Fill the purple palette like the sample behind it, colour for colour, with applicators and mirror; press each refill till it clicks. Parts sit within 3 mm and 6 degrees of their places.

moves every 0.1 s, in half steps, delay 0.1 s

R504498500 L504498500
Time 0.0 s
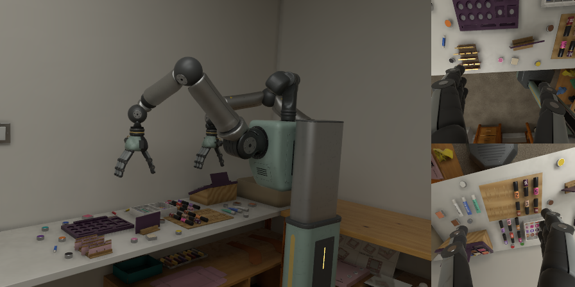C506 R496572710500600500420500440126t500425645i523574647m500574647r477574647e569484726 L421569623500600500580500560126t500576645i523426647m500426647r477426647e476470573

R504494500 L504492500
R502480500e496484498 L502480500e496484504
R502464500e496466498 L502462500e496466504
R504452500e498456498 L504450498e498456504
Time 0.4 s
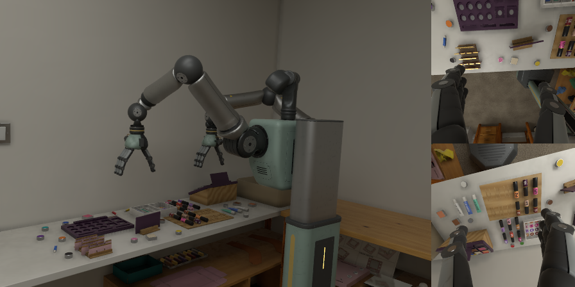C506 R496569710500600500420500440126t500425645i523574647m500574647r477574647e569483726 L421566623501600500580500560126t500576645i523426647m500426647r477426647e476469573

R506450497e498456496 L504448498e500456504
R504450500e498458496 L504450500e498458504
R502458500e496462498 L504458500e496460504
R502460500e496462498 L504460500e494462505
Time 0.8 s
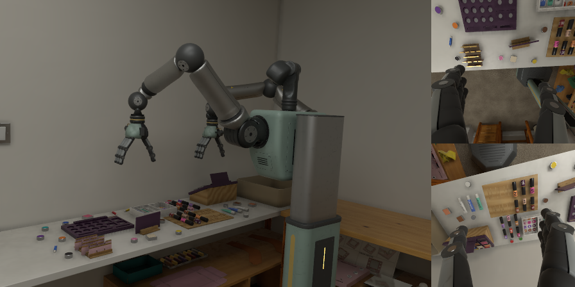C506 R496558710500600500420500440126t500425645i523574647m500574647r477574647e570473726 L421555623500600500580500560126t500576645i523426647m500426647r477426647e477459573

R504466500e496464500 L502466500e492464503
R504480500e494476503 L502480500e490476503
hold
L504498500
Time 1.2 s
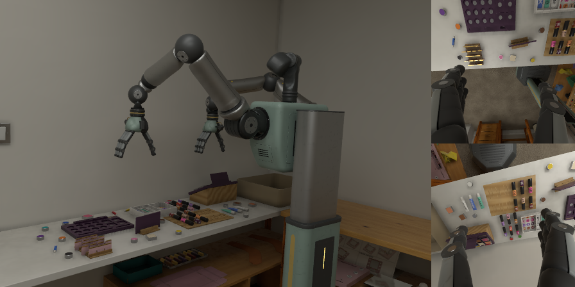C506 R496553710500600500420500440126t500425645i523574647m500574647r477574647e569465726 L421550622501600500580500560126t500576645i523426647m500426647r477426647e476451573

hold
hold
hold
hold
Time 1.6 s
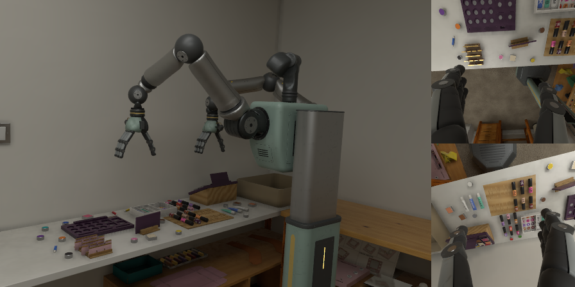C506 R496553710500600500420500440126t500425645i523574647m500574647r477574647e569465726 L421550623501600500580500560126t500576645i523426647m500426647r477426647e476451573

L502500498502498500500
L502502496504496500500
L501506492504494500500
L503510490506490497500
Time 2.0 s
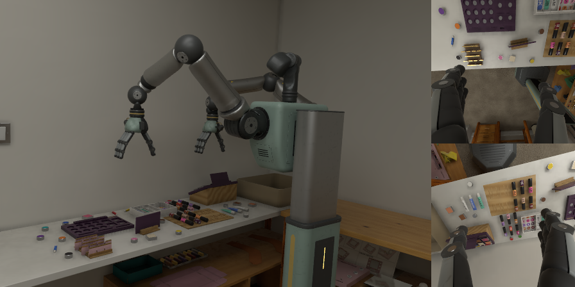C506 R496553710500600500420500440126t500425645i523574647m500574647r477574647e569465726 L421550622501600501579498562126t500576645i523426647m500426647r477426647e476452572

L503514490508488497500
L503518490510486497500e489532467
L505524490512484495500e486540459
L505528492513484493500e484546459
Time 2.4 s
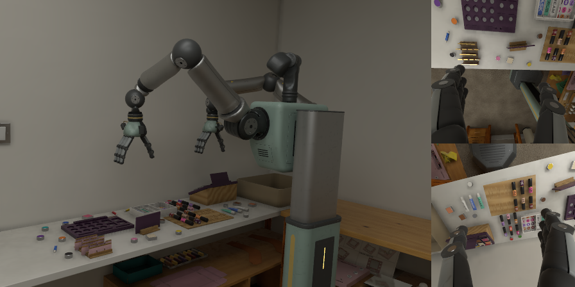C506 R496553710500600500420500440126t500425645i523574647m500574647r477574647e569465726 L421554620503600508572492569126t500576645i523426647m500426647r477426647e475456566

L508534497515482491500e483550461
L512540503515482491500e483556461
R504498500 L515544511515482489500e481564462
L518548519515482487500e477572466
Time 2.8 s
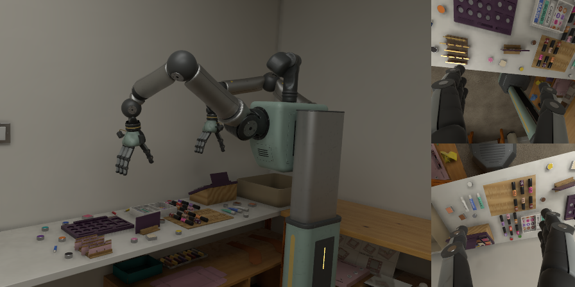C506 R496553710500600500420500440126t500425645i523574647m500574647r477574647e569465726 L423563620508598520561479576126t500576645i523426647m500426647r477426647e472467557

L523552530517482486500e474578474
L528554542517484484500e472582478
L533552553517488482500e469584489
L538550567515490483500e464588501
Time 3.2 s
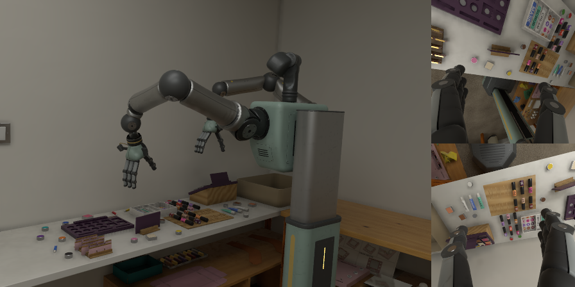C506 R496553710500600500420500440126t500425645i523574647m500574647r477574647e569465726 L427575628516593534547463580126t500576645i523426647m500426647r477426647e467484550

L543546579513492483500e461592513
L548540588512494481500e460588524
L555534598513498483500e459584536
L561526603509502485500e458574550
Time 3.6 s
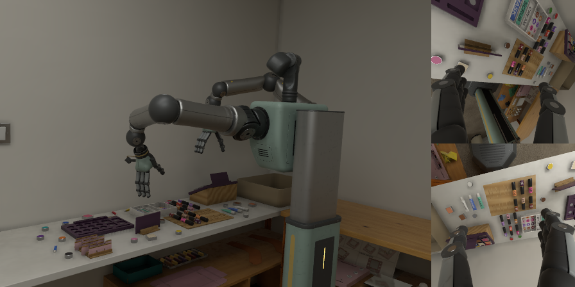C506 R496553710500600500420500440126t500425645i523574647m500574647r477574647e569465726 L437586646527586544537449578126t500576645i523426647m500426647r477426647e459503552

L565518605507506485500
L567514595503508488500
L563506583501512494500e464536567
L560502571500516496500e470516569
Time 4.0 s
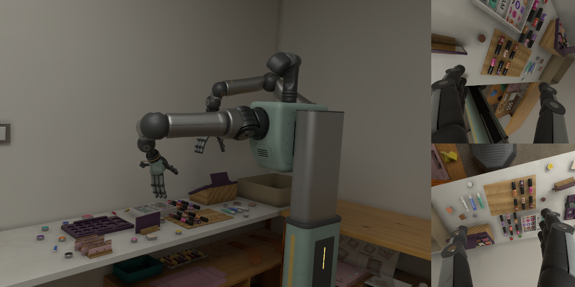C506 R496553710500600500420500440126t500425645i523574647m500574647r477574647e569465726 L451590669538581545535442574126t500576645i523426647m500426647r477426647e450518565

L558498563498518500500e470506573
L555498553494518503500e476500572
L550494548492518505500e475492579
L544494542493518509500e479482576
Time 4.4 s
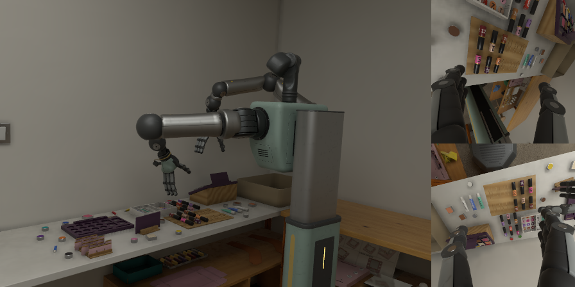C506 R496553710500600500420500440126t500425645i523574647m500574647r477574647e569465726 L463591682543582537545445570126t500576645i523426647m500426647r477426647e444520580

L535492535491516513500e486472571
L529490528491516515500e486464569
Re496502498 L520488522489514517500e492458569
L512488519489512517500e498452564
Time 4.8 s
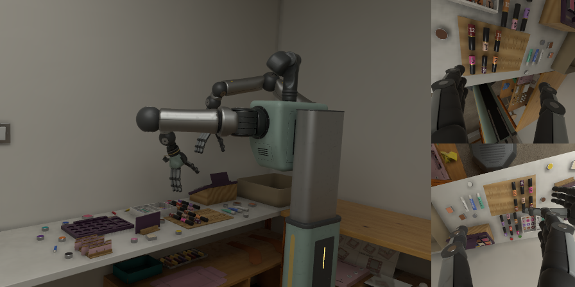C506 R496553710500600500420500440126t500425645i523574647m500574647r477574647e569465727 L469589689539588526559454567126t500576645i523426647m500426647r477426647e440514595

L503486514490512519500e501448556
L495484508490510521500e507446556
L488486501488508521500e508448547
L484484497490506521500e512446541
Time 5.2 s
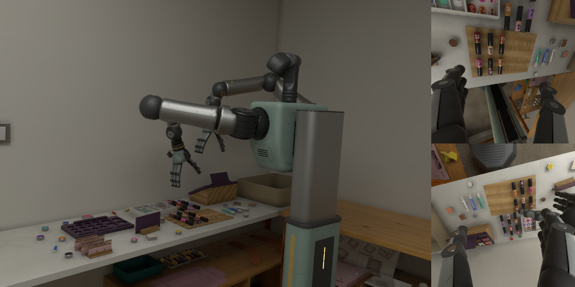C506 R496553710500600500420500440126t500425645i523574647m500574647r477574647e569465726 L468587692528595515570469565126t500576645i523426647m500426647r477426647e440503608

L480482496490504521500e513448535
L477480492490502519500e515452531
L477480490491502517500e514458523
L477482490491502515500e514460521
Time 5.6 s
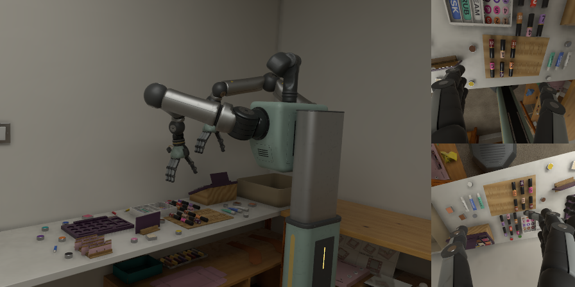C506 R496553710500600500420500440126t500425645i523574647m500574647r477574647e569465726 L463583691514599507575485565126t500576645i523426647m500426647r477426647e443491614

L477482490493500515500e514466519
L481482492493498513500e513468515
L485486491495500510500e513472513
L487488493497500508500e509480509
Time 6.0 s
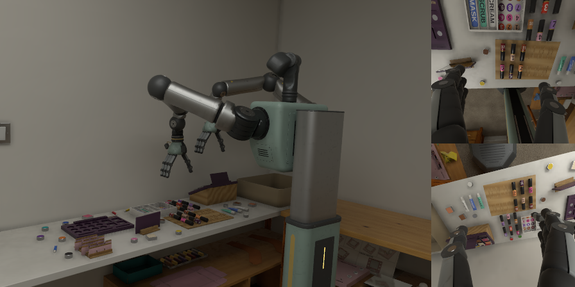C506 R496553710500600500420500440126t500425645i523574647m500574647r477574647e569465726 L457580689504600502576496565126t500576645i523426647m500426647r477426647e446483617

L492490495497498506500e505490508
L496492496e505494508
L500496498
hold
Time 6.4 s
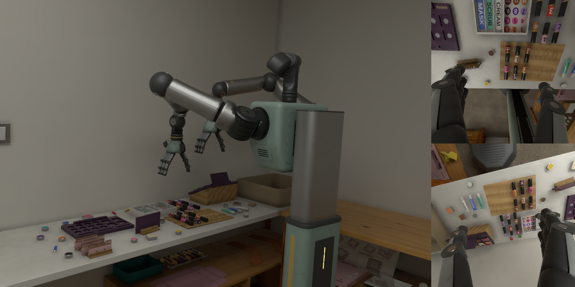C506 R496553710500600500420500440126t500425645i523574647m500574647r477574647e569465726 L455578688500600500575500566126t500576645i523426647m500426647r477426647e447480618

hold
hold
hold
L506496499
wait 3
Li500497499r500497499
Li500489495r500489495
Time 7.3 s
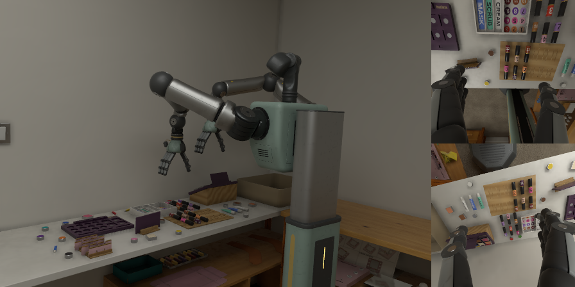C506 R496553710500600500420500440126t500425645i523574647m500574647r477574647e569465726 L455578688501600500575500566126t500576645i523426647m500426647r477426647e447480618

Li500482491r500482491
Li500481489r500481489
Li500484490r500484490
Li500488491r500489491
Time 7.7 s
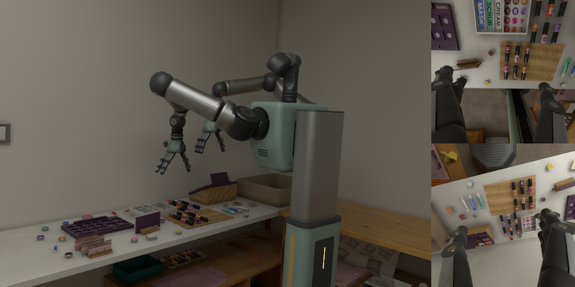C506 R496553710500600500420500440126t500425645i523574647m500574647r477574647e569465726 L455578688501600500575500566126t500576645i523408638m500426647r477408638e447480618

Li500491493r500491493
hold
Lt500499500m500501500
L504500498t500496500m500504500
L504504496t500492500m500508500
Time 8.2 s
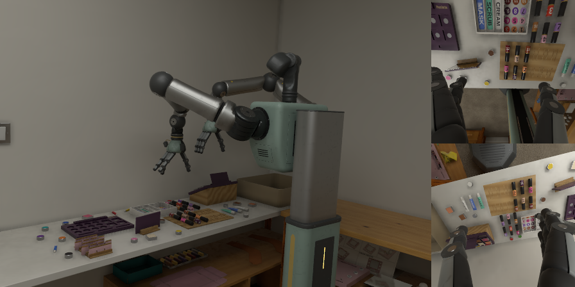C506 R496553710500600500420500440126t500425645i523574647m500574647r477574647e569465726 L455578688501600500575500566126t500576645i523398630m500426647r477397629e447480618

L505510492500498502500t500490500m500510500
L507516487500496502500t500489500m500511500
L506524481500494500500t500491500m500511500
L508530477500490500500t500492500m500511500
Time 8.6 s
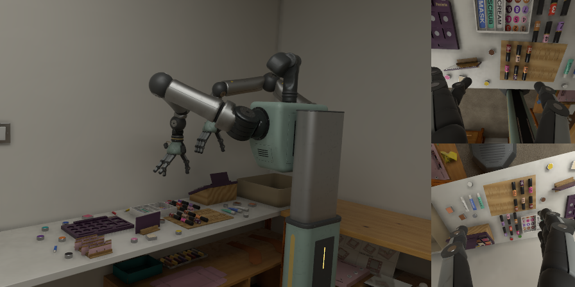C506 R496553710500600500420500440126t500425645i523574647m500574647r477574647e569465726 L456580686500600500574500567111t500566645i523398630m500437647r477397629e447481617

L510536475500490500500t500494500m500511500
L510540473500490500500t500494500m500511500
L510542471500488500500t500494499m500511500e484540483
L510544471500488500500t500493499m500511500e484542483
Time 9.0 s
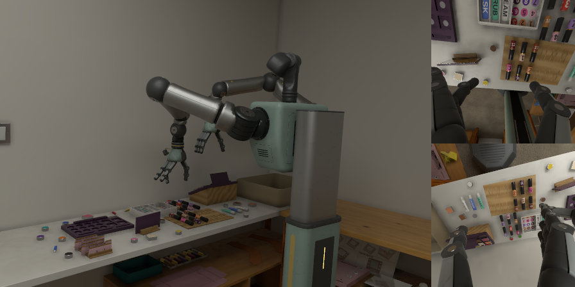C506 R496553710500600500420500440126t500425645i523574647m500574647r477574647e569465726 L457589681500600500569500572091t500558646i523398630m500450647r477397629e445486614

L509544469500488500500t500492499m500512500
L510542471500488500500t500491500m500512500e491532487
L510542471500490500500t500491500m500512500e488544481
L510542471500490500500t500491500m500506500e490542481
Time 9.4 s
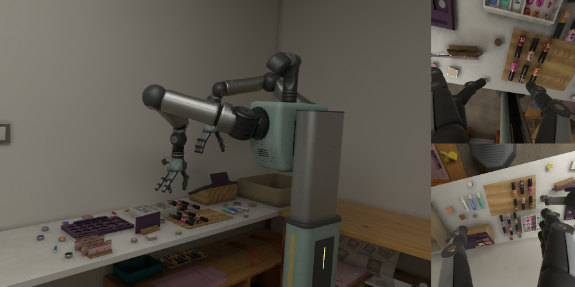C506 R496553710500600500420500440126t500425645i523574647m500574647r477574647e569465726 L458599674500600499562500578070t500550645i523398630m500463647r477397629e442494610

L510544471500488502500t500491500m500505500
L510542471500488502500t500491500m500504500
L509540469500488500500t500490500e494540476
L509540467502486500500t500489500e495542470
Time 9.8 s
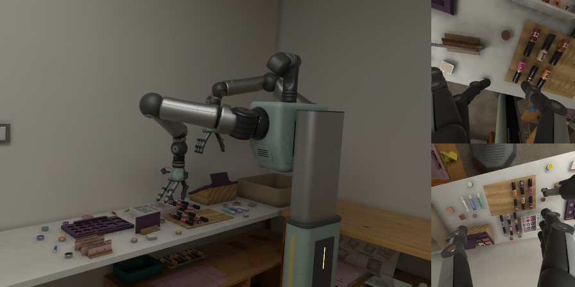C506 R496553710500600500420500440126t500425645i523574647m500574647r477574647e569465726 L460609668500600499555501583053t500541645i523398630m500470647r477397629e440502607

L511536463500486500500t500498500m500505499e498530474
L512528459500484500500t500499500m500501500e499526466
L514524455500482500500t500498500e500534458
L512520455500482500500t500499500m500499500
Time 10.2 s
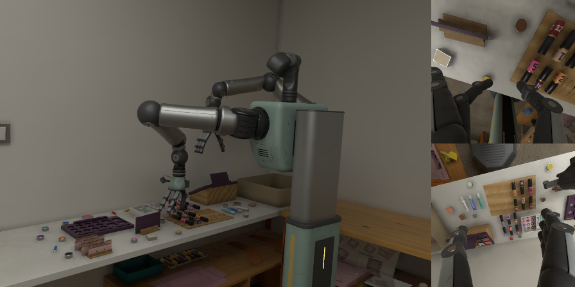C506 R496553710500600500420500440126t500425645i523574647m500574647r477574647e569465726 L462617659500600499546501589042t500534645i523398630m500474646r477397629e440509600

L512518457500484500500t500494499i500501500m500506498r500501501
L511516461500484500500t500498500i500499499m500499500r500501500
L509512469500488500500m500501500
L508510475500490500500t500498500i500496496m500496501
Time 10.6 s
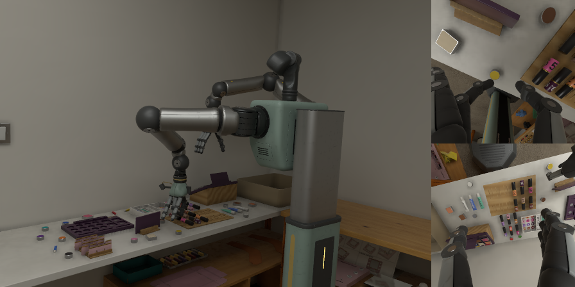C506 R496553710500600500420500440126t500425645i523574647m500574647r477574647e569465727 L464622650500600499534501594037t500531645i523400632m500476646r477398629e441514591

L506510481500492500500r500498498
L507510485i500497497r500498498
L505508492500498502500i500496497m500499500
L502508498
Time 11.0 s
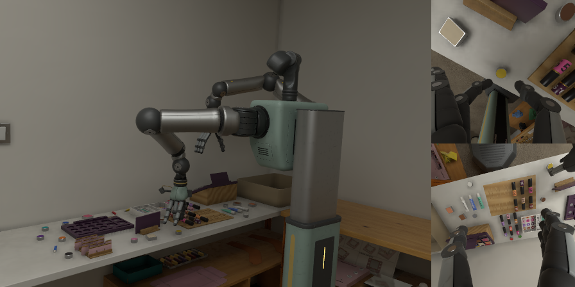C506 R496553710500600500420500440126t500425645i523574647m500574647r477574647e569465727 L465624645500600499528501596039t500530645i523400631m500473647r477402633e442515587

L502506500i500497498r500495495e500512500
L502502500e500512496
Le502510498
Li500501501
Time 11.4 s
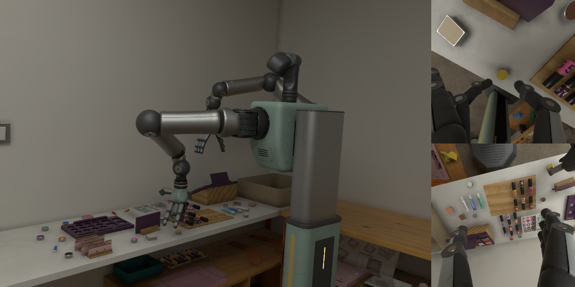C506 R496553710500600500420500440126t500425645i523574647m500574647r477574647e569465726 L465626645499600499528501596039t500530645i523396628m500473647r477402634e442517586

hold
L504500500
hold
hold
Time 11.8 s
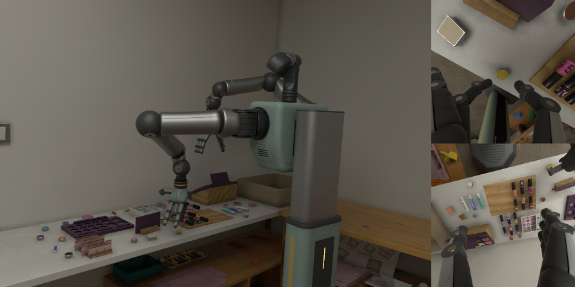C506 R496553710500600500420500440126t500425645i523574647m500574647r477574647e569465726 L465626645499600499528501596039t500530645i523398629m500473647r477402633e442518586

L502508496
L503520494
L504534496
L502542498500500500500
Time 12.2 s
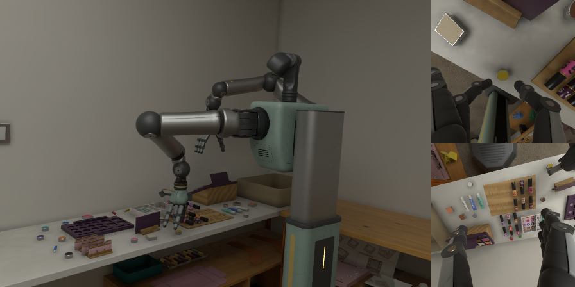C506 R496553710500600500420500440126t500425645i523574647m500574647r477574647e569465726 L465628645500600499528501596039t500530645i523397629m500473647r477402633e442519586

L502534500
L502522500
L502514500
L504510500
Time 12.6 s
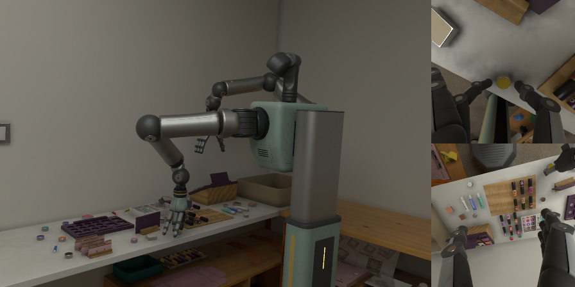C506 R496553710500600500420500440126t500425645i523574647m500574647r477574647e569465726 L465636644500600499528501596039t500530645i523397629m500473647r477402633e441522589

L504504500
L502502500
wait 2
L502498500
L502496500t500498500m500501500
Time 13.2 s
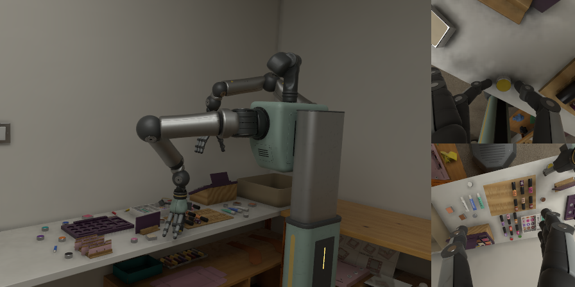C506 R496553710500600500420500440126t500425645i523574647m500574647r477574647e569465726 L465637644500600499528501596039t500529645i523397629m500473646r477402633e441522589

Lt500495500m500504500
L504496500
Lt500495500m500504500
Lt500495500m500504500
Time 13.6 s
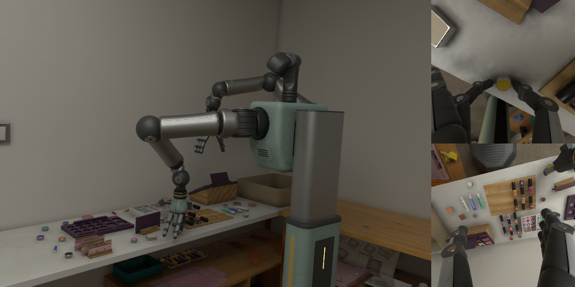C506 R496553710500600500420500440126t500425645i523574647m500574647r477574647e569465726 L465637644500600499528501596032t500526645i523397629m500476646r477402633e441522589

Lt500495500m500504500
Lt500495500m500504500
Lt500495500m500504500
Lt500498499m500504499r500496496
Lt500494498i500503502m500510497r500498498
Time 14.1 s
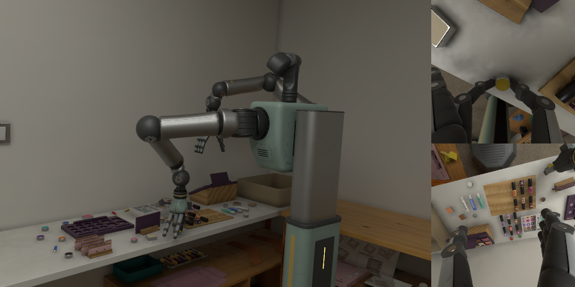C506 R496553710500600500420500440126t500425645i523574647m500574647r477574647e569465726 L465637644500600499528501596025t500521645i523397629m500479647r477402633e441522589

Lt500491496i500506505m500516494r500502501
Lt500490496i500507506m500516494r500504503
Lt500489496i500506505m500516494r500505504
Li500506505r500503502
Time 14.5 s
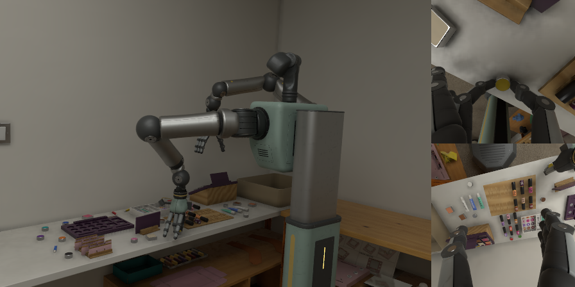C506 R496553710500600500420500440126t500425645i523574647m500574647r477574647e569465726 L465637644500600499528501596023t500520644i523403634m500480646r477408638e441522589

Lt500490497i500506505r500502501
Li500506504
L502496500r500503502
L502486500i500503502r500505503
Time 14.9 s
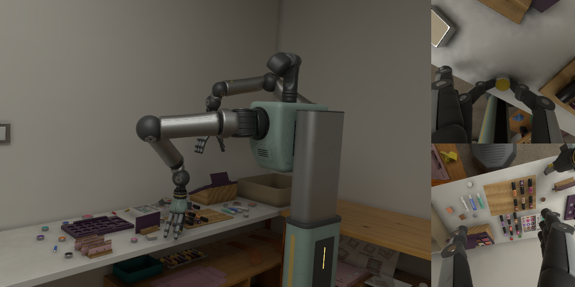C506 R496553710500600500420500440126t500425645i523574647m500574647r477574647e569465726 L465637644500600499528501596023t500520644i523410639m500480646r477411640e441522589

L500476496i500504502
L484476479
L464480461
L447482444i500504502r500502501
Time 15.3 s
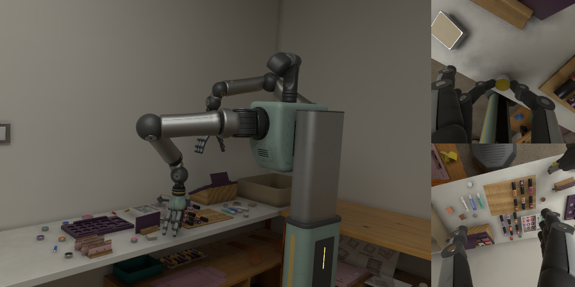C506 R496553710500600500420500440126t500425645i523574647m500574647r477574647e569465726 L462633641500600499528501596023t500520645i523415642m500480646r477415642e442521585

L434484436i500505502
L424484434
L421484441i500504502r500502501
L415486447i500503501
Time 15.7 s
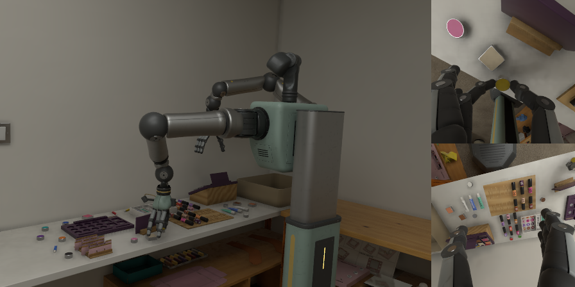C506 R496553710500600500420500440126t500425645i523574647m500574647r477574647e569465726 L447630627500600500528500596023t500520645i523420644m500480646r477417643e449518567

L410486456
L405486468
L402486479498500502500
L401488497
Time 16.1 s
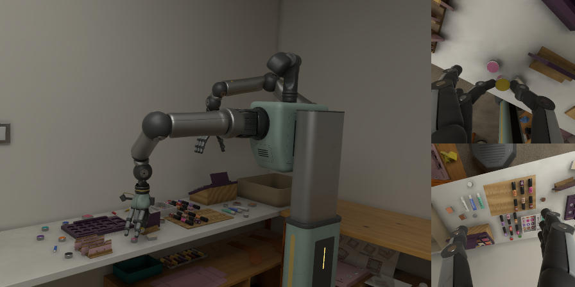C506 R496553710500600500420500440126t500425645i523574647m500574647r477574647e569465726 L426627618501600500528500596023t500520645i523422645m500480646r477418644e453517560

L403490513e469494553
L404492528e464492573
L407492542e464494588
L416496552
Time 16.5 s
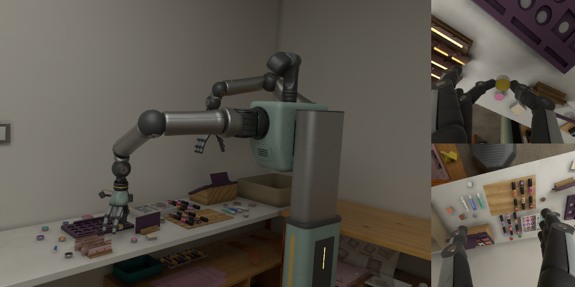C506 R496553710500600500420500440126t500425645i523574647m500574647r477574647e569465727 L404625622500600499528500596023t500520645i523422645m500480646r477418644e447516571

L421498561
L430502568
L434502572
L442502569
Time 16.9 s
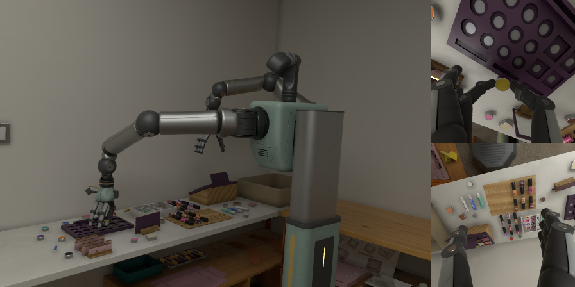C506 R496553710500600500420500440126t500425645i523574647m500574647r477574647e569465727 L387626636501600499528500596023t500520645i523422645m500480646r477418644e440518594

L451502562498500502500
L466504545
L479506532
L491506513
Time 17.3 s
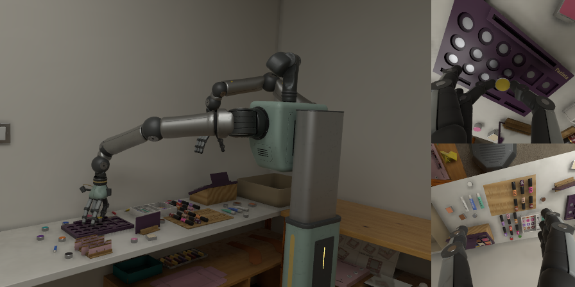C506 R496553710500600500420500440126t500425645i523574647m500574647r477574647e569465726 L377627649500600499528501596023t500520645i523422645m500480646r477418644e441524620

L502506502
hold
hold
hold
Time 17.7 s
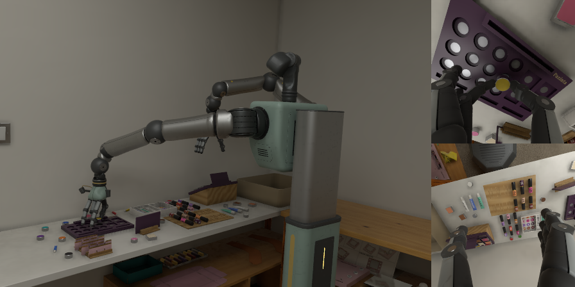C506 R496553710500600500420500440126t500425645i523574647m500574647r477574647e569465726 L376629650500600499528501596023t500520644i523422645m500480646r477418644e443528626

L506498497
hold
hold
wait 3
L508494497
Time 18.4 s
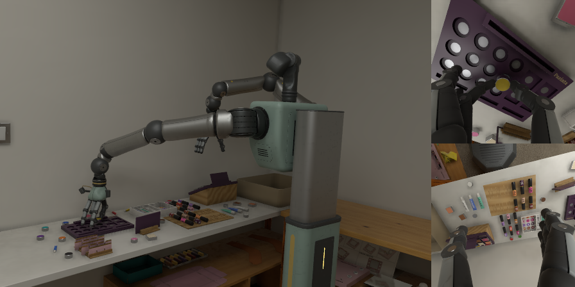C506 R496553710500600500420500440126t500425645i523574647m500574647r477574647e569465726 L376629650500600499528501596023t500520644i523422645m500480646r477418644e443528626

hold
hold
hold
L512498503
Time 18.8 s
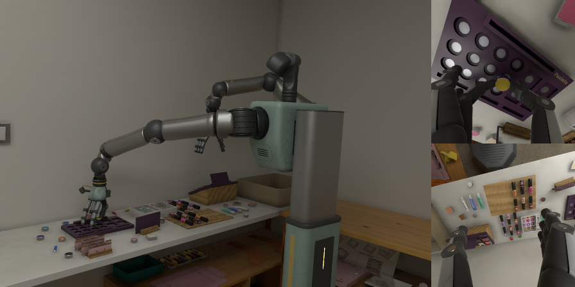C506 R496553710500600500420500440126t500425645i523574647m500574647r477574647e569465726 L376629650500600499528501596023t500520644i523422645m500480646r477418644e443527625

L515502507
L512502505
L510504501t500493498m500513496r500501500
L506506497t500497499m500504499
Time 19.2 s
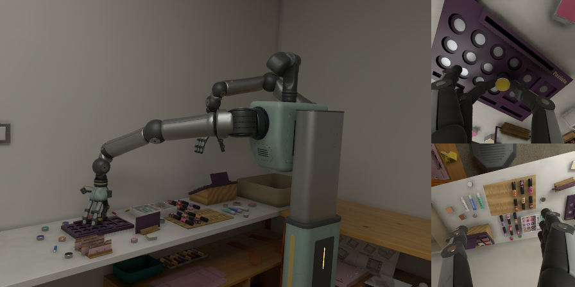C506 R496553710500600500420500440126t500425645i523574647m500574647r477574647e569465726 L377630651500600499528501596023t500520644i523422645m500480646r477418644e442527624

L504508498t500501500m500499500r500499500
L506506499r500499500
Lt500501500
Lt500501500m500500499
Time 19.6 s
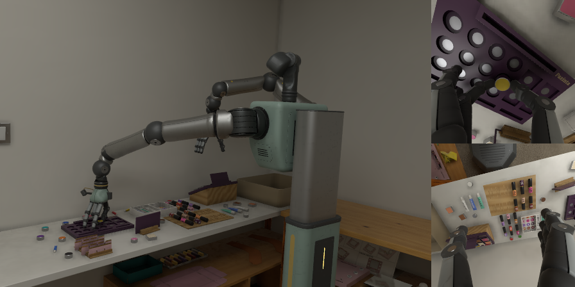C506 R496553710500600500420500440126t500425645i523574647m500574647r477574647e569465726 L377632651500600499528501596026t500521645i523422645m500478647r477418644e443529625

Lt500504500i500498499m500497500r500499499
Lt500508500i500491495m500494500r500493495
Lt500507500i500486493r500489493
L506486497498500500500i500482489m500497500r500487491
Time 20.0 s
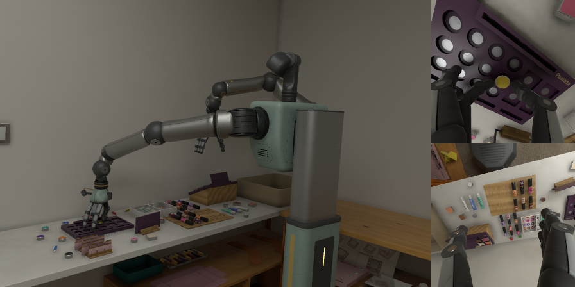C506 R496553710500600500420500440126t500425645i523574647m500574647r477574647e569465726 L377632651500600499528501596031t500524645i523420644m500476646r477417643e443529625

L506474497496500502500t500502500i500486491r500487491
L503472492492500503500i500489492r500489492
L500478482488500503500i500493494
L498484474486500505500r500496497
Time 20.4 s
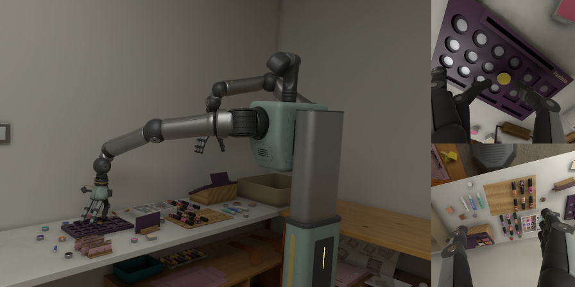C506 R496553710500600500420500440126t500425645i523574647m500574647r477574647e569465726 L377628650499600495528505596039t500529645i523402633m500473646r477402633e442526625

L497490466486500505500i500498498
L498498472492500503500
L501504484r500499499
L505512492498500500500
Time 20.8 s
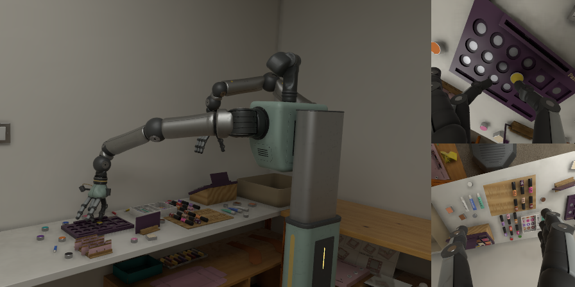C506 R496553710500600500420500440126t500425645i523574647m500574647r477574647e569465726 L375627644496599487527513595039t500529645i523398629m500473646r477398630e442526626

L506516497
L506522501
L506526501
L508526497
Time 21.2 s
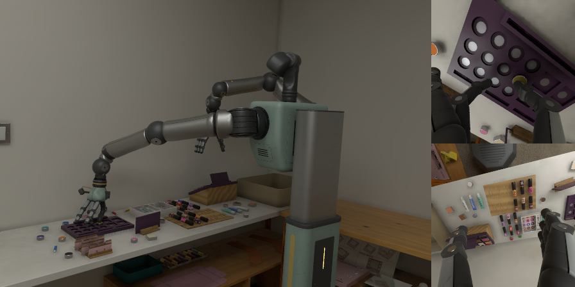C506 R496553710500600500420500440126t500425645i523574647m500574647r477574647e569465726 L375630644496599487527514595036t500527644i523398629m500473646r477399630e444529629

L505520493t500505502
L503500490t500507503
L503480490t500509504
L505468493
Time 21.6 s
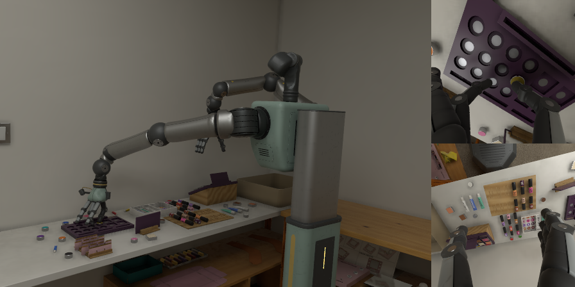C506 R496553710500600500420500440126t500425645i523574647m500574647r477574647e569465726 L375630644496599488527513595035t500526643i523398629m500473646r477399630e444530630

L510464497t500502501
L510474497t500499499
L508488497t500498499
hold
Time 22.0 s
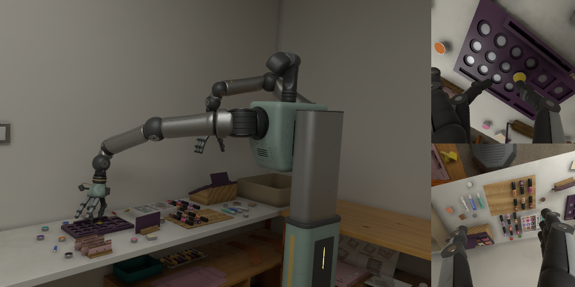C506 R496553710500600500420500440126t500425645i523574647m500574647r477574647e569465726 L375625643496599487527514595041t500531646i523398629m500473646r477399630e442524625

hold
hold
hold
L508482497
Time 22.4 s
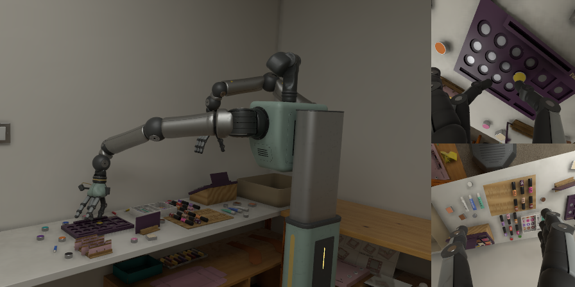C506 R496553710500600500420500440126t500425645i523574647m500574647r477574647e569465726 L375625644496599486527514595039t500530645i523398629m500473646r477399630e442525626

L512472501500498500500
L527476510502490500500
L546482520504482500500
L565488530504474500500
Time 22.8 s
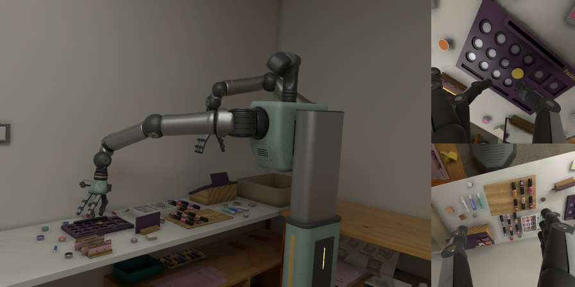C506 R496553710500600500420500440126t500425645i523574647m500574647r477574647e569465726 L377622645497599487524514596039t500530645i523398629m500473646r477399630e441521622

L580490539504466500500
L584492541504464500500
L586494543506464499500
L586496543506464499500
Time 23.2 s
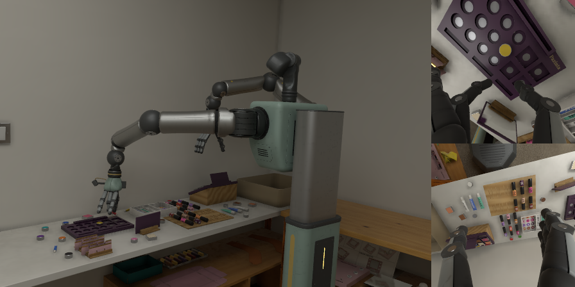C506 R496553710500600500420500440126t500425645i523574647m500574647r477574647e569465726 L393620653499599489501511599039t500530645i523398629m500473646r477399630e440517612

L584496543506462499500
L584496543506462499500
L586496541506464499500e498502500
L584496541504464500500
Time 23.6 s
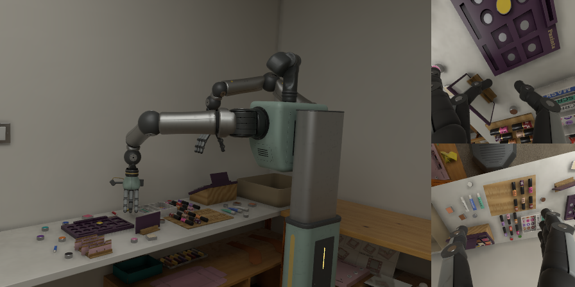C506 R496553710500600500420500440126t500425645i523574647m500574647r477574647e569465726 L411620663501600493473507596039t500530645i523398629m500473646r477399630e439518607

L586496543504462500500
L584502543506464499500
L582510541506464501500
L573526536504468502500
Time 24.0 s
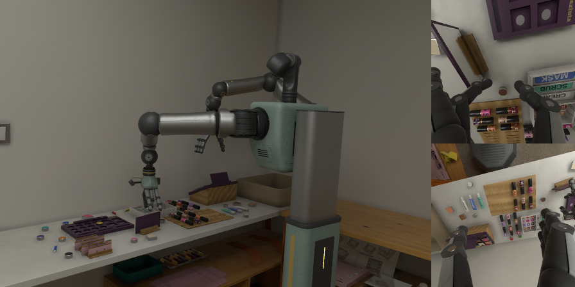C506 R496553710500600500420500440126t500425645i523574647m500574647r477574647e569465726 L429620672502600497448504585039t500530645i523398629m500473646r477399630e440519608

L561542531502474500500
L544542520502482500500
L525532512502488500500
L512522503
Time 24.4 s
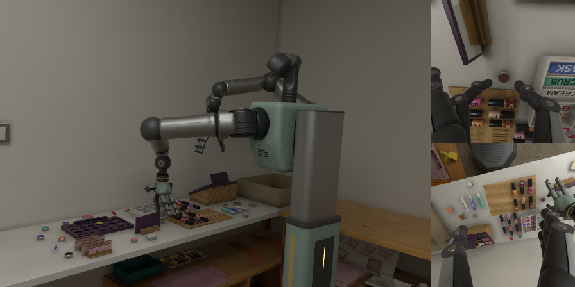C506 R496553710500600500420500440126t500425645i523574647m500574647r477574647e569465726 L442628679501600499432501573039t500530645i523398629m500473646r477399630e440525613

L504512500
L502504500
hold
L504498500
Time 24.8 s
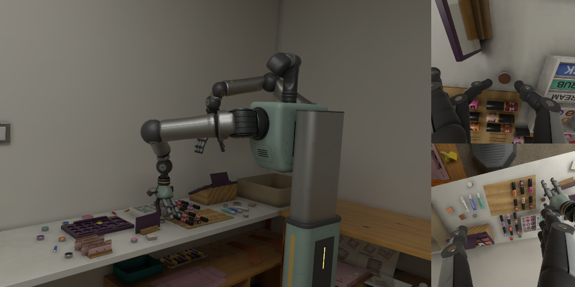C506 R496553710500600500420500440126t500425645i523574647m500574647r477574647e569465726 L443631680501600499430501572039t500530645i523398629m500473646r477399630e441527615

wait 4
L502498500
L500500500
L500500500
L500498500
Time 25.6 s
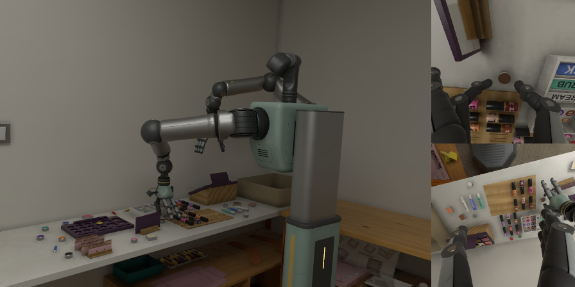C506 R496553710500600500420500440126t500425645i523574647m500574647r477574647e569465726 L443632680501600499430501572039t500530645i523398629m500473646r477399630e441527615

hold
hold
L502508502
L500518502
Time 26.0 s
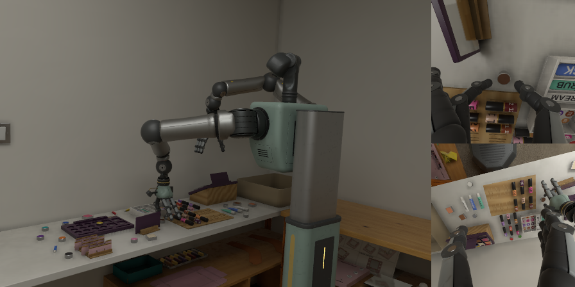C506 R496553710500600500420500440126t500425645i523574647m500574647r477574647e569465726 L442632680501600499430501572039t500530645i523398629m500473646r477399630e441527615

L500520500
L502516500t500498500m500501500
L502512500t500495500m500504500
L502508500
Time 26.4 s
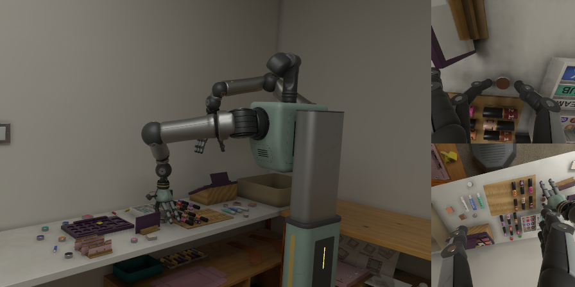C506 R496553710500600500420500440126t500425645i523574647m500574647r477574647e569465726 L442636681501600499430501572038t500529645i523398629m500473646r477399630e441529616

Lt500495500m500504500
Lt500495500m500504500
Lt500495500m500504500
L504494500t500495500m500504500
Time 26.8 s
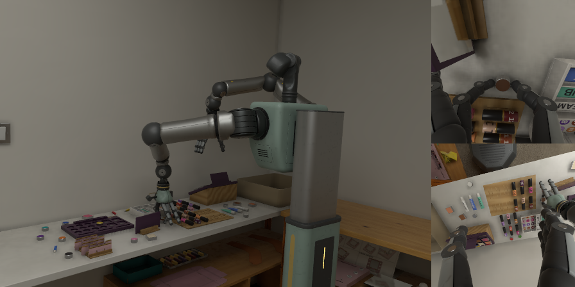C506 R496553710500600500420500440126t500425645i523574647m500574647r477574647e569465726 L442637681501600499430501572028t500523645i523398629m500478646r477399630e441530616

L504484500t500495500m500504500e499486506
L500468498t500498499m500504499r500499499e498482496
L489444491t500494498i500504503m500511497r500501501e495476484
L474426480t500491496i500506505m500517493r500505504e493468470
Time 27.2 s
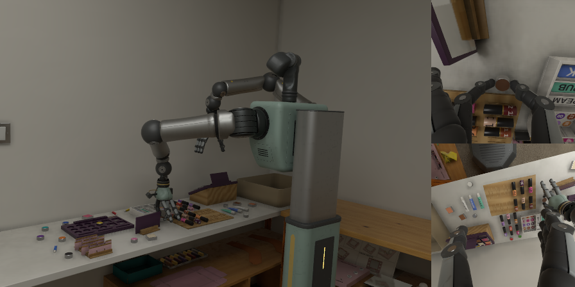C506 R496553710500600500420500440126t500425645i523574647m500574647r477574647e569465726 L442633680501600499431501572025t500521645i523398629m500479647r477399631e441527616

L459422471t500490496i500506505m500516494r500508506e493462466
L447428463t500489496i500506505m500517494r500508506
L434448454i500506505r500506505
L423468449i500507505r500507504
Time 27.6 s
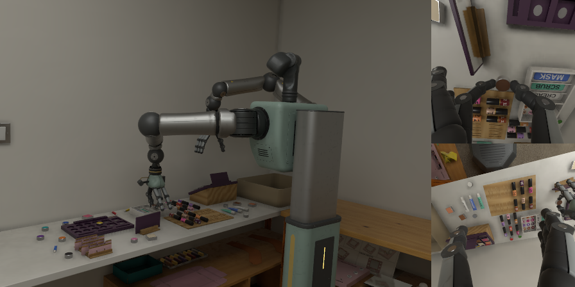C506 R496553710500600500420500440126t500425645i523574647m500574647r477574647e569465726 L431617673501600500430501572023t500521645i523405635m500481646r477407637e440519607

L419486445498500502500i500507504r500507504
L417494443i500507504r500506503
L417500445i500507504r500507504
L417504445i500507504r500507504
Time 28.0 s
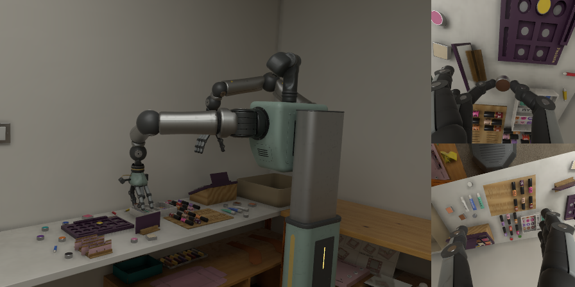C506 R496553710500600500420500440126t500425645i523574647m500574647r477574647e569465726 L413614661501600499430501572023t500521645i523413640m500481646r477414641e440517599

L419514445i500507504r500507503
L421522447i500507503
L421528447
L423528449
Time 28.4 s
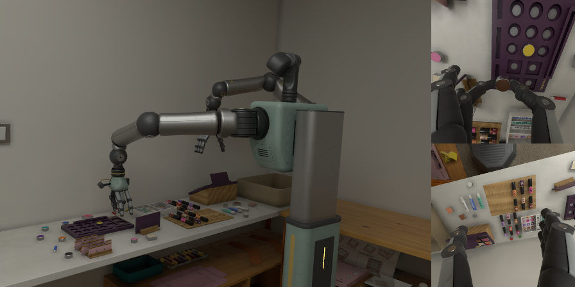C506 R496553710500600500420500440126t500425645i523574647m500574647r477574647e569465726 L394619649501600499430501572023t500521645i523421644m500481646r477422645e440519598

L430526452
L440524459
L457522470
L476518482
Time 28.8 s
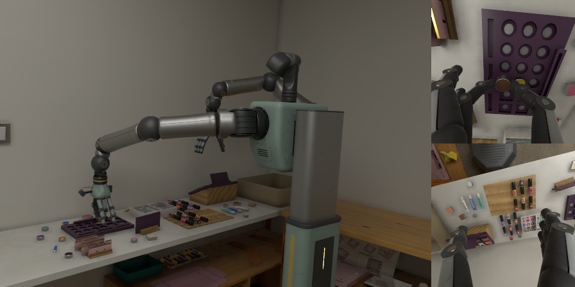C506 R496553710500600500420500440126t500425645i523574647m500574647r477574647e569465726 L379625639501600500430501572023t500521645i523423645m500481646r477422644e440523606

L493514493
L502510498
hold
hold
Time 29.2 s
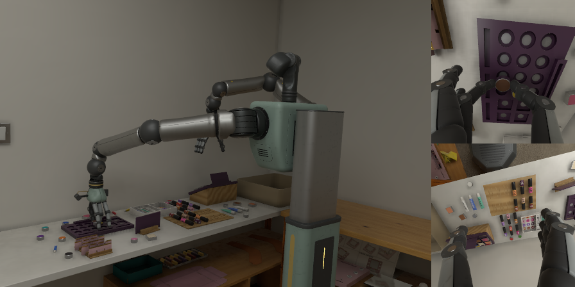C506 R496553710500600500420500440126t500425645i523574647m500574647r477574647e569465726 L377628637501600500430501572023t500521645i523423645m500481646r477422644e440527611

hold
L504498500
hold
hold
L506496499
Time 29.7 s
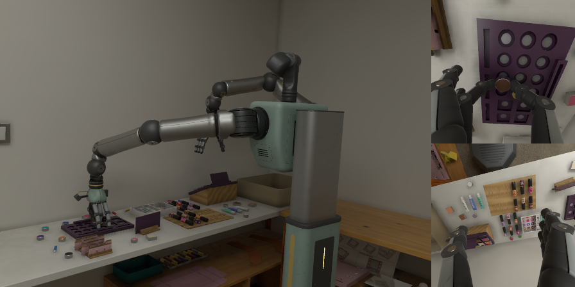C506 R496553710500600500420500440126t500425645i523574647m500574647r477574647e569465726 L377629637501600500430501572023t500521645i523423645m500481646r477422644e441527611

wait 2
L506504497
L506514497t500492498m500512496r500501501
L506516499t500497499m500504499r500500501
L504510500t500501500m500499500r500500499
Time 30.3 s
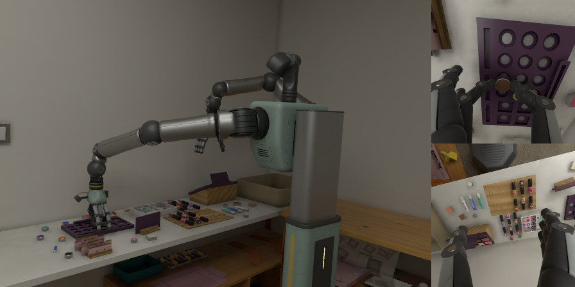C506 R496553710500600500420500440126t500425645i523574647m500574647r477574647e569465726 L377630637501600500430501572023t500521645i523423645m500480646r477422644e441528612

L506504497r500500499
L506500497t500501500
Lt500501500m500500499r500499500
Lt500503500i500498499m500497500r500498500
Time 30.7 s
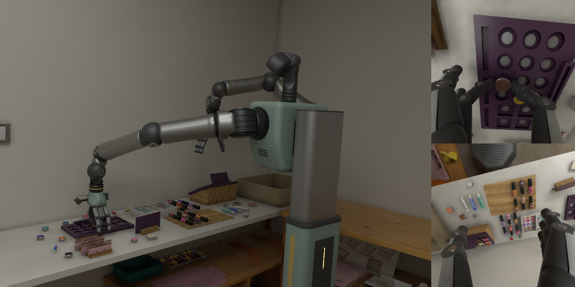C506 R496553710500600500420500440126t500425645i523574647m500574647r477574647e569465726 L377632637501600500430501572026t500522645i523423645m500478647r477422644e441529613

Lt500507500i500491496m500494500r500492497
Li500486493r500487493
L504486500498500498500i500483490r500486492
L506476497496500496500t500502500i500485490r500487491e501494532
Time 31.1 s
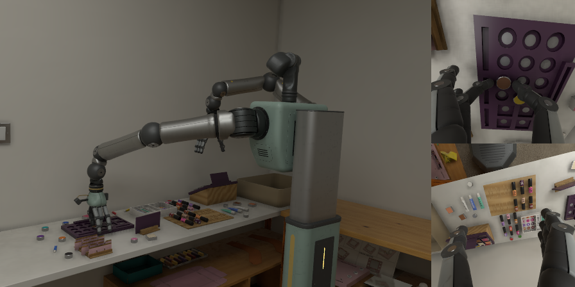C506 R496553710500600500420500440126t500425645i523574647m500574647r477574647e569465726 L377633637501600500430501572035t500527645i523415642m500474646r477415642e441529613

L511474493493500495500i500488491r500488492
L517476486491500493500r500491493
L524484480489500491500i500496496
L528490475489500491500i500498498
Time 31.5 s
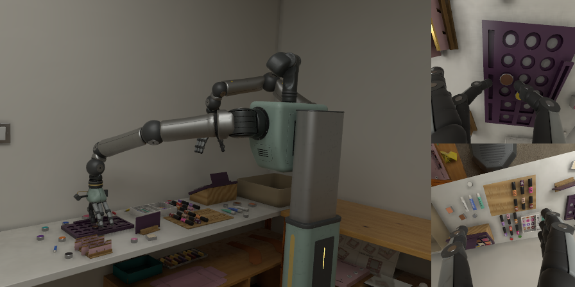C506 R496553710500600500420500440126t500425645i523574647m500574647r477574647e569465726 L378628636505600495430507572039t500529645i523400631m500473646r477401632e441528618

L524498480493500493500
L519504488r500499499
L514510495
L508516495i500499500
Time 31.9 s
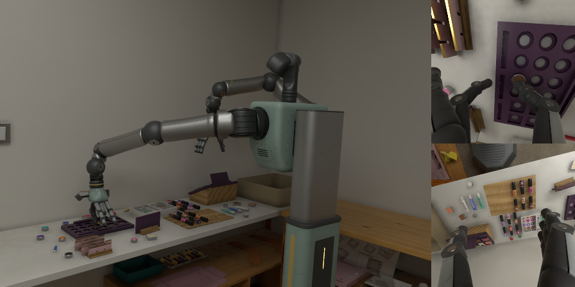C506 R496553710500600500420500440126t500425645i523574647m500574647r477574647e569465726 L382628632510599490431514571039t500529645i523398629m500473646r477398630e442528619

L506524499
L506530499
L508528497
L511522493t500506503
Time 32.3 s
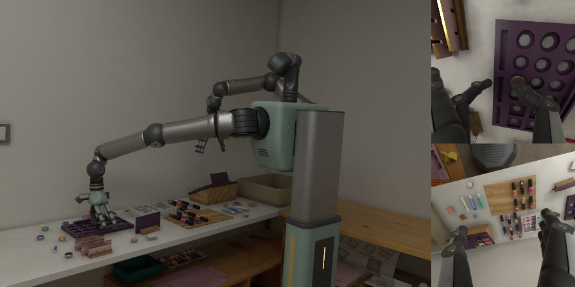C506 R497553710500600500420500440126t500425645i523574647m500574647r477574647e569465726 L381630633509599491431512571034t500524643i523397629m500473646r477398629e443532623

L513502491t500509504e495490488
L515482489t500511505e487468469
L513470493t500510504e492466475
L512466497t500505501e497478490
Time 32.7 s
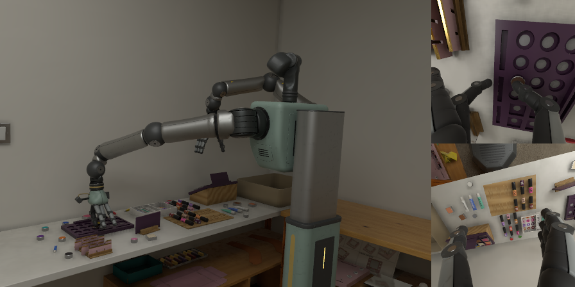C506 R496553710500600500420500440126t500425645i523574647m500574647r477574647e569466726 L381630632509599491431513571038t500528645i523397629m500473646r477397629e442529619

L512474499t500499499e502492500
Lt500497499
Lt500497499
hold
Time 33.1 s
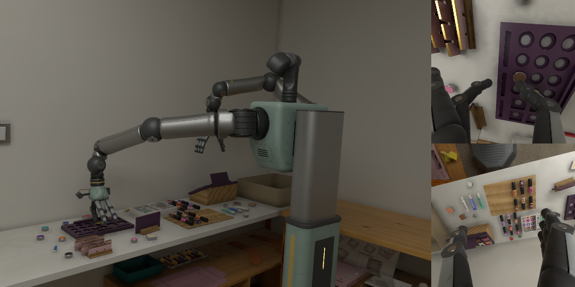C506 R496553710500600500420500440126t500425645i523574647m500574647r477574647e569465726 L382625632510599490431514571041t500531645i523397629m500473646r477397629e441525616

hold
hold
hold
L508496499
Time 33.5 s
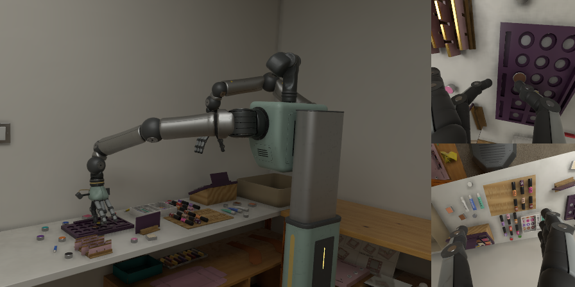C506 R496553710500600500420500440126t500425645i523574647m500574647r477574647e569465726 L382626632510599490431514571040t500530645i523397629m500473646r477397629e441525616

L508496497
hold
hold
hold
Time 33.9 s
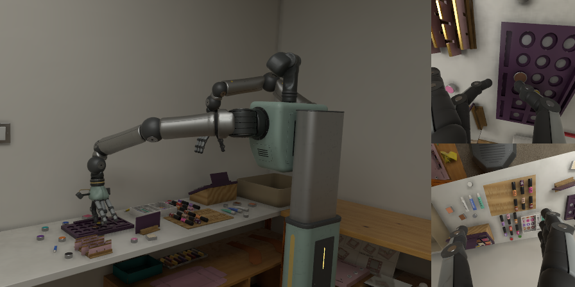C506 R496553710500600500420500440126t500425645i523574647m500574647r477574647e569465726 L382625632510599490431514571040t500530645i523397629m500473646r477397629e441525616

L506490499
L506482499
L506478499
L506478499
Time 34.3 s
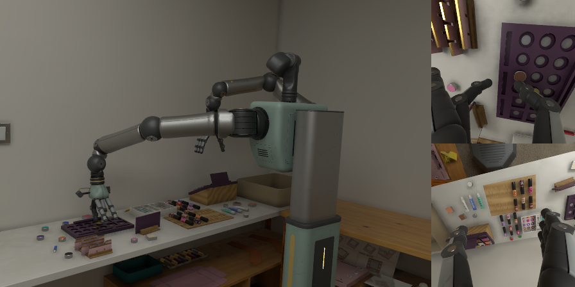C506 R496553710500600500420500440126t500425645i523574647m500574647r477574647e569465726 L382623632510599490431514571040t500530645i523397629m500473646r477397629e440524615

L506482497
L506488499
hold
hold
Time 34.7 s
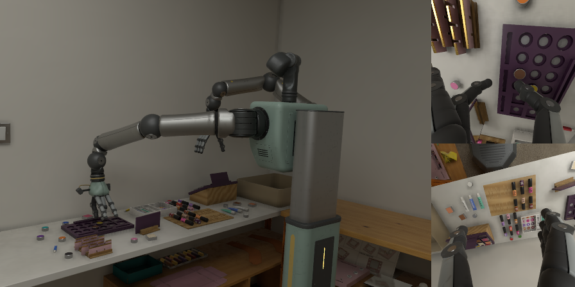C506 R496553710500600500420500440126t500425645i523574647m500574647r477574647e569465726 L383621632510599490431514571040t500530645i523397629m500473646r477397629e440521613

hold
B499502499
B498509496
B496519492
B493529487
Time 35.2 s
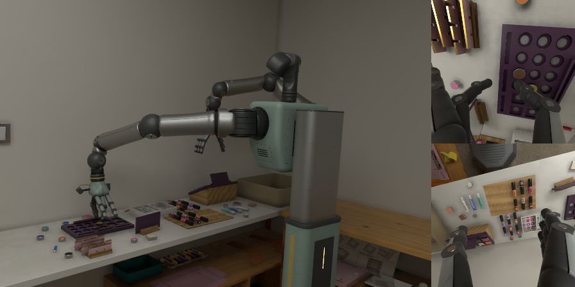C506 R496553710500600500420500440126t500425645i523574647m500574647r477574647e569465725 L382620632510599490431514571040t500530645i523397629m500473646r477397629e439521613

B491538484
L501500494 B490545481
B489550478
B488554476
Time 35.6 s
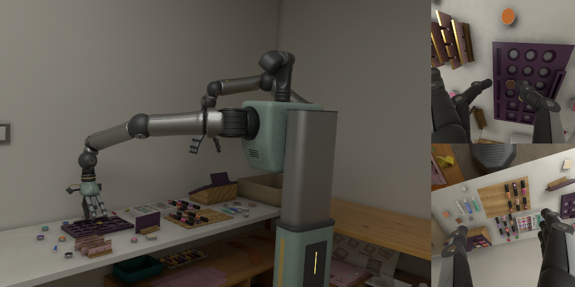C506 R489553701500600500417500444126t500425645i523574647m500574647r477574647e563465713 L371621629510599490435514574040t500530645i523397629m500473646r477397629e428522608

B488556475
B488556475
B488554476
B489551478
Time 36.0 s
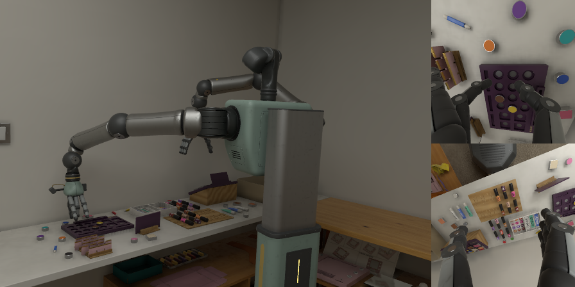C506 R478553690500600500413500451126t500425645i523574647m500574647r477574647e553465696 L355621627509599489441514579040t500530645i523397629m500473646r477397629e410521601

B490545480
B491539483
B493531486
B495522490
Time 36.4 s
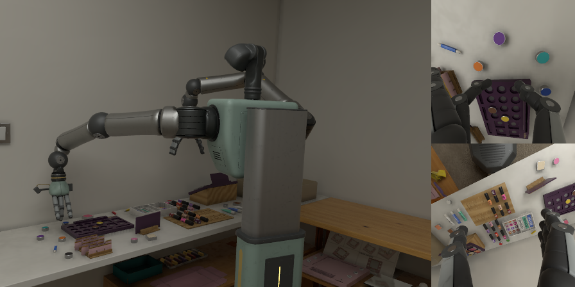C506 R468553680500600500410500456126t500425645i523574647m500574647r477574647e544465683 L342621625508599488446514583040t500530645i523397629m500473646r477397629e395521596

B497512495
hold
hold
hold
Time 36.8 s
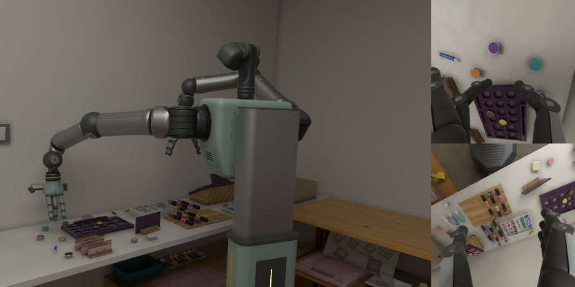C506 R465553678500600500409500458126t500425645i523574647m500574647r477574647e541465679 L337621625508599488447514584040t500530645i523397629m500473646r477397629e390521595

hold
hold
hold
hold
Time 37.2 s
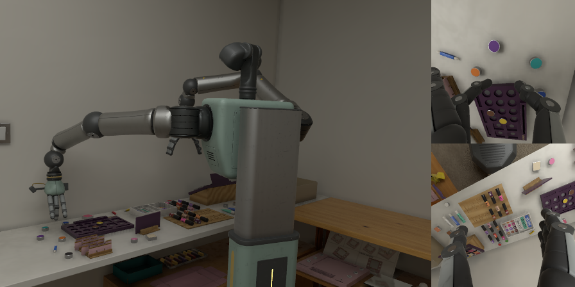C506 R465553678500600500409500458126t500425645i523574647m500574647r477574647e540465679 L338621625508599488447514584040t500530645i523397629m500473646r477397629e390521595

hold
hold
hold
L504486496
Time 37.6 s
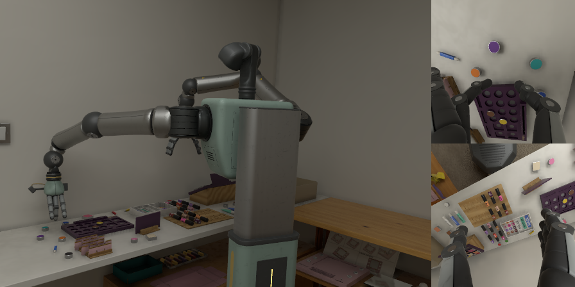C506 R465553678500600500409500458126t500425645i523574647m500574647r477574647e540465679 L338621625508599488447514584040t500530645i523397629m500473646r477397629e390521595

L507476491
L520476474
L534484455502502502500
L548492432504502502500
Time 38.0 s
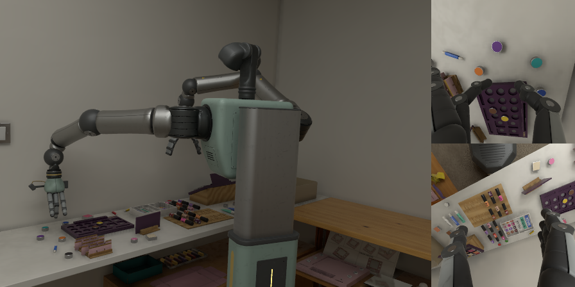C506 R465553678500600500409500458126t500425645i523574647m500574647r477574647e540465679 L339617623508599488447514584040t500530645i523397629m500473646r477397629e388518589

L559498417504502502500
L563502412504502502500
L563506414504502502500
L563512414504504500500
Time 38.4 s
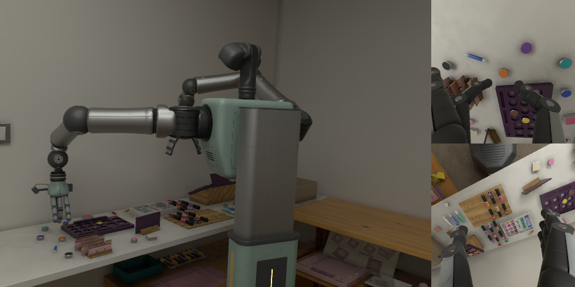C506 R465553678500600500409500458126t500425645i523574647m500574647r477574647e540465679 L350617606506599491448511585040t500530645i523397629m500473646r477397629e387516559

L561516414504504500500
L559518415
L559520417502502502500
L555522421502502502500e541510422
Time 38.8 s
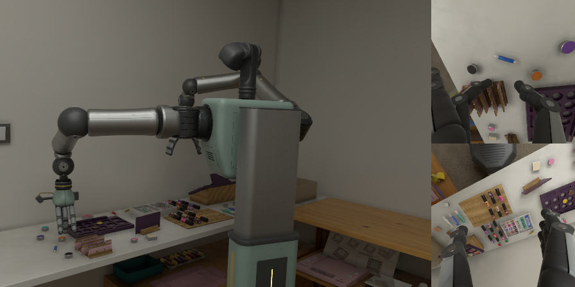C506 R465553678500600500409500458126t500425645i523574647m500574647r477574647e540465679 L363621587504600493450508586040t500530645i523397629m500473646r477397629e393517536

L546522434504502500500e537510437
L536520451
L523518468
L513514485
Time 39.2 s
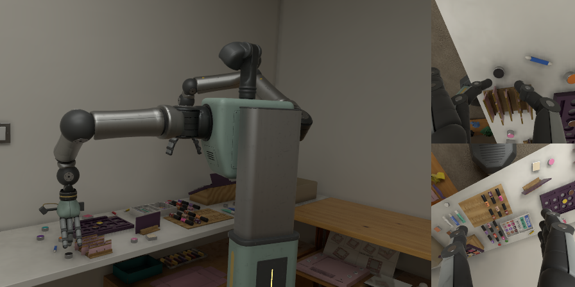C506 R465553678500600500409500458126t500425645i523574647m500574647r477574647e540465679 L373626573504600495451506587040t500530645i523397629m500473646r477397629e402518521

L506510495
hold
hold
L502498498
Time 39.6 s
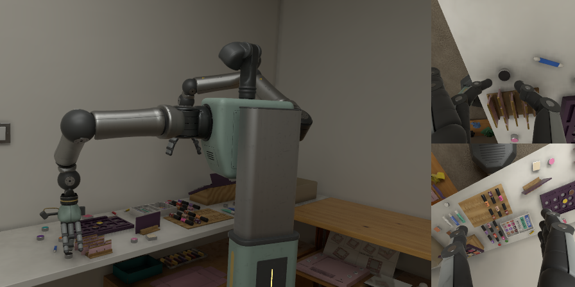C506 R465553678500600500409500458126t500425645i523574647m500574647r477574647e540465679 L374629571504600494451507587040t500530645i523397629m500473646r477397629e402518520

hold
hold
hold
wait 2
L500498502
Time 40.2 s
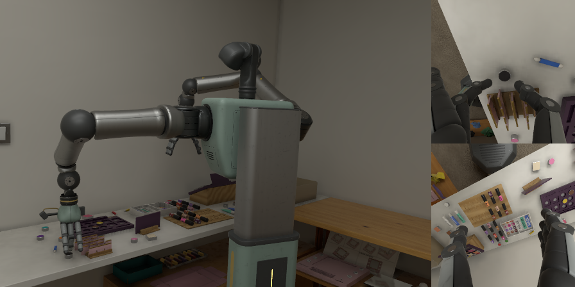C506 R465553678500600500409500458126t500425645i523574647m500574647r477574647e540465679 L374629571504600494451507587040t500530645i523397629m500473646r477397629e402518520

hold
hold
hold
L502518498
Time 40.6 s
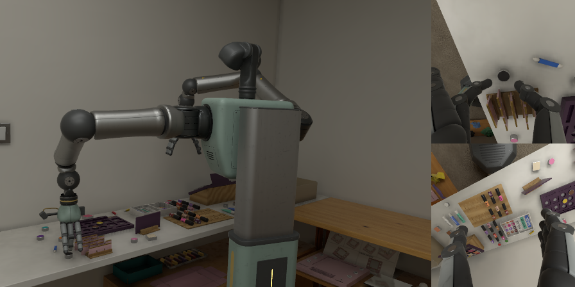C506 R465553678500600500409500458126t500425645i523574647m500574647r477574647e540465679 L374629571504600495451507587040t500530645i523397629m500473646r477397629e402518520

L500536498
L500532500
L502520500t500498500m500502500
L502510500t500495500m500505500
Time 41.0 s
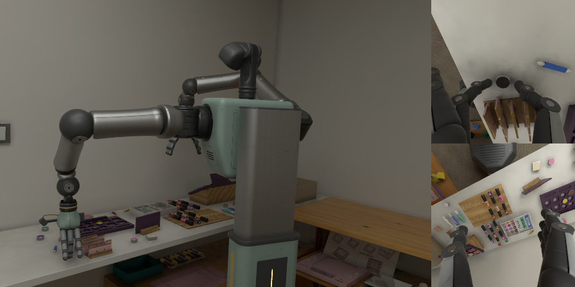C506 R465553678500600500409500458126t500425645i523574647m500574647r477574647e540465679 L373635571504600494452507587040t500530645i523397629m500473646r477397629e400518523

L504506498t500495500
L504502498t500495500m500505500
Lt500495500m500505500
Lt500495500m500505500
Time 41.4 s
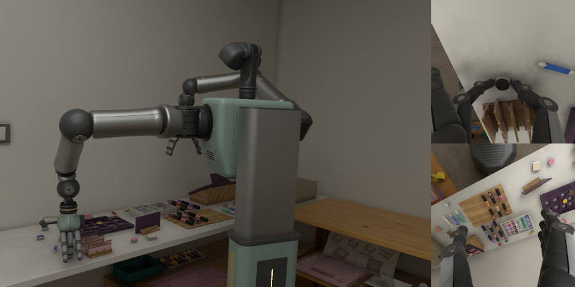C506 R465553678500600500409500458126t500425645i523574647m500574647r477574647e540465679 L373637571503600495452506587030t500525645i523397629m500478646r477397629e399518524

L502498498t500495500m500505500
L502486498t500498500m500501500
L502468504t500496499i500501501m500506498r500501501
L498448528t500493497i500505504m500513495r500506505
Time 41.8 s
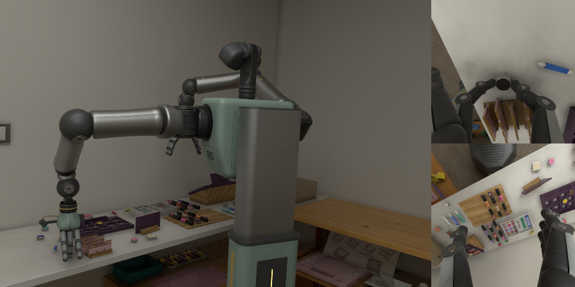C506 R465553678500600500409500458126t500425645i523574647m500574647r477574647e540465679 L373635571504600494452507587026t500523645i523397629m500480647r477397629e400518524

L495438553t500489496i500506505m500517493
L491450579500502502500i500506505m500516494r500506505
L488468593i500506505m500516494r500506505
L487484602i500506505r500506505
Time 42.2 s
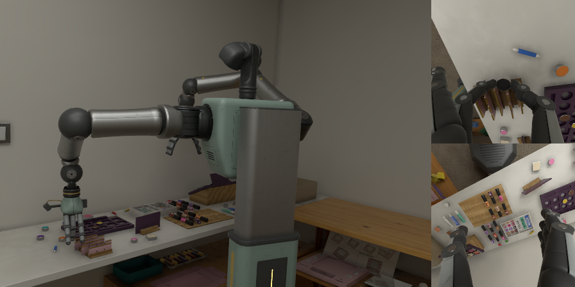C506 R465553678500600500409500458126t500425645i523574647m500574647r477574647e540465679 L371624585503600495452506588023t500522645i523403634m500481646r477403634e397517528

L487496604i500507505r500507505
L489502605i500507505r500506504
L489502603500500500500i500504503
L487502604i500504502r500504502e480494612
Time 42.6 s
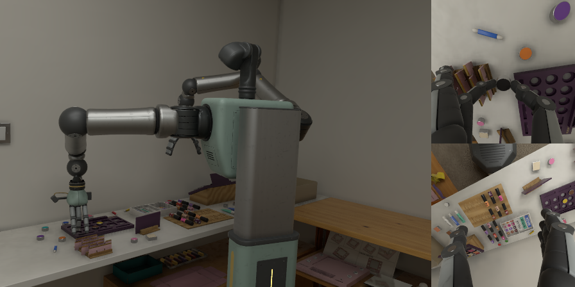C506 R465553678500600500409500458126t500425645i523574647m500574647r477574647e540465679 L368624608503600495452506587023t500522645i523410639m500481646r477411640e389517548

L487502602i500501501r500504502e490494611
L486500598r500505503
L491506585i500502501r500505503
L493508563i500501500r500505502
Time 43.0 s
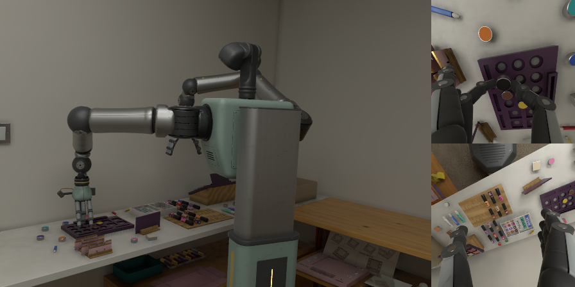C506 R465553678500600500409500458126t500425645i523574647m500574647r477574647e540465679 L364625630503600494452507587023t500522645i523412640m500481646r477415642e386516571

L497508538r500502501
L499510516i500502501r500502500
L502510504i500505502r500503501
hold
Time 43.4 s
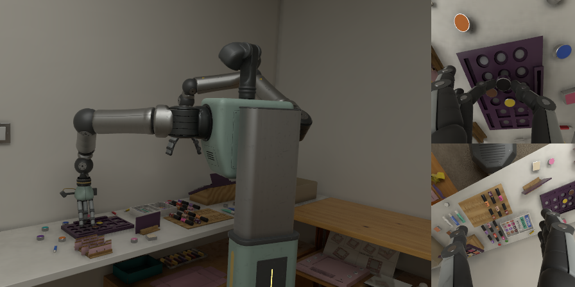C506 R465553678500600500409500458126t500425645i523574647m500574647r477574647e540465679 L363628638503600495452506587023t500522645i523414642m500481646r477419644e387518582

hold
Li500504502
hold
hold
L500502496
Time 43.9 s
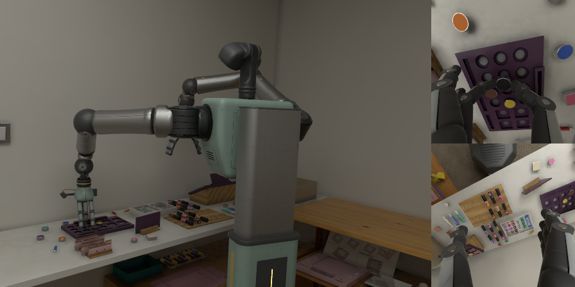C506 R465553678500600500409500458126t500425645i523574647m500574647r477574647e540465679 L363628638503600495452506587023t500522645i523421645m500481646r477422645e387519583

L498504496
L500508498
L502508500t500492497m500512496
L502510500t500497499m500504499
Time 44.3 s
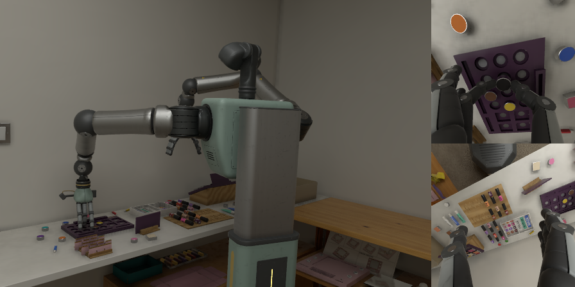C506 R465553678500600500409500458126t500425645i523574647m500574647r477574647e540465679 L363630638503600495452506587023t500522645i523422645m500481646r477422645e387519583

L504510498t500501500m500499500
L504506498
Lt500501500
L502498500t500501500m500500499
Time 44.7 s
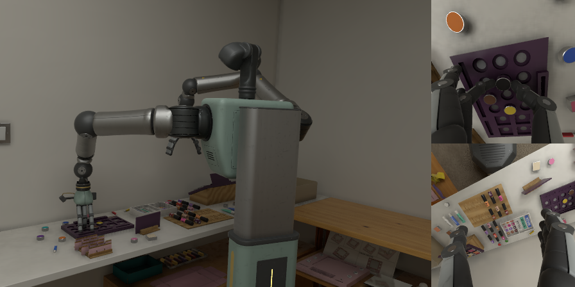C506 R465553678500600500409500458126t500425645i523574647m500574647r477574647e540465679 L363632638503600495452506587026t500523645i523422645m500479646r477422645e387520584

Lt500503500m500497500
Lt500507500i500492496m500493500r500492496
Lt500506500i500486492r500484491
L502486498498500500500t500504500i500481488r500483490
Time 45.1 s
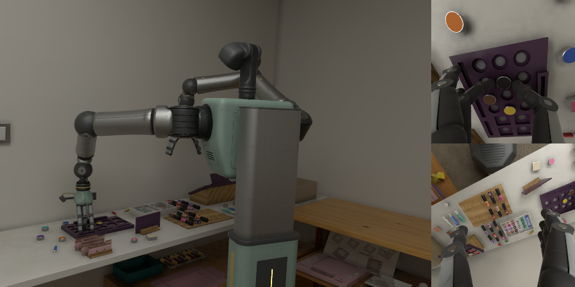C506 R465553678500600500409500458126t500425645i523574647m500574647r477574647e540465679 L363632638503600495452506587033t500527645i523419644m500476646r477419643e388521584

L504476498498500498500t500501500r500485490
L507474493496500496500i500489492r500489492
L511478483494500497500i500493494
L514486475492500497500i500495496r500496496
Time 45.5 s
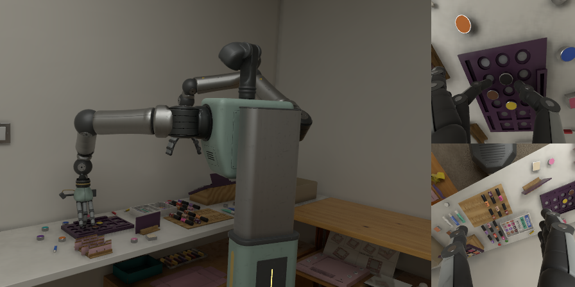C506 R465553678500600500409500458126t500425645i523574647m500574647r477574647e540465679 L363628637505600492452509587039t500529645i523402633m500472646r477400632e387519584

L517492468492500497500r500498498
L516500477
L511506487
L505512493
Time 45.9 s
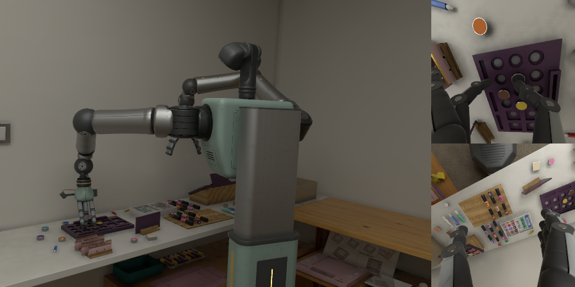C506 R465553678500600500409500458126t500425645i523574647m500574647r477574647e540465679 L366628632507599488452514587039t500529645i523398629m500472646r477398629e387518582

L502518498
L500524502
L502528500
L504528496498500498500
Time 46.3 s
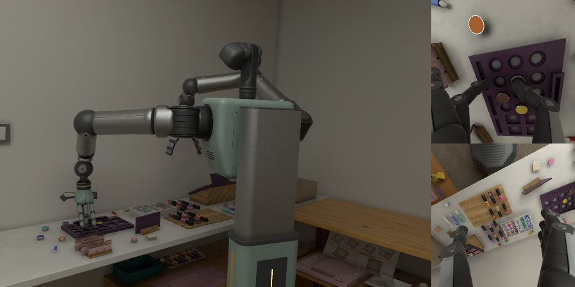C506 R466553678500600500409500458126t500425645i523574647m500574647r477574647e540465679 L366630632506599489452512587035t500524643i523398629m500472646r477397629e387520582

L505522492t500507503
L507502489t500508504
L509482487t500510504
L505472492t500508503
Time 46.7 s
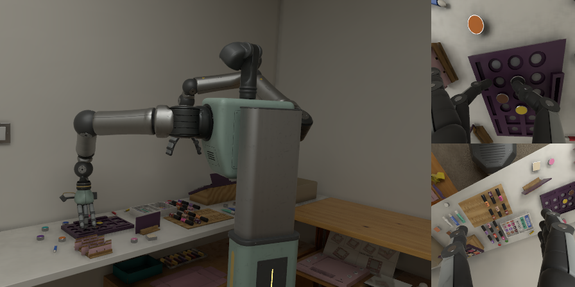C506 R465553678500600500409500458126t500425645i523574647m500574647r477574647e540465679 L366630632507599489452513587037t500527644i523398629m500472646r477397629e387520582

L504468498t500503501
L506476497t500499499
Lt500497499
hold
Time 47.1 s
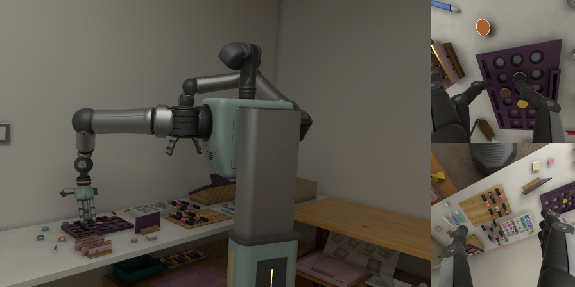C506 R465553678500600500409500458126t500425645i523574647m500574647r477574647e540465679 L367625631507599488452514587041t500531646i523398629m500472646r477397629e387518580

hold
hold
hold
L504484500
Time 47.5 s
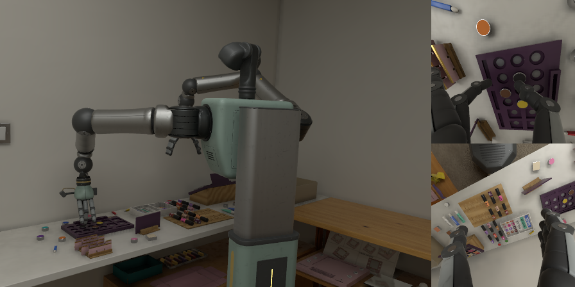C506 R465553678500600500409500458126t500425645i523574647m500574647r477574647e540465679 L366626631507599488452514587040t500529645i523398629m500472646r477397629e387518580

L500474498500502502500
L487478491500508502500
L474488482502518500500
L460496473502526500500
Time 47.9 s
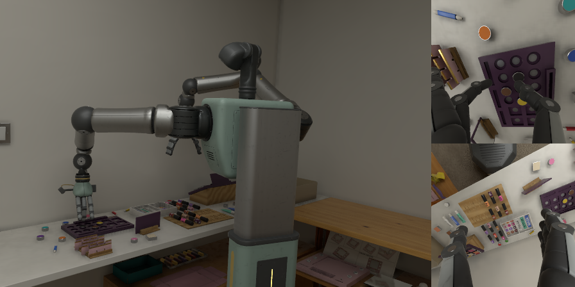C506 R465553678500600500409500458126t500425645i523574647m500574647r477574647e540465679 L364622630506599488456514589039t500529645i523398629m500472646r477397629e387517579

L449500468502532502500e500492498
L445502467504534502500
L443504465504536502500
L443508463504536502500
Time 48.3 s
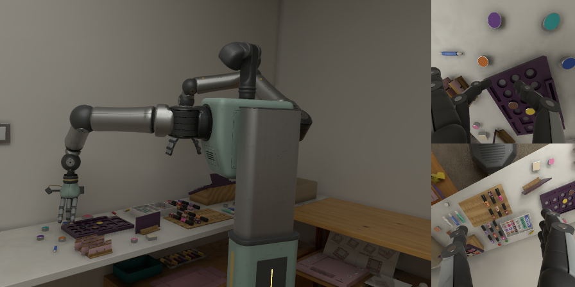C506 R465553678500600500409500458126t500425645i523574647m500574647r477574647e540465679 L352622623503599489479511597039t500529645i523398629m500472646r477397629e386515577

L445510465504536502500
L443512467504536502500
L445514467504536502500
L449516468502532502500
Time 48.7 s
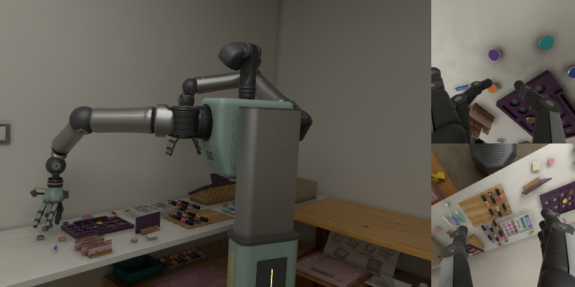C506 R465553678500600500409500458126t500425645i523574647m500574647r477574647e540465679 L339625615501600492507508599039t500529645i523398629m500472646r477397629e386516576

L455516470502528502500
L468514479502522502500
L481512486502514500500
L493510493
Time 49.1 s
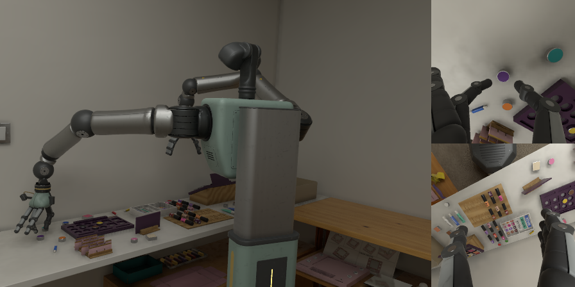C506 R465553678500600500409500458126t500425645i523574647m500574647r477574647e540465679 L330629610499600494526506596039t500529645i523398629m500472646r477397629e387519578

L500508496500502502500
L504504500
hold
hold
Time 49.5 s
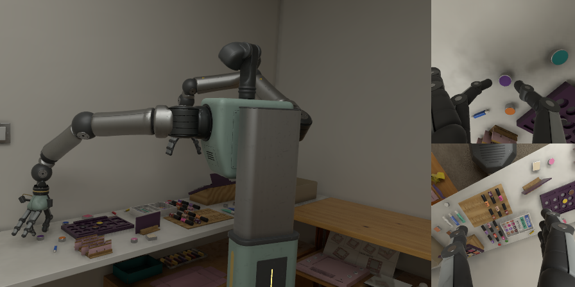C506 R465553678500600500409500458126t500425645i523574647m500574647r477574647e540465679 L329631609498600494528506596039t500529645i523398629m500472646r477397629e387521579

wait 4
L506496497
hold
hold
hold
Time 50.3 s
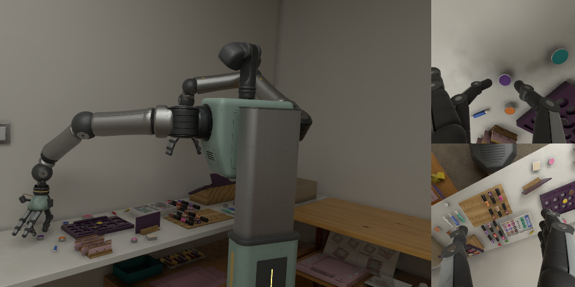C506 R465553678500600500409500458126t500425645i523574647m500574647r477574647e540465679 L329631609498600494527506596039t500529645i523398629m500472646r477397629e387521579

L508502499
L510508499
L508516499
L506520499t500498500m500501500
L504516500t500495500m500504500
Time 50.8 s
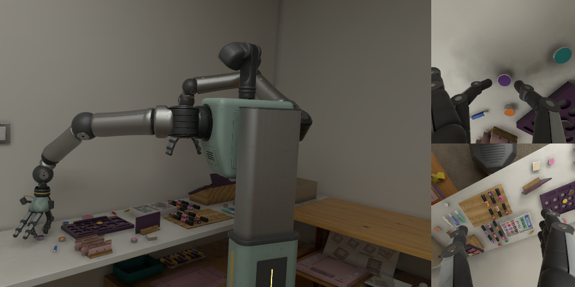C506 R465553678500600500409500458126t500425645i523574647m500574647r477574647e540465679 L330634609498600494527506596039t500529645i523398629m500472646r477397629e387522579

L504508500t500495500
Lt500495500m500504500
Lt500495500m500504500
Lt500495500m500504500
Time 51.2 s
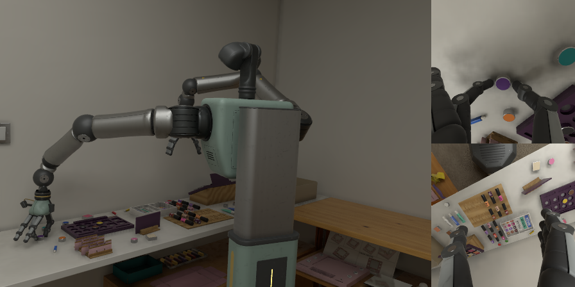C506 R465553678500600500409500458126t500425645i523574647m500574647r477574647e540465679 L330636610498600494528506596032t500525645i523398629m500476646r477397629e387524580

L502496498t500495500m500504500
L504486498t500495500m500504500
L508474503t500498499m500503499
L520470518t500495498i500503503m500509497r500504503
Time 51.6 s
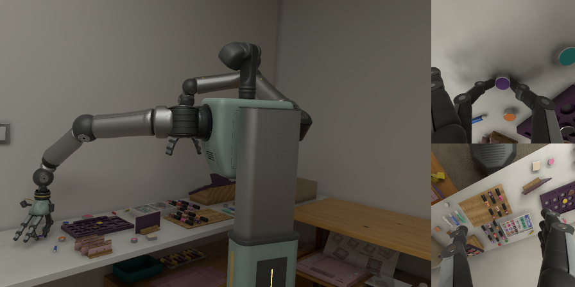C506 R465553678500600500409500458126t500425645i523574647m500574647r477574647e540465679 L330636610498600494527506596025t500521645i523398629m500478647r477397629e387523580

L535470537t500491496i500506505m500516494r500506505
L551472556t500490496m500516494r500506505
L562474569t500489496i500506505r500506505
L567478574i500506505m500516495r500506505
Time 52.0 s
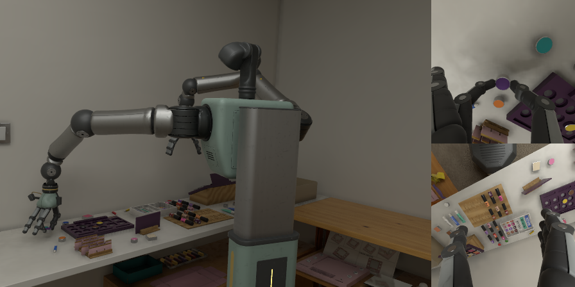C506 R465553678500600500409500458126t500425645i523574647m500574647r477574647e540465679 L337630617498600494527506596023t500520645i523402633m500480646r477402633e387519578

L567480576t500490497i500507505r500507505
L567484574r500507504
L567488574i500504503r500507504
L569492576i500505503r500507504
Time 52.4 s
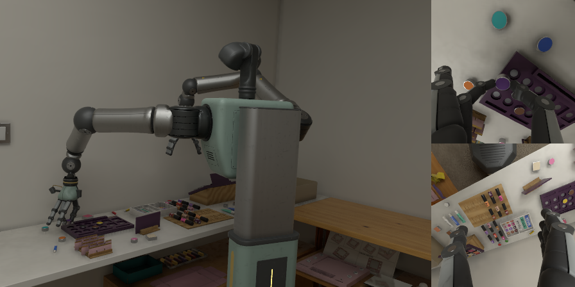C506 R465553678500600500409500458126t500425645i523574647m500574647r477574647e540465679 L351626634498600494527506596023t500520645i523409639m500480646r477410639e387517584

L567496574i500505503r500507504
L560498567i500502501r500507504
L551500556i500502501r500506503
L540504541502500498500i500503501r500505502
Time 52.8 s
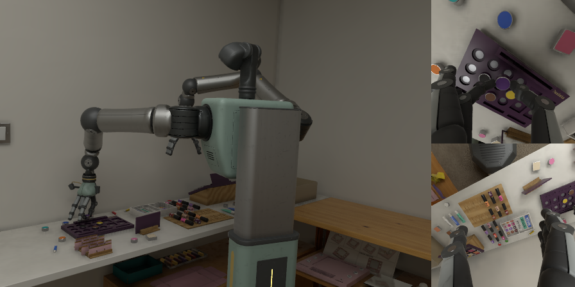C506 R465553678500600500409500458126t500425645i523574647m500574647r477574647e540465679 L364626651498600494527507596023t500520645i523414642m500480646r477417643e390517595

L524506524
L513508511
L506508503i500504502
Li500505502
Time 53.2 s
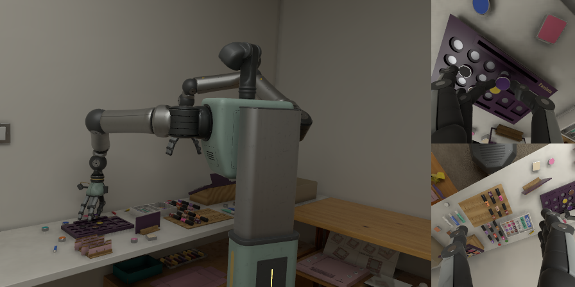C506 R465553678500600500409500458126t500425645i523574647m500574647r477574647e540465679 L370628658499600494527506596023t500520645i523417643m500480646r477422645e392519600

L502500498500500502500
hold
hold
hold
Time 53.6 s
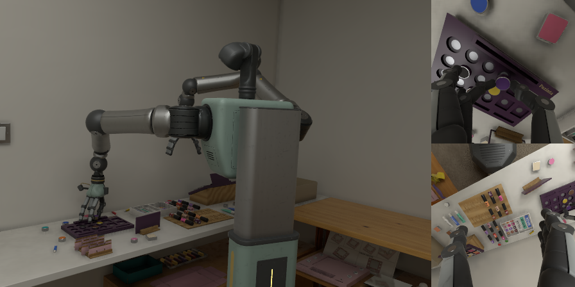C506 R465553678500600500409500458126t500425645i523574647m500574647r477574647e540465679 L370629658499600494527506596023t500520645i523422645m500480646r477422645e392519600

L504504500
L504512500t500492497m500512496
L504514500t500497499m500504499
L502510500t500501500m500499500
L502506498
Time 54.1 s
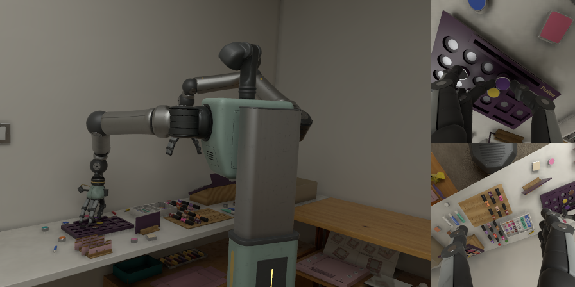C506 R465553678500600500409500458126t500425645i523574647m500574647r477574647e540465679 L370631658499600494527506596023t500520645i523422645m500480646r477422645e392521601

L504502498t500501500
Lt500501500m500499500
Lt500503500m500498500
Lt500508500i500492496m500494500r500492496
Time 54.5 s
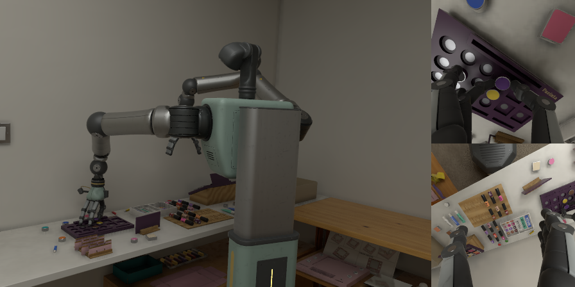C506 R465553678500600500409500458126t500425645i523574647m500574647r477574647e540465679 L370632658499600494527506596027t500522645i523422645m500478646r477422645e392521601

Lt500507500i500486492r500486492
L502486500498500500500t500505500i500486492m500497500r500486492
L502476498i500487492m500499500r500484490
L499476492496500502500i500490493r500487491
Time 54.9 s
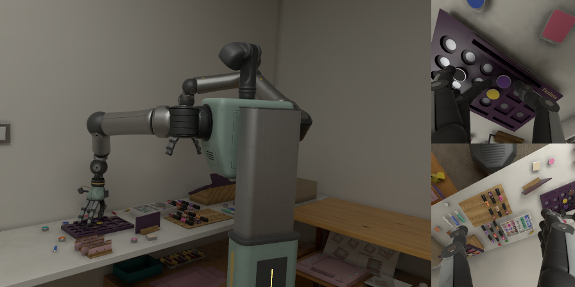C506 R465553678500600500409500458126t500425645i523574647m500574647r477574647e540465679 L370631658499600494527507596038t500528645i523412639m500473647r477412639e392521602

L496480480492500503500i500492494r500490493
L494486472492500503500i500493494
L491492467492500503500i500495496r500497498
L494500472
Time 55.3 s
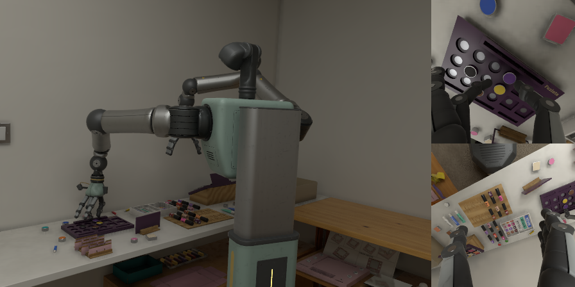C506 R465553678500600500409500458126t500425645i523574647m500574647r477574647e540465679 L369627654497599489527511596039t500529645i523401632m500473647r477398630e392519601

L499504484498500500500i500498499
L501512492r500499499
L504518498
L504524502
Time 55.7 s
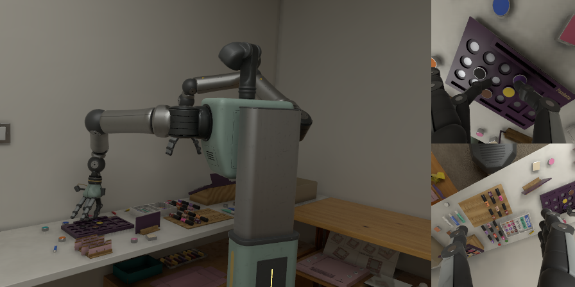C506 R465553678500600500409500458126t500425645i523574647m500574647r477574647e540465679 L368629650497599487527513595039t500529645i523397629m500473647r477399631e391519599

L502530502
L502530498
L499522492t500508503
L499502488t500511504
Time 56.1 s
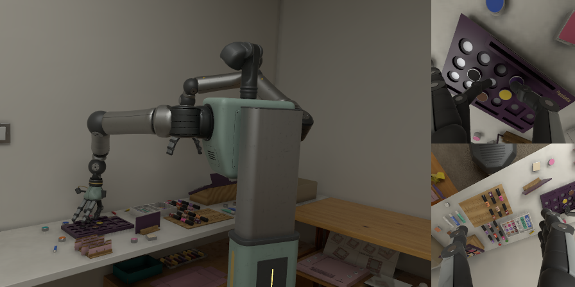C506 R466553678500600500409500458126t500425645i523574647m500574647r477574647e540465679 L368631652497599489527512595031t500522642i523398629m500473647r477399631e392521601

L499482486t500512505
L499470492t500511504
L504466498t500505502
L506476497t500499500
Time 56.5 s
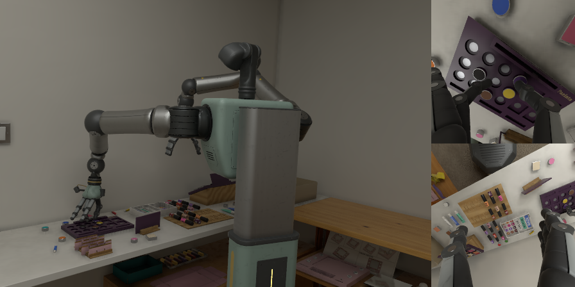C506 R464553678500600500409500458126t500425645i523574647m500574647r477574647e540465679 L367628650497599487527513595041t500531646i523398629m500473647r477399631e391519599

Lt500496499
hold
hold
hold
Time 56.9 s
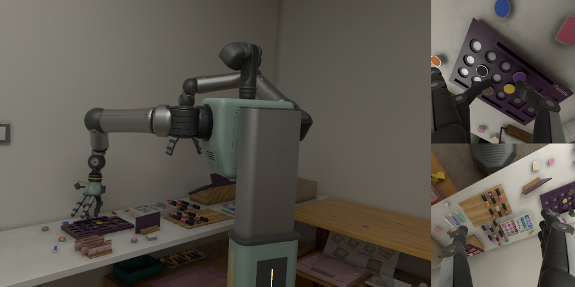C506 R465553678500600500409500458126t500425645i523574647m500574647r477574647e540465679 L368626650497599487527513595040t500530646i523398629m500473647r477399631e391518598

L504498500
hold
hold
L502498500
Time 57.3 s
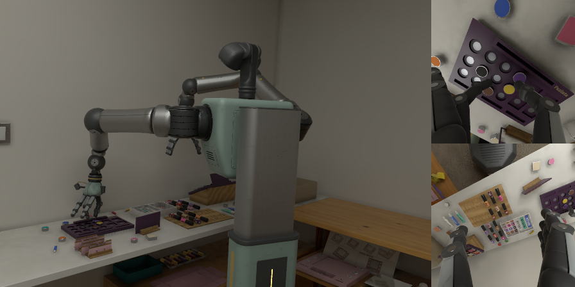C506 R465553678500600500409500458126t500425645i523574647m500574647r477574647e540465679 L368626650497599487527513595039t500529645i523398629m500473647r477399631e391518598

hold
hold
hold
L504484498
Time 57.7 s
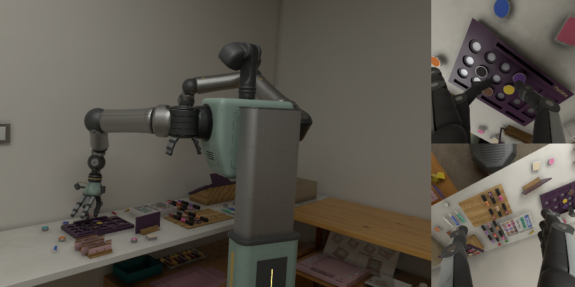C506 R465553678500600500409500458126t500425645i523574647m500574647r477574647e540465679 L368626651497599487527513595039t500529645i523398629m500473647r477399631e391518599

L501474492
L491476471502504500500
L483488445504510500500
L473498420506514497500
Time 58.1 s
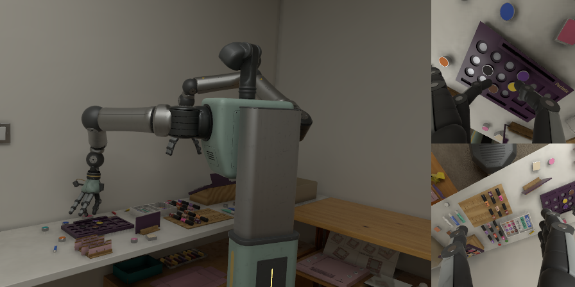C506 R465553678500600500409500458126t500425645i523574647m500574647r477574647e540465679 L366622646497599488530512595039t500529645i523398629m500473647r477399631e390516595

L468506404508516497500
L465512399510518497500
L467514400508518497500
L468518408508516497500
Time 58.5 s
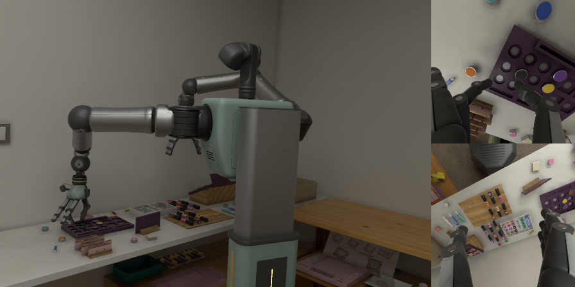C506 R465553678500600500409500458126t500425645i523574647m500574647r477574647e540465679 L359624626498600494542506591039t500529645i523398629m500473647r477399631e386515573

L473522418508514495500
L478520438504512498500
L486516459502508500500
L496514480
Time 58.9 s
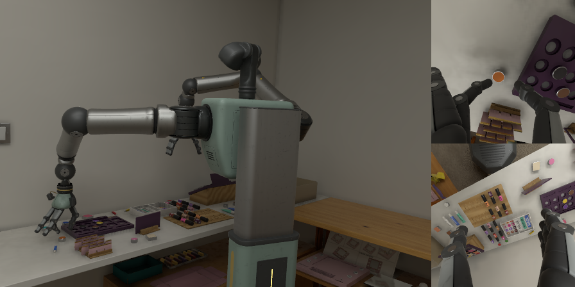C506 R465553678500600500409500458126t500425645i523574647m500574647r477574647e540465679 L353629610499600499551501586039t500529645i523398629m500473647r477399631e387517558

L501512494
L504504500500500500500
hold
L502498498
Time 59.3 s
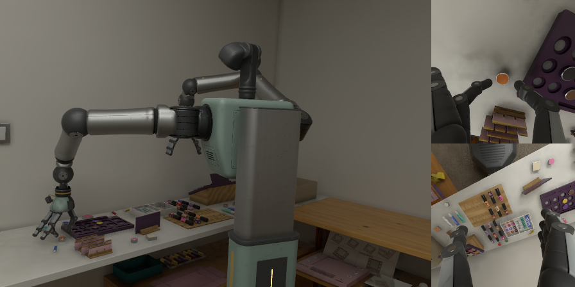C506 R465553678500600500409500458126t500425645i523574647m500574647r477574647e540465679 L352631609500600499552501586039t500529645i523398629m500473647r477399631e387518557

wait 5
L502496500
hold
hold
hold
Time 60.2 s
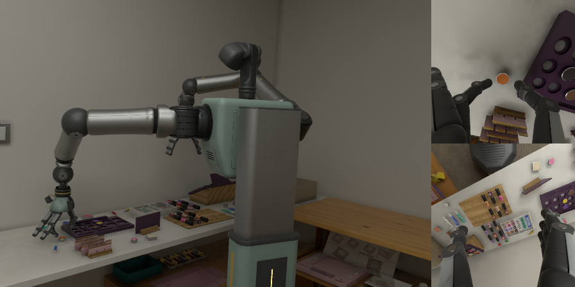C506 R465553678500600500409500458126t500425645i523574647m500574647r477574647e540465679 L352631609500600499552501586039t500529645i523398629m500473647r477399631e387518557

L502506498
L502516496
L502518496
L502514498t500497500m500502500
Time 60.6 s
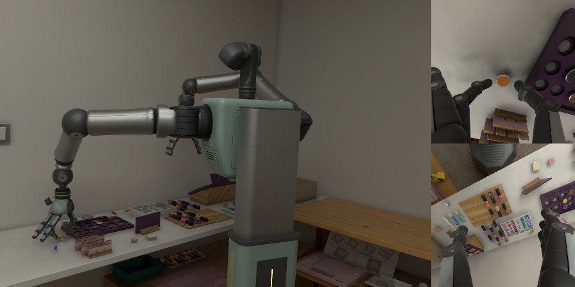C506 R465553678500600500409500458126t500425645i523574647m500574647r477574647e540465679 L352634608500600499552501586039t500529645i523398629m500473647r477399631e387518558

L502510500t500494500m500505500
L504506500
Lt500494500m500505500
Lt500494500m500505500
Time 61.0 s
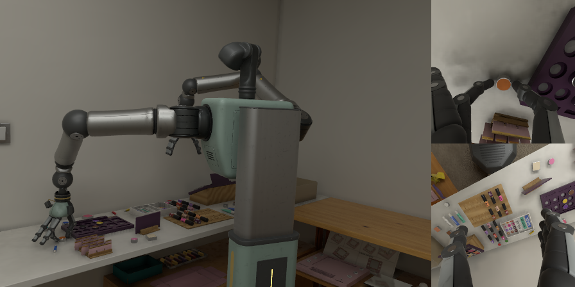C506 R465553678500600500409500458126t500425645i523574647m500574647r477574647e540465679 L352636608500600499552501586031t500525645i523398629m500477647r477399631e387519559

Lt500494500m500505500
Lt500494500m500505500
L502486500t500496498m500506498r500499499
L502476504t500493497i500503503m500512496r500502501
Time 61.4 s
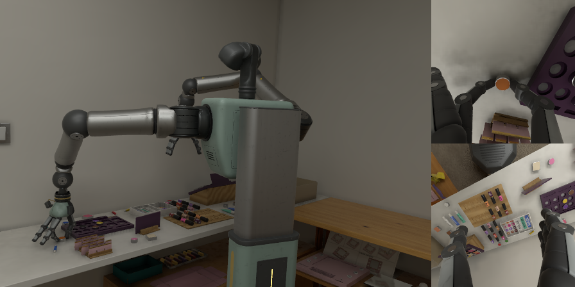C506 R465553678500600500409500458126t500425645i523574647m500574647r477574647e540465679 L352636608500600499552501586025t500521646i523398629m500479647r477399631e387519559

L504470522t500490496i500507506m500518493r500505504
L508468543i500508506r500507506e495488535
L510470567t500489496i500507506r500506504
L511472583i500506505r500504503
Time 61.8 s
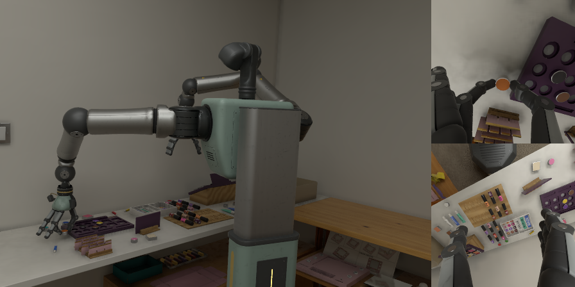C506 R465553678500600500409500458126t500425645i523574647m500574647r477574647e540465679 L353630615500600499551501586023t500520645i523404635m500480646r477406637e387517561

L514480591i500507504r500503502
L514486589t500489496m500517494r500505503
L513490579i500503502r500503502
L510494565r500503502
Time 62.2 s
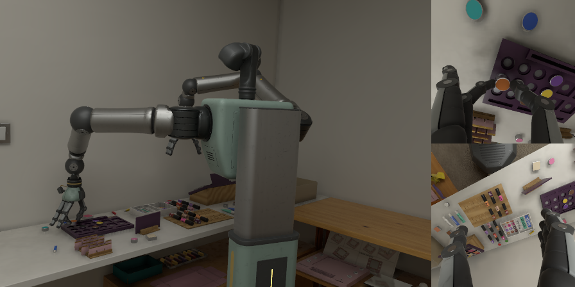C506 R465553678500600500409500458126t500425645i523574647m500574647r477574647e540465679 L355627635500600499552501586023t500520645i523414642m500480646r477412640e386516577

L508500545r500503502
L506504528r500502501
L505508512
L502508502
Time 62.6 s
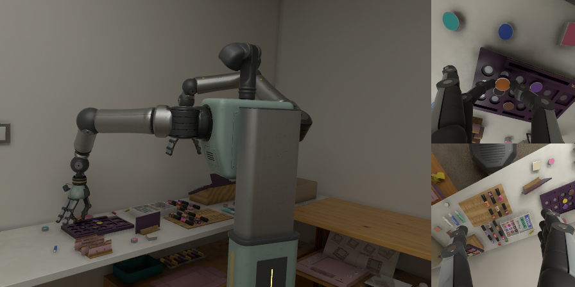C506 R465553678500600500409500458126t500425645i523574647m500574647r477574647e540465679 L356628644500600499552501586023t500520645i523414642m500480646r477415642e388518587

Lr500502501
L504498500
hold
hold
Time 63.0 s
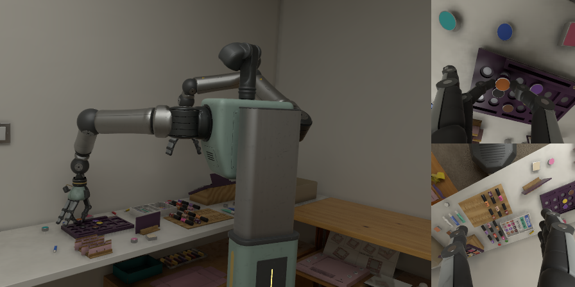C506 R465553678500600500409500458126t500425645i523574647m500574647r477574647e540465679 L356629644500600499551501586023t500520645i523413642m500480646r477416643e388518588

hold
L504500500r500502501
L506504501
L504506502
L504508500t500492497i500498499m500513495
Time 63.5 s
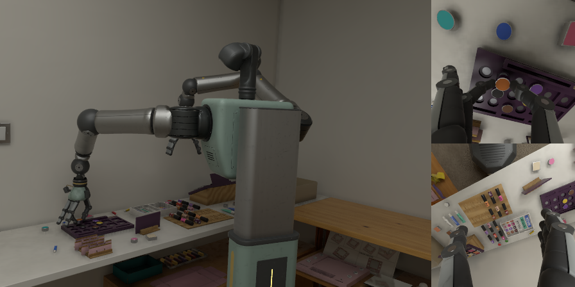C506 R465553678500600500409500458126t500425645i523574647m500574647r477574647e540465679 L356630645500600499551501586023t500520645i523413642m500480646r477417643e388519589

L504510498t500497499i500499500m500505499r500499500
L504508498t500501500m500499500
L502504500
L502502500t500501500m500499500
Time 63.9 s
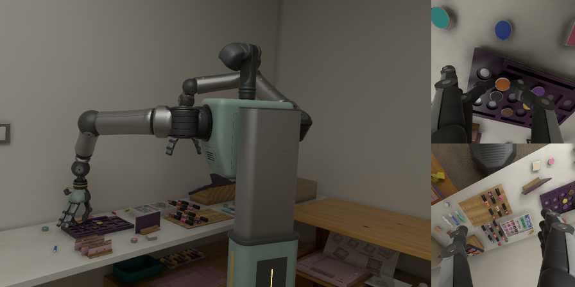C506 R465553678500600500409500458126t500425645i523574647m500574647r477574647e540465679 L357632645500600499552501586024t500521645i523413641m500479647r477416643e389520590

Lt500501500
Lt500504500m500498500r500499499
Lt500508500i500493496m500494500r500495497
L502494498t500507500i500494496m500494500r500490493
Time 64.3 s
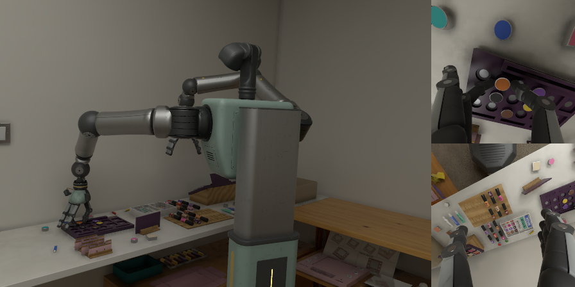C506 R465553678500600500409500458126t500425645i523574647m500574647r477574647e540465679 L356633645500600499552501586028t500523645i523414642m500478647r477417643e389520590

L502486498498500500500i500489492m500496500
L502476498496500502500t500502500i500492494r500488491
L499474494492500505500i500494495r500488490
L495478484489500507500i500495495
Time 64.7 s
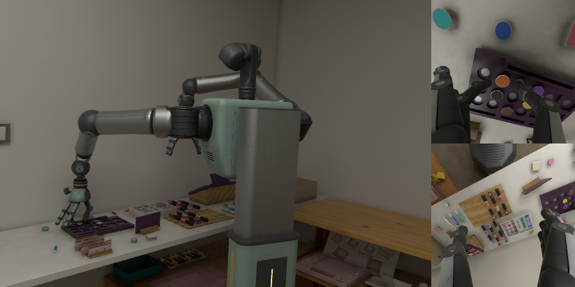C506 R465553678500600500409500458126t500425645i523574647m500574647r477574647e540465679 L356630645499600498552502586039t500529645i523405636m500472647r477410639e389519590

L488484475489500509500i500494495r500493494
L485490471489500507500r500493494
L490498475492500505500r500493494
L495506486r500496496
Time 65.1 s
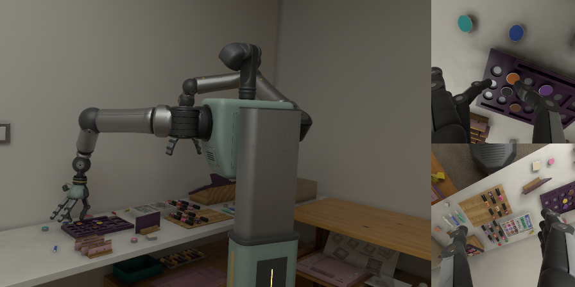C506 R465553678500600500409500458126t500425645i523574647m500574647r477574647e540465679 L353627640494599490551512585039t500529645i523398630m500472647r477401632e389517591

L499512494r500499499
L504518498
L506524499
L504528502
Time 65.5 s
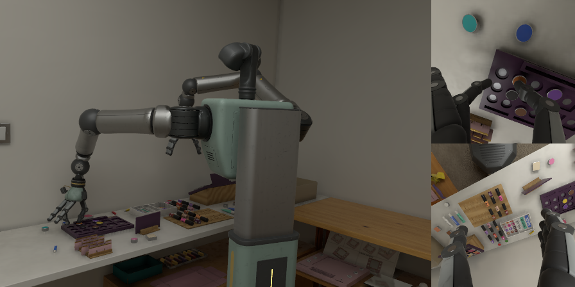C506 R465553678500600500409500458126t500425645i523574647m500574647r477574647e540465679 L352630638493599489551513585038t500528645i523398629m500472647r477397629e389519591

L502528498
L499522492t500506503
L497502488t500509504
L497482488t500510504
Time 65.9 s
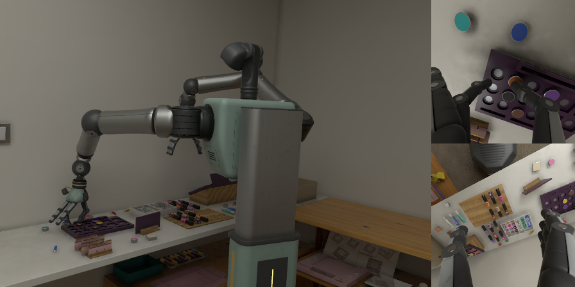C506 R466553678500600500409500458126t500425645i523574647m500574647r477574647e540465679 L353631640494599490551511585033t500523642i523398629m500472647r477397629e389520592

L499472492t500509503
L504466498t500504501
L506474497t500499500
Lt500497499
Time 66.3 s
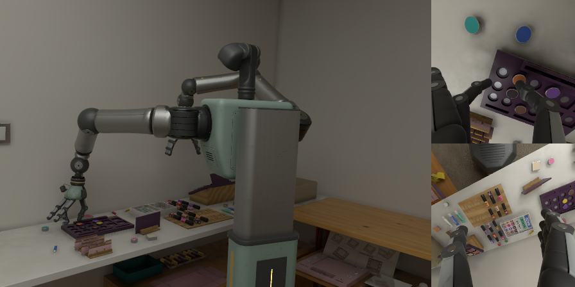C506 R465553678500600500409500458126t500425645i523574647m500574647r477574647e540465679 L352627638493599489551513585042t500532646i523398629m500472647r477397629e388517590

hold
hold
hold
hold
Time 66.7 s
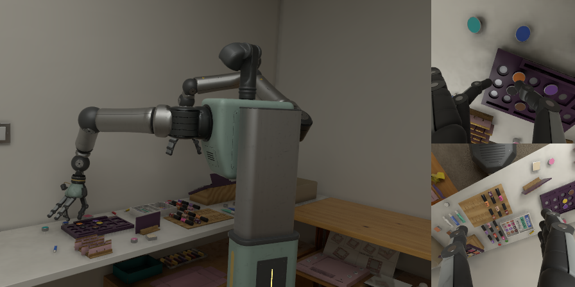C506 R465553678500600500409500458126t500425645i523574647m500574647r477574647e540465679 L352626638493599488551513585040t500530645i523398629m500472647r477397629e388517590

L504484498
L498474498e501486506
L478480496504494504500
L455492494510486505500
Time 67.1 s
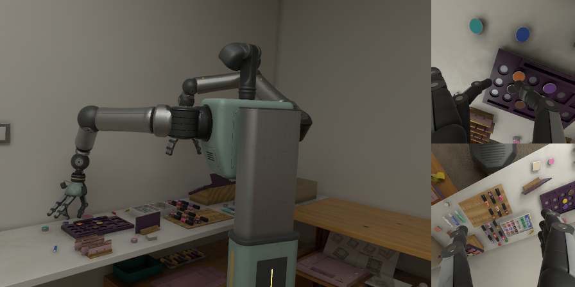C506 R465553678500600500409500458126t500425645i523574647m500574647r477574647e540465679 L352623638493599489551513585040t500529645i523398629m500472647r477397629e388515589

L429506490515480509500
L413516488519478512500
L413520488519478512500
L425522491515482513500
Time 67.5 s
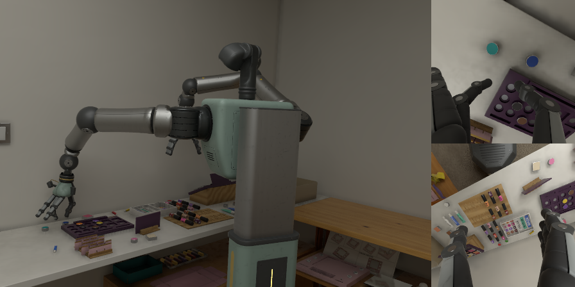C506 R465553678500600500409500458126t500425645i523574647m500574647r477574647e540465679 L337624637488599498538507592040t500529645i523398629m500472647r477397629e388517587

L445522495511486511500
L467518495509492507500
L486514497504496504500
L498510498
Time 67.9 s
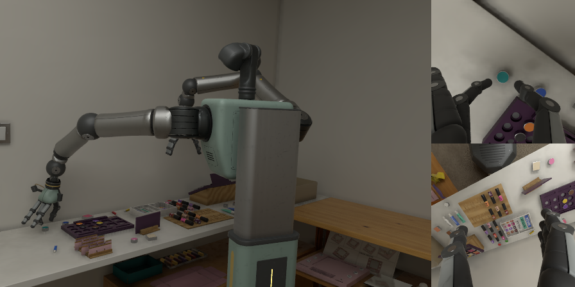C506 R465553678500600500409500458126t500425645i523574647m500574647r477574647e540465679 L324630635481598504528501596040t500529645i523398629m500472647r477397629e388523588

hold
hold
hold
hold
hold
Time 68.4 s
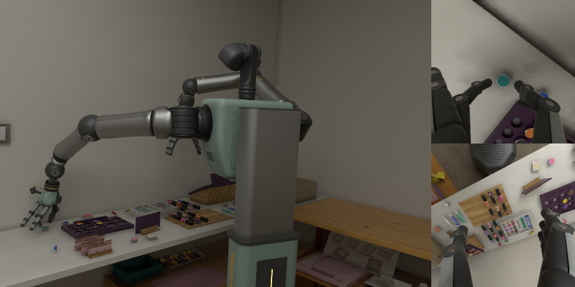C506 R465553678500600500409500458126t500425645i523574647m500574647r477574647e540465679 L323631635480598505527501596040t500529645i523398629m500472647r477397629e389524589

L504508498
L504518498
L506520499
L504514500t500498500m500503500
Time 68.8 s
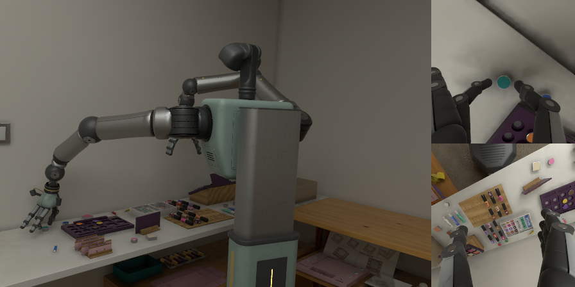C506 R465553678500600500409500458126t500425645i523574647m500574647r477574647e540465679 L323634635480598505527501596040t500529645i523398629m500472647r477397629e389525590

L504510498t500494500m500506500
L504506498
Lt500494500m500506500
Lt500494500m500506500
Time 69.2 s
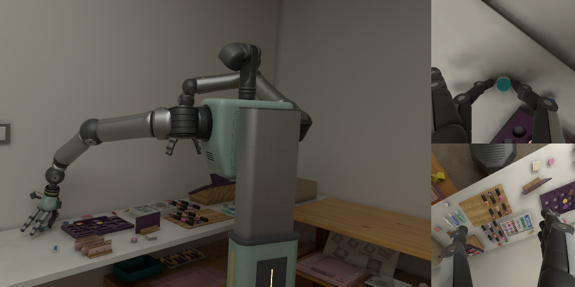C506 R465553678500600500409500458126t500425645i523574647m500574647r477574647e540465679 L323637635480598505528501596030t500525645i523398629m500477647r477397629e390528591

Lt500494500m500506500
L504496498t500499500m500502500
L504486498t500496498m500508497r500502501
L508474499t500492497i500504503m500514495r500505504
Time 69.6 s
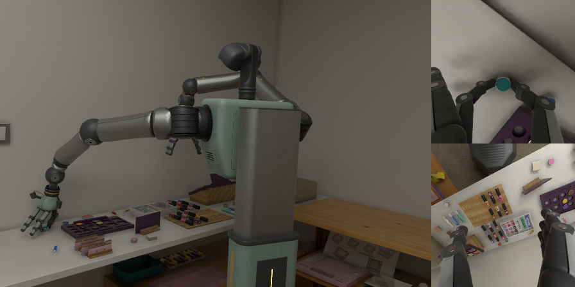C506 R465553678500600500409500458126t500425645i523574647m500574647r477574647e540465679 L323636635480598505527501596025t500522646i523398629m500480648r477397629e390528591

L528468502500494500500t500489496i500507506m500518493r500506505
L553468503500486500500m500516493r500506505
L573468506500480500500t500488496i500506505m500517493r500506505
L587470508502476500500i500506505m500516494r500506505
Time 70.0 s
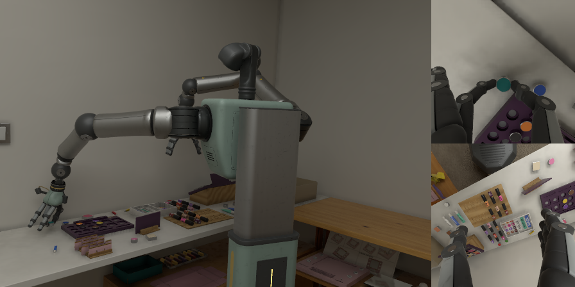C506 R465553678500600500409500458126t500425645i523574647m500574647r477574647e540465679 L330630636480598503521501598023t500522645i523403634m500482646r477404634e388522585

L587478508500476500500i500507505r500507505
L573488506500480500500
L551496506500486500500
L532502501500492498500i500503502r500505503
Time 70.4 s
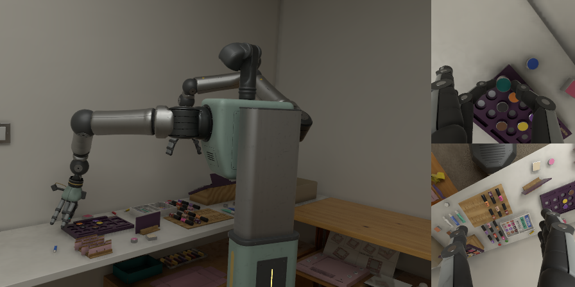C506 R465553678500600500409500458126t500425645i523574647m500574647r477574647e540465679 L347627638479598500504500600023t500522645i523410639m500482646r477411640e387519578

L518506500
L508508499i500503502r500505503
L504504500500500500500
hold
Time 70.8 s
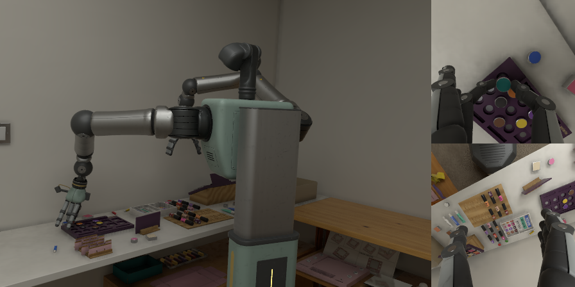C506 R465553678500600500409500458126t500425645i523574647m500574647r477574647e540465679 L350629638480598500502501600023t500522645i523413641m500482646r477415642e387520578

hold
hold
L502498498
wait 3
L500500498
L498504496
L500506496
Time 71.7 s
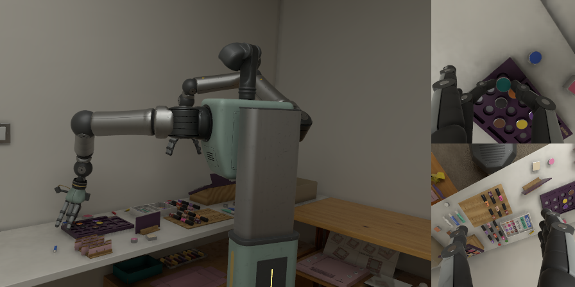C506 R465553678500600500409500458126t500425645i523574647m500574647r477574647e540465679 L350629638480598500502501600023t500522645i523414642m500482646r477417643e387520578

L502508498t500491497i500499500m500512496r500501500
L504510500t500497499m500504499e501500516
L504510500t500501500m500499500r500499500
L502504500i500501500r500499500
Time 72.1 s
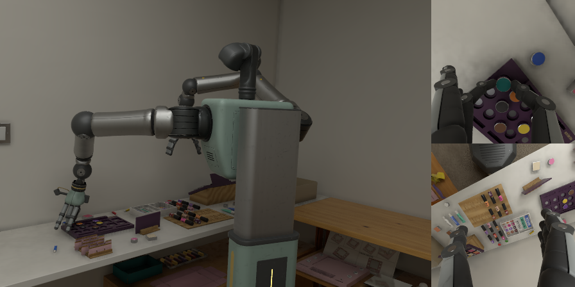C506 R465553678500600500409500458126t500425645i523574647m500574647r477574647e540465679 L349632637480598500502501600023t500522645i523413641m500481647r477418643e387520579

L502502498t500501500
Lt500501500m500500499
Lt500503500i500496498m500498500
Lt500508500m500492500r500493496
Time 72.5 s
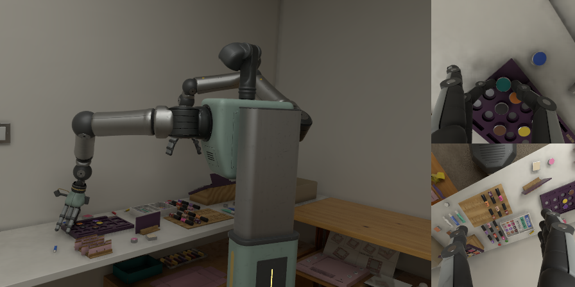C506 R465553678500600500409500458126t500425645i523574647m500574647r477574647e540465679 L349633638480598500502501600026t500523645i523418644m500479647r477417643e387521580

Lt500508500i500489493r500487491
L502486500498500500500t500508500i500485489m500495500
L502476498496498500500t500502500i500488491
L503474492492498501500t500499500r500494495
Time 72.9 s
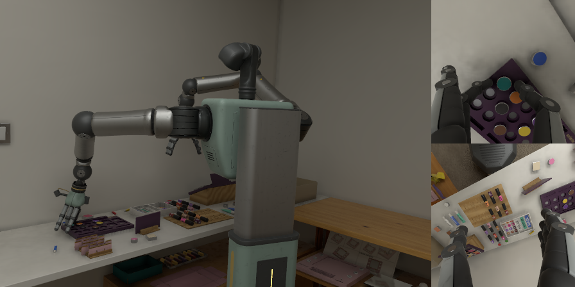C506 R465553678500600500409500458126t500425645i523574647m500574647r477574647e540465679 L349632638480598499502501600040t500530645i523411640m500473647r477409638e387520580

L505478484488498501500i500494495r500494495
L506484473486498501500i500495496r500488490
L505492467486496501500
L506498473490498501500i500495496
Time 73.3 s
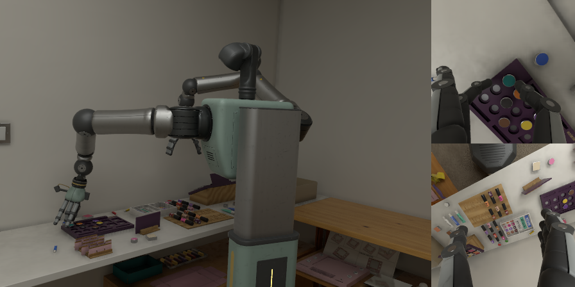C506 R465553678500600500409500458126t500425645i523574647m500574647r477574647e540465679 L350628634479597491500509600040t500530645i523407637m500473647r477406637e387519581

L505504484i500497497r500496496
L503512492i500496497r500497497
L502518498i500496497
L502524502i500496497
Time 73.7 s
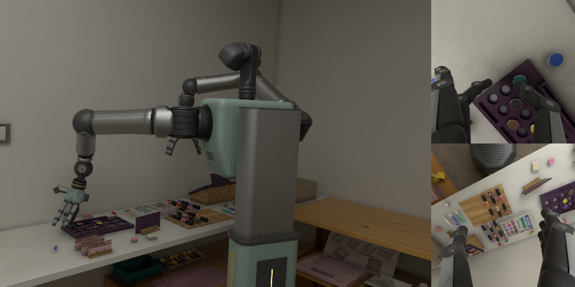C506 R465553678500600500409500458126t500425645i523574647m500574647r477574647e540465679 L350629630479597487499514599039t500529645i523406636m500473647r477400632e387519581

L502532500i500496496
L504530496i500496496
L503524490t500507503
L503504488t500509504i500495495
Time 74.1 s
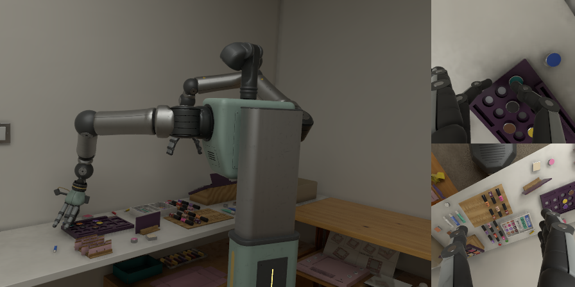C506 R466553678500600500409500458126t500425645i523574647m500574647r477574647e540465679 L350631632478597489499511599032t500522642i523403634m500473647r477400631e387520582

L503484486t500511505
L503474490t500510504
L504468496t500506502
L506476499t500499499
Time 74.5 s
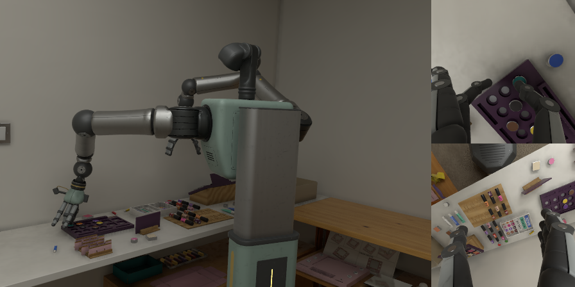C506 R464553678500600500409500458126t500425645i523574647m500574647r477574647e540465679 L350629630480597487499513599041t500531646i523402634m500473647r477400631e387519580

hold
Lt500496499
Lt500498499
L502498498
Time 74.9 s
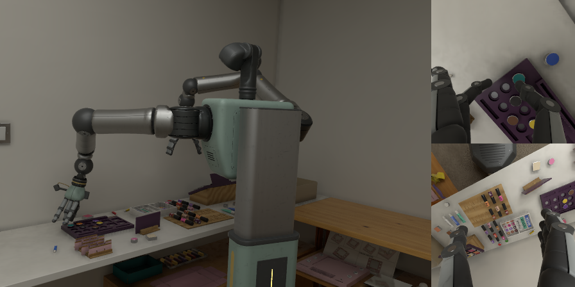C506 R465553678500600500409500458126t500425645i523574647m500574647r477574647e540465679 L350626630479597487499513599040t500530645i523402633m500473647r477400631e387518580

hold
L504492498
L502488500
L502486500
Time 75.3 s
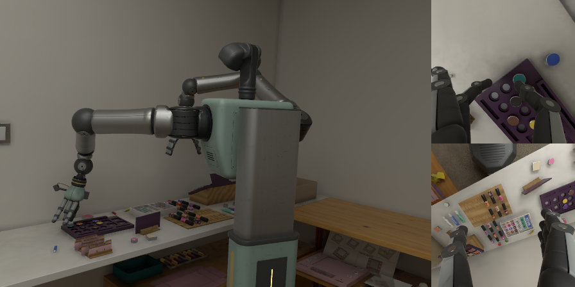C506 R465553678500600500409500458126t500425645i523574647m500574647r477574647e540465679 L350626630479597487499514599039t500529645i523402633m500473647r477400631e387518580

L502488498
L502490498
hold
hold
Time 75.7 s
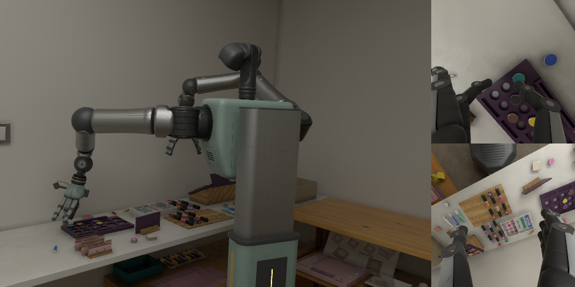C506 R465553678500600500409500458126t500425645i523574647m500574647r477574647e540465679 L350623630479597487499513599039t500529645i523402633m500473647r477400631e387517579

hold
Lt500502501m500498501
Lt500513504m500487503
Lt500526504m500470503
Lt500538501m500460500
Lt500535498m500465497r500498498
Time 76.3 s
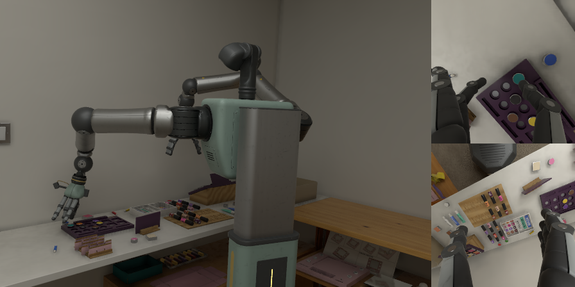C506 R465553678500600500409500458126t500425645i523574647m500574647r477574647e540465679 L350623630479597487499514599071t500543649i523402633m500455650r477400631e387517579

Lm500478496
Lt500515496
hold
hold
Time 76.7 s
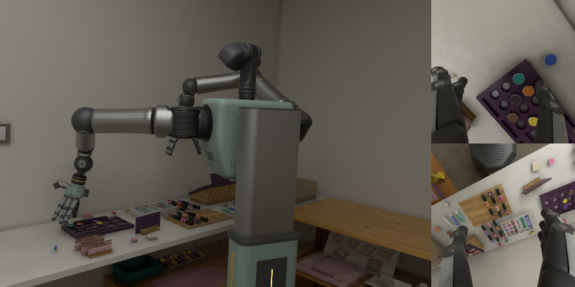C506 R465553678500600500409500458126t500425645i523574647m500574647r477574647e540465679 L350623630479597487499514599126t500572646i523402633m500427647r477400632e387517579

L504484498500498500500t500499499m500503500
L504474498500496500500t500495499m500507500
L502478496500490500500t500492500m500510500
L501488492500480498500t500490500m500511500
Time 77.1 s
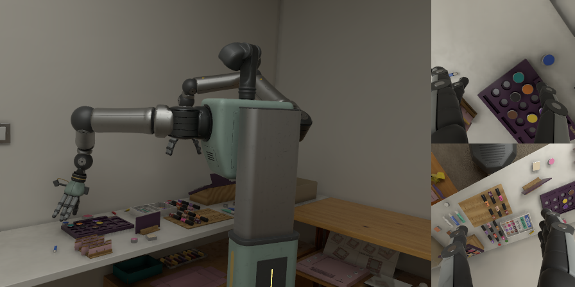C506 R465553678500600500409500458126t500425645i523574647m500574647r477574647e540465679 L350620630480597486497513599122t500570645i523402633m500431647r477400632e387516578

L503496490502470498500t500490500m500511500
L503500488502466498500t500492500m500511500
L503500486500464498500t500494499m500511499
L503498486500462498500t500494499m500511499
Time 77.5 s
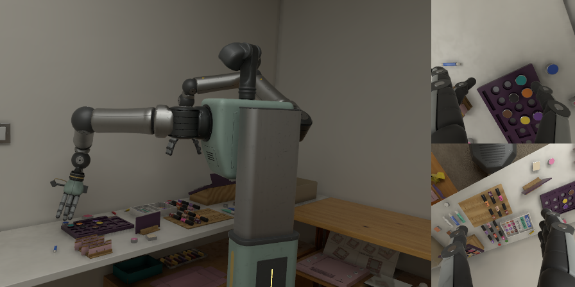C506 R465553678500600500409500458126t500425645i523574647m500574647r477574647e540465679 L350620628485597483474513596098t500560646i523402633m500444647r477400632e387517579

L503500486502464500500t500494500m500511499
L503500486502464500500t500493500m500511495
L503500484502462498500t500492500m500511490
L503500486502464498500t500491500m500511486e501496512
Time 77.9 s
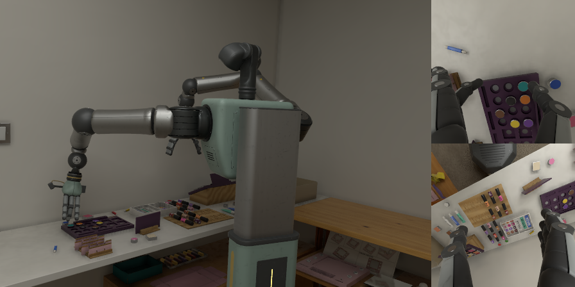C506 R465553678500600500409500458126t500425645i523574647m500574647r477574647e540465679 L351620625491598480448513585078t500554645i523402633m500458644r477400632e387518580

L503500486502464498500t500491497m500510488e501492512
L503498486502464500500t500491494m500510493e499498508
L505500486500464500500t500491491m500511497e503504506
L505502484502464498500t500491488m500506499
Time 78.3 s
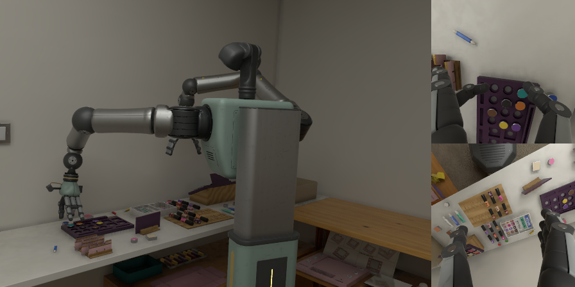C506 R465553678500600500409500458126t500425645i523574647m500574647r477574647e540465679 L351621622497598480427512567055t500544642i523402633m500471631r477400632e387517580

L503502486502464500500t500490488m500505500
L503500486502462500500t500490491
L503500486502462500500t500491495
L503500484502464500500t500493499
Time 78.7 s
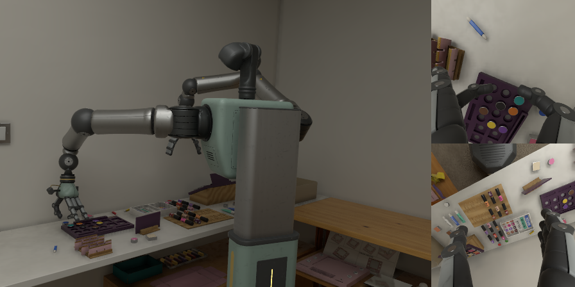C506 R465553678500600500409500458126t500425645i523574647m500574647r477574647e540465679 L351622619504598481411512543037t500532629i523402633m500477631r477400632e387518579

L505500486502464500500t500494501e500494498
L505502484502464500500t500500501m500503499
L503500486502464500500t500499500i500498498m500506498r500500499
L503502484502462500500t500498500i500495496m500501500r500497497
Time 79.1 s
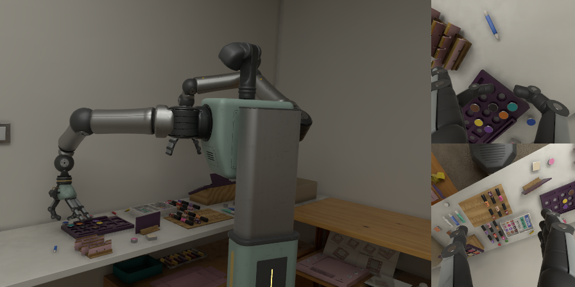C506 R465553678500600500409500458126t500425645i523574647m500574647r477574647e540465679 L351622616508598484402511517031t500526629i523402633m500478630r477400632e386518576

L505502486502462500500t500498500m500501500r500497497
L505500486502464500500t500497500i500496497m500497501r500494494
L505500484502464502500i500496496r500496496
L505502484502462502500i500498498
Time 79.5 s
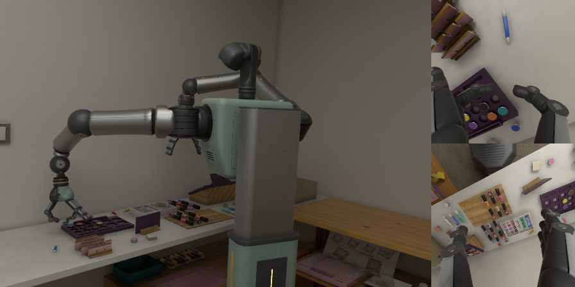C506 R465553678500600500409500458126t500425645i523574647m500574647r477574647e540465679 L352623613512599488401511489028t500525629i523399631m500480630r477402633e386519572

L503502484502462502500r500496496
L503502486502464502500r500496496
L505502486502464500500r500496496
L505500486502464500500
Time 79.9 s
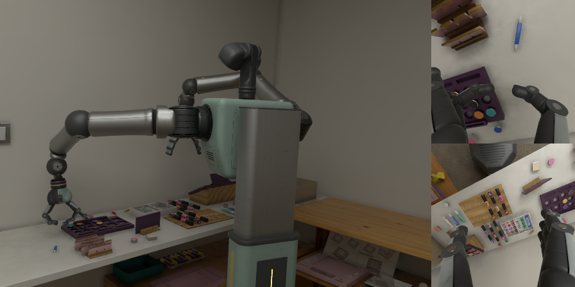C506 R465553678500600500409500458126t500425645i523574647m500574647r477574647e540465679 L352624610514599493408510462028t500524629i523398629m500478630r477402633e386520566

L505502484502462502500
L505502486502462502500
L505502486502464502500r500496496
L505502486502464502500
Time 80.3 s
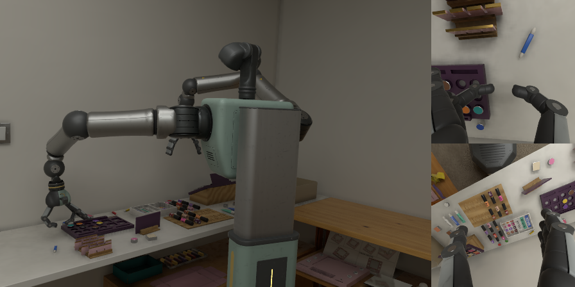C506 R465553678500600500409500458126t500425645i523574647m500574647r477574647e540465679 L352625607514599498423510437028t500524629i523398629m500478630r477402633e387520560

L505502486500462502500
L505502484500464502500
L505502486502464502500
L505502486502462502500r500496496
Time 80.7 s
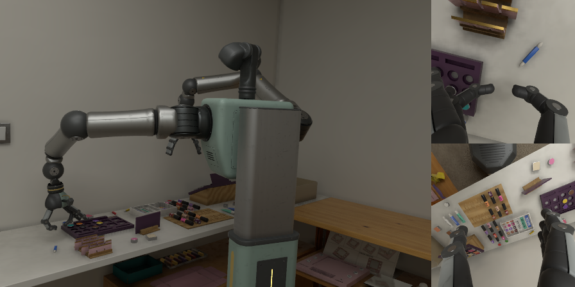C506 R465553678500600500409500458126t500425645i523574647m500574647r477574647e540465679 L353626604512599502443509418028t500524629i523398629m500478630r477403634e388520554

L505502486500462500500
L505502486500462502500
L505504486500464502500
L505504486500464502500
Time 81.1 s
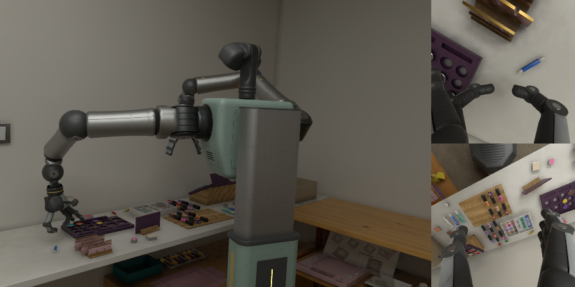C506 R465553678500600500409500458126t500425645i523574647m500574647r477574647e540465679 L353628601509599505469508405028t500524629i523398629m500478630r477403634e389519548

L505502486500464502500r500496497
L505502486500464502500
L505504486500462502500
L505504486500462502500r500496496
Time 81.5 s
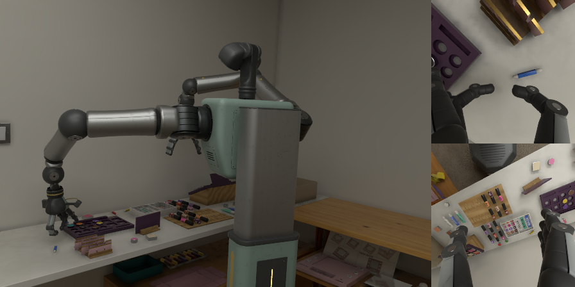C506 R465553678500600500409500458126t500425645i523574647m500574647r477574647e540465679 L353629598506600507496507400028t500524629i523398629m500478630r477401633e390519544

L505504486500464500500r500496497
L505504486500464500500
L505502486500462502500
L505502486498462502500
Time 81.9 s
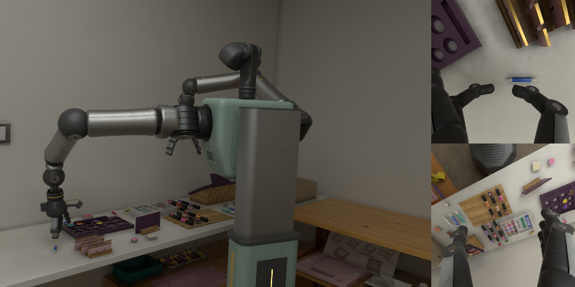C506 R465553678500600500409500458126t500425645i523574647m500574647r477574647e540465679 L354630595503600508525507403028t500524629i523398629m500478630r477398630e391518541

L505504486498464502500
L503504488498464502500
L503504486498464500500
L505504486500464500500
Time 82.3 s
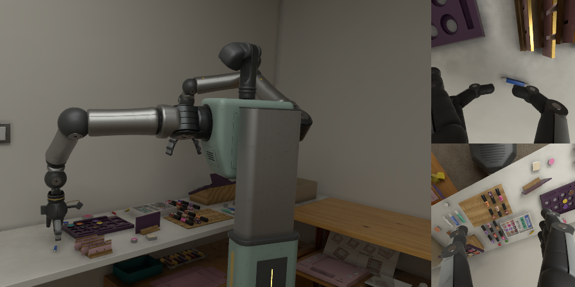C506 R465553678500600500409500458126t500425645i523574647m500574647r477574647e540465679 L354632592499600507551506414028t500524629i523398629m500478630r477397629e392517538

L505504486500462500500
L505504488498462500500
L505506486498464500500
L505506486498464500500
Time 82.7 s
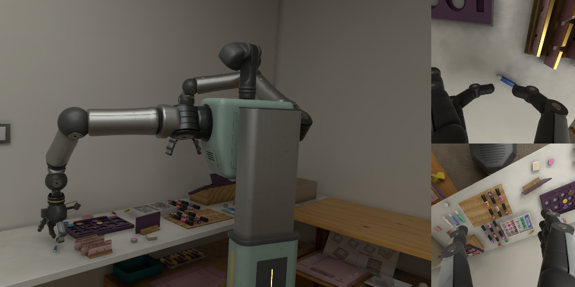C506 R465553678500600500409500458126t500425645i523574647m500574647r477574647e540465679 L354633589497600505573505432028t500524629i523398629m500478630r477397629e393517537

L503504486498466500500
L503504488498468500500
L503504492498476500500
L504506496500486500500
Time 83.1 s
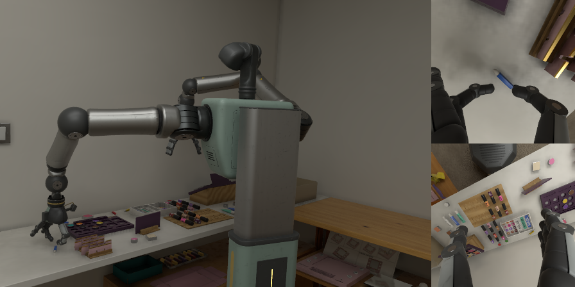C506 R465553678500600500409500458126t500425645i523574647m500574647r477574647e540465679 L354635586496600503588505453028t500524629i523398629m500478630r477397629e393517536

L504508498500494502500
L504510498500498502500
hold
L502500500500500500500
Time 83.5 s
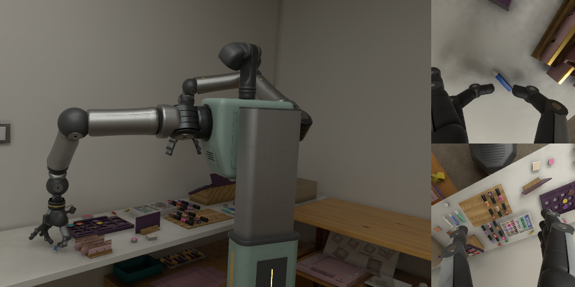C506 R465553678500600500409500458126t500425645i523574647m500574647r477574647e540465679 L355637586495600502590505457028t500524629i523398629m500478630r477397629e393517537

hold
hold
hold
L502508500
L502516500
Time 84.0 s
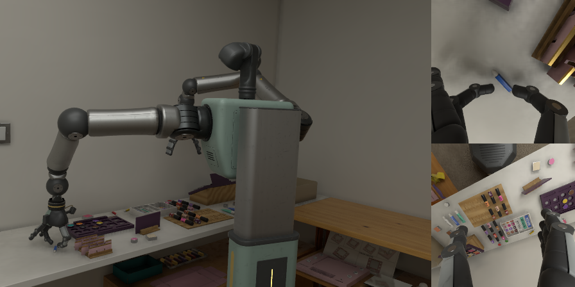C506 R465553678500600500409500458126t500425645i523574647m500574647r477574647e540465679 L355637586496600502590505457028t500524629i523398629m500478630r477397629e393517537

L502516500
L502510498t500498500m500501500
L504506498t500495500m500505500
L504504500
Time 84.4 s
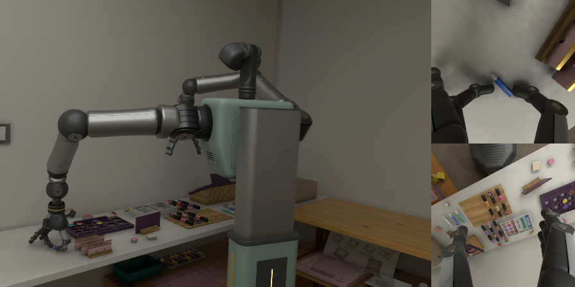C506 R465553678500600500409500458126t500425645i523574647m500574647r477574647e540465679 L354641586496600502590505457028t500523629i523398629m500478630r477397629e392518539

Lm500505500
Lt500497500m500505500
Lm500505500
Lt500498500m500505500
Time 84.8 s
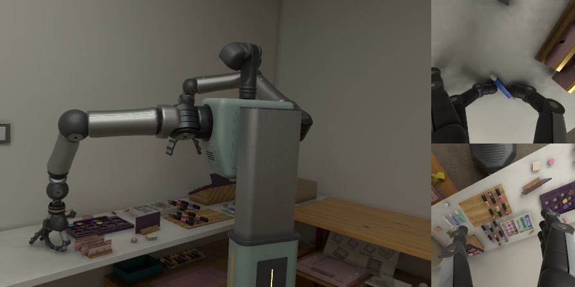C506 R465553678500600500409500458126t500425645i523574647m500574647r477574647e540465679 L355641586496600502590505457018t500519628i523398629m500484630r477397629e392519540

Lt500497501m500505500
Lt500497501m500505500
Lt500496501m500505500
Lt500496501m500505500
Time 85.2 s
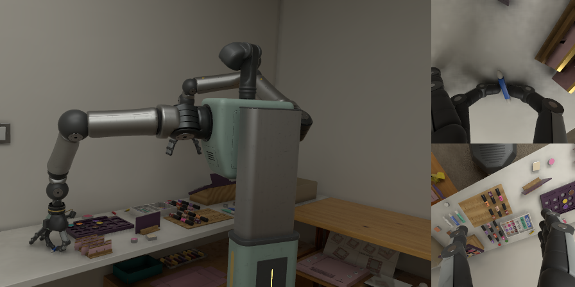C506 R465553678500600500409500458126t500425645i523574647m500574647r477574647e540465679 L355641586496600502590505457010t500517628i523398629m500489631r477397629e392519540

Lt500501500m500501499
L500498498t500499499i500502501m500503497r500502502
L500488500t500498498i500506505m500506495r500506505
L504472504t500496498i500506505m500508496
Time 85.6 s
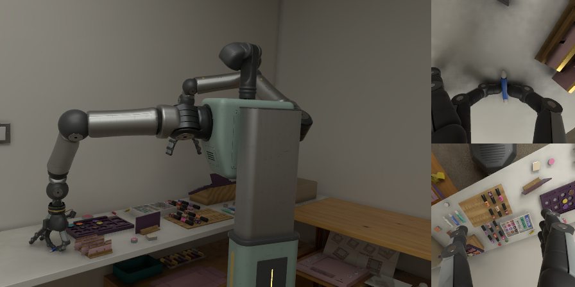C506 R465553678500600500409500458126t500425645i523574647m500574647r477574647e540465679 L355641586496600502590505457007t500516628i523398630m500491631r477397629e392519540

L514452521500506502500i500506505m500507497r500506505
L524440542500514502500t500495498i500506505m500507497r500506505
L536450565500520502500i500507505r500506505
L543470581502522502500i500507504r500507505
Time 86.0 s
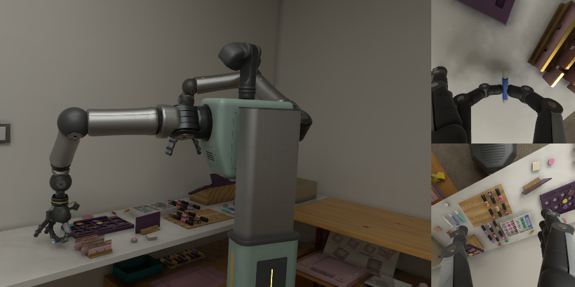C506 R465553678500600500409500458126t500425645i523574647m500574647r477574647e540465679 L357633591495600503588506453005t500515628i523405635m500493630r477404635e393517537

L546488590502526502500t500495498i500507504m500507496
L544500589502526504500i500507504
L543504581502524502500i500507504r500504502e483514558
L538502569502520502500i500507504r500504502e487510555
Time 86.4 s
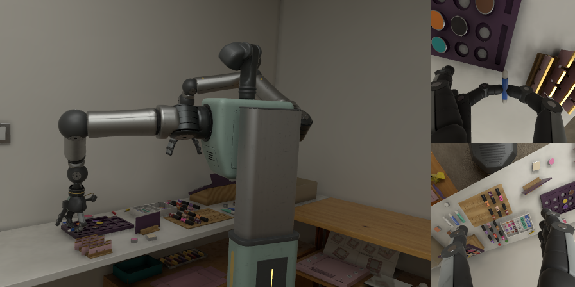C506 R465553678500600500409500458126t500425645i523574647m500574647r477574647e540465679 L366630610494600505577508437005t500515628i523413640m500492630r477411640e390519545

L527502552502514502500i500507503r500504503e492508541
L518510526500508500500r500505503e495508531
L509510511
L504510504i500501501r500499499
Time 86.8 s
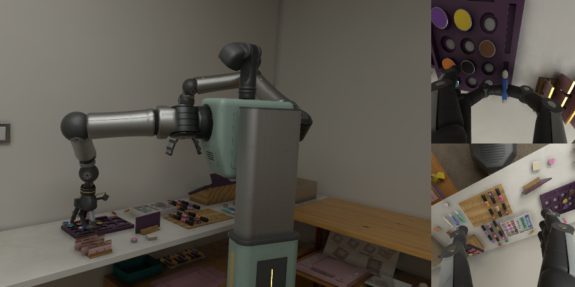C506 R465553678500600500409500458126t500425645i523574647m500574647r477574647e540465679 L372631622494600507570509429005t500515628i523421644m500492630r477415642e388521554

Lr500499499
Lr500500499
hold
Lr500503502
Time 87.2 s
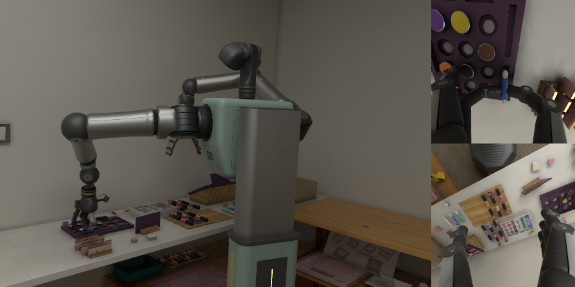C506 R465553678500600500409500458126t500425645i523574647m500574647r477574647e540465679 L372633622494600507570509429005t500515628i523422645m500492630r477418643e388521555

Lr500505502
hold
Lr500502501
Lr500501500
L502498500500502502500t500496498m500506497
L502498500500510502500t500497499m500505498r500501500
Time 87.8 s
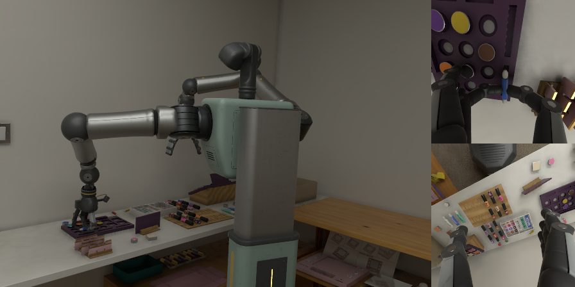C506 R465553678500600500409500458126t500425645i523574647m500574647r477574647e540465679 L372633622494600507570509429005t500515628i523422645m500492630r477421645e388521555

L500498500500518500500t500498499i500497499m500504499r500497499
Li500494497m500503499r500494497
L500500500i500492495r500491496
L502504500t500499500i500491495m500502499r500491495
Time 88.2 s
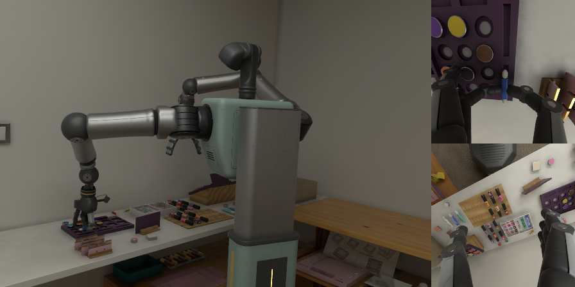C506 R465553678500600500409500458126t500425645i523574647m500574647r477574647e540465679 L371633622495600507563509423005t500515628i523420644m500492631r477420644e388521555

L504506498i500491495r500491495
L502510498i500492495r500492495
L502514498i500494496r500493495
L502512500i500495496r500495496
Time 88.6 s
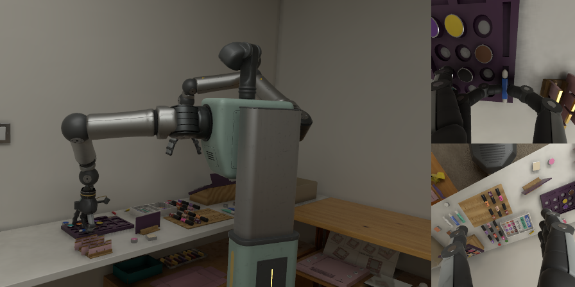C506 R465553678500600500409500458126t500425645i523574647m500574647r477574647e540465679 L371635622494600507563509423006t500515629i523409639m500492631r477410639e388522556

L502504500i500496497m500502499r500496497
Li500497497r500497498
Li500497498r500497498
L504498500
hold
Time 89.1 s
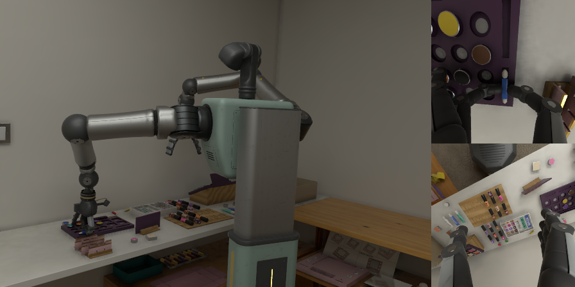C506 R465553678500600500409500458126t500425645i523574647m500574647r477574647e540465679 L371637622494600507563509423006t500515629i523402633m500491631r477403634e388523557

L502498500
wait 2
Lt500499499m500501499
Lt500499500
Lt500501500m500499500
L502500498
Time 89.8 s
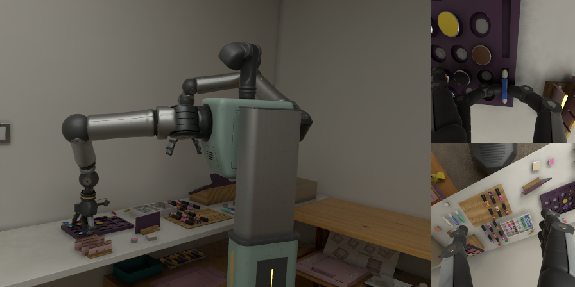C506 R465553678500600500409500458126t500425645i523574647m500574647r477574647e540465679 L371637622495600507563509423007t500515629i523402633m500491631r477403633e388523557

Lt500502500m500499500
Lt500502500m500499500
Lt500504500m500497500
Lt500508501i500498499m500492500r500498499
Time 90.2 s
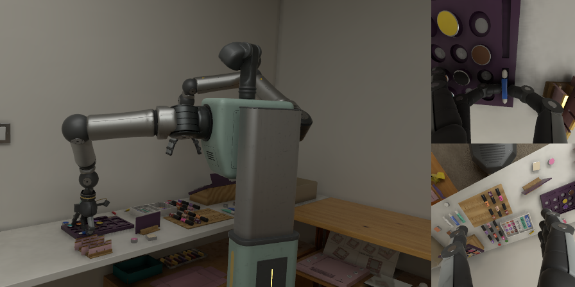C506 R465553678500600500409500458126t500425645i523574647m500574647r477574647e540465679 L371637622494600507563509423009t500516629i523402633m500490631r477403633e388523557

L504498500t500509501i500497497m500492499r500497497
Lt500508501i500497497m500494499r500496497
Li500497497
Li500498498r500496496
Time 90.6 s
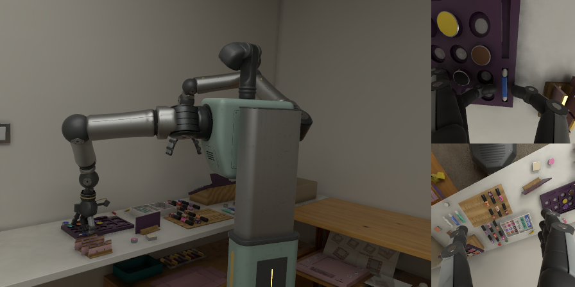C506 R465553678500600500409500458126t500425645i523574647m500574647r477574647e540465679 L371637622494600507563509423023t500523629i523402633m500483631r477401632e388523557

Li500495496r500498498
Li500498498r500498498
Lt500501501r500497497
Lt500500501i500496496
Lt500499501i500497498
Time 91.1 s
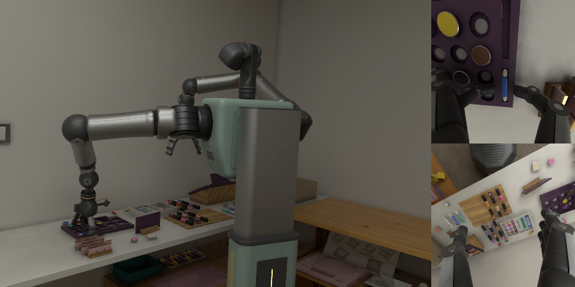C506 R465553678500600500409500458126t500425645i523574647m500574647r477574647e540465679 L371637622495600507563509423026t500525628i523402633m500482631r477400631e388523557

L502494498i500494495
L502490500t500499501i500496496
L502480500t500498500i500497497
L502470500t500497500
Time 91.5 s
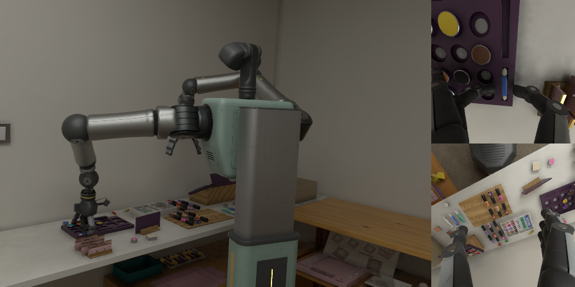C506 R465553678500600500409500458126t500425645i523574647m500574647r477574647e540465679 L371636622495600507563509423025t500524629i523399630m500482631r477400631e388523556

L502466500t500496500
L502468500
L502476498
L502484498
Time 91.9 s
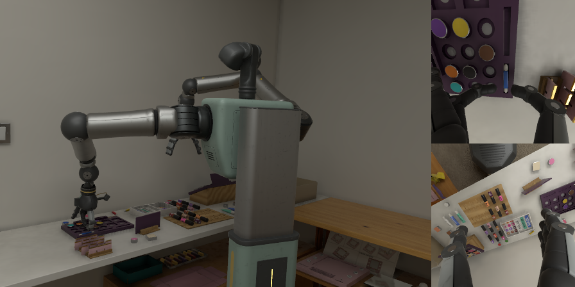C506 R465553678500600500409500458126t500425645i523574647m500574647r477574647e540465679 L371630622494600507563509423022t500521629i523398629m500482631r477400631e388521554

L502492500
hold
hold
L502486500
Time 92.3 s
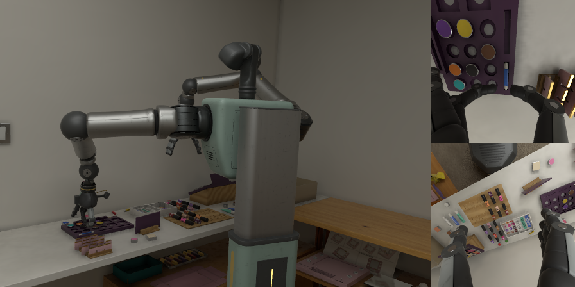C506 R465553678500600500409500458126t500425645i523574647m500574647r477574647e540465679 L371628622495600507563509423021t500520629i523398629m500482631r477400631e388520553

L502474498
L502468498
L504468498
L502474500
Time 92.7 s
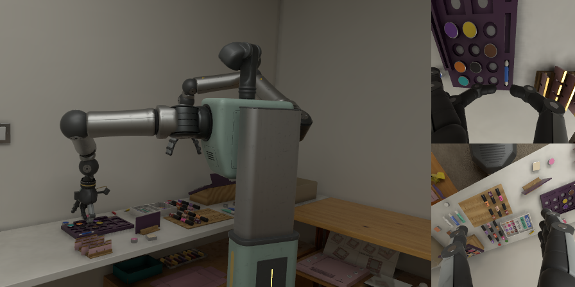C506 R465553678500600500409500458126t500425645i523574647m500574647r477574647e540465679 L371623622495600507563509423021t500520629i523398629m500482631r477400631e388519552

L502484500500502500500
L502492500
hold
hold
hold
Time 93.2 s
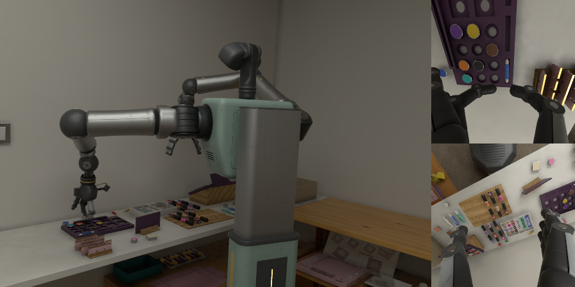C506 R465553678500600500409500458126t500425645i523574647m500574647r477574647e540465679 L371621622495600507563509423021t500520629i523398629m500482631r477400631e388519551

Lt500506506m500494506
Lt500521515m500477515
Lt500542517m500457517
Lt500545512m500452510
Lt500539503m500465502
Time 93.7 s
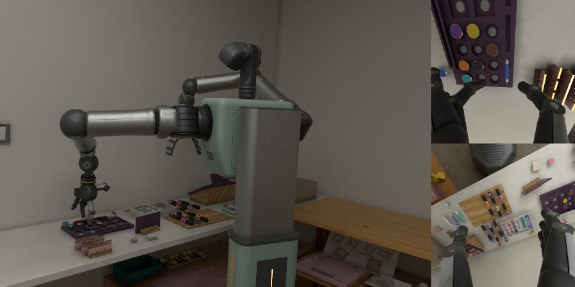C506 R465553678500600500409500458126t500425645i523574647m500574647r477574647e540465679 L371621622495600507563509423073t500544645i523398629m500453648r477400631e388519551

Lt500524498m500482498
hold
hold
L504494500t500500499m500501500r500498498
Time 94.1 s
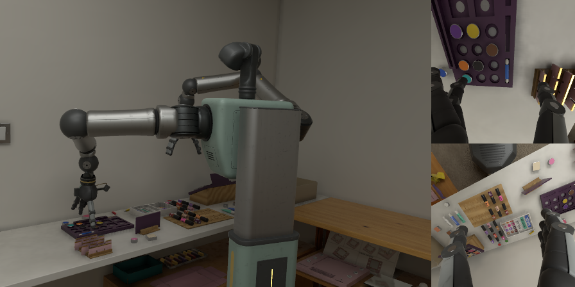C506 R465553678500600500409500458126t500425645i523574647m500574647r477574647e540465679 L371621622495600507563509423126t500575645i523398629m500427647r477400631e388519551

L504490500t500495500m500505500
L502484498t500492500m500508500
L504480498t500490500m500510500
L512484499t500490499m500511499r500497497
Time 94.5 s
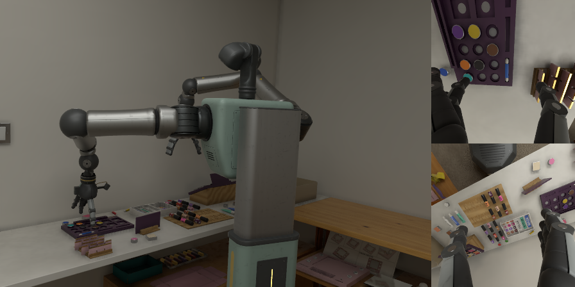C506 R465553678500600500409500458126t500425645i523574647m500574647r477574647e540465679 L371619622495600507563509423119t500569646i523398629m500433647r477401632e388518550

L520490496500498502500t500492499m500511499
L530494495t500493499m500510499
L538498493500498500500t500494500m500510500
L543502492500498498500t500493500m500511500
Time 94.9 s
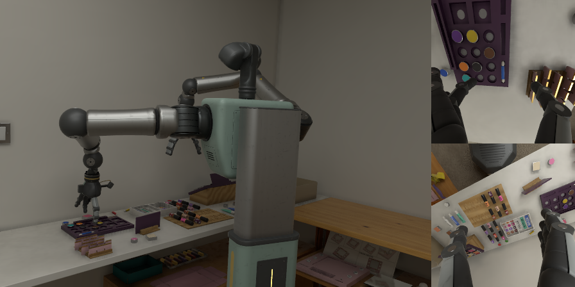C506 R465553678500600500409500458126t500425645i523574647m500574647r477574647e540465679 L376617622494600507563510423096t500560645i523398629m500446646r477401632e389518549

L549502492t500493500m500512501
L553504491498498498500t500492500m500512500
L553506491t500491500m500512500
L554508493500498500500t500491500m500512500
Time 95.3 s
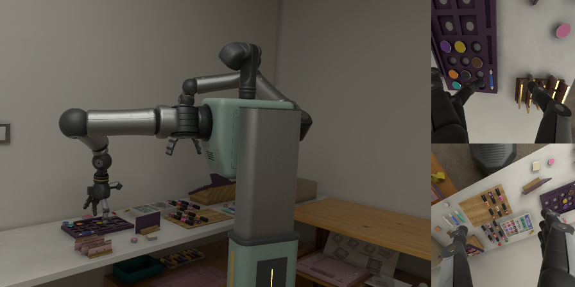C506 R465553678500600500409500458126t500425645i523574647m500574647r477574647e540465679 L387618620495600506565508424076t500553645i523398629m500459647r477401632e389518548

L553508491500498500500t500491500m500512500
L551508491500498498500t500491500m500505500
L551510491500498498500t500491500m500505500
L551510491500496500500t500491500
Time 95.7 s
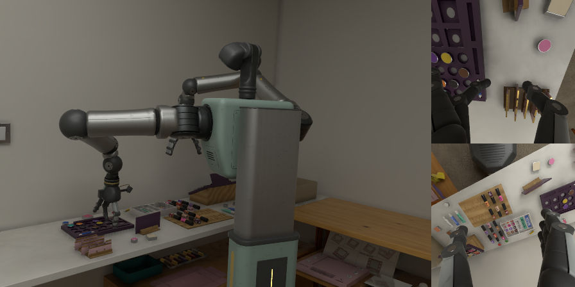C506 R465553678500600500409500458126t500425645i523574647m500574647r477574647e540465679 L398621619495600506566508425056t500543645i523398629m500470647r477401632e389519548

L553512491t500490500
L551512491498498498500t500489500
L549512492t500497499i500501501m500506499r500497497
L549514492500498498500t500499500i500499500m500501500r500496497e496502522
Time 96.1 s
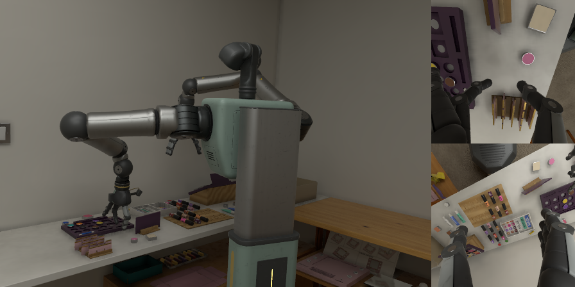C506 R465553678500600500409500458126t500425645i523574647m500574647r477574647e540465679 L408624617495600505567507426043t500533645i523398629m500472647r477401632e389520551

L547514492t500498500e498504522
L542512494500498500500t500497500i500501500m500501500
L538512493t500492499i500503503m500508498r500501500
L530510495t500498500i500499499m500498500r500499499
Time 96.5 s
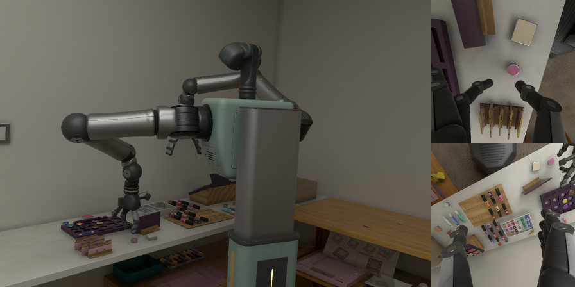C506 R465553678500600500409500458126t500425645i523574647m500574647r477574647e540465679 L418627616496600505568507427039t500531645i523399631m500475646r477398630e388522555

L524508496t500499500i500496496
L516508497500498498500i500497497
L512508497i500497497
L508508497i500498498m500499500
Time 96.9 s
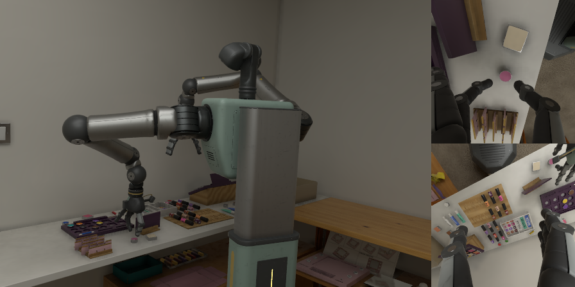C506 R465553678500600500409500458126t500425645i523574647m500574647r477574647e540465679 L422629615496600505569506428038t500529645i523400631m500473646r477397629e388523558

L504506500
L502504500
L502502500
hold
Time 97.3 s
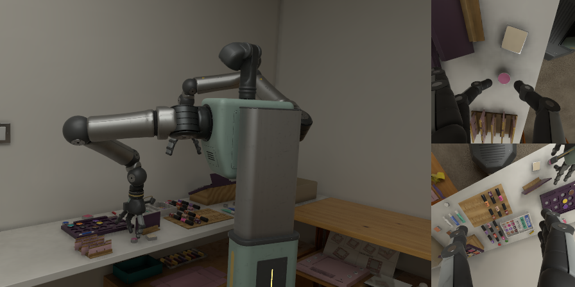C506 R465553678500600500409500458126t500425645i523574647m500574647r477574647e540465679 L422631615497600505569506428039t500529645i523400632m500473646r477397629e388524558

hold
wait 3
L502510498
L502522498
L502522498
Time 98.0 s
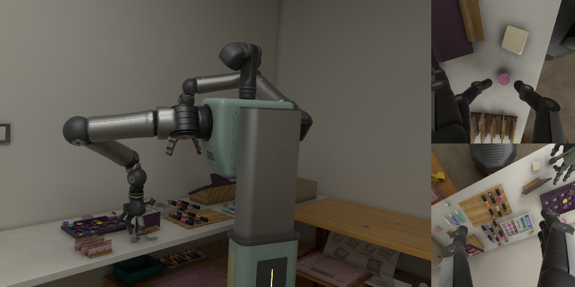C506 R465553678500600500409500458126t500425645i523574647m500574647r477574647e540465679 L422633615497600505569506428039t500529645i523400632m500473646r477397629e388525559

L502516498t500498500m500501500
L502512498t500495500m500504500
L504506500
L504502500t500495500m500504500
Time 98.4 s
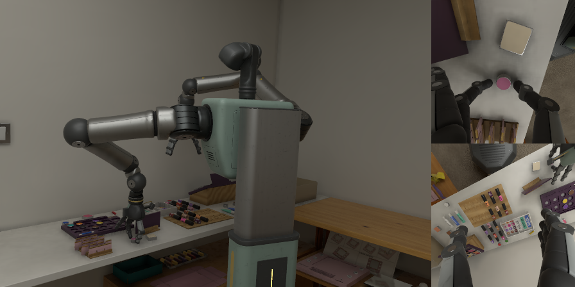C506 R465553678500600500409500458126t500425645i523574647m500574647r477574647e540465679 L422637615497600505569506428035t500527645i523400632m500474646r477397629e388526560

Lt500495500m500504500
Lt500495500m500504500
L500496500t500495500m500504500
L500486500t500499500m500501500
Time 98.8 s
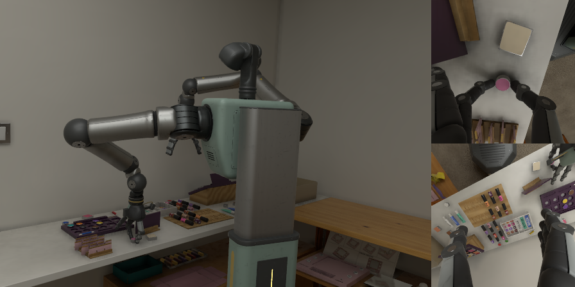C506 R465553678500600500409500458126t500425645i523574647m500574647r477574647e540465679 L423637615497600505569506428026t500522645i523400632m500478647r477397629e388527560

L498476500500502502500t500497499i500498498m500506498r500501501
L480472506500510502500t500493497i500501501m500512496r500506505
L457472512500520500500t500490496i500504503m500517494
L433474520500528500500t500490496i500506505r500506505
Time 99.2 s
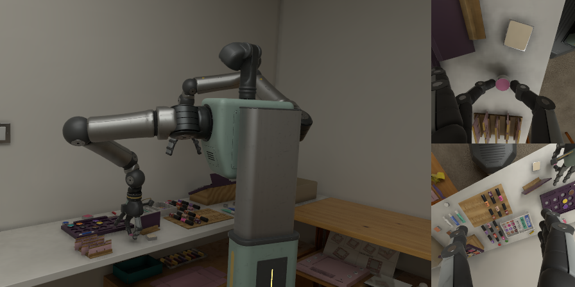C506 R465553678500600500409500458126t500425645i523574647m500574647r477574647e540465679 L419632616496600505565506424024t500521645i523401633m500480646r477400631e388525558

L422476523500534502500t500490497i500507505r500506505
L416478525500536502500i500507505r500506505
L416482525500536502500r500507505
L418484525500536502500i500506504r500507505
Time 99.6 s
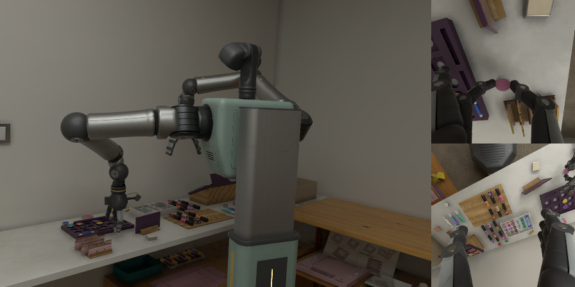C506 R465553678500600500409500458126t500425645i523574647m500574647r477574647e540465679 L401628621498600506544506410023t500520645i523409638m500480646r477406637e388521554

L418488525500536502500
L416490525500536502500r500504502
L418492523500536502500e495496531
L426496521500532502500
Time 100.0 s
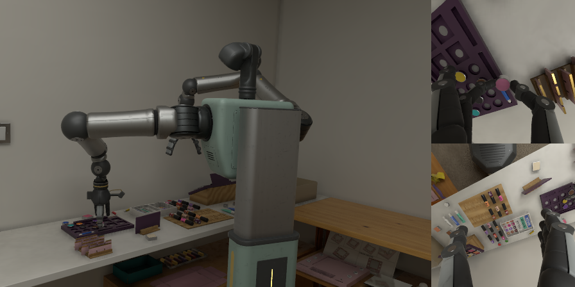C506 R465553678500600500409500458126t500425645i523574647m500574647r477574647e540465679 L382626627500600506518506402023t500520645i523414642m500480646r477413641e388521555

L437498520500528502500i500501500r500504502
L457504512498520502500r500505503
L473506508500512502500
L488508503500506502500i500503502r500504502
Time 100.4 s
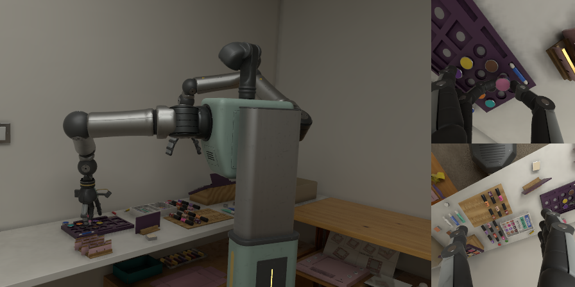C506 R465553678500600500409500458126t500425645i523574647m500574647r477574647e540465679 L370626630501600506499506400023t500520645i523415642m500480646r477417643e387520562

L500508500i500505502r500502501
hold
hold
Li500503501r500501500
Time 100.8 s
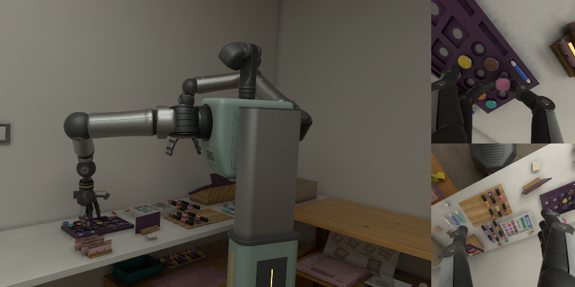C506 R465553678500600500409500458126t500425645i523574647m500574647r477574647e540465679 L369628631500600506498506400023t500520645i523421644m500480646r477420645e387521563

L502498498
hold
Lr500502500
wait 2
L504508498
L504518498t500492497m500512496
L504518498t500497499m500504499
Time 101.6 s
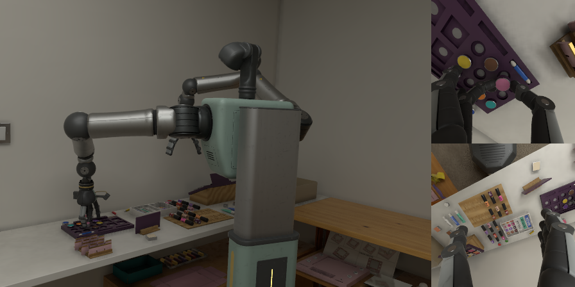C506 R465553678500600500409500458126t500425645i523574647m500574647r477574647e540465679 L369629630500600506498506400023t500520645i523422645m500480646r477423645e387521563

L504512500t500501500m500499500
L504506500
Lt500501500
Lt500501500m500499500
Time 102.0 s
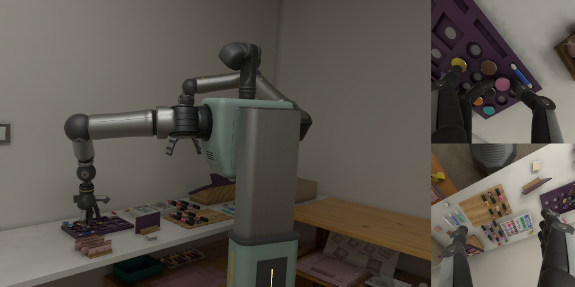C506 R465553678500600500409500458126t500425645i523574647m500574647r477574647e540465679 L369632630500600506498506400026t500521645i523422645m500478646r477423645e387523564

Lt500504500i500497499m500497500r500497499
L502498500t500508500i500490495m500494500r500490495
L502496500t500507500i500486492r500484491
L502486498502500500500i500486492m500497500
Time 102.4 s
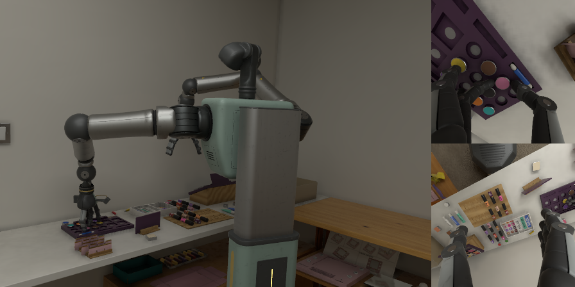C506 R465553678500600500409500458126t500425645i523574647m500574647r477574647e540465679 L369632630500600506498506400032t500524645i523419644m500476646r477420644e387523564

L502476500504500500500t500502500i500487491r500485490
L503474506506500499500i500489492r500489492
L503478516506500499500i500492493r500491494
L504486528508500499500
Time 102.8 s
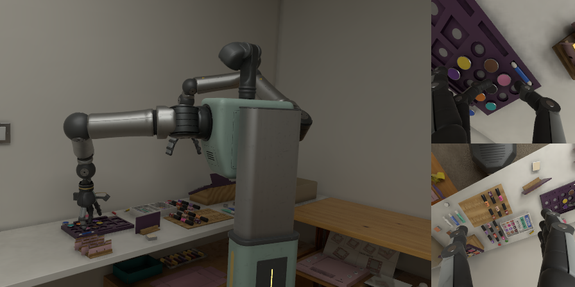C506 R465553678500600500409500458126t500425645i523574647m500574647r477574647e540465679 L369629631500600509498509400039t500529645i523403634m500472646r477403633e387521562

L503492534508500499500i500497497
L502500524r500499499
L503506514502500500500
L502512504
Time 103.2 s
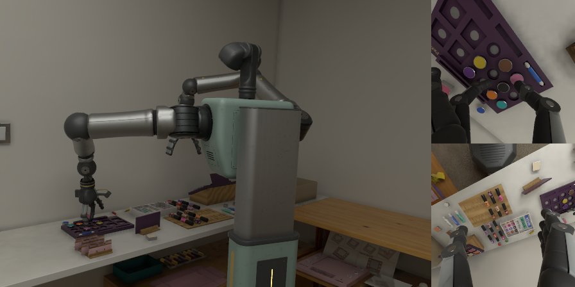C506 R465553678500600500409500458126t500425645i523574647m500574647r477574647e540465679 L369627637501599513498513401039t500529645i523398629m500472646r477398630e387522564

L502516500
L504524498
L504530496
L504530498
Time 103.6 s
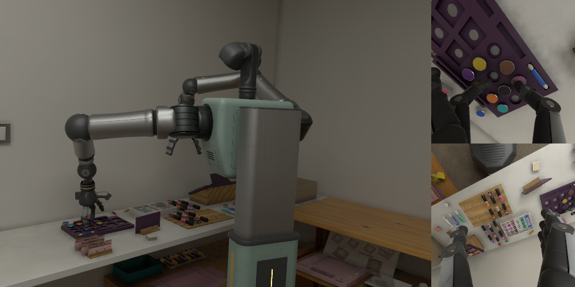C506 R465553678500600500409500458126t500425645i523574647m500574647r477574647e540465679 L369630638501599513498513401038t500528644i523398629m500472646r477397629e387523565

L502524502t500503502
L502504504t500504503
L503484506t500505504e499488492
L502472502t500504503
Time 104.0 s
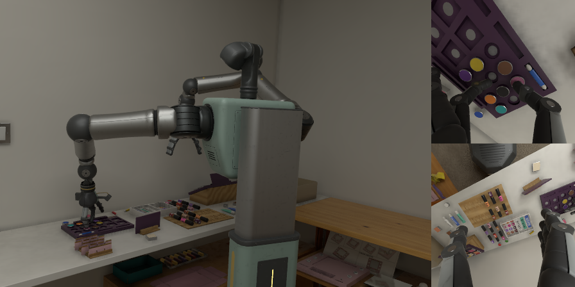C506 R465553678500600500409500458126t500425645i523574647m500574647r477574647e539465679 L369631637501599512498512401037t500527643i523398629m500472646r477397629e387523566

L504466498t500501501
L506476495t500499499
hold
hold
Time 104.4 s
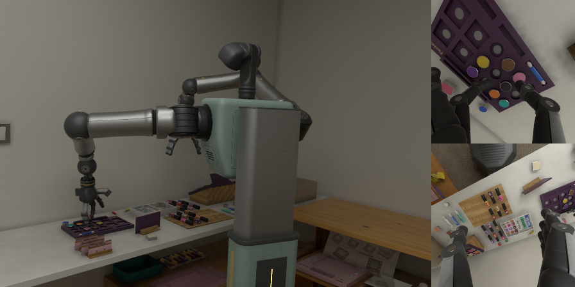C506 R465553678500600500409500458126t500425645i523574647m500574647r477574647e540465679 L369626638501599514498514401040t500530646i523398629m500472646r477397629e387521564

hold
hold
hold
L504490498
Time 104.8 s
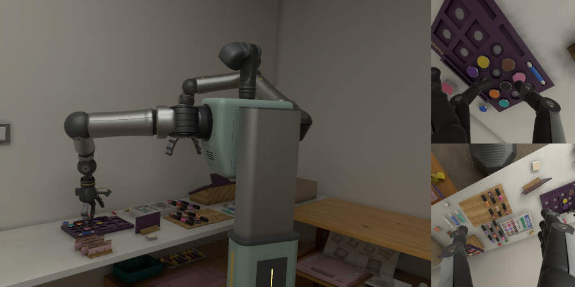C506 R465553678500600500409500458126t500425645i523574647m500574647r477574647e540465679 L369626638501599514498514401039t500529645i523398629m500472646r477397629e387521564

L504484498
L502486500
L502490500
hold
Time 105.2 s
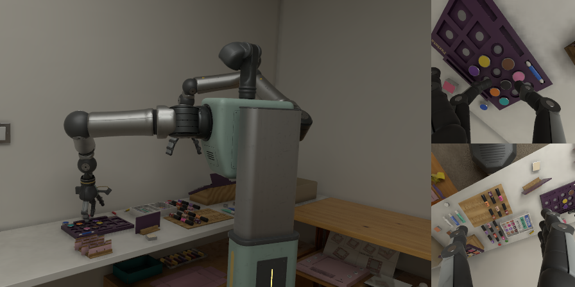C506 R465553678500600500409500458126t500425645i523574647m500574647r477574647e540465679 L369624638501599514498514401039t500529645i523398629m500472646r477397629e387520563

hold
L502496498
hold
hold
Lt500507502m500494502
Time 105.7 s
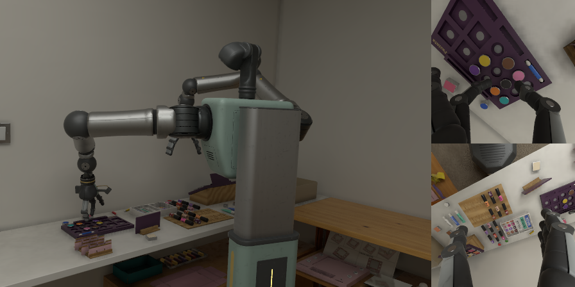C506 R465553678500600500409500458126t500425645i523574647m500574647r477574647e540465679 L369623638501599514498514401039t500529645i523398629m500472646r477397629e387520563

Lt500522505m500478504
Lt500537503m500463502
Lt500537499m500460498
Lt500531496
hold
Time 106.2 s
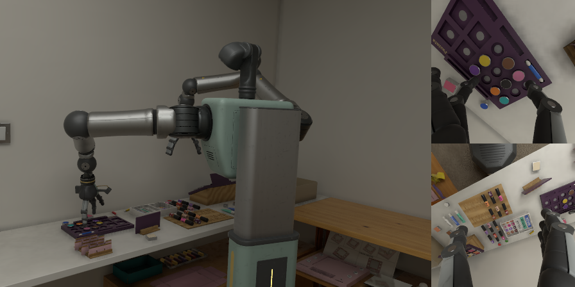C506 R465553678500600500409500458126t500425645i523574647m500574647r477574647e540465679 L369623638501599514498514401099t500557649i523398629m500441650r477397629e387520563

Lt500510497
hold
R506498499 Lm500499500
R516496501e508492495 L502490500
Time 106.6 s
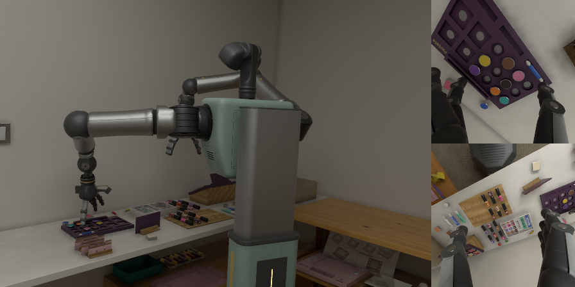C506 R465553678500600500409500458126t500425645i523574647m500574647r477574647e540465679 L369623638501599514498514401126t500574646i523398629m500427647r477397629e387520563

R531494505e522480496 L502484500
R557490511e547480510 L504480498
R582486515e568484524 L504482498
R596488522e583488527
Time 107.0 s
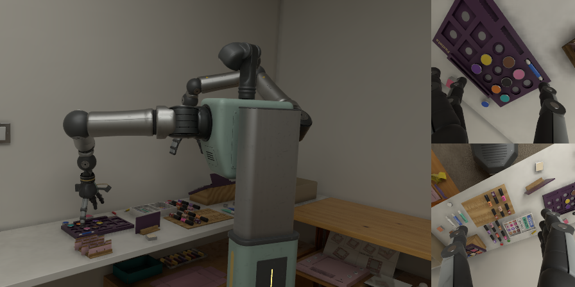C506 R471552679500600500409500458126t500425645i523574647m500574647r477574647e547462680 L369621638501599514498514401126t500575645i523398629m500426647r477397629e387520562

R598488523e584490523 L504498502
R600492521e588494518
R600494521e588496514
R600496521e587500510
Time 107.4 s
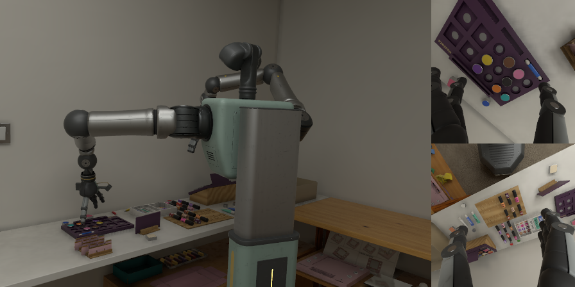C506 R492550685500600500409500458126t500425645i523574647m500574647r477574647e567459685 L369620638501599514498514401126t500576645i523398629m500426647r477397629e387519562

R600498521e589504506
R600500521e589508502
R600502521e588512498
R598506521e586516494
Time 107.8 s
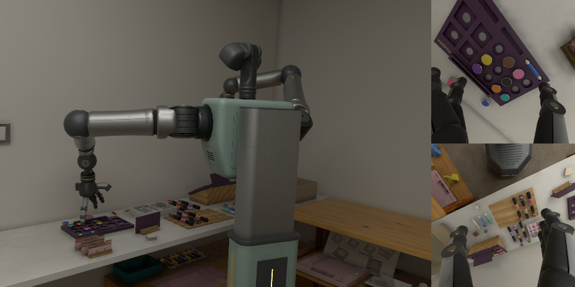C506 R514549690500600501409500458126t500425645i523574647m500574647r477574647e588460687 L369620638501599514498514401126t500576645i523398629m500426647r477397629e387519562

R598510521e584520491
R590510520e575520489
R580508517e563510482
R559506513e542498478
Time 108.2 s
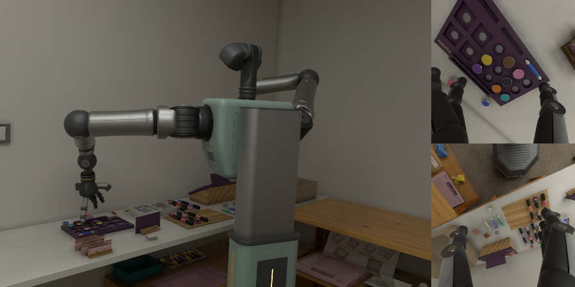C506 R535551696500600501409500458126t500425645i523574647m500574647r477574647e608464685 L369620638501599514498514401126t500576645i523398629m500426647r477397629e387519562

R539506507e525498486
R524504504e514502495
R514500503
R508500501
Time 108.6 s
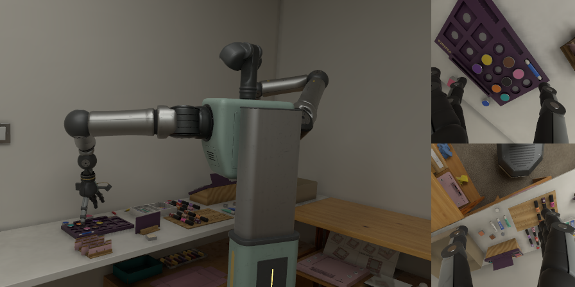C506 R544553698500600501409500458126t500425645i523574647m500574647r477574647e616465681 L369620638501599514498514401126t500576645i523398629m500426647r477397629e387519562

hold
hold
R504498498
B500500499
B502497492
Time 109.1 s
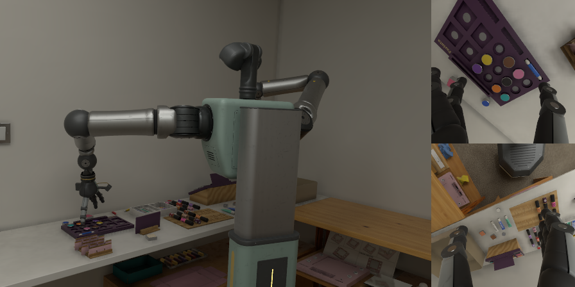C506 R545553698500600501409501458126t500425645i523574647m500574647r477574647e617465681 L369620638501599514498514401126t500576645i523398629m500426647r477397629e387519562

B505492479
B509486464
R508504505498500502500 B512481452
B514477441
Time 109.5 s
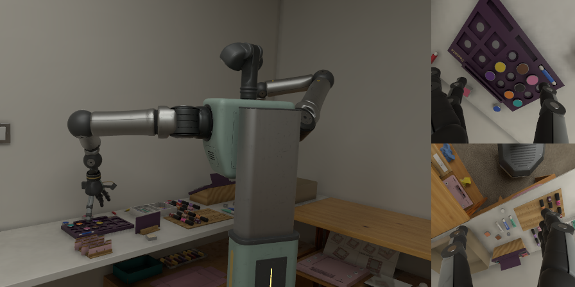C506 R554552700501600501407501464126t500425645i523574647m500574647r477574647e625465679 L375620650502599514492514401126t500576645i523398629m500426647r477397629e388519575

L504496500 B515474433
B515472429
B515473431
R501496494 B515474434
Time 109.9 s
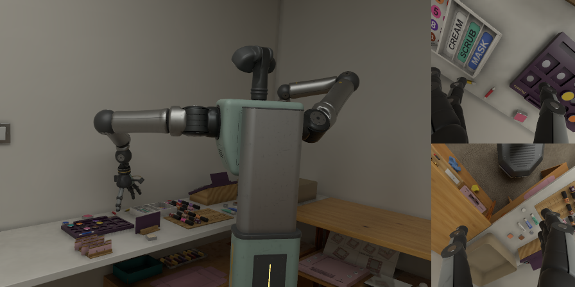C506 R586553705500600500401500483126t500425645i523574647m500574647r477574647e651465669 L400620692505599513473514405126t500576645i523398629m500426647r477397629e398519614

B513477440
B511481450
B509486461
B506491475
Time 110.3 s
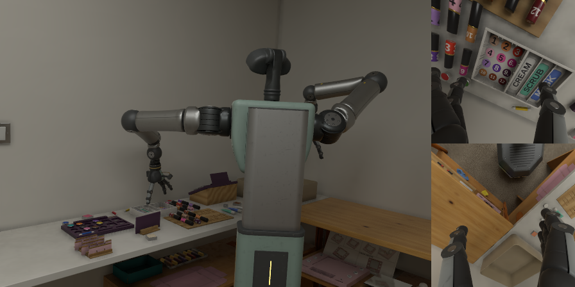C506 R616553702500600500400500501126t500425645i523574647m500574647r477574647e673465656 L431620723507599512456513411126t500576645i523398629m500426647r477397629e414519647

hold
hold
hold
hold
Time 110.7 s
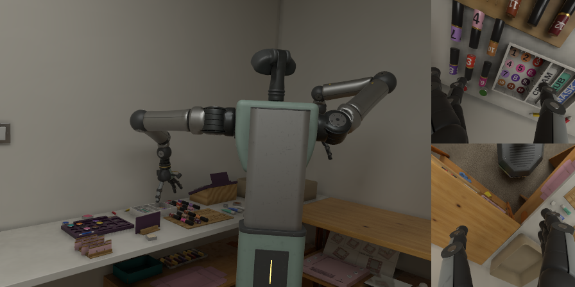C506 R623553701500600500400500505126t500425645i523574647m500574647r477574647e678465652 L439620730507599512452513413126t500576645i523398629m500426647r477397629e419519655

hold
hold
hold
hold
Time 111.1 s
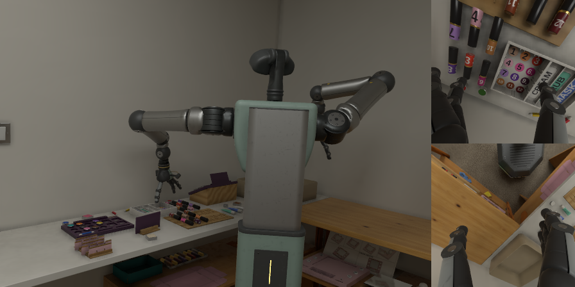C506 R622553701500600500400500505126t500425645i523574647m500574647r477574647e678465652 L438620730507599512452514413126t500576645i523398629m500426647r477397629e418519655

hold
L499498494t500498500m500502500
L497496490t500495500m500505500
L492498483500504502500t500492500m500508500
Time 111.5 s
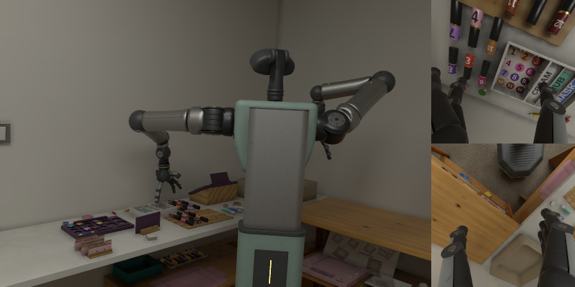C506 R622553701500600500400500505126t500425645i523574647m500574647r477574647e678465652 L438620730507599512452514413126t500575645i523398629m500427647r477397629e418519655

L486500473500506504500t500490500m500510500
L479502464500506504500t500489500m500511500
L472504458500506504500t500491500m500510500
L466506457503508506500t500493499m500510499
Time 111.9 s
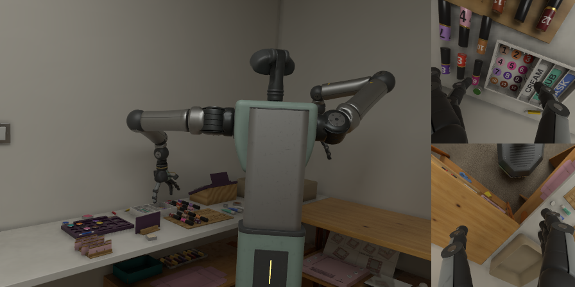C506 R622553701500600500400500505126t500425645i523574647m500574647r477574647e678465652 L435620725506599512449513415110t500565645i523398629m500438647r477397629e417519650

L462506459503510506500t500494499m500510499
L458508461501512506500t500494500m500511500
L455510466501512508500t500493500m500511498
L452512474503510508500t500492500m500512493
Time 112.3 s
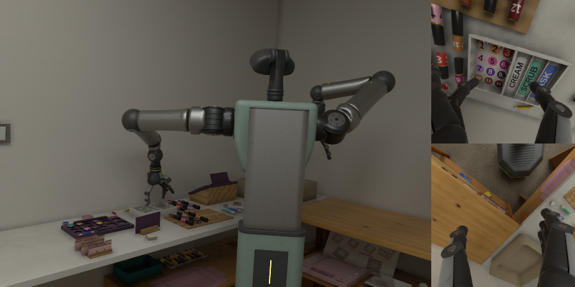C506 R622553701500600500400500505126t500425645i523574647m500574647r477574647e678465652 L426622716502599512442511420090t500557645i523398629m500450646r477397629e414518641

L448512482503510508500t500491500m500512489
L447510491503512508500t500491499m500511486
L446510497503512508500t500491496m500504493
L446512507503512508500t500491493m500503494
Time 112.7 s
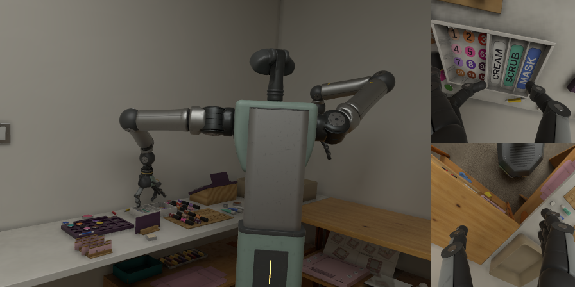C506 R622553701500600500400500505126t500425645i523574647m500574647r477574647e678465652 L415625712498599514434509425066t500549645i523398629m500465636r477397629e413518637

L447512515503510508500t500491490
L451514518503510508500t500492490
L454514522505510506500t500496493
L458516524503508506500t500498495
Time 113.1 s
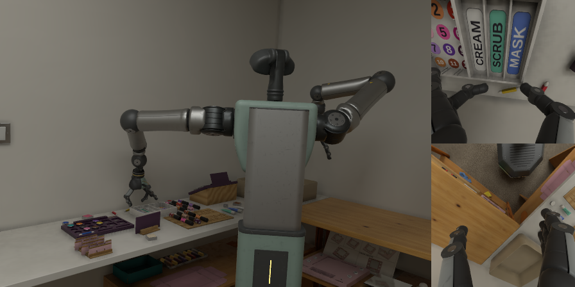C506 R622553701500600500400500505126t500425645i523574647m500574647r477574647e678465652 L402629714494599516428507431052t500537636i523398629m500468631r477397629e414519639

L462516523503506506500t500498496
L472516521502506504500t500498499m500501500
L479514516t500499503i500501501m500505499r500502502
L487514511502502502500t500501501i500499500m500500501r500500501
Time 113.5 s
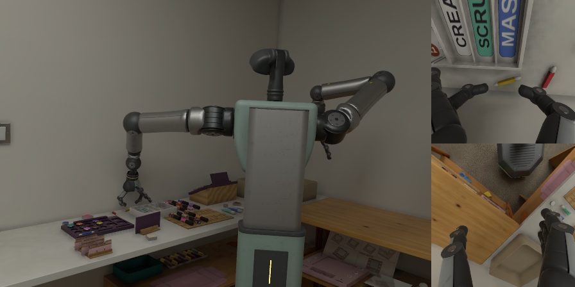C506 R622553701500600500400500505126t500425645i523574647m500574647r477574647e678465652 L394633720492598518424506436048t500534630i523398629m500468631r477397629e415522645

L493512507502502502500t500500499m500499500
L496510502t500499498
L502508500t500499498
L502506498r500499499
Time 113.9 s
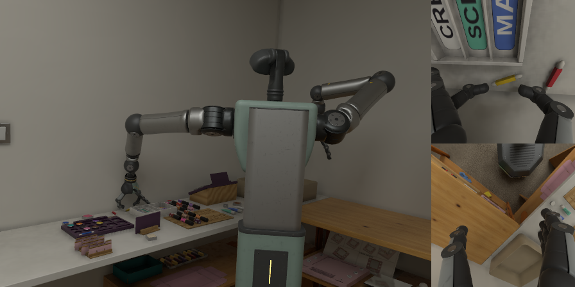C506 R622553701500600500400500505126t500425645i523574647m500574647r477574647e678465652 L391636722492598519423505437047t500534630i523397629m500469631r477398630e416524648

L502502498
hold
hold
hold
hold
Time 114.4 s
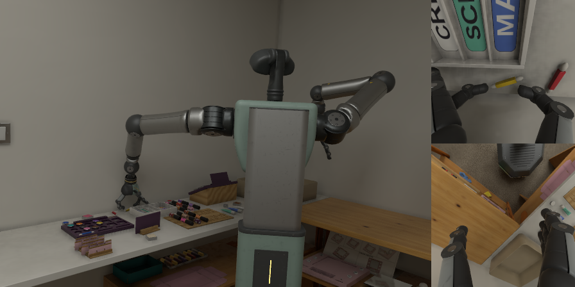C506 R622553701500600500400500505126t500425645i523574647m500574647r477574647e678465652 L392638722491598519423505436047t500533629i523397629m500468631r477399630e417524649

L502498498
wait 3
L498504498
L494512497500502500500e505502516
L496514496
L500510500m500502500
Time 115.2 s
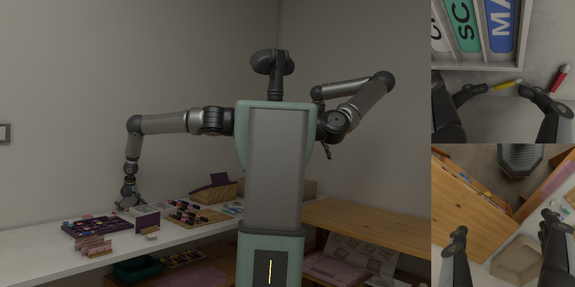C506 R622553701500600500400500505126t500425645i523574647m500574647r477574647e678465652 L390640722492598519422505437047t500533629i523397629m500468631r477399630e417524650

L502510498t500496499m500505500
L502506498t500496500
L504506498t500495501m500505500
Lt500494501m500505500
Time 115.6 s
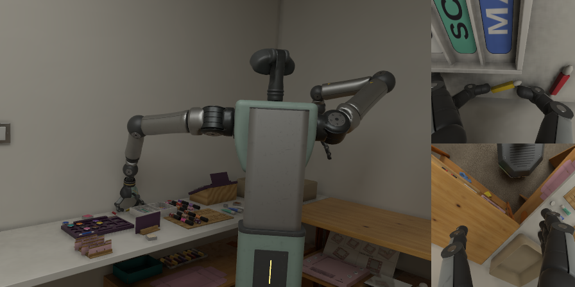C506 R622553701500600500400500505126t500425645i523574647m500574647r477574647e678465652 L390641722491598519422505437041t500531628i523397629m500472631r477399630e418525651

Lm500505500
Lm500505500
Lt500497501m500505500
Lm500505500
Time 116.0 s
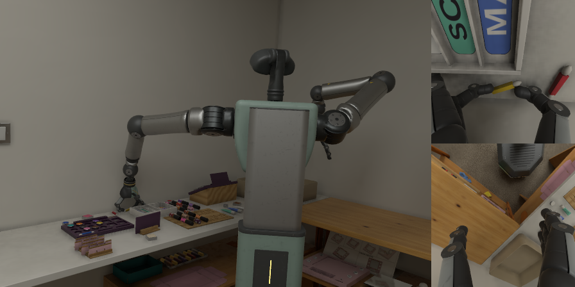C506 R622553701500600500400500505126t500425645i523574647m500574647r477574647e678465652 L390641721491598518422505437032t500527628i523397629m500478630r477399630e418525651

Lt500497501m500505500
Lt500497501m500505500
Lt500496501m500505500
Lt500496501m500505500
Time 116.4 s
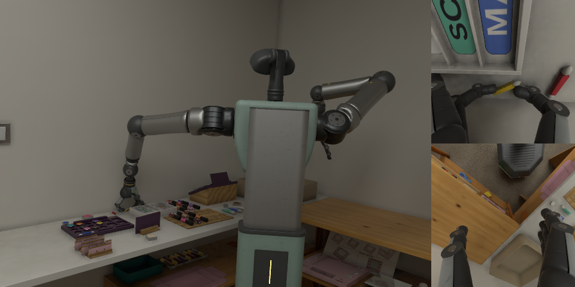C506 R622553701500600500400500505126t500425645i523574647m500574647r477574647e678465652 L390641721491598518422505437024t500525628i523397629m500483630r477399630e418525651

Lt500496501m500505500
Lt500496501m500505500
Lt500496501m500505500
Lt500496501m500505500
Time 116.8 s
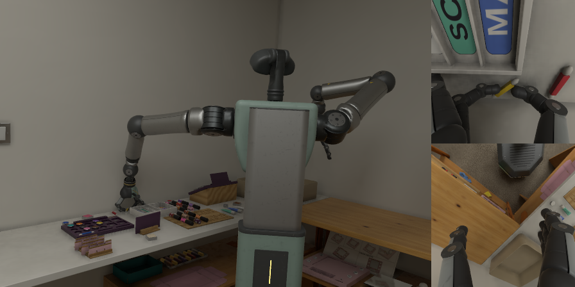C506 R622553701500600500400500505126t500425645i523574647m500574647r477574647e678465652 L390641721491598518422505437015t500522628i523397629m500489631r477399630e418525651

Lt500496501m500505500
L504500500t500496501m500505500
L504488500t500496501
L502468496502502500500t500499500m500502499
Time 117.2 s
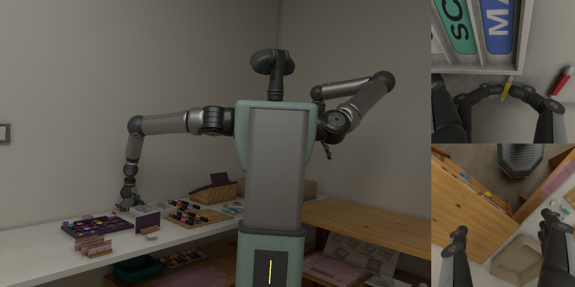C506 R622553701500600500400500505126t500425645i523574647m500574647r477574647e678465652 L391641722491598518422505437007t500518629i523397629m500493631r477399630e418525651

L499438484500506500500t500498498i500502502m500505496r500501500
L499418470500514500500t500498498i500506505m500506495r500504504
L500430452500522500500i500507506m500504497r500506505
L499454438500530500500i500507506m500505497r500505504
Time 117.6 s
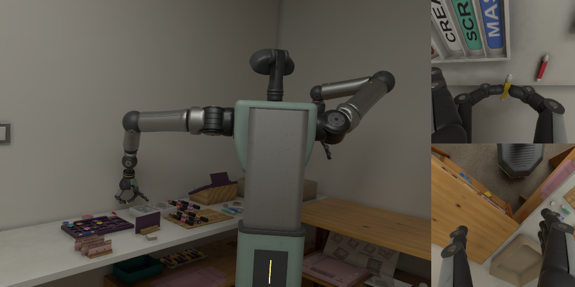C506 R622553701500600500400500505126t500425645i523574647m500574647r477574647e678465652 L390628718493598520418505443006t500517628i523400632m500494630r477402633e415520643

L496478432500534500500t500497499i500506505r500506504
L496492428500536500500i500506505m500506496r500505504
L497498424500538500500t500496498i500506504m500507496r500505504
L499500422502538500500r500506504
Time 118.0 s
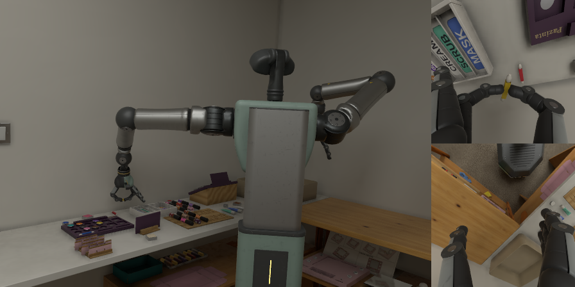C506 R622553701500600500400500505126t500425645i523574647m500574647r477574647e678465652 L389624702498598521406505467006t500517628i523407637m500494630r477408638e412516627

L497502422502538500500t500494498i500503502m500508496r500503502
L497504422500536500500t500495499i500505503m500507497e500490450
L497504424500536500500t500496499m500506497e504492453
L498506426500538500500i500503502m500508496e504494457
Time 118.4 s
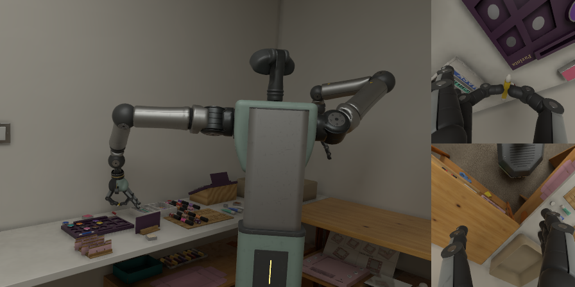C506 R622553701500600500400500505126t500425645i523574647m500574647r477574647e678465652 L389625685504598521400505495005t500516628i523413641m500494631r477414642e412513614

L497506424500538500500t500496498i500503501m500509495e505486461
L497506424500538500500t500495498e505484467
L497504424500538500500t500496498m500508496
L497506424500538500500i500504502m500508495
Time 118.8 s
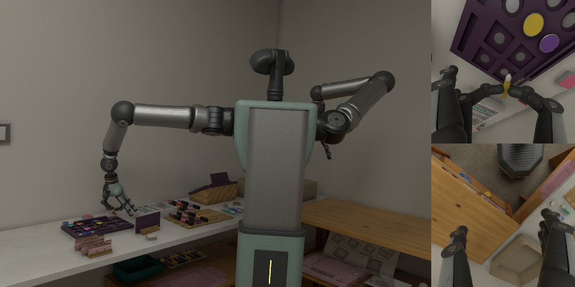C506 R622553701500600500400500505126t500425645i523574647m500574647r477574647e678465652 L388626669510598519403506524005t500516628i523417643m500494631r477414642e413510605

L497508422500538500500i500505502
L497506424500538500500
L497506424500538500500
L497506424500536500500i500501501e505488486
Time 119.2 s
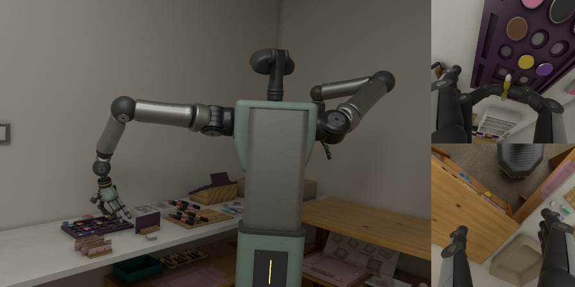C506 R622553701500600500400500505126t500425645i523574647m500574647r477574647e678465652 L388628652516598515414506551005t500516628i523422645m500494631r477414642e414506600

L498506430500534500500t500495498m500509495e505490486
L499506440500530500500
L500512456500520500500t500497498i500501500m500506496
L500516476500512500500t500498499i500498498m500504498r500496497
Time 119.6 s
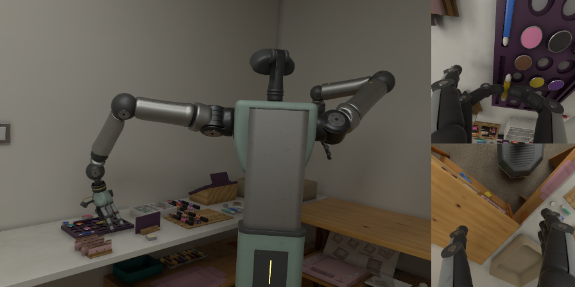C506 R622553701500600500400500505126t500425645i523574647m500574647r477574647e678465652 L387630638519598511429506570005t500516628i523422645m500494631r477414642e415503598

L501516490i500494497r500494496
L502514496i500492496r500493495
Li500493497
hold
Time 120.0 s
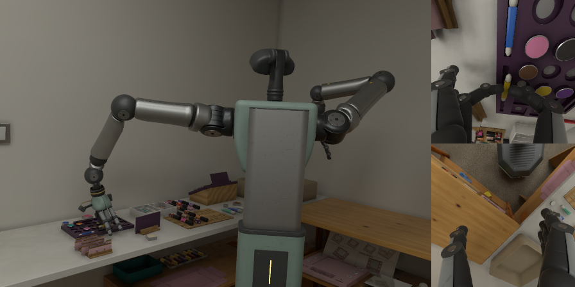C506 R622553701500600500400500505126t500425645i523574647m500574647r477574647e677465652 L387634636520598510432506573005t500517628i523416642m500494631r477410640e415504599

Li500497498r500496497
hold
hold
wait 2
L504502496502492502500
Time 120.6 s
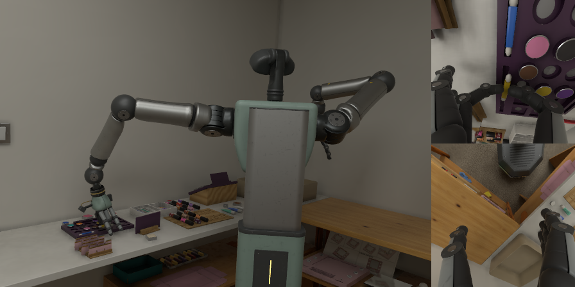C506 R622553701500600500400500505126t500425645i523574647m500574647r477574647e678465652 L387633636519598510432506573005t500517628i523413640m500494631r477409639e415504599

L503506494502484502500
L503508494500488500500
L502506496
L502504500
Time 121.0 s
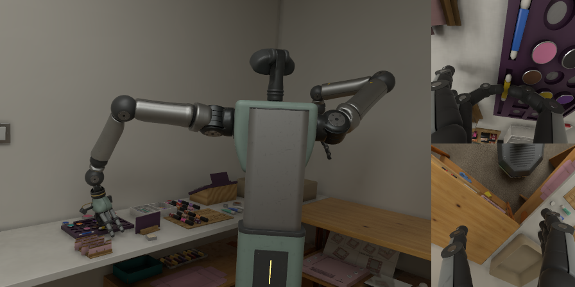C506 R622553701500600500400500505126t500425645i523574647m500574647r477574647e678465652 L387635635518598512426506567005t500517628i523413640m500494631r477409639e415505598

L502504500
hold
hold
hold
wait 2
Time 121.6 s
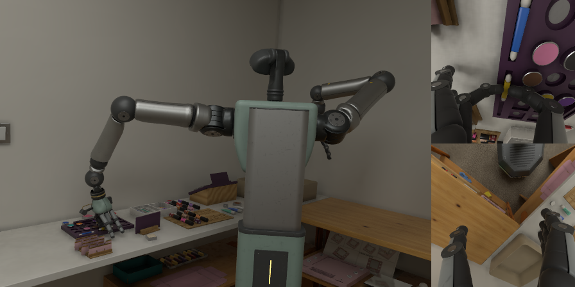C506 R622553701500600500400500505126t500425645i523574647m500574647r477574647e678465652 L387636635518598512426506567005t500517628i523413640m500494631r477409639e415506598

hold
hold
hold
hold
L502498496
hold
L502498498
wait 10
Lt500499500m500503499r500498499
L502500500t500499500m500501500r500499500
Lt500501500m500499500
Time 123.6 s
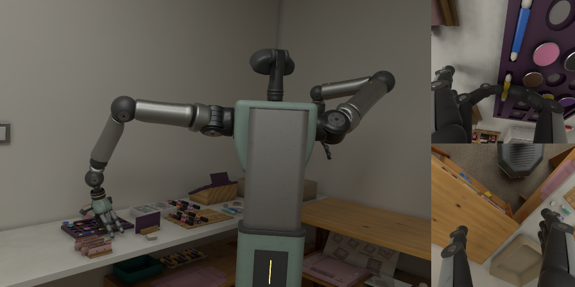C506 R622553701500600500400500505126t500425645i523574647m500574647r477574647e678465652 L387636635518598512426506567005t500517629i523413640m500494632r477409639e415506598

hold
Lt500502500m500498500
Lt500502500
L500496498t500506500i500499499m500494500
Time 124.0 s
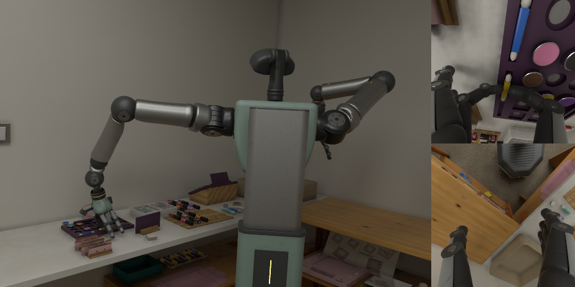C506 R622553701500600500400500505126t500425645i523574647m500574647r477574647e677465652 L387636635518598512426506567007t500518628i523413640m500493631r477410639e415506599

L502492498t500509501i500492495m500487499r500493495
L502480498t500506500i500490493m500489499r500491493
L502470498t500502500i500488492m500493499
L500466498t500498500i500491494m500498500r500493494
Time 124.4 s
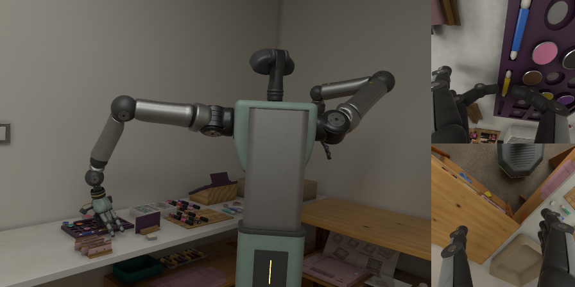C506 R622553701500600500400500505126t500425645i523574647m500574647r477574647e677465652 L387634635518598511426506567023t500524629i523407637m500484631r477406636e415505598

L500468498t500497500r500496497
L502476500t500496500i500498498r500496497
L502486498r500496496e503500490
Li500498498r500497497
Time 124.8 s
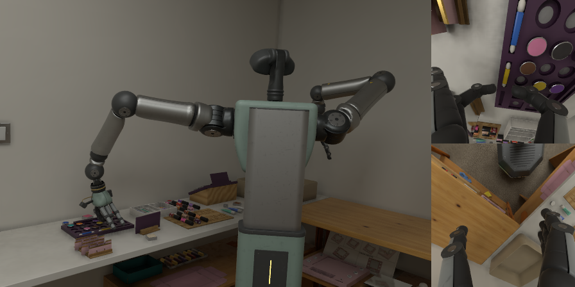C506 R622553701500600500400500505126t500425645i523574647m500574647r477574647e678465652 L387628635518598512426506567023t500522628i523399631m500481630r477401632e416501595

Li500496497r500497497
Lr500497498
L502496498i500497497
Li500499499r500496496
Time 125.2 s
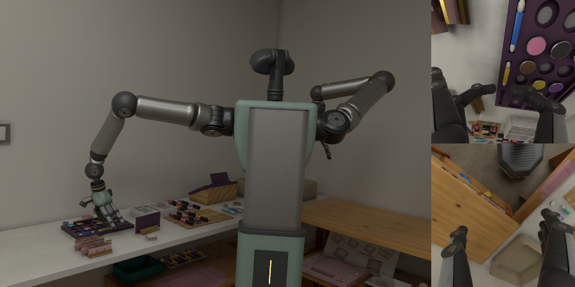C506 R622553701500600500400500505126t500425645i523574647m500574647r477574647e677465652 L387628635518598512426506567022t500520629i523398630m500481630r477401632e417501594

Lr500498498
hold
L500486500
L500474502500498500500
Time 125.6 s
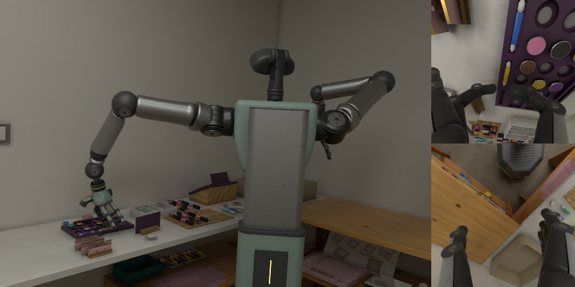C506 R622553701500600500400500505126t500425645i523574647m500574647r477574647e677465652 L387628635518598512426506567021t500520629i523397629m500481630r477398629e417501594

L501478512500490500500
L500488526500480500500
L496494541500472500500
L494496549500466500500
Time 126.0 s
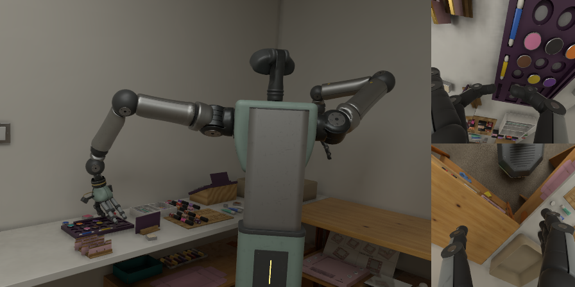C506 R622553701500600500400500505126t500425645i523574647m500574647r477574647e677465652 L387624638517598513421506561021t500520629i523397629m500481630r477398629e417500593

L494498551500462500500
L495498553500462500500
L496498551500464500500
L496500551500462500500
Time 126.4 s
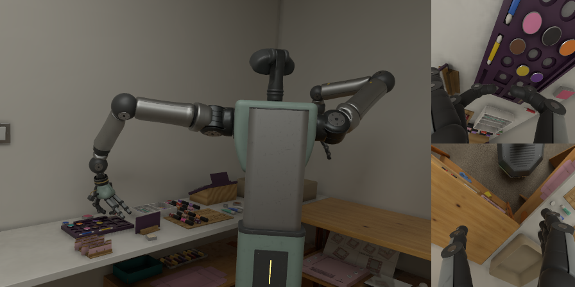C506 R622553701500600500400500505126t500425645i523574647m500574647r477574647e677465652 L385624650513598517407506537021t500520629i523397629m500481630r477398629e416504595

L497502553500462500500e493526515
L495504553500462500500
L494504551500462502500
L494504551500462502500
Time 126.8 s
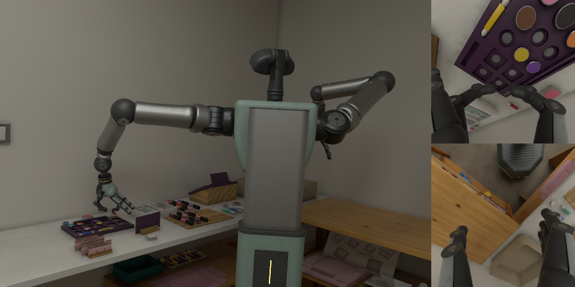C506 R622553701500600500400500505126t500425645i523574647m500574647r477574647e678465652 L384625662508598520401506509021t500520629i523397629m500481630r477398629e415509599

L496502551500464500500
L497502553500464500500
L497504553500462500500
L494504551500462500500
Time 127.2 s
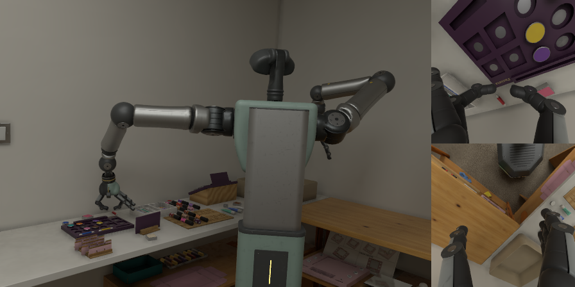C506 R622553701500600500400500505126t500425645i523574647m500574647r477574647e678465652 L382626674501598521402506480021t500520629i523397629m500481630r477398629e413512606

L495504553500462500500
L497504553500462500500
L497504553500464500500
L494504549500464502500
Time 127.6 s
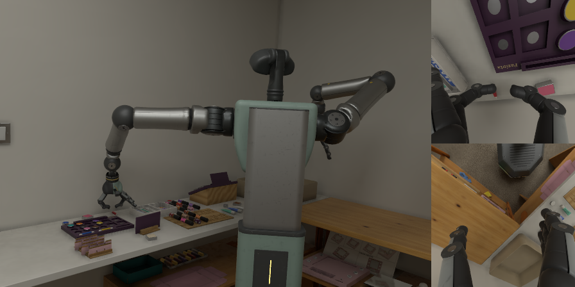C506 R622553701500600500400500505126t500425645i523574647m500574647r477574647e678465652 L380628686496598520412506453021t500520628i523397629m500481630r477398629e412515615

L496506551500462502500
L496508551500462500500
L496516549500466500500
L498524542500470500500
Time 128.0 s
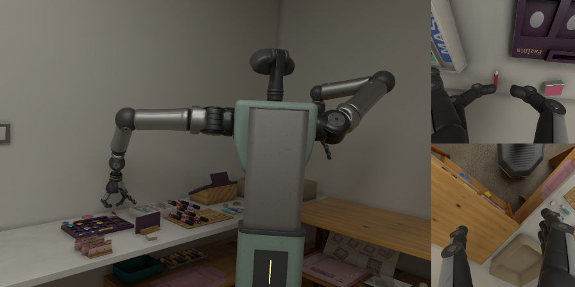C506 R622553701500600500400500505126t500425645i523574647m500574647r477574647e678465652 L379630697490598518429505430021t500520628i523397629m500481630r477398629e412517627

L499524532502476500500
L500522520502484500500
L501518506500492502500
L502510500
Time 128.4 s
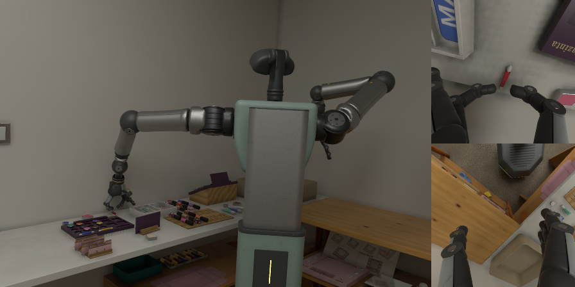C506 R622553701500600500400500505126t500425645i523574647m500574647r477574647e678465652 L378635705487598516443505418021t500520628i523397629m500481630r477398629e413520638

L502504498
hold
hold
hold
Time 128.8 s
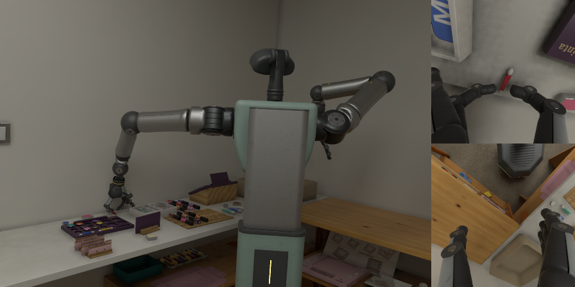C506 R622553701500600500400500505126t500425645i523574647m500574647r477574647e678465652 L378637705486598515444505417021t500520628i523397629m500481630r477398629e414521640

hold
L500506496500502500500
L499514494
L502512496
L502508498t500499500m500502500
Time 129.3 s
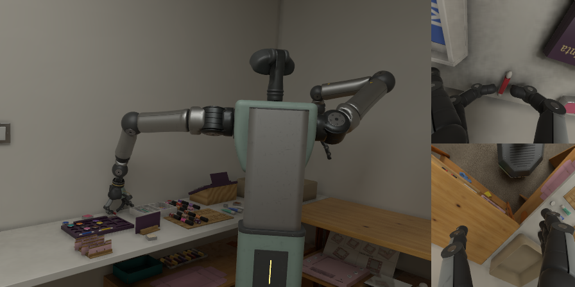C506 R622553701500600500400500505126t500425645i523574647m500574647r477574647e678465652 L378640705486598515443505418021t500520628i523397629m500481630r477398629e414521641

L502506498t500495500m500505500
L502504498
L502502498m500505500
Lt500497501m500505500
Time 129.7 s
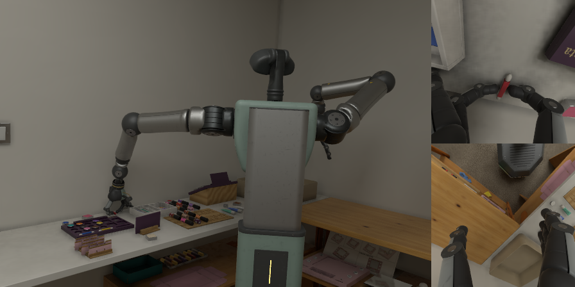C506 R622553701500600500400500505126t500425645i523574647m500574647r477574647e678465652 L378641705486598515443504418014t500517628i523397629m500485630r477398629e414522641

Lm500505500
Lt500497501m500505500
Lt500497501m500505500
Lt500501500m500502499
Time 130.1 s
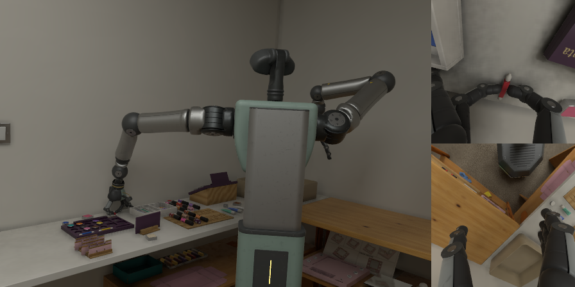C506 R622553701500600500400500505126t500425645i523574647m500574647r477574647e678465652 L377641704486598515443504418007t500515628i523397629m500490631r477398629e414522642

Lt500499499i500503503m500504497r500503503
L502500500t500497498i500506505m500507495r500506505
L502488500i500506505
L504470496502498500500t500495498i500506505m500507496r500506505
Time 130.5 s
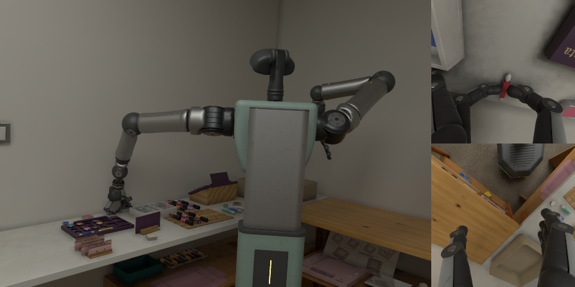C506 R622553701500600500400500505126t500425645i523574647m500574647r477574647e678465652 L378641705486598515443504418006t500515628i523401632m500492630r477401632e414522642

L510450481502488500500t500497499i500506505m500505498r500506505
L517438464500476500500t500498500i500506505m500503499r500507505
L520442454500468500500r500504503
L522458450500466498500i500501501m500504498r500501501
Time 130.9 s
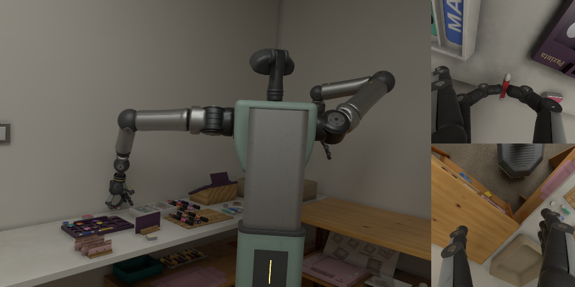C506 R622553701500600500400500505126t500425645i523574647m500574647r477574647e678465652 L380631700484598514454505411006t500514628i523407637m500491630r477408638e412518633

L522476452500466498500t500497499r500502501e498496452
L524486452500464500500t500498499i500501500r500502501e500500458
L524496450500464500500i500500499r500500499e503504462
L524500452502464500500r500496497e499496468
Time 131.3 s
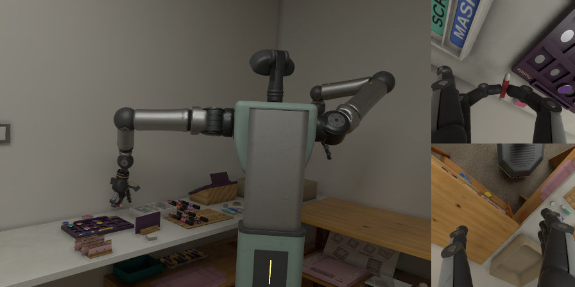C506 R622553701500600500400500505126t500425645i523574647m500574647r477574647e678466652 L385626689481598509479505402006t500514629i523409639m500491630r477413641e412517621

L524502452500464498500t500497498i500498498m500505497r500495497e502500474
L522504448500466498500t500498499m500504498e502502474
L522504450500466500500i500495497m500503498r500495497
L524504450500464500500i500494496
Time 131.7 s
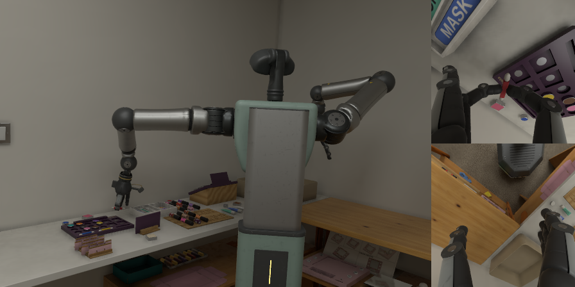C506 R622553701500600500400500505126t500425645i523574647m500574647r477574647e678465652 L389627678479598504506506400006t500514628i523413641m500491630r477410639e412517614

L524504452500464500500i500493495r500497498
L524504450500464500500m500504498
L524504450500464500500
L522502452500466500500i500498498
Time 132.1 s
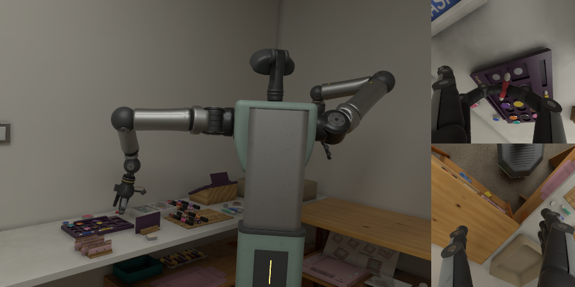C506 R622553701500600500400500505126t500425645i523574647m500574647r477574647e678465652 L394628667478598499534506406006t500514628i523409638m500491630r477407637e413516608

L522504450500466500500
L522504450500466500500i500497498e504504472
L520504454502468498500
L519504462502472500500
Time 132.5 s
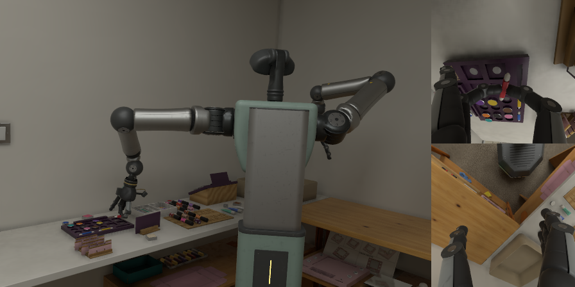C506 R622553701500600500400500505126t500425645i523574647m500574647r477574647e678465652 L399630657479598493557507418006t500514628i523410639m500491630r477406637e414516602

L513506471500480500500
L508508481498488500500
L505508490500494500500
L504508496
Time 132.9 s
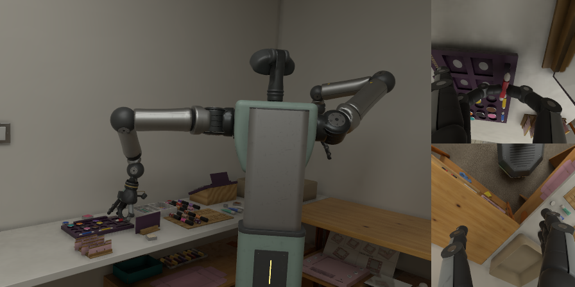C506 R622553701500600500400500505126t500425645i523574647m500574647r477574647e677465652 L401631651480598491567507426006t500514628i523406637m500491630r477406637e414516599

hold
L502500498500500500500
hold
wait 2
L500498498500486500500t500499500i500499499m500503499r500499499
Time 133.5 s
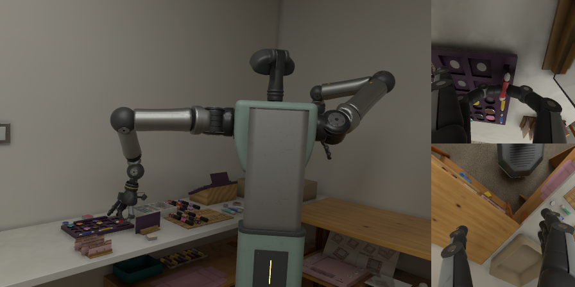C506 R622553701500600500400500505126t500425645i523574647m500574647r477574647e677465652 L401632651480598491568507427006t500514628i523406637m500491630r477406637e414516600

L500498498500474500500r500498499
L500500500500482500500i500498499
Lt500499499
L502502498i500496497m500502499r500498498
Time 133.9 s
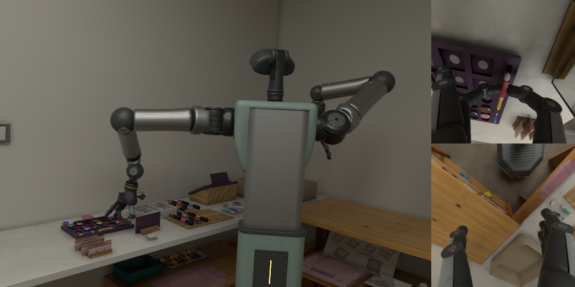C506 R622553701500600500400500505126t500425645i523574647m500574647r477574647e677465652 L401633651481598488576507436006t500515629i523408638m500491631r477406636e414517602

L504506496r500499499
L502510498
L502512500t500499500i500498498m500501499r500501500
L502510498i500498498r500500499
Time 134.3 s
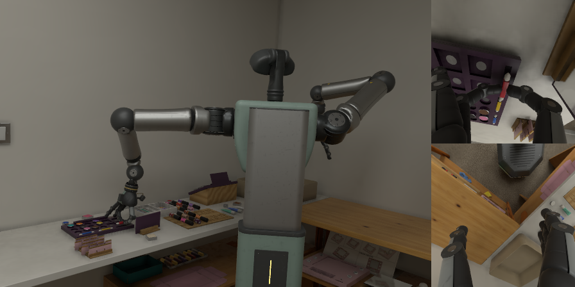C506 R622553701500600500400500505126t500425645i523574647m500574647r477574647e677465652 L401634651481598488576507436006t500515628i523403635m500491631r477405635e414517603

L502506498r500499499
Li500496497
Lr500498499
Lr500498499
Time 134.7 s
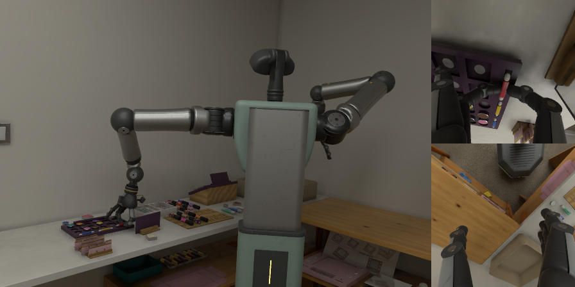C506 R622553701500600500400500505126t500425645i523574647m500574647r477574647e677465652 L401636651481598488576507436007t500515629i523405636m500490631r477404634e413517604

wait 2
Li500499499
hold
L502498496
hold
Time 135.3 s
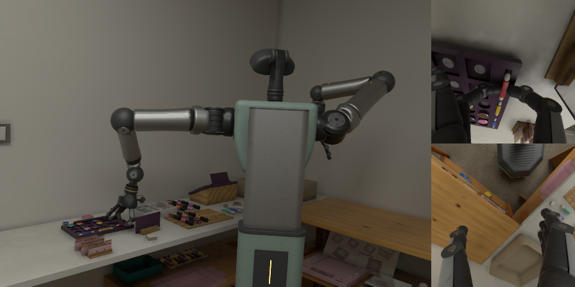C506 R622553701500600500400500505126t500425645i523574647m500574647r477574647e677465652 L401636651481598488576507436007t500515629i523402633m500490631r477402633e413517604

L502498498
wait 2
Lt500500499m500501500
Lt500500499i500499499
Lt500501500i500499500m500499500
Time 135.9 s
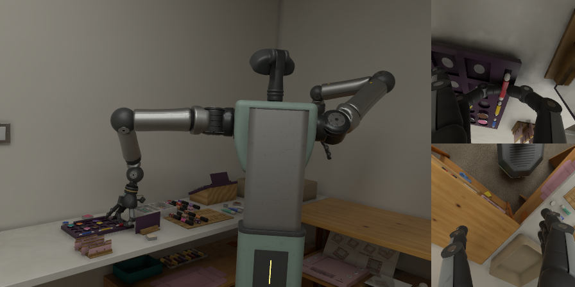C506 R622553701500600500400500505126t500425645i523574647m500574647r477574647e677465652 L401636651481598488576507436007t500515629i523403634m500490631r477402633e413517604

L502500498
Li500499499m500499500
Lt500502500i500499500m500498499
Lt500504500m500497500
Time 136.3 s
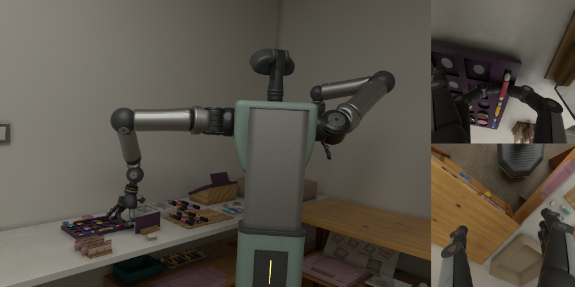C506 R622553701500600500400500505126t500425645i523574647m500574647r477574647e677465652 L401637651481598488576507436009t500516629i523403634m500489631r477402633e413517604

Lt500506500i500499499m500493499r500499499
Li500498498m500494500r500497497
Li500496496r500496497
Li500496497
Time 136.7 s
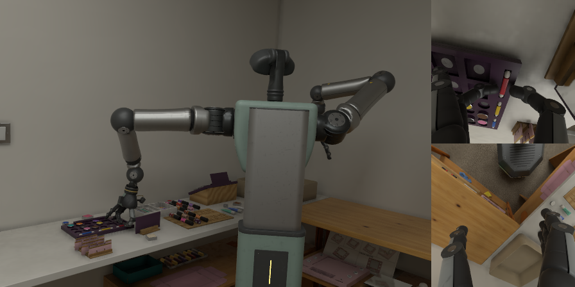C506 R622553701500600500400500505126t500425645i523574647m500574647r477574647e677465652 L401636651481598488576507436018t500520628i523403634m500484630r477401633e413517604

Lr500498498
Li500496497r500499499
Li500496496
hold
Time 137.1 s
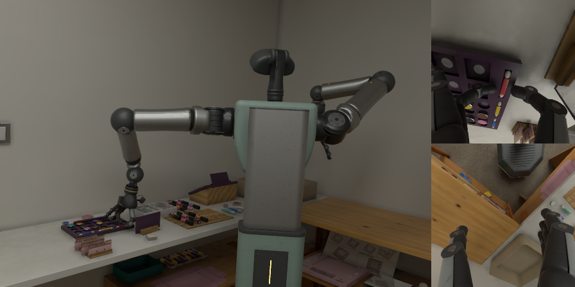C506 R622553701500600500400500505126t500425645i523574647m500574647r477574647e677465652 L401637651481598488576507436022t500521628i523400631m500482631r477398630e413517604

hold
hold
L502494498i500497498
L502490498t500500501
L500480498t500499501i500496496
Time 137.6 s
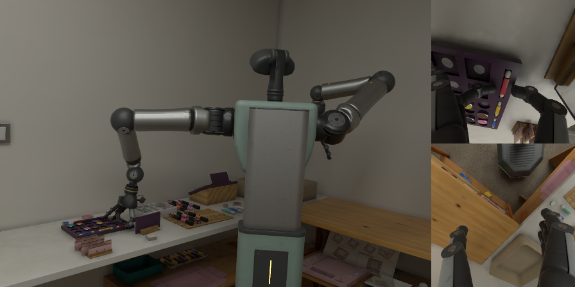C506 R622553701500600500400500505126t500425645i523574647m500574647r477574647e677465652 L402636651481598488576507436022t500522628i523401632m500482631r477397629e413517604

L500470500t500498500i500498498e504504482
L502466498t500498500
L502468500
L502478498
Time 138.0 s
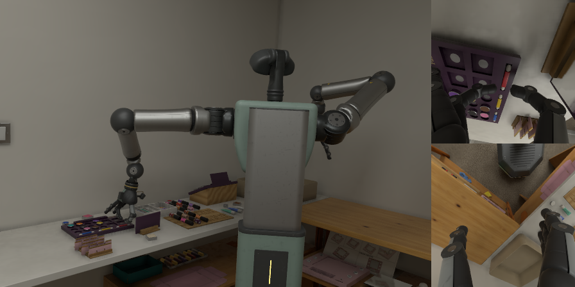C506 R622553701500600500400500505126t500425645i523574647m500574647r477574647e677465652 L401631651481598489576507436021t500521629i523398629m500482631r477397629e414517600

L502486498
hold
hold
hold
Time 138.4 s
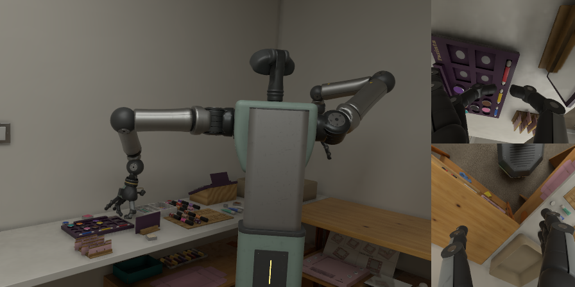C506 R622553701500600500400500505126t500425645i523574647m500574647r477574647e677465652 L402628651481598488576507436020t500520629i523397629m500482631r477397629e415516598

hold
L500486498
L500470498
L502454498
L502444498e503478490
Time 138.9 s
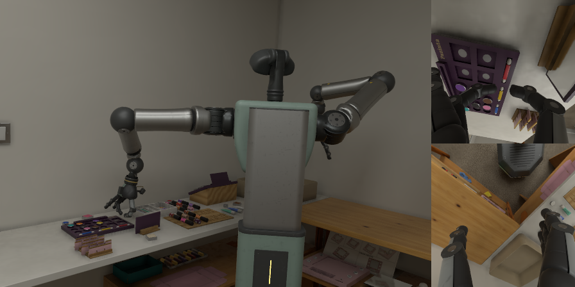C506 R622553701500600500400500505126t500425645i523574647m500574647r477574647e677465652 L401625651482598488576507436020t500520629i523397629m500482631r477397629e415516597

Re500496502 L502450496e502468496
L502462498e500468504
L500476498e500480502
L500484500e500486502
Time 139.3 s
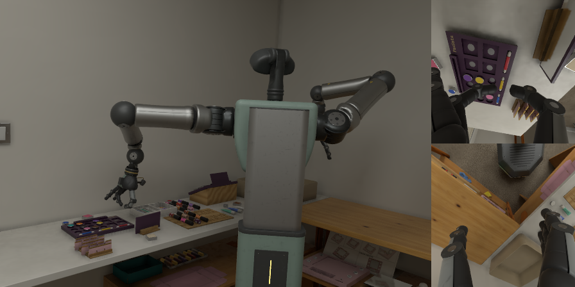C506 R622553701500600500400500505126t500425645i523574647m500574647r477574647e677465652 L401615651481598489576507436020t500520629i523397629m500482631r477397629e416510595

L502492500
hold
hold
hold
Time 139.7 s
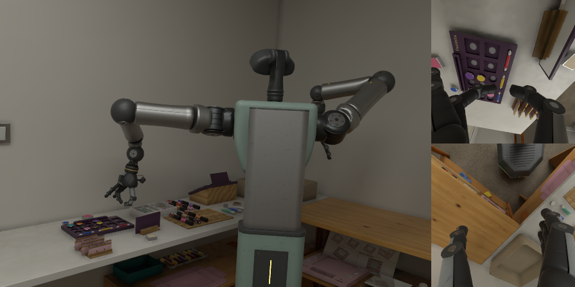C506 R622553701500600500400500505126t500425645i523574647m500574647r477574647e677465652 L401613651482598488576507436020t500520629i523397629m500482631r477397629e416508595

Lt500502502m500498502
Lt500513511m500486511
Lt500531518m500466518
Lt500545516m500456515
Lt500545507m500460506
Lt500530501m500472499
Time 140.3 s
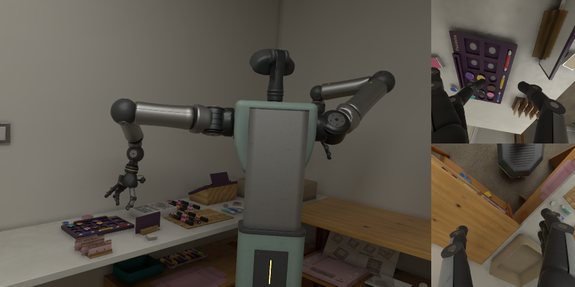C506 R622553701500600500400500505126t500425645i523574647m500574647r477574647e677465652 L401613651482598488576507436072t500543645i523397629m500454648r477397629e416508595

Lt500517497
hold
hold
L502486498t500499499m500503500e500488502
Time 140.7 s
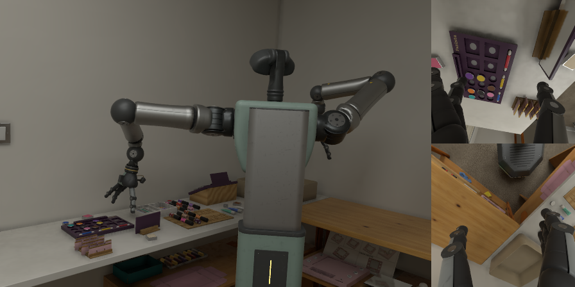C506 R622553701500600500400500505126t500425645i523574647m500574647r477574647e677465652 L401613651482598488576507436126t500574646i523397629m500426647r477397629e416508595

L506474499500502500500t500495499m500507500e500476504
L523478506500508500500t500491500m500510500e499474510
L542488516502518500500t500490499m500511499e499480514
L560496525502526498500t500490499m500510499e496492520
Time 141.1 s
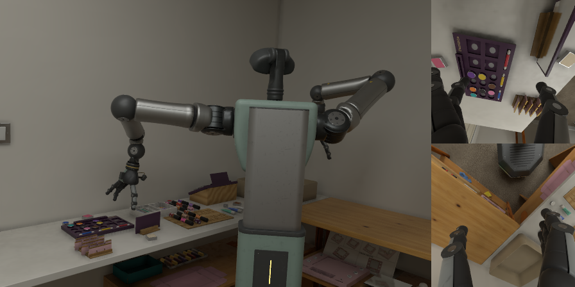C506 R622553701500600500400500505126t500425645i523574647m500574647r477574647e677464652 L403609652481598489574507434119t500569645i523397629m500433647r477397629e416504596

L577500531502532496500t500492499m500510499e492506527
L584502537502536496500t500494500m500510500
L581504535502536496500t500494500m500511500
L584502537502536496500t500494500m500512500
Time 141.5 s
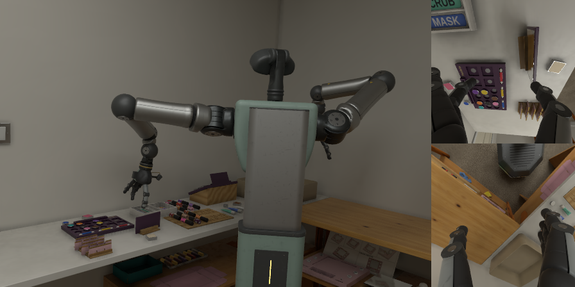C506 R622553701500600500400500505126t500425645i523574647m500574647r477574647e677465652 L418610659482598494557506418097t500559645i523397629m500445646r477397629e414504602

L583504535502538496500t500492500m500512500
L581504533502536496500t500492500m500512500
L581504535500536498500t500491500m500512500
L581506535500536496500t500491500m500512500
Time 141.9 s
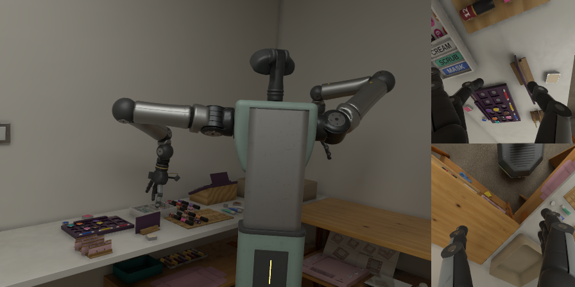C506 R622553701500600500400500505126t500425645i523574647m500574647r477574647e677465652 L436611668484599500532506405077t500553645i523397629m500459646r477397629e412508613

L581506535500536496500t500491500m500511500
L581506535500536496500t500491500m500505500
L581508535500536496500t500491500m500504500
L579508535500536496500t500490500
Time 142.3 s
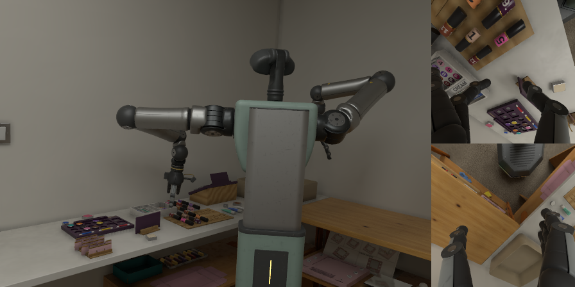C506 R622553701500600500400500505126t500425645i523574647m500574647r477574647e677465652 L455613677487599504505504400055t500543645i523397629m500471646r477397629e412515631

L581508535500536498500t500489500e522532592
L579510535500536498500t500499500m500503500e532528594
L582508537500536496500t500496499i500503502m500509498r500503502e538520591
L581510535498536496500t500498500i500500501m500500501r500499500e546508594
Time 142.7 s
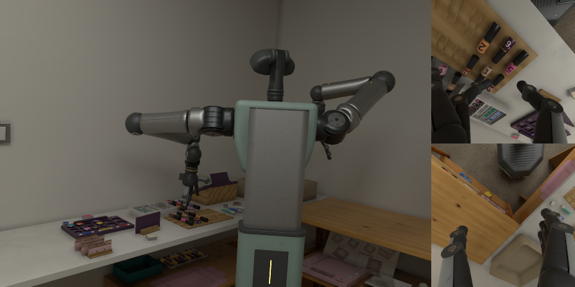C506 R622553701500600500400500505126t500425645i523574647m500574647r477574647e677465652 L472615686491599506477504403044t500534645i523397629m500473646r477397629e417523651

L582510537498536496500t500495500i500499500m500498501e553494596
L581512535498536496500t500499500m500497501r500498499e558482593
L581512535498536498500t500496500m500498500e566480593
L580512537498536498500e569488582
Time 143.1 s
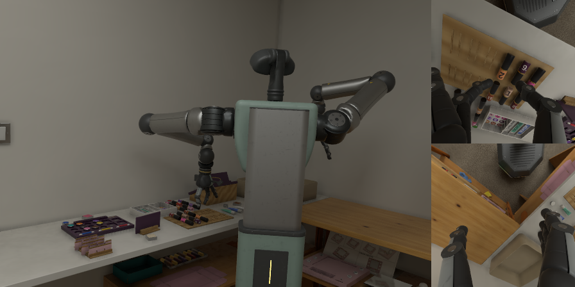C506 R622553701500600500400500505126t500425645i523574647m500574647r477574647e677465652 L490618694495600506451503413040t500531645i523397629m500474647r477397629e428522672

L582512537498536498500i500499499e566500570
L582514537498536498500e568508562
L582514537498536496500
L579514535498536498500
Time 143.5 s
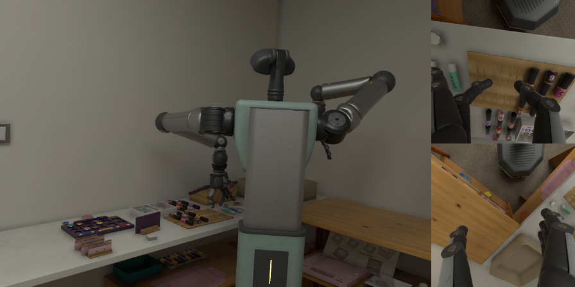C506 R622553701500600500400500505126t500425645i523574647m500574647r477574647e678465652 L509622703498600505429502430039t500529645i523399630m500473647r477397629e444521688

L579514535498536498500
L580516537498536498500
L580516537498536498500
L575516534498534500500e579502533
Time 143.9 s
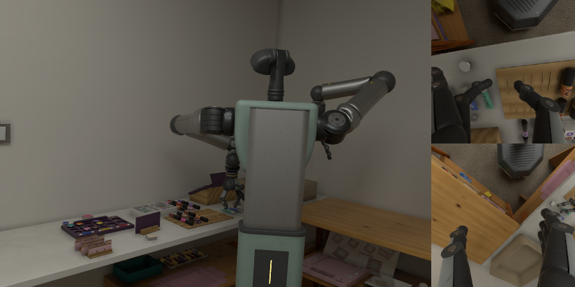C506 R623553701500600500400500505126t500425645i523574647m500574647r477574647e678465652 L526625712501600502412502452038t500529645i523399630m500473647r477397629e460524698

L567516530498530500500
L548514524500524500500
L529512513500514500500
L513510507500506498500
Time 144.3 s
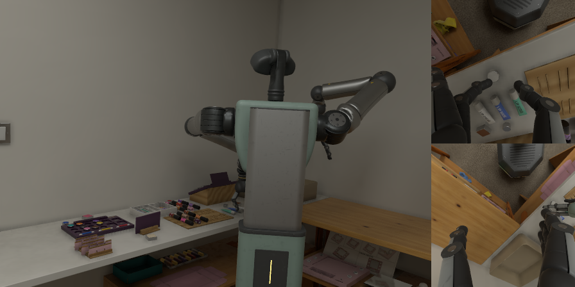C506 R623553701500600500400500505126t500425645i523574647m500574647r477574647e678465652 L541629719501600500404501473038t500529645i523399630m500473647r477397629e476525704

L502510500500502498500
hold
hold
hold
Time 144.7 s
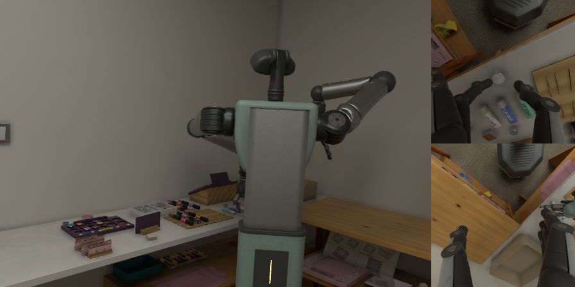C506 R623553701500600500400500505126t500425645i523574647m500574647r477574647e678465652 L543631720501600499403501476038t500529645i523399630m500473647r477397629e478527705

L500500498
hold
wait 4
L496498498
hold
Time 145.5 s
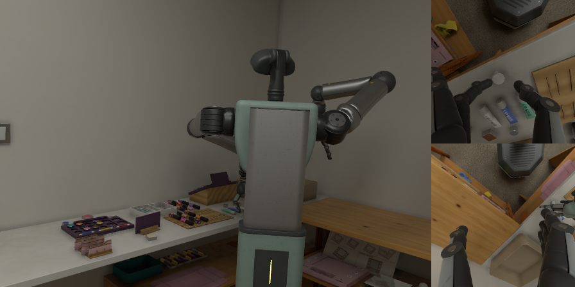C506 R623553701500600500400500505126t500425645i523574647m500574647r477574647e678465652 L543631720501600500403501476038t500529645i523399630m500473647r477397629e478527705

hold
hold
L504502502
L508504503
L510506503
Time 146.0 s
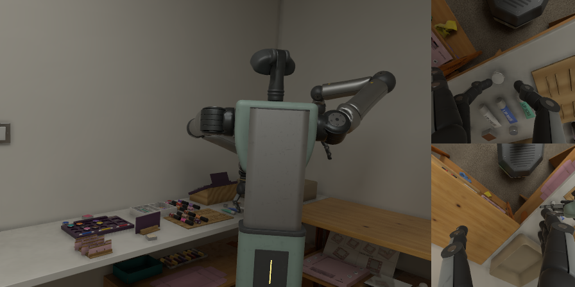C506 R623553701500600500400500505126t500425645i523574647m500574647r477574647e678465652 L543632720501600500403501476038t500529645i523399630m500473647r477397629e478527705

L508510503
L504516500
L500520498t500498500i500499499m500502500
L498518498t500495500m500505500
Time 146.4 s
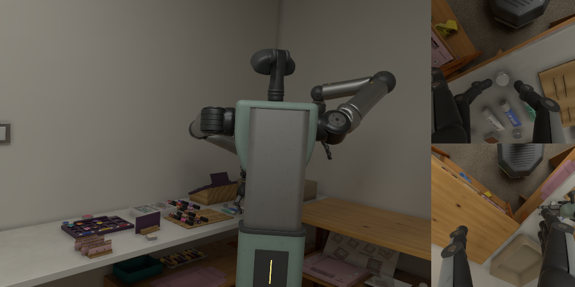C506 R623553701500600500400500505126t500425645i523574647m500574647r477574647e678465652 L545634721501600499403501476038t500529645i523399630m500473647r477397629e480529705

L500510498t500495500
Lt500495500m500505500
Lt500495500m500505500
L498500498t500495500m500505500
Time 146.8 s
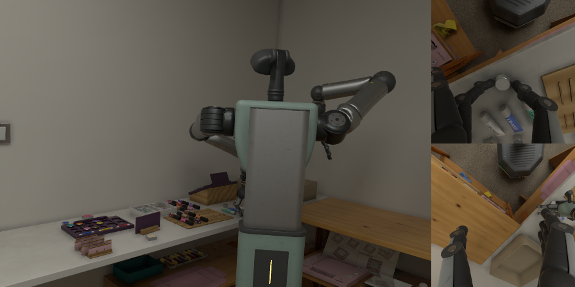C506 R623553701500600500400500505126t500425645i523574647m500574647r477574647e678465652 L545637721501600500403501476030t500525645i523399631m500477647r477397629e481531705

L498498498t500495500m500505500
L496486498t500498499m500504498
L492476497t500494498i500501500m500511496r500502502
L471474488t500490496i500504503m500517493r500506505
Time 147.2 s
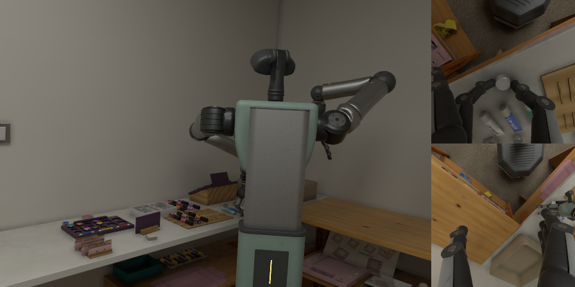C506 R623553701500600500400500505126t500425645i523574647m500574647r477574647e678465652 L545636721501600500403501476025t500522645i523399631m500479647r477397629e480530705

L446476479i500507505r500507506
L423478469t500489496i500506505m500516494r500507505e426480480
L406482462i500504503r500506505e413476471
L402486460r500507505
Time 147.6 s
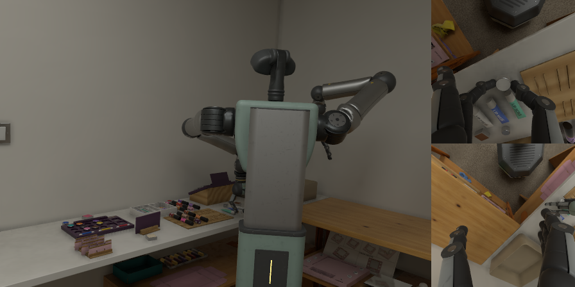C506 R623553701500600500400500505126t500425645i523574647m500574647r477574647e678465652 L534631717501600500403501476023t500521645i523409639m500481646r477404634e469526702

L402486462i500501501r500507504
L402486462
L402488462i500501501r500506503
L402490460r500507504
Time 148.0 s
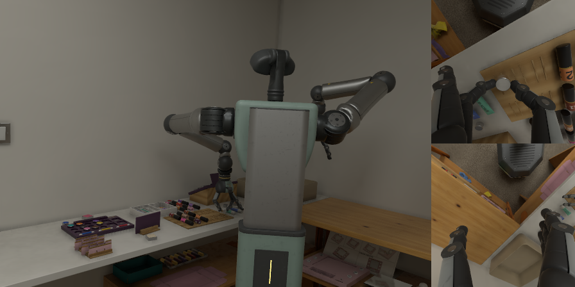C506 R622553701500600500400500505126t500425645i523574647m500574647r477574647e678465652 L513628709502600500403502476023t500521645i523411640m500481646r477412640e448523692

L402490460
L402490462r500507504e427484420
L402492462e434484415
L402496462e438490407
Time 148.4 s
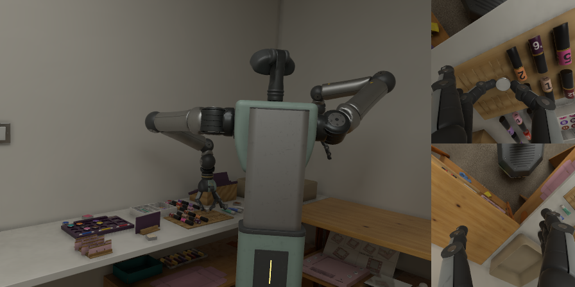C506 R622553701500600500400500505126t500425645i523574647m500574647r477574647e678465652 L491626700502600500403501476023t500521645i523411640m500481646r477419644e430520674

L402498462e445494402
L405498464
L405498464
L402498462
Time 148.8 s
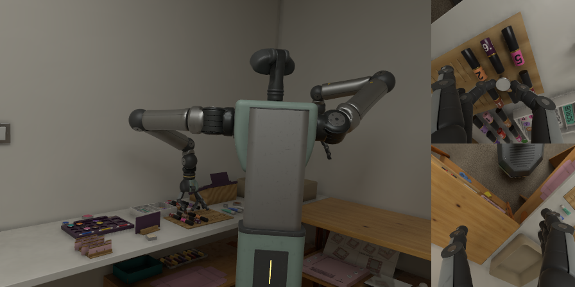C506 R622553701500600500400500505126t500425645i523574647m500574647r477574647e678465652 L469625692502600499403502476023t500521645i523411640m500481646r477421645e417518652

L402498462502500502500
L402498462
L402498462
L402498462e499502420
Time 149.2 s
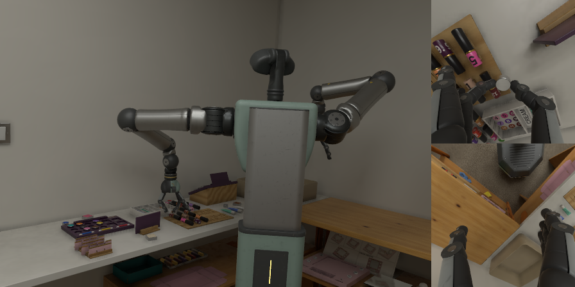C506 R622553701500600500400500505126t500425645i523574647m500574647r477574647e678465652 L447625683502600500403502476023t500521645i523411640m500481646r477421645e412517629

L402498462e502504428
L405498464500500502500e503498442
L403498464e506498449
L402498462e506502455
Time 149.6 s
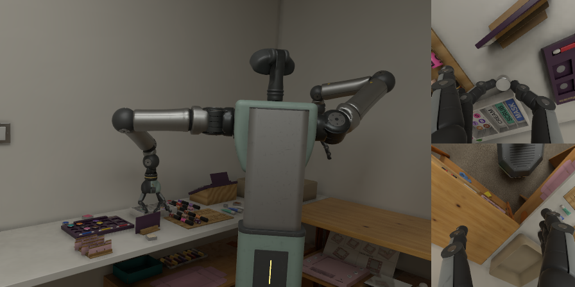C506 R622553701500600500400500505126t500425645i523574647m500574647r477574647e677465652 L425625675502600500403502476023t500521645i523411640m500481646r477421645e412517612

L402498462
L402498462
L402498462
L402500462
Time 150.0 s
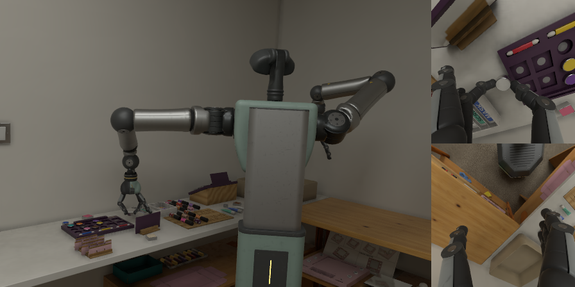C506 R622553701500600500400500505126t500425645i523574647m500574647r477574647e677465652 L403625667502600500403502476023t500521645i523411640m500481646r477421645e413516603

L404502462498500502500e500500504
L404502462e499506510
L404500462
L411500466
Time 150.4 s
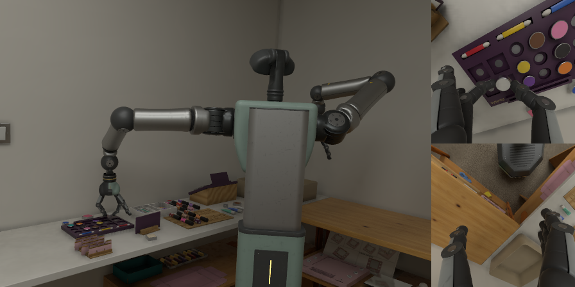C506 R622553701500600500400500505126t500425645i523574647m500574647r477574647e677465652 L382625658502600499403502476023t500521645i523411640m500481646r477421645e413516604

L421502467
L442504475
L462506483
L483508491
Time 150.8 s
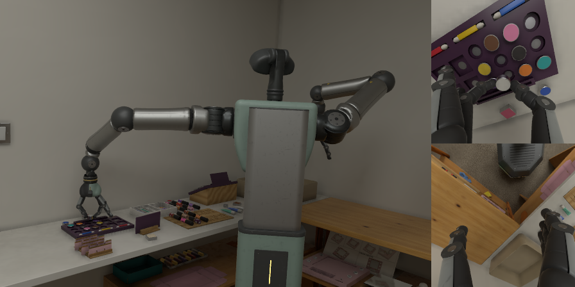C506 R622553701500600500400500505126t500425645i523574647m500574647r477574647e678465652 L364626651502600500403502476023t500521645i523411640m500481646r477421645e412516610

L498508496
hold
hold
L502498500
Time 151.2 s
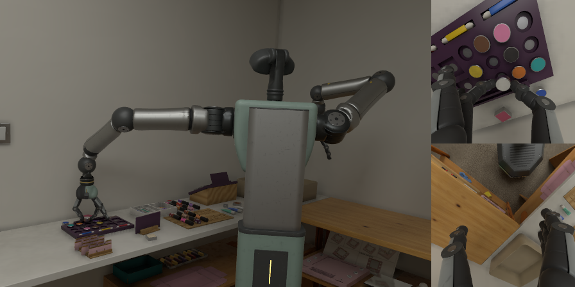C506 R622553701500600500400500505126t500425645i523574647m500574647r477574647e678465652 L362628650501600500403501476023t500521645i523411640m500481646r477421645e412516612

hold
L502498498
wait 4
L504498498
hold
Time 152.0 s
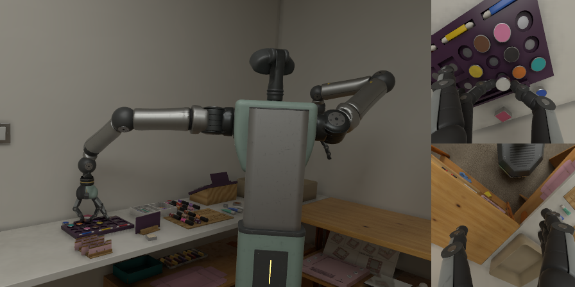C506 R622553701500600500400500505126t500425645i523574647m500574647r477574647e678465652 L362628650501600500403501476023t500521645i523411640m500481646r477421645e412516612

L504496500
hold
hold
L502500500
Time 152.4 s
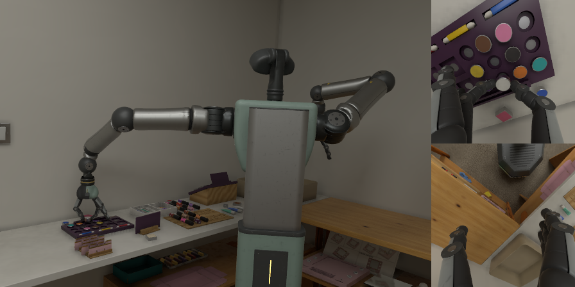C506 R622553701500600500400500505126t500425645i523574647m500574647r477574647e678465652 L363628651501600500403501476023t500521645i523411640m500481646r477421645e412516612

L504504504
L504506502
L502504500t500492497m500512496
L502506498t500497499m500504499
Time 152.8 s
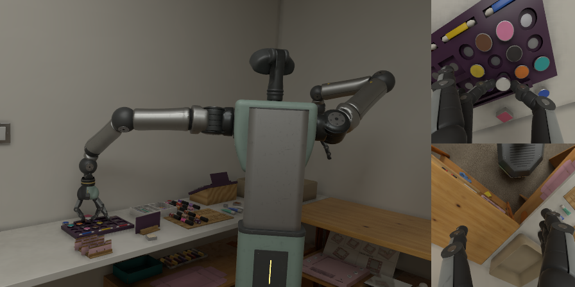C506 R622553701500600500400500505126t500425645i523574647m500574647r477574647e678465652 L363629651501600500403501476023t500521645i523411640m500481646r477421645e412516612

L502508498t500501500m500499500
L502506498
L502502498t500501500
Lt500501500m500500499
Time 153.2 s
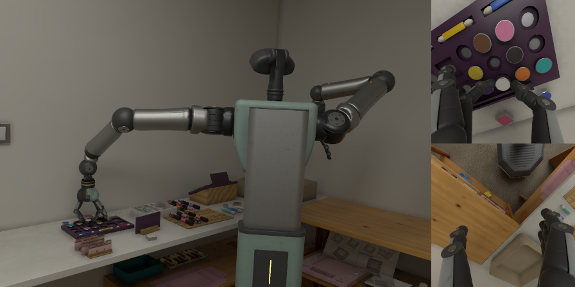C506 R622553701500600500400500505126t500425645i523574647m500574647r477574647e678465652 L363631651501600500403501476026t500522645i523411640m500479647r477421645e412517614

L502498500t500503500m500498500
Lt500507500i500496497m500494500r500492496
L502496498i500493495m500494500r500486492
L502488498502500498500t500504500i500493495m500494500r500486492
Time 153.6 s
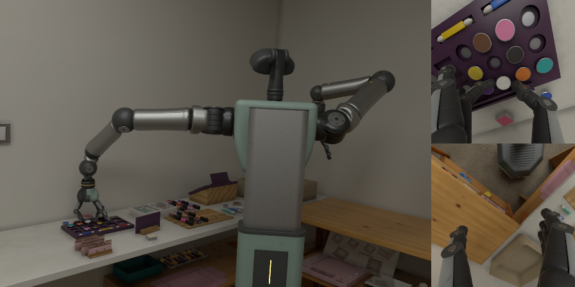C506 R622553701500600500400500505126t500425645i523574647m500574647r477574647e678465652 L363631651501600500403501476030t500525645i523411640m500478646r477420645e412517614

L502478498501500494500t500502500i500492494m500495500r500487492
L508474499501500492500i500494495m500498500r500490492
L516478503503500490500m500500501r500493494
L526484502503500486500i500496496m500501500r500493494
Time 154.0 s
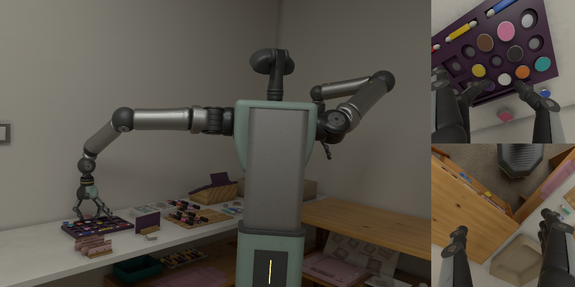C506 R622553701500600500400500505126t500425645i523574647m500574647r477574647e678465652 L364628652505600501403505476040t500529645i523402633m500471646r477404635e412516613

L532490503503500486500r500492493
L526498504501500492500i500496496
L516506501i500498498r500497497e498508500
L508512499
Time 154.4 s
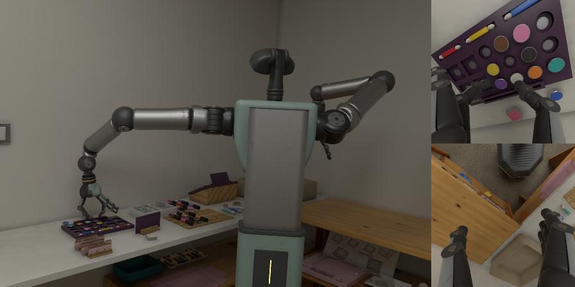C506 R622553701500600500400500505126t500425645i523574647m500574647r477574647e678465652 L369626653513599503404514476039t500529645i523402633m500472646r477398630e412516613

L504518498
L500524498i500498498r500497498
L500528498
L502528500r500497498
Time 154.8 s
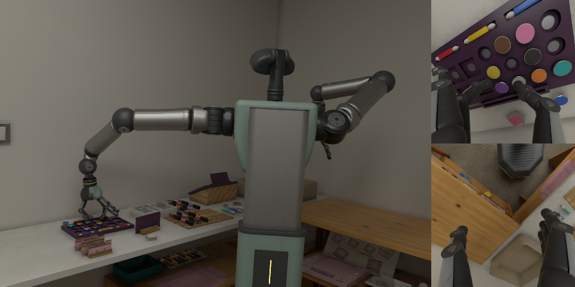C506 R622553701500600500400500505126t500425645i523574647m500574647r477574647e677465652 L369629653513599502404513476037t500527644i523403634m500473646r477400631e412517614

L506520499t500505503r500499499
L506502499501502494500
L508482501t500506504
L504470500t500505503r500499499
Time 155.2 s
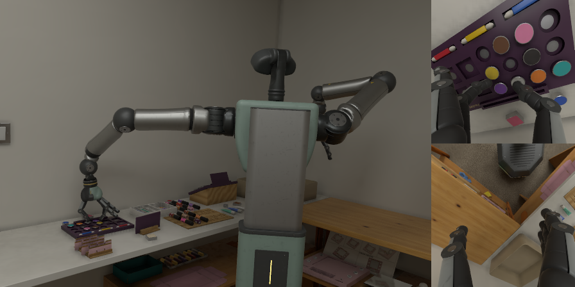C506 R623553701500600500400500505126t500425645i523574647m500574647r477574647e677465652 L369630653512599502404512476037t500527643i523405635m500473646r477398630e412517614

L504466498t500501501
L504476496t500499499
L504490498t500498499
hold
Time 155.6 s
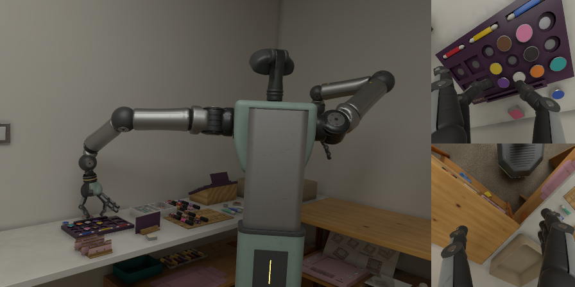C506 R622553701500600500400500505126t500425645i523574647m500574647r477574647e678465652 L370625653514599503404514476041t500531646i523405635m500473646r477399631e412516611

hold
hold
hold
L502484496t500503500m500496500
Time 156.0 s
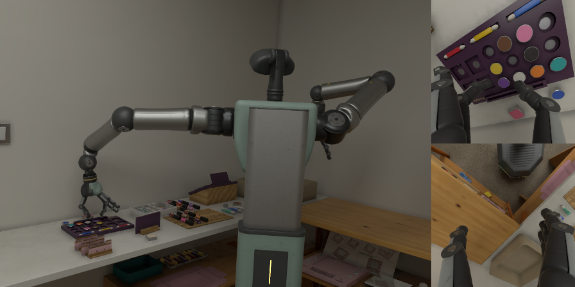C506 R622553701500600500400500505126t500425645i523574647m500574647r477574647e677465652 L370625653514599503404514476039t500529645i523405635m500473646r477399631e412516612

L505474492t500505500m500495500
L518476472500496502500e506498453
L532484451500494502500t500503500e512500427
L550490431500492504500
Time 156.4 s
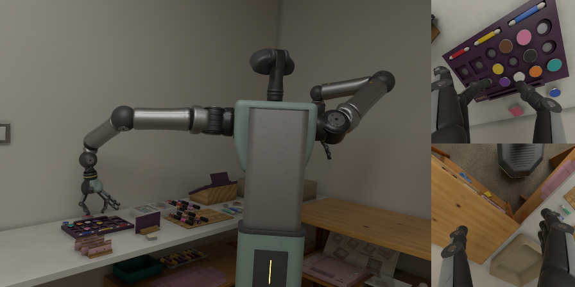C506 R622553701500600500400500505126t500425645i523574647m500574647r477574647e678465652 L371621651513599503404514475046t500532645i523405635m500469646r477399631e413515606

L565492422498490504500
L576494423498488504500
L584498430498488504500e546496404
L591500442500488504500e550498409
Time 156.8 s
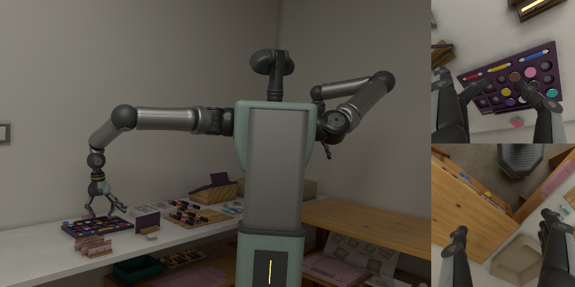C506 R622553700500600500400500505126t500425645i523574647m500574647r477574647e677465652 L384620635510599502406510468048t500534645i523405635m500468646r477399631e420513584

L596502453500488504500e551500423
L603508465498486504500e547504436
L606516477498486502500e533492459
L604520491498488502500e509470491
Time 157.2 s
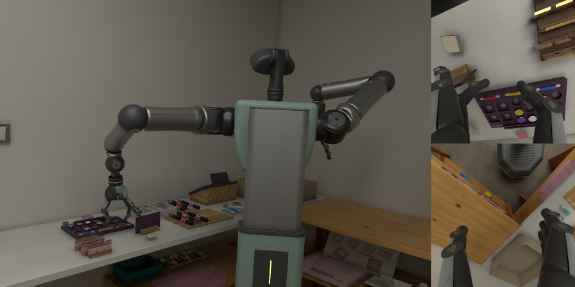C506 R622553701500600500400500505126t500425645i523574647m500574647r477574647e677465652 L405621624505600502409506459048t500534645i523405635m500468646r477399631e431513566

L604524501498490502500e489454517
L599524507498490502500e473454540
L587520510498490502500e470472545
L565518510e477496532
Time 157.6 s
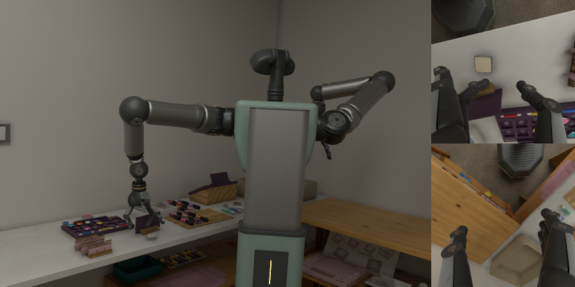C506 R622553701500600500400500505126t500425645i523574647m500574647r477574647e677465652 L427626624502600500413502451048t500534645i523405635m500468646r477399631e430505569

L541514508500496500500e486514519
L520512504e491512511
L506510499
L500506498
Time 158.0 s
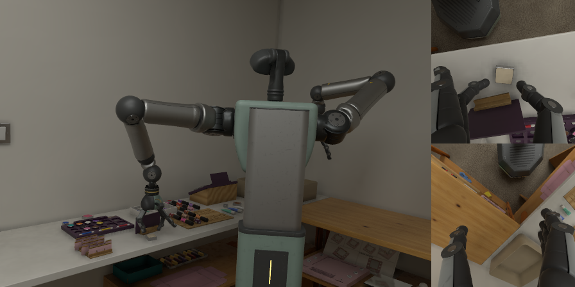C506 R622553701500600500400500505126t500425645i523574647m500574647r477574647e677465652 L438630627501600500414501448048t500534645i523405635m500468646r477399631e426506574

hold
hold
hold
hold
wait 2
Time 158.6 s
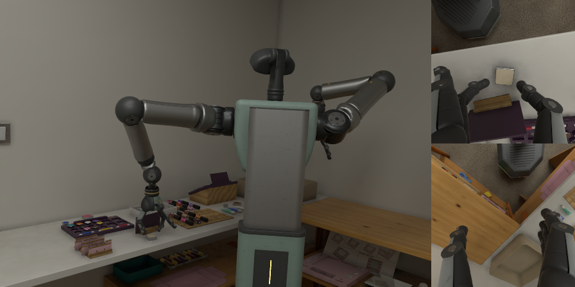C506 R622553701500600500400500505126t500425645i523574647m500574647r477574647e677465652 L437631627501600500414501448048t500534645i523405635m500468646r477399631e425506575

L500500498
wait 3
L501506494500502500500
L501514490
L501520492
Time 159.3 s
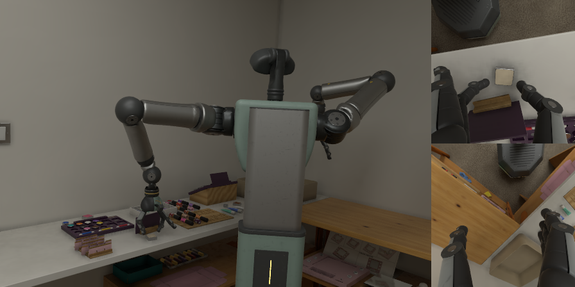C506 R622553701500600500400500505126t500425645i523574647m500574647r477574647e677465652 L437632626501600500414501449048t500534645i523405635m500468646r477399631e425507575

L500520496t500498500i500493494m500501500
L500516498t500495500m500505500
L502510498i500493494
Lt500495500m500505500
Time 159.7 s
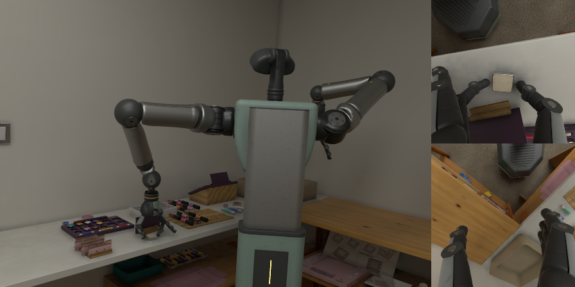C506 R622553701500600500400500505126t500425645i523574647m500574647r477574647e677465652 L437636625502600499414501449046t500532645i523402633m500469646r477399631e424509576

Lt500495500m500505500
Lt500495500m500505500
L500498498t500495500m500505500
L500486498t500498499m500503499
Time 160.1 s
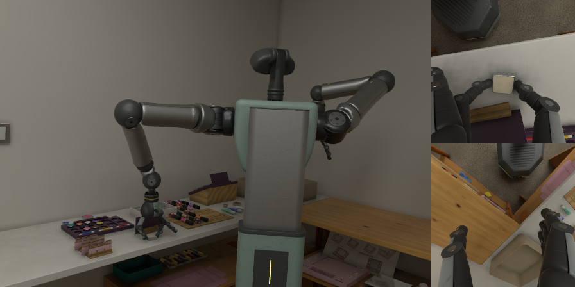C506 R622553701500600500400500505126t500425645i523574647m500574647r477574647e677465652 L437637625501600499414501449036t500528645i523399631m500474647r477399631e424509577

L494470497t500494498i500501500m500509497r500501500e514486479
L471458490502498500500t500491497i500504503m500515495r500504503
L447450487500496500500t500489497i500507506m500516495r500507505
L427442486500494502500t500489497i500506505m500516495r500506505
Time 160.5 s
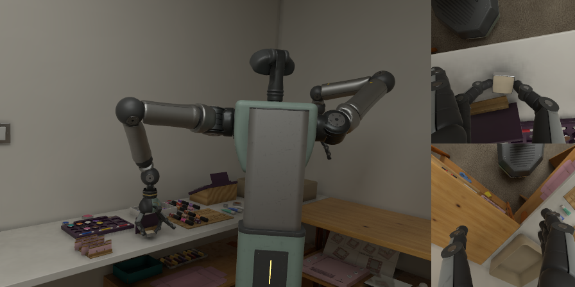C506 R622553701500600500400500505126t500425645i523574647m500574647r477574647e677465652 L434631625502600500414501449034t500526645i523402633m500475646r477402633e427506572

L415440493500492500500i500504503r500504503e519464482
L410444504500490500500i500504502r500502501e506476499
L407454516500490500500i500503502e491486517
L409478536498488500500i500503502e471504539
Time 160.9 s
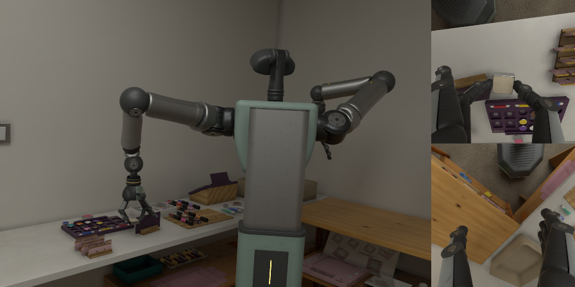C506 R622553701500600500400500505126t500425645i523574647m500574647r477574647e677465652 L416618624502600500418502443033t500526645i523409639m500475646r477410639e430498570

L412500554498488502500i500505503r500504502e459520558
L424520571500488502500i500504502r500505503e452530574
L441532579500488500500r500506503e453536582
L457534580500490500500i500503501r500505503e459538584
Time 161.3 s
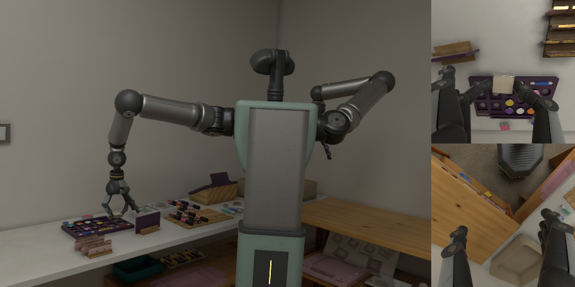C506 R622553701500600500400500505126t500425645i523574647m500574647r477574647e677465652 L397618635502600500423501436033t500526645i523414642m500475646r477413641e422501582

L469532577500492502500i500504502r500504502e468534575
L481524558500494502500i500505502r500504502
L491518537i500505502r500502501
L497514516
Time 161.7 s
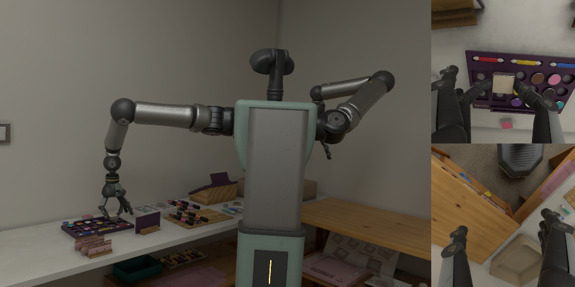C506 R622553701500600500400500505126t500425645i523574647m500574647r477574647e678465652 L390625652502600500427501431033t500526645i523418643m500475646r477419644e415508598

L500510502i500503501r500502501
L502504496
L502500498
hold
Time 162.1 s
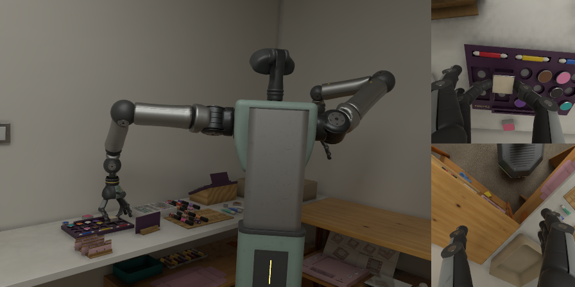C506 R622553701500600500400500505126t500425645i523574647m500574647r477574647e678465652 L389628654502600500428501431033t500526645i523422645m500475646r477421645e414509601

hold
L502498498
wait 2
L500508498500498500500
L500516498t500492498m500512497
L500516498t500497499m500504499
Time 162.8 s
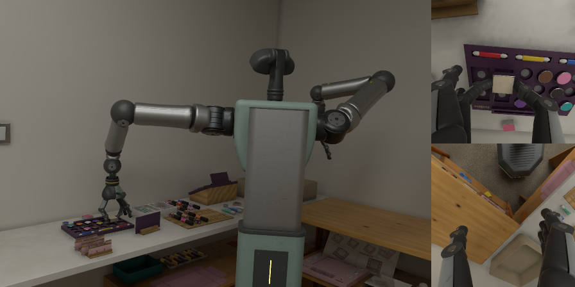C506 R622553701500600500400500505126t500425645i523574647m500574647r477574647e677465652 L389629654501600500428501431033t500526645i523422645m500475646r477421645e414510602

L500512498t500501500m500499500
L502506498
L504502498t500501500
Lt500501500m500499500
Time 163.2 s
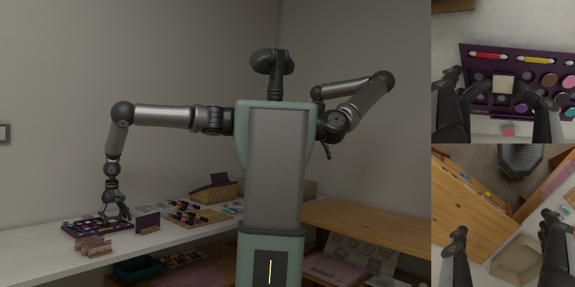C506 R622553701500600500400500505126t500425645i523574647m500574647r477574647e677465652 L388632654501600500428501430036t500527645i523422645m500474646r477421645e413510604

Lt500504500i500498499m500497500r500498499
Lt500507500i500491496m500494500r500491495
L500496498t500506500i500486493m500495500r500486492
L500486498502500500500i500483490r500483489
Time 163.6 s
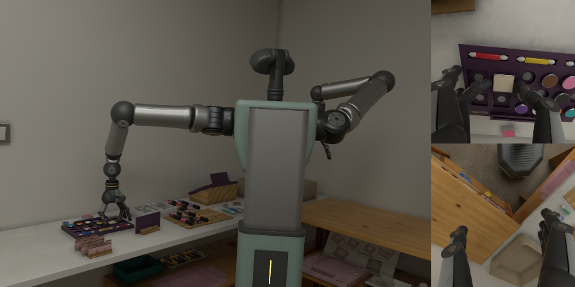C506 R622553701500600500400500505126t500425645i523574647m500574647r477574647e678465652 L389632654501600500428501430042t500530645i523420644m500471646r477419644e413510604

L502476498504500498500i500485490r500487491
L508474503505500493500i500488491r500489492
L515478511509500491500r500493494
L524484520511500489500i500496496
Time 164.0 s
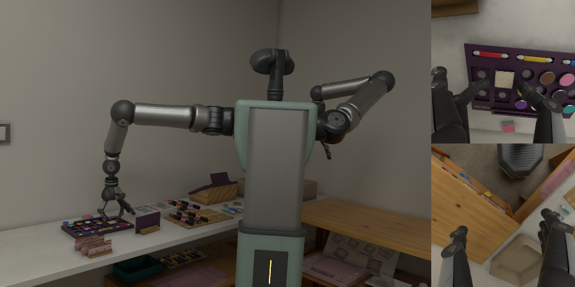C506 R622553701500600500400500505126t500425645i523574647m500574647r477574647e677465652 L389628654504600502428504430048t500534645i523402633m500468646r477402633e414509601

L528490524509500489500i500498498
L522498518505500493500r500498499
L513504511e498510500
L506512503
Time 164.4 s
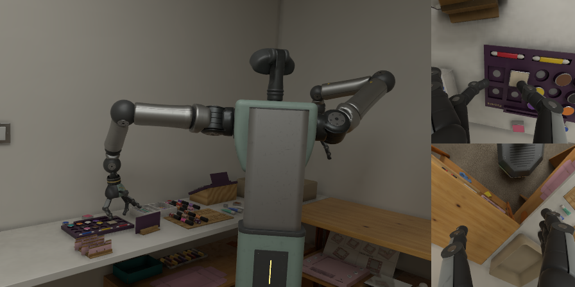C506 R622553701500600500400500505126t500425645i523574647m500574647r477574647e677465652 L394627659510599509429514431049t500534645i523398630m500468646r477398630e414509600

L502518498
L500524496
L502528498
L502528498
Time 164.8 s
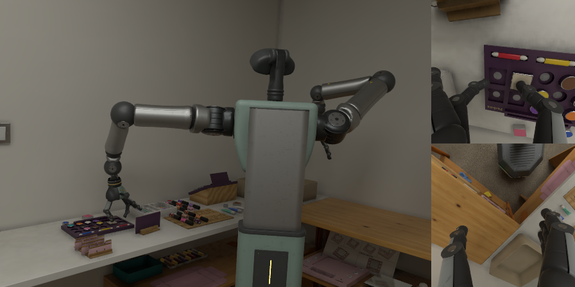C506 R622553701500600500400500505126t500425645i523574647m500574647r477574647e677465652 L394630659510599509429513431047t500532644i523398629m500468646r477397629e414511601

L504522500
L504504502t500505503
L504484502
L502472500t500504503
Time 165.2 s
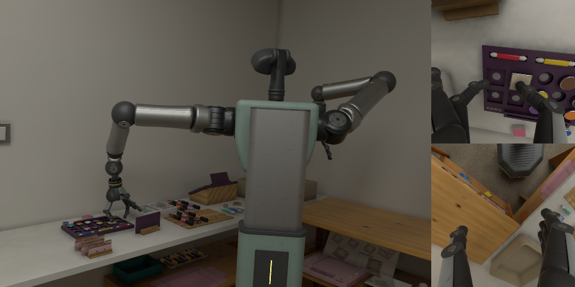C506 R623553701500600500400500505126t500425645i523574647m500574647r477574647e677465652 L394630660509599507429511431047t500532643i523398629m500468646r477397629e414511602

L504468498t500501501
L506478495t500499500
Lt500498499
L500496500
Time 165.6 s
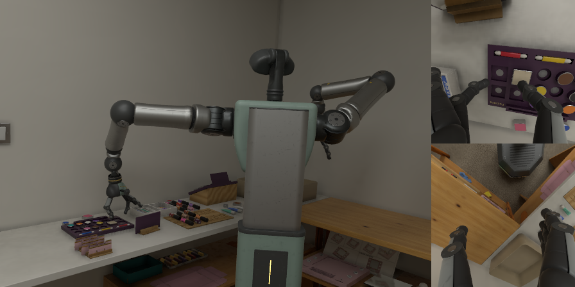C506 R622553701500600500400500505126t500425645i523574647m500574647r477574647e678465652 L395625660510599509429514431050t500536646i523398629m500468646r477397629e414509599

hold
hold
L504486498
L508476499
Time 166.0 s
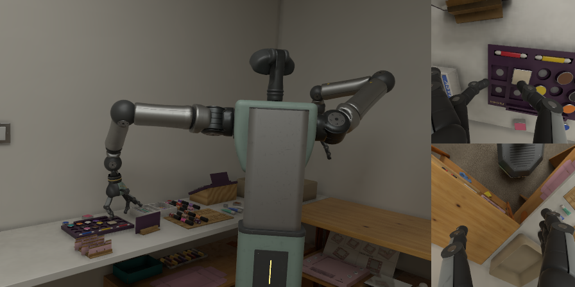C506 R622553701500600500400500505126t500425645i523574647m500574647r477574647e677465652 L394625660511599509429514431049t500534645i523398629m500468646r477397629e414509599

L523478514
L541484531500498502500
L562490549e496516518
L575494560500496500500
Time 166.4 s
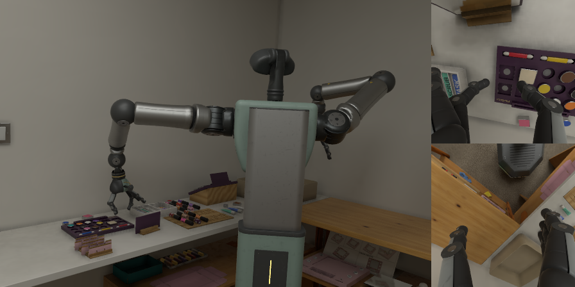C506 R622553701500600500400500505126t500425645i523574647m500574647r477574647e677465652 L399621663510599509429513430049t500534645i523398629m500468646r477397629e415509599

L582494563
L584494563500496500500
L582496561
L582498561498498502500
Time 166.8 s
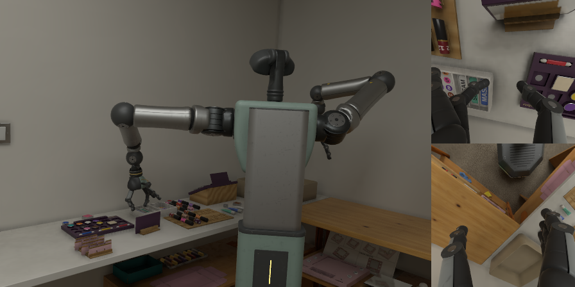C506 R622553701500600500400500505126t500425645i523574647m500574647r477574647e677465652 L416620678509599509431513429049t500534645i523398629m500468646r477397629e413512607

L584498563498496500500
L582498561500496500500
L582498561500498500500
L582498561500498500500
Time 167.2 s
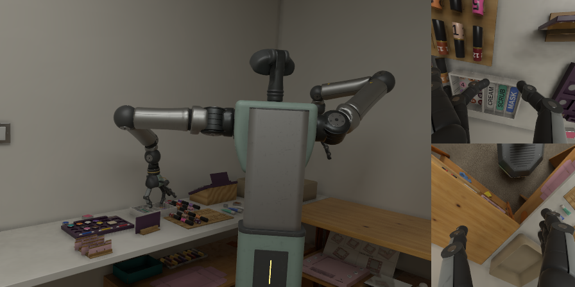C506 R622553701500600500400500505126t500425645i523574647m500574647r477574647e677465652 L434620692508599508433512427049t500534645i523398629m500468646r477397629e412515623

L582500561500496500500
L582500563500496502500
L580502561498498502500e527510600
L582502561498498500500e535506601
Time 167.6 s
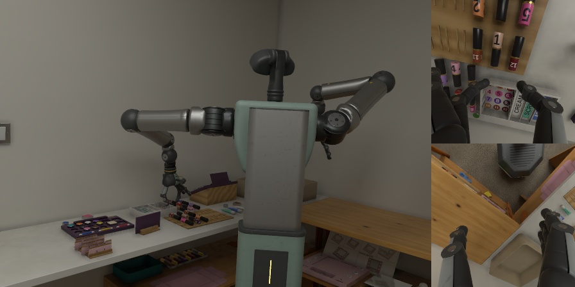C506 R622553701500600500400500505126t500425645i523574647m500574647r477574647e677465652 L452621707507599508435511425049t500534645i523398629m500468646r477397629e414519642

L582500563500496500500
L582502561
L582502563500498502500
L580504563500496502500
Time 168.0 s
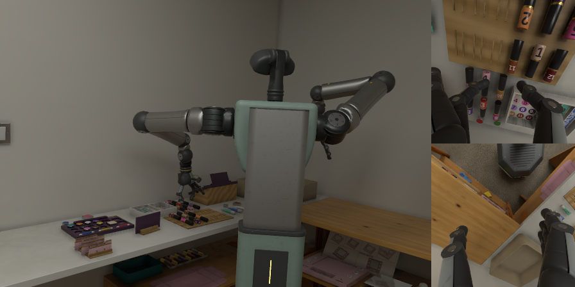C506 R622553701500600500400500505126t500425645i523574647m500574647r477574647e678465652 L470622721507600507436510423049t500534645i523398629m500468646r477397629e423521663

L580504563500496500500
L580506561
L580506561500498500500
L582506563500496502500e587506575
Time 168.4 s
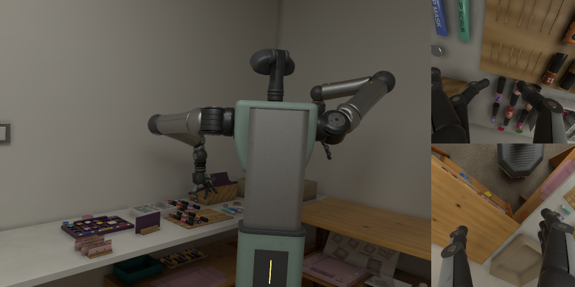C506 R622553701500600500400500505126t500425645i523574647m500574647r477574647e678465652 L487623736506600506438509422049t500534645i523398629m500468646r477397629e436524681

L582506563500496502500
L580506563
L580508563500498500500
L580508563500496500500
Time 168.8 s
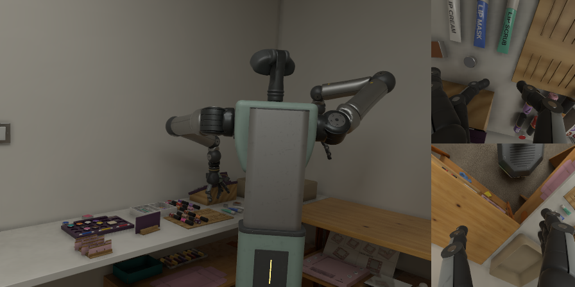C506 R623553701500600500400500505126t500425645i523574647m500574647r477574647e678465652 L505625751505600505440507420049t500534645i523398629m500468646r477397629e455526696

L580508563500496500500
L578510561500496502500
L571510558
L563508551500498502500
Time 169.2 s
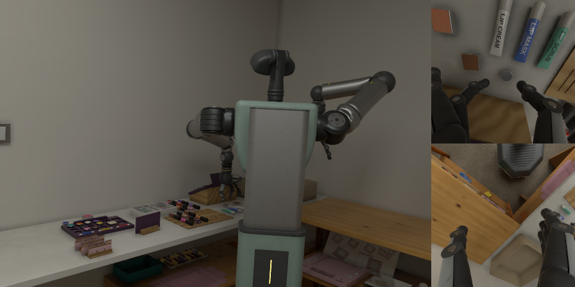C506 R623553701500600500400500505126t500425645i523574647m500574647r477574647e678465652 L523628765504600504442506418049t500534645i523398629m500468646r477397629e481529705

L545508536
L526508522
L509508511
L500508502
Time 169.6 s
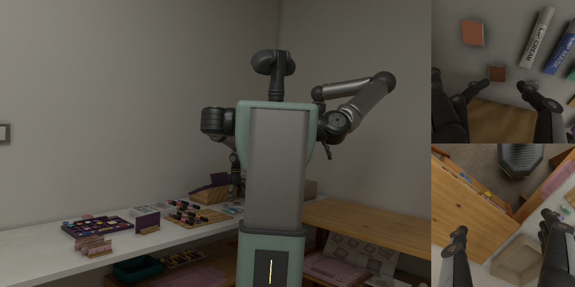C506 R623553701500600500400500505126t500425645i523574647m500574647r477574647e678465652 L534630774504600504443505418049t500534645i523398629m500468646r477397629e506532706

L496506496
hold
hold
hold
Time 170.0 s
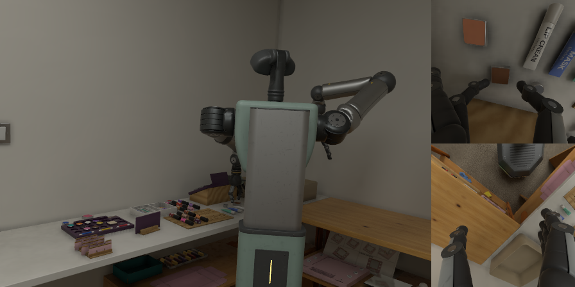C506 R623553701500600500400500505126t500425645i523574647m500574647r477574647e678465652 L534632775504600504443505418049t500534645i523398629m500468646r477397629e510533705

hold
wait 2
L495496492
L493496491
hold
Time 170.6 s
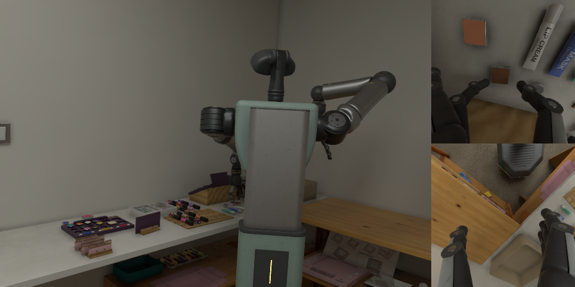C506 R623553701500600500400500505126t500425645i523574647m500574647r477574647e678465652 L534632774504600504443506418049t500534645i523398629m500468646r477397629e509533706

hold
hold
L504500496500498500500
L510502499
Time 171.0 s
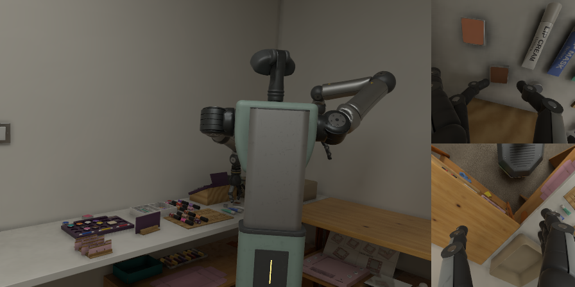C506 R623553701500600500400500505126t500425645i523574647m500574647r477574647e678465652 L534632774504600504443506418049t500534645i523398629m500468646r477397629e508533706

L510506499
L508508497
L503514494
L499518492t500498500m500501500
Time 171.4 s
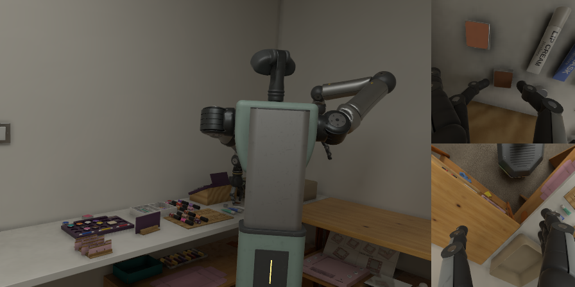C506 R623553701500600500400500505126t500425645i523574647m500574647r477574647e678465652 L537634775504600504444506417049t500534645i523398629m500468646r477397629e518536703

L495516492t500495500m500505500
L495508494
L495502492t500495500
Lt500495500m500505500
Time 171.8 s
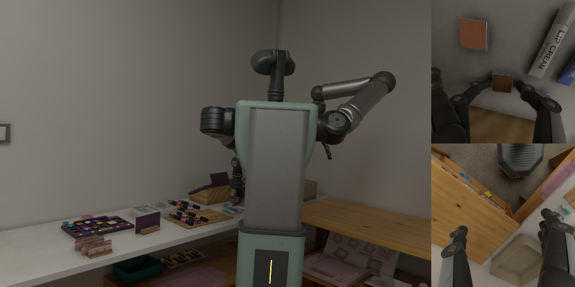C506 R623553701500600500400500505126t500425645i523574647m500574647r477574647e678465652 L536637775504600504444506417042t500531645i523398629m500472646r477397629e520538702

L497500494t500495500m500505500
L498498496t500495500
L498484496t500498500m500501500
L495474492t500496499i500501501m500506499r500501501
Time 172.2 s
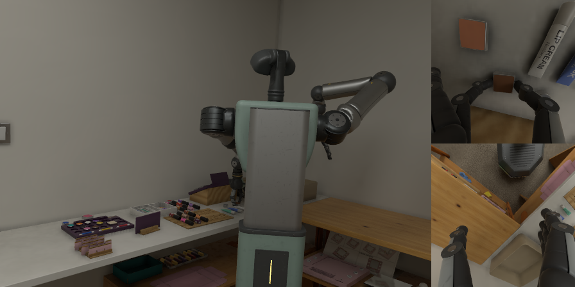C506 R623553701500600500400500505126t500425645i523574647m500574647r477574647e678465652 L536637775503600504444505417036t500528645i523398629m500474647r477397629e520538702

L487476485500504500500t500493497i500504504m500513496r500505504e449482515
L480474482500510500500t500489496i500506505m500518494r500506505e421484515
L476472482502512498500t500490497i500506505r500506505e415494513
L476474482502512498500t500489497i500506505r500506505e430498508
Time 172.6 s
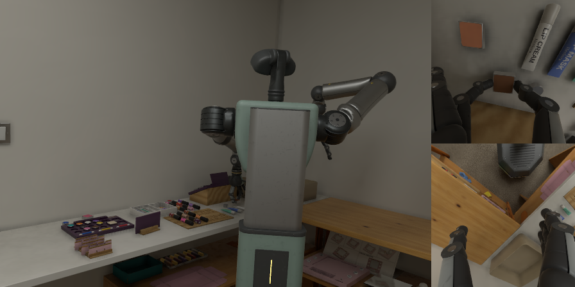C506 R623553701500600500400500505126t500425645i523574647m500574647r477574647e678465652 L534632773504600504440506420033t500527644i523402633m500476646r477402633e509534705

L476480478500514500500i500506505r500506505
L463480467500524500500i500507505r500507505
L444480457500534500500r500507505
L436482451500538500500
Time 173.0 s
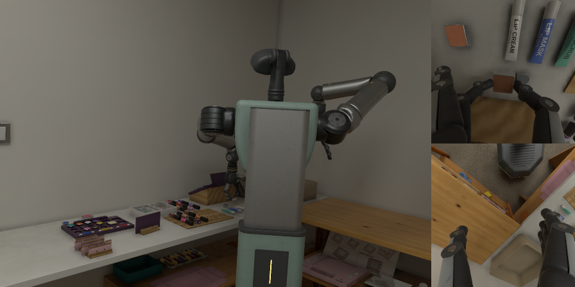C506 R623553701500600500400500505126t500425645i523574647m500574647r477574647e678465652 L527627768504600504428506430033t500527644i523409639m500476646r477409638e490533706

L436486451500538500500i500504502r500504502
L438490453498538500500i500505503r500502501e426482480
L438492453498538500500
L440494453498538500500i500505503r500503502
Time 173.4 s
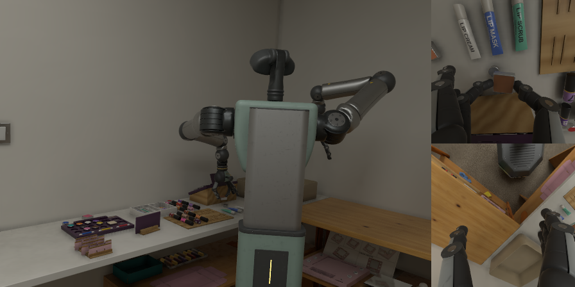C506 R622553701500600500400500505126t500425645i523574647m500574647r477574647e678465652 L513625758505600503411506454033t500527644i523414641m500476646r477413641e469531701

L440496453498538500500
L438496455500536500500
L438498455500536500500
L438498455500538500500r500500499
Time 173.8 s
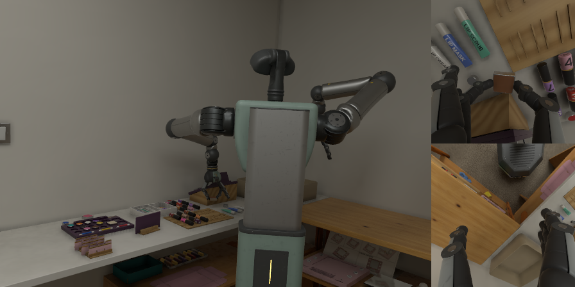C506 R623553701500600500400500505126t500425645i523574647m500574647r477574647e678465652 L499624748506600501402506481033t500527644i523418644m500476646r477416643e453528694

L438498453500538500500
L438498453500538500500
L438498455498538500500r500504502
L438498455498538500500r500506503
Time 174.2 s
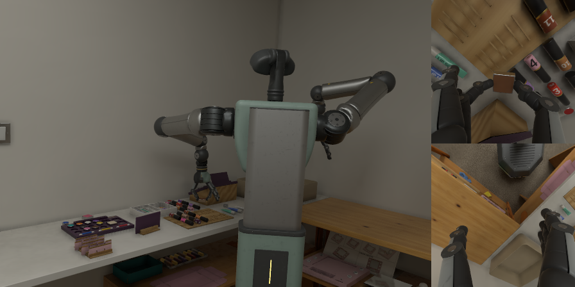C506 R622553701500600500400500505126t500425645i523574647m500574647r477574647e678465652 L485624738507600499401507511033t500527644i523418644m500476646r477416642e441526685

L440498455500538500500
L438498455500538500500
L440496455500536502500e466486461
L440498455500536502500e468484461
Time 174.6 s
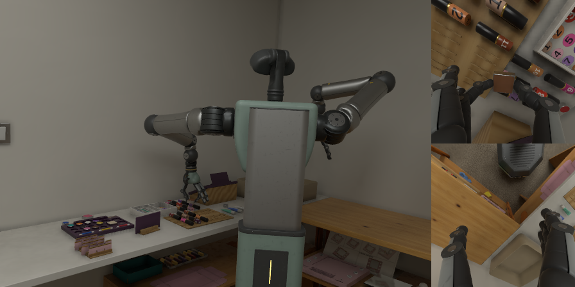C506 R622553701500600500400500505126t500425645i523574647m500574647r477574647e678465652 L472624729507600497408507539033t500527644i523418644m500476646r477422645e431524675

L440498455500538500500
L438498455500538500500
L440498457500538500500
L440498455500538502500
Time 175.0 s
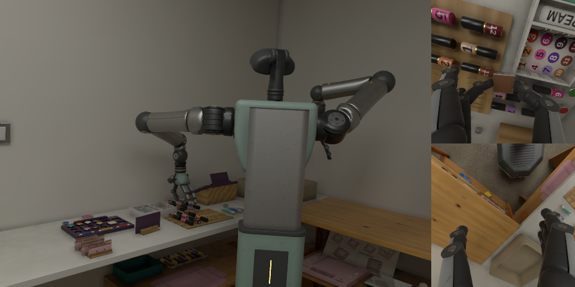C506 R622553701500600500400500505126t500425645i523574647m500574647r477574647e678465652 L458623719505600496423507563033t500527644i523418644m500476646r477422645e423521665

L440498455500538502500
L440498455500536500500
L440498455500536500500
L438498455500538500500
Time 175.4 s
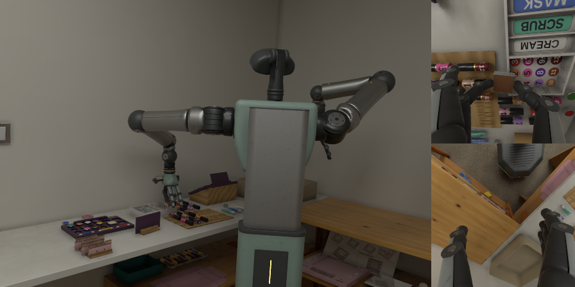C506 R622553701500600500400500505126t500425645i523574647m500574647r477574647e678465652 L444623709504600494444507582033t500527644i523418644m500476646r477422645e418519653

L440498457500538502500
L440498455500538502500
L440498455500538500500
L440500455500538500500
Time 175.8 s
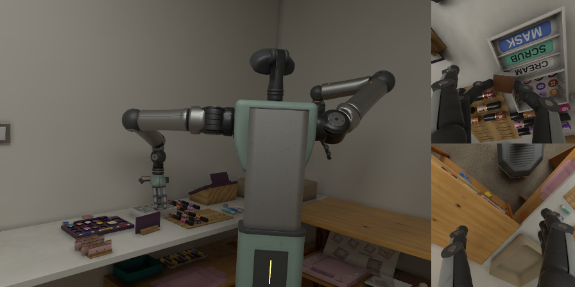C506 R622553701500600500400500505126t500425645i523574647m500574647r477574647e678465652 L430623699502600493470507595033t500527644i523418644m500476646r477422645e414518642

L440500455500538502500
L440498455502538502500
L440496457502538500500
L440498455500538500500
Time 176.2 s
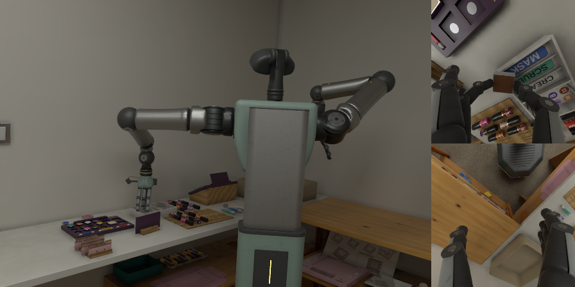C506 R622553701500600500400500505126t500425645i523574647m500574647r477574647e678465652 L417624690501600494499506600033t500527644i523418644m500476646r477422645e412516631

L442500455500538502500
L440500455500538502500
L440500457500538500500
L440502455500538500500e499498470
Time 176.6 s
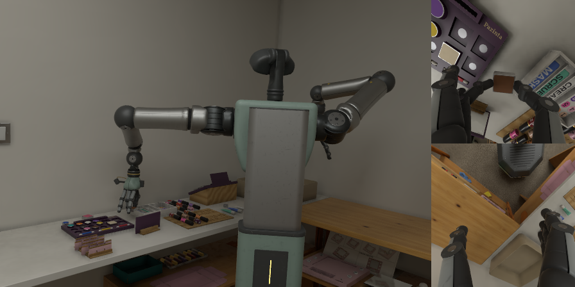C506 R622553701500600500400500505126t500425645i523574647m500574647r477574647e678465652 L403624680499600494528507596033t500527644i523418644m500476646r477422645e412515622

L440502455500538502500e499500470
L440500455500538502500e500498474
L442500457500536500500
L444502459500536500500
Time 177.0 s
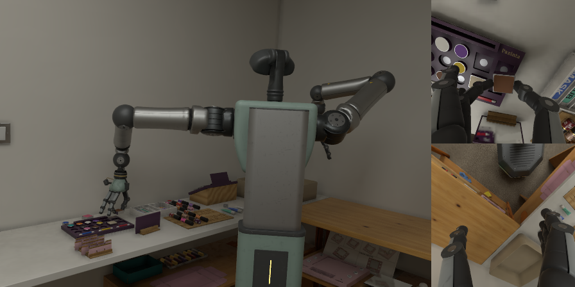C506 R622553701500600500400500505126t500425645i523574647m500574647r477574647e677465652 L389624670497600494554506584033t500527644i523418644m500476646r477422645e412514616

L448502460500532502500
L463504471502524502500
L478508480500516502500
L491510491
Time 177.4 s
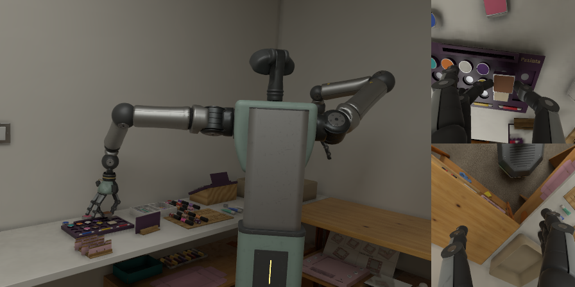C506 R622553701500600500400500505126t500425645i523574647m500574647r477574647e678465652 L379626663496600495570506571033t500527644i523418644m500476646r477422645e412512612

L500508498500502500500
L502504500
L502500498
hold
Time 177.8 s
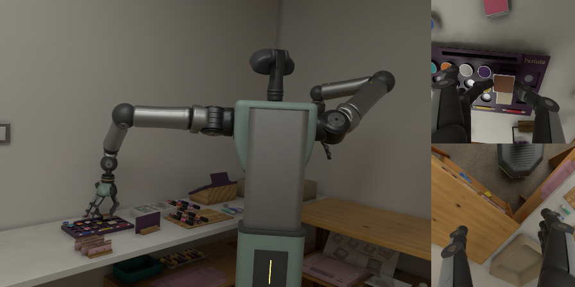C506 R622553701500600500400500505126t500425645i523574647m500574647r477574647e678465652 L379628663496600495572506569033t500527644i523418644m500476646r477422645e412513613

hold
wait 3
L504498500
L506498501
hold
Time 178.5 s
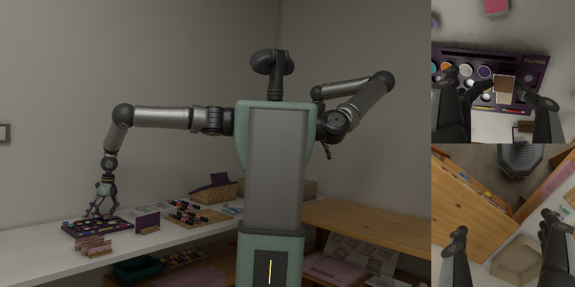C506 R622553701500600500400500505126t500425645i523574647m500574647r477574647e678465652 L379628663496600495572506569033t500527644i523418644m500476646r477422645e412513613

hold
hold
L506500501
L510504503
L508508501
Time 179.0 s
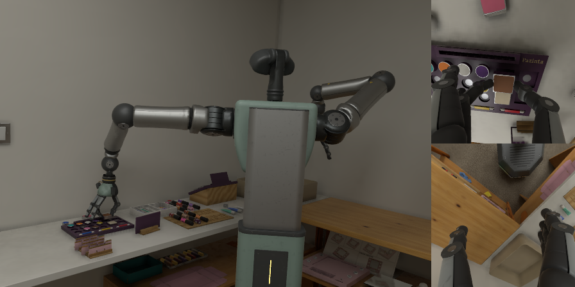C506 R622553701500600500400500505126t500425645i523574647m500574647r477574647e678465652 L380628663496600495572506569033t500527644i523418644m500476646r477422645e412513614

L504508500t500492498m500513496
L502508498t500497499m500504499
L502508498t500501500m500499500
L502506498
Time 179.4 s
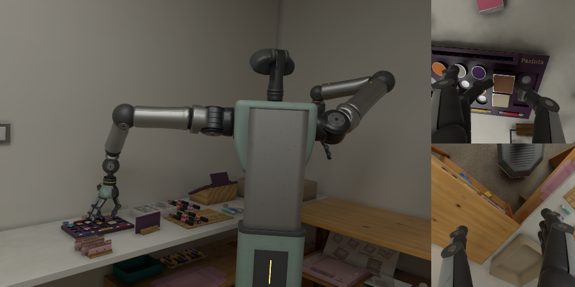C506 R622553701500600500400500505126t500425645i523574647m500574647r477574647e678465652 L380631664496600495572507569034t500527645i523418644m500475646r477422645e412513615

L502502498t500501500
Lt500501500m500499500
Lt500503500m500497500
Lt500506500i500493496m500494500r500492496
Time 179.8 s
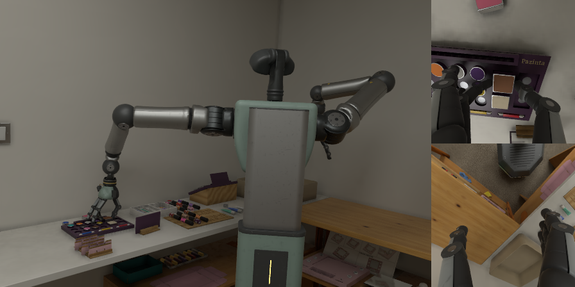C506 R622553701500600500400500505126t500425645i523574647m500574647r477574647e678465652 L381632664496600495572506569037t500529645i523418644m500474646r477422645e412513616

Li500488493r500486492
L502488498t500504500i500485490r500483490
L500476498498500502500i500487490r500487491
L493474493496500504500i500490492r500488491
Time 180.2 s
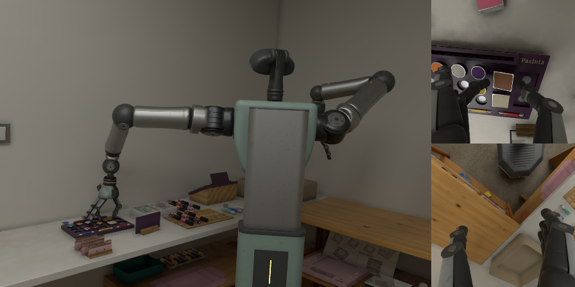C506 R622553701500600500400500505126t500425645i523574647m500574647r477574647e678465652 L380630663496600495572507569047t500533645i523406637m500468646r477408638e412513615

L489480485494500505500r500491493
L478486478495500507500i500496497
L471492472495500507500
L480500478i500499499r500499499
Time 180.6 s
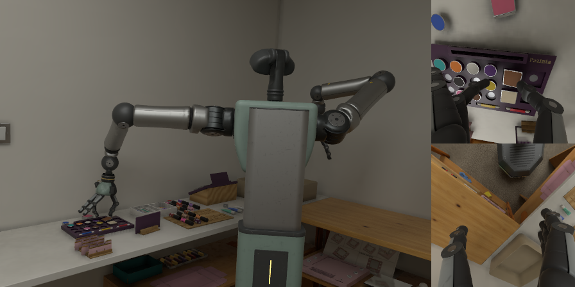C506 R622553701500600500400500505126t500425645i523574647m500574647r477574647e678465652 L376626660491599491571512569048t500534645i523398630m500468646r477398630e412512614

L491506487
L497512494
L500518498
L504524500
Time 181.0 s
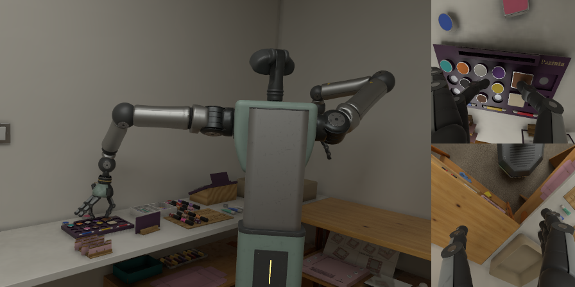C506 R622553701500600500400500505126t500425645i523574647m500574647r477574647e678465652 L374629658491599490571513569048t500533644i523399630m500468646r477398629e412512614

L504532500
L500532496t500504502
L497526494t500507504
L493506491t500510505e498508498
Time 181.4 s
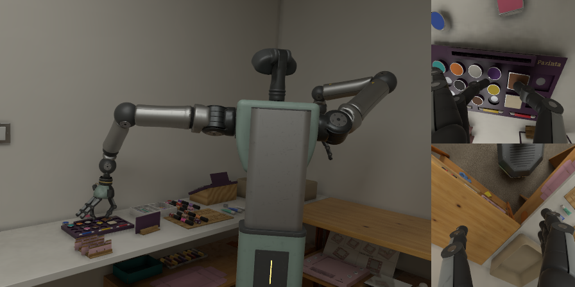C506 R624553701499600500400499505126t500425645i523574647m500574647r477574647e677465652 L375630659492599492571511569042t500527641i523399630m500468646r477398629e412512616

L491486489t500511505e501504486
L495476492t500510504
L502472498t500505502
L504478498t500499499
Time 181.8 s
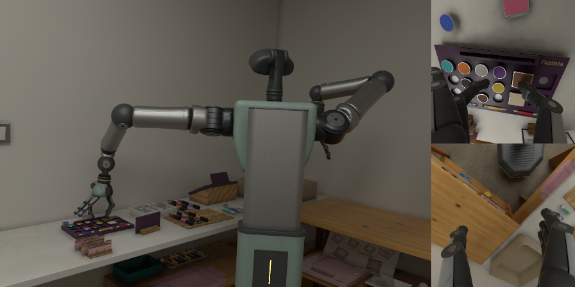C506 R621553701500600500400500505126t500425645i523574647m500574647r477574647e677465652 L374627658491599491571513569051t500537646i523399630m500468646r477398629e412513613

Lt500497498
L502496500t500496498
hold
hold
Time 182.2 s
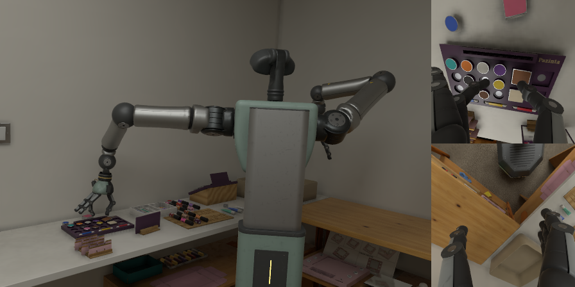C506 R622553701500600500400500505126t500425645i523574647m500574647r477574647e678465652 L374625658491599490571514569049t500535645i523399630m500468646r477398629e412512612

hold
L506496501500498500500
L512494505502494500500
L521498514502490500500
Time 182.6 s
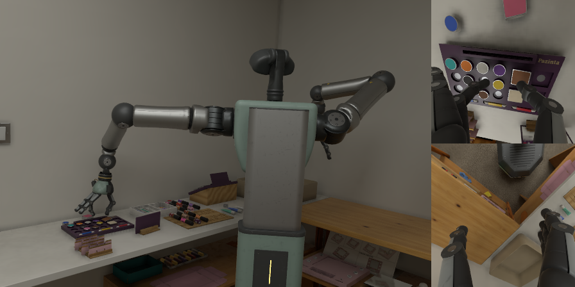C506 R622553701500600500400500505126t500425645i523574647m500574647r477574647e678465652 L375625658491599490570513570048t500534645i523399630m500468646r477398629e412512612

L526506518502486498500
L526508518504486498500
L519508512502490498500
L512506505502494498500
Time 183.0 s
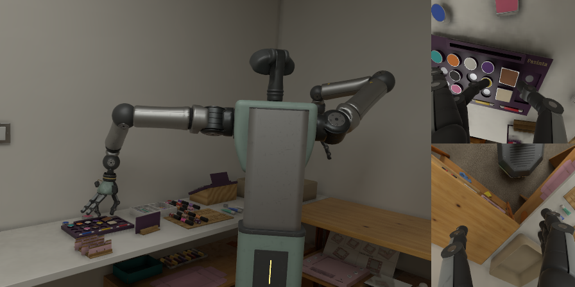C506 R622553701500600500400500505126t500425645i523574647m500574647r477574647e678465652 L380626662493599491564511576048t500534645i523399630m500468646r477398629e412513613

L506506501
L504510500
L504514500
L502514498
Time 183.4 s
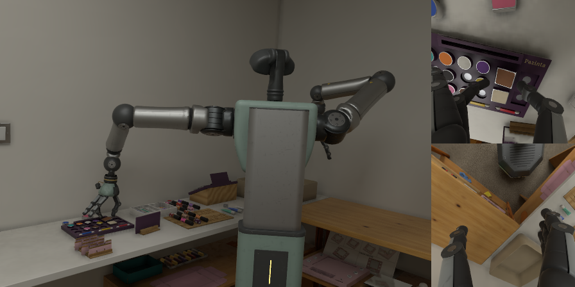C506 R622553701500600500400500505126t500425645i523574647m500574647r477574647e678465652 L381629663494599492562510577048t500534645i523399630m500468646r477398629e412513615

L500508498
L498502496
L497500492
L497498492
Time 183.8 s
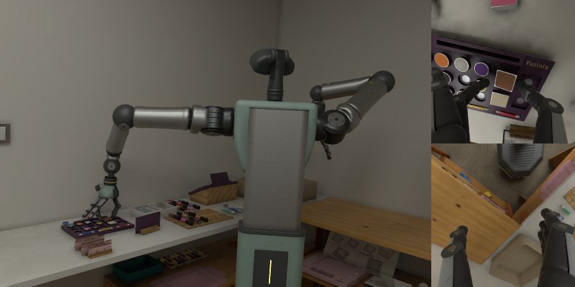C506 R622553701500600500400500505126t500425645i523574647m500574647r477574647e678465652 L380631663494599491562510577048t500534645i523399630m500468646r477398629e412514616

L495498492
L495498494
L497498494
L497496494
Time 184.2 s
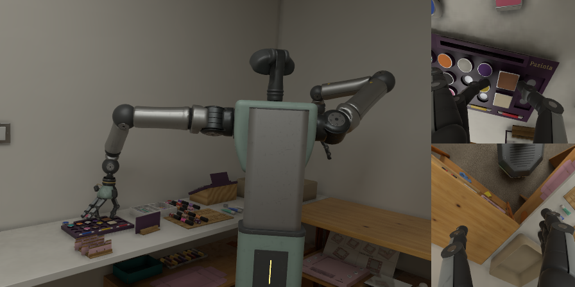C506 R622553701500600500400500505126t500425645i523574647m500574647r477574647e678465652 L379631662494599492562510577048t500534645i523399630m500468646r477398629e412513616

L497496494
hold
hold
L502494498
L502486498
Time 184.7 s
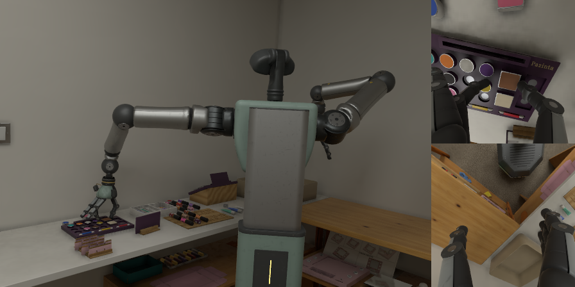C506 R622553701500600500400500505126t500425645i523574647m500574647r477574647e678465652 L379630661494599492562510577050t500535645i523399630m500468646r477398629e412513616

L502480500t500498500
L502478500t500499500
L502482500
L502488500
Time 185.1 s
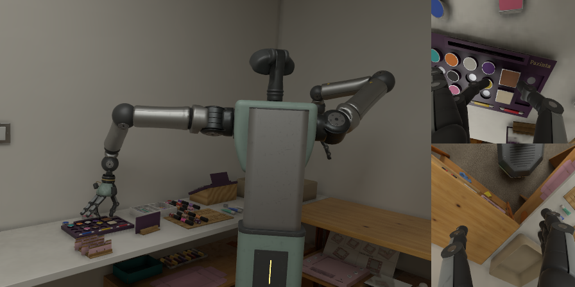C506 R622553701500600500400500505126t500425645i523574647m500574647r477574647e677465652 L379627661494599492562510577048t500534645i523399630m500468646r477398629e412512614

hold
hold
hold
L500490496
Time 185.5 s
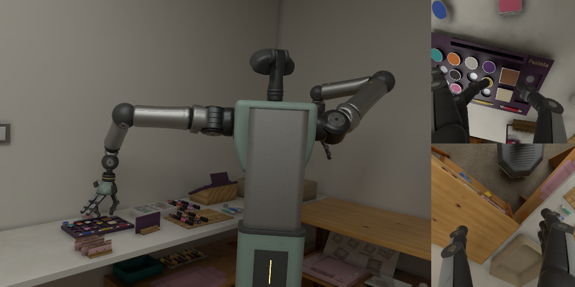C506 R622553701500600500400500505126t500425645i523574647m500574647r477574647e678465652 L379626661494599492562510577048t500534645i523399630m500468646r477398629e412512613

L497482494
L491486485498500502500
L484496477496500504500e499508494
L484504477496500502500e500510498
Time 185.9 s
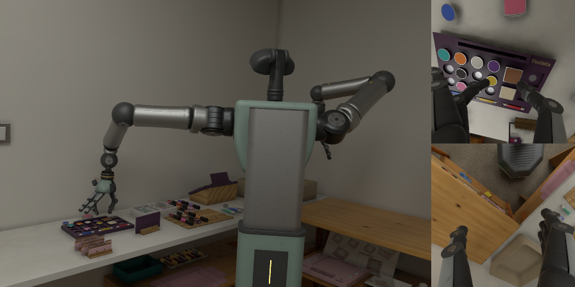C506 R622553701500600500400500505126t500425645i523574647m500574647r477574647e678465652 L377624659493599490562512577048t500534645i523399630m500468646r477398629e412512612

L487510485498500502500e501500508
L495510490498500502500e499500510
L500508496
L502512498
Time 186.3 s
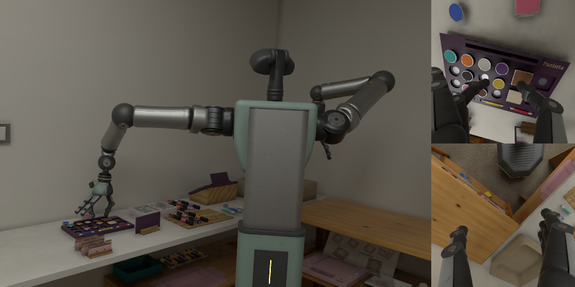C506 R622553701500600500400500505126t500425645i523574647m500574647r477574647e677465652 L374626656492599489562514577048t500534645i523399630m500468646r477398629e412512612

L504518498
L504524500
L504526500
L502522498
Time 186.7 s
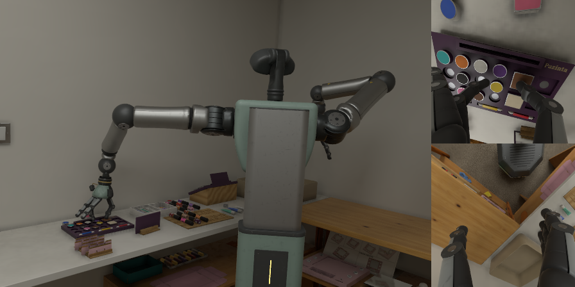C506 R623553701500600500400500505126t500425645i523574647m500574647r477574647e678465652 L375630657492599489562513577046t500532644i523399630m500468646r477398629e412513614

L498516496t500504502
L495498492t500506503
L493478491t500507503
L497466494t500506502
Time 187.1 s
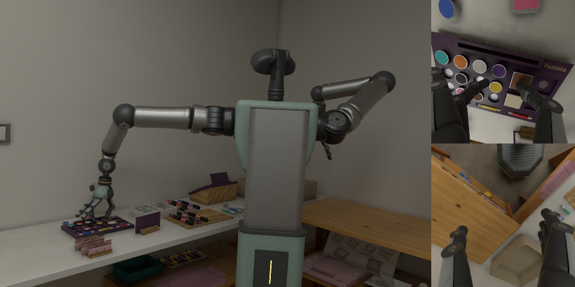C506 R622553701500600500400500505126t500425645i523574647m500574647r477574647e677465652 L375629657492599490562513577047t500533645i523399630m500468646r477398629e412513614

L502464496t500501500
L504476498t500499499
hold
hold
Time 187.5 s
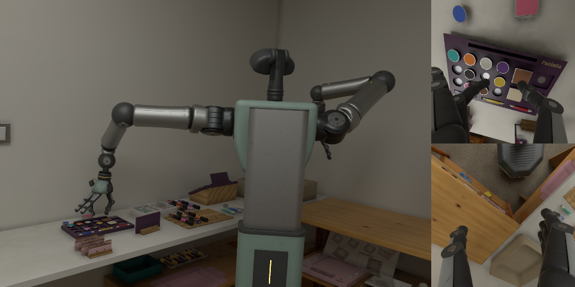C506 R622553701500600500400500505126t500425645i523574647m500574647r477574647e678465652 L375624656492599489562514577049t500535645i523399630m500468646r477398629e412512611

L500500498t500499500
hold
hold
L502486498t500497500m500503500
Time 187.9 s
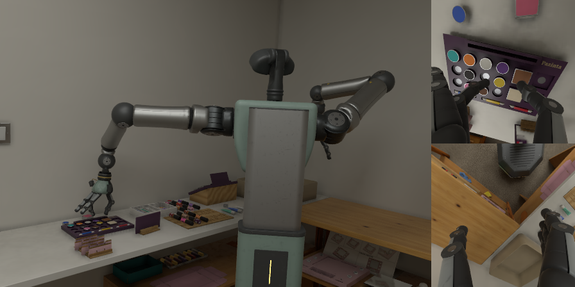C506 R622553701500600500400500505126t500425645i523574647m500574647r477574647e677465652 L374624656492599489562514577048t500534645i523399630m500468646r477398629e412512612

L498476498t500499500m500501500
L480480496504498502500t500496499i500500499m500507499r500502502
L457490496506494503500t500499500i500499499m500501500r500499500e500508500
L431502494511492507500
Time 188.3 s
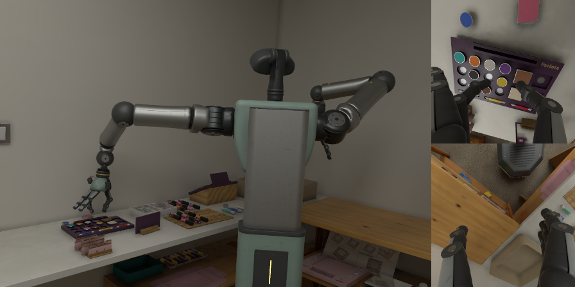C506 R622553701500600500400500505126t500425645i523574647m500574647r477574647e678465652 L371621656491599490561513578043t500532645i523400631m500471646r477398630e412511610

L413512494513492509500t500496499i500498498m500505499r500501501
L407518492513490509500t500499500i500497497m500501500r500501500
L409524494513490509500m500502500
L417524493513492509500t500495500i500498498m500507499r500501500
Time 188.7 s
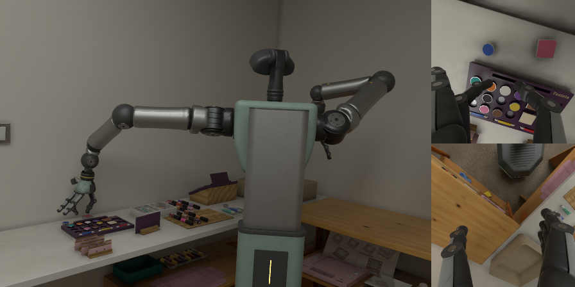C506 R622553701500600500400500505126t500425645i523574647m500574647r477574647e677465652 L352624655486599498555509583039t500530644i523401632m500474646r477399631e412513614

L429522494511494509500t500501501i500497497m500499501r500497497
L449520492509496507500t500496500i500497498m500505499r500497497
L472516496505496506500t500501501i500496496m500496501r500493494
L488514495502498504500
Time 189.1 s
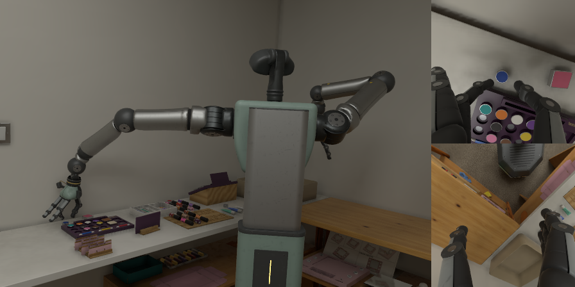C506 R622553701500600500400500505126t500425645i523574647m500574647r477574647e678465652 L338629654481598504551506586035t500528645i523400632m500476646r477402633e412517623

L498510498t500501500r500496496
L502504498r500498498
hold
hold
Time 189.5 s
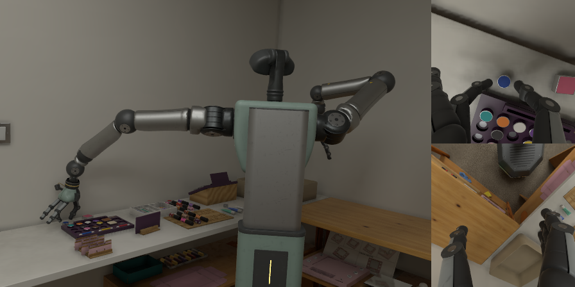C506 R622553701500600500400500505126t500425645i523574647m500574647r477574647e678465652 L337631654480598505550506586038t500529645i523398629m500473647r477398629e412519626

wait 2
L504506498
L506512497
L504514498
L502514496t500499500m500502500
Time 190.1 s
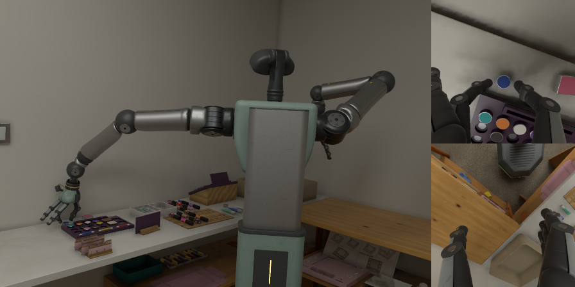C506 R622553701500600500400500505126t500425645i523574647m500574647r477574647e678465652 L337633654480598505550506586038t500529645i523398629m500473647r477397629e412519626

L502512498t500495500m500505500
L502506498
L502502498m500505500
Lt500495500m500505500
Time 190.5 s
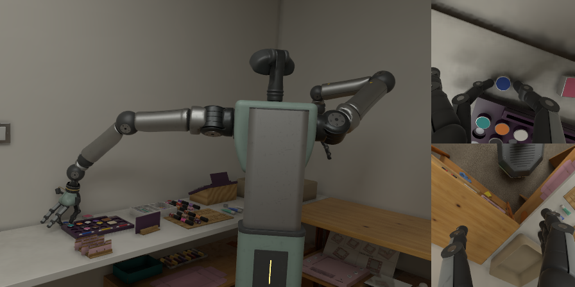C506 R622553701500600500400500505126t500425645i523574647m500574647r477574647e678465652 L337636654480598505551506586033t500527645i523398629m500477647r477397629e412520628

Lm500505500
L500500496t500495500m500505500
L500488496m500505500
L506474499498498500500t500498500i500500501m500504499r500501501
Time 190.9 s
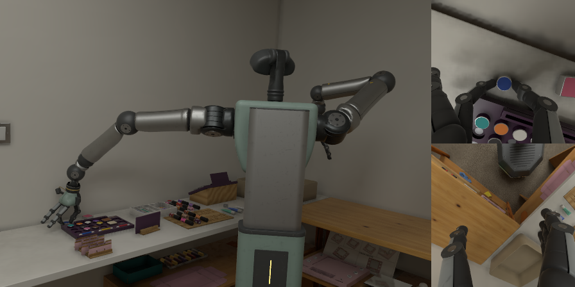C506 R622553701500600500400500505126t500425645i523574647m500574647r477574647e677465652 L337636655480598506551506586026t500524645i523398629m500481647r477397629e412520628

L527464516500492500500t500495498i500503503m500510496r500504504
L553460531500486500500i500506505r500506505e499470464
L578460537500480500500t500494498i500506505m500509497r500506505
L591466534500476500500t500493498i500506505m500509497r500506505
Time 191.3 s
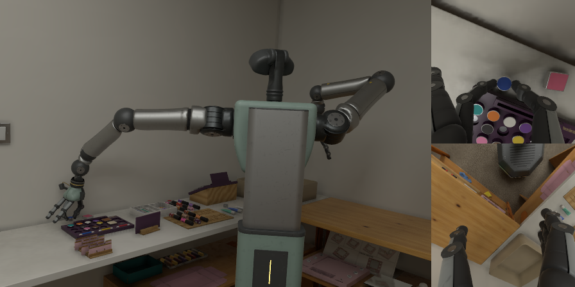C506 R622553701500600500400500505126t500425645i523574647m500574647r477574647e678465652 L343630658480598504545506589024t500524645i523400631m500482646r477400631e412516622

L602474521500470500500t500492498i500506505m500511497r500506505
L604486497500468500500t500491498i500507505m500513496r500506505
L598494467500468500500t500490497i500507505m500514495r500506504e506488449
L589496444500470498500t500489497i500507504m500516494e511488437
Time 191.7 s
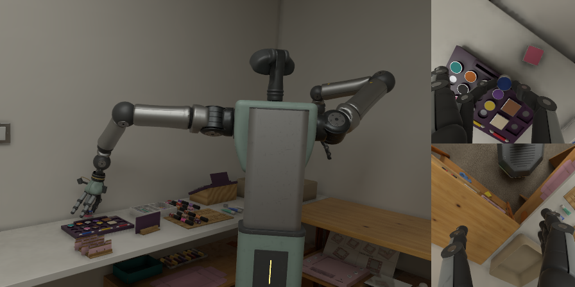C506 R622553701500600500400500505126t500425645i523574647m500574647r477574647e678465652 L364625662478598499525507597023t500523645i523407637m500482647r477407637e412511611

L574498431500474498500t500489496i500507504m500517493r500503502
L560500428500478498500i500506504r500504502
L539502442500484498500t500491497i500507504m500514495r500505503
L523506462500490498500t500494498m500510497r500504502
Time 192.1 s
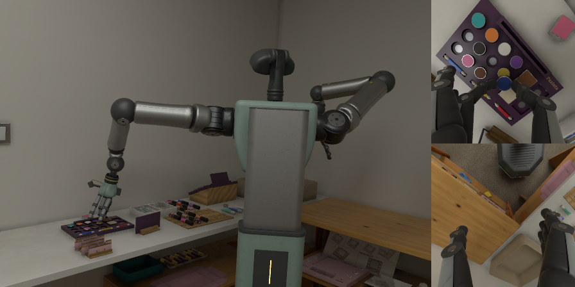C506 R622553701500600500400500505126t500425645i523574647m500574647r477574647e677465652 L380624649479598495505507600022t500523645i523415642m500483646r477411640e415507598

L512510481t500495499i500501500m500508498r500503501
L503510494r500501500
Lr500501500
hold
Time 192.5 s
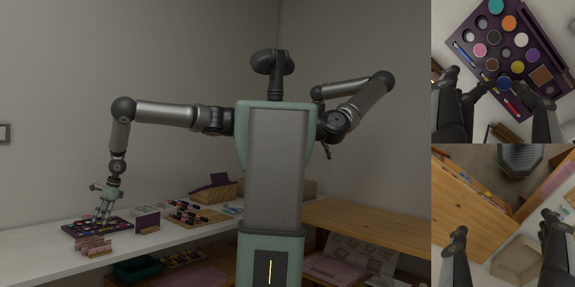C506 R622553701500600500400500505126t500425645i523574647m500574647r477574647e677465652 L383627644480598493501507600024t500523645i523418643m500482647r477417642e416506596

hold
L502498498
hold
hold
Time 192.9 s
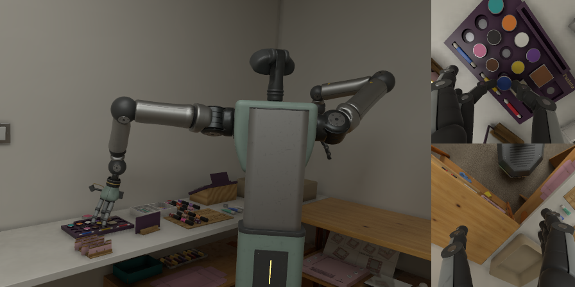C506 R622553701500600500400500505126t500425645i523574647m500574647r477574647e677465652 L383627644480598493501507600024t500523645i523417643m500482647r477417642e416506596

hold
L500510498
L500522496t500496499i500499499m500506498r500499500e497512508
L502522496t500499499i500499500m500502499
L502514498t500501500i500500501m500499500r500501500
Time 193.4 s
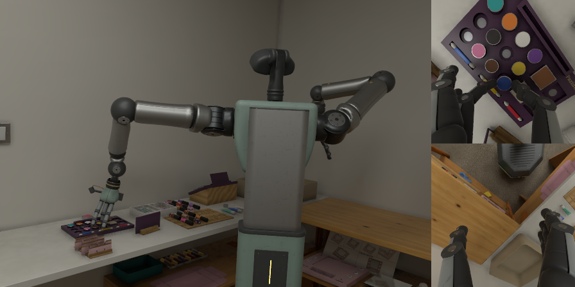C506 R622553701500600500400500505126t500425645i523574647m500574647r477574647e677465652 L383629643480598493501507600024t500523645i523417643m500482647r477416642e415508597

L502506496i500501500r500501500
L502500498t500501500m500499500
Lt500501500i500501500m500499500
Lt500504500m500497500
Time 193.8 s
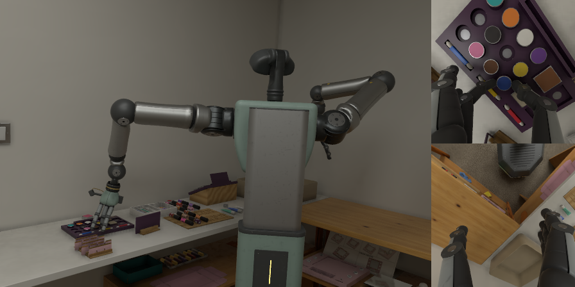C506 R622553701500600500400500505126t500425645i523574647m500574647r477574647e677465652 L383632643480598493501507600027t500524645i523418643m500480647r477417642e415508598

Lt500507500i500493496m500492500r500494497
Lt500505500i500488492r500489493
L502488500t500505500i500487491r500487492
L502478500498498500500t500505500i500488492m500498499r500488492
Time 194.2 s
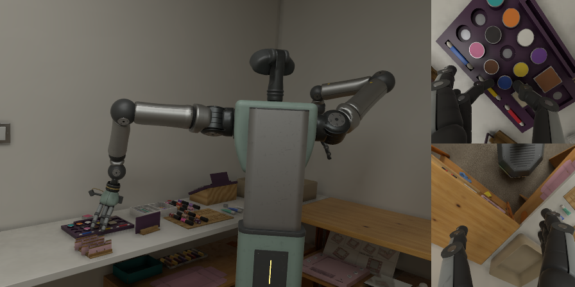C506 R622553701500600500400500505126t500425645i523574647m500574647r477574647e677465652 L383632643480598493501507600035t500527645i523413640m500475647r477412640e415508598

L501474492496498500500t500505500r500491493
L502478482494498501500t500501500i500494496r500494495
L504486472492498501500t500498500i500496497r500497497
L503494466490500501500r500497498
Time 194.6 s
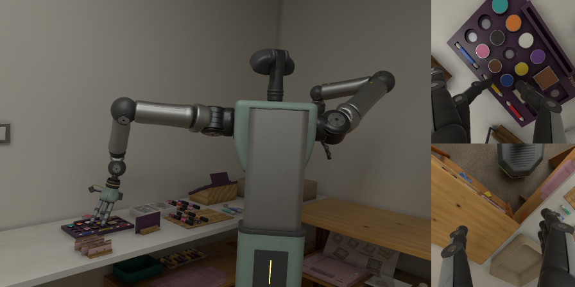C506 R622553701500600500400500505126t500425645i523574647m500574647r477574647e677465652 L383627642480597490499510600041t500532645i523400632m500473646r477401632e415507596

L500500474494500501500
L501506484r500496496
L501512492r500498498e498510502
L502518498e497510508
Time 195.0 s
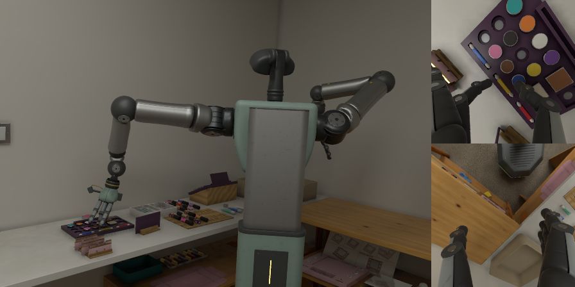C506 R622553701500600500400500505126t500425645i523574647m500574647r477574647e677465652 L383627636480597486499514599039t500529645i523398630m500473646r477399631e416506596

L502526502e494512519
L504532500e494512521
L502530496t500504502e494512521
L501524490t500508504e495512514
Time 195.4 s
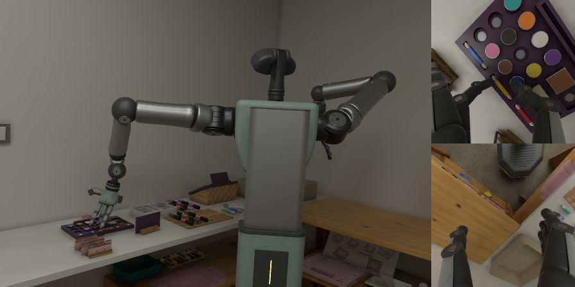C506 R623553701500600500400500505126t500425645i523574647m500574647r477574647e677465652 L383630638479597488499512599033t500523642i523398630m500473646r477398629e415507597

L503504486t500510504
L503484486t500511505
L501474492t500510504
L502470496t500503501
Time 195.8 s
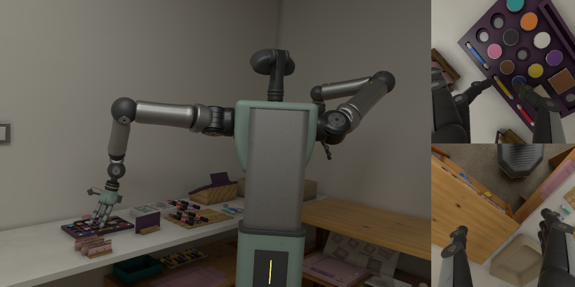C506 R622553701500600500400500505126t500425645i523574647m500574647r477574647e677465652 L383629636480597487499513599039t500529645i523398630m500473646r477398629e416507595

L504478498t500498499
hold
Lt500497499
hold
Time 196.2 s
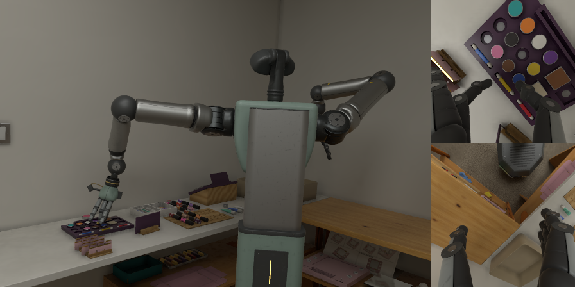C506 R622553701500600500400500505126t500425645i523574647m500574647r477574647e677465652 L384625636480597486499514599041t500531645i523398630m500473646r477398629e416505594

hold
hold
L504486498
L506474501500498500500
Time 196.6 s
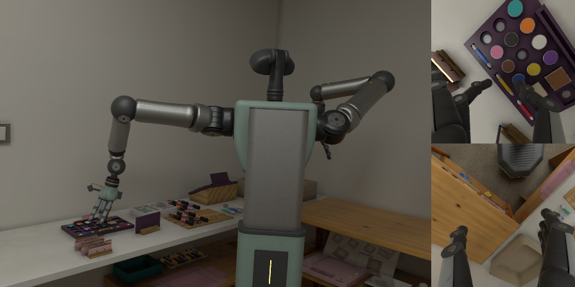C506 R622553701500600500400500505126t500425645i523574647m500574647r477574647e677465652 L383625636480597486499514599040t500530645i523398630m500473646r477398629e416505594

L521476516500490500500
L539486535502482498500
L559492555502474498500e487522535
L572494566502470498500e486528543
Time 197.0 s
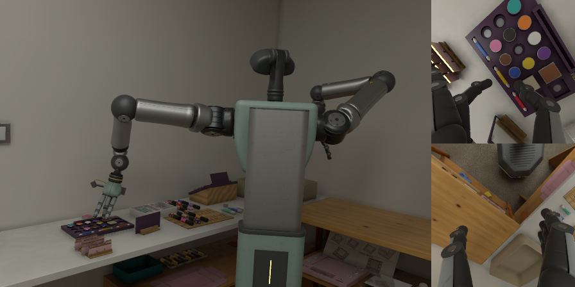C506 R622553701500600500400500505126t500425645i523574647m500574647r477574647e677465652 L388621640481597485492514599039t500530645i523398630m500473646r477398629e416505595

L578494569504466496500
L578494567502466496500
L580496569502466496500
L578498569504466498500
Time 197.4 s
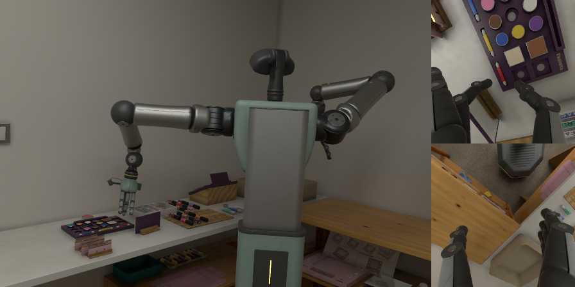C506 R622553701500600500400500505126t500425645i523574647m500574647r477574647e677465652 L404620656487598483468512594039t500530645i523398630m500473646r477398629e413510607

L578498567504466498500
L578498569504464498500
L576498568504464498500
L578500569504466498500
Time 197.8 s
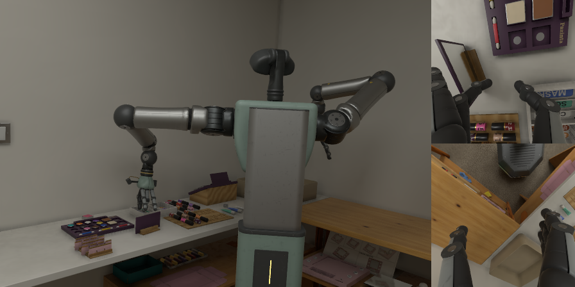C506 R622553701500600500400500505126t500425645i523574647m500574647r477574647e677465652 L421620672493598483445510583039t500530645i523398630m500473646r477398629e412514622

L578500569504466498500
L578500567504466498500
L578500567504464498500
L578500567504464498500
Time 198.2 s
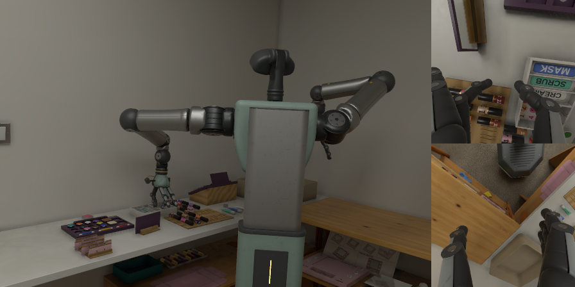C506 R622553701500600500400500505126t500425645i523574647m500574647r477574647e677465652 L438621688498599484425509566039t500530645i523398630m500473646r477398629e414518639

L580502569506466499500e527510580
L578502567506466499500
L578502569504466500500
L576504568504466500500
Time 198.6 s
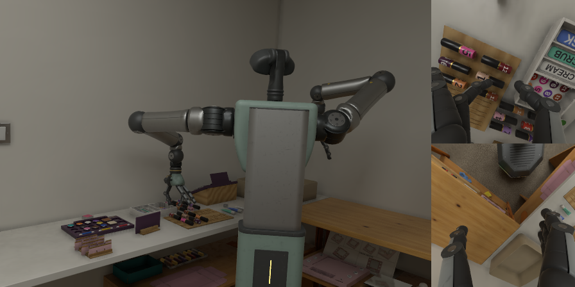C506 R622553701500600500400500505126t500425645i523574647m500574647r477574647e677465652 L456622704502599488410507544039t500530645i523398630m500473646r477398629e419521656

L578504569504466502500
L578504567504466502500
L578504567504466500500
L576506568504466502500
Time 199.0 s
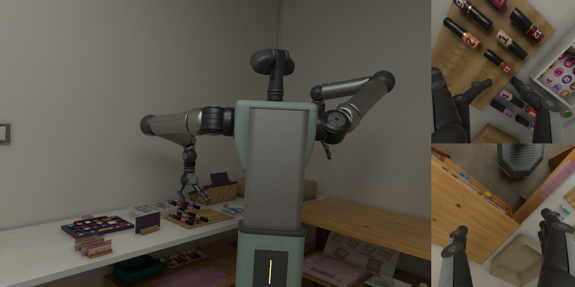C506 R622553701500600500400500505126t500425645i523574647m500574647r477574647e678465652 L473623720504600491402506519039t500530645i523398630m500473646r477398629e429525672

L578506567504466502500e566512566
L578506567506466501500e572510566
L576506570506466501500
L576508568504466502500
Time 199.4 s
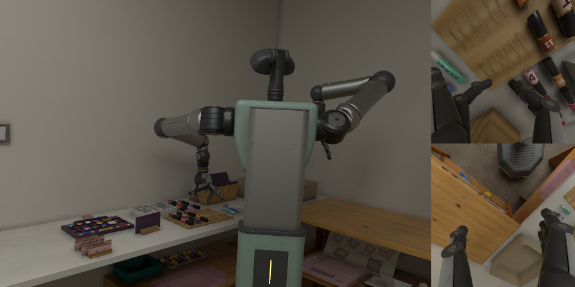C506 R622553701500600500400500505126t500425645i523574647m500574647r477574647e678465652 L490625736504600495400504493039t500530645i523398630m500473646r477398629e443528687

L578508567502466504500
L576508568504466504500
L572508564504468504500
L563508555502472502500
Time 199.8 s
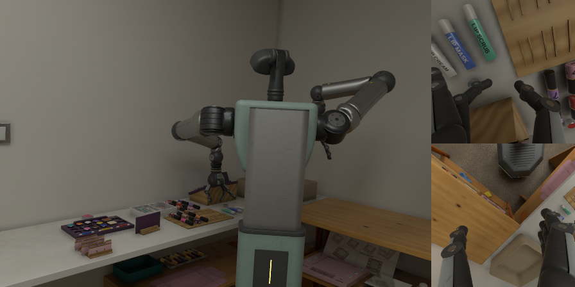C506 R622553701500600500400500505126t500425645i523574647m500574647r477574647e678465652 L507628751503600498406502467039t500530645i523398630m500473646r477398629e462531698

L546508540502480502500
L528510526504488502500
L513510511504494500500
L502510502502498500500
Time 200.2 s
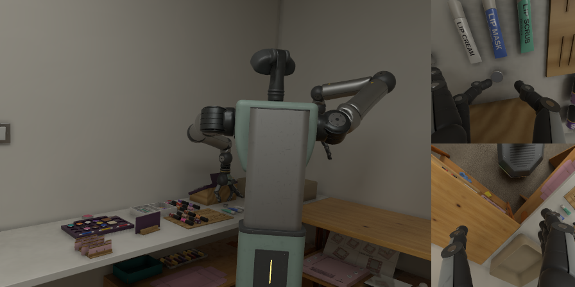C506 R623553701500600500400500505126t500425645i523574647m500574647r477574647e678465652 L518630761501600499412501452039t500530645i523398630m500473646r477398629e479533704

hold
hold
hold
hold
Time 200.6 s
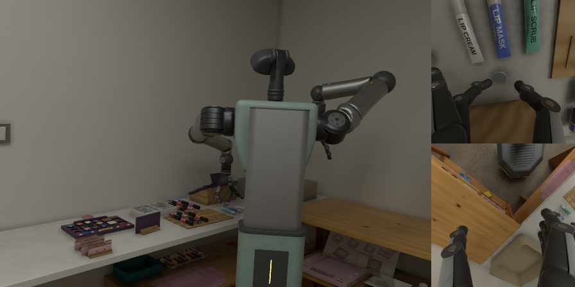C506 R623553701500600500400500505126t500425645i523574647m500574647r477574647e678465652 L518632762501600500413501451039t500530645i523398630m500473646r477398629e480534704

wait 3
L496500496
hold
L498498496
hold
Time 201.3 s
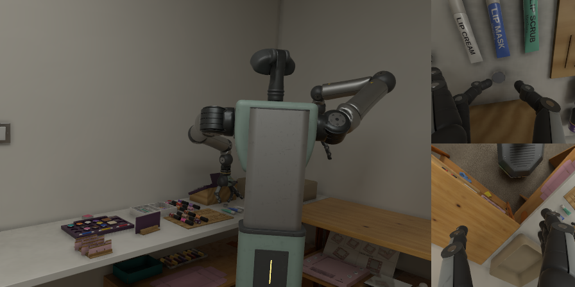C506 R623553701500600500400500505126t500425645i523574647m500574647r477574647e678465652 L518632762501600500413501452039t500530645i523398630m500473646r477398629e479534704

hold
L504500500
L510502501
L510506501
L508512499
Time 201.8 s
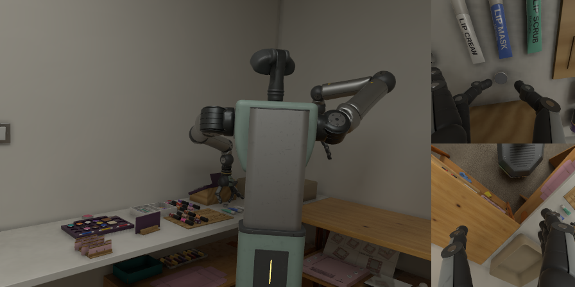C506 R623553701500600500400500505126t500425645i523574647m500574647r477574647e678465652 L519632762501600500413501451039t500530645i523398630m500473646r477398629e481534704

L504518498
L500520498t500498500m500501500
L498516498t500495500m500504500
L500508498t500495500
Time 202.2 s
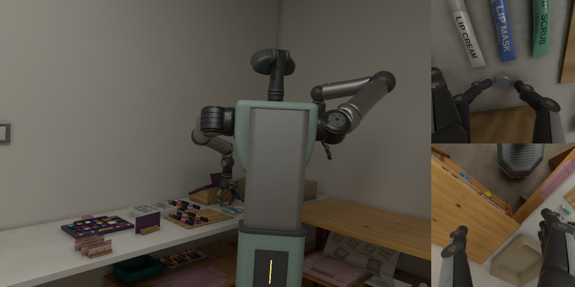C506 R623553701500600500400500505126t500425645i523574647m500574647r477574647e678465652 L520637762501600500413501452039t500529645i523398630m500473646r477398629e483536704

L500502498t500495500m500504500
Lt500495500m500504500
Lt500495500m500504500
L500496496t500495500m500504500
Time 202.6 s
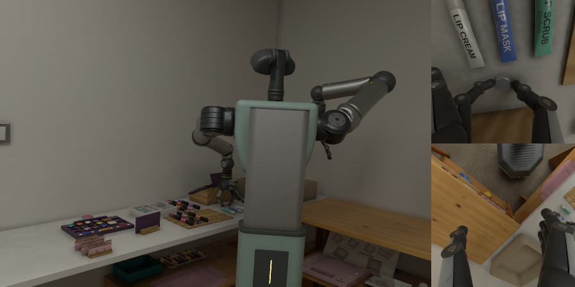C506 R623553701500600500400500505126t500425645i523574647m500574647r477574647e678465652 L520637762501600500413501452028t500523645i523398630m500478646r477398629e484537704

L498484496t500495500m500504500
L493470493t500497499m500504499
L476460478500502500500t500494497i500502502m500511496r500504504
L454456460500504500500t500490496i500506505m500517494r500506505
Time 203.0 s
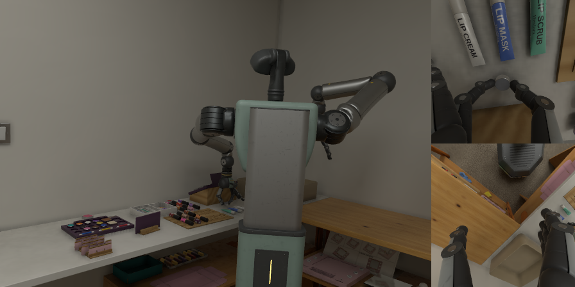C506 R623553701500600500400500505126t500425645i523574647m500574647r477574647e678465652 L519633761501600500412501452025t500521645i523398630m500478647r477398629e482536704

L435464443500506500500i500508507r500506505e406476476
L424476430498506498500t500490496i500508506m500516494r500506505e401468469
L417486427498508498500i500506505r500506505e402472458
L419490427498508500500i500507505r500507505
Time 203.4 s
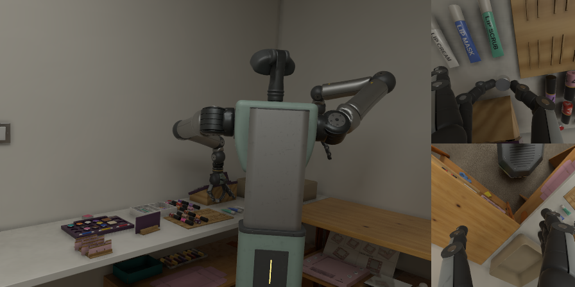C506 R622553701500600500400500505126t500425645i523574647m500574647r477574647e678465652 L504627749501600500410501456023t500520645i523406636m500480646r477404635e461530698

L421492429500508500500t500490497i500507504
L421494429500508500500
L419494429498506500500i500503502r500505503
L419492429498508500500i500505503r500505503
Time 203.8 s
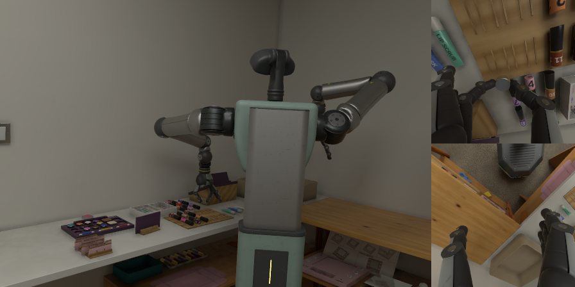C506 R622553701500600500400500505126t500425645i523574647m500574647r477574647e678465652 L487625733501600500408501461023t500521645i523414641m500480646r477411639e441527685

L421492429500508500500
L419492429500508500500i500503501r500504502
L419492429498508500500i500501501
L421492429498506500500i500502500r500503501
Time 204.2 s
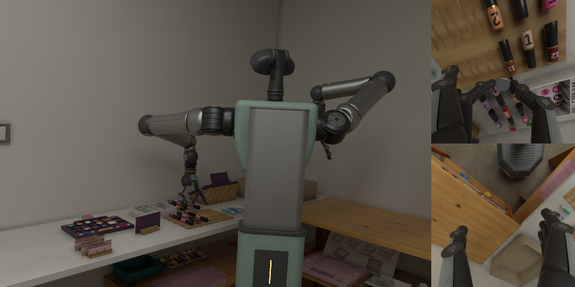C506 R622553701500600500400500505126t500425645i523574647m500574647r477574647e678465652 L469624718501600500406501467023t500521645i523418643m500480646r477416643e426524668

L419492429500506500500i500502501r500503501
L420492431500508500500i500501500r500503501
L419492429500508500500i500502501r500504502
L421492429500508500500
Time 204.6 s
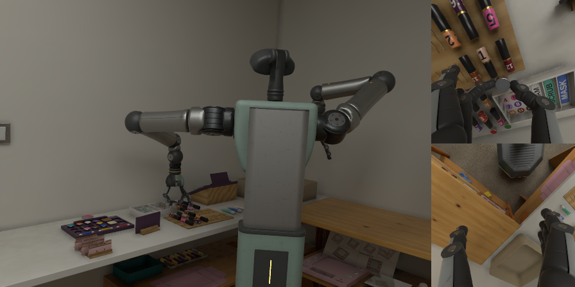C506 R622553701500600500400500505126t500425645i523574647m500574647r477574647e678465652 L451622702502600500404502473023t500521645i523419644m500480646r477420644e416520648

L421492429500508502500
L424494430500508502500
L422494431498506500500
L420492431500506500500
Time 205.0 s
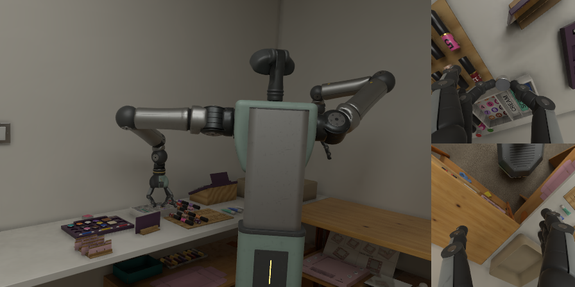C506 R622553701500600500400500505126t500425645i523574647m500574647r477574647e678465652 L433621686501600500402501478023t500521645i523421645m500480646r477422645e412515627

L420492431500508500500e501480418
L419492429500508502500
L424496430500508502500
L421500429500508500500
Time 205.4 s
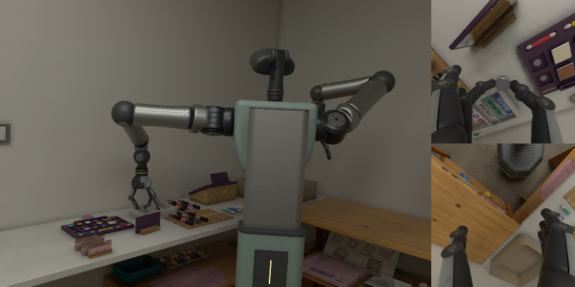C506 R622553701500600500400500505126t500425645i523574647m500574647r477574647e677465652 L415619671501600500401501484023t500520645i523421645m500480646r477422645e412510609

L422502431500508500500
L420506431500506502500e510488459
L419510429500506502500e509492467
L422510431500508500500e508488475
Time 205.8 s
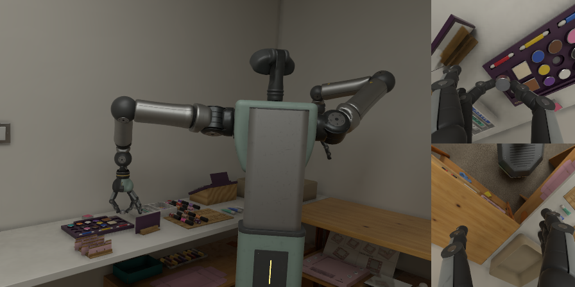C506 R622553701500600500400500505126t500425645i523574647m500574647r477574647e677465652 L397621655501600500401501489023t500520645i523421645m500480646r477422645e415506598

L421508429500508500500e505494488
L421508429500508502500
L422508431500508502500
L421510429500508500500
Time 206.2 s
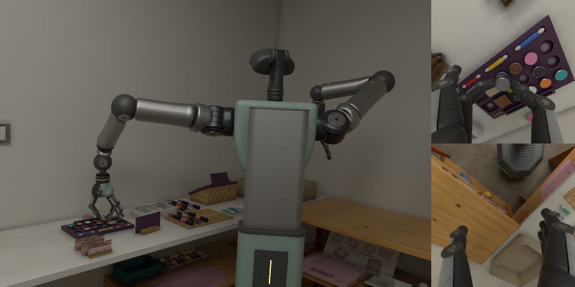C506 R622553701500600500400500505126t500425645i523574647m500574647r477574647e677465652 L380623640501600500400501496023t500520645i523421645m500480646r477422645e416504594

L426508434500506500500
L435508441500506502500
L454510458
L473512472500502502500
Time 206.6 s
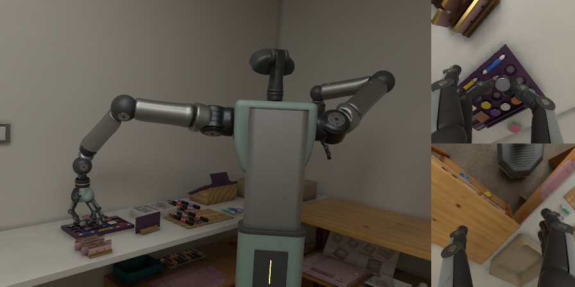C506 R622553701500600500400500505126t500425645i523574647m500574647r477574647e677465652 L364625626501600500400501501023t500520645i523421645m500480646r477422645e415505597

L489512487
L500510496
hold
L502500498
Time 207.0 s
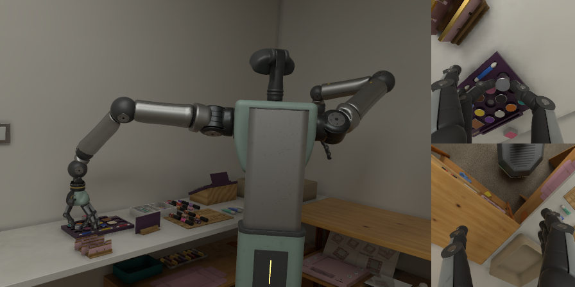C506 R622553701500600500400500505126t500425645i523574647m500574647r477574647e678465652 L362628624501600500400501501023t500520645i523421645m500480646r477422645e415507599

hold
hold
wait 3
L504498500
hold
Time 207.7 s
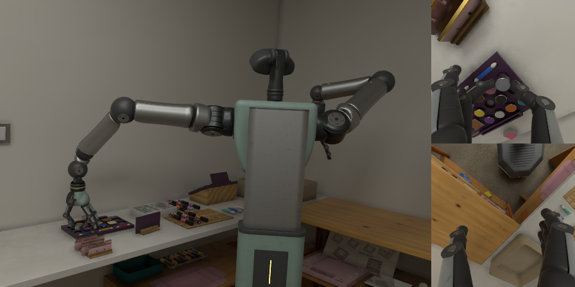C506 R622553701500600500400500505126t500425645i523574647m500574647r477574647e677465652 L362628624501600500400501501023t500520645i523421645m500480646r477422645e415507599

hold
hold
L502504500
L502512502t500492498i500501500m500512496
L502514502t500497499m500504499
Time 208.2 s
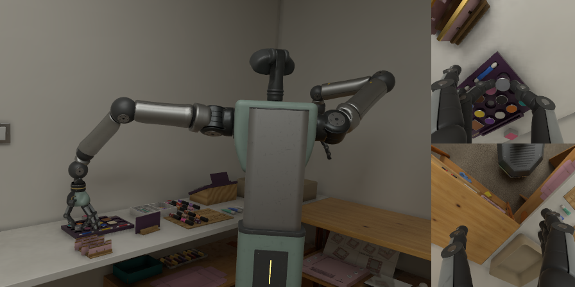C506 R622553701500600500400500505126t500425645i523574647m500574647r477574647e677465652 L362629624501600500400501501023t500521645i523421645m500480646r477422645e415507599

L502510498t500501500i500499500m500499500
L502506498i500499500e500512500
Lt500501500
L502500498t500501500m500499500
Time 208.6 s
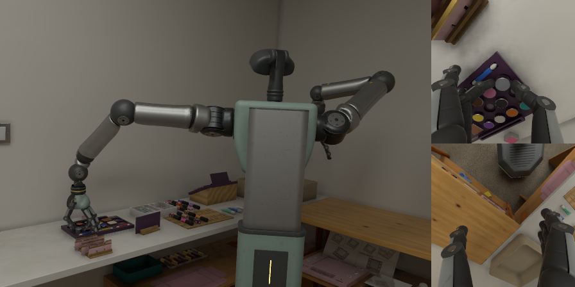C506 R622553701500600500400500505126t500425645i523574647m500574647r477574647e677465652 L362632624501600500400501501026t500522645i523420645m500478646r477422645e414509600

L504498498t500503500m500497500
Lt500507500i500493496m500494500r500492496
L502496498500500498500t500508500i500487493m500495500r500486492
L500488498500500496500t500505500i500483489m500497500r500481488
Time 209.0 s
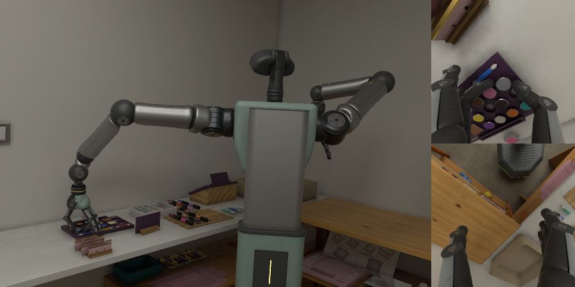C506 R622553701500600500400500505126t500425645i523574647m500574647r477574647e677465652 L362632624501600500400501501034t500526645i523418644m500475646r477419644e414509600

L502478500500502496500t500502500i500485489r500483489
L508474497499502492500i500491493
L518476496499500488500i500491493r500493494
L528484498499500486500i500493494
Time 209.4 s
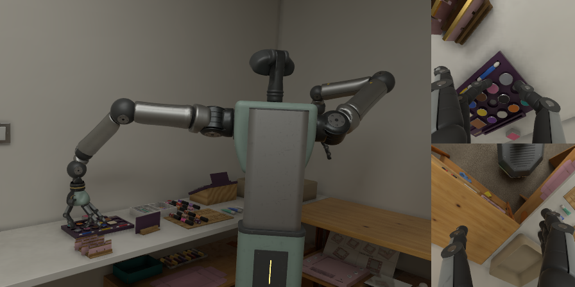C506 R622553701500600500400500505126t500425645i523574647m500574647r477574647e677465652 L363627624506600499400506502039t500529645i523404635m500473646r477401632e414508601

L534492497501500486500
L526500498i500496497r500498498
L516504497500500496500
L508512497
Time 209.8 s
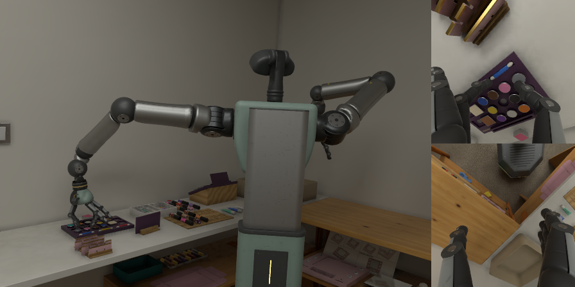C506 R622553701500600500400500505126t500425645i523574647m500574647r477574647e677465652 L369627624514599500401514502039t500529645i523399631m500473646r477398629e414507601

L502518498
L500524500
L500530500
L504528500
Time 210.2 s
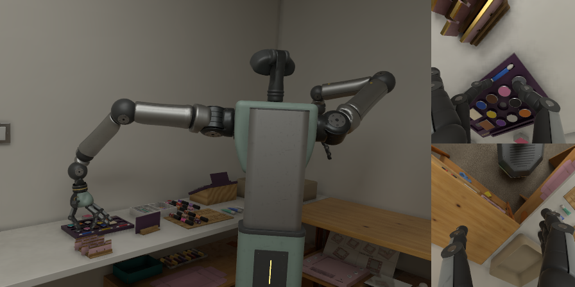C506 R623553701500600500400500505126t500425645i523574647m500574647r477574647e677465652 L369629624513599499401513502035t500526643i523397629m500473646r477398629e414508602

L508522499500500496500t500506503
L510504499
L510484499t500508504
L506472499
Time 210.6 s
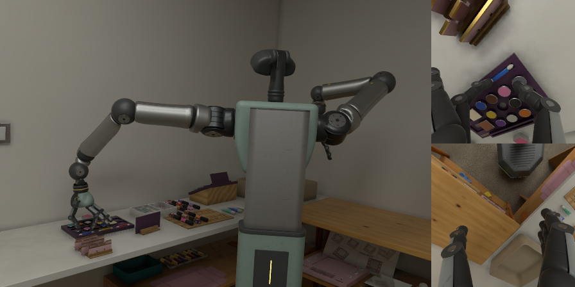C506 R622553701500600500400500505126t500425645i523574647m500574647r477574647e677465652 L369629624513599499401513501037t500528644i523397629m500473646r477398629e414508602

L504468498t500502501
L504478498t500499499
L502490498t500498499
Lt500498499
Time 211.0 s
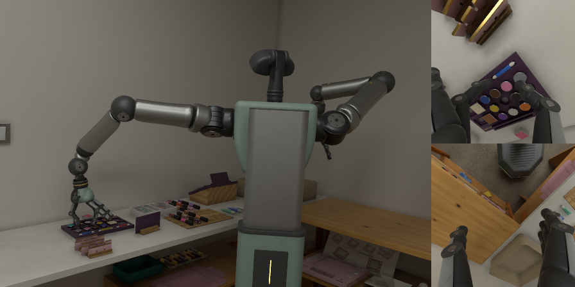C506 R622553701500600500400500505126t500425645i523574647m500574647r477574647e677465652 L370624624514599499401514501040t500531646i523397629m500473646r477398629e415505600

hold
hold
hold
L504490498
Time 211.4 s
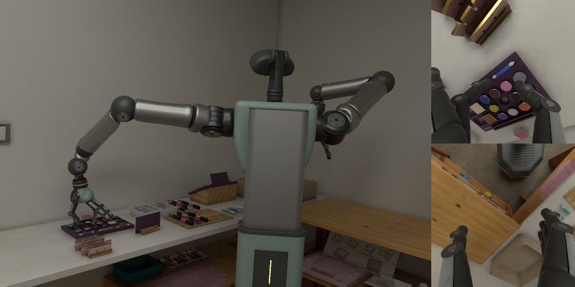C506 R622553701500600500400500505126t500425645i523574647m500574647r477574647e677465652 L369625624515599499401515502039t500529645i523397629m500473646r477398629e415505600

L502486498
L500500496
L498516496
L498520500
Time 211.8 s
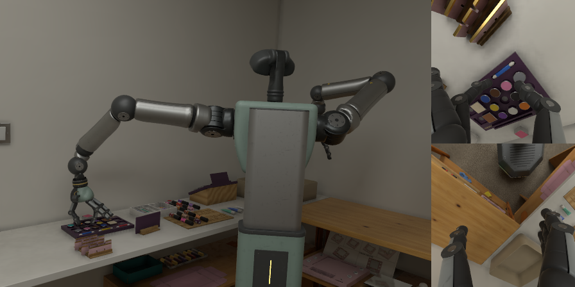C506 R622553701500600500400500505126t500425645i523574647m500574647r477574647e677465652 L369624624515599499401515501039t500529645i523397629m500473646r477398629e415505600

L500516500
L504514498e498514502
L502516498e496514502
L500524498e497520514
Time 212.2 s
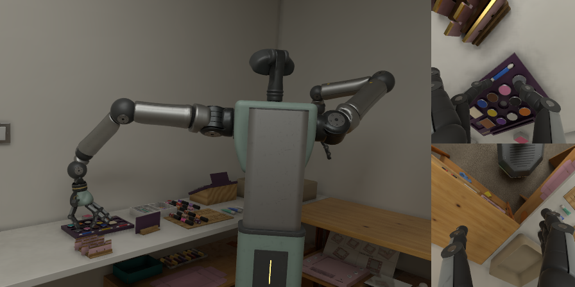C506 R622553701500600500400500505126t500425645i523574647m500574647r477574647e677465652 L369628624515599499401515501039t500529645i523397629m500473646r477398629e414508602

L500530498
L504530498
L508524499t500505503
L510504499t500506504
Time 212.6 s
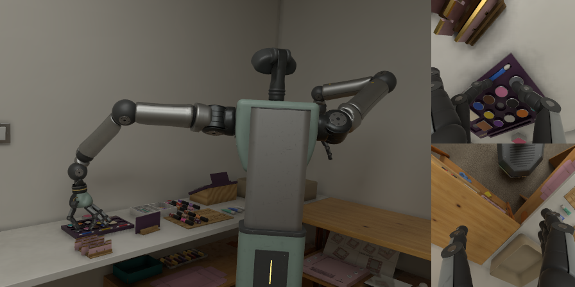C506 R623553701500600500400500505126t500425645i523574647m500574647r477574647e677465652 L368630624511599500401511501034t500524642i523397629m500473646r477398629e414510603

L512484499t500507504
L508474497t500506504
L504468498t500503501
L504476498t500499500
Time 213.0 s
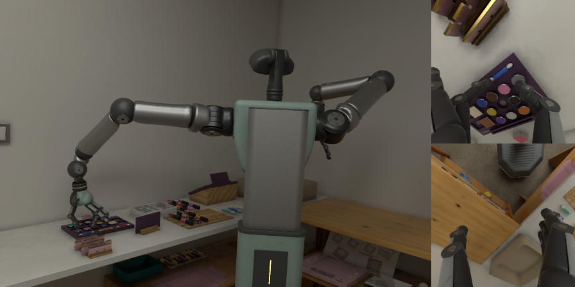C506 R622553701500600500400500505126t500425645i523574647m500574647r477574647e677465652 L369627624514599499401514501041t500531646i523397629m500473646r477398629e414507601

Lt500498499
Lt500498499
hold
hold
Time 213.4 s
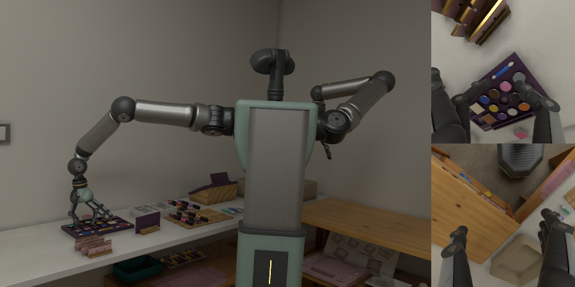C506 R622553701500600500400500505126t500425645i523574647m500574647r477574647e678465652 L369625624515599499401515501039t500530645i523397629m500473646r477398629e414506600

hold
L504486500
L506474503
L514476523502496502500
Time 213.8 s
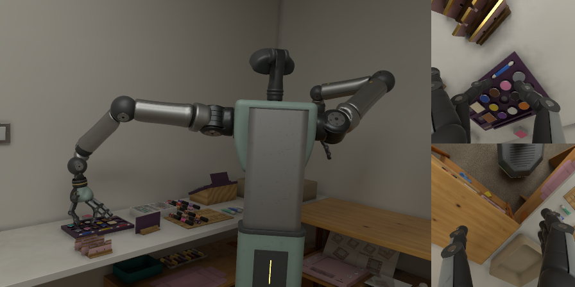C506 R622553701500600500400500505126t500425645i523574647m500574647r477574647e678465652 L369623624515599499401515501039t500529645i523397629m500473646r477398629e415506600

L526486548504492502500
L536492571506488501500
L546494586508486501500e501512492
L550494592508486501500e499516494
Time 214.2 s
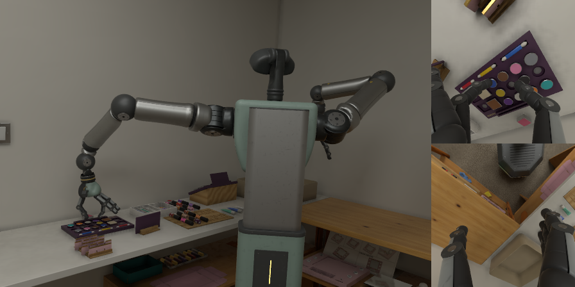C506 R622553701500600500400500505126t500425645i523574647m500574647r477574647e677465652 L375621637513599504401513495039t500529645i523397629m500473646r477398629e415504598

L550494592508486501500
L550496592508486501500
L550498592508484503500
L548498592508484503500
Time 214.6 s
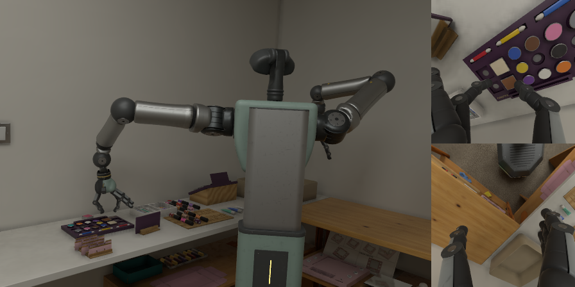C506 R622553701500600500400500505126t500425645i523574647m500574647r477574647e677465652 L386620658511599511402512485039t500529645i523397629m500473646r477398629e415507599

L550498594508486501500e490522527
L550498590508486503500
L548500590508484503500
L550502590508484503500
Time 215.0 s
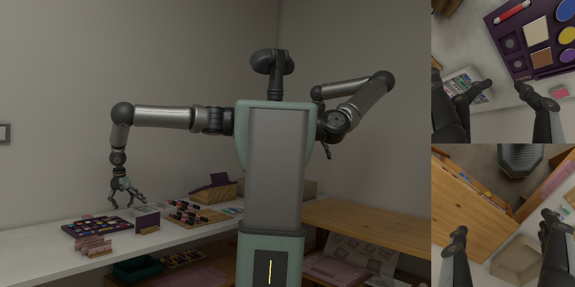C506 R622553701500600500400500505126t500425645i523574647m500574647r477574647e677465652 L396621679506598517404511474039t500529645i523397629m500473646r477398629e413511605

L550502592508486503500
L550502592508486503500
L550502592508486503500
L550502592508484505500
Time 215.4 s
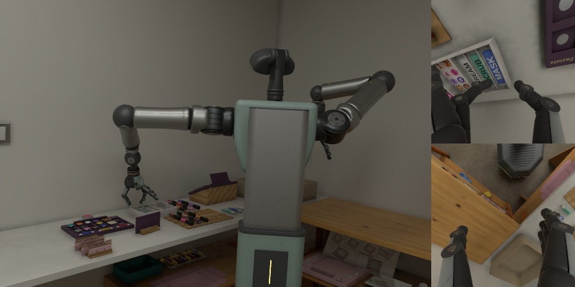C506 R622553701500600500400500505126t500425645i523574647m500574647r477574647e677465652 L406622700502597523407510464039t500529645i523397629m500473646r477398629e412514617

L550504592507484505500
L550504592507486505500
L550506592507486505500
L550506592507484505500
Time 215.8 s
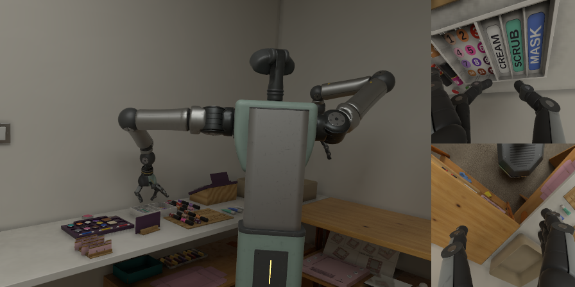C506 R622553701500600500400500505126t500425645i523574647m500574647r477574647e678465652 L416624721495596527412508454039t500529645i523397629m500473646r477398629e413517634

L550508592507484505500
L548508588507486505500e534512595
L548508590507486505500
L548506594507486507500
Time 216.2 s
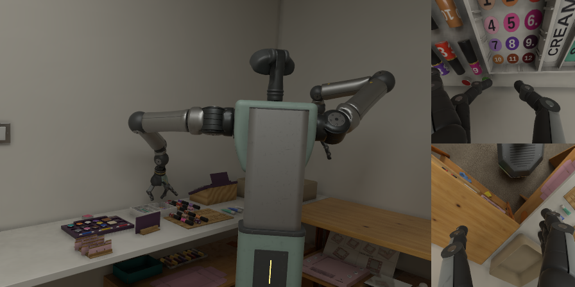C506 R622553701500600500400500505126t500425645i523574647m500574647r477574647e678465652 L427626742487594531417507444039t500529645i523397629m500473646r477398629e418521654

L550512588507486505500
L545510582507486505500
L541508573505488506500
L531508556505490506500
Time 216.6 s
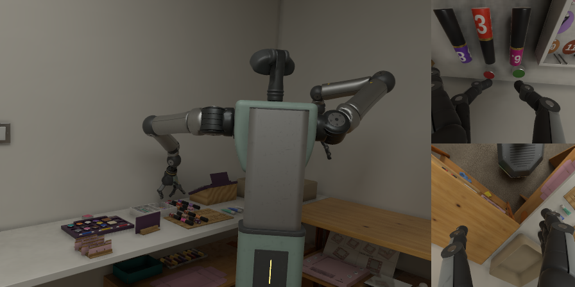C506 R622553701500600500400500505126t500425645i523574647m500574647r477574647e678465652 L436629762480592533424506436039t500529645i523397629m500473646r477398629e430525673

L519510534502494504500
L509510515
L504508502
L500504498
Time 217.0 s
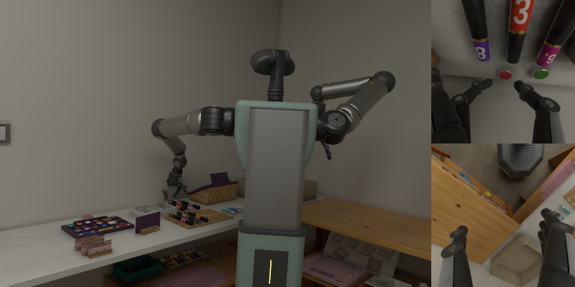C506 R622553701500600500400500505126t500425645i523574647m500574647r477574647e678465652 L440632769477592533426505433039t500529645i523397629m500473646r477398629e438528682

hold
L502498498
hold
L502498498
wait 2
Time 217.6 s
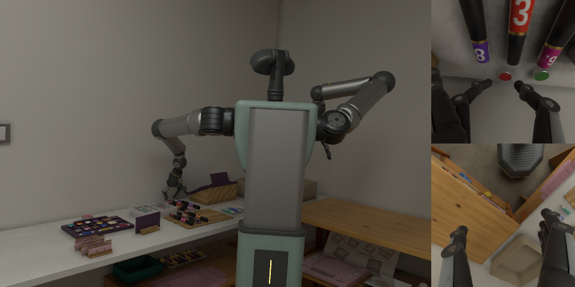C506 R622553701500600500400500505126t500425645i523574647m500574647r477574647e678465652 L440632769477592533426505433039t500529645i523397629m500473646r477398629e438529682

L498504498
L494510499
L496518498
L500520498t500498500m500501500
L502516498t500494500m500505500
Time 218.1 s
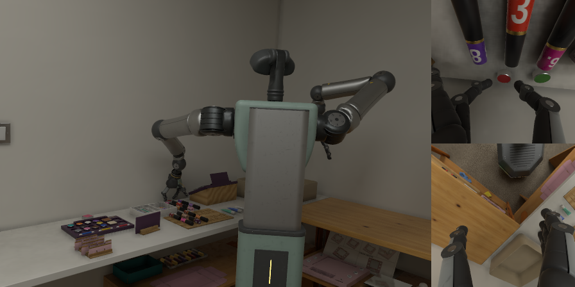C506 R622553701500600500400500505126t500425645i523574647m500574647r477574647e678465652 L439635769477592533426505433039t500529645i523397629m500473646r477398629e439530682

L500508498
Lt500494500m500505500
Lt500494500m500505500
Lt500494500m500505500
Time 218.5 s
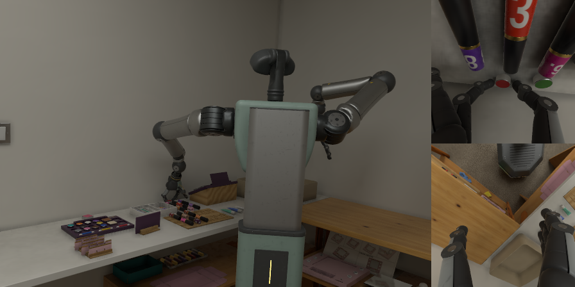C506 R622553701500600500400500505126t500425645i523574647m500574647r477574647e678465652 L439637769477591533426505433030t500525645i523397629m500477646r477398629e440532683

Lt500494500m500505500
L502488498t500498499m500501499e500490502
L497476494t500495498i500502502m500507497r500501502e492482495
L476468478502502500500t500492497i500506505m500514495r500504503e472478478
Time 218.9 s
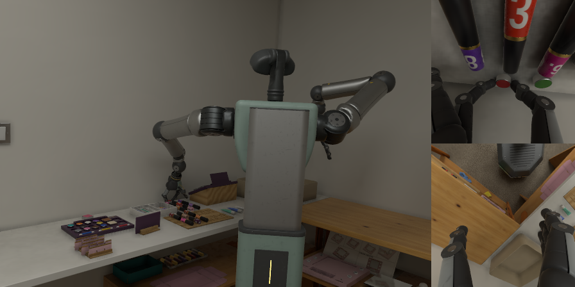C506 R622553701500600500400500505126t500425645i523574647m500574647r477574647e678465652 L439636769477592533426505433025t500522646i523397629m500479647r477398629e440531683

L452468458500504500500t500495498m500510497r500506505
L435472441500506500500i500506505m500507498r500506505
L426480430500510500500i500506505r500506505
L421484425500510500500i500506505r500506505
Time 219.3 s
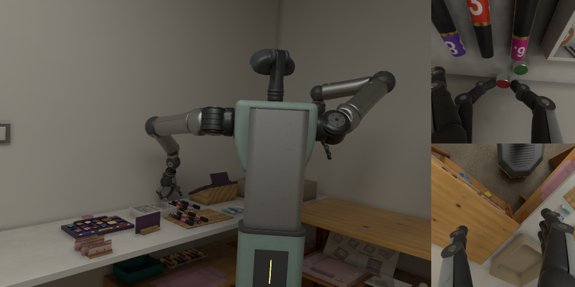C506 R622553701500600500400500505126t500425645i523574647m500574647r477574647e678465652 L430630761478591534424505435024t500522645i523403633m500481646r477402633e430526674

L423486424500510498500i500507505r500507505
L425488424500510500500t500496499i500503502r500507504
L427490422500510500500
L431488418500510500500i500501500r500505503
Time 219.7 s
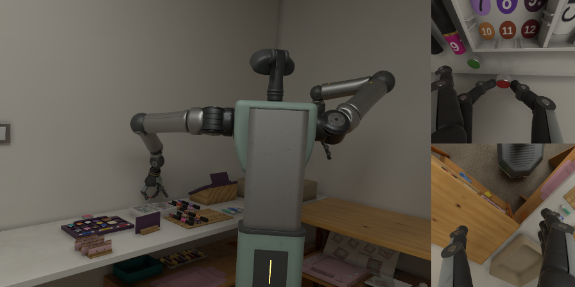C506 R622553701500600500400500505126t500425645i523574647m500574647r477574647e678465652 L413628745481592535419505441024t500522645i523410639m500480646r477410639e419522655

L432488416500510500500
L434488415500510500500i500503502r500503502
L434490413500508500500i500504502
L438494411500508500500
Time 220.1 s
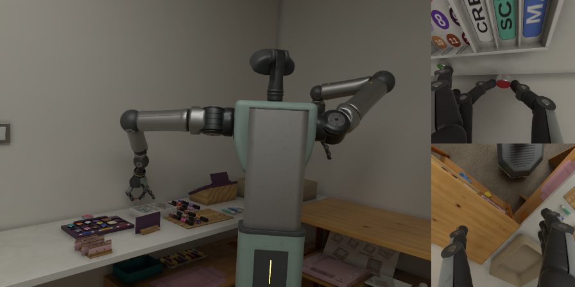C506 R622553701500600500400500505126t500425645i523574647m500574647r477574647e678465652 L397625726484592537415506448024t500522645i523411639m500480646r477414641e413518636

L440496411500510500500
Re498498502 L442498407500510500500i500502501e498488428
L446498406502510500500
L450498406502510500500
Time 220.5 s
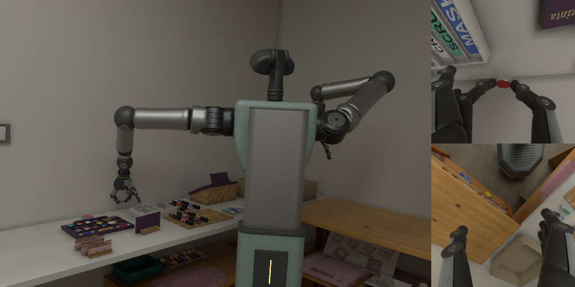C506 R622553701500600500400500505126t500425645i523574647m500574647r477574647e678465652 L384625706486592538411506454024t500522645i523415641m500480646r477415642e412515619

L449500402500510500500
L453500404500510500500
L455500402500510500500
L457500399500510500500e510492451
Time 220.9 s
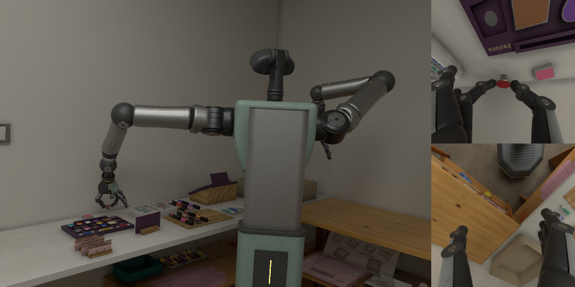C506 R622553701500600500400500505126t500425645i523574647m500574647r477574647e677465652 L373625686490591539408506461024t500522645i523415642m500480646r477415642e413511607

L461500399500510502500e510494457
L465500399500510500500e509488465
L465498395500510500500e509486469
L469500396500508500500e510494471
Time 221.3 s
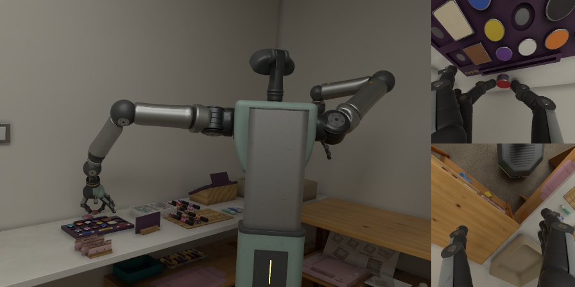C506 R622553701500600500400500505126t500425645i523574647m500574647r477574647e677465652 L364625663493591540405506469024t500522645i523415642m500480646r477415642e415509597

L471502396500508500500e510500471
L475502402500508500500
L480502411500508500500
L486504433500506502500
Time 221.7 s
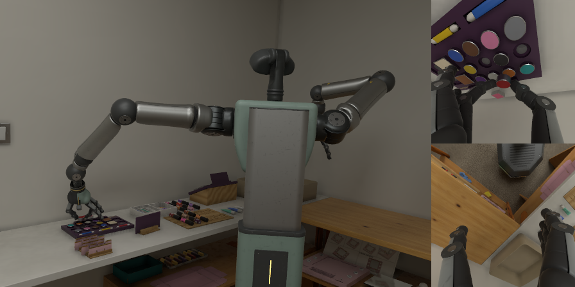C506 R622553701500600500400500505126t500425645i523574647m500574647r477574647e677465652 L358625641496591540403506475024t500522645i523415642m500480646r477415642e417508591

L490506459500504502500
L496510478
L501510494
L502506500
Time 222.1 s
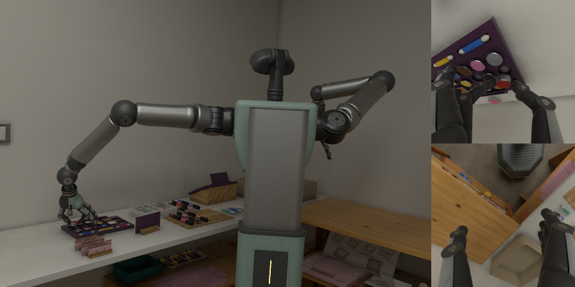C506 R622553701500600500400500505126t500425645i523574647m500574647r477574647e677465652 L355627630497591540402506479024t500522645i523415642m500480646r477415642e418510589

hold
hold
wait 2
L502504496
L502510496t500496499m500505499
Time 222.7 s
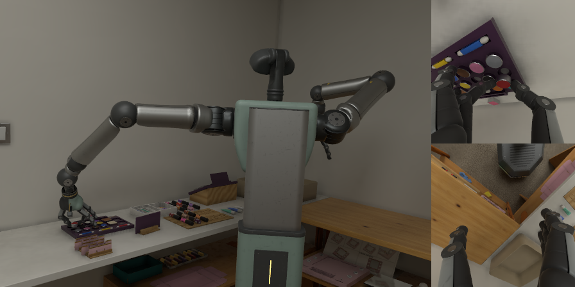C506 R622553701500600500400500505126t500425645i523574647m500574647r477574647e677465652 L355628630496591540402506479024t500522645i523415642m500480646r477415642e418511589

L502512498t500499500m500502500
L502510498t500501500m500499500
L502506498
L500502500t500501500
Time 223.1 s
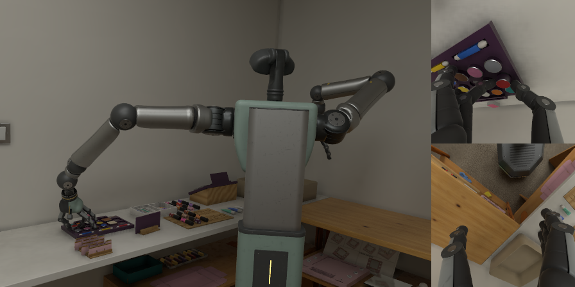C506 R622553701500600500400500505126t500425645i523574647m500574647r477574647e677465652 L355631630497592540403506479025t500522645i523415642m500480647r477415642e417513590

Lt500502500m500499500
L502500498t500504500m500497500
Lt500508500i500494497m500494500r500494497
L502498498t500509500i500489493m500495500r500488493
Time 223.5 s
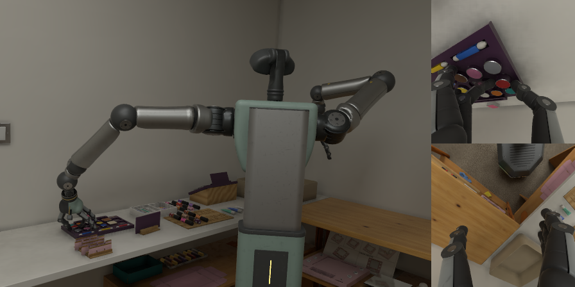C506 R622553701500600500400500505126t500425645i523574647m500574647r477574647e677465652 L355631630496591540402506479028t500523645i523415642m500478647r477415642e417513590

L502488498498500498500t500509500i500487491r500487491
L502478498496502496500i500489491m500497500r500490493
L508476501491502493500t500501500i500492493r500492494
L518478502487502491500t500498500i500494496
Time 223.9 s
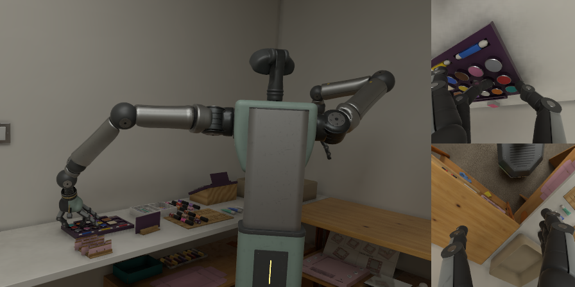C506 R622553701500600500400500505126t500425645i523574647m500574647r477574647e677465652 L355629630498592539402507479041t500531645i523403634m500473646r477403634e417511591

L530484503485502489500t500497500i500497498r500497497
L534492503485502489500i500498499r500498498
L526498502487502491500r500497497
L514504501491502493500
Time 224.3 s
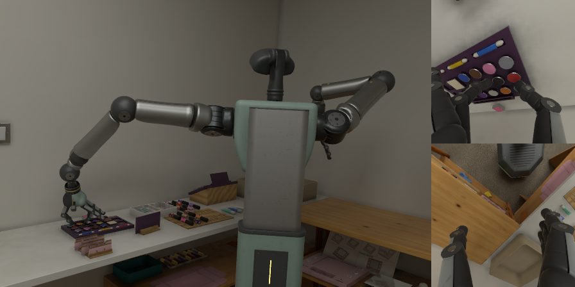C506 R622553701500600500400500505126t500425645i523574647m500574647r477574647e677465652 L361626631505596529403512479040t500530645i523398629m500472646r477400632e416505595

L506512499
L502518498
L500524498
L502530500
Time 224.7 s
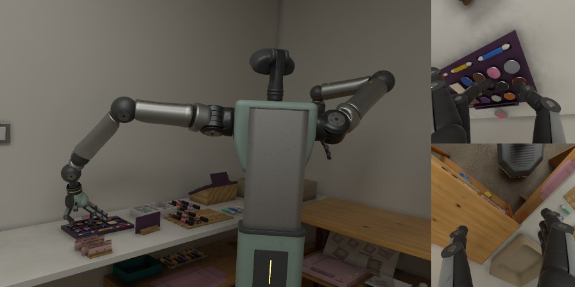C506 R622553701500600500400500505126t500425645i523574647m500574647r477574647e677465652 L362629631508596525403514479038t500528644i523397629m500472646r477400632e415506598

L504530500t500503502
L508524499t500506503
L510506501t500507504
L512486501t500508505
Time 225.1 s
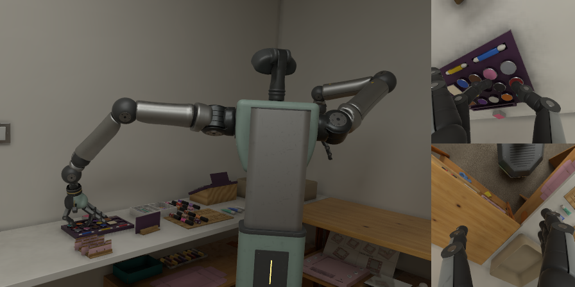C506 R623553701500600500400500505126t500425645i523574647m500574647r477574647e677465652 L361630631506597525403511479034t500524642i523398629m500472646r477400632e415508599

L508476501t500507504
L504472500
L504476498500500498500t500499499
hold
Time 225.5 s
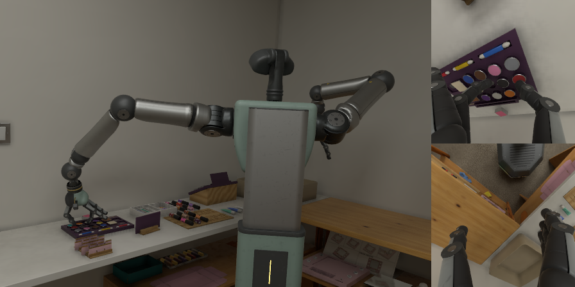C506 R622553701500600500400500505126t500425645i523574647m500574647r477574647e677465652 L362626632508597525403514479042t500532647i523398629m500472646r477400632e415504598

Lt500497498
hold
hold
hold
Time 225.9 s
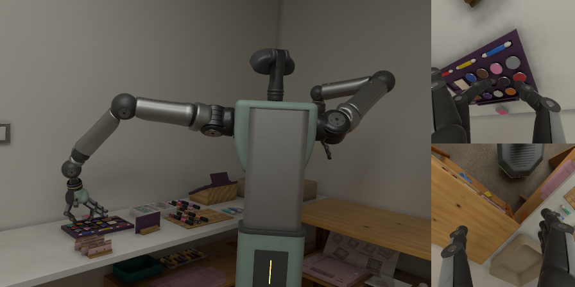C506 R622553701500600500400500505126t500425645i523574647m500574647r477574647e677465652 L362625631509597524403514479040t500529645i523398629m500472646r477400632e415503598

L502508498
L502516500
L502520500
L500522498
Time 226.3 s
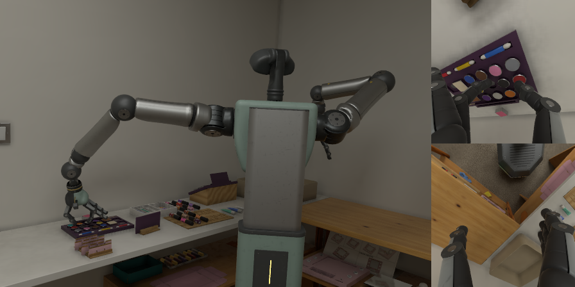C506 R622553701500600500400500505126t500425645i523574647m500574647r477574647e677465652 L362627631509597524403514479039t500529645i523398629m500472646r477400632e415505599

L498530498
L502540500t500502501
L506538499t500505503
L510530501t500509505
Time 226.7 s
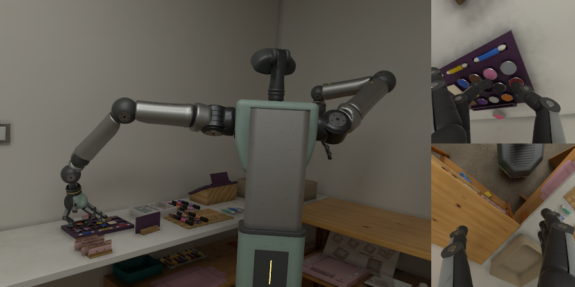C506 R623553701500600500400500505126t500425645i523574647m500574647r477574647e677465652 L361630631506597525403511479032t500522641i523398629m500472646r477400632e414508600

L512508501t500511506
L514484503t500513506
L510474501t500511505
L506470499
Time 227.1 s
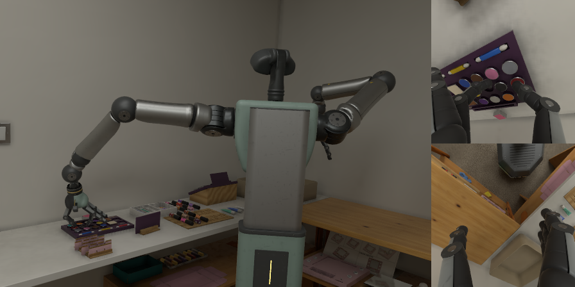C506 R622553701500600500400500505126t500425645i523574647m500574647r477574647e677465652 L362629631507597524403512479038t500527644i523398629m500472646r477400631e415506599

L504476500t500499500
Lt500496498
Lt500495498
hold
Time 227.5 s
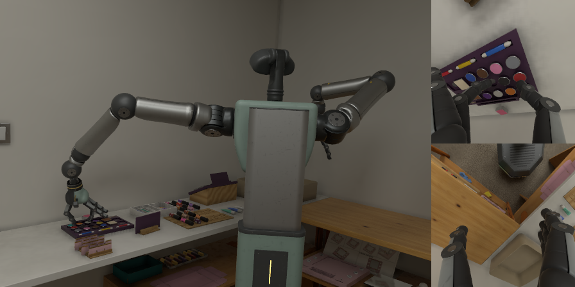C506 R622553701500600500400500505126t500425645i523574647m500574647r477574647e677465652 L363625631509597524403514479043t500532646i523398629m500472646r477400631e415503598

hold
hold
L502490498
L502486498
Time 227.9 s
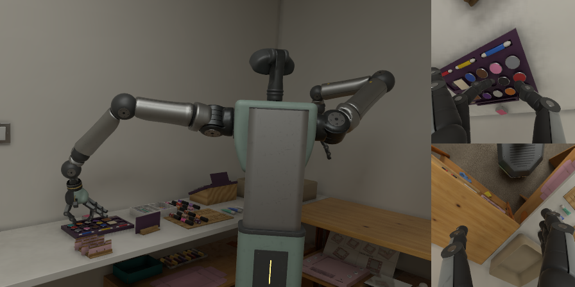C506 R622553701500600500400500505126t500425645i523574647m500574647r477574647e677465652 L362625632509597524403514479040t500529645i523398629m500472646r477400631e415503598

L502500498
L500516500
L500518502
L502514500
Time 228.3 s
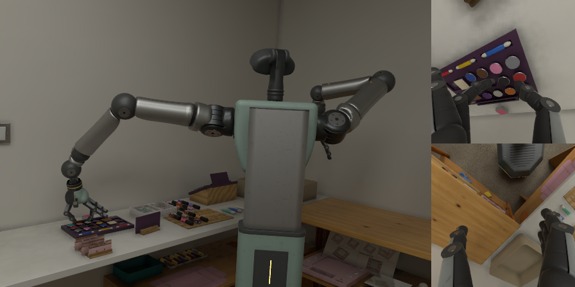C506 R622553701500600500400500505126t500425645i523574647m500574647r477574647e677465652 L362625632509597524403514479040t500529645i523398629m500472646r477400631e415504599

L502514498
L500518498
L500528496
L502542498
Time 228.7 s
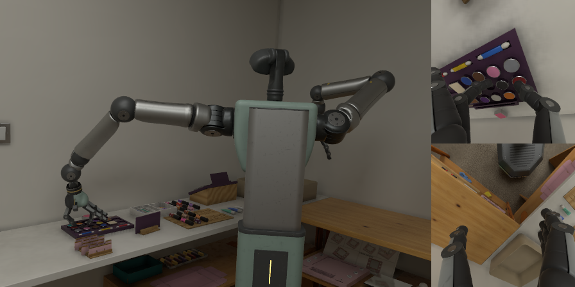C506 R622553701500600500400500505126t500425645i523574647m500574647r477574647e677465652 L362629632508597525403514479038t500528644i523398629m500472646r477400631e414506600

L506540499t500504502
L510532499t500508504
L514508499t500510505e501504494
L516484501t500511506
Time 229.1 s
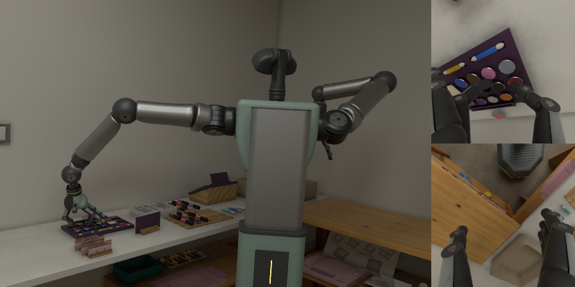C506 R623553701499600500400499505126t500425645i523574647m500574647r477574647e677465652 L360630631505597524403510479032t500522641i523398629m500472646r477400631e414508601

L510474499t500510504
L504470498t500505502
L504476500t500499499
Lt500496498
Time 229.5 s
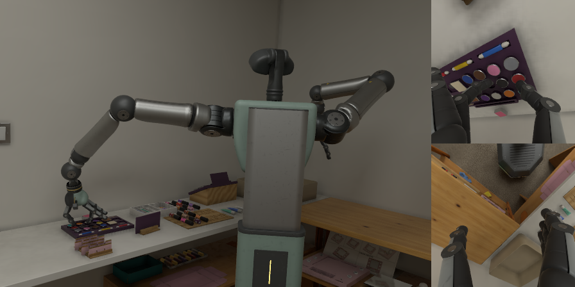C506 R622553701500600500400500505126t500425645i523574647m500574647r477574647e677465652 L362626632509597524403514479043t500533646i523398629m500472646r477400631e415504598

hold
Lt500498499
Lt500499500
hold
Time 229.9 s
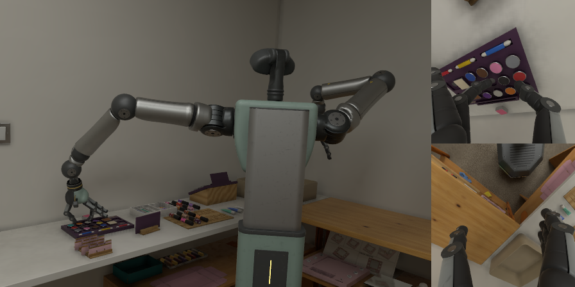C506 R622553701500600500400500505126t500425645i523574647m500574647r477574647e677465652 L362625632509597524403514479039t500529645i523398629m500472646r477400631e415504598

L502490498
L504478500
L511476513500498502500
L523482536500494502500
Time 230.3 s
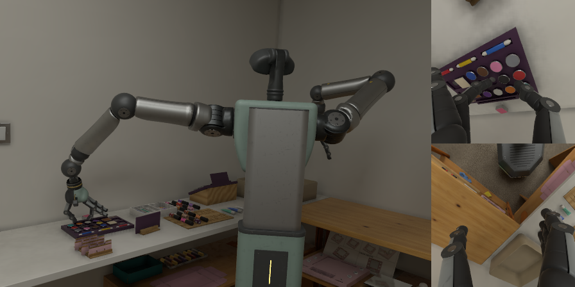C506 R622553701500600500400500505126t500425645i523574647m500574647r477574647e677465652 L362623632509597524403514479039t500529645i523398629m500472646r477400631e416502597

L535488561500488500500
L547492580500484500500
L554494592498484502500
L554494594498484502500
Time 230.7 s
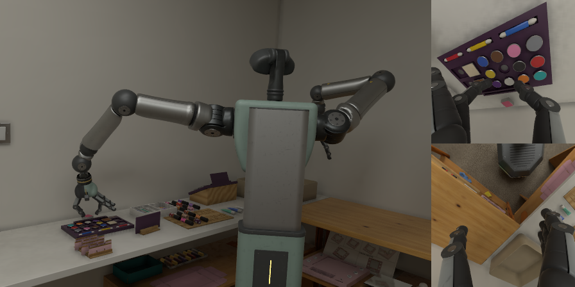C506 R622553701500600500400500505126t500425645i523574647m500574647r477574647e677465652 L369620645506597525405513471039t500529645i523398629m500472646r477400631e416500597

L554496592500482500500
L554498592500482500500e492520521
L554500592500484502500e490526527
L554498594500484502500
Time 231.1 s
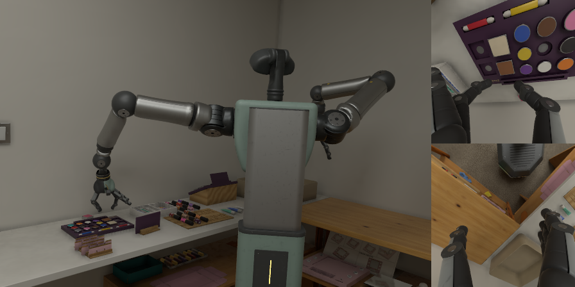C506 R622553701500600500400500505126t500425645i523574647m500574647r477574647e677465652 L381620665502597524410512459039t500529645i523398629m500472646r477400631e415502601

L554500592498482502500
L554502594498482500500
L554502594498484500500
L554504594500484502500
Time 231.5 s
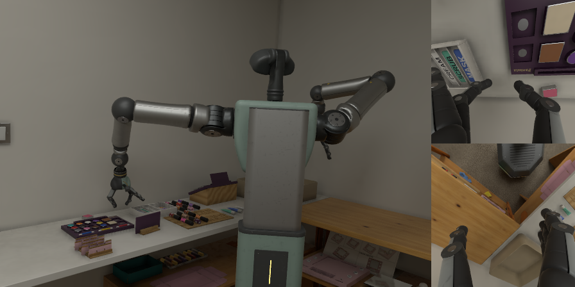C506 R622553701500600500400500505126t500425645i523574647m500574647r477574647e677465652 L392621687497597523416510447039t500529645i523398629m500472646r477400631e412507611

L554504592500482502500
L554504592498482500500
L552504592498482500500
L554506594500482502500
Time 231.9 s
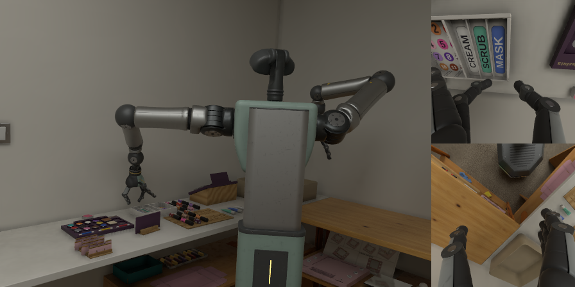C506 R622553701500600500400500505126t500425645i523574647m500574647r477574647e677465652 L403623708494597521424509436039t500529645i523398629m500472646r477400631e412515628

L554506592500484502500
L554506592498484502500
L552508592498484502500e539530605
L552512594500482502500e547524604
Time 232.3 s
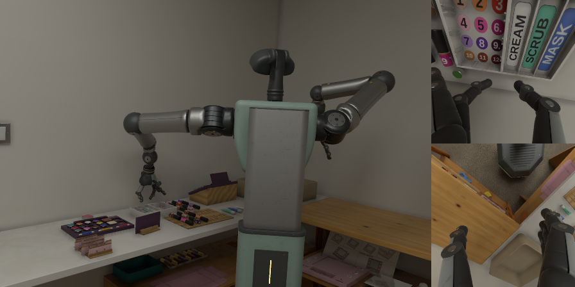C506 R622553701500600500400500505126t500425645i523574647m500574647r477574647e677465652 L415625729490598519433508426039t500529645i523398629m500472646r477400631e416523648

L550512590500484502500
L547514580498486500500
L542512569500488500500
L530512546500490502500
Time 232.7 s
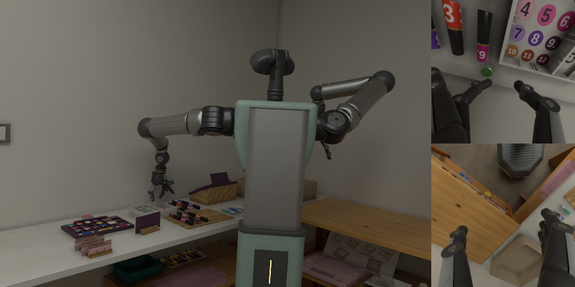C506 R622553701500600500400500505126t500425645i523574647m500574647r477574647e677465652 L425628749487598517442506419039t500529645i523398629m500472646r477400631e427528669

L514510523500494502500
L505510508
L502508500
hold
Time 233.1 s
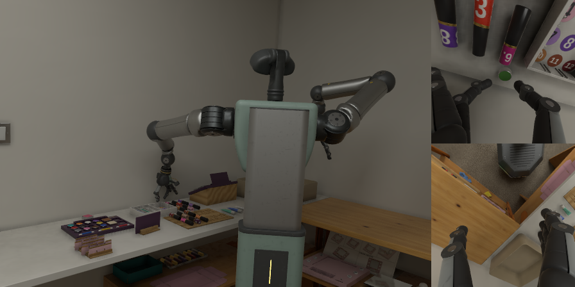C506 R622553701500600500400500505126t500425645i523574647m500574647r477574647e678465652 L429631756486598515446506416039t500529645i523398629m500472646r477400631e434531677

hold
hold
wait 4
L500498496
hold
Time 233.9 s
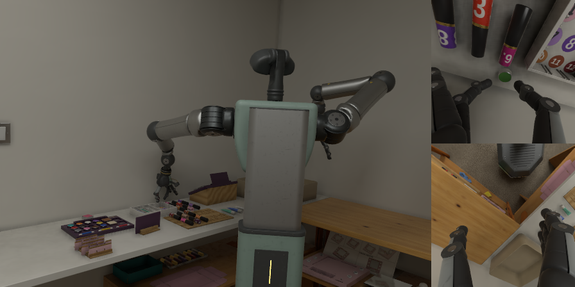C506 R622553701500600500400500505126t500425645i523574647m500574647r477574647e678465652 L429632756486598516446506416039t500529645i523398629m500472646r477400631e434531677

hold
hold
L500506496
L499516494
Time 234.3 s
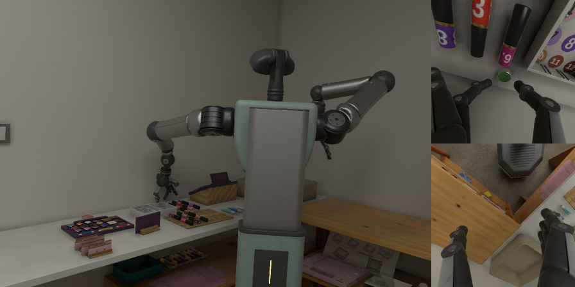C506 R622553701500600500400500505126t500425645i523574647m500574647r477574647e678465652 L429632756486598516446506416039t500529645i523398629m500472646r477400631e434531677

L501518494
L502514498t500498500m500501500r500498498
L502510500t500495500m500504500
L502508498
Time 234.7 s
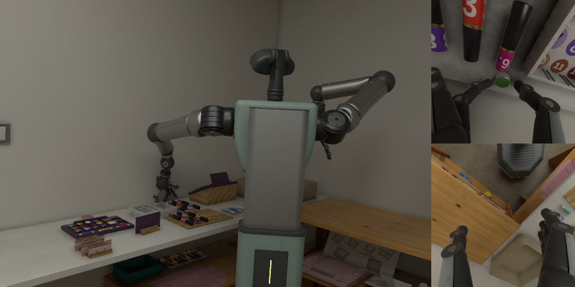C506 R622553701500600500400500505126t500425645i523574647m500574647r477574647e678465652 L429636755486598516446506416038t500528645i523398629m500473646r477400631e435533677

Lt500495500m500504500
Lt500495500m500504500
Lt500495500m500504500
L502498498t500495500m500504500
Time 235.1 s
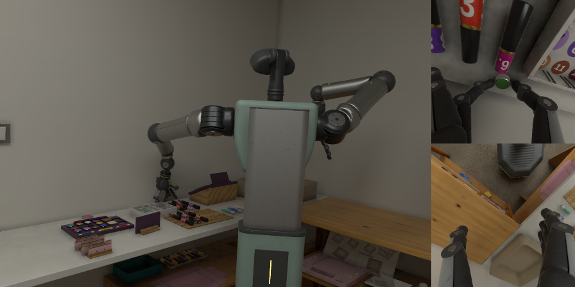C506 R622553701500600500400500505126t500425645i523574647m500574647r477574647e678465652 L429637755486598515446505416029t500524645i523398629m500477646r477400632e435534677

L502488498t500495500m500504500
L497474492t500499500m500502500
L485462471500506500500t500496498i500501501m500509497r500499499
L473458446500514500500t500494497i500506505m500512495r500503502
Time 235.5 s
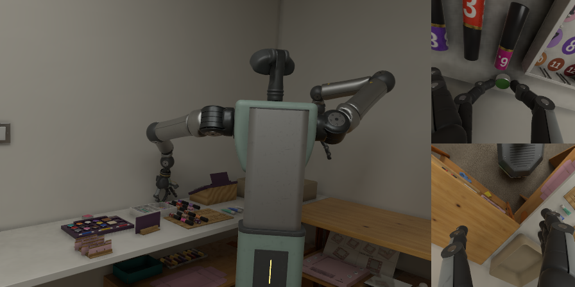C506 R622553701500600500400500505126t500425645i523574647m500574647r477574647e678465652 L428634754486598516446506416025t500521645i523398629m500478647r477400632e434533676

L461458425502520500500t500496498i500508506m500507497r500505504
L454464414500524498500t500495498i500507506m500507498r500504503
L450474406500524498500t500493498i500506505m500508498r500502502
L452486408500524500500t500492498i500507505m500510497r500502501
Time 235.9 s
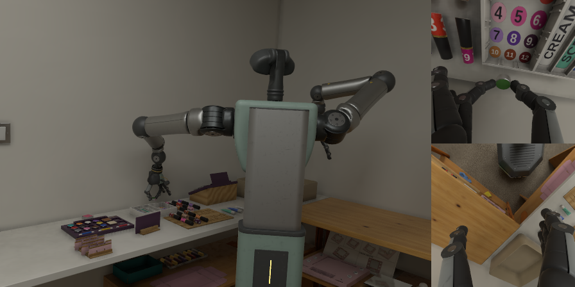C506 R622553701500600500400500505126t500425645i523574647m500574647r477574647e678465652 L419626737489598518433506426024t500521644i523404635m500480646r477408638e421526660

L451492404500526500500t500494499i500506504m500509498r500502501
L452496406500526500500i500502502m500508498r500501500
L450498406500524500500t500494498i500503502m500510497r500504502
L449498404500524500500t500495499m500508498r500505503
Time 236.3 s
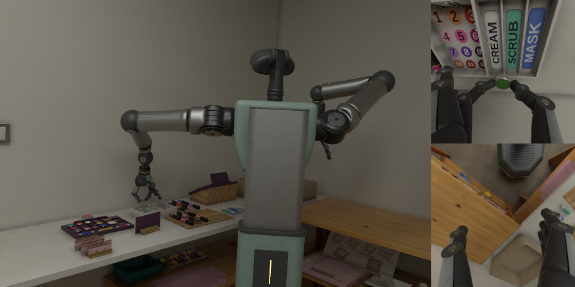C506 R622553701500600500400500505126t500425645i523574647m500574647r477574647e677465652 L408625717492598520420506440024t500521645i523409639m500480646r477410639e414519639

L450498406500526500500i500500499r500506503
Re498500502 L450500406500526500500e496476430
L449500404500524500500i500494496
L450500406500524500500i500494496
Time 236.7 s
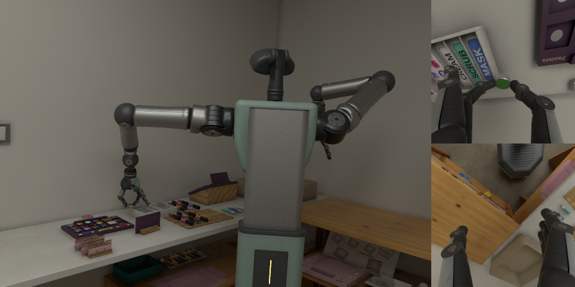C506 R622553701500600500400500505126t500425645i523574647m500574647r477574647e677465652 L397625696497598521410506457024t500521645i523414642m500480646r477417642e412512622

L449500402500526500500t500495498
L450498408500526500500t500494498
L450498406500524500500t500495498
L450500406500524500500e507484465
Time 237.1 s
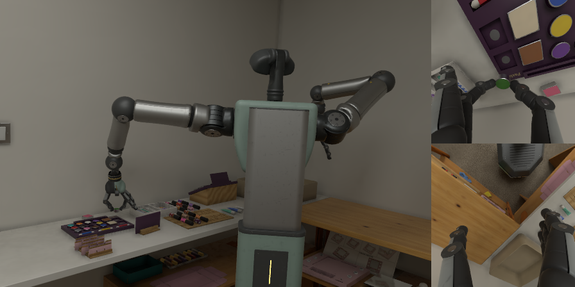C506 R622553701500600500400500505126t500425645i523574647m500574647r477574647e677465652 L386625675501598521403506475024t500521645i523411640m500480646r477417642e413506609

L449502404500526500500
L450502408500526500500
L452502410500524500500
L459502423500520500500
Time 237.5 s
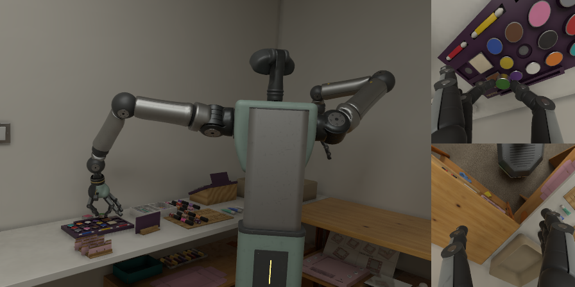C506 R622553701500600500400500505126t500425645i523574647m500574647r477574647e677465652 L374625655505598520400507494024t500521645i523411640m500480646r477417642e414502603

L471504442500514502500
L483506463500508502500
L490508481500504500500i500497498r500499500
L499510494500502500500
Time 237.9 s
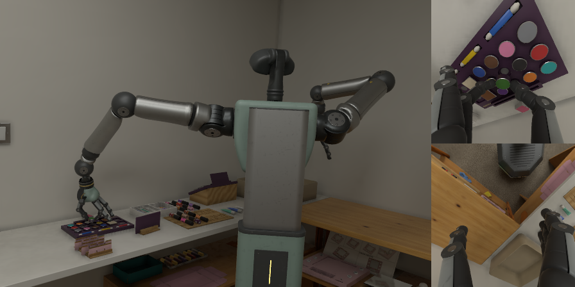C506 R622553701500600500400500505126t500425645i523574647m500574647r477574647e677465652 L368626644507598520400506504024t500521645i523411640m500480646r477417642e414502603

hold
hold
hold
L502498498
hold
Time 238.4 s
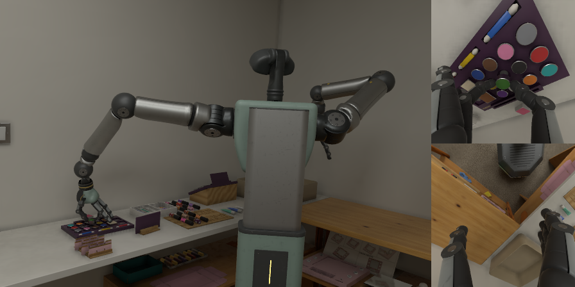C506 R622553701500600500400500505126t500425645i523574647m500574647r477574647e677465652 L368628644507598520400506505024t500521645i523408638m500480646r477416642e414503604

hold
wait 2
L502506500
L502514502t500496499m500506498
L502514502t500499500m500502500
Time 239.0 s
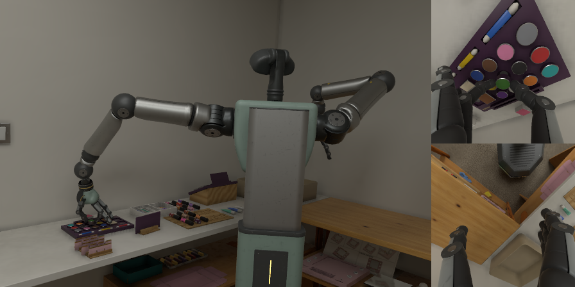C506 R622553701500600500400500505126t500425645i523574647m500574647r477574647e677465652 L368629644507598520400506505024t500521645i523408638m500480646r477416642e414503604

L502510500t500501500m500499500
L502506498
L502502498t500501500m500499500
Lt500502500m500499500
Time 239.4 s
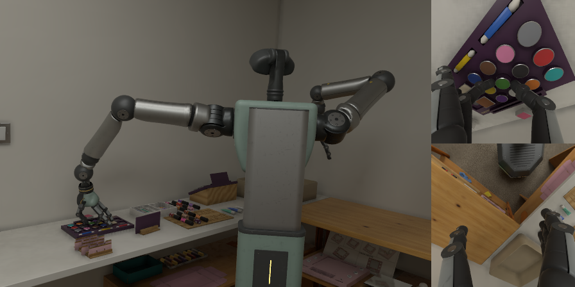C506 R622553701500600500400500505126t500425645i523574647m500574647r477574647e677465652 L368632644507598520400506505026t500522645i523408638m500478647r477416642e413505605

Lt500504500m500497500
Lt500508500i500497497m500494500r500494496
Lt500509500i500494495m500495500r500488492
L500488498500500498500t500509500i500495496m500497500r500487491
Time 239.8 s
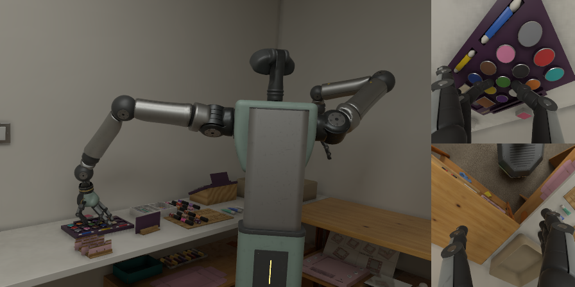C506 R622553701500600500400500505126t500425645i523574647m500574647r477574647e677465652 L368632644507598520400506505033t500525645i523408638m500474647r477413641e413505606

L502476498t500507500r500488492
L510474495500500496500t500502500i500495496r500492494
L520478496501502492500t500498500i500491492r500495496
L530486493501502490500r500497497
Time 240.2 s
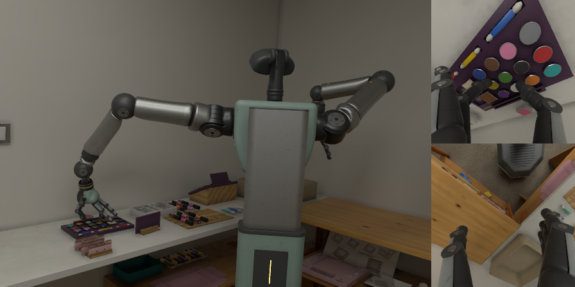C506 R622553701500600500400500505126t500425645i523574647m500574647r477574647e677465652 L370628644510598520401509505042t500532645i523405636m500473647r477399631e414503604

L534492493499502492500i500492493e503498488
L528500494i500495495
L516506497i500497498
L508512495i500496496
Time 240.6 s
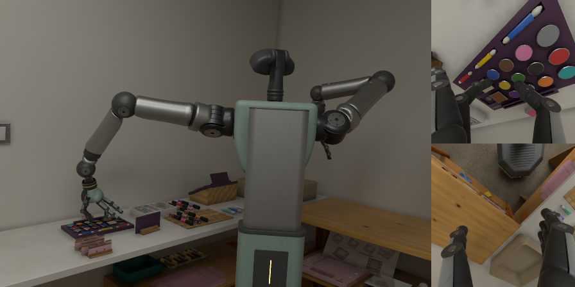C506 R622553701500600500400500505126t500425645i523574647m500574647r477574647e677465652 L376627643515597519401514506039t500529645i523401632m500473647r477398629e415502602

L502518500i500496496
L498530500i500497498
L500540498
L506538499500502496500
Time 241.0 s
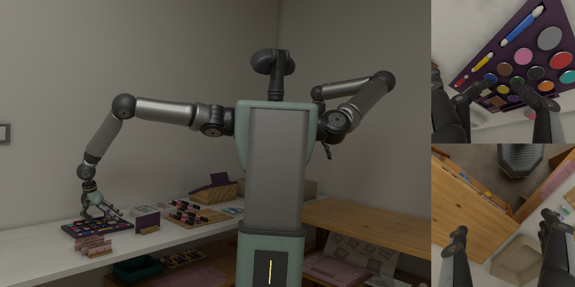C506 R623553701500600500400500505126t500425645i523574647m500574647r477574647e677465652 L375630643513597520401512506034t500524642i523397629m500473647r477398629e414503603

L510530497t500508504
L512508497t500509506
L514484497t500511506
L510472497t500510505
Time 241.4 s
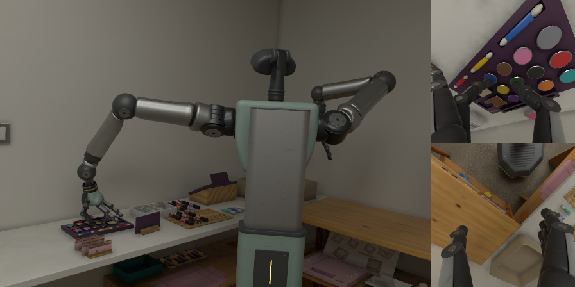C506 R623553701500600500400500505126t500425645i523574647m500574647r477574647e677465652 L375629643513597520401512506036t500526644i523399630m500473647r477398629e414504603

L504468500t500505502
L504476498t500499500
Lt500496498
hold
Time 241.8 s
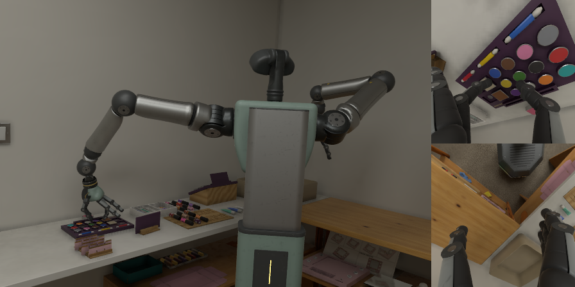C506 R622553701500600500400500505126t500425645i523574647m500574647r477574647e677465652 L376625643515597520401514506042t500533647i523399630m500473647r477398629e415500601

hold
hold
hold
L502486498t500503500m500497500
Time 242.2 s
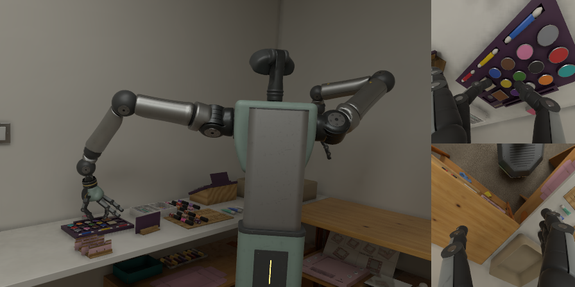C506 R622553701500600500400500505126t500425645i523574647m500574647r477574647e677465652 L376625643515597520401514506039t500529645i523399630m500473647r477398629e415500601

L500474500500498500500t500505500m500495500
L495478508502490502500
L490488521504482502500
L483494534504474504500
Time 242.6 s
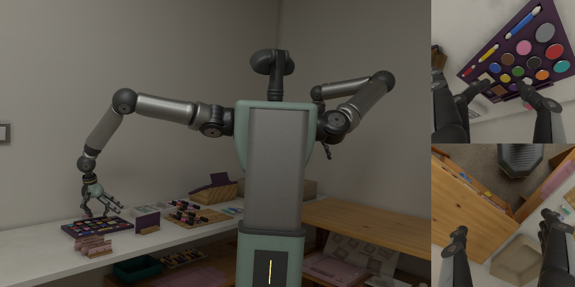C506 R622553701500600500400500505126t500425645i523574647m500574647r477574647e677465652 L375621645513597521401513501047t500533645i523399630m500469647r477398629e416498600

L477498540507466505500
L476502542507464505500
L478502542507464505500
L478502544507462507500e496524502
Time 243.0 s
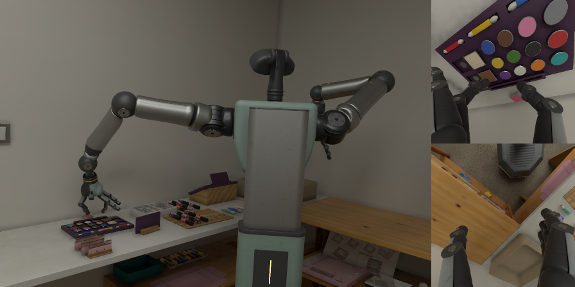C506 R622553701500600500400500505126t500425645i523574647m500574647r477574647e677465652 L369622654504596527403511477048t500534645i523399630m500468647r477398629e415501599

L476504544505462508500e496526502
L476506542505464508500
R502500498 L476508542505464508500
L476508544505464508500
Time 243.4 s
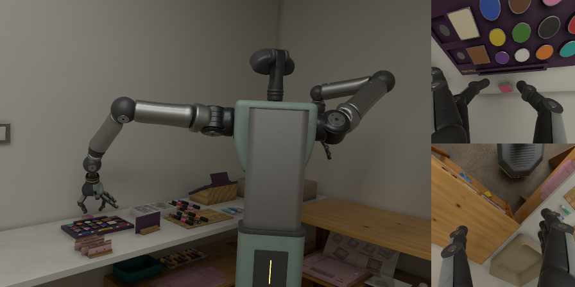C506 R622553701500600500400500505126t500425645i523574647m500574647r477574647e677465652 L363623664490595530413507451048t500534645i523399630m500468647r477398629e414507600

L476508544503464508500
L478510544503464508500
L478512544503462508500
L477512540501466508500
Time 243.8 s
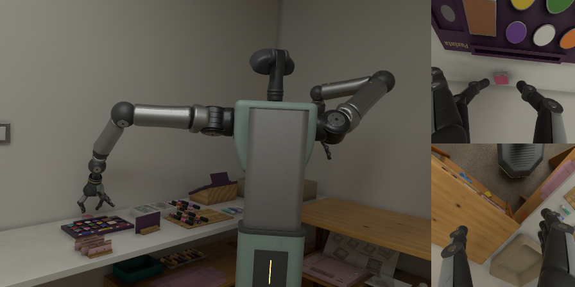C506 R622553701500600500400500505126t500425645i523574647m500574647r477574647e677465652 L357626674477593528430504429048t500534645i523399630m500468647r477398629e413511607

L481512536501470508500
L486512527501478506500
L493512517500484504500
L499512506
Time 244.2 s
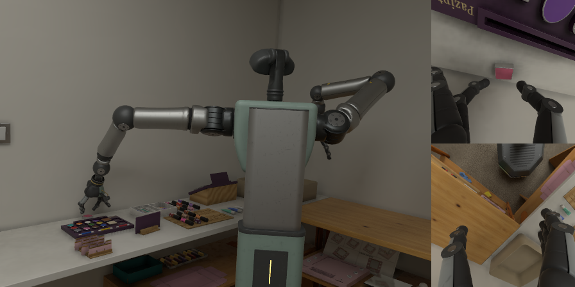C506 R622553701500600500400500505126t500425645i523574647m500574647r477574647e677465652 L353629681467592522446501416048t500534645i523399630m500468647r477398629e412515617

L500508498
L502504498
hold
hold
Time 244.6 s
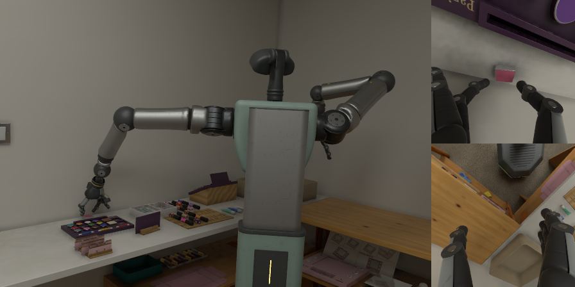C506 R622553701500600500400500505126t500425645i523574647m500574647r477574647e677465652 L353631682466592522448501415048t500534645i523399630m500468647r477398629e412516620

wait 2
L500506496
L499516494
L500518496
L500516498t500498500m500502500
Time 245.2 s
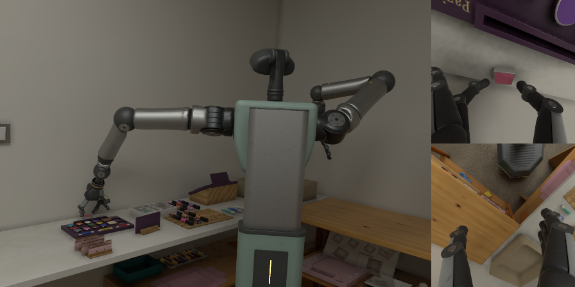C506 R622553701500600500400500505126t500425645i523574647m500574647r477574647e677465652 L352633681466592521448501415048t500534645i523399630m500468647r477398629e412516621

L502512498t500495500m500506500
L502506498
Lt500495500m500506500
Lt500495500m500506500
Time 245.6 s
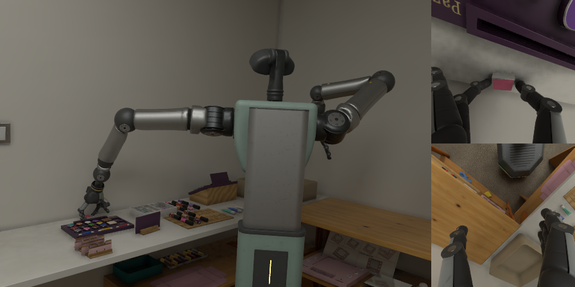C506 R622553701500600500400500505126t500425645i523574647m500574647r477574647e677465652 L352636681466592521448500415042t500531645i523399630m500472647r477398629e412517623

L502500500t500495500m500506500
L502498500t500495500m500506500
L502488500t500497499m500504498r500500501
L504476498t500493498i500501501m500510496r500503503
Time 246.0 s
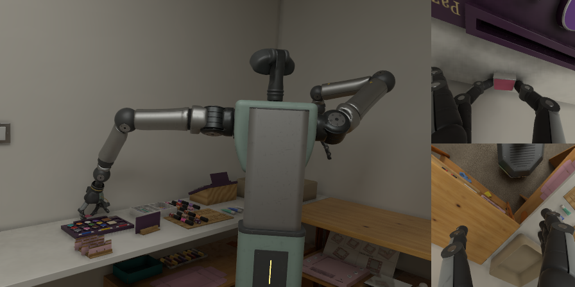C506 R622553701500600500400500505126t500425645i523574647m500574647r477574647e677465652 L352636681466592521448500415035t500529645i523399630m500476647r477398629e412517624

L509468483500492500500t500492498i500505504m500513496r500506505
L513468467500482500500t500495499i500507506m500508498r500508507
L518470456500472500500i500507505m500507498r500506505
L524472454500466500500i500506504r500503502e504492453
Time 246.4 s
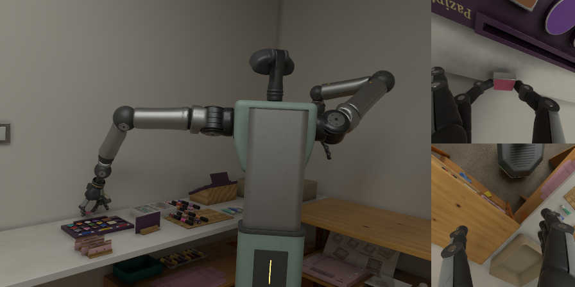C506 R622553701500600500400500505126t500425645i523574647m500574647r477574647e677465652 L354631678465592519453500412034t500528645i523402634m500477647r477404635e412515617

L526478458500466500500
L527484462500466500500i500505504
L529490465500464500500i500506504r500503502
L530494471500464500500m500508498r500504503
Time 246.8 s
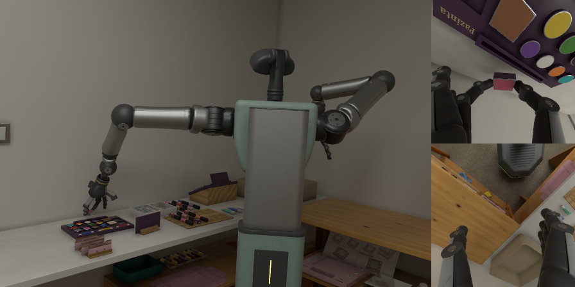C506 R622553701500600500400500505126t500425645i523574647m500574647r477574647e677465652 L359627668461591509478500403034t500528645i523408638m500476647r477408637e412513609

L532496477500464500500i500500499m500507498
L532498481500464500500t500494498i500501500m500509497
L535498487500466498500t500495499i500502501m500508498r500500499
L536498493500466498500t500494498i500506503m500510497r500499499
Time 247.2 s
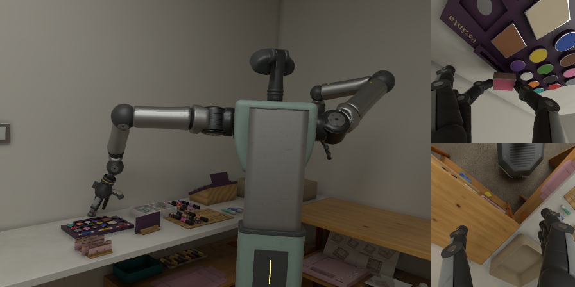C506 R622553701500600500400500505126t500425645i523574647m500574647r477574647e677465652 L366626663459591499505501400034t500528645i523412640m500476646r477411640e412513608

L538498501500464500500t500495499m500507499r500500499
L539498507498464500500i500502501r500503502
L539498513498464500500t500494499i500501500m500509498r500505503
L539498515500464500500t500496499i500501501m500508498r500506503
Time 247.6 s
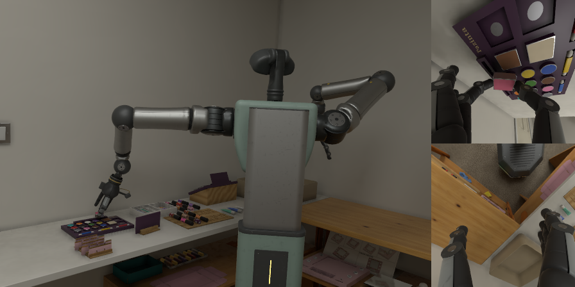C506 R622553701500600500400500505126t500425645i523574647m500574647r477574647e677465652 L374626663461591488531500405034t500528645i523418643m500476647r477412640e412515614

L542498520500464500500t500495499r500503501
L544498524500466500500t500494498m500510497r500503501
L540498527500470498500t500493498i500502501m500512496r500503502
L534500525500474498500t500492498i500503501m500513496r500504502
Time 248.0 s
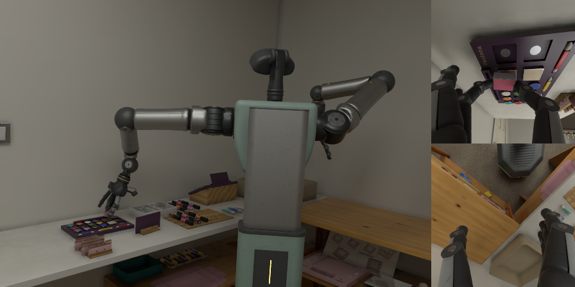C506 R622553701500600500400500505126t500425645i523574647m500574647r477574647e677465652 L383626668466591478556501417034t500528645i523418643m500476647r477417642e412517625

L526502520500480500500t500495499m500508498
L517506513500486500500t500496499i500499500m500507498r500501500
L508508503i500497499r500497499
L504508500i500496498r500496498
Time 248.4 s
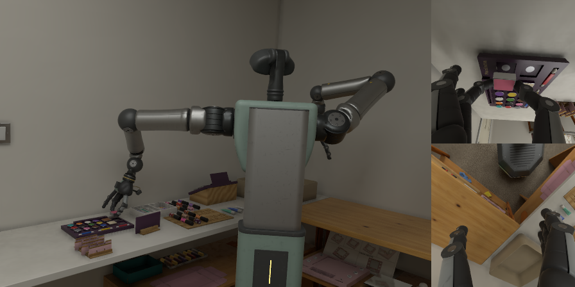C506 R622553701500600500400500505126t500425645i523574647m500574647r477574647e677465652 L388627673470591473568500427034t500528645i523421644m500476647r477421644e413518634

hold
L502500498
hold
hold
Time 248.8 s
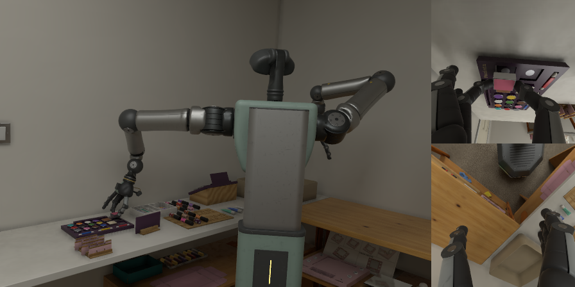C506 R622553701500600500400500505126t500425645i523574647m500574647r477574647e677465652 L389629673470591472568500427034t500528645i523417643m500476647r477417643e413518635

hold
L504500498
L506504495
L504506496
L502506498t500496499i500499500m500505498r500499500
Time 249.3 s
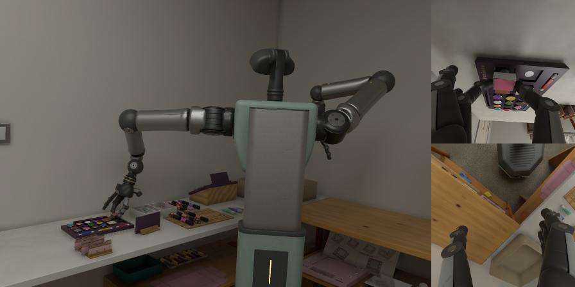C506 R622553701500600500400500505126t500425645i523574647m500574647r477574647e677465652 L389630672470591472568500427034t500528645i523417642m500476647r477417643e413519635

L502508500t500499500i500499500m500502500
L502510500t500501500i500501500m500499500r500501500
L502506498i500501500r500501500
Lt500501500m500499500
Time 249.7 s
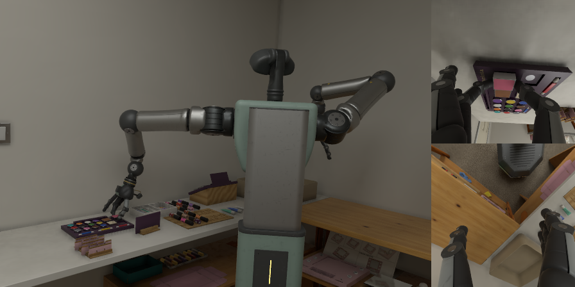C506 R622553701500600500400500505126t500425645i523574647m500574647r477574647e677465652 L389632673470591472568500427036t500529645i523417643m500475647r477417643e413519636

L502498498t500502500
Lt500504500m500497500
Lt500508500i500494496m500493500r500493496
Lt500508500i500489493r500489493
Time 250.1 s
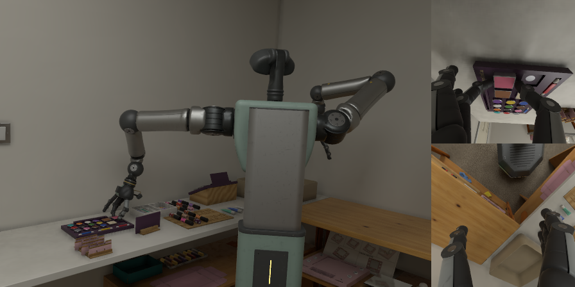C506 R622553701500600500400500505126t500425645i523574647m500574647r477574647e677465652 L389632673470591472568500427040t500531645i523417642m500473647r477417642e413519636

L502488498502500500500t500505500i500488492r500488492
L500478498506500499500t500501500i500490493r500489493
L494474505514502497500t500498500i500492495r500492495
L491476511518504494500i500494496r500494495
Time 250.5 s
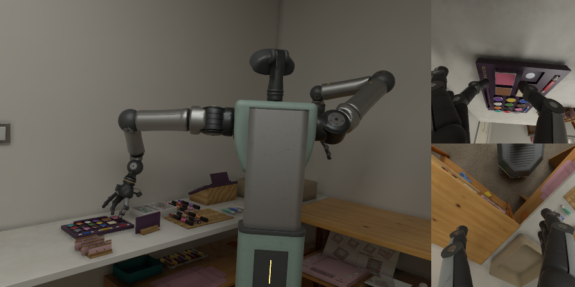C506 R622553701500600500400500505126t500425645i523574647m500574647r477574647e677465652 L389630673471592476568502427051t500536645i523405634m500468647r477403634e413518634

L482482520520504494500i500495496r500496496
L478490528520504496500
L484496521518502496500i500497497r500498498
L491502511514502497500i500497498
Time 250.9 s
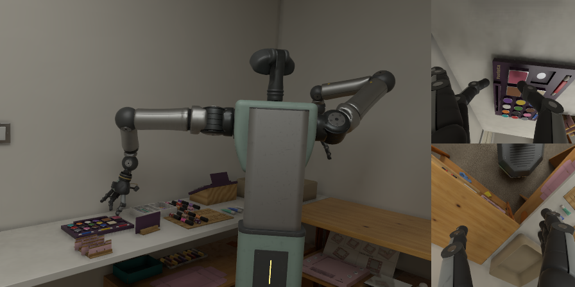C506 R622553701500600500400500505126t500425645i523574647m500574647r477574647e677465652 L385627678474596490566510426050t500535645i523401633m500467647r477402633e412516626

L498510502r500498498
L502518496i500496496
L504530496i500498498
L503540494r500497498
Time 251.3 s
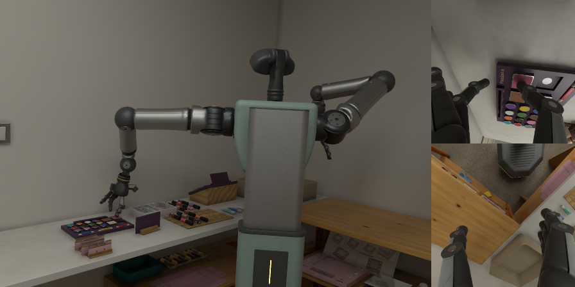C506 R622553701500600500400500505126t500425645i523574647m500574647r477574647e677465652 L384629679475597494566512426048t500533644i523398630m500467647r477404634e412516624

L502540498
L496532504t500506503r500496497
L493508509t500509505r500495496
L491482509t500511506e502502476
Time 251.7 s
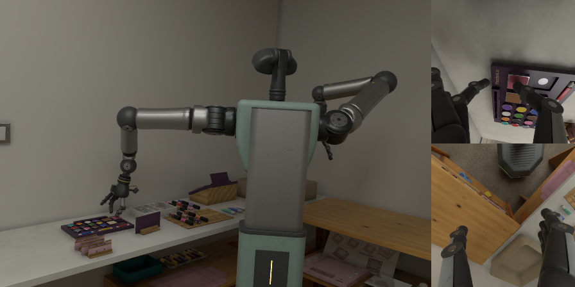C506 R623553700500600500400500505126t500425645i523574647m500574647r477574647e677465652 L385630678476597492566510426043t500527642i523398629m500467647r477400632e412517626

L494472505t500510505e500502472
L500468498t500504502
L503474494t500499499
Lt500496498
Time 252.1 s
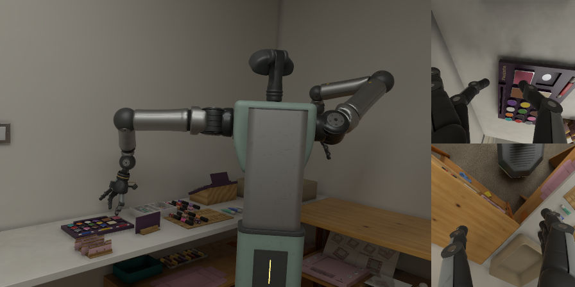C506 R622553701500600500400500505126t500425645i523574647m500574647r477574647e677465652 L384626679475597494566512426053t500538647i523397629m500467647r477398629e411517622

hold
hold
hold
hold
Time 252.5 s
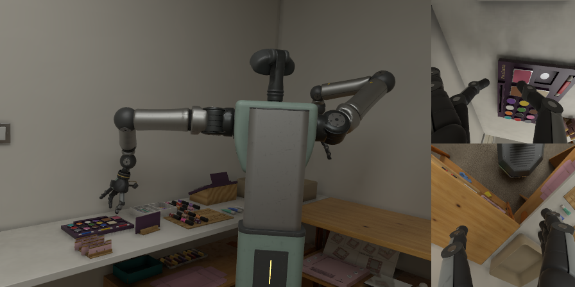C506 R622553701500600500400500505126t500425645i523574647m500574647r477574647e677465652 L384625679475597494566513426049t500534645i523397629m500467647r477397629e412517621

L502484498
L506474501500502500500
L523476508500510500500
L542486518500520500500
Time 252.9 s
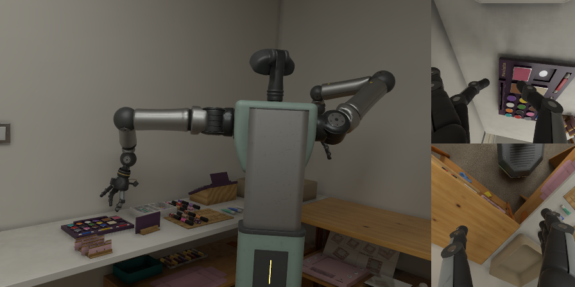C506 R622553701500600500400500505126t500425645i523574647m500574647r477574647e677465652 L385622679475597495565513425049t500534645i523397629m500467647r477397629e412516620

L559492529500528500500
L573494536500534500500
L578496537500536500500
L577496535500536498500
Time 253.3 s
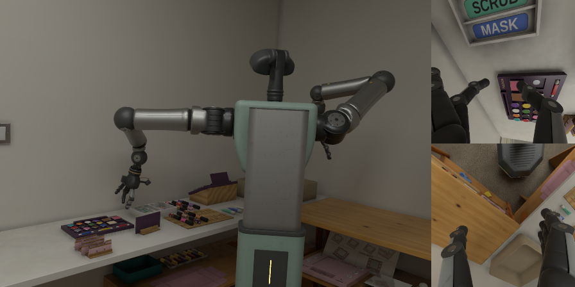C506 R622553701500600500400500505126t500425645i523574647m500574647r477574647e677465652 L398621687474597500546512412049t500534645i523397629m500467647r477397629e412516622

L578496537500538498500
L575496536500538500500
L575496536500536500500
L577498535500536500500
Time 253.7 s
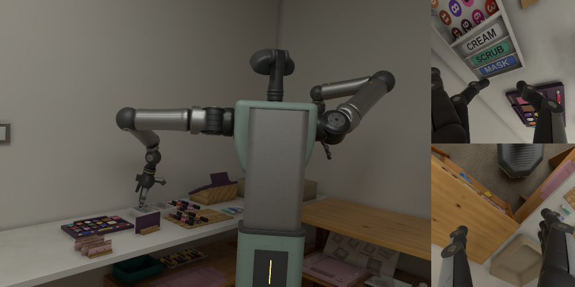C506 R622553701500600500400500505126t500425645i523574647m500574647r477574647e677465652 L415620696476597507519512403049t500534645i523397629m500467647r477397629e412516628

L578498537500538500500
L578498537500538500500
L576498538498536500500
L575498536498536500500e511502557
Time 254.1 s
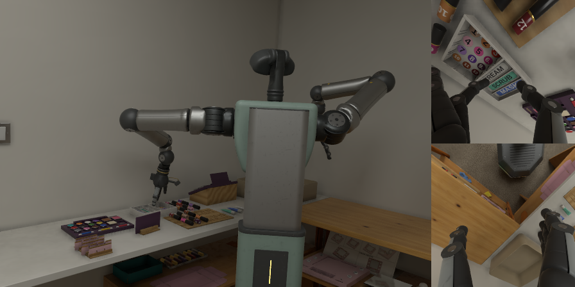C506 R622553701500600500400500505126t500425645i523574647m500574647r477574647e677465652 L431621705479597513491511401049t500534645i523397629m500467647r477397629e413518637

L575498536500536498500e515494557
L576498538500536500500e517498559
L576500538500538500500
L575502536500538500500
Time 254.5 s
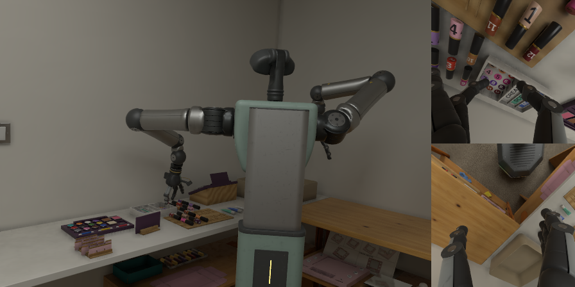C506 R622553701500600500400500505126t500425645i523574647m500574647r477574647e677465652 L448621714483597517464510407049t500534645i523397629m500467647r477397629e416518650

L576500538500536500500
L576500538500536500500
L574500538500536500500
L576500538500538500500
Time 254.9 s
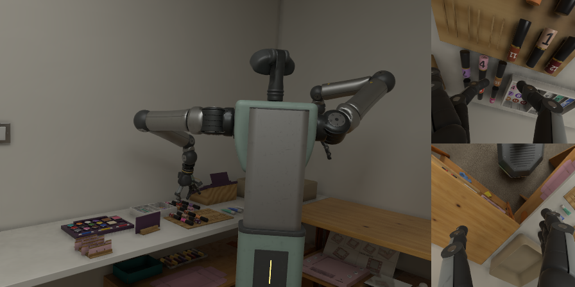C506 R622553701500600500400500505126t500425645i523574647m500574647r477574647e677465652 L465622723489597521439510421049t500534645i523397629m500467647r477397629e422519662

L575502536500538500500e539496559
L575502536500536500500e543496558
L576500540500536500500
L576504538500538500500
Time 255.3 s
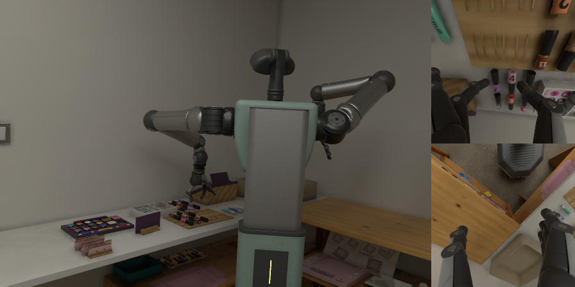C506 R622553701500600500400500505126t500425645i523574647m500574647r477574647e677465652 L481622732495597522420509441049t500534645i523397629m500467647r477397629e430519675

L574504538500538502500
L574502538500536502500
L574502538500536500500
L574504538500538500500
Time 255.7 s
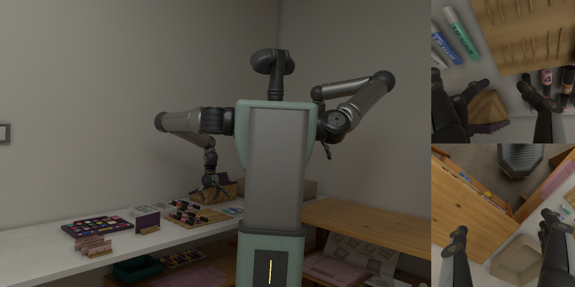C506 R622553701500600500400500505126t500425645i523574647m500574647r477574647e678464652 L498624741501598522406508467049t500534645i523397629m500467647r477397629e441521686

L574504538500538500500e562502545
L574504538502536500500e564498543
L574504538502536500500
L574504538500536502500
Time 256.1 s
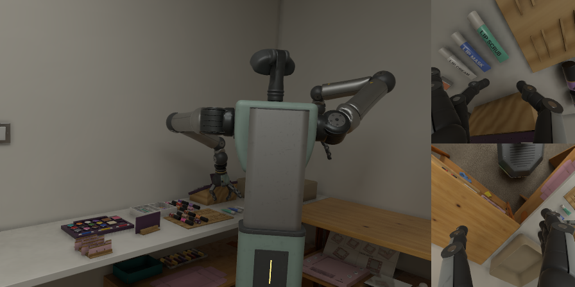C506 R623553701500600500400500505126t500425645i523574647m500574647r477574647e678465652 L514625750507597521400508495049t500534645i523397629m500467647r477397629e453521695

L574506538500538502500
L574506538502538500500
L574506538502536500500
L574506540502536502500
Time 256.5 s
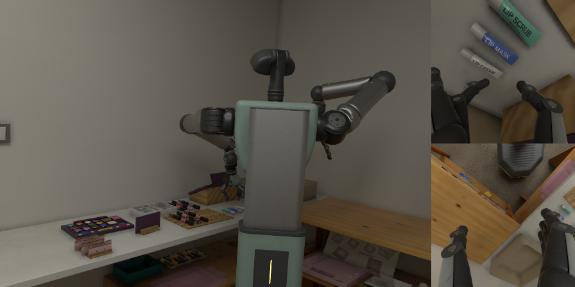C506 R623553701500600500400500505126t500425645i523574647m500574647r477574647e677465652 L531627759512598518403508523049t500534645i523397629m500467647r477397629e469522703

L572508540502536502500
L572508538500536500500e600506515
L567508536500534500500
L563506533502532502500
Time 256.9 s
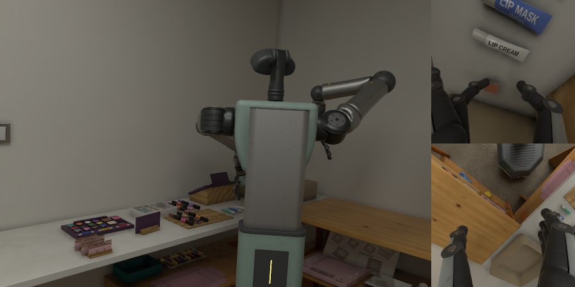C506 R623553701500600500400500505126t500425645i523574647m500574647r477574647e678465652 L548629768516598514413508549049t500534645i523397629m500467647r477397629e488524707

L546508522502524502500
L529506515502516500500
L511508507
L502510500
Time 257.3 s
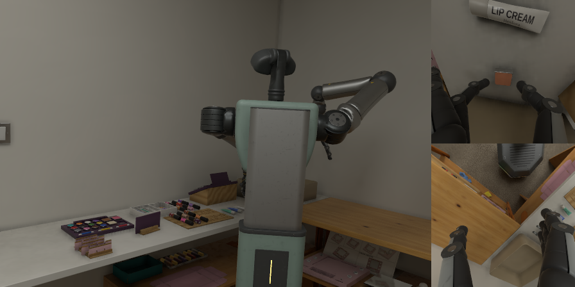C506 R623553701500600500400500505126t500425645i523574647m500574647r477574647e678465652 L557631773518598512422507563049t500534645i523397629m500467647r477397629e506527707

hold
hold
hold
hold
hold
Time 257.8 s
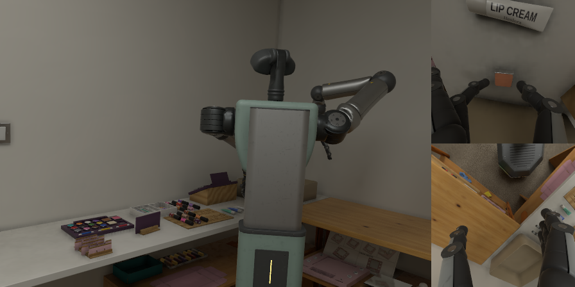C506 R623553701500600500400500505126t500425645i523574647m500574647r477574647e678465652 L557632773518598512422507562049t500534645i523397629m500467647r477397629e507528707

hold
hold
L494500497
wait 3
L500498500
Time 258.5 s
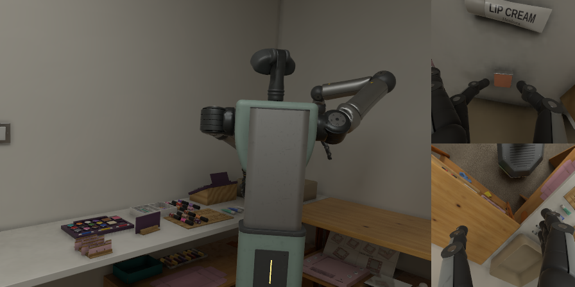C506 R623553701500600500400500505126t500425645i523574647m500574647r477574647e678465652 L557632773518598512422507562049t500534645i523397629m500467647r477397629e507528707

L502500504
L504504504
L504508502
L500514500
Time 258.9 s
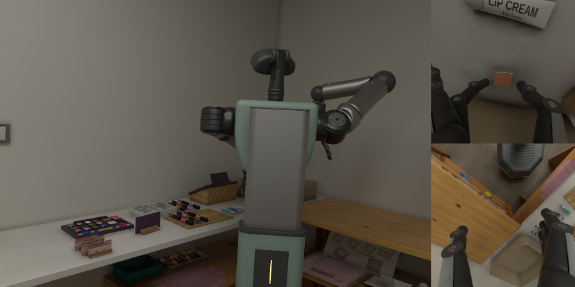C506 R623553701500600500400500505126t500425645i523574647m500574647r477574647e678465652 L558633774518598512422507562049t500534645i523397629m500467647r477397629e510529706

L500518496t500498500m500503500
L498516496t500495500m500506500
L496508496
L498502496t500495500m500506499
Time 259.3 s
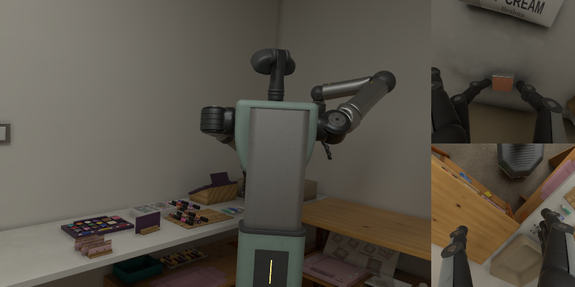C506 R623553701500600500400500505126t500425645i523574647m500574647r477574647e678465652 L558637775518598512422506562043t500531645i523397629m500471647r477397629e513532705

Lt500495500m500506500
L499502494t500495500m500506500
L499500494t500495500m500505500
L497490492t500498500m500503499
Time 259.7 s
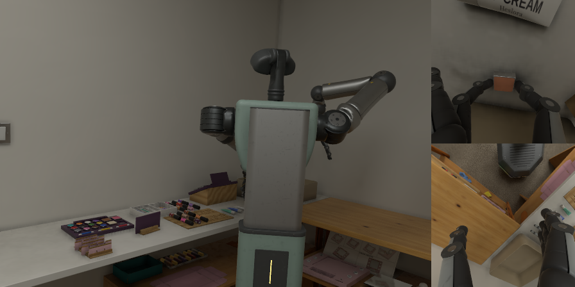C506 R623553701500600500400500505126t500425645i523574647m500574647r477574647e678465652 L558637775518598513422506562036t500529645i523397629m500476647r477397629e513532705

L493478493498498500500t500494498i500503503m500509497r500502502
L471470488500488500500t500491497i500506505m500515495r500506505
L450472480500478498500t500494498m500509497
L429472474500470498500t500496499i500506505m500507498r500506505
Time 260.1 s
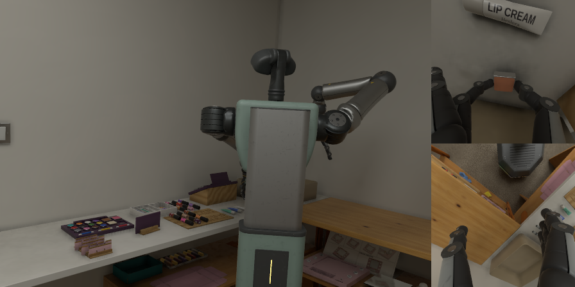C506 R623553701500600500400500505126t500425645i523574647m500574647r477574647e678465652 L554633773517598513418506557034t500528645i523401632m500477647r477400632e507529707

L419472469500466498500i500506505r500506505
L417476465500464500500i500507505r500506505e403482492
L419482465500462500500i500505503e415482487
L421488465498462500500t500495499i500502501m500508498r500502501
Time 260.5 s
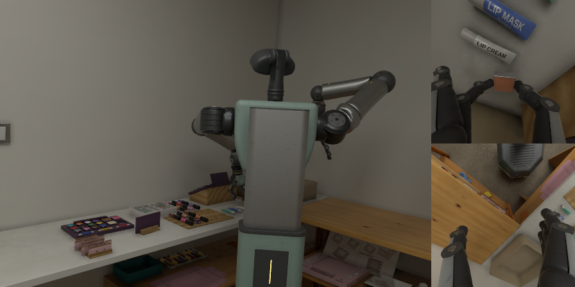C506 R622553701500600500400500505126t500425645i523574647m500574647r477574647e678465652 L537628767513598518406506534034t500528645i523408638m500476647r477407637e483524706

L421492465498464498500i500503502
L421494465500464498500t500496499i500505503m500507498
L420496463500464500500r500503502
L422498461498462500500i500503501r500505503
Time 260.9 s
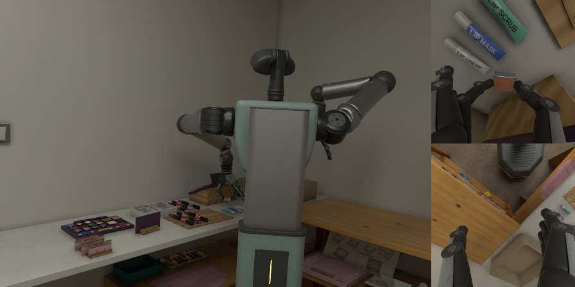C506 R623553701500600500400500505126t500425645i523574647m500574647r477574647e678465652 L519626759508598520400507506034t500528645i523412640m500476647r477408638e465523701

L424498460498462500500i500502501
L424496460500464500500e445494469
L426496460500464500500
L426496458500462500500r500502501
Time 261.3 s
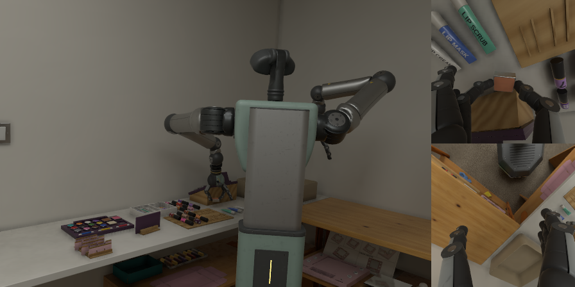C506 R623553701500600500400500505126t500425645i523574647m500574647r477574647e678465652 L502626751502598522403507478034t500528645i523415642m500476647r477413641e451522694

L428496458498464500500
L428496458498464500500
L428496456500462500500
L430496454500462500500
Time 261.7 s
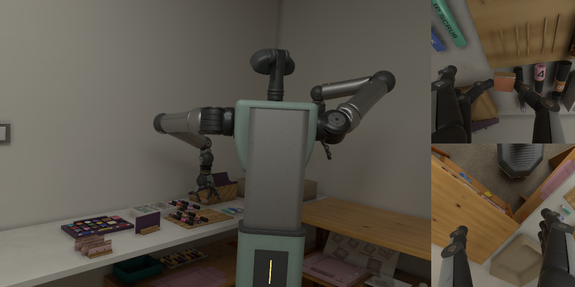C506 R622553701500600500400500505126t500425645i523574647m500574647r477574647e678465652 L486625742495598521413506451034t500528645i523415642m500476647r477415642e440522685

L432496454500464500500e462490461
L430496452498464500500e464492459
L432496454498464500500e462494455
L434498452500464500500
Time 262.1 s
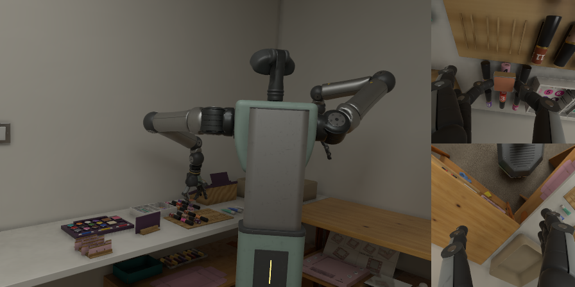C506 R622553701500600500400500505126t500425645i523574647m500574647r477574647e678465652 L470625731490598518430506429034t500528645i523415642m500476647r477415642e430521674

L433496450500462500500
L433496448498462500500
L433498448498462500500
L435498447500464500500
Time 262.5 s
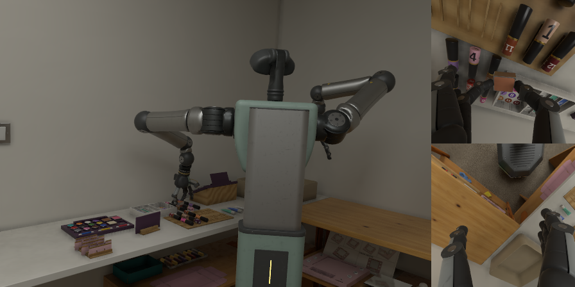C506 R622553701500600500400500505126t500425645i523574647m500574647r477574647e678465652 L455624720485598514453506412034t500528645i523415642m500476647r477415642e422520663

L437498447500464500500
L435498445500462502500
L437498445500462502500
L439498443500462500500
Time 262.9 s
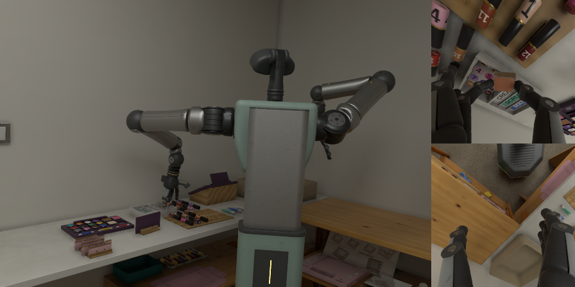C506 R622553701500600500400500505126t500425645i523574647m500574647r477574647e677465652 L441624708481598510480506402034t500528645i523415642m500476647r477415642e417519650

L439498441500464500500
L439500441498464500500
L441500441498464500500
L441498441500464500500
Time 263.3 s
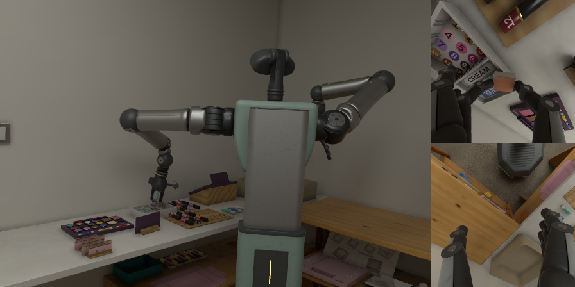C506 R622553701500600500400500505126t500425645i523574647m500574647r477574647e677465652 L427624695479598503509505401034t500528645i523415642m500476647r477415642e413518637

L442498439500462500500
L442500437500462500500
L442500437500464500500
L444500435500464500500e501498444
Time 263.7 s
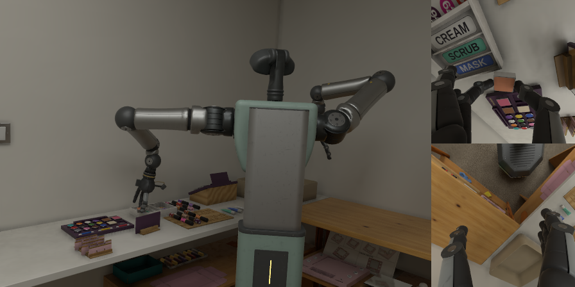C506 R622553701500600500400500505126t500425645i523574647m500574647r477574647e677465652 L414625682479598497537505407034t500528645i523415642m500476647r477415642e412516625

L444500435500464500500
L448500438500466500500
L455500444498468500500
L468502459498476502500
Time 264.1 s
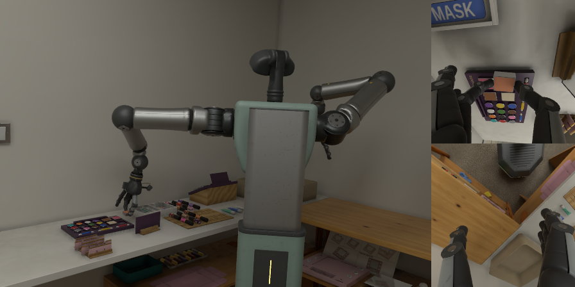C506 R622553701500600500400500505126t500425645i523574647m500574647r477574647e677465652 L402625667481598492560505420034t500528645i523415642m500476647r477415642e412514613

L480504474500486502500
L491508485500494500500
L497510492500498500500
hold
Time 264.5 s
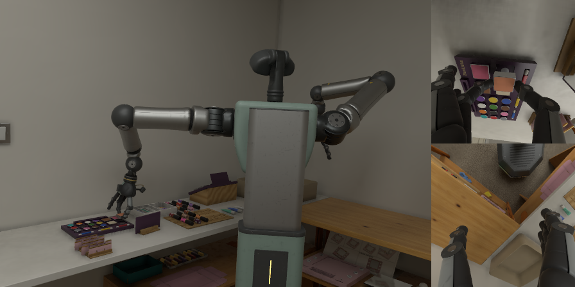C506 R622553701500600500400500505126t500425645i523574647m500574647r477574647e677465652 L398627662481598489568505426034t500528645i523415642m500476647r477415642e412514610

hold
hold
hold
L502498500
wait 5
L506498497
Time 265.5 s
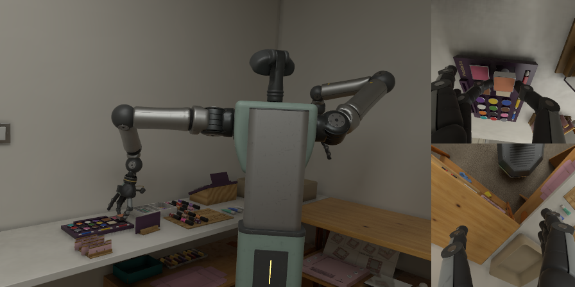C506 R622553701500600500400500505126t500425645i523574647m500574647r477574647e677465652 L398627663481598489568505426034t500528645i523415642m500476647r477415642e412514610

hold
hold
hold
L502504500
L504512500t500497499m500505499
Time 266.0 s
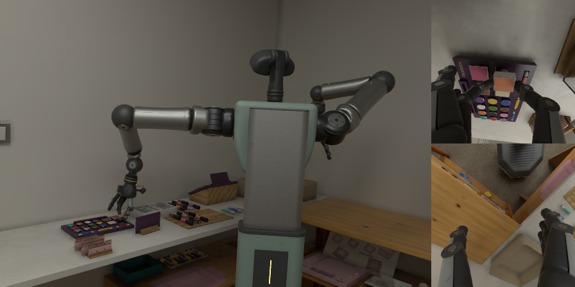C506 R622553701500600500400500505126t500425645i523574647m500574647r477574647e677465652 L398627663481598489568505426034t500528645i523415642m500476647r477415642e412514610

L504514498t500499500m500502500
L502512498t500501500m500499500
L502506500
L502502498t500501500m500499500
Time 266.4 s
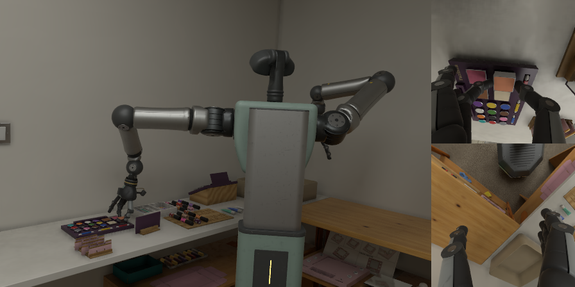C506 R622553701500600500400500505126t500425645i523574647m500574647r477574647e677465652 L398631663481598489568505426036t500529645i523415642m500476647r477415642e412514612

Lt500501500m500499500
Lt500504500m500497500
Lt500506500i500494497m500493500r500494497
L502496500t500505500i500488492r500489493
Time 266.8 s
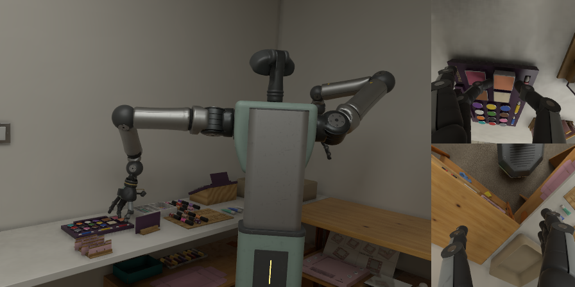C506 R622553701500600500400500505126t500425645i523574647m500574647r477574647e677465652 L398631663481598489567505426039t500530645i523415642m500474647r477415642e412514613

L502490498502500500500t500502500i500488491r500488491
L500482500502500502500i500491493r500490492e502504482
L497478506504502504500i500492494r500492493e501504484
L491480515507502505500
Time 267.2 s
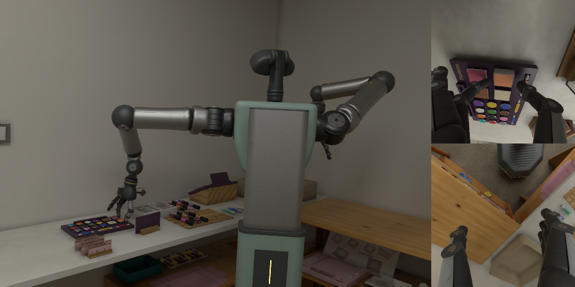C506 R622553701500600500400500505126t500425645i523574647m500574647r477574647e677465652 L398629663480598490567506426049t500534645i523404634m500468647r477404634e412515610

L484488521507502505500i500496497r500497497
L478494528507502505500
L484500521r500499499
L491504511
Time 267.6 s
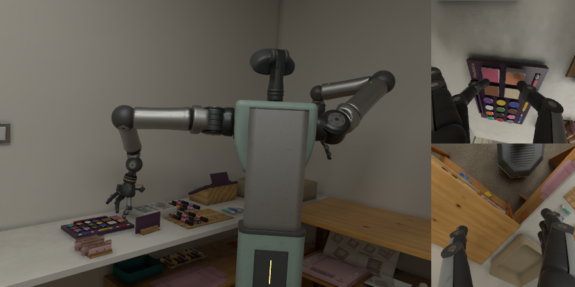C506 R622553701500600500400500505126t500425645i523574647m500574647r477574647e677465652 L395627668477597495566512426049t500534645i523397629m500468647r477398630e412515610

L498510502r500499500
L502518498
L504530496
L503538494
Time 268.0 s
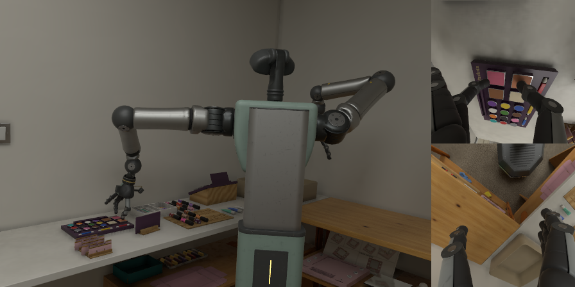C506 R622553701500600500400500505126t500425645i523574647m500574647r477574647e677465652 L393629669476597496566513426048t500533645i523397629m500468647r477397628e412515613

L502540498t500503502
L496530504t500507504
L493506509t500511505
L491482511t500513506
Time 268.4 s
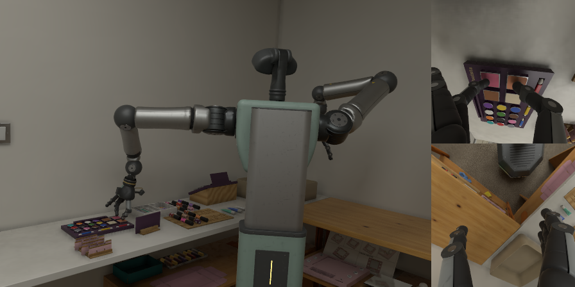C506 R624553700499600500400499505126t500425645i523574647m500574647r477574647e677465652 L395631668477597494566510425041t500526641i523397629m500468647r477397629e412515615

L494472505t500511504
L500468498t500505502
L504476496t500499499
L504488496t500496499
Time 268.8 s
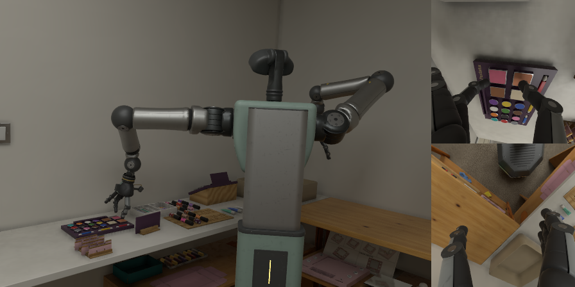C506 R622553701500600500400500505126t500425645i523574647m500574647r477574647e677465652 L393626670477597495566512426053t500538647i523397629m500468647r477397629e412514612

hold
Lt500498499
hold
hold
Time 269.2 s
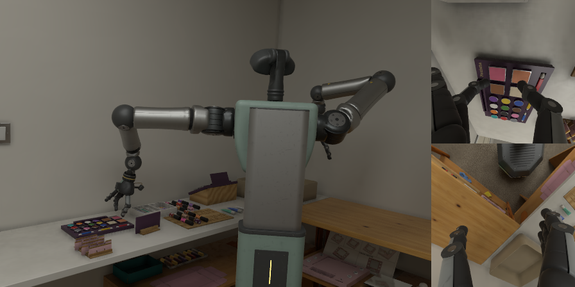C506 R622553701500600500400500505126t500425645i523574647m500574647r477574647e677465652 L393625669476597496566513426050t500535646i523397629m500468647r477397629e412514611

L502484498t500496500m500504500
L504472498500502502500t500492500m500508500
L508476495500510500500t500489500m500511500e502502482
L509484493500520500500t500496499m500506499e506502477
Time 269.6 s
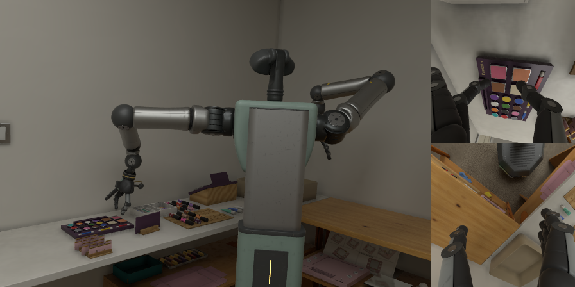C506 R622553701500600500400500505126t500425645i523574647m500574647r477574647e677465652 L393622669476597496565513425044t500532645i523397629m500470647r477397629e412514610

L513488491500528500500t500489497i500503502m500516495r500503502e504498474
L515490489500534500500t500498500i500500499m500502500r500501500
L517490488500536500500t500497499i500500499m500504499
L519490486500536500500t500490497i500499499m500512496r500503502
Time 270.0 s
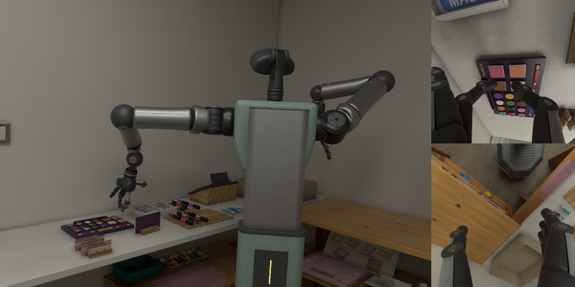C506 R622553701500600500400500505126t500425645i523574647m500574647r477574647e677465652 L396620668476597501549513414022t500523644i523401632m500483644r477400631e413513604

L519492488500536500500t500501501i500496496m500498501r500498499
L517492488500538500500t500501501i500496496m500495502r500499500
L517490488500538498500i500496496r500497498
L517490488500536498500e509498469
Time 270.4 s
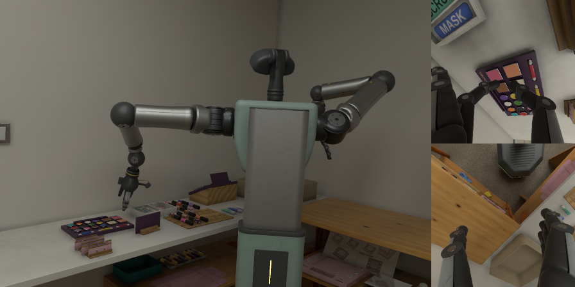C506 R622553701500600500400500505126t500425645i523574647m500574647r477574647e677465652 L399618666477597507523512403019t500521644i523402633m500484645r477398630e415511597

L517492488500536500500
L517494488500536500500
L517492488500536500500
L517492488500536500500i500496496
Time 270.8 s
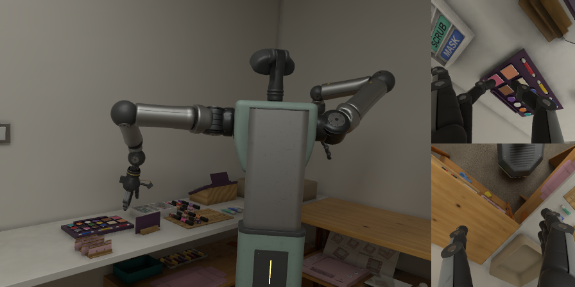C506 R622553701500600500400500505126t500425645i523574647m500574647r477574647e677465652 L403617664481597512495512401026t500522645i523403634m500479647r477397629e417510591

L515492489500538500500
L517492488500538500500
L517494486500536500500e510498477
L517494488500536500500
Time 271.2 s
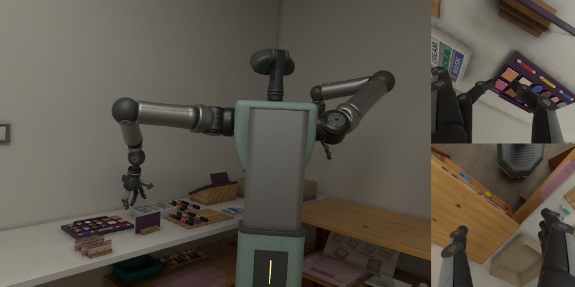C506 R622553701500600500400500505126t500425645i523574647m500574647r477574647e677465652 L406616662486598517467511406026t500522645i523403634m500479647r477397629e419507586

L517494488500536500500i500496497
L517494488500536500500
L517492490500538500500
L515494489500536500500i500496496
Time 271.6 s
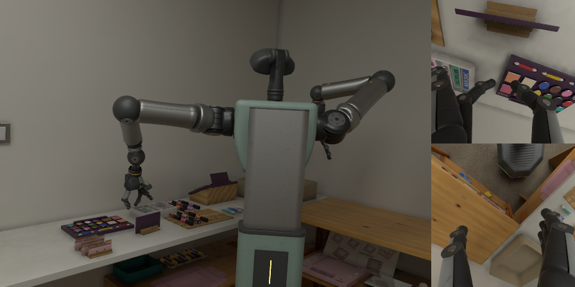C506 R622553701500600500400500505126t500425645i523574647m500574647r477574647e677465652 L410615660491598520442511419026t500522645i523402633m500479647r477397629e421505582

L515494489500536500500
L517494488500536500500i500496497e505498493
L517494488498536502500
L517494488500538502500
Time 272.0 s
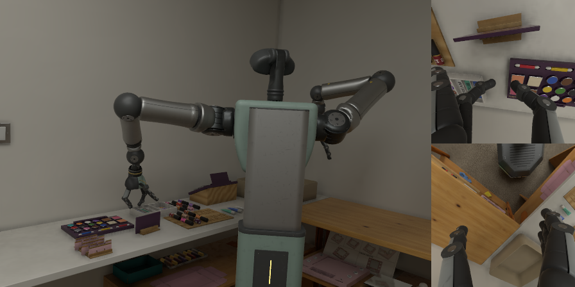C506 R622553701500600500400500505126t500425645i523574647m500574647r477574647e677465652 L413614658497598521422511439026t500522645i523401632m500479647r477397629e423503580

L517494488500538500500
L517496490500536500500
L515496489500536500500
L515496489500536500500e502494498
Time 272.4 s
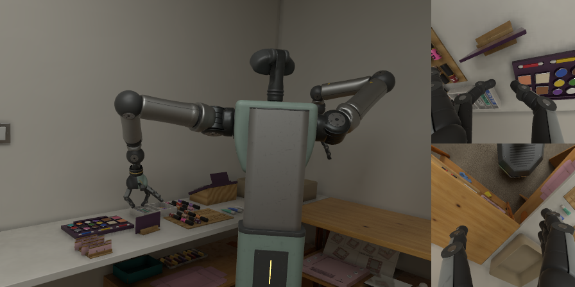C506 R622553701500600500400500505126t500425645i523574647m500574647r477574647e677465652 L417613656503598521408511463026t500522645i523397629m500479647r477397629e423501579

L517496490500536502500e500496502
L517496490500536502500e499494506
L517496488498538500500e497492508
L517496488498538500500
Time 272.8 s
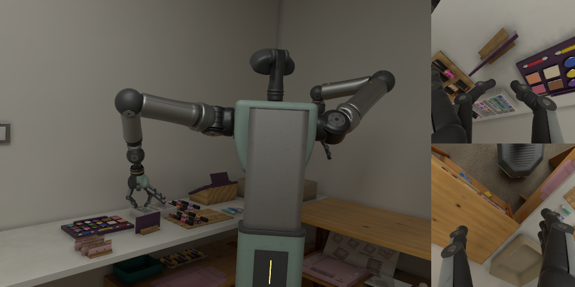C506 R622553701500600500400500505126t500425645i523574647m500574647r477574647e677465652 L420612654508598519401510490026t500522645i523397629m500479647r477397629e424499579

L517496488500536502500
L517496488500536502500
L517496490500536500500
L517498490500536500500
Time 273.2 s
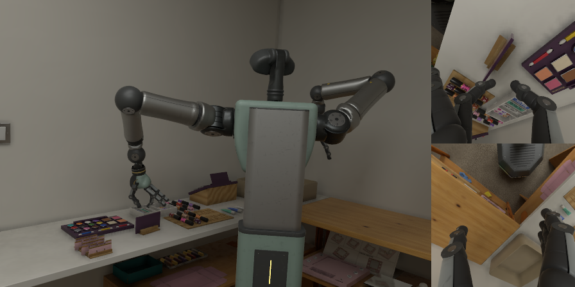C506 R622553701500600500400500505126t500425645i523574647m500574647r477574647e677465652 L424612652513598515402510519026t500522645i523397629m500479647r477397629e423497581

L515498491500536502500
L515498491500536502500e497498506
L517498488500534500500
L515498491500532500500
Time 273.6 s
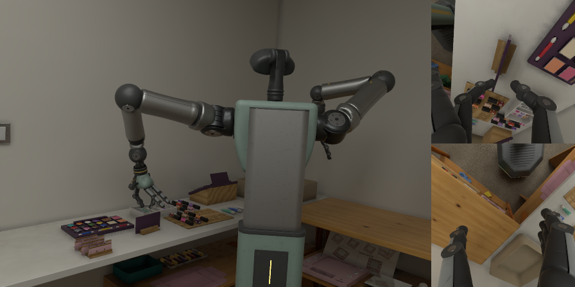C506 R622553701500600500400500505126t500425645i523574647m500574647r477574647e677465652 L427612650516598511411509545026t500522645i523397629m500479647r477397629e422495583

L511500491500524500500
L508504495502514500500
L506508495500508500500
L502510498
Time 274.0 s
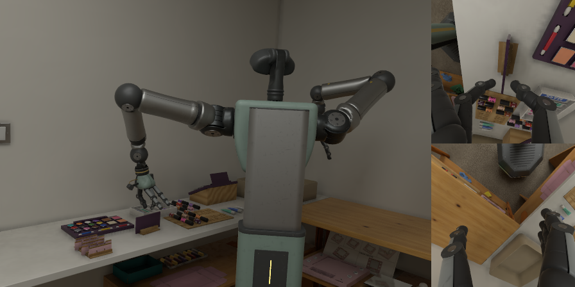C506 R622553701500600500400500505126t500425645i523574647m500574647r477574647e677465652 L430612649518598508421509561026t500522645i523397629m500479647r477397629e422495585

hold
hold
hold
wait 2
L502520498
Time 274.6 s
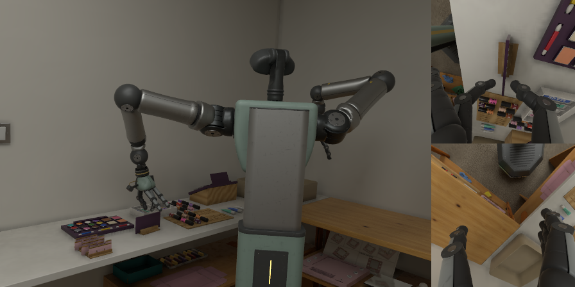C506 R622553701500600500400500505126t500425645i523574647m500574647r477574647e677465652 L430614649518598507422510562026t500522645i523397629m500479647r477397629e421495586

L502538496
L500530498
L500514500
L502520498e495514507
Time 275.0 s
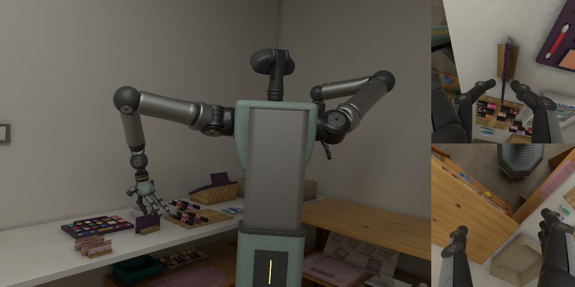C506 R622553701500600500400500505126t500425645i523574647m500574647r477574647e677465652 L430619649518598507422510562026t500522645i523397629m500479647r477397629e420497589

L502534498
L502534498
L502526498t500499500m500502500
L502518498t500496500m500505500
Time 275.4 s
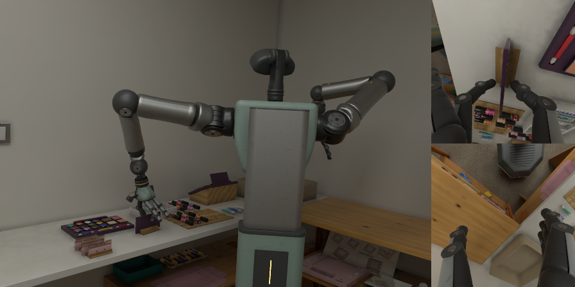C506 R622553701500600500400500505126t500425645i523574647m500574647r477574647e677465652 L430626649518598507422510562026t500522645i523397629m500479647r477397629e418500592

L502510500
Lt500496500m500505500
Lt500496500m500505500
Lt500496500m500505500
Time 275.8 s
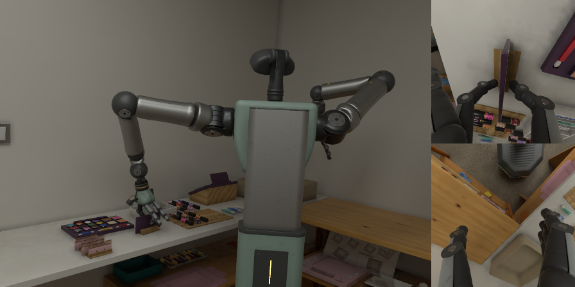C506 R622553701500600500400500505126t500425645i523574647m500574647r477574647e677465652 L430629649518598507422510562018t500519645i523397629m500484647r477397629e417502593

Lt500496501m500505500
Lt500496501m500505500
Lt500496500m500505500
Lt500495500m500505500
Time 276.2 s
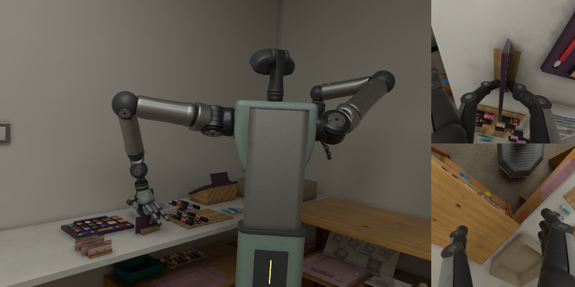C506 R622553701500600500400500505126t500425645i523574647m500574647r477574647e677465652 L430629649518598507422510562009t500515645i523397629m500489647r477397629e417502593

Lt500494500m500506500
Lt500499499m500502499
L502496498t500492496i500503503m500513493r500502502
L502484498t500485492i500506505m500524485r500505504
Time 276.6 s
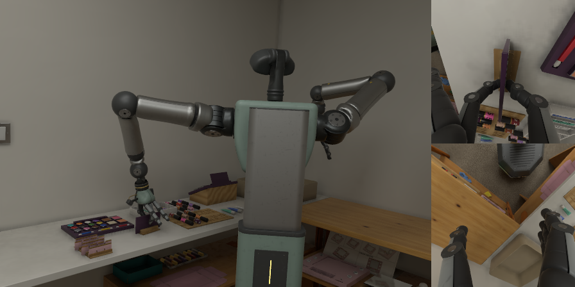C506 R622553701500600500400500505126t500425645i523574647m500574647r477574647e677465652 L430629649518598507422510562003t500512646i523397629m500491648r477397629e417501593

L502466498t500480489m500530481r500508507
L502438498i500506505e517480462
L500412496i500506505r500506505
L500402496500498500500i500506505r500507505
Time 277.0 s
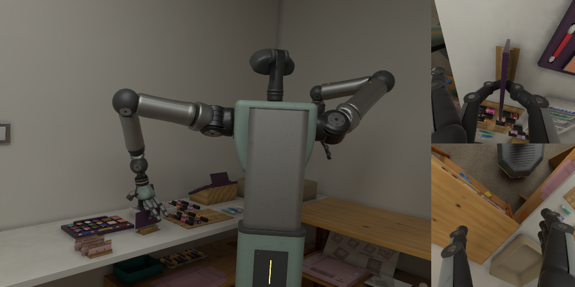C506 R622553701500600500400500505126t500425645i523574647m500574647r477574647e677465652 L430621649518598508422510562000t500511644i523403634m500493646r477403634e419499589

L498410498500496500500i500507505
L492436501500488498500
L484462501500478498500r500504502
L478484502500470496500i500504502r500504503
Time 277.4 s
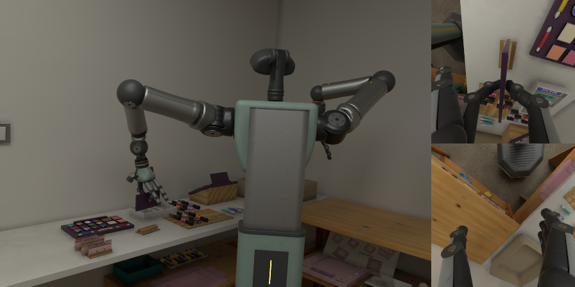C506 R622553701500600500400500505126t500425645i523574647m500574647r477574647e677465652 L429603649518598509419510558000t500511644i523410639m500493646r477410639e425491581

L474496502500466496500i500504503r500505503e503512490
L474500502500464496500
L474500502500464496500i500504502r500501500
L474500502500464496500i500499499r500501500
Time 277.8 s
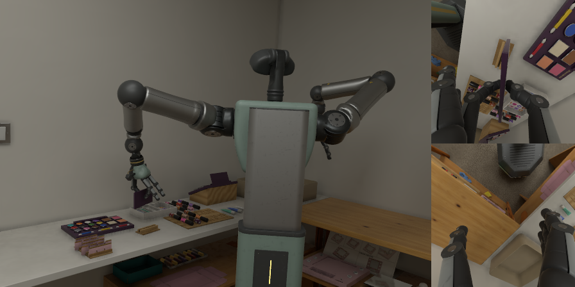C506 R622553701500600500400500505126t500425645i523574647m500574647r477574647e677465652 L423601650518598513407512536000t500511644i523413641m500493646r477415642e426492578

L474500502500464496500r500502501
L474500502502464498500i500501500r500504502
L474500504502464498500
L476500502502464496500e503516488
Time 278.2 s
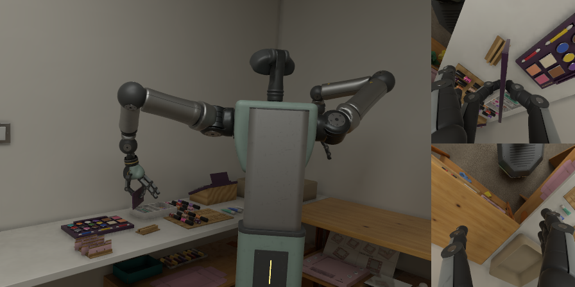C506 R622553701500600500400500505126t500425645i523574647m500574647r477574647e677465652 L417602651516597518401515509000t500511644i523414641m500493646r477417643e427494576

L476500502502464496500i500504502r500502501e503518488
L474500502502464498500e503514490
L476498502502466498500e503514490
L488498499502480500500i500503501r500501500e503506494
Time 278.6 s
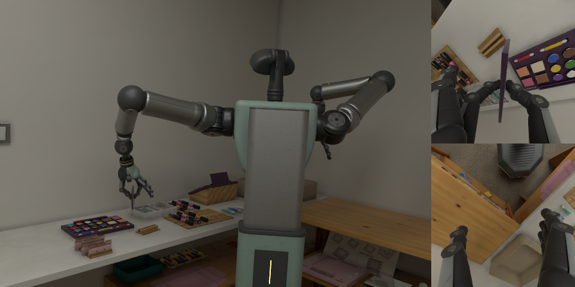C506 R622553701500600500400500505126t500425645i523574647m500574647r477574647e677465652 L411602652513597523403517481000t500511644i523418644m500493646r477419644e427497574

L496498498500492500500e500502500
hold
Li500501500r500502501
L502498498500498500500
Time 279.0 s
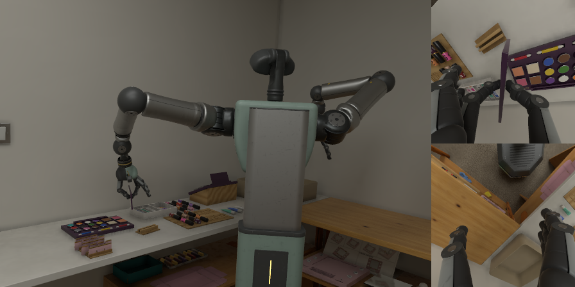C506 R622553701500600500400500505126t500425645i523574647m500574647r477574647e677465652 L409602652511596524406518472000t500511644i523421645m500493646r477421644e427498573

L492498501502486500500
L480498502502472498500
L474500502502464498500
L474500502504462498500
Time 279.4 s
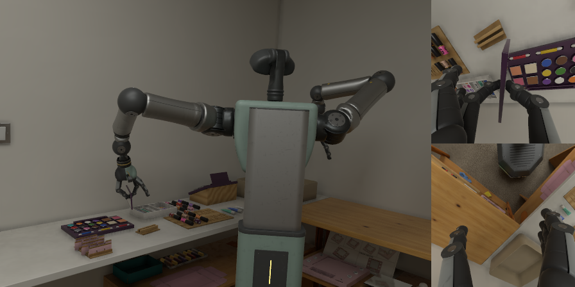C506 R622553701500600500400500505126t500425645i523574647m500574647r477574647e677465652 L407602652509596526409519462000t500511644i523422645m500493646r477422645e428499573

L474500502504464498500
L476500500504464498500
L476498502504464500500e503520492
L476498504504464500500
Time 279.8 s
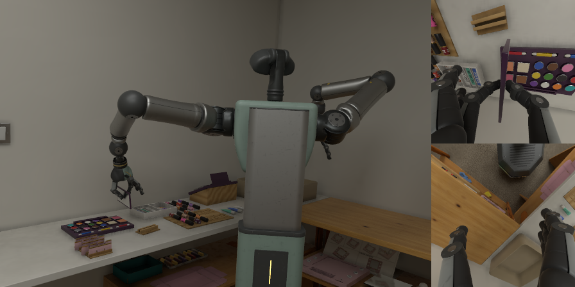C506 R622553701500600500400500505126t500425645i523574647m500574647r477574647e677465652 L401603653503595530424522439000t500511644i523422645m500493646r477423645e428502571

L476500504504464498500
L476500502502464498500
L476498504504464500500
L476498502504464502500
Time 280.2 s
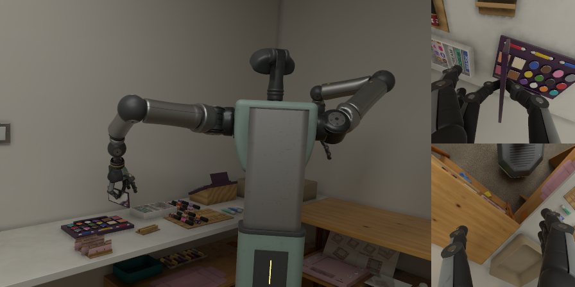C506 R622553701500600500400500505126t500425645i523574647m500574647r477574647e677465652 L395603654495595532444524421000t500511644i523422645m500493646r477423646e428505570

L476498502504464500500
L476498504504464500500e498516500
L476500502504464502500e498518502
L476500502504464502500e496516504
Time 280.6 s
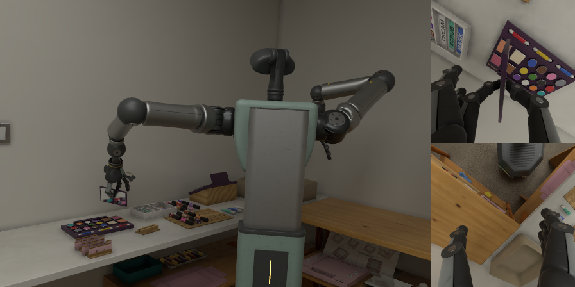C506 R622553701500600500400500505126t500425645i523574647m500574647r477574647e677465652 L389604655486594532468526409000t500511644i523422645m500493646r477423646e428508570

L476498504504464502500e495512507
L476498502502464502500e489510515
L476500502502462500500
L476498504504464502500
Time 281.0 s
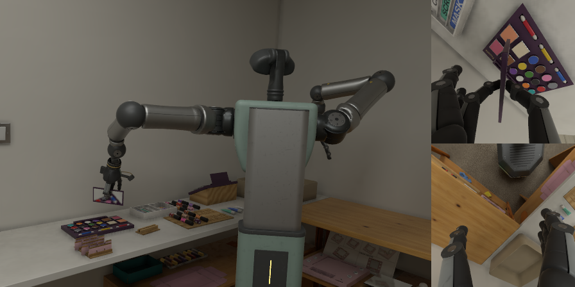C506 R622553701500600500400500505126t500425645i523574647m500574647r477574647e677465652 L383604656476593529494528404000t500511644i523422645m500493646r477423646e427511572

L476498504504464502500
L476500502504464502500
L476500504502464504500
L474500504502464504500
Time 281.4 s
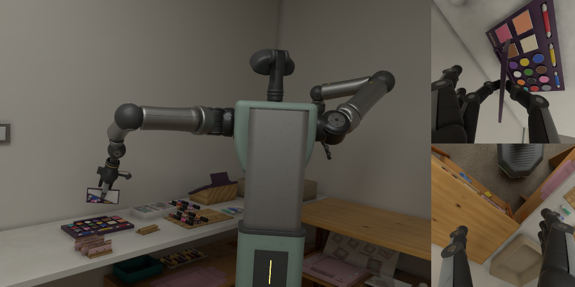C506 R622553701500600500400500505126t500425645i523574647m500574647r477574647e677465652 L377604657468592523521531407000t500511644i523422645m500493646r477423646e425512575

L474500506502464502500e483512530
L476500504502464502500e483514530
L476502504502466504500
L478508502500468504500
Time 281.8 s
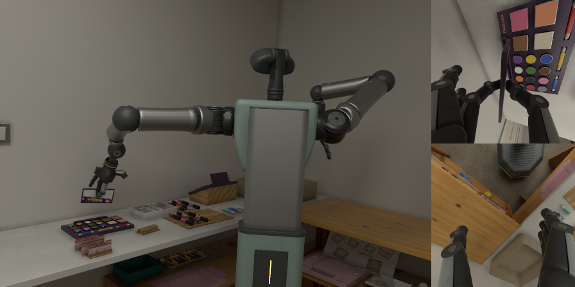C506 R622553701500600500400500505126t500425645i523574647m500574647r477574647e677465652 L370605659461591515545533417000t500511644i523422645m500493646r477423646e421514582

L484518501502474502500
L490532501500484502500
L496538500500492502500
L502536498
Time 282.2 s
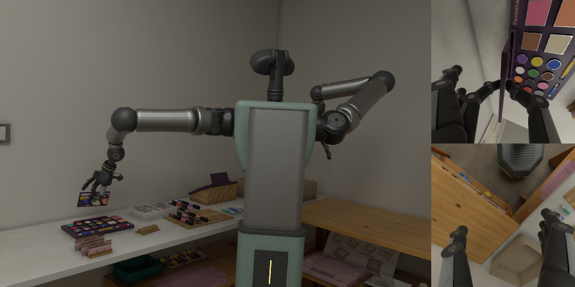C506 R622553701500600500400500505126t500425645i523574647m500574647r477574647e677465652 L366610659457590507559534427000t500511644i523422645m500493646r477423646e418516588

L504524496
L502514498
hold
hold
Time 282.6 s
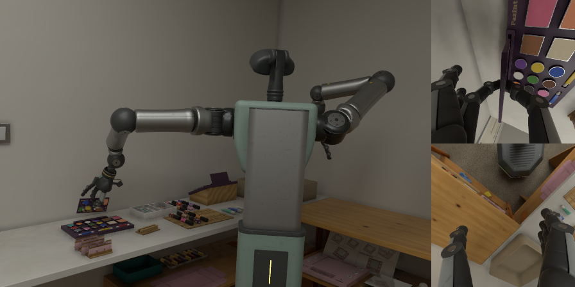C506 R622553701500600500400500505126t500425645i523574647m500574647r477574647e677465652 L366616659456590507560535428000t500511644i523422645m500493646r477423646e417516591

hold
hold
hold
L500504500
L498512500
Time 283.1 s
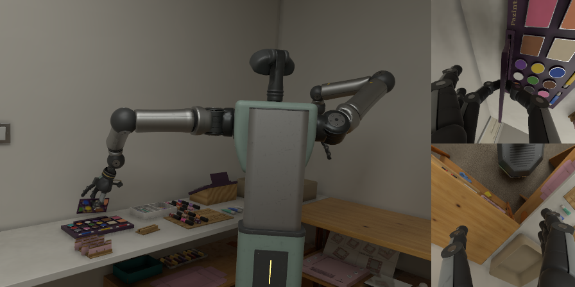C506 R622553701500600500400500505126t500425645i523574647m500574647r477574647e677465652 L366617659456590507560535428000t500511644i523422645m500493646r477423646e417517591

L496514500
L496512500500500502500e499508508
L498510502e499510506
L500510502
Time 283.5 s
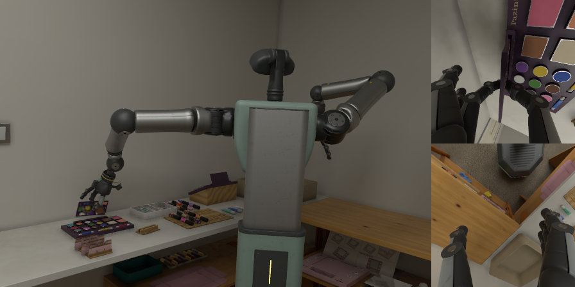C506 R622553701500600500400500505126t500425645i523574647m500574647r477574647e677465652 L365620660456589507560535428000t500511644i523422645m500493646r477423646e416517593

L500510500
L500506500
L500504500
hold
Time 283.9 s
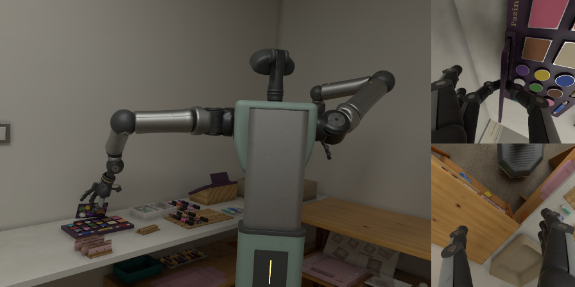C506 R622553701500600500400500505126t500425645i523574647m500574647r477574647e677465652 L364622660456589507560535428000t500511644i523422645m500493646r477423646e416518594

L504498496
L505498493
L505498493500500498500
L504498496496498496500
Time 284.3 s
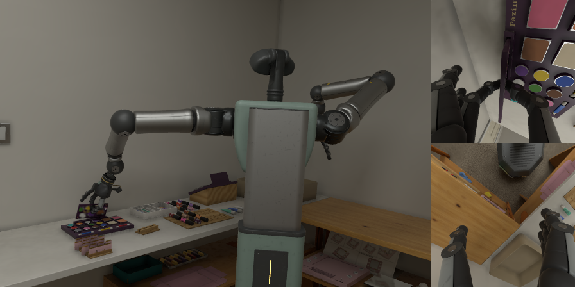C506 R622553701500600500400500505126t500425645i523574647m500574647r477574647e677465652 L365623660456589507560535428000t500511644i523422645m500493646r477423646e416518594

L498500500491498493500
L495502507485500487500
L495502508480498484500
L495502510480498484500
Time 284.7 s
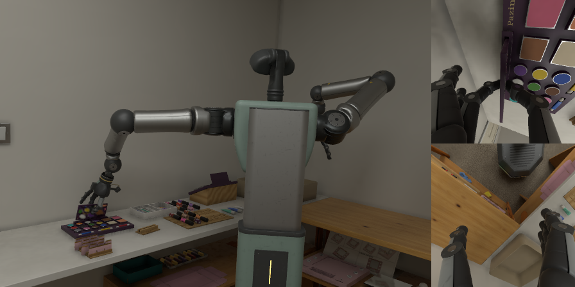C506 R622553701500600500400500505126t500425645i523574647m500574647r477574647e677465652 L364624661463593499563524426000t500511644i523422645m500493646r477423646e414518600

L497500510483498485500
L499498508487498487500
L500496504493498493500
hold
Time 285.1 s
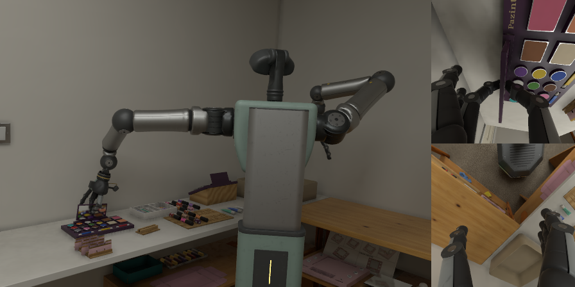C506 R622553701500600500400500505126t500425645i523574647m500574647r477574647e677465652 L364624663473596488566509425000t500511644i523422645m500493646r477423646e412518614

L502496498500500500500
hold
hold
L502498500502502500500
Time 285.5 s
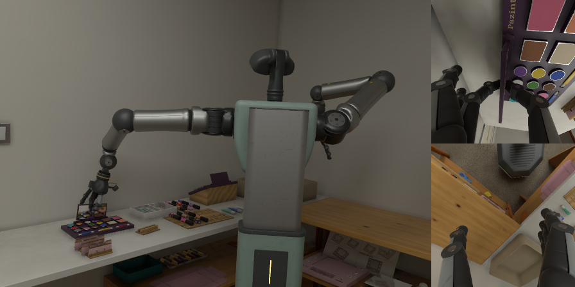C506 R622553701500600500400500505126t500425645i523574647m500574647r477574647e677465652 L364624663474596487566508426000t500511644i523422645m500493646r477423646e412518616

L502500500506502499500
L502500498508500497500
L502502498506500495500
L500506498505500493500
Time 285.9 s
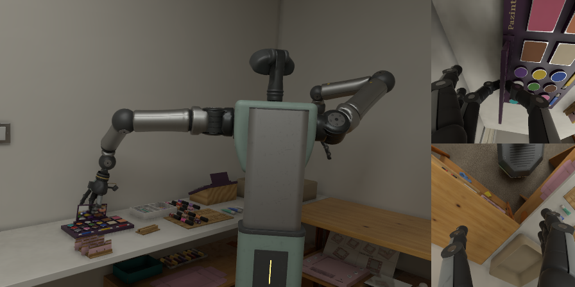C506 R622553701500600500400500505126t500425645i523574647m500574647r477574647e677465652 L363625663475596491566510425000t500511644i523422645m500493646r477423646e412518613

L500508498506500495500
L502510496504500496500
L502510496
hold
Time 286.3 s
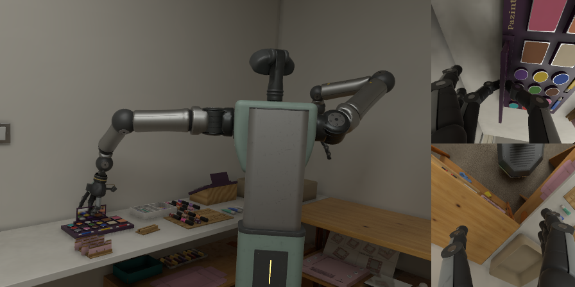C506 R622553701500600500400500505126t500425645i523574647m500574647r477574647e677465652 L363627662479597494566510426000t500511644i523422645m500493646r477423646e412518613

L502500500502500500500
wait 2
Lt500486494m500523488
L504498500t500495498m500508497
Lt500501500m500500501
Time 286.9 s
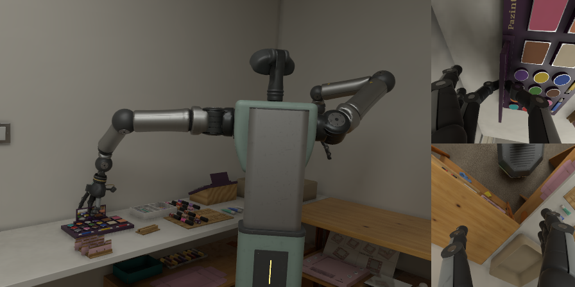C506 R622553701500600500400500505126t500425645i523574647m500574647r477574647e677465652 L363627662479598494566510426000t500511644i523422645m500493646r477423646e412518613

Lm500499500
hold
Lt500501500m500500499
Lt500503500i500498499m500498499r500498499
Lt500508500i500491495m500491499r500491495
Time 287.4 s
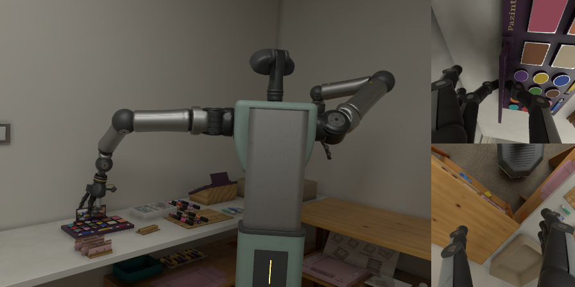C506 R622553701500600500400500505126t500425645i523574647m500574647r477574647e677465652 L363627663479598494566510426005t500513644i523422645m500491647r477423646e412518613

Lt500513500i500486493m500487500r500486492
Lt500509500i500482489m500490500r500486492
Lt500505501i500486491m500494501r500487491
Li500489492r500489492
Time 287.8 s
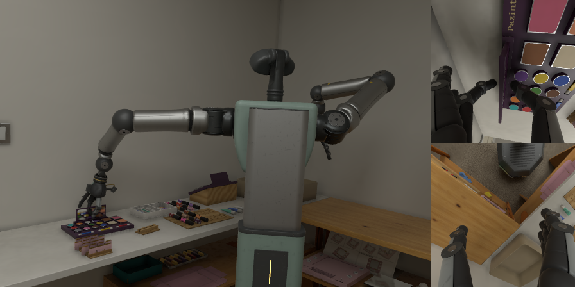C506 R622553701500600500400500505126t500425645i523574647m500574647r477574647e677465652 L363627663479598494566510426025t500523644i523407637m500480646r477409638e412518613

Li500493494r500490493
Li500496496
Li500498498r500496497
hold
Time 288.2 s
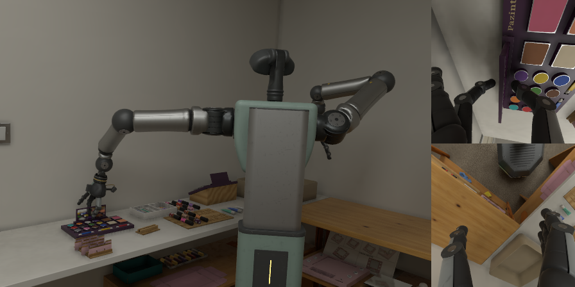C506 R622553701500600500400500505126t500425645i523574647m500574647r477574647e677465652 L363627662479598494566510426027t500523645i523399630m500479647r477398630e412518613

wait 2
L502496498
L502486498
L500470498
L500446498
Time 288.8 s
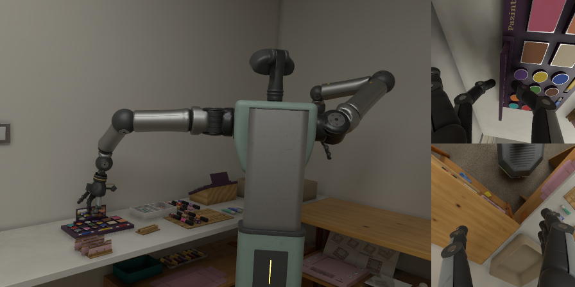C506 R622553701500600500400500505126t500425645i523574647m500574647r477574647e677465652 L363626663479598494566510426027t500523645i523398629m500479647r477398629e412518612

L504424498
L512412495
L525414490
Re500500502 L551432482e508470459
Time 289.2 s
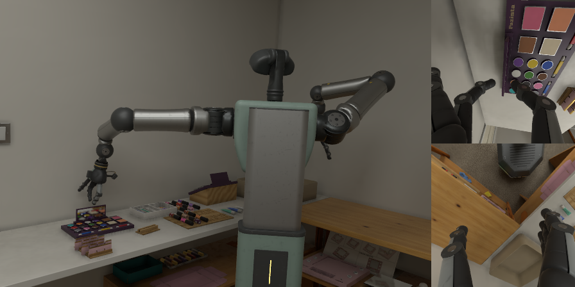C506 R622553701500600500400500505126t500425645i523574647m500574647r477574647e677465652 L365609662479598495566510426027t500523645i523398629m500479647r477398629e413516606

L574450473e512452455
L588462468e514446455
L590468470e515446465
L582472473e516442473
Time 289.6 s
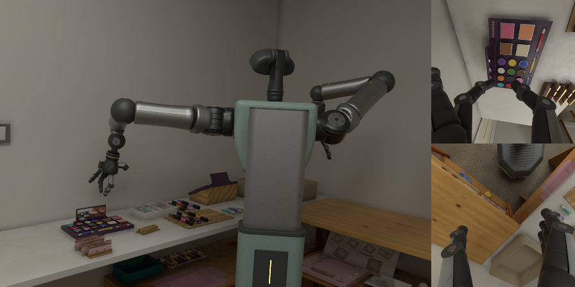C506 R622553701500600500400500505126t500425645i523574647m500574647r477574647e677465652 L380599657478597495566511426027t500523645i523398629m500479647r477398629e416508596

L570478474e516444479
L553482481e513454489
L537488487e510464495
L523492492e506474499
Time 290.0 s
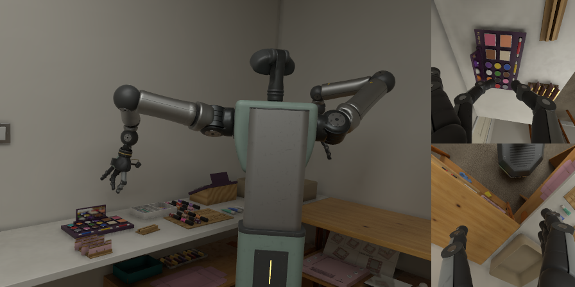C506 R622553701500600500400500505126t500425645i523574647m500574647r477574647e677465652 L394594653478597494566511426027t500523645i523398629m500479647r477398629e419496591

L514494495e504482502
hold
hold
L502498498
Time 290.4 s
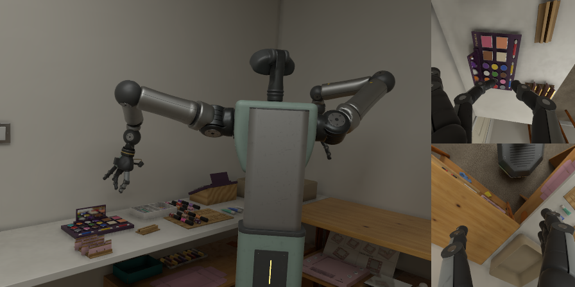C506 R622553701500600500400500505126t500425645i523574647m500574647r477574647e677465652 L396594652479598494566510426027t500523645i523398629m500479647r477398629e420492591

hold
hold
hold
hold
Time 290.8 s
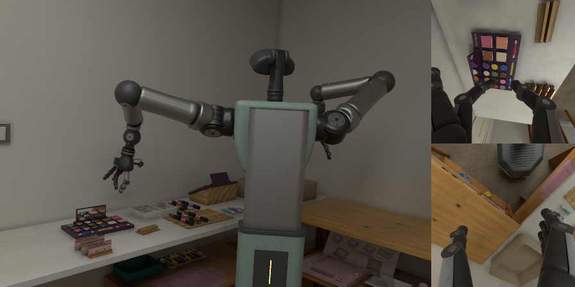C506 R622553701500600500400500505126t500425645i523574647m500574647r477574647e677465652 L396594652479598494566510426027t500523645i523398629m500479647r477398629e420492591

hold
hold
hold
hold
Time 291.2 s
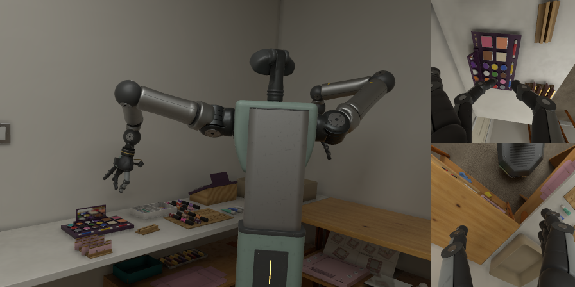C506 R622553701500600500400500505126t500425645i523574647m500574647r477574647e677465652 L396594652479598494566510426027t500523645i523398629m500479647r477398629e420492591

done
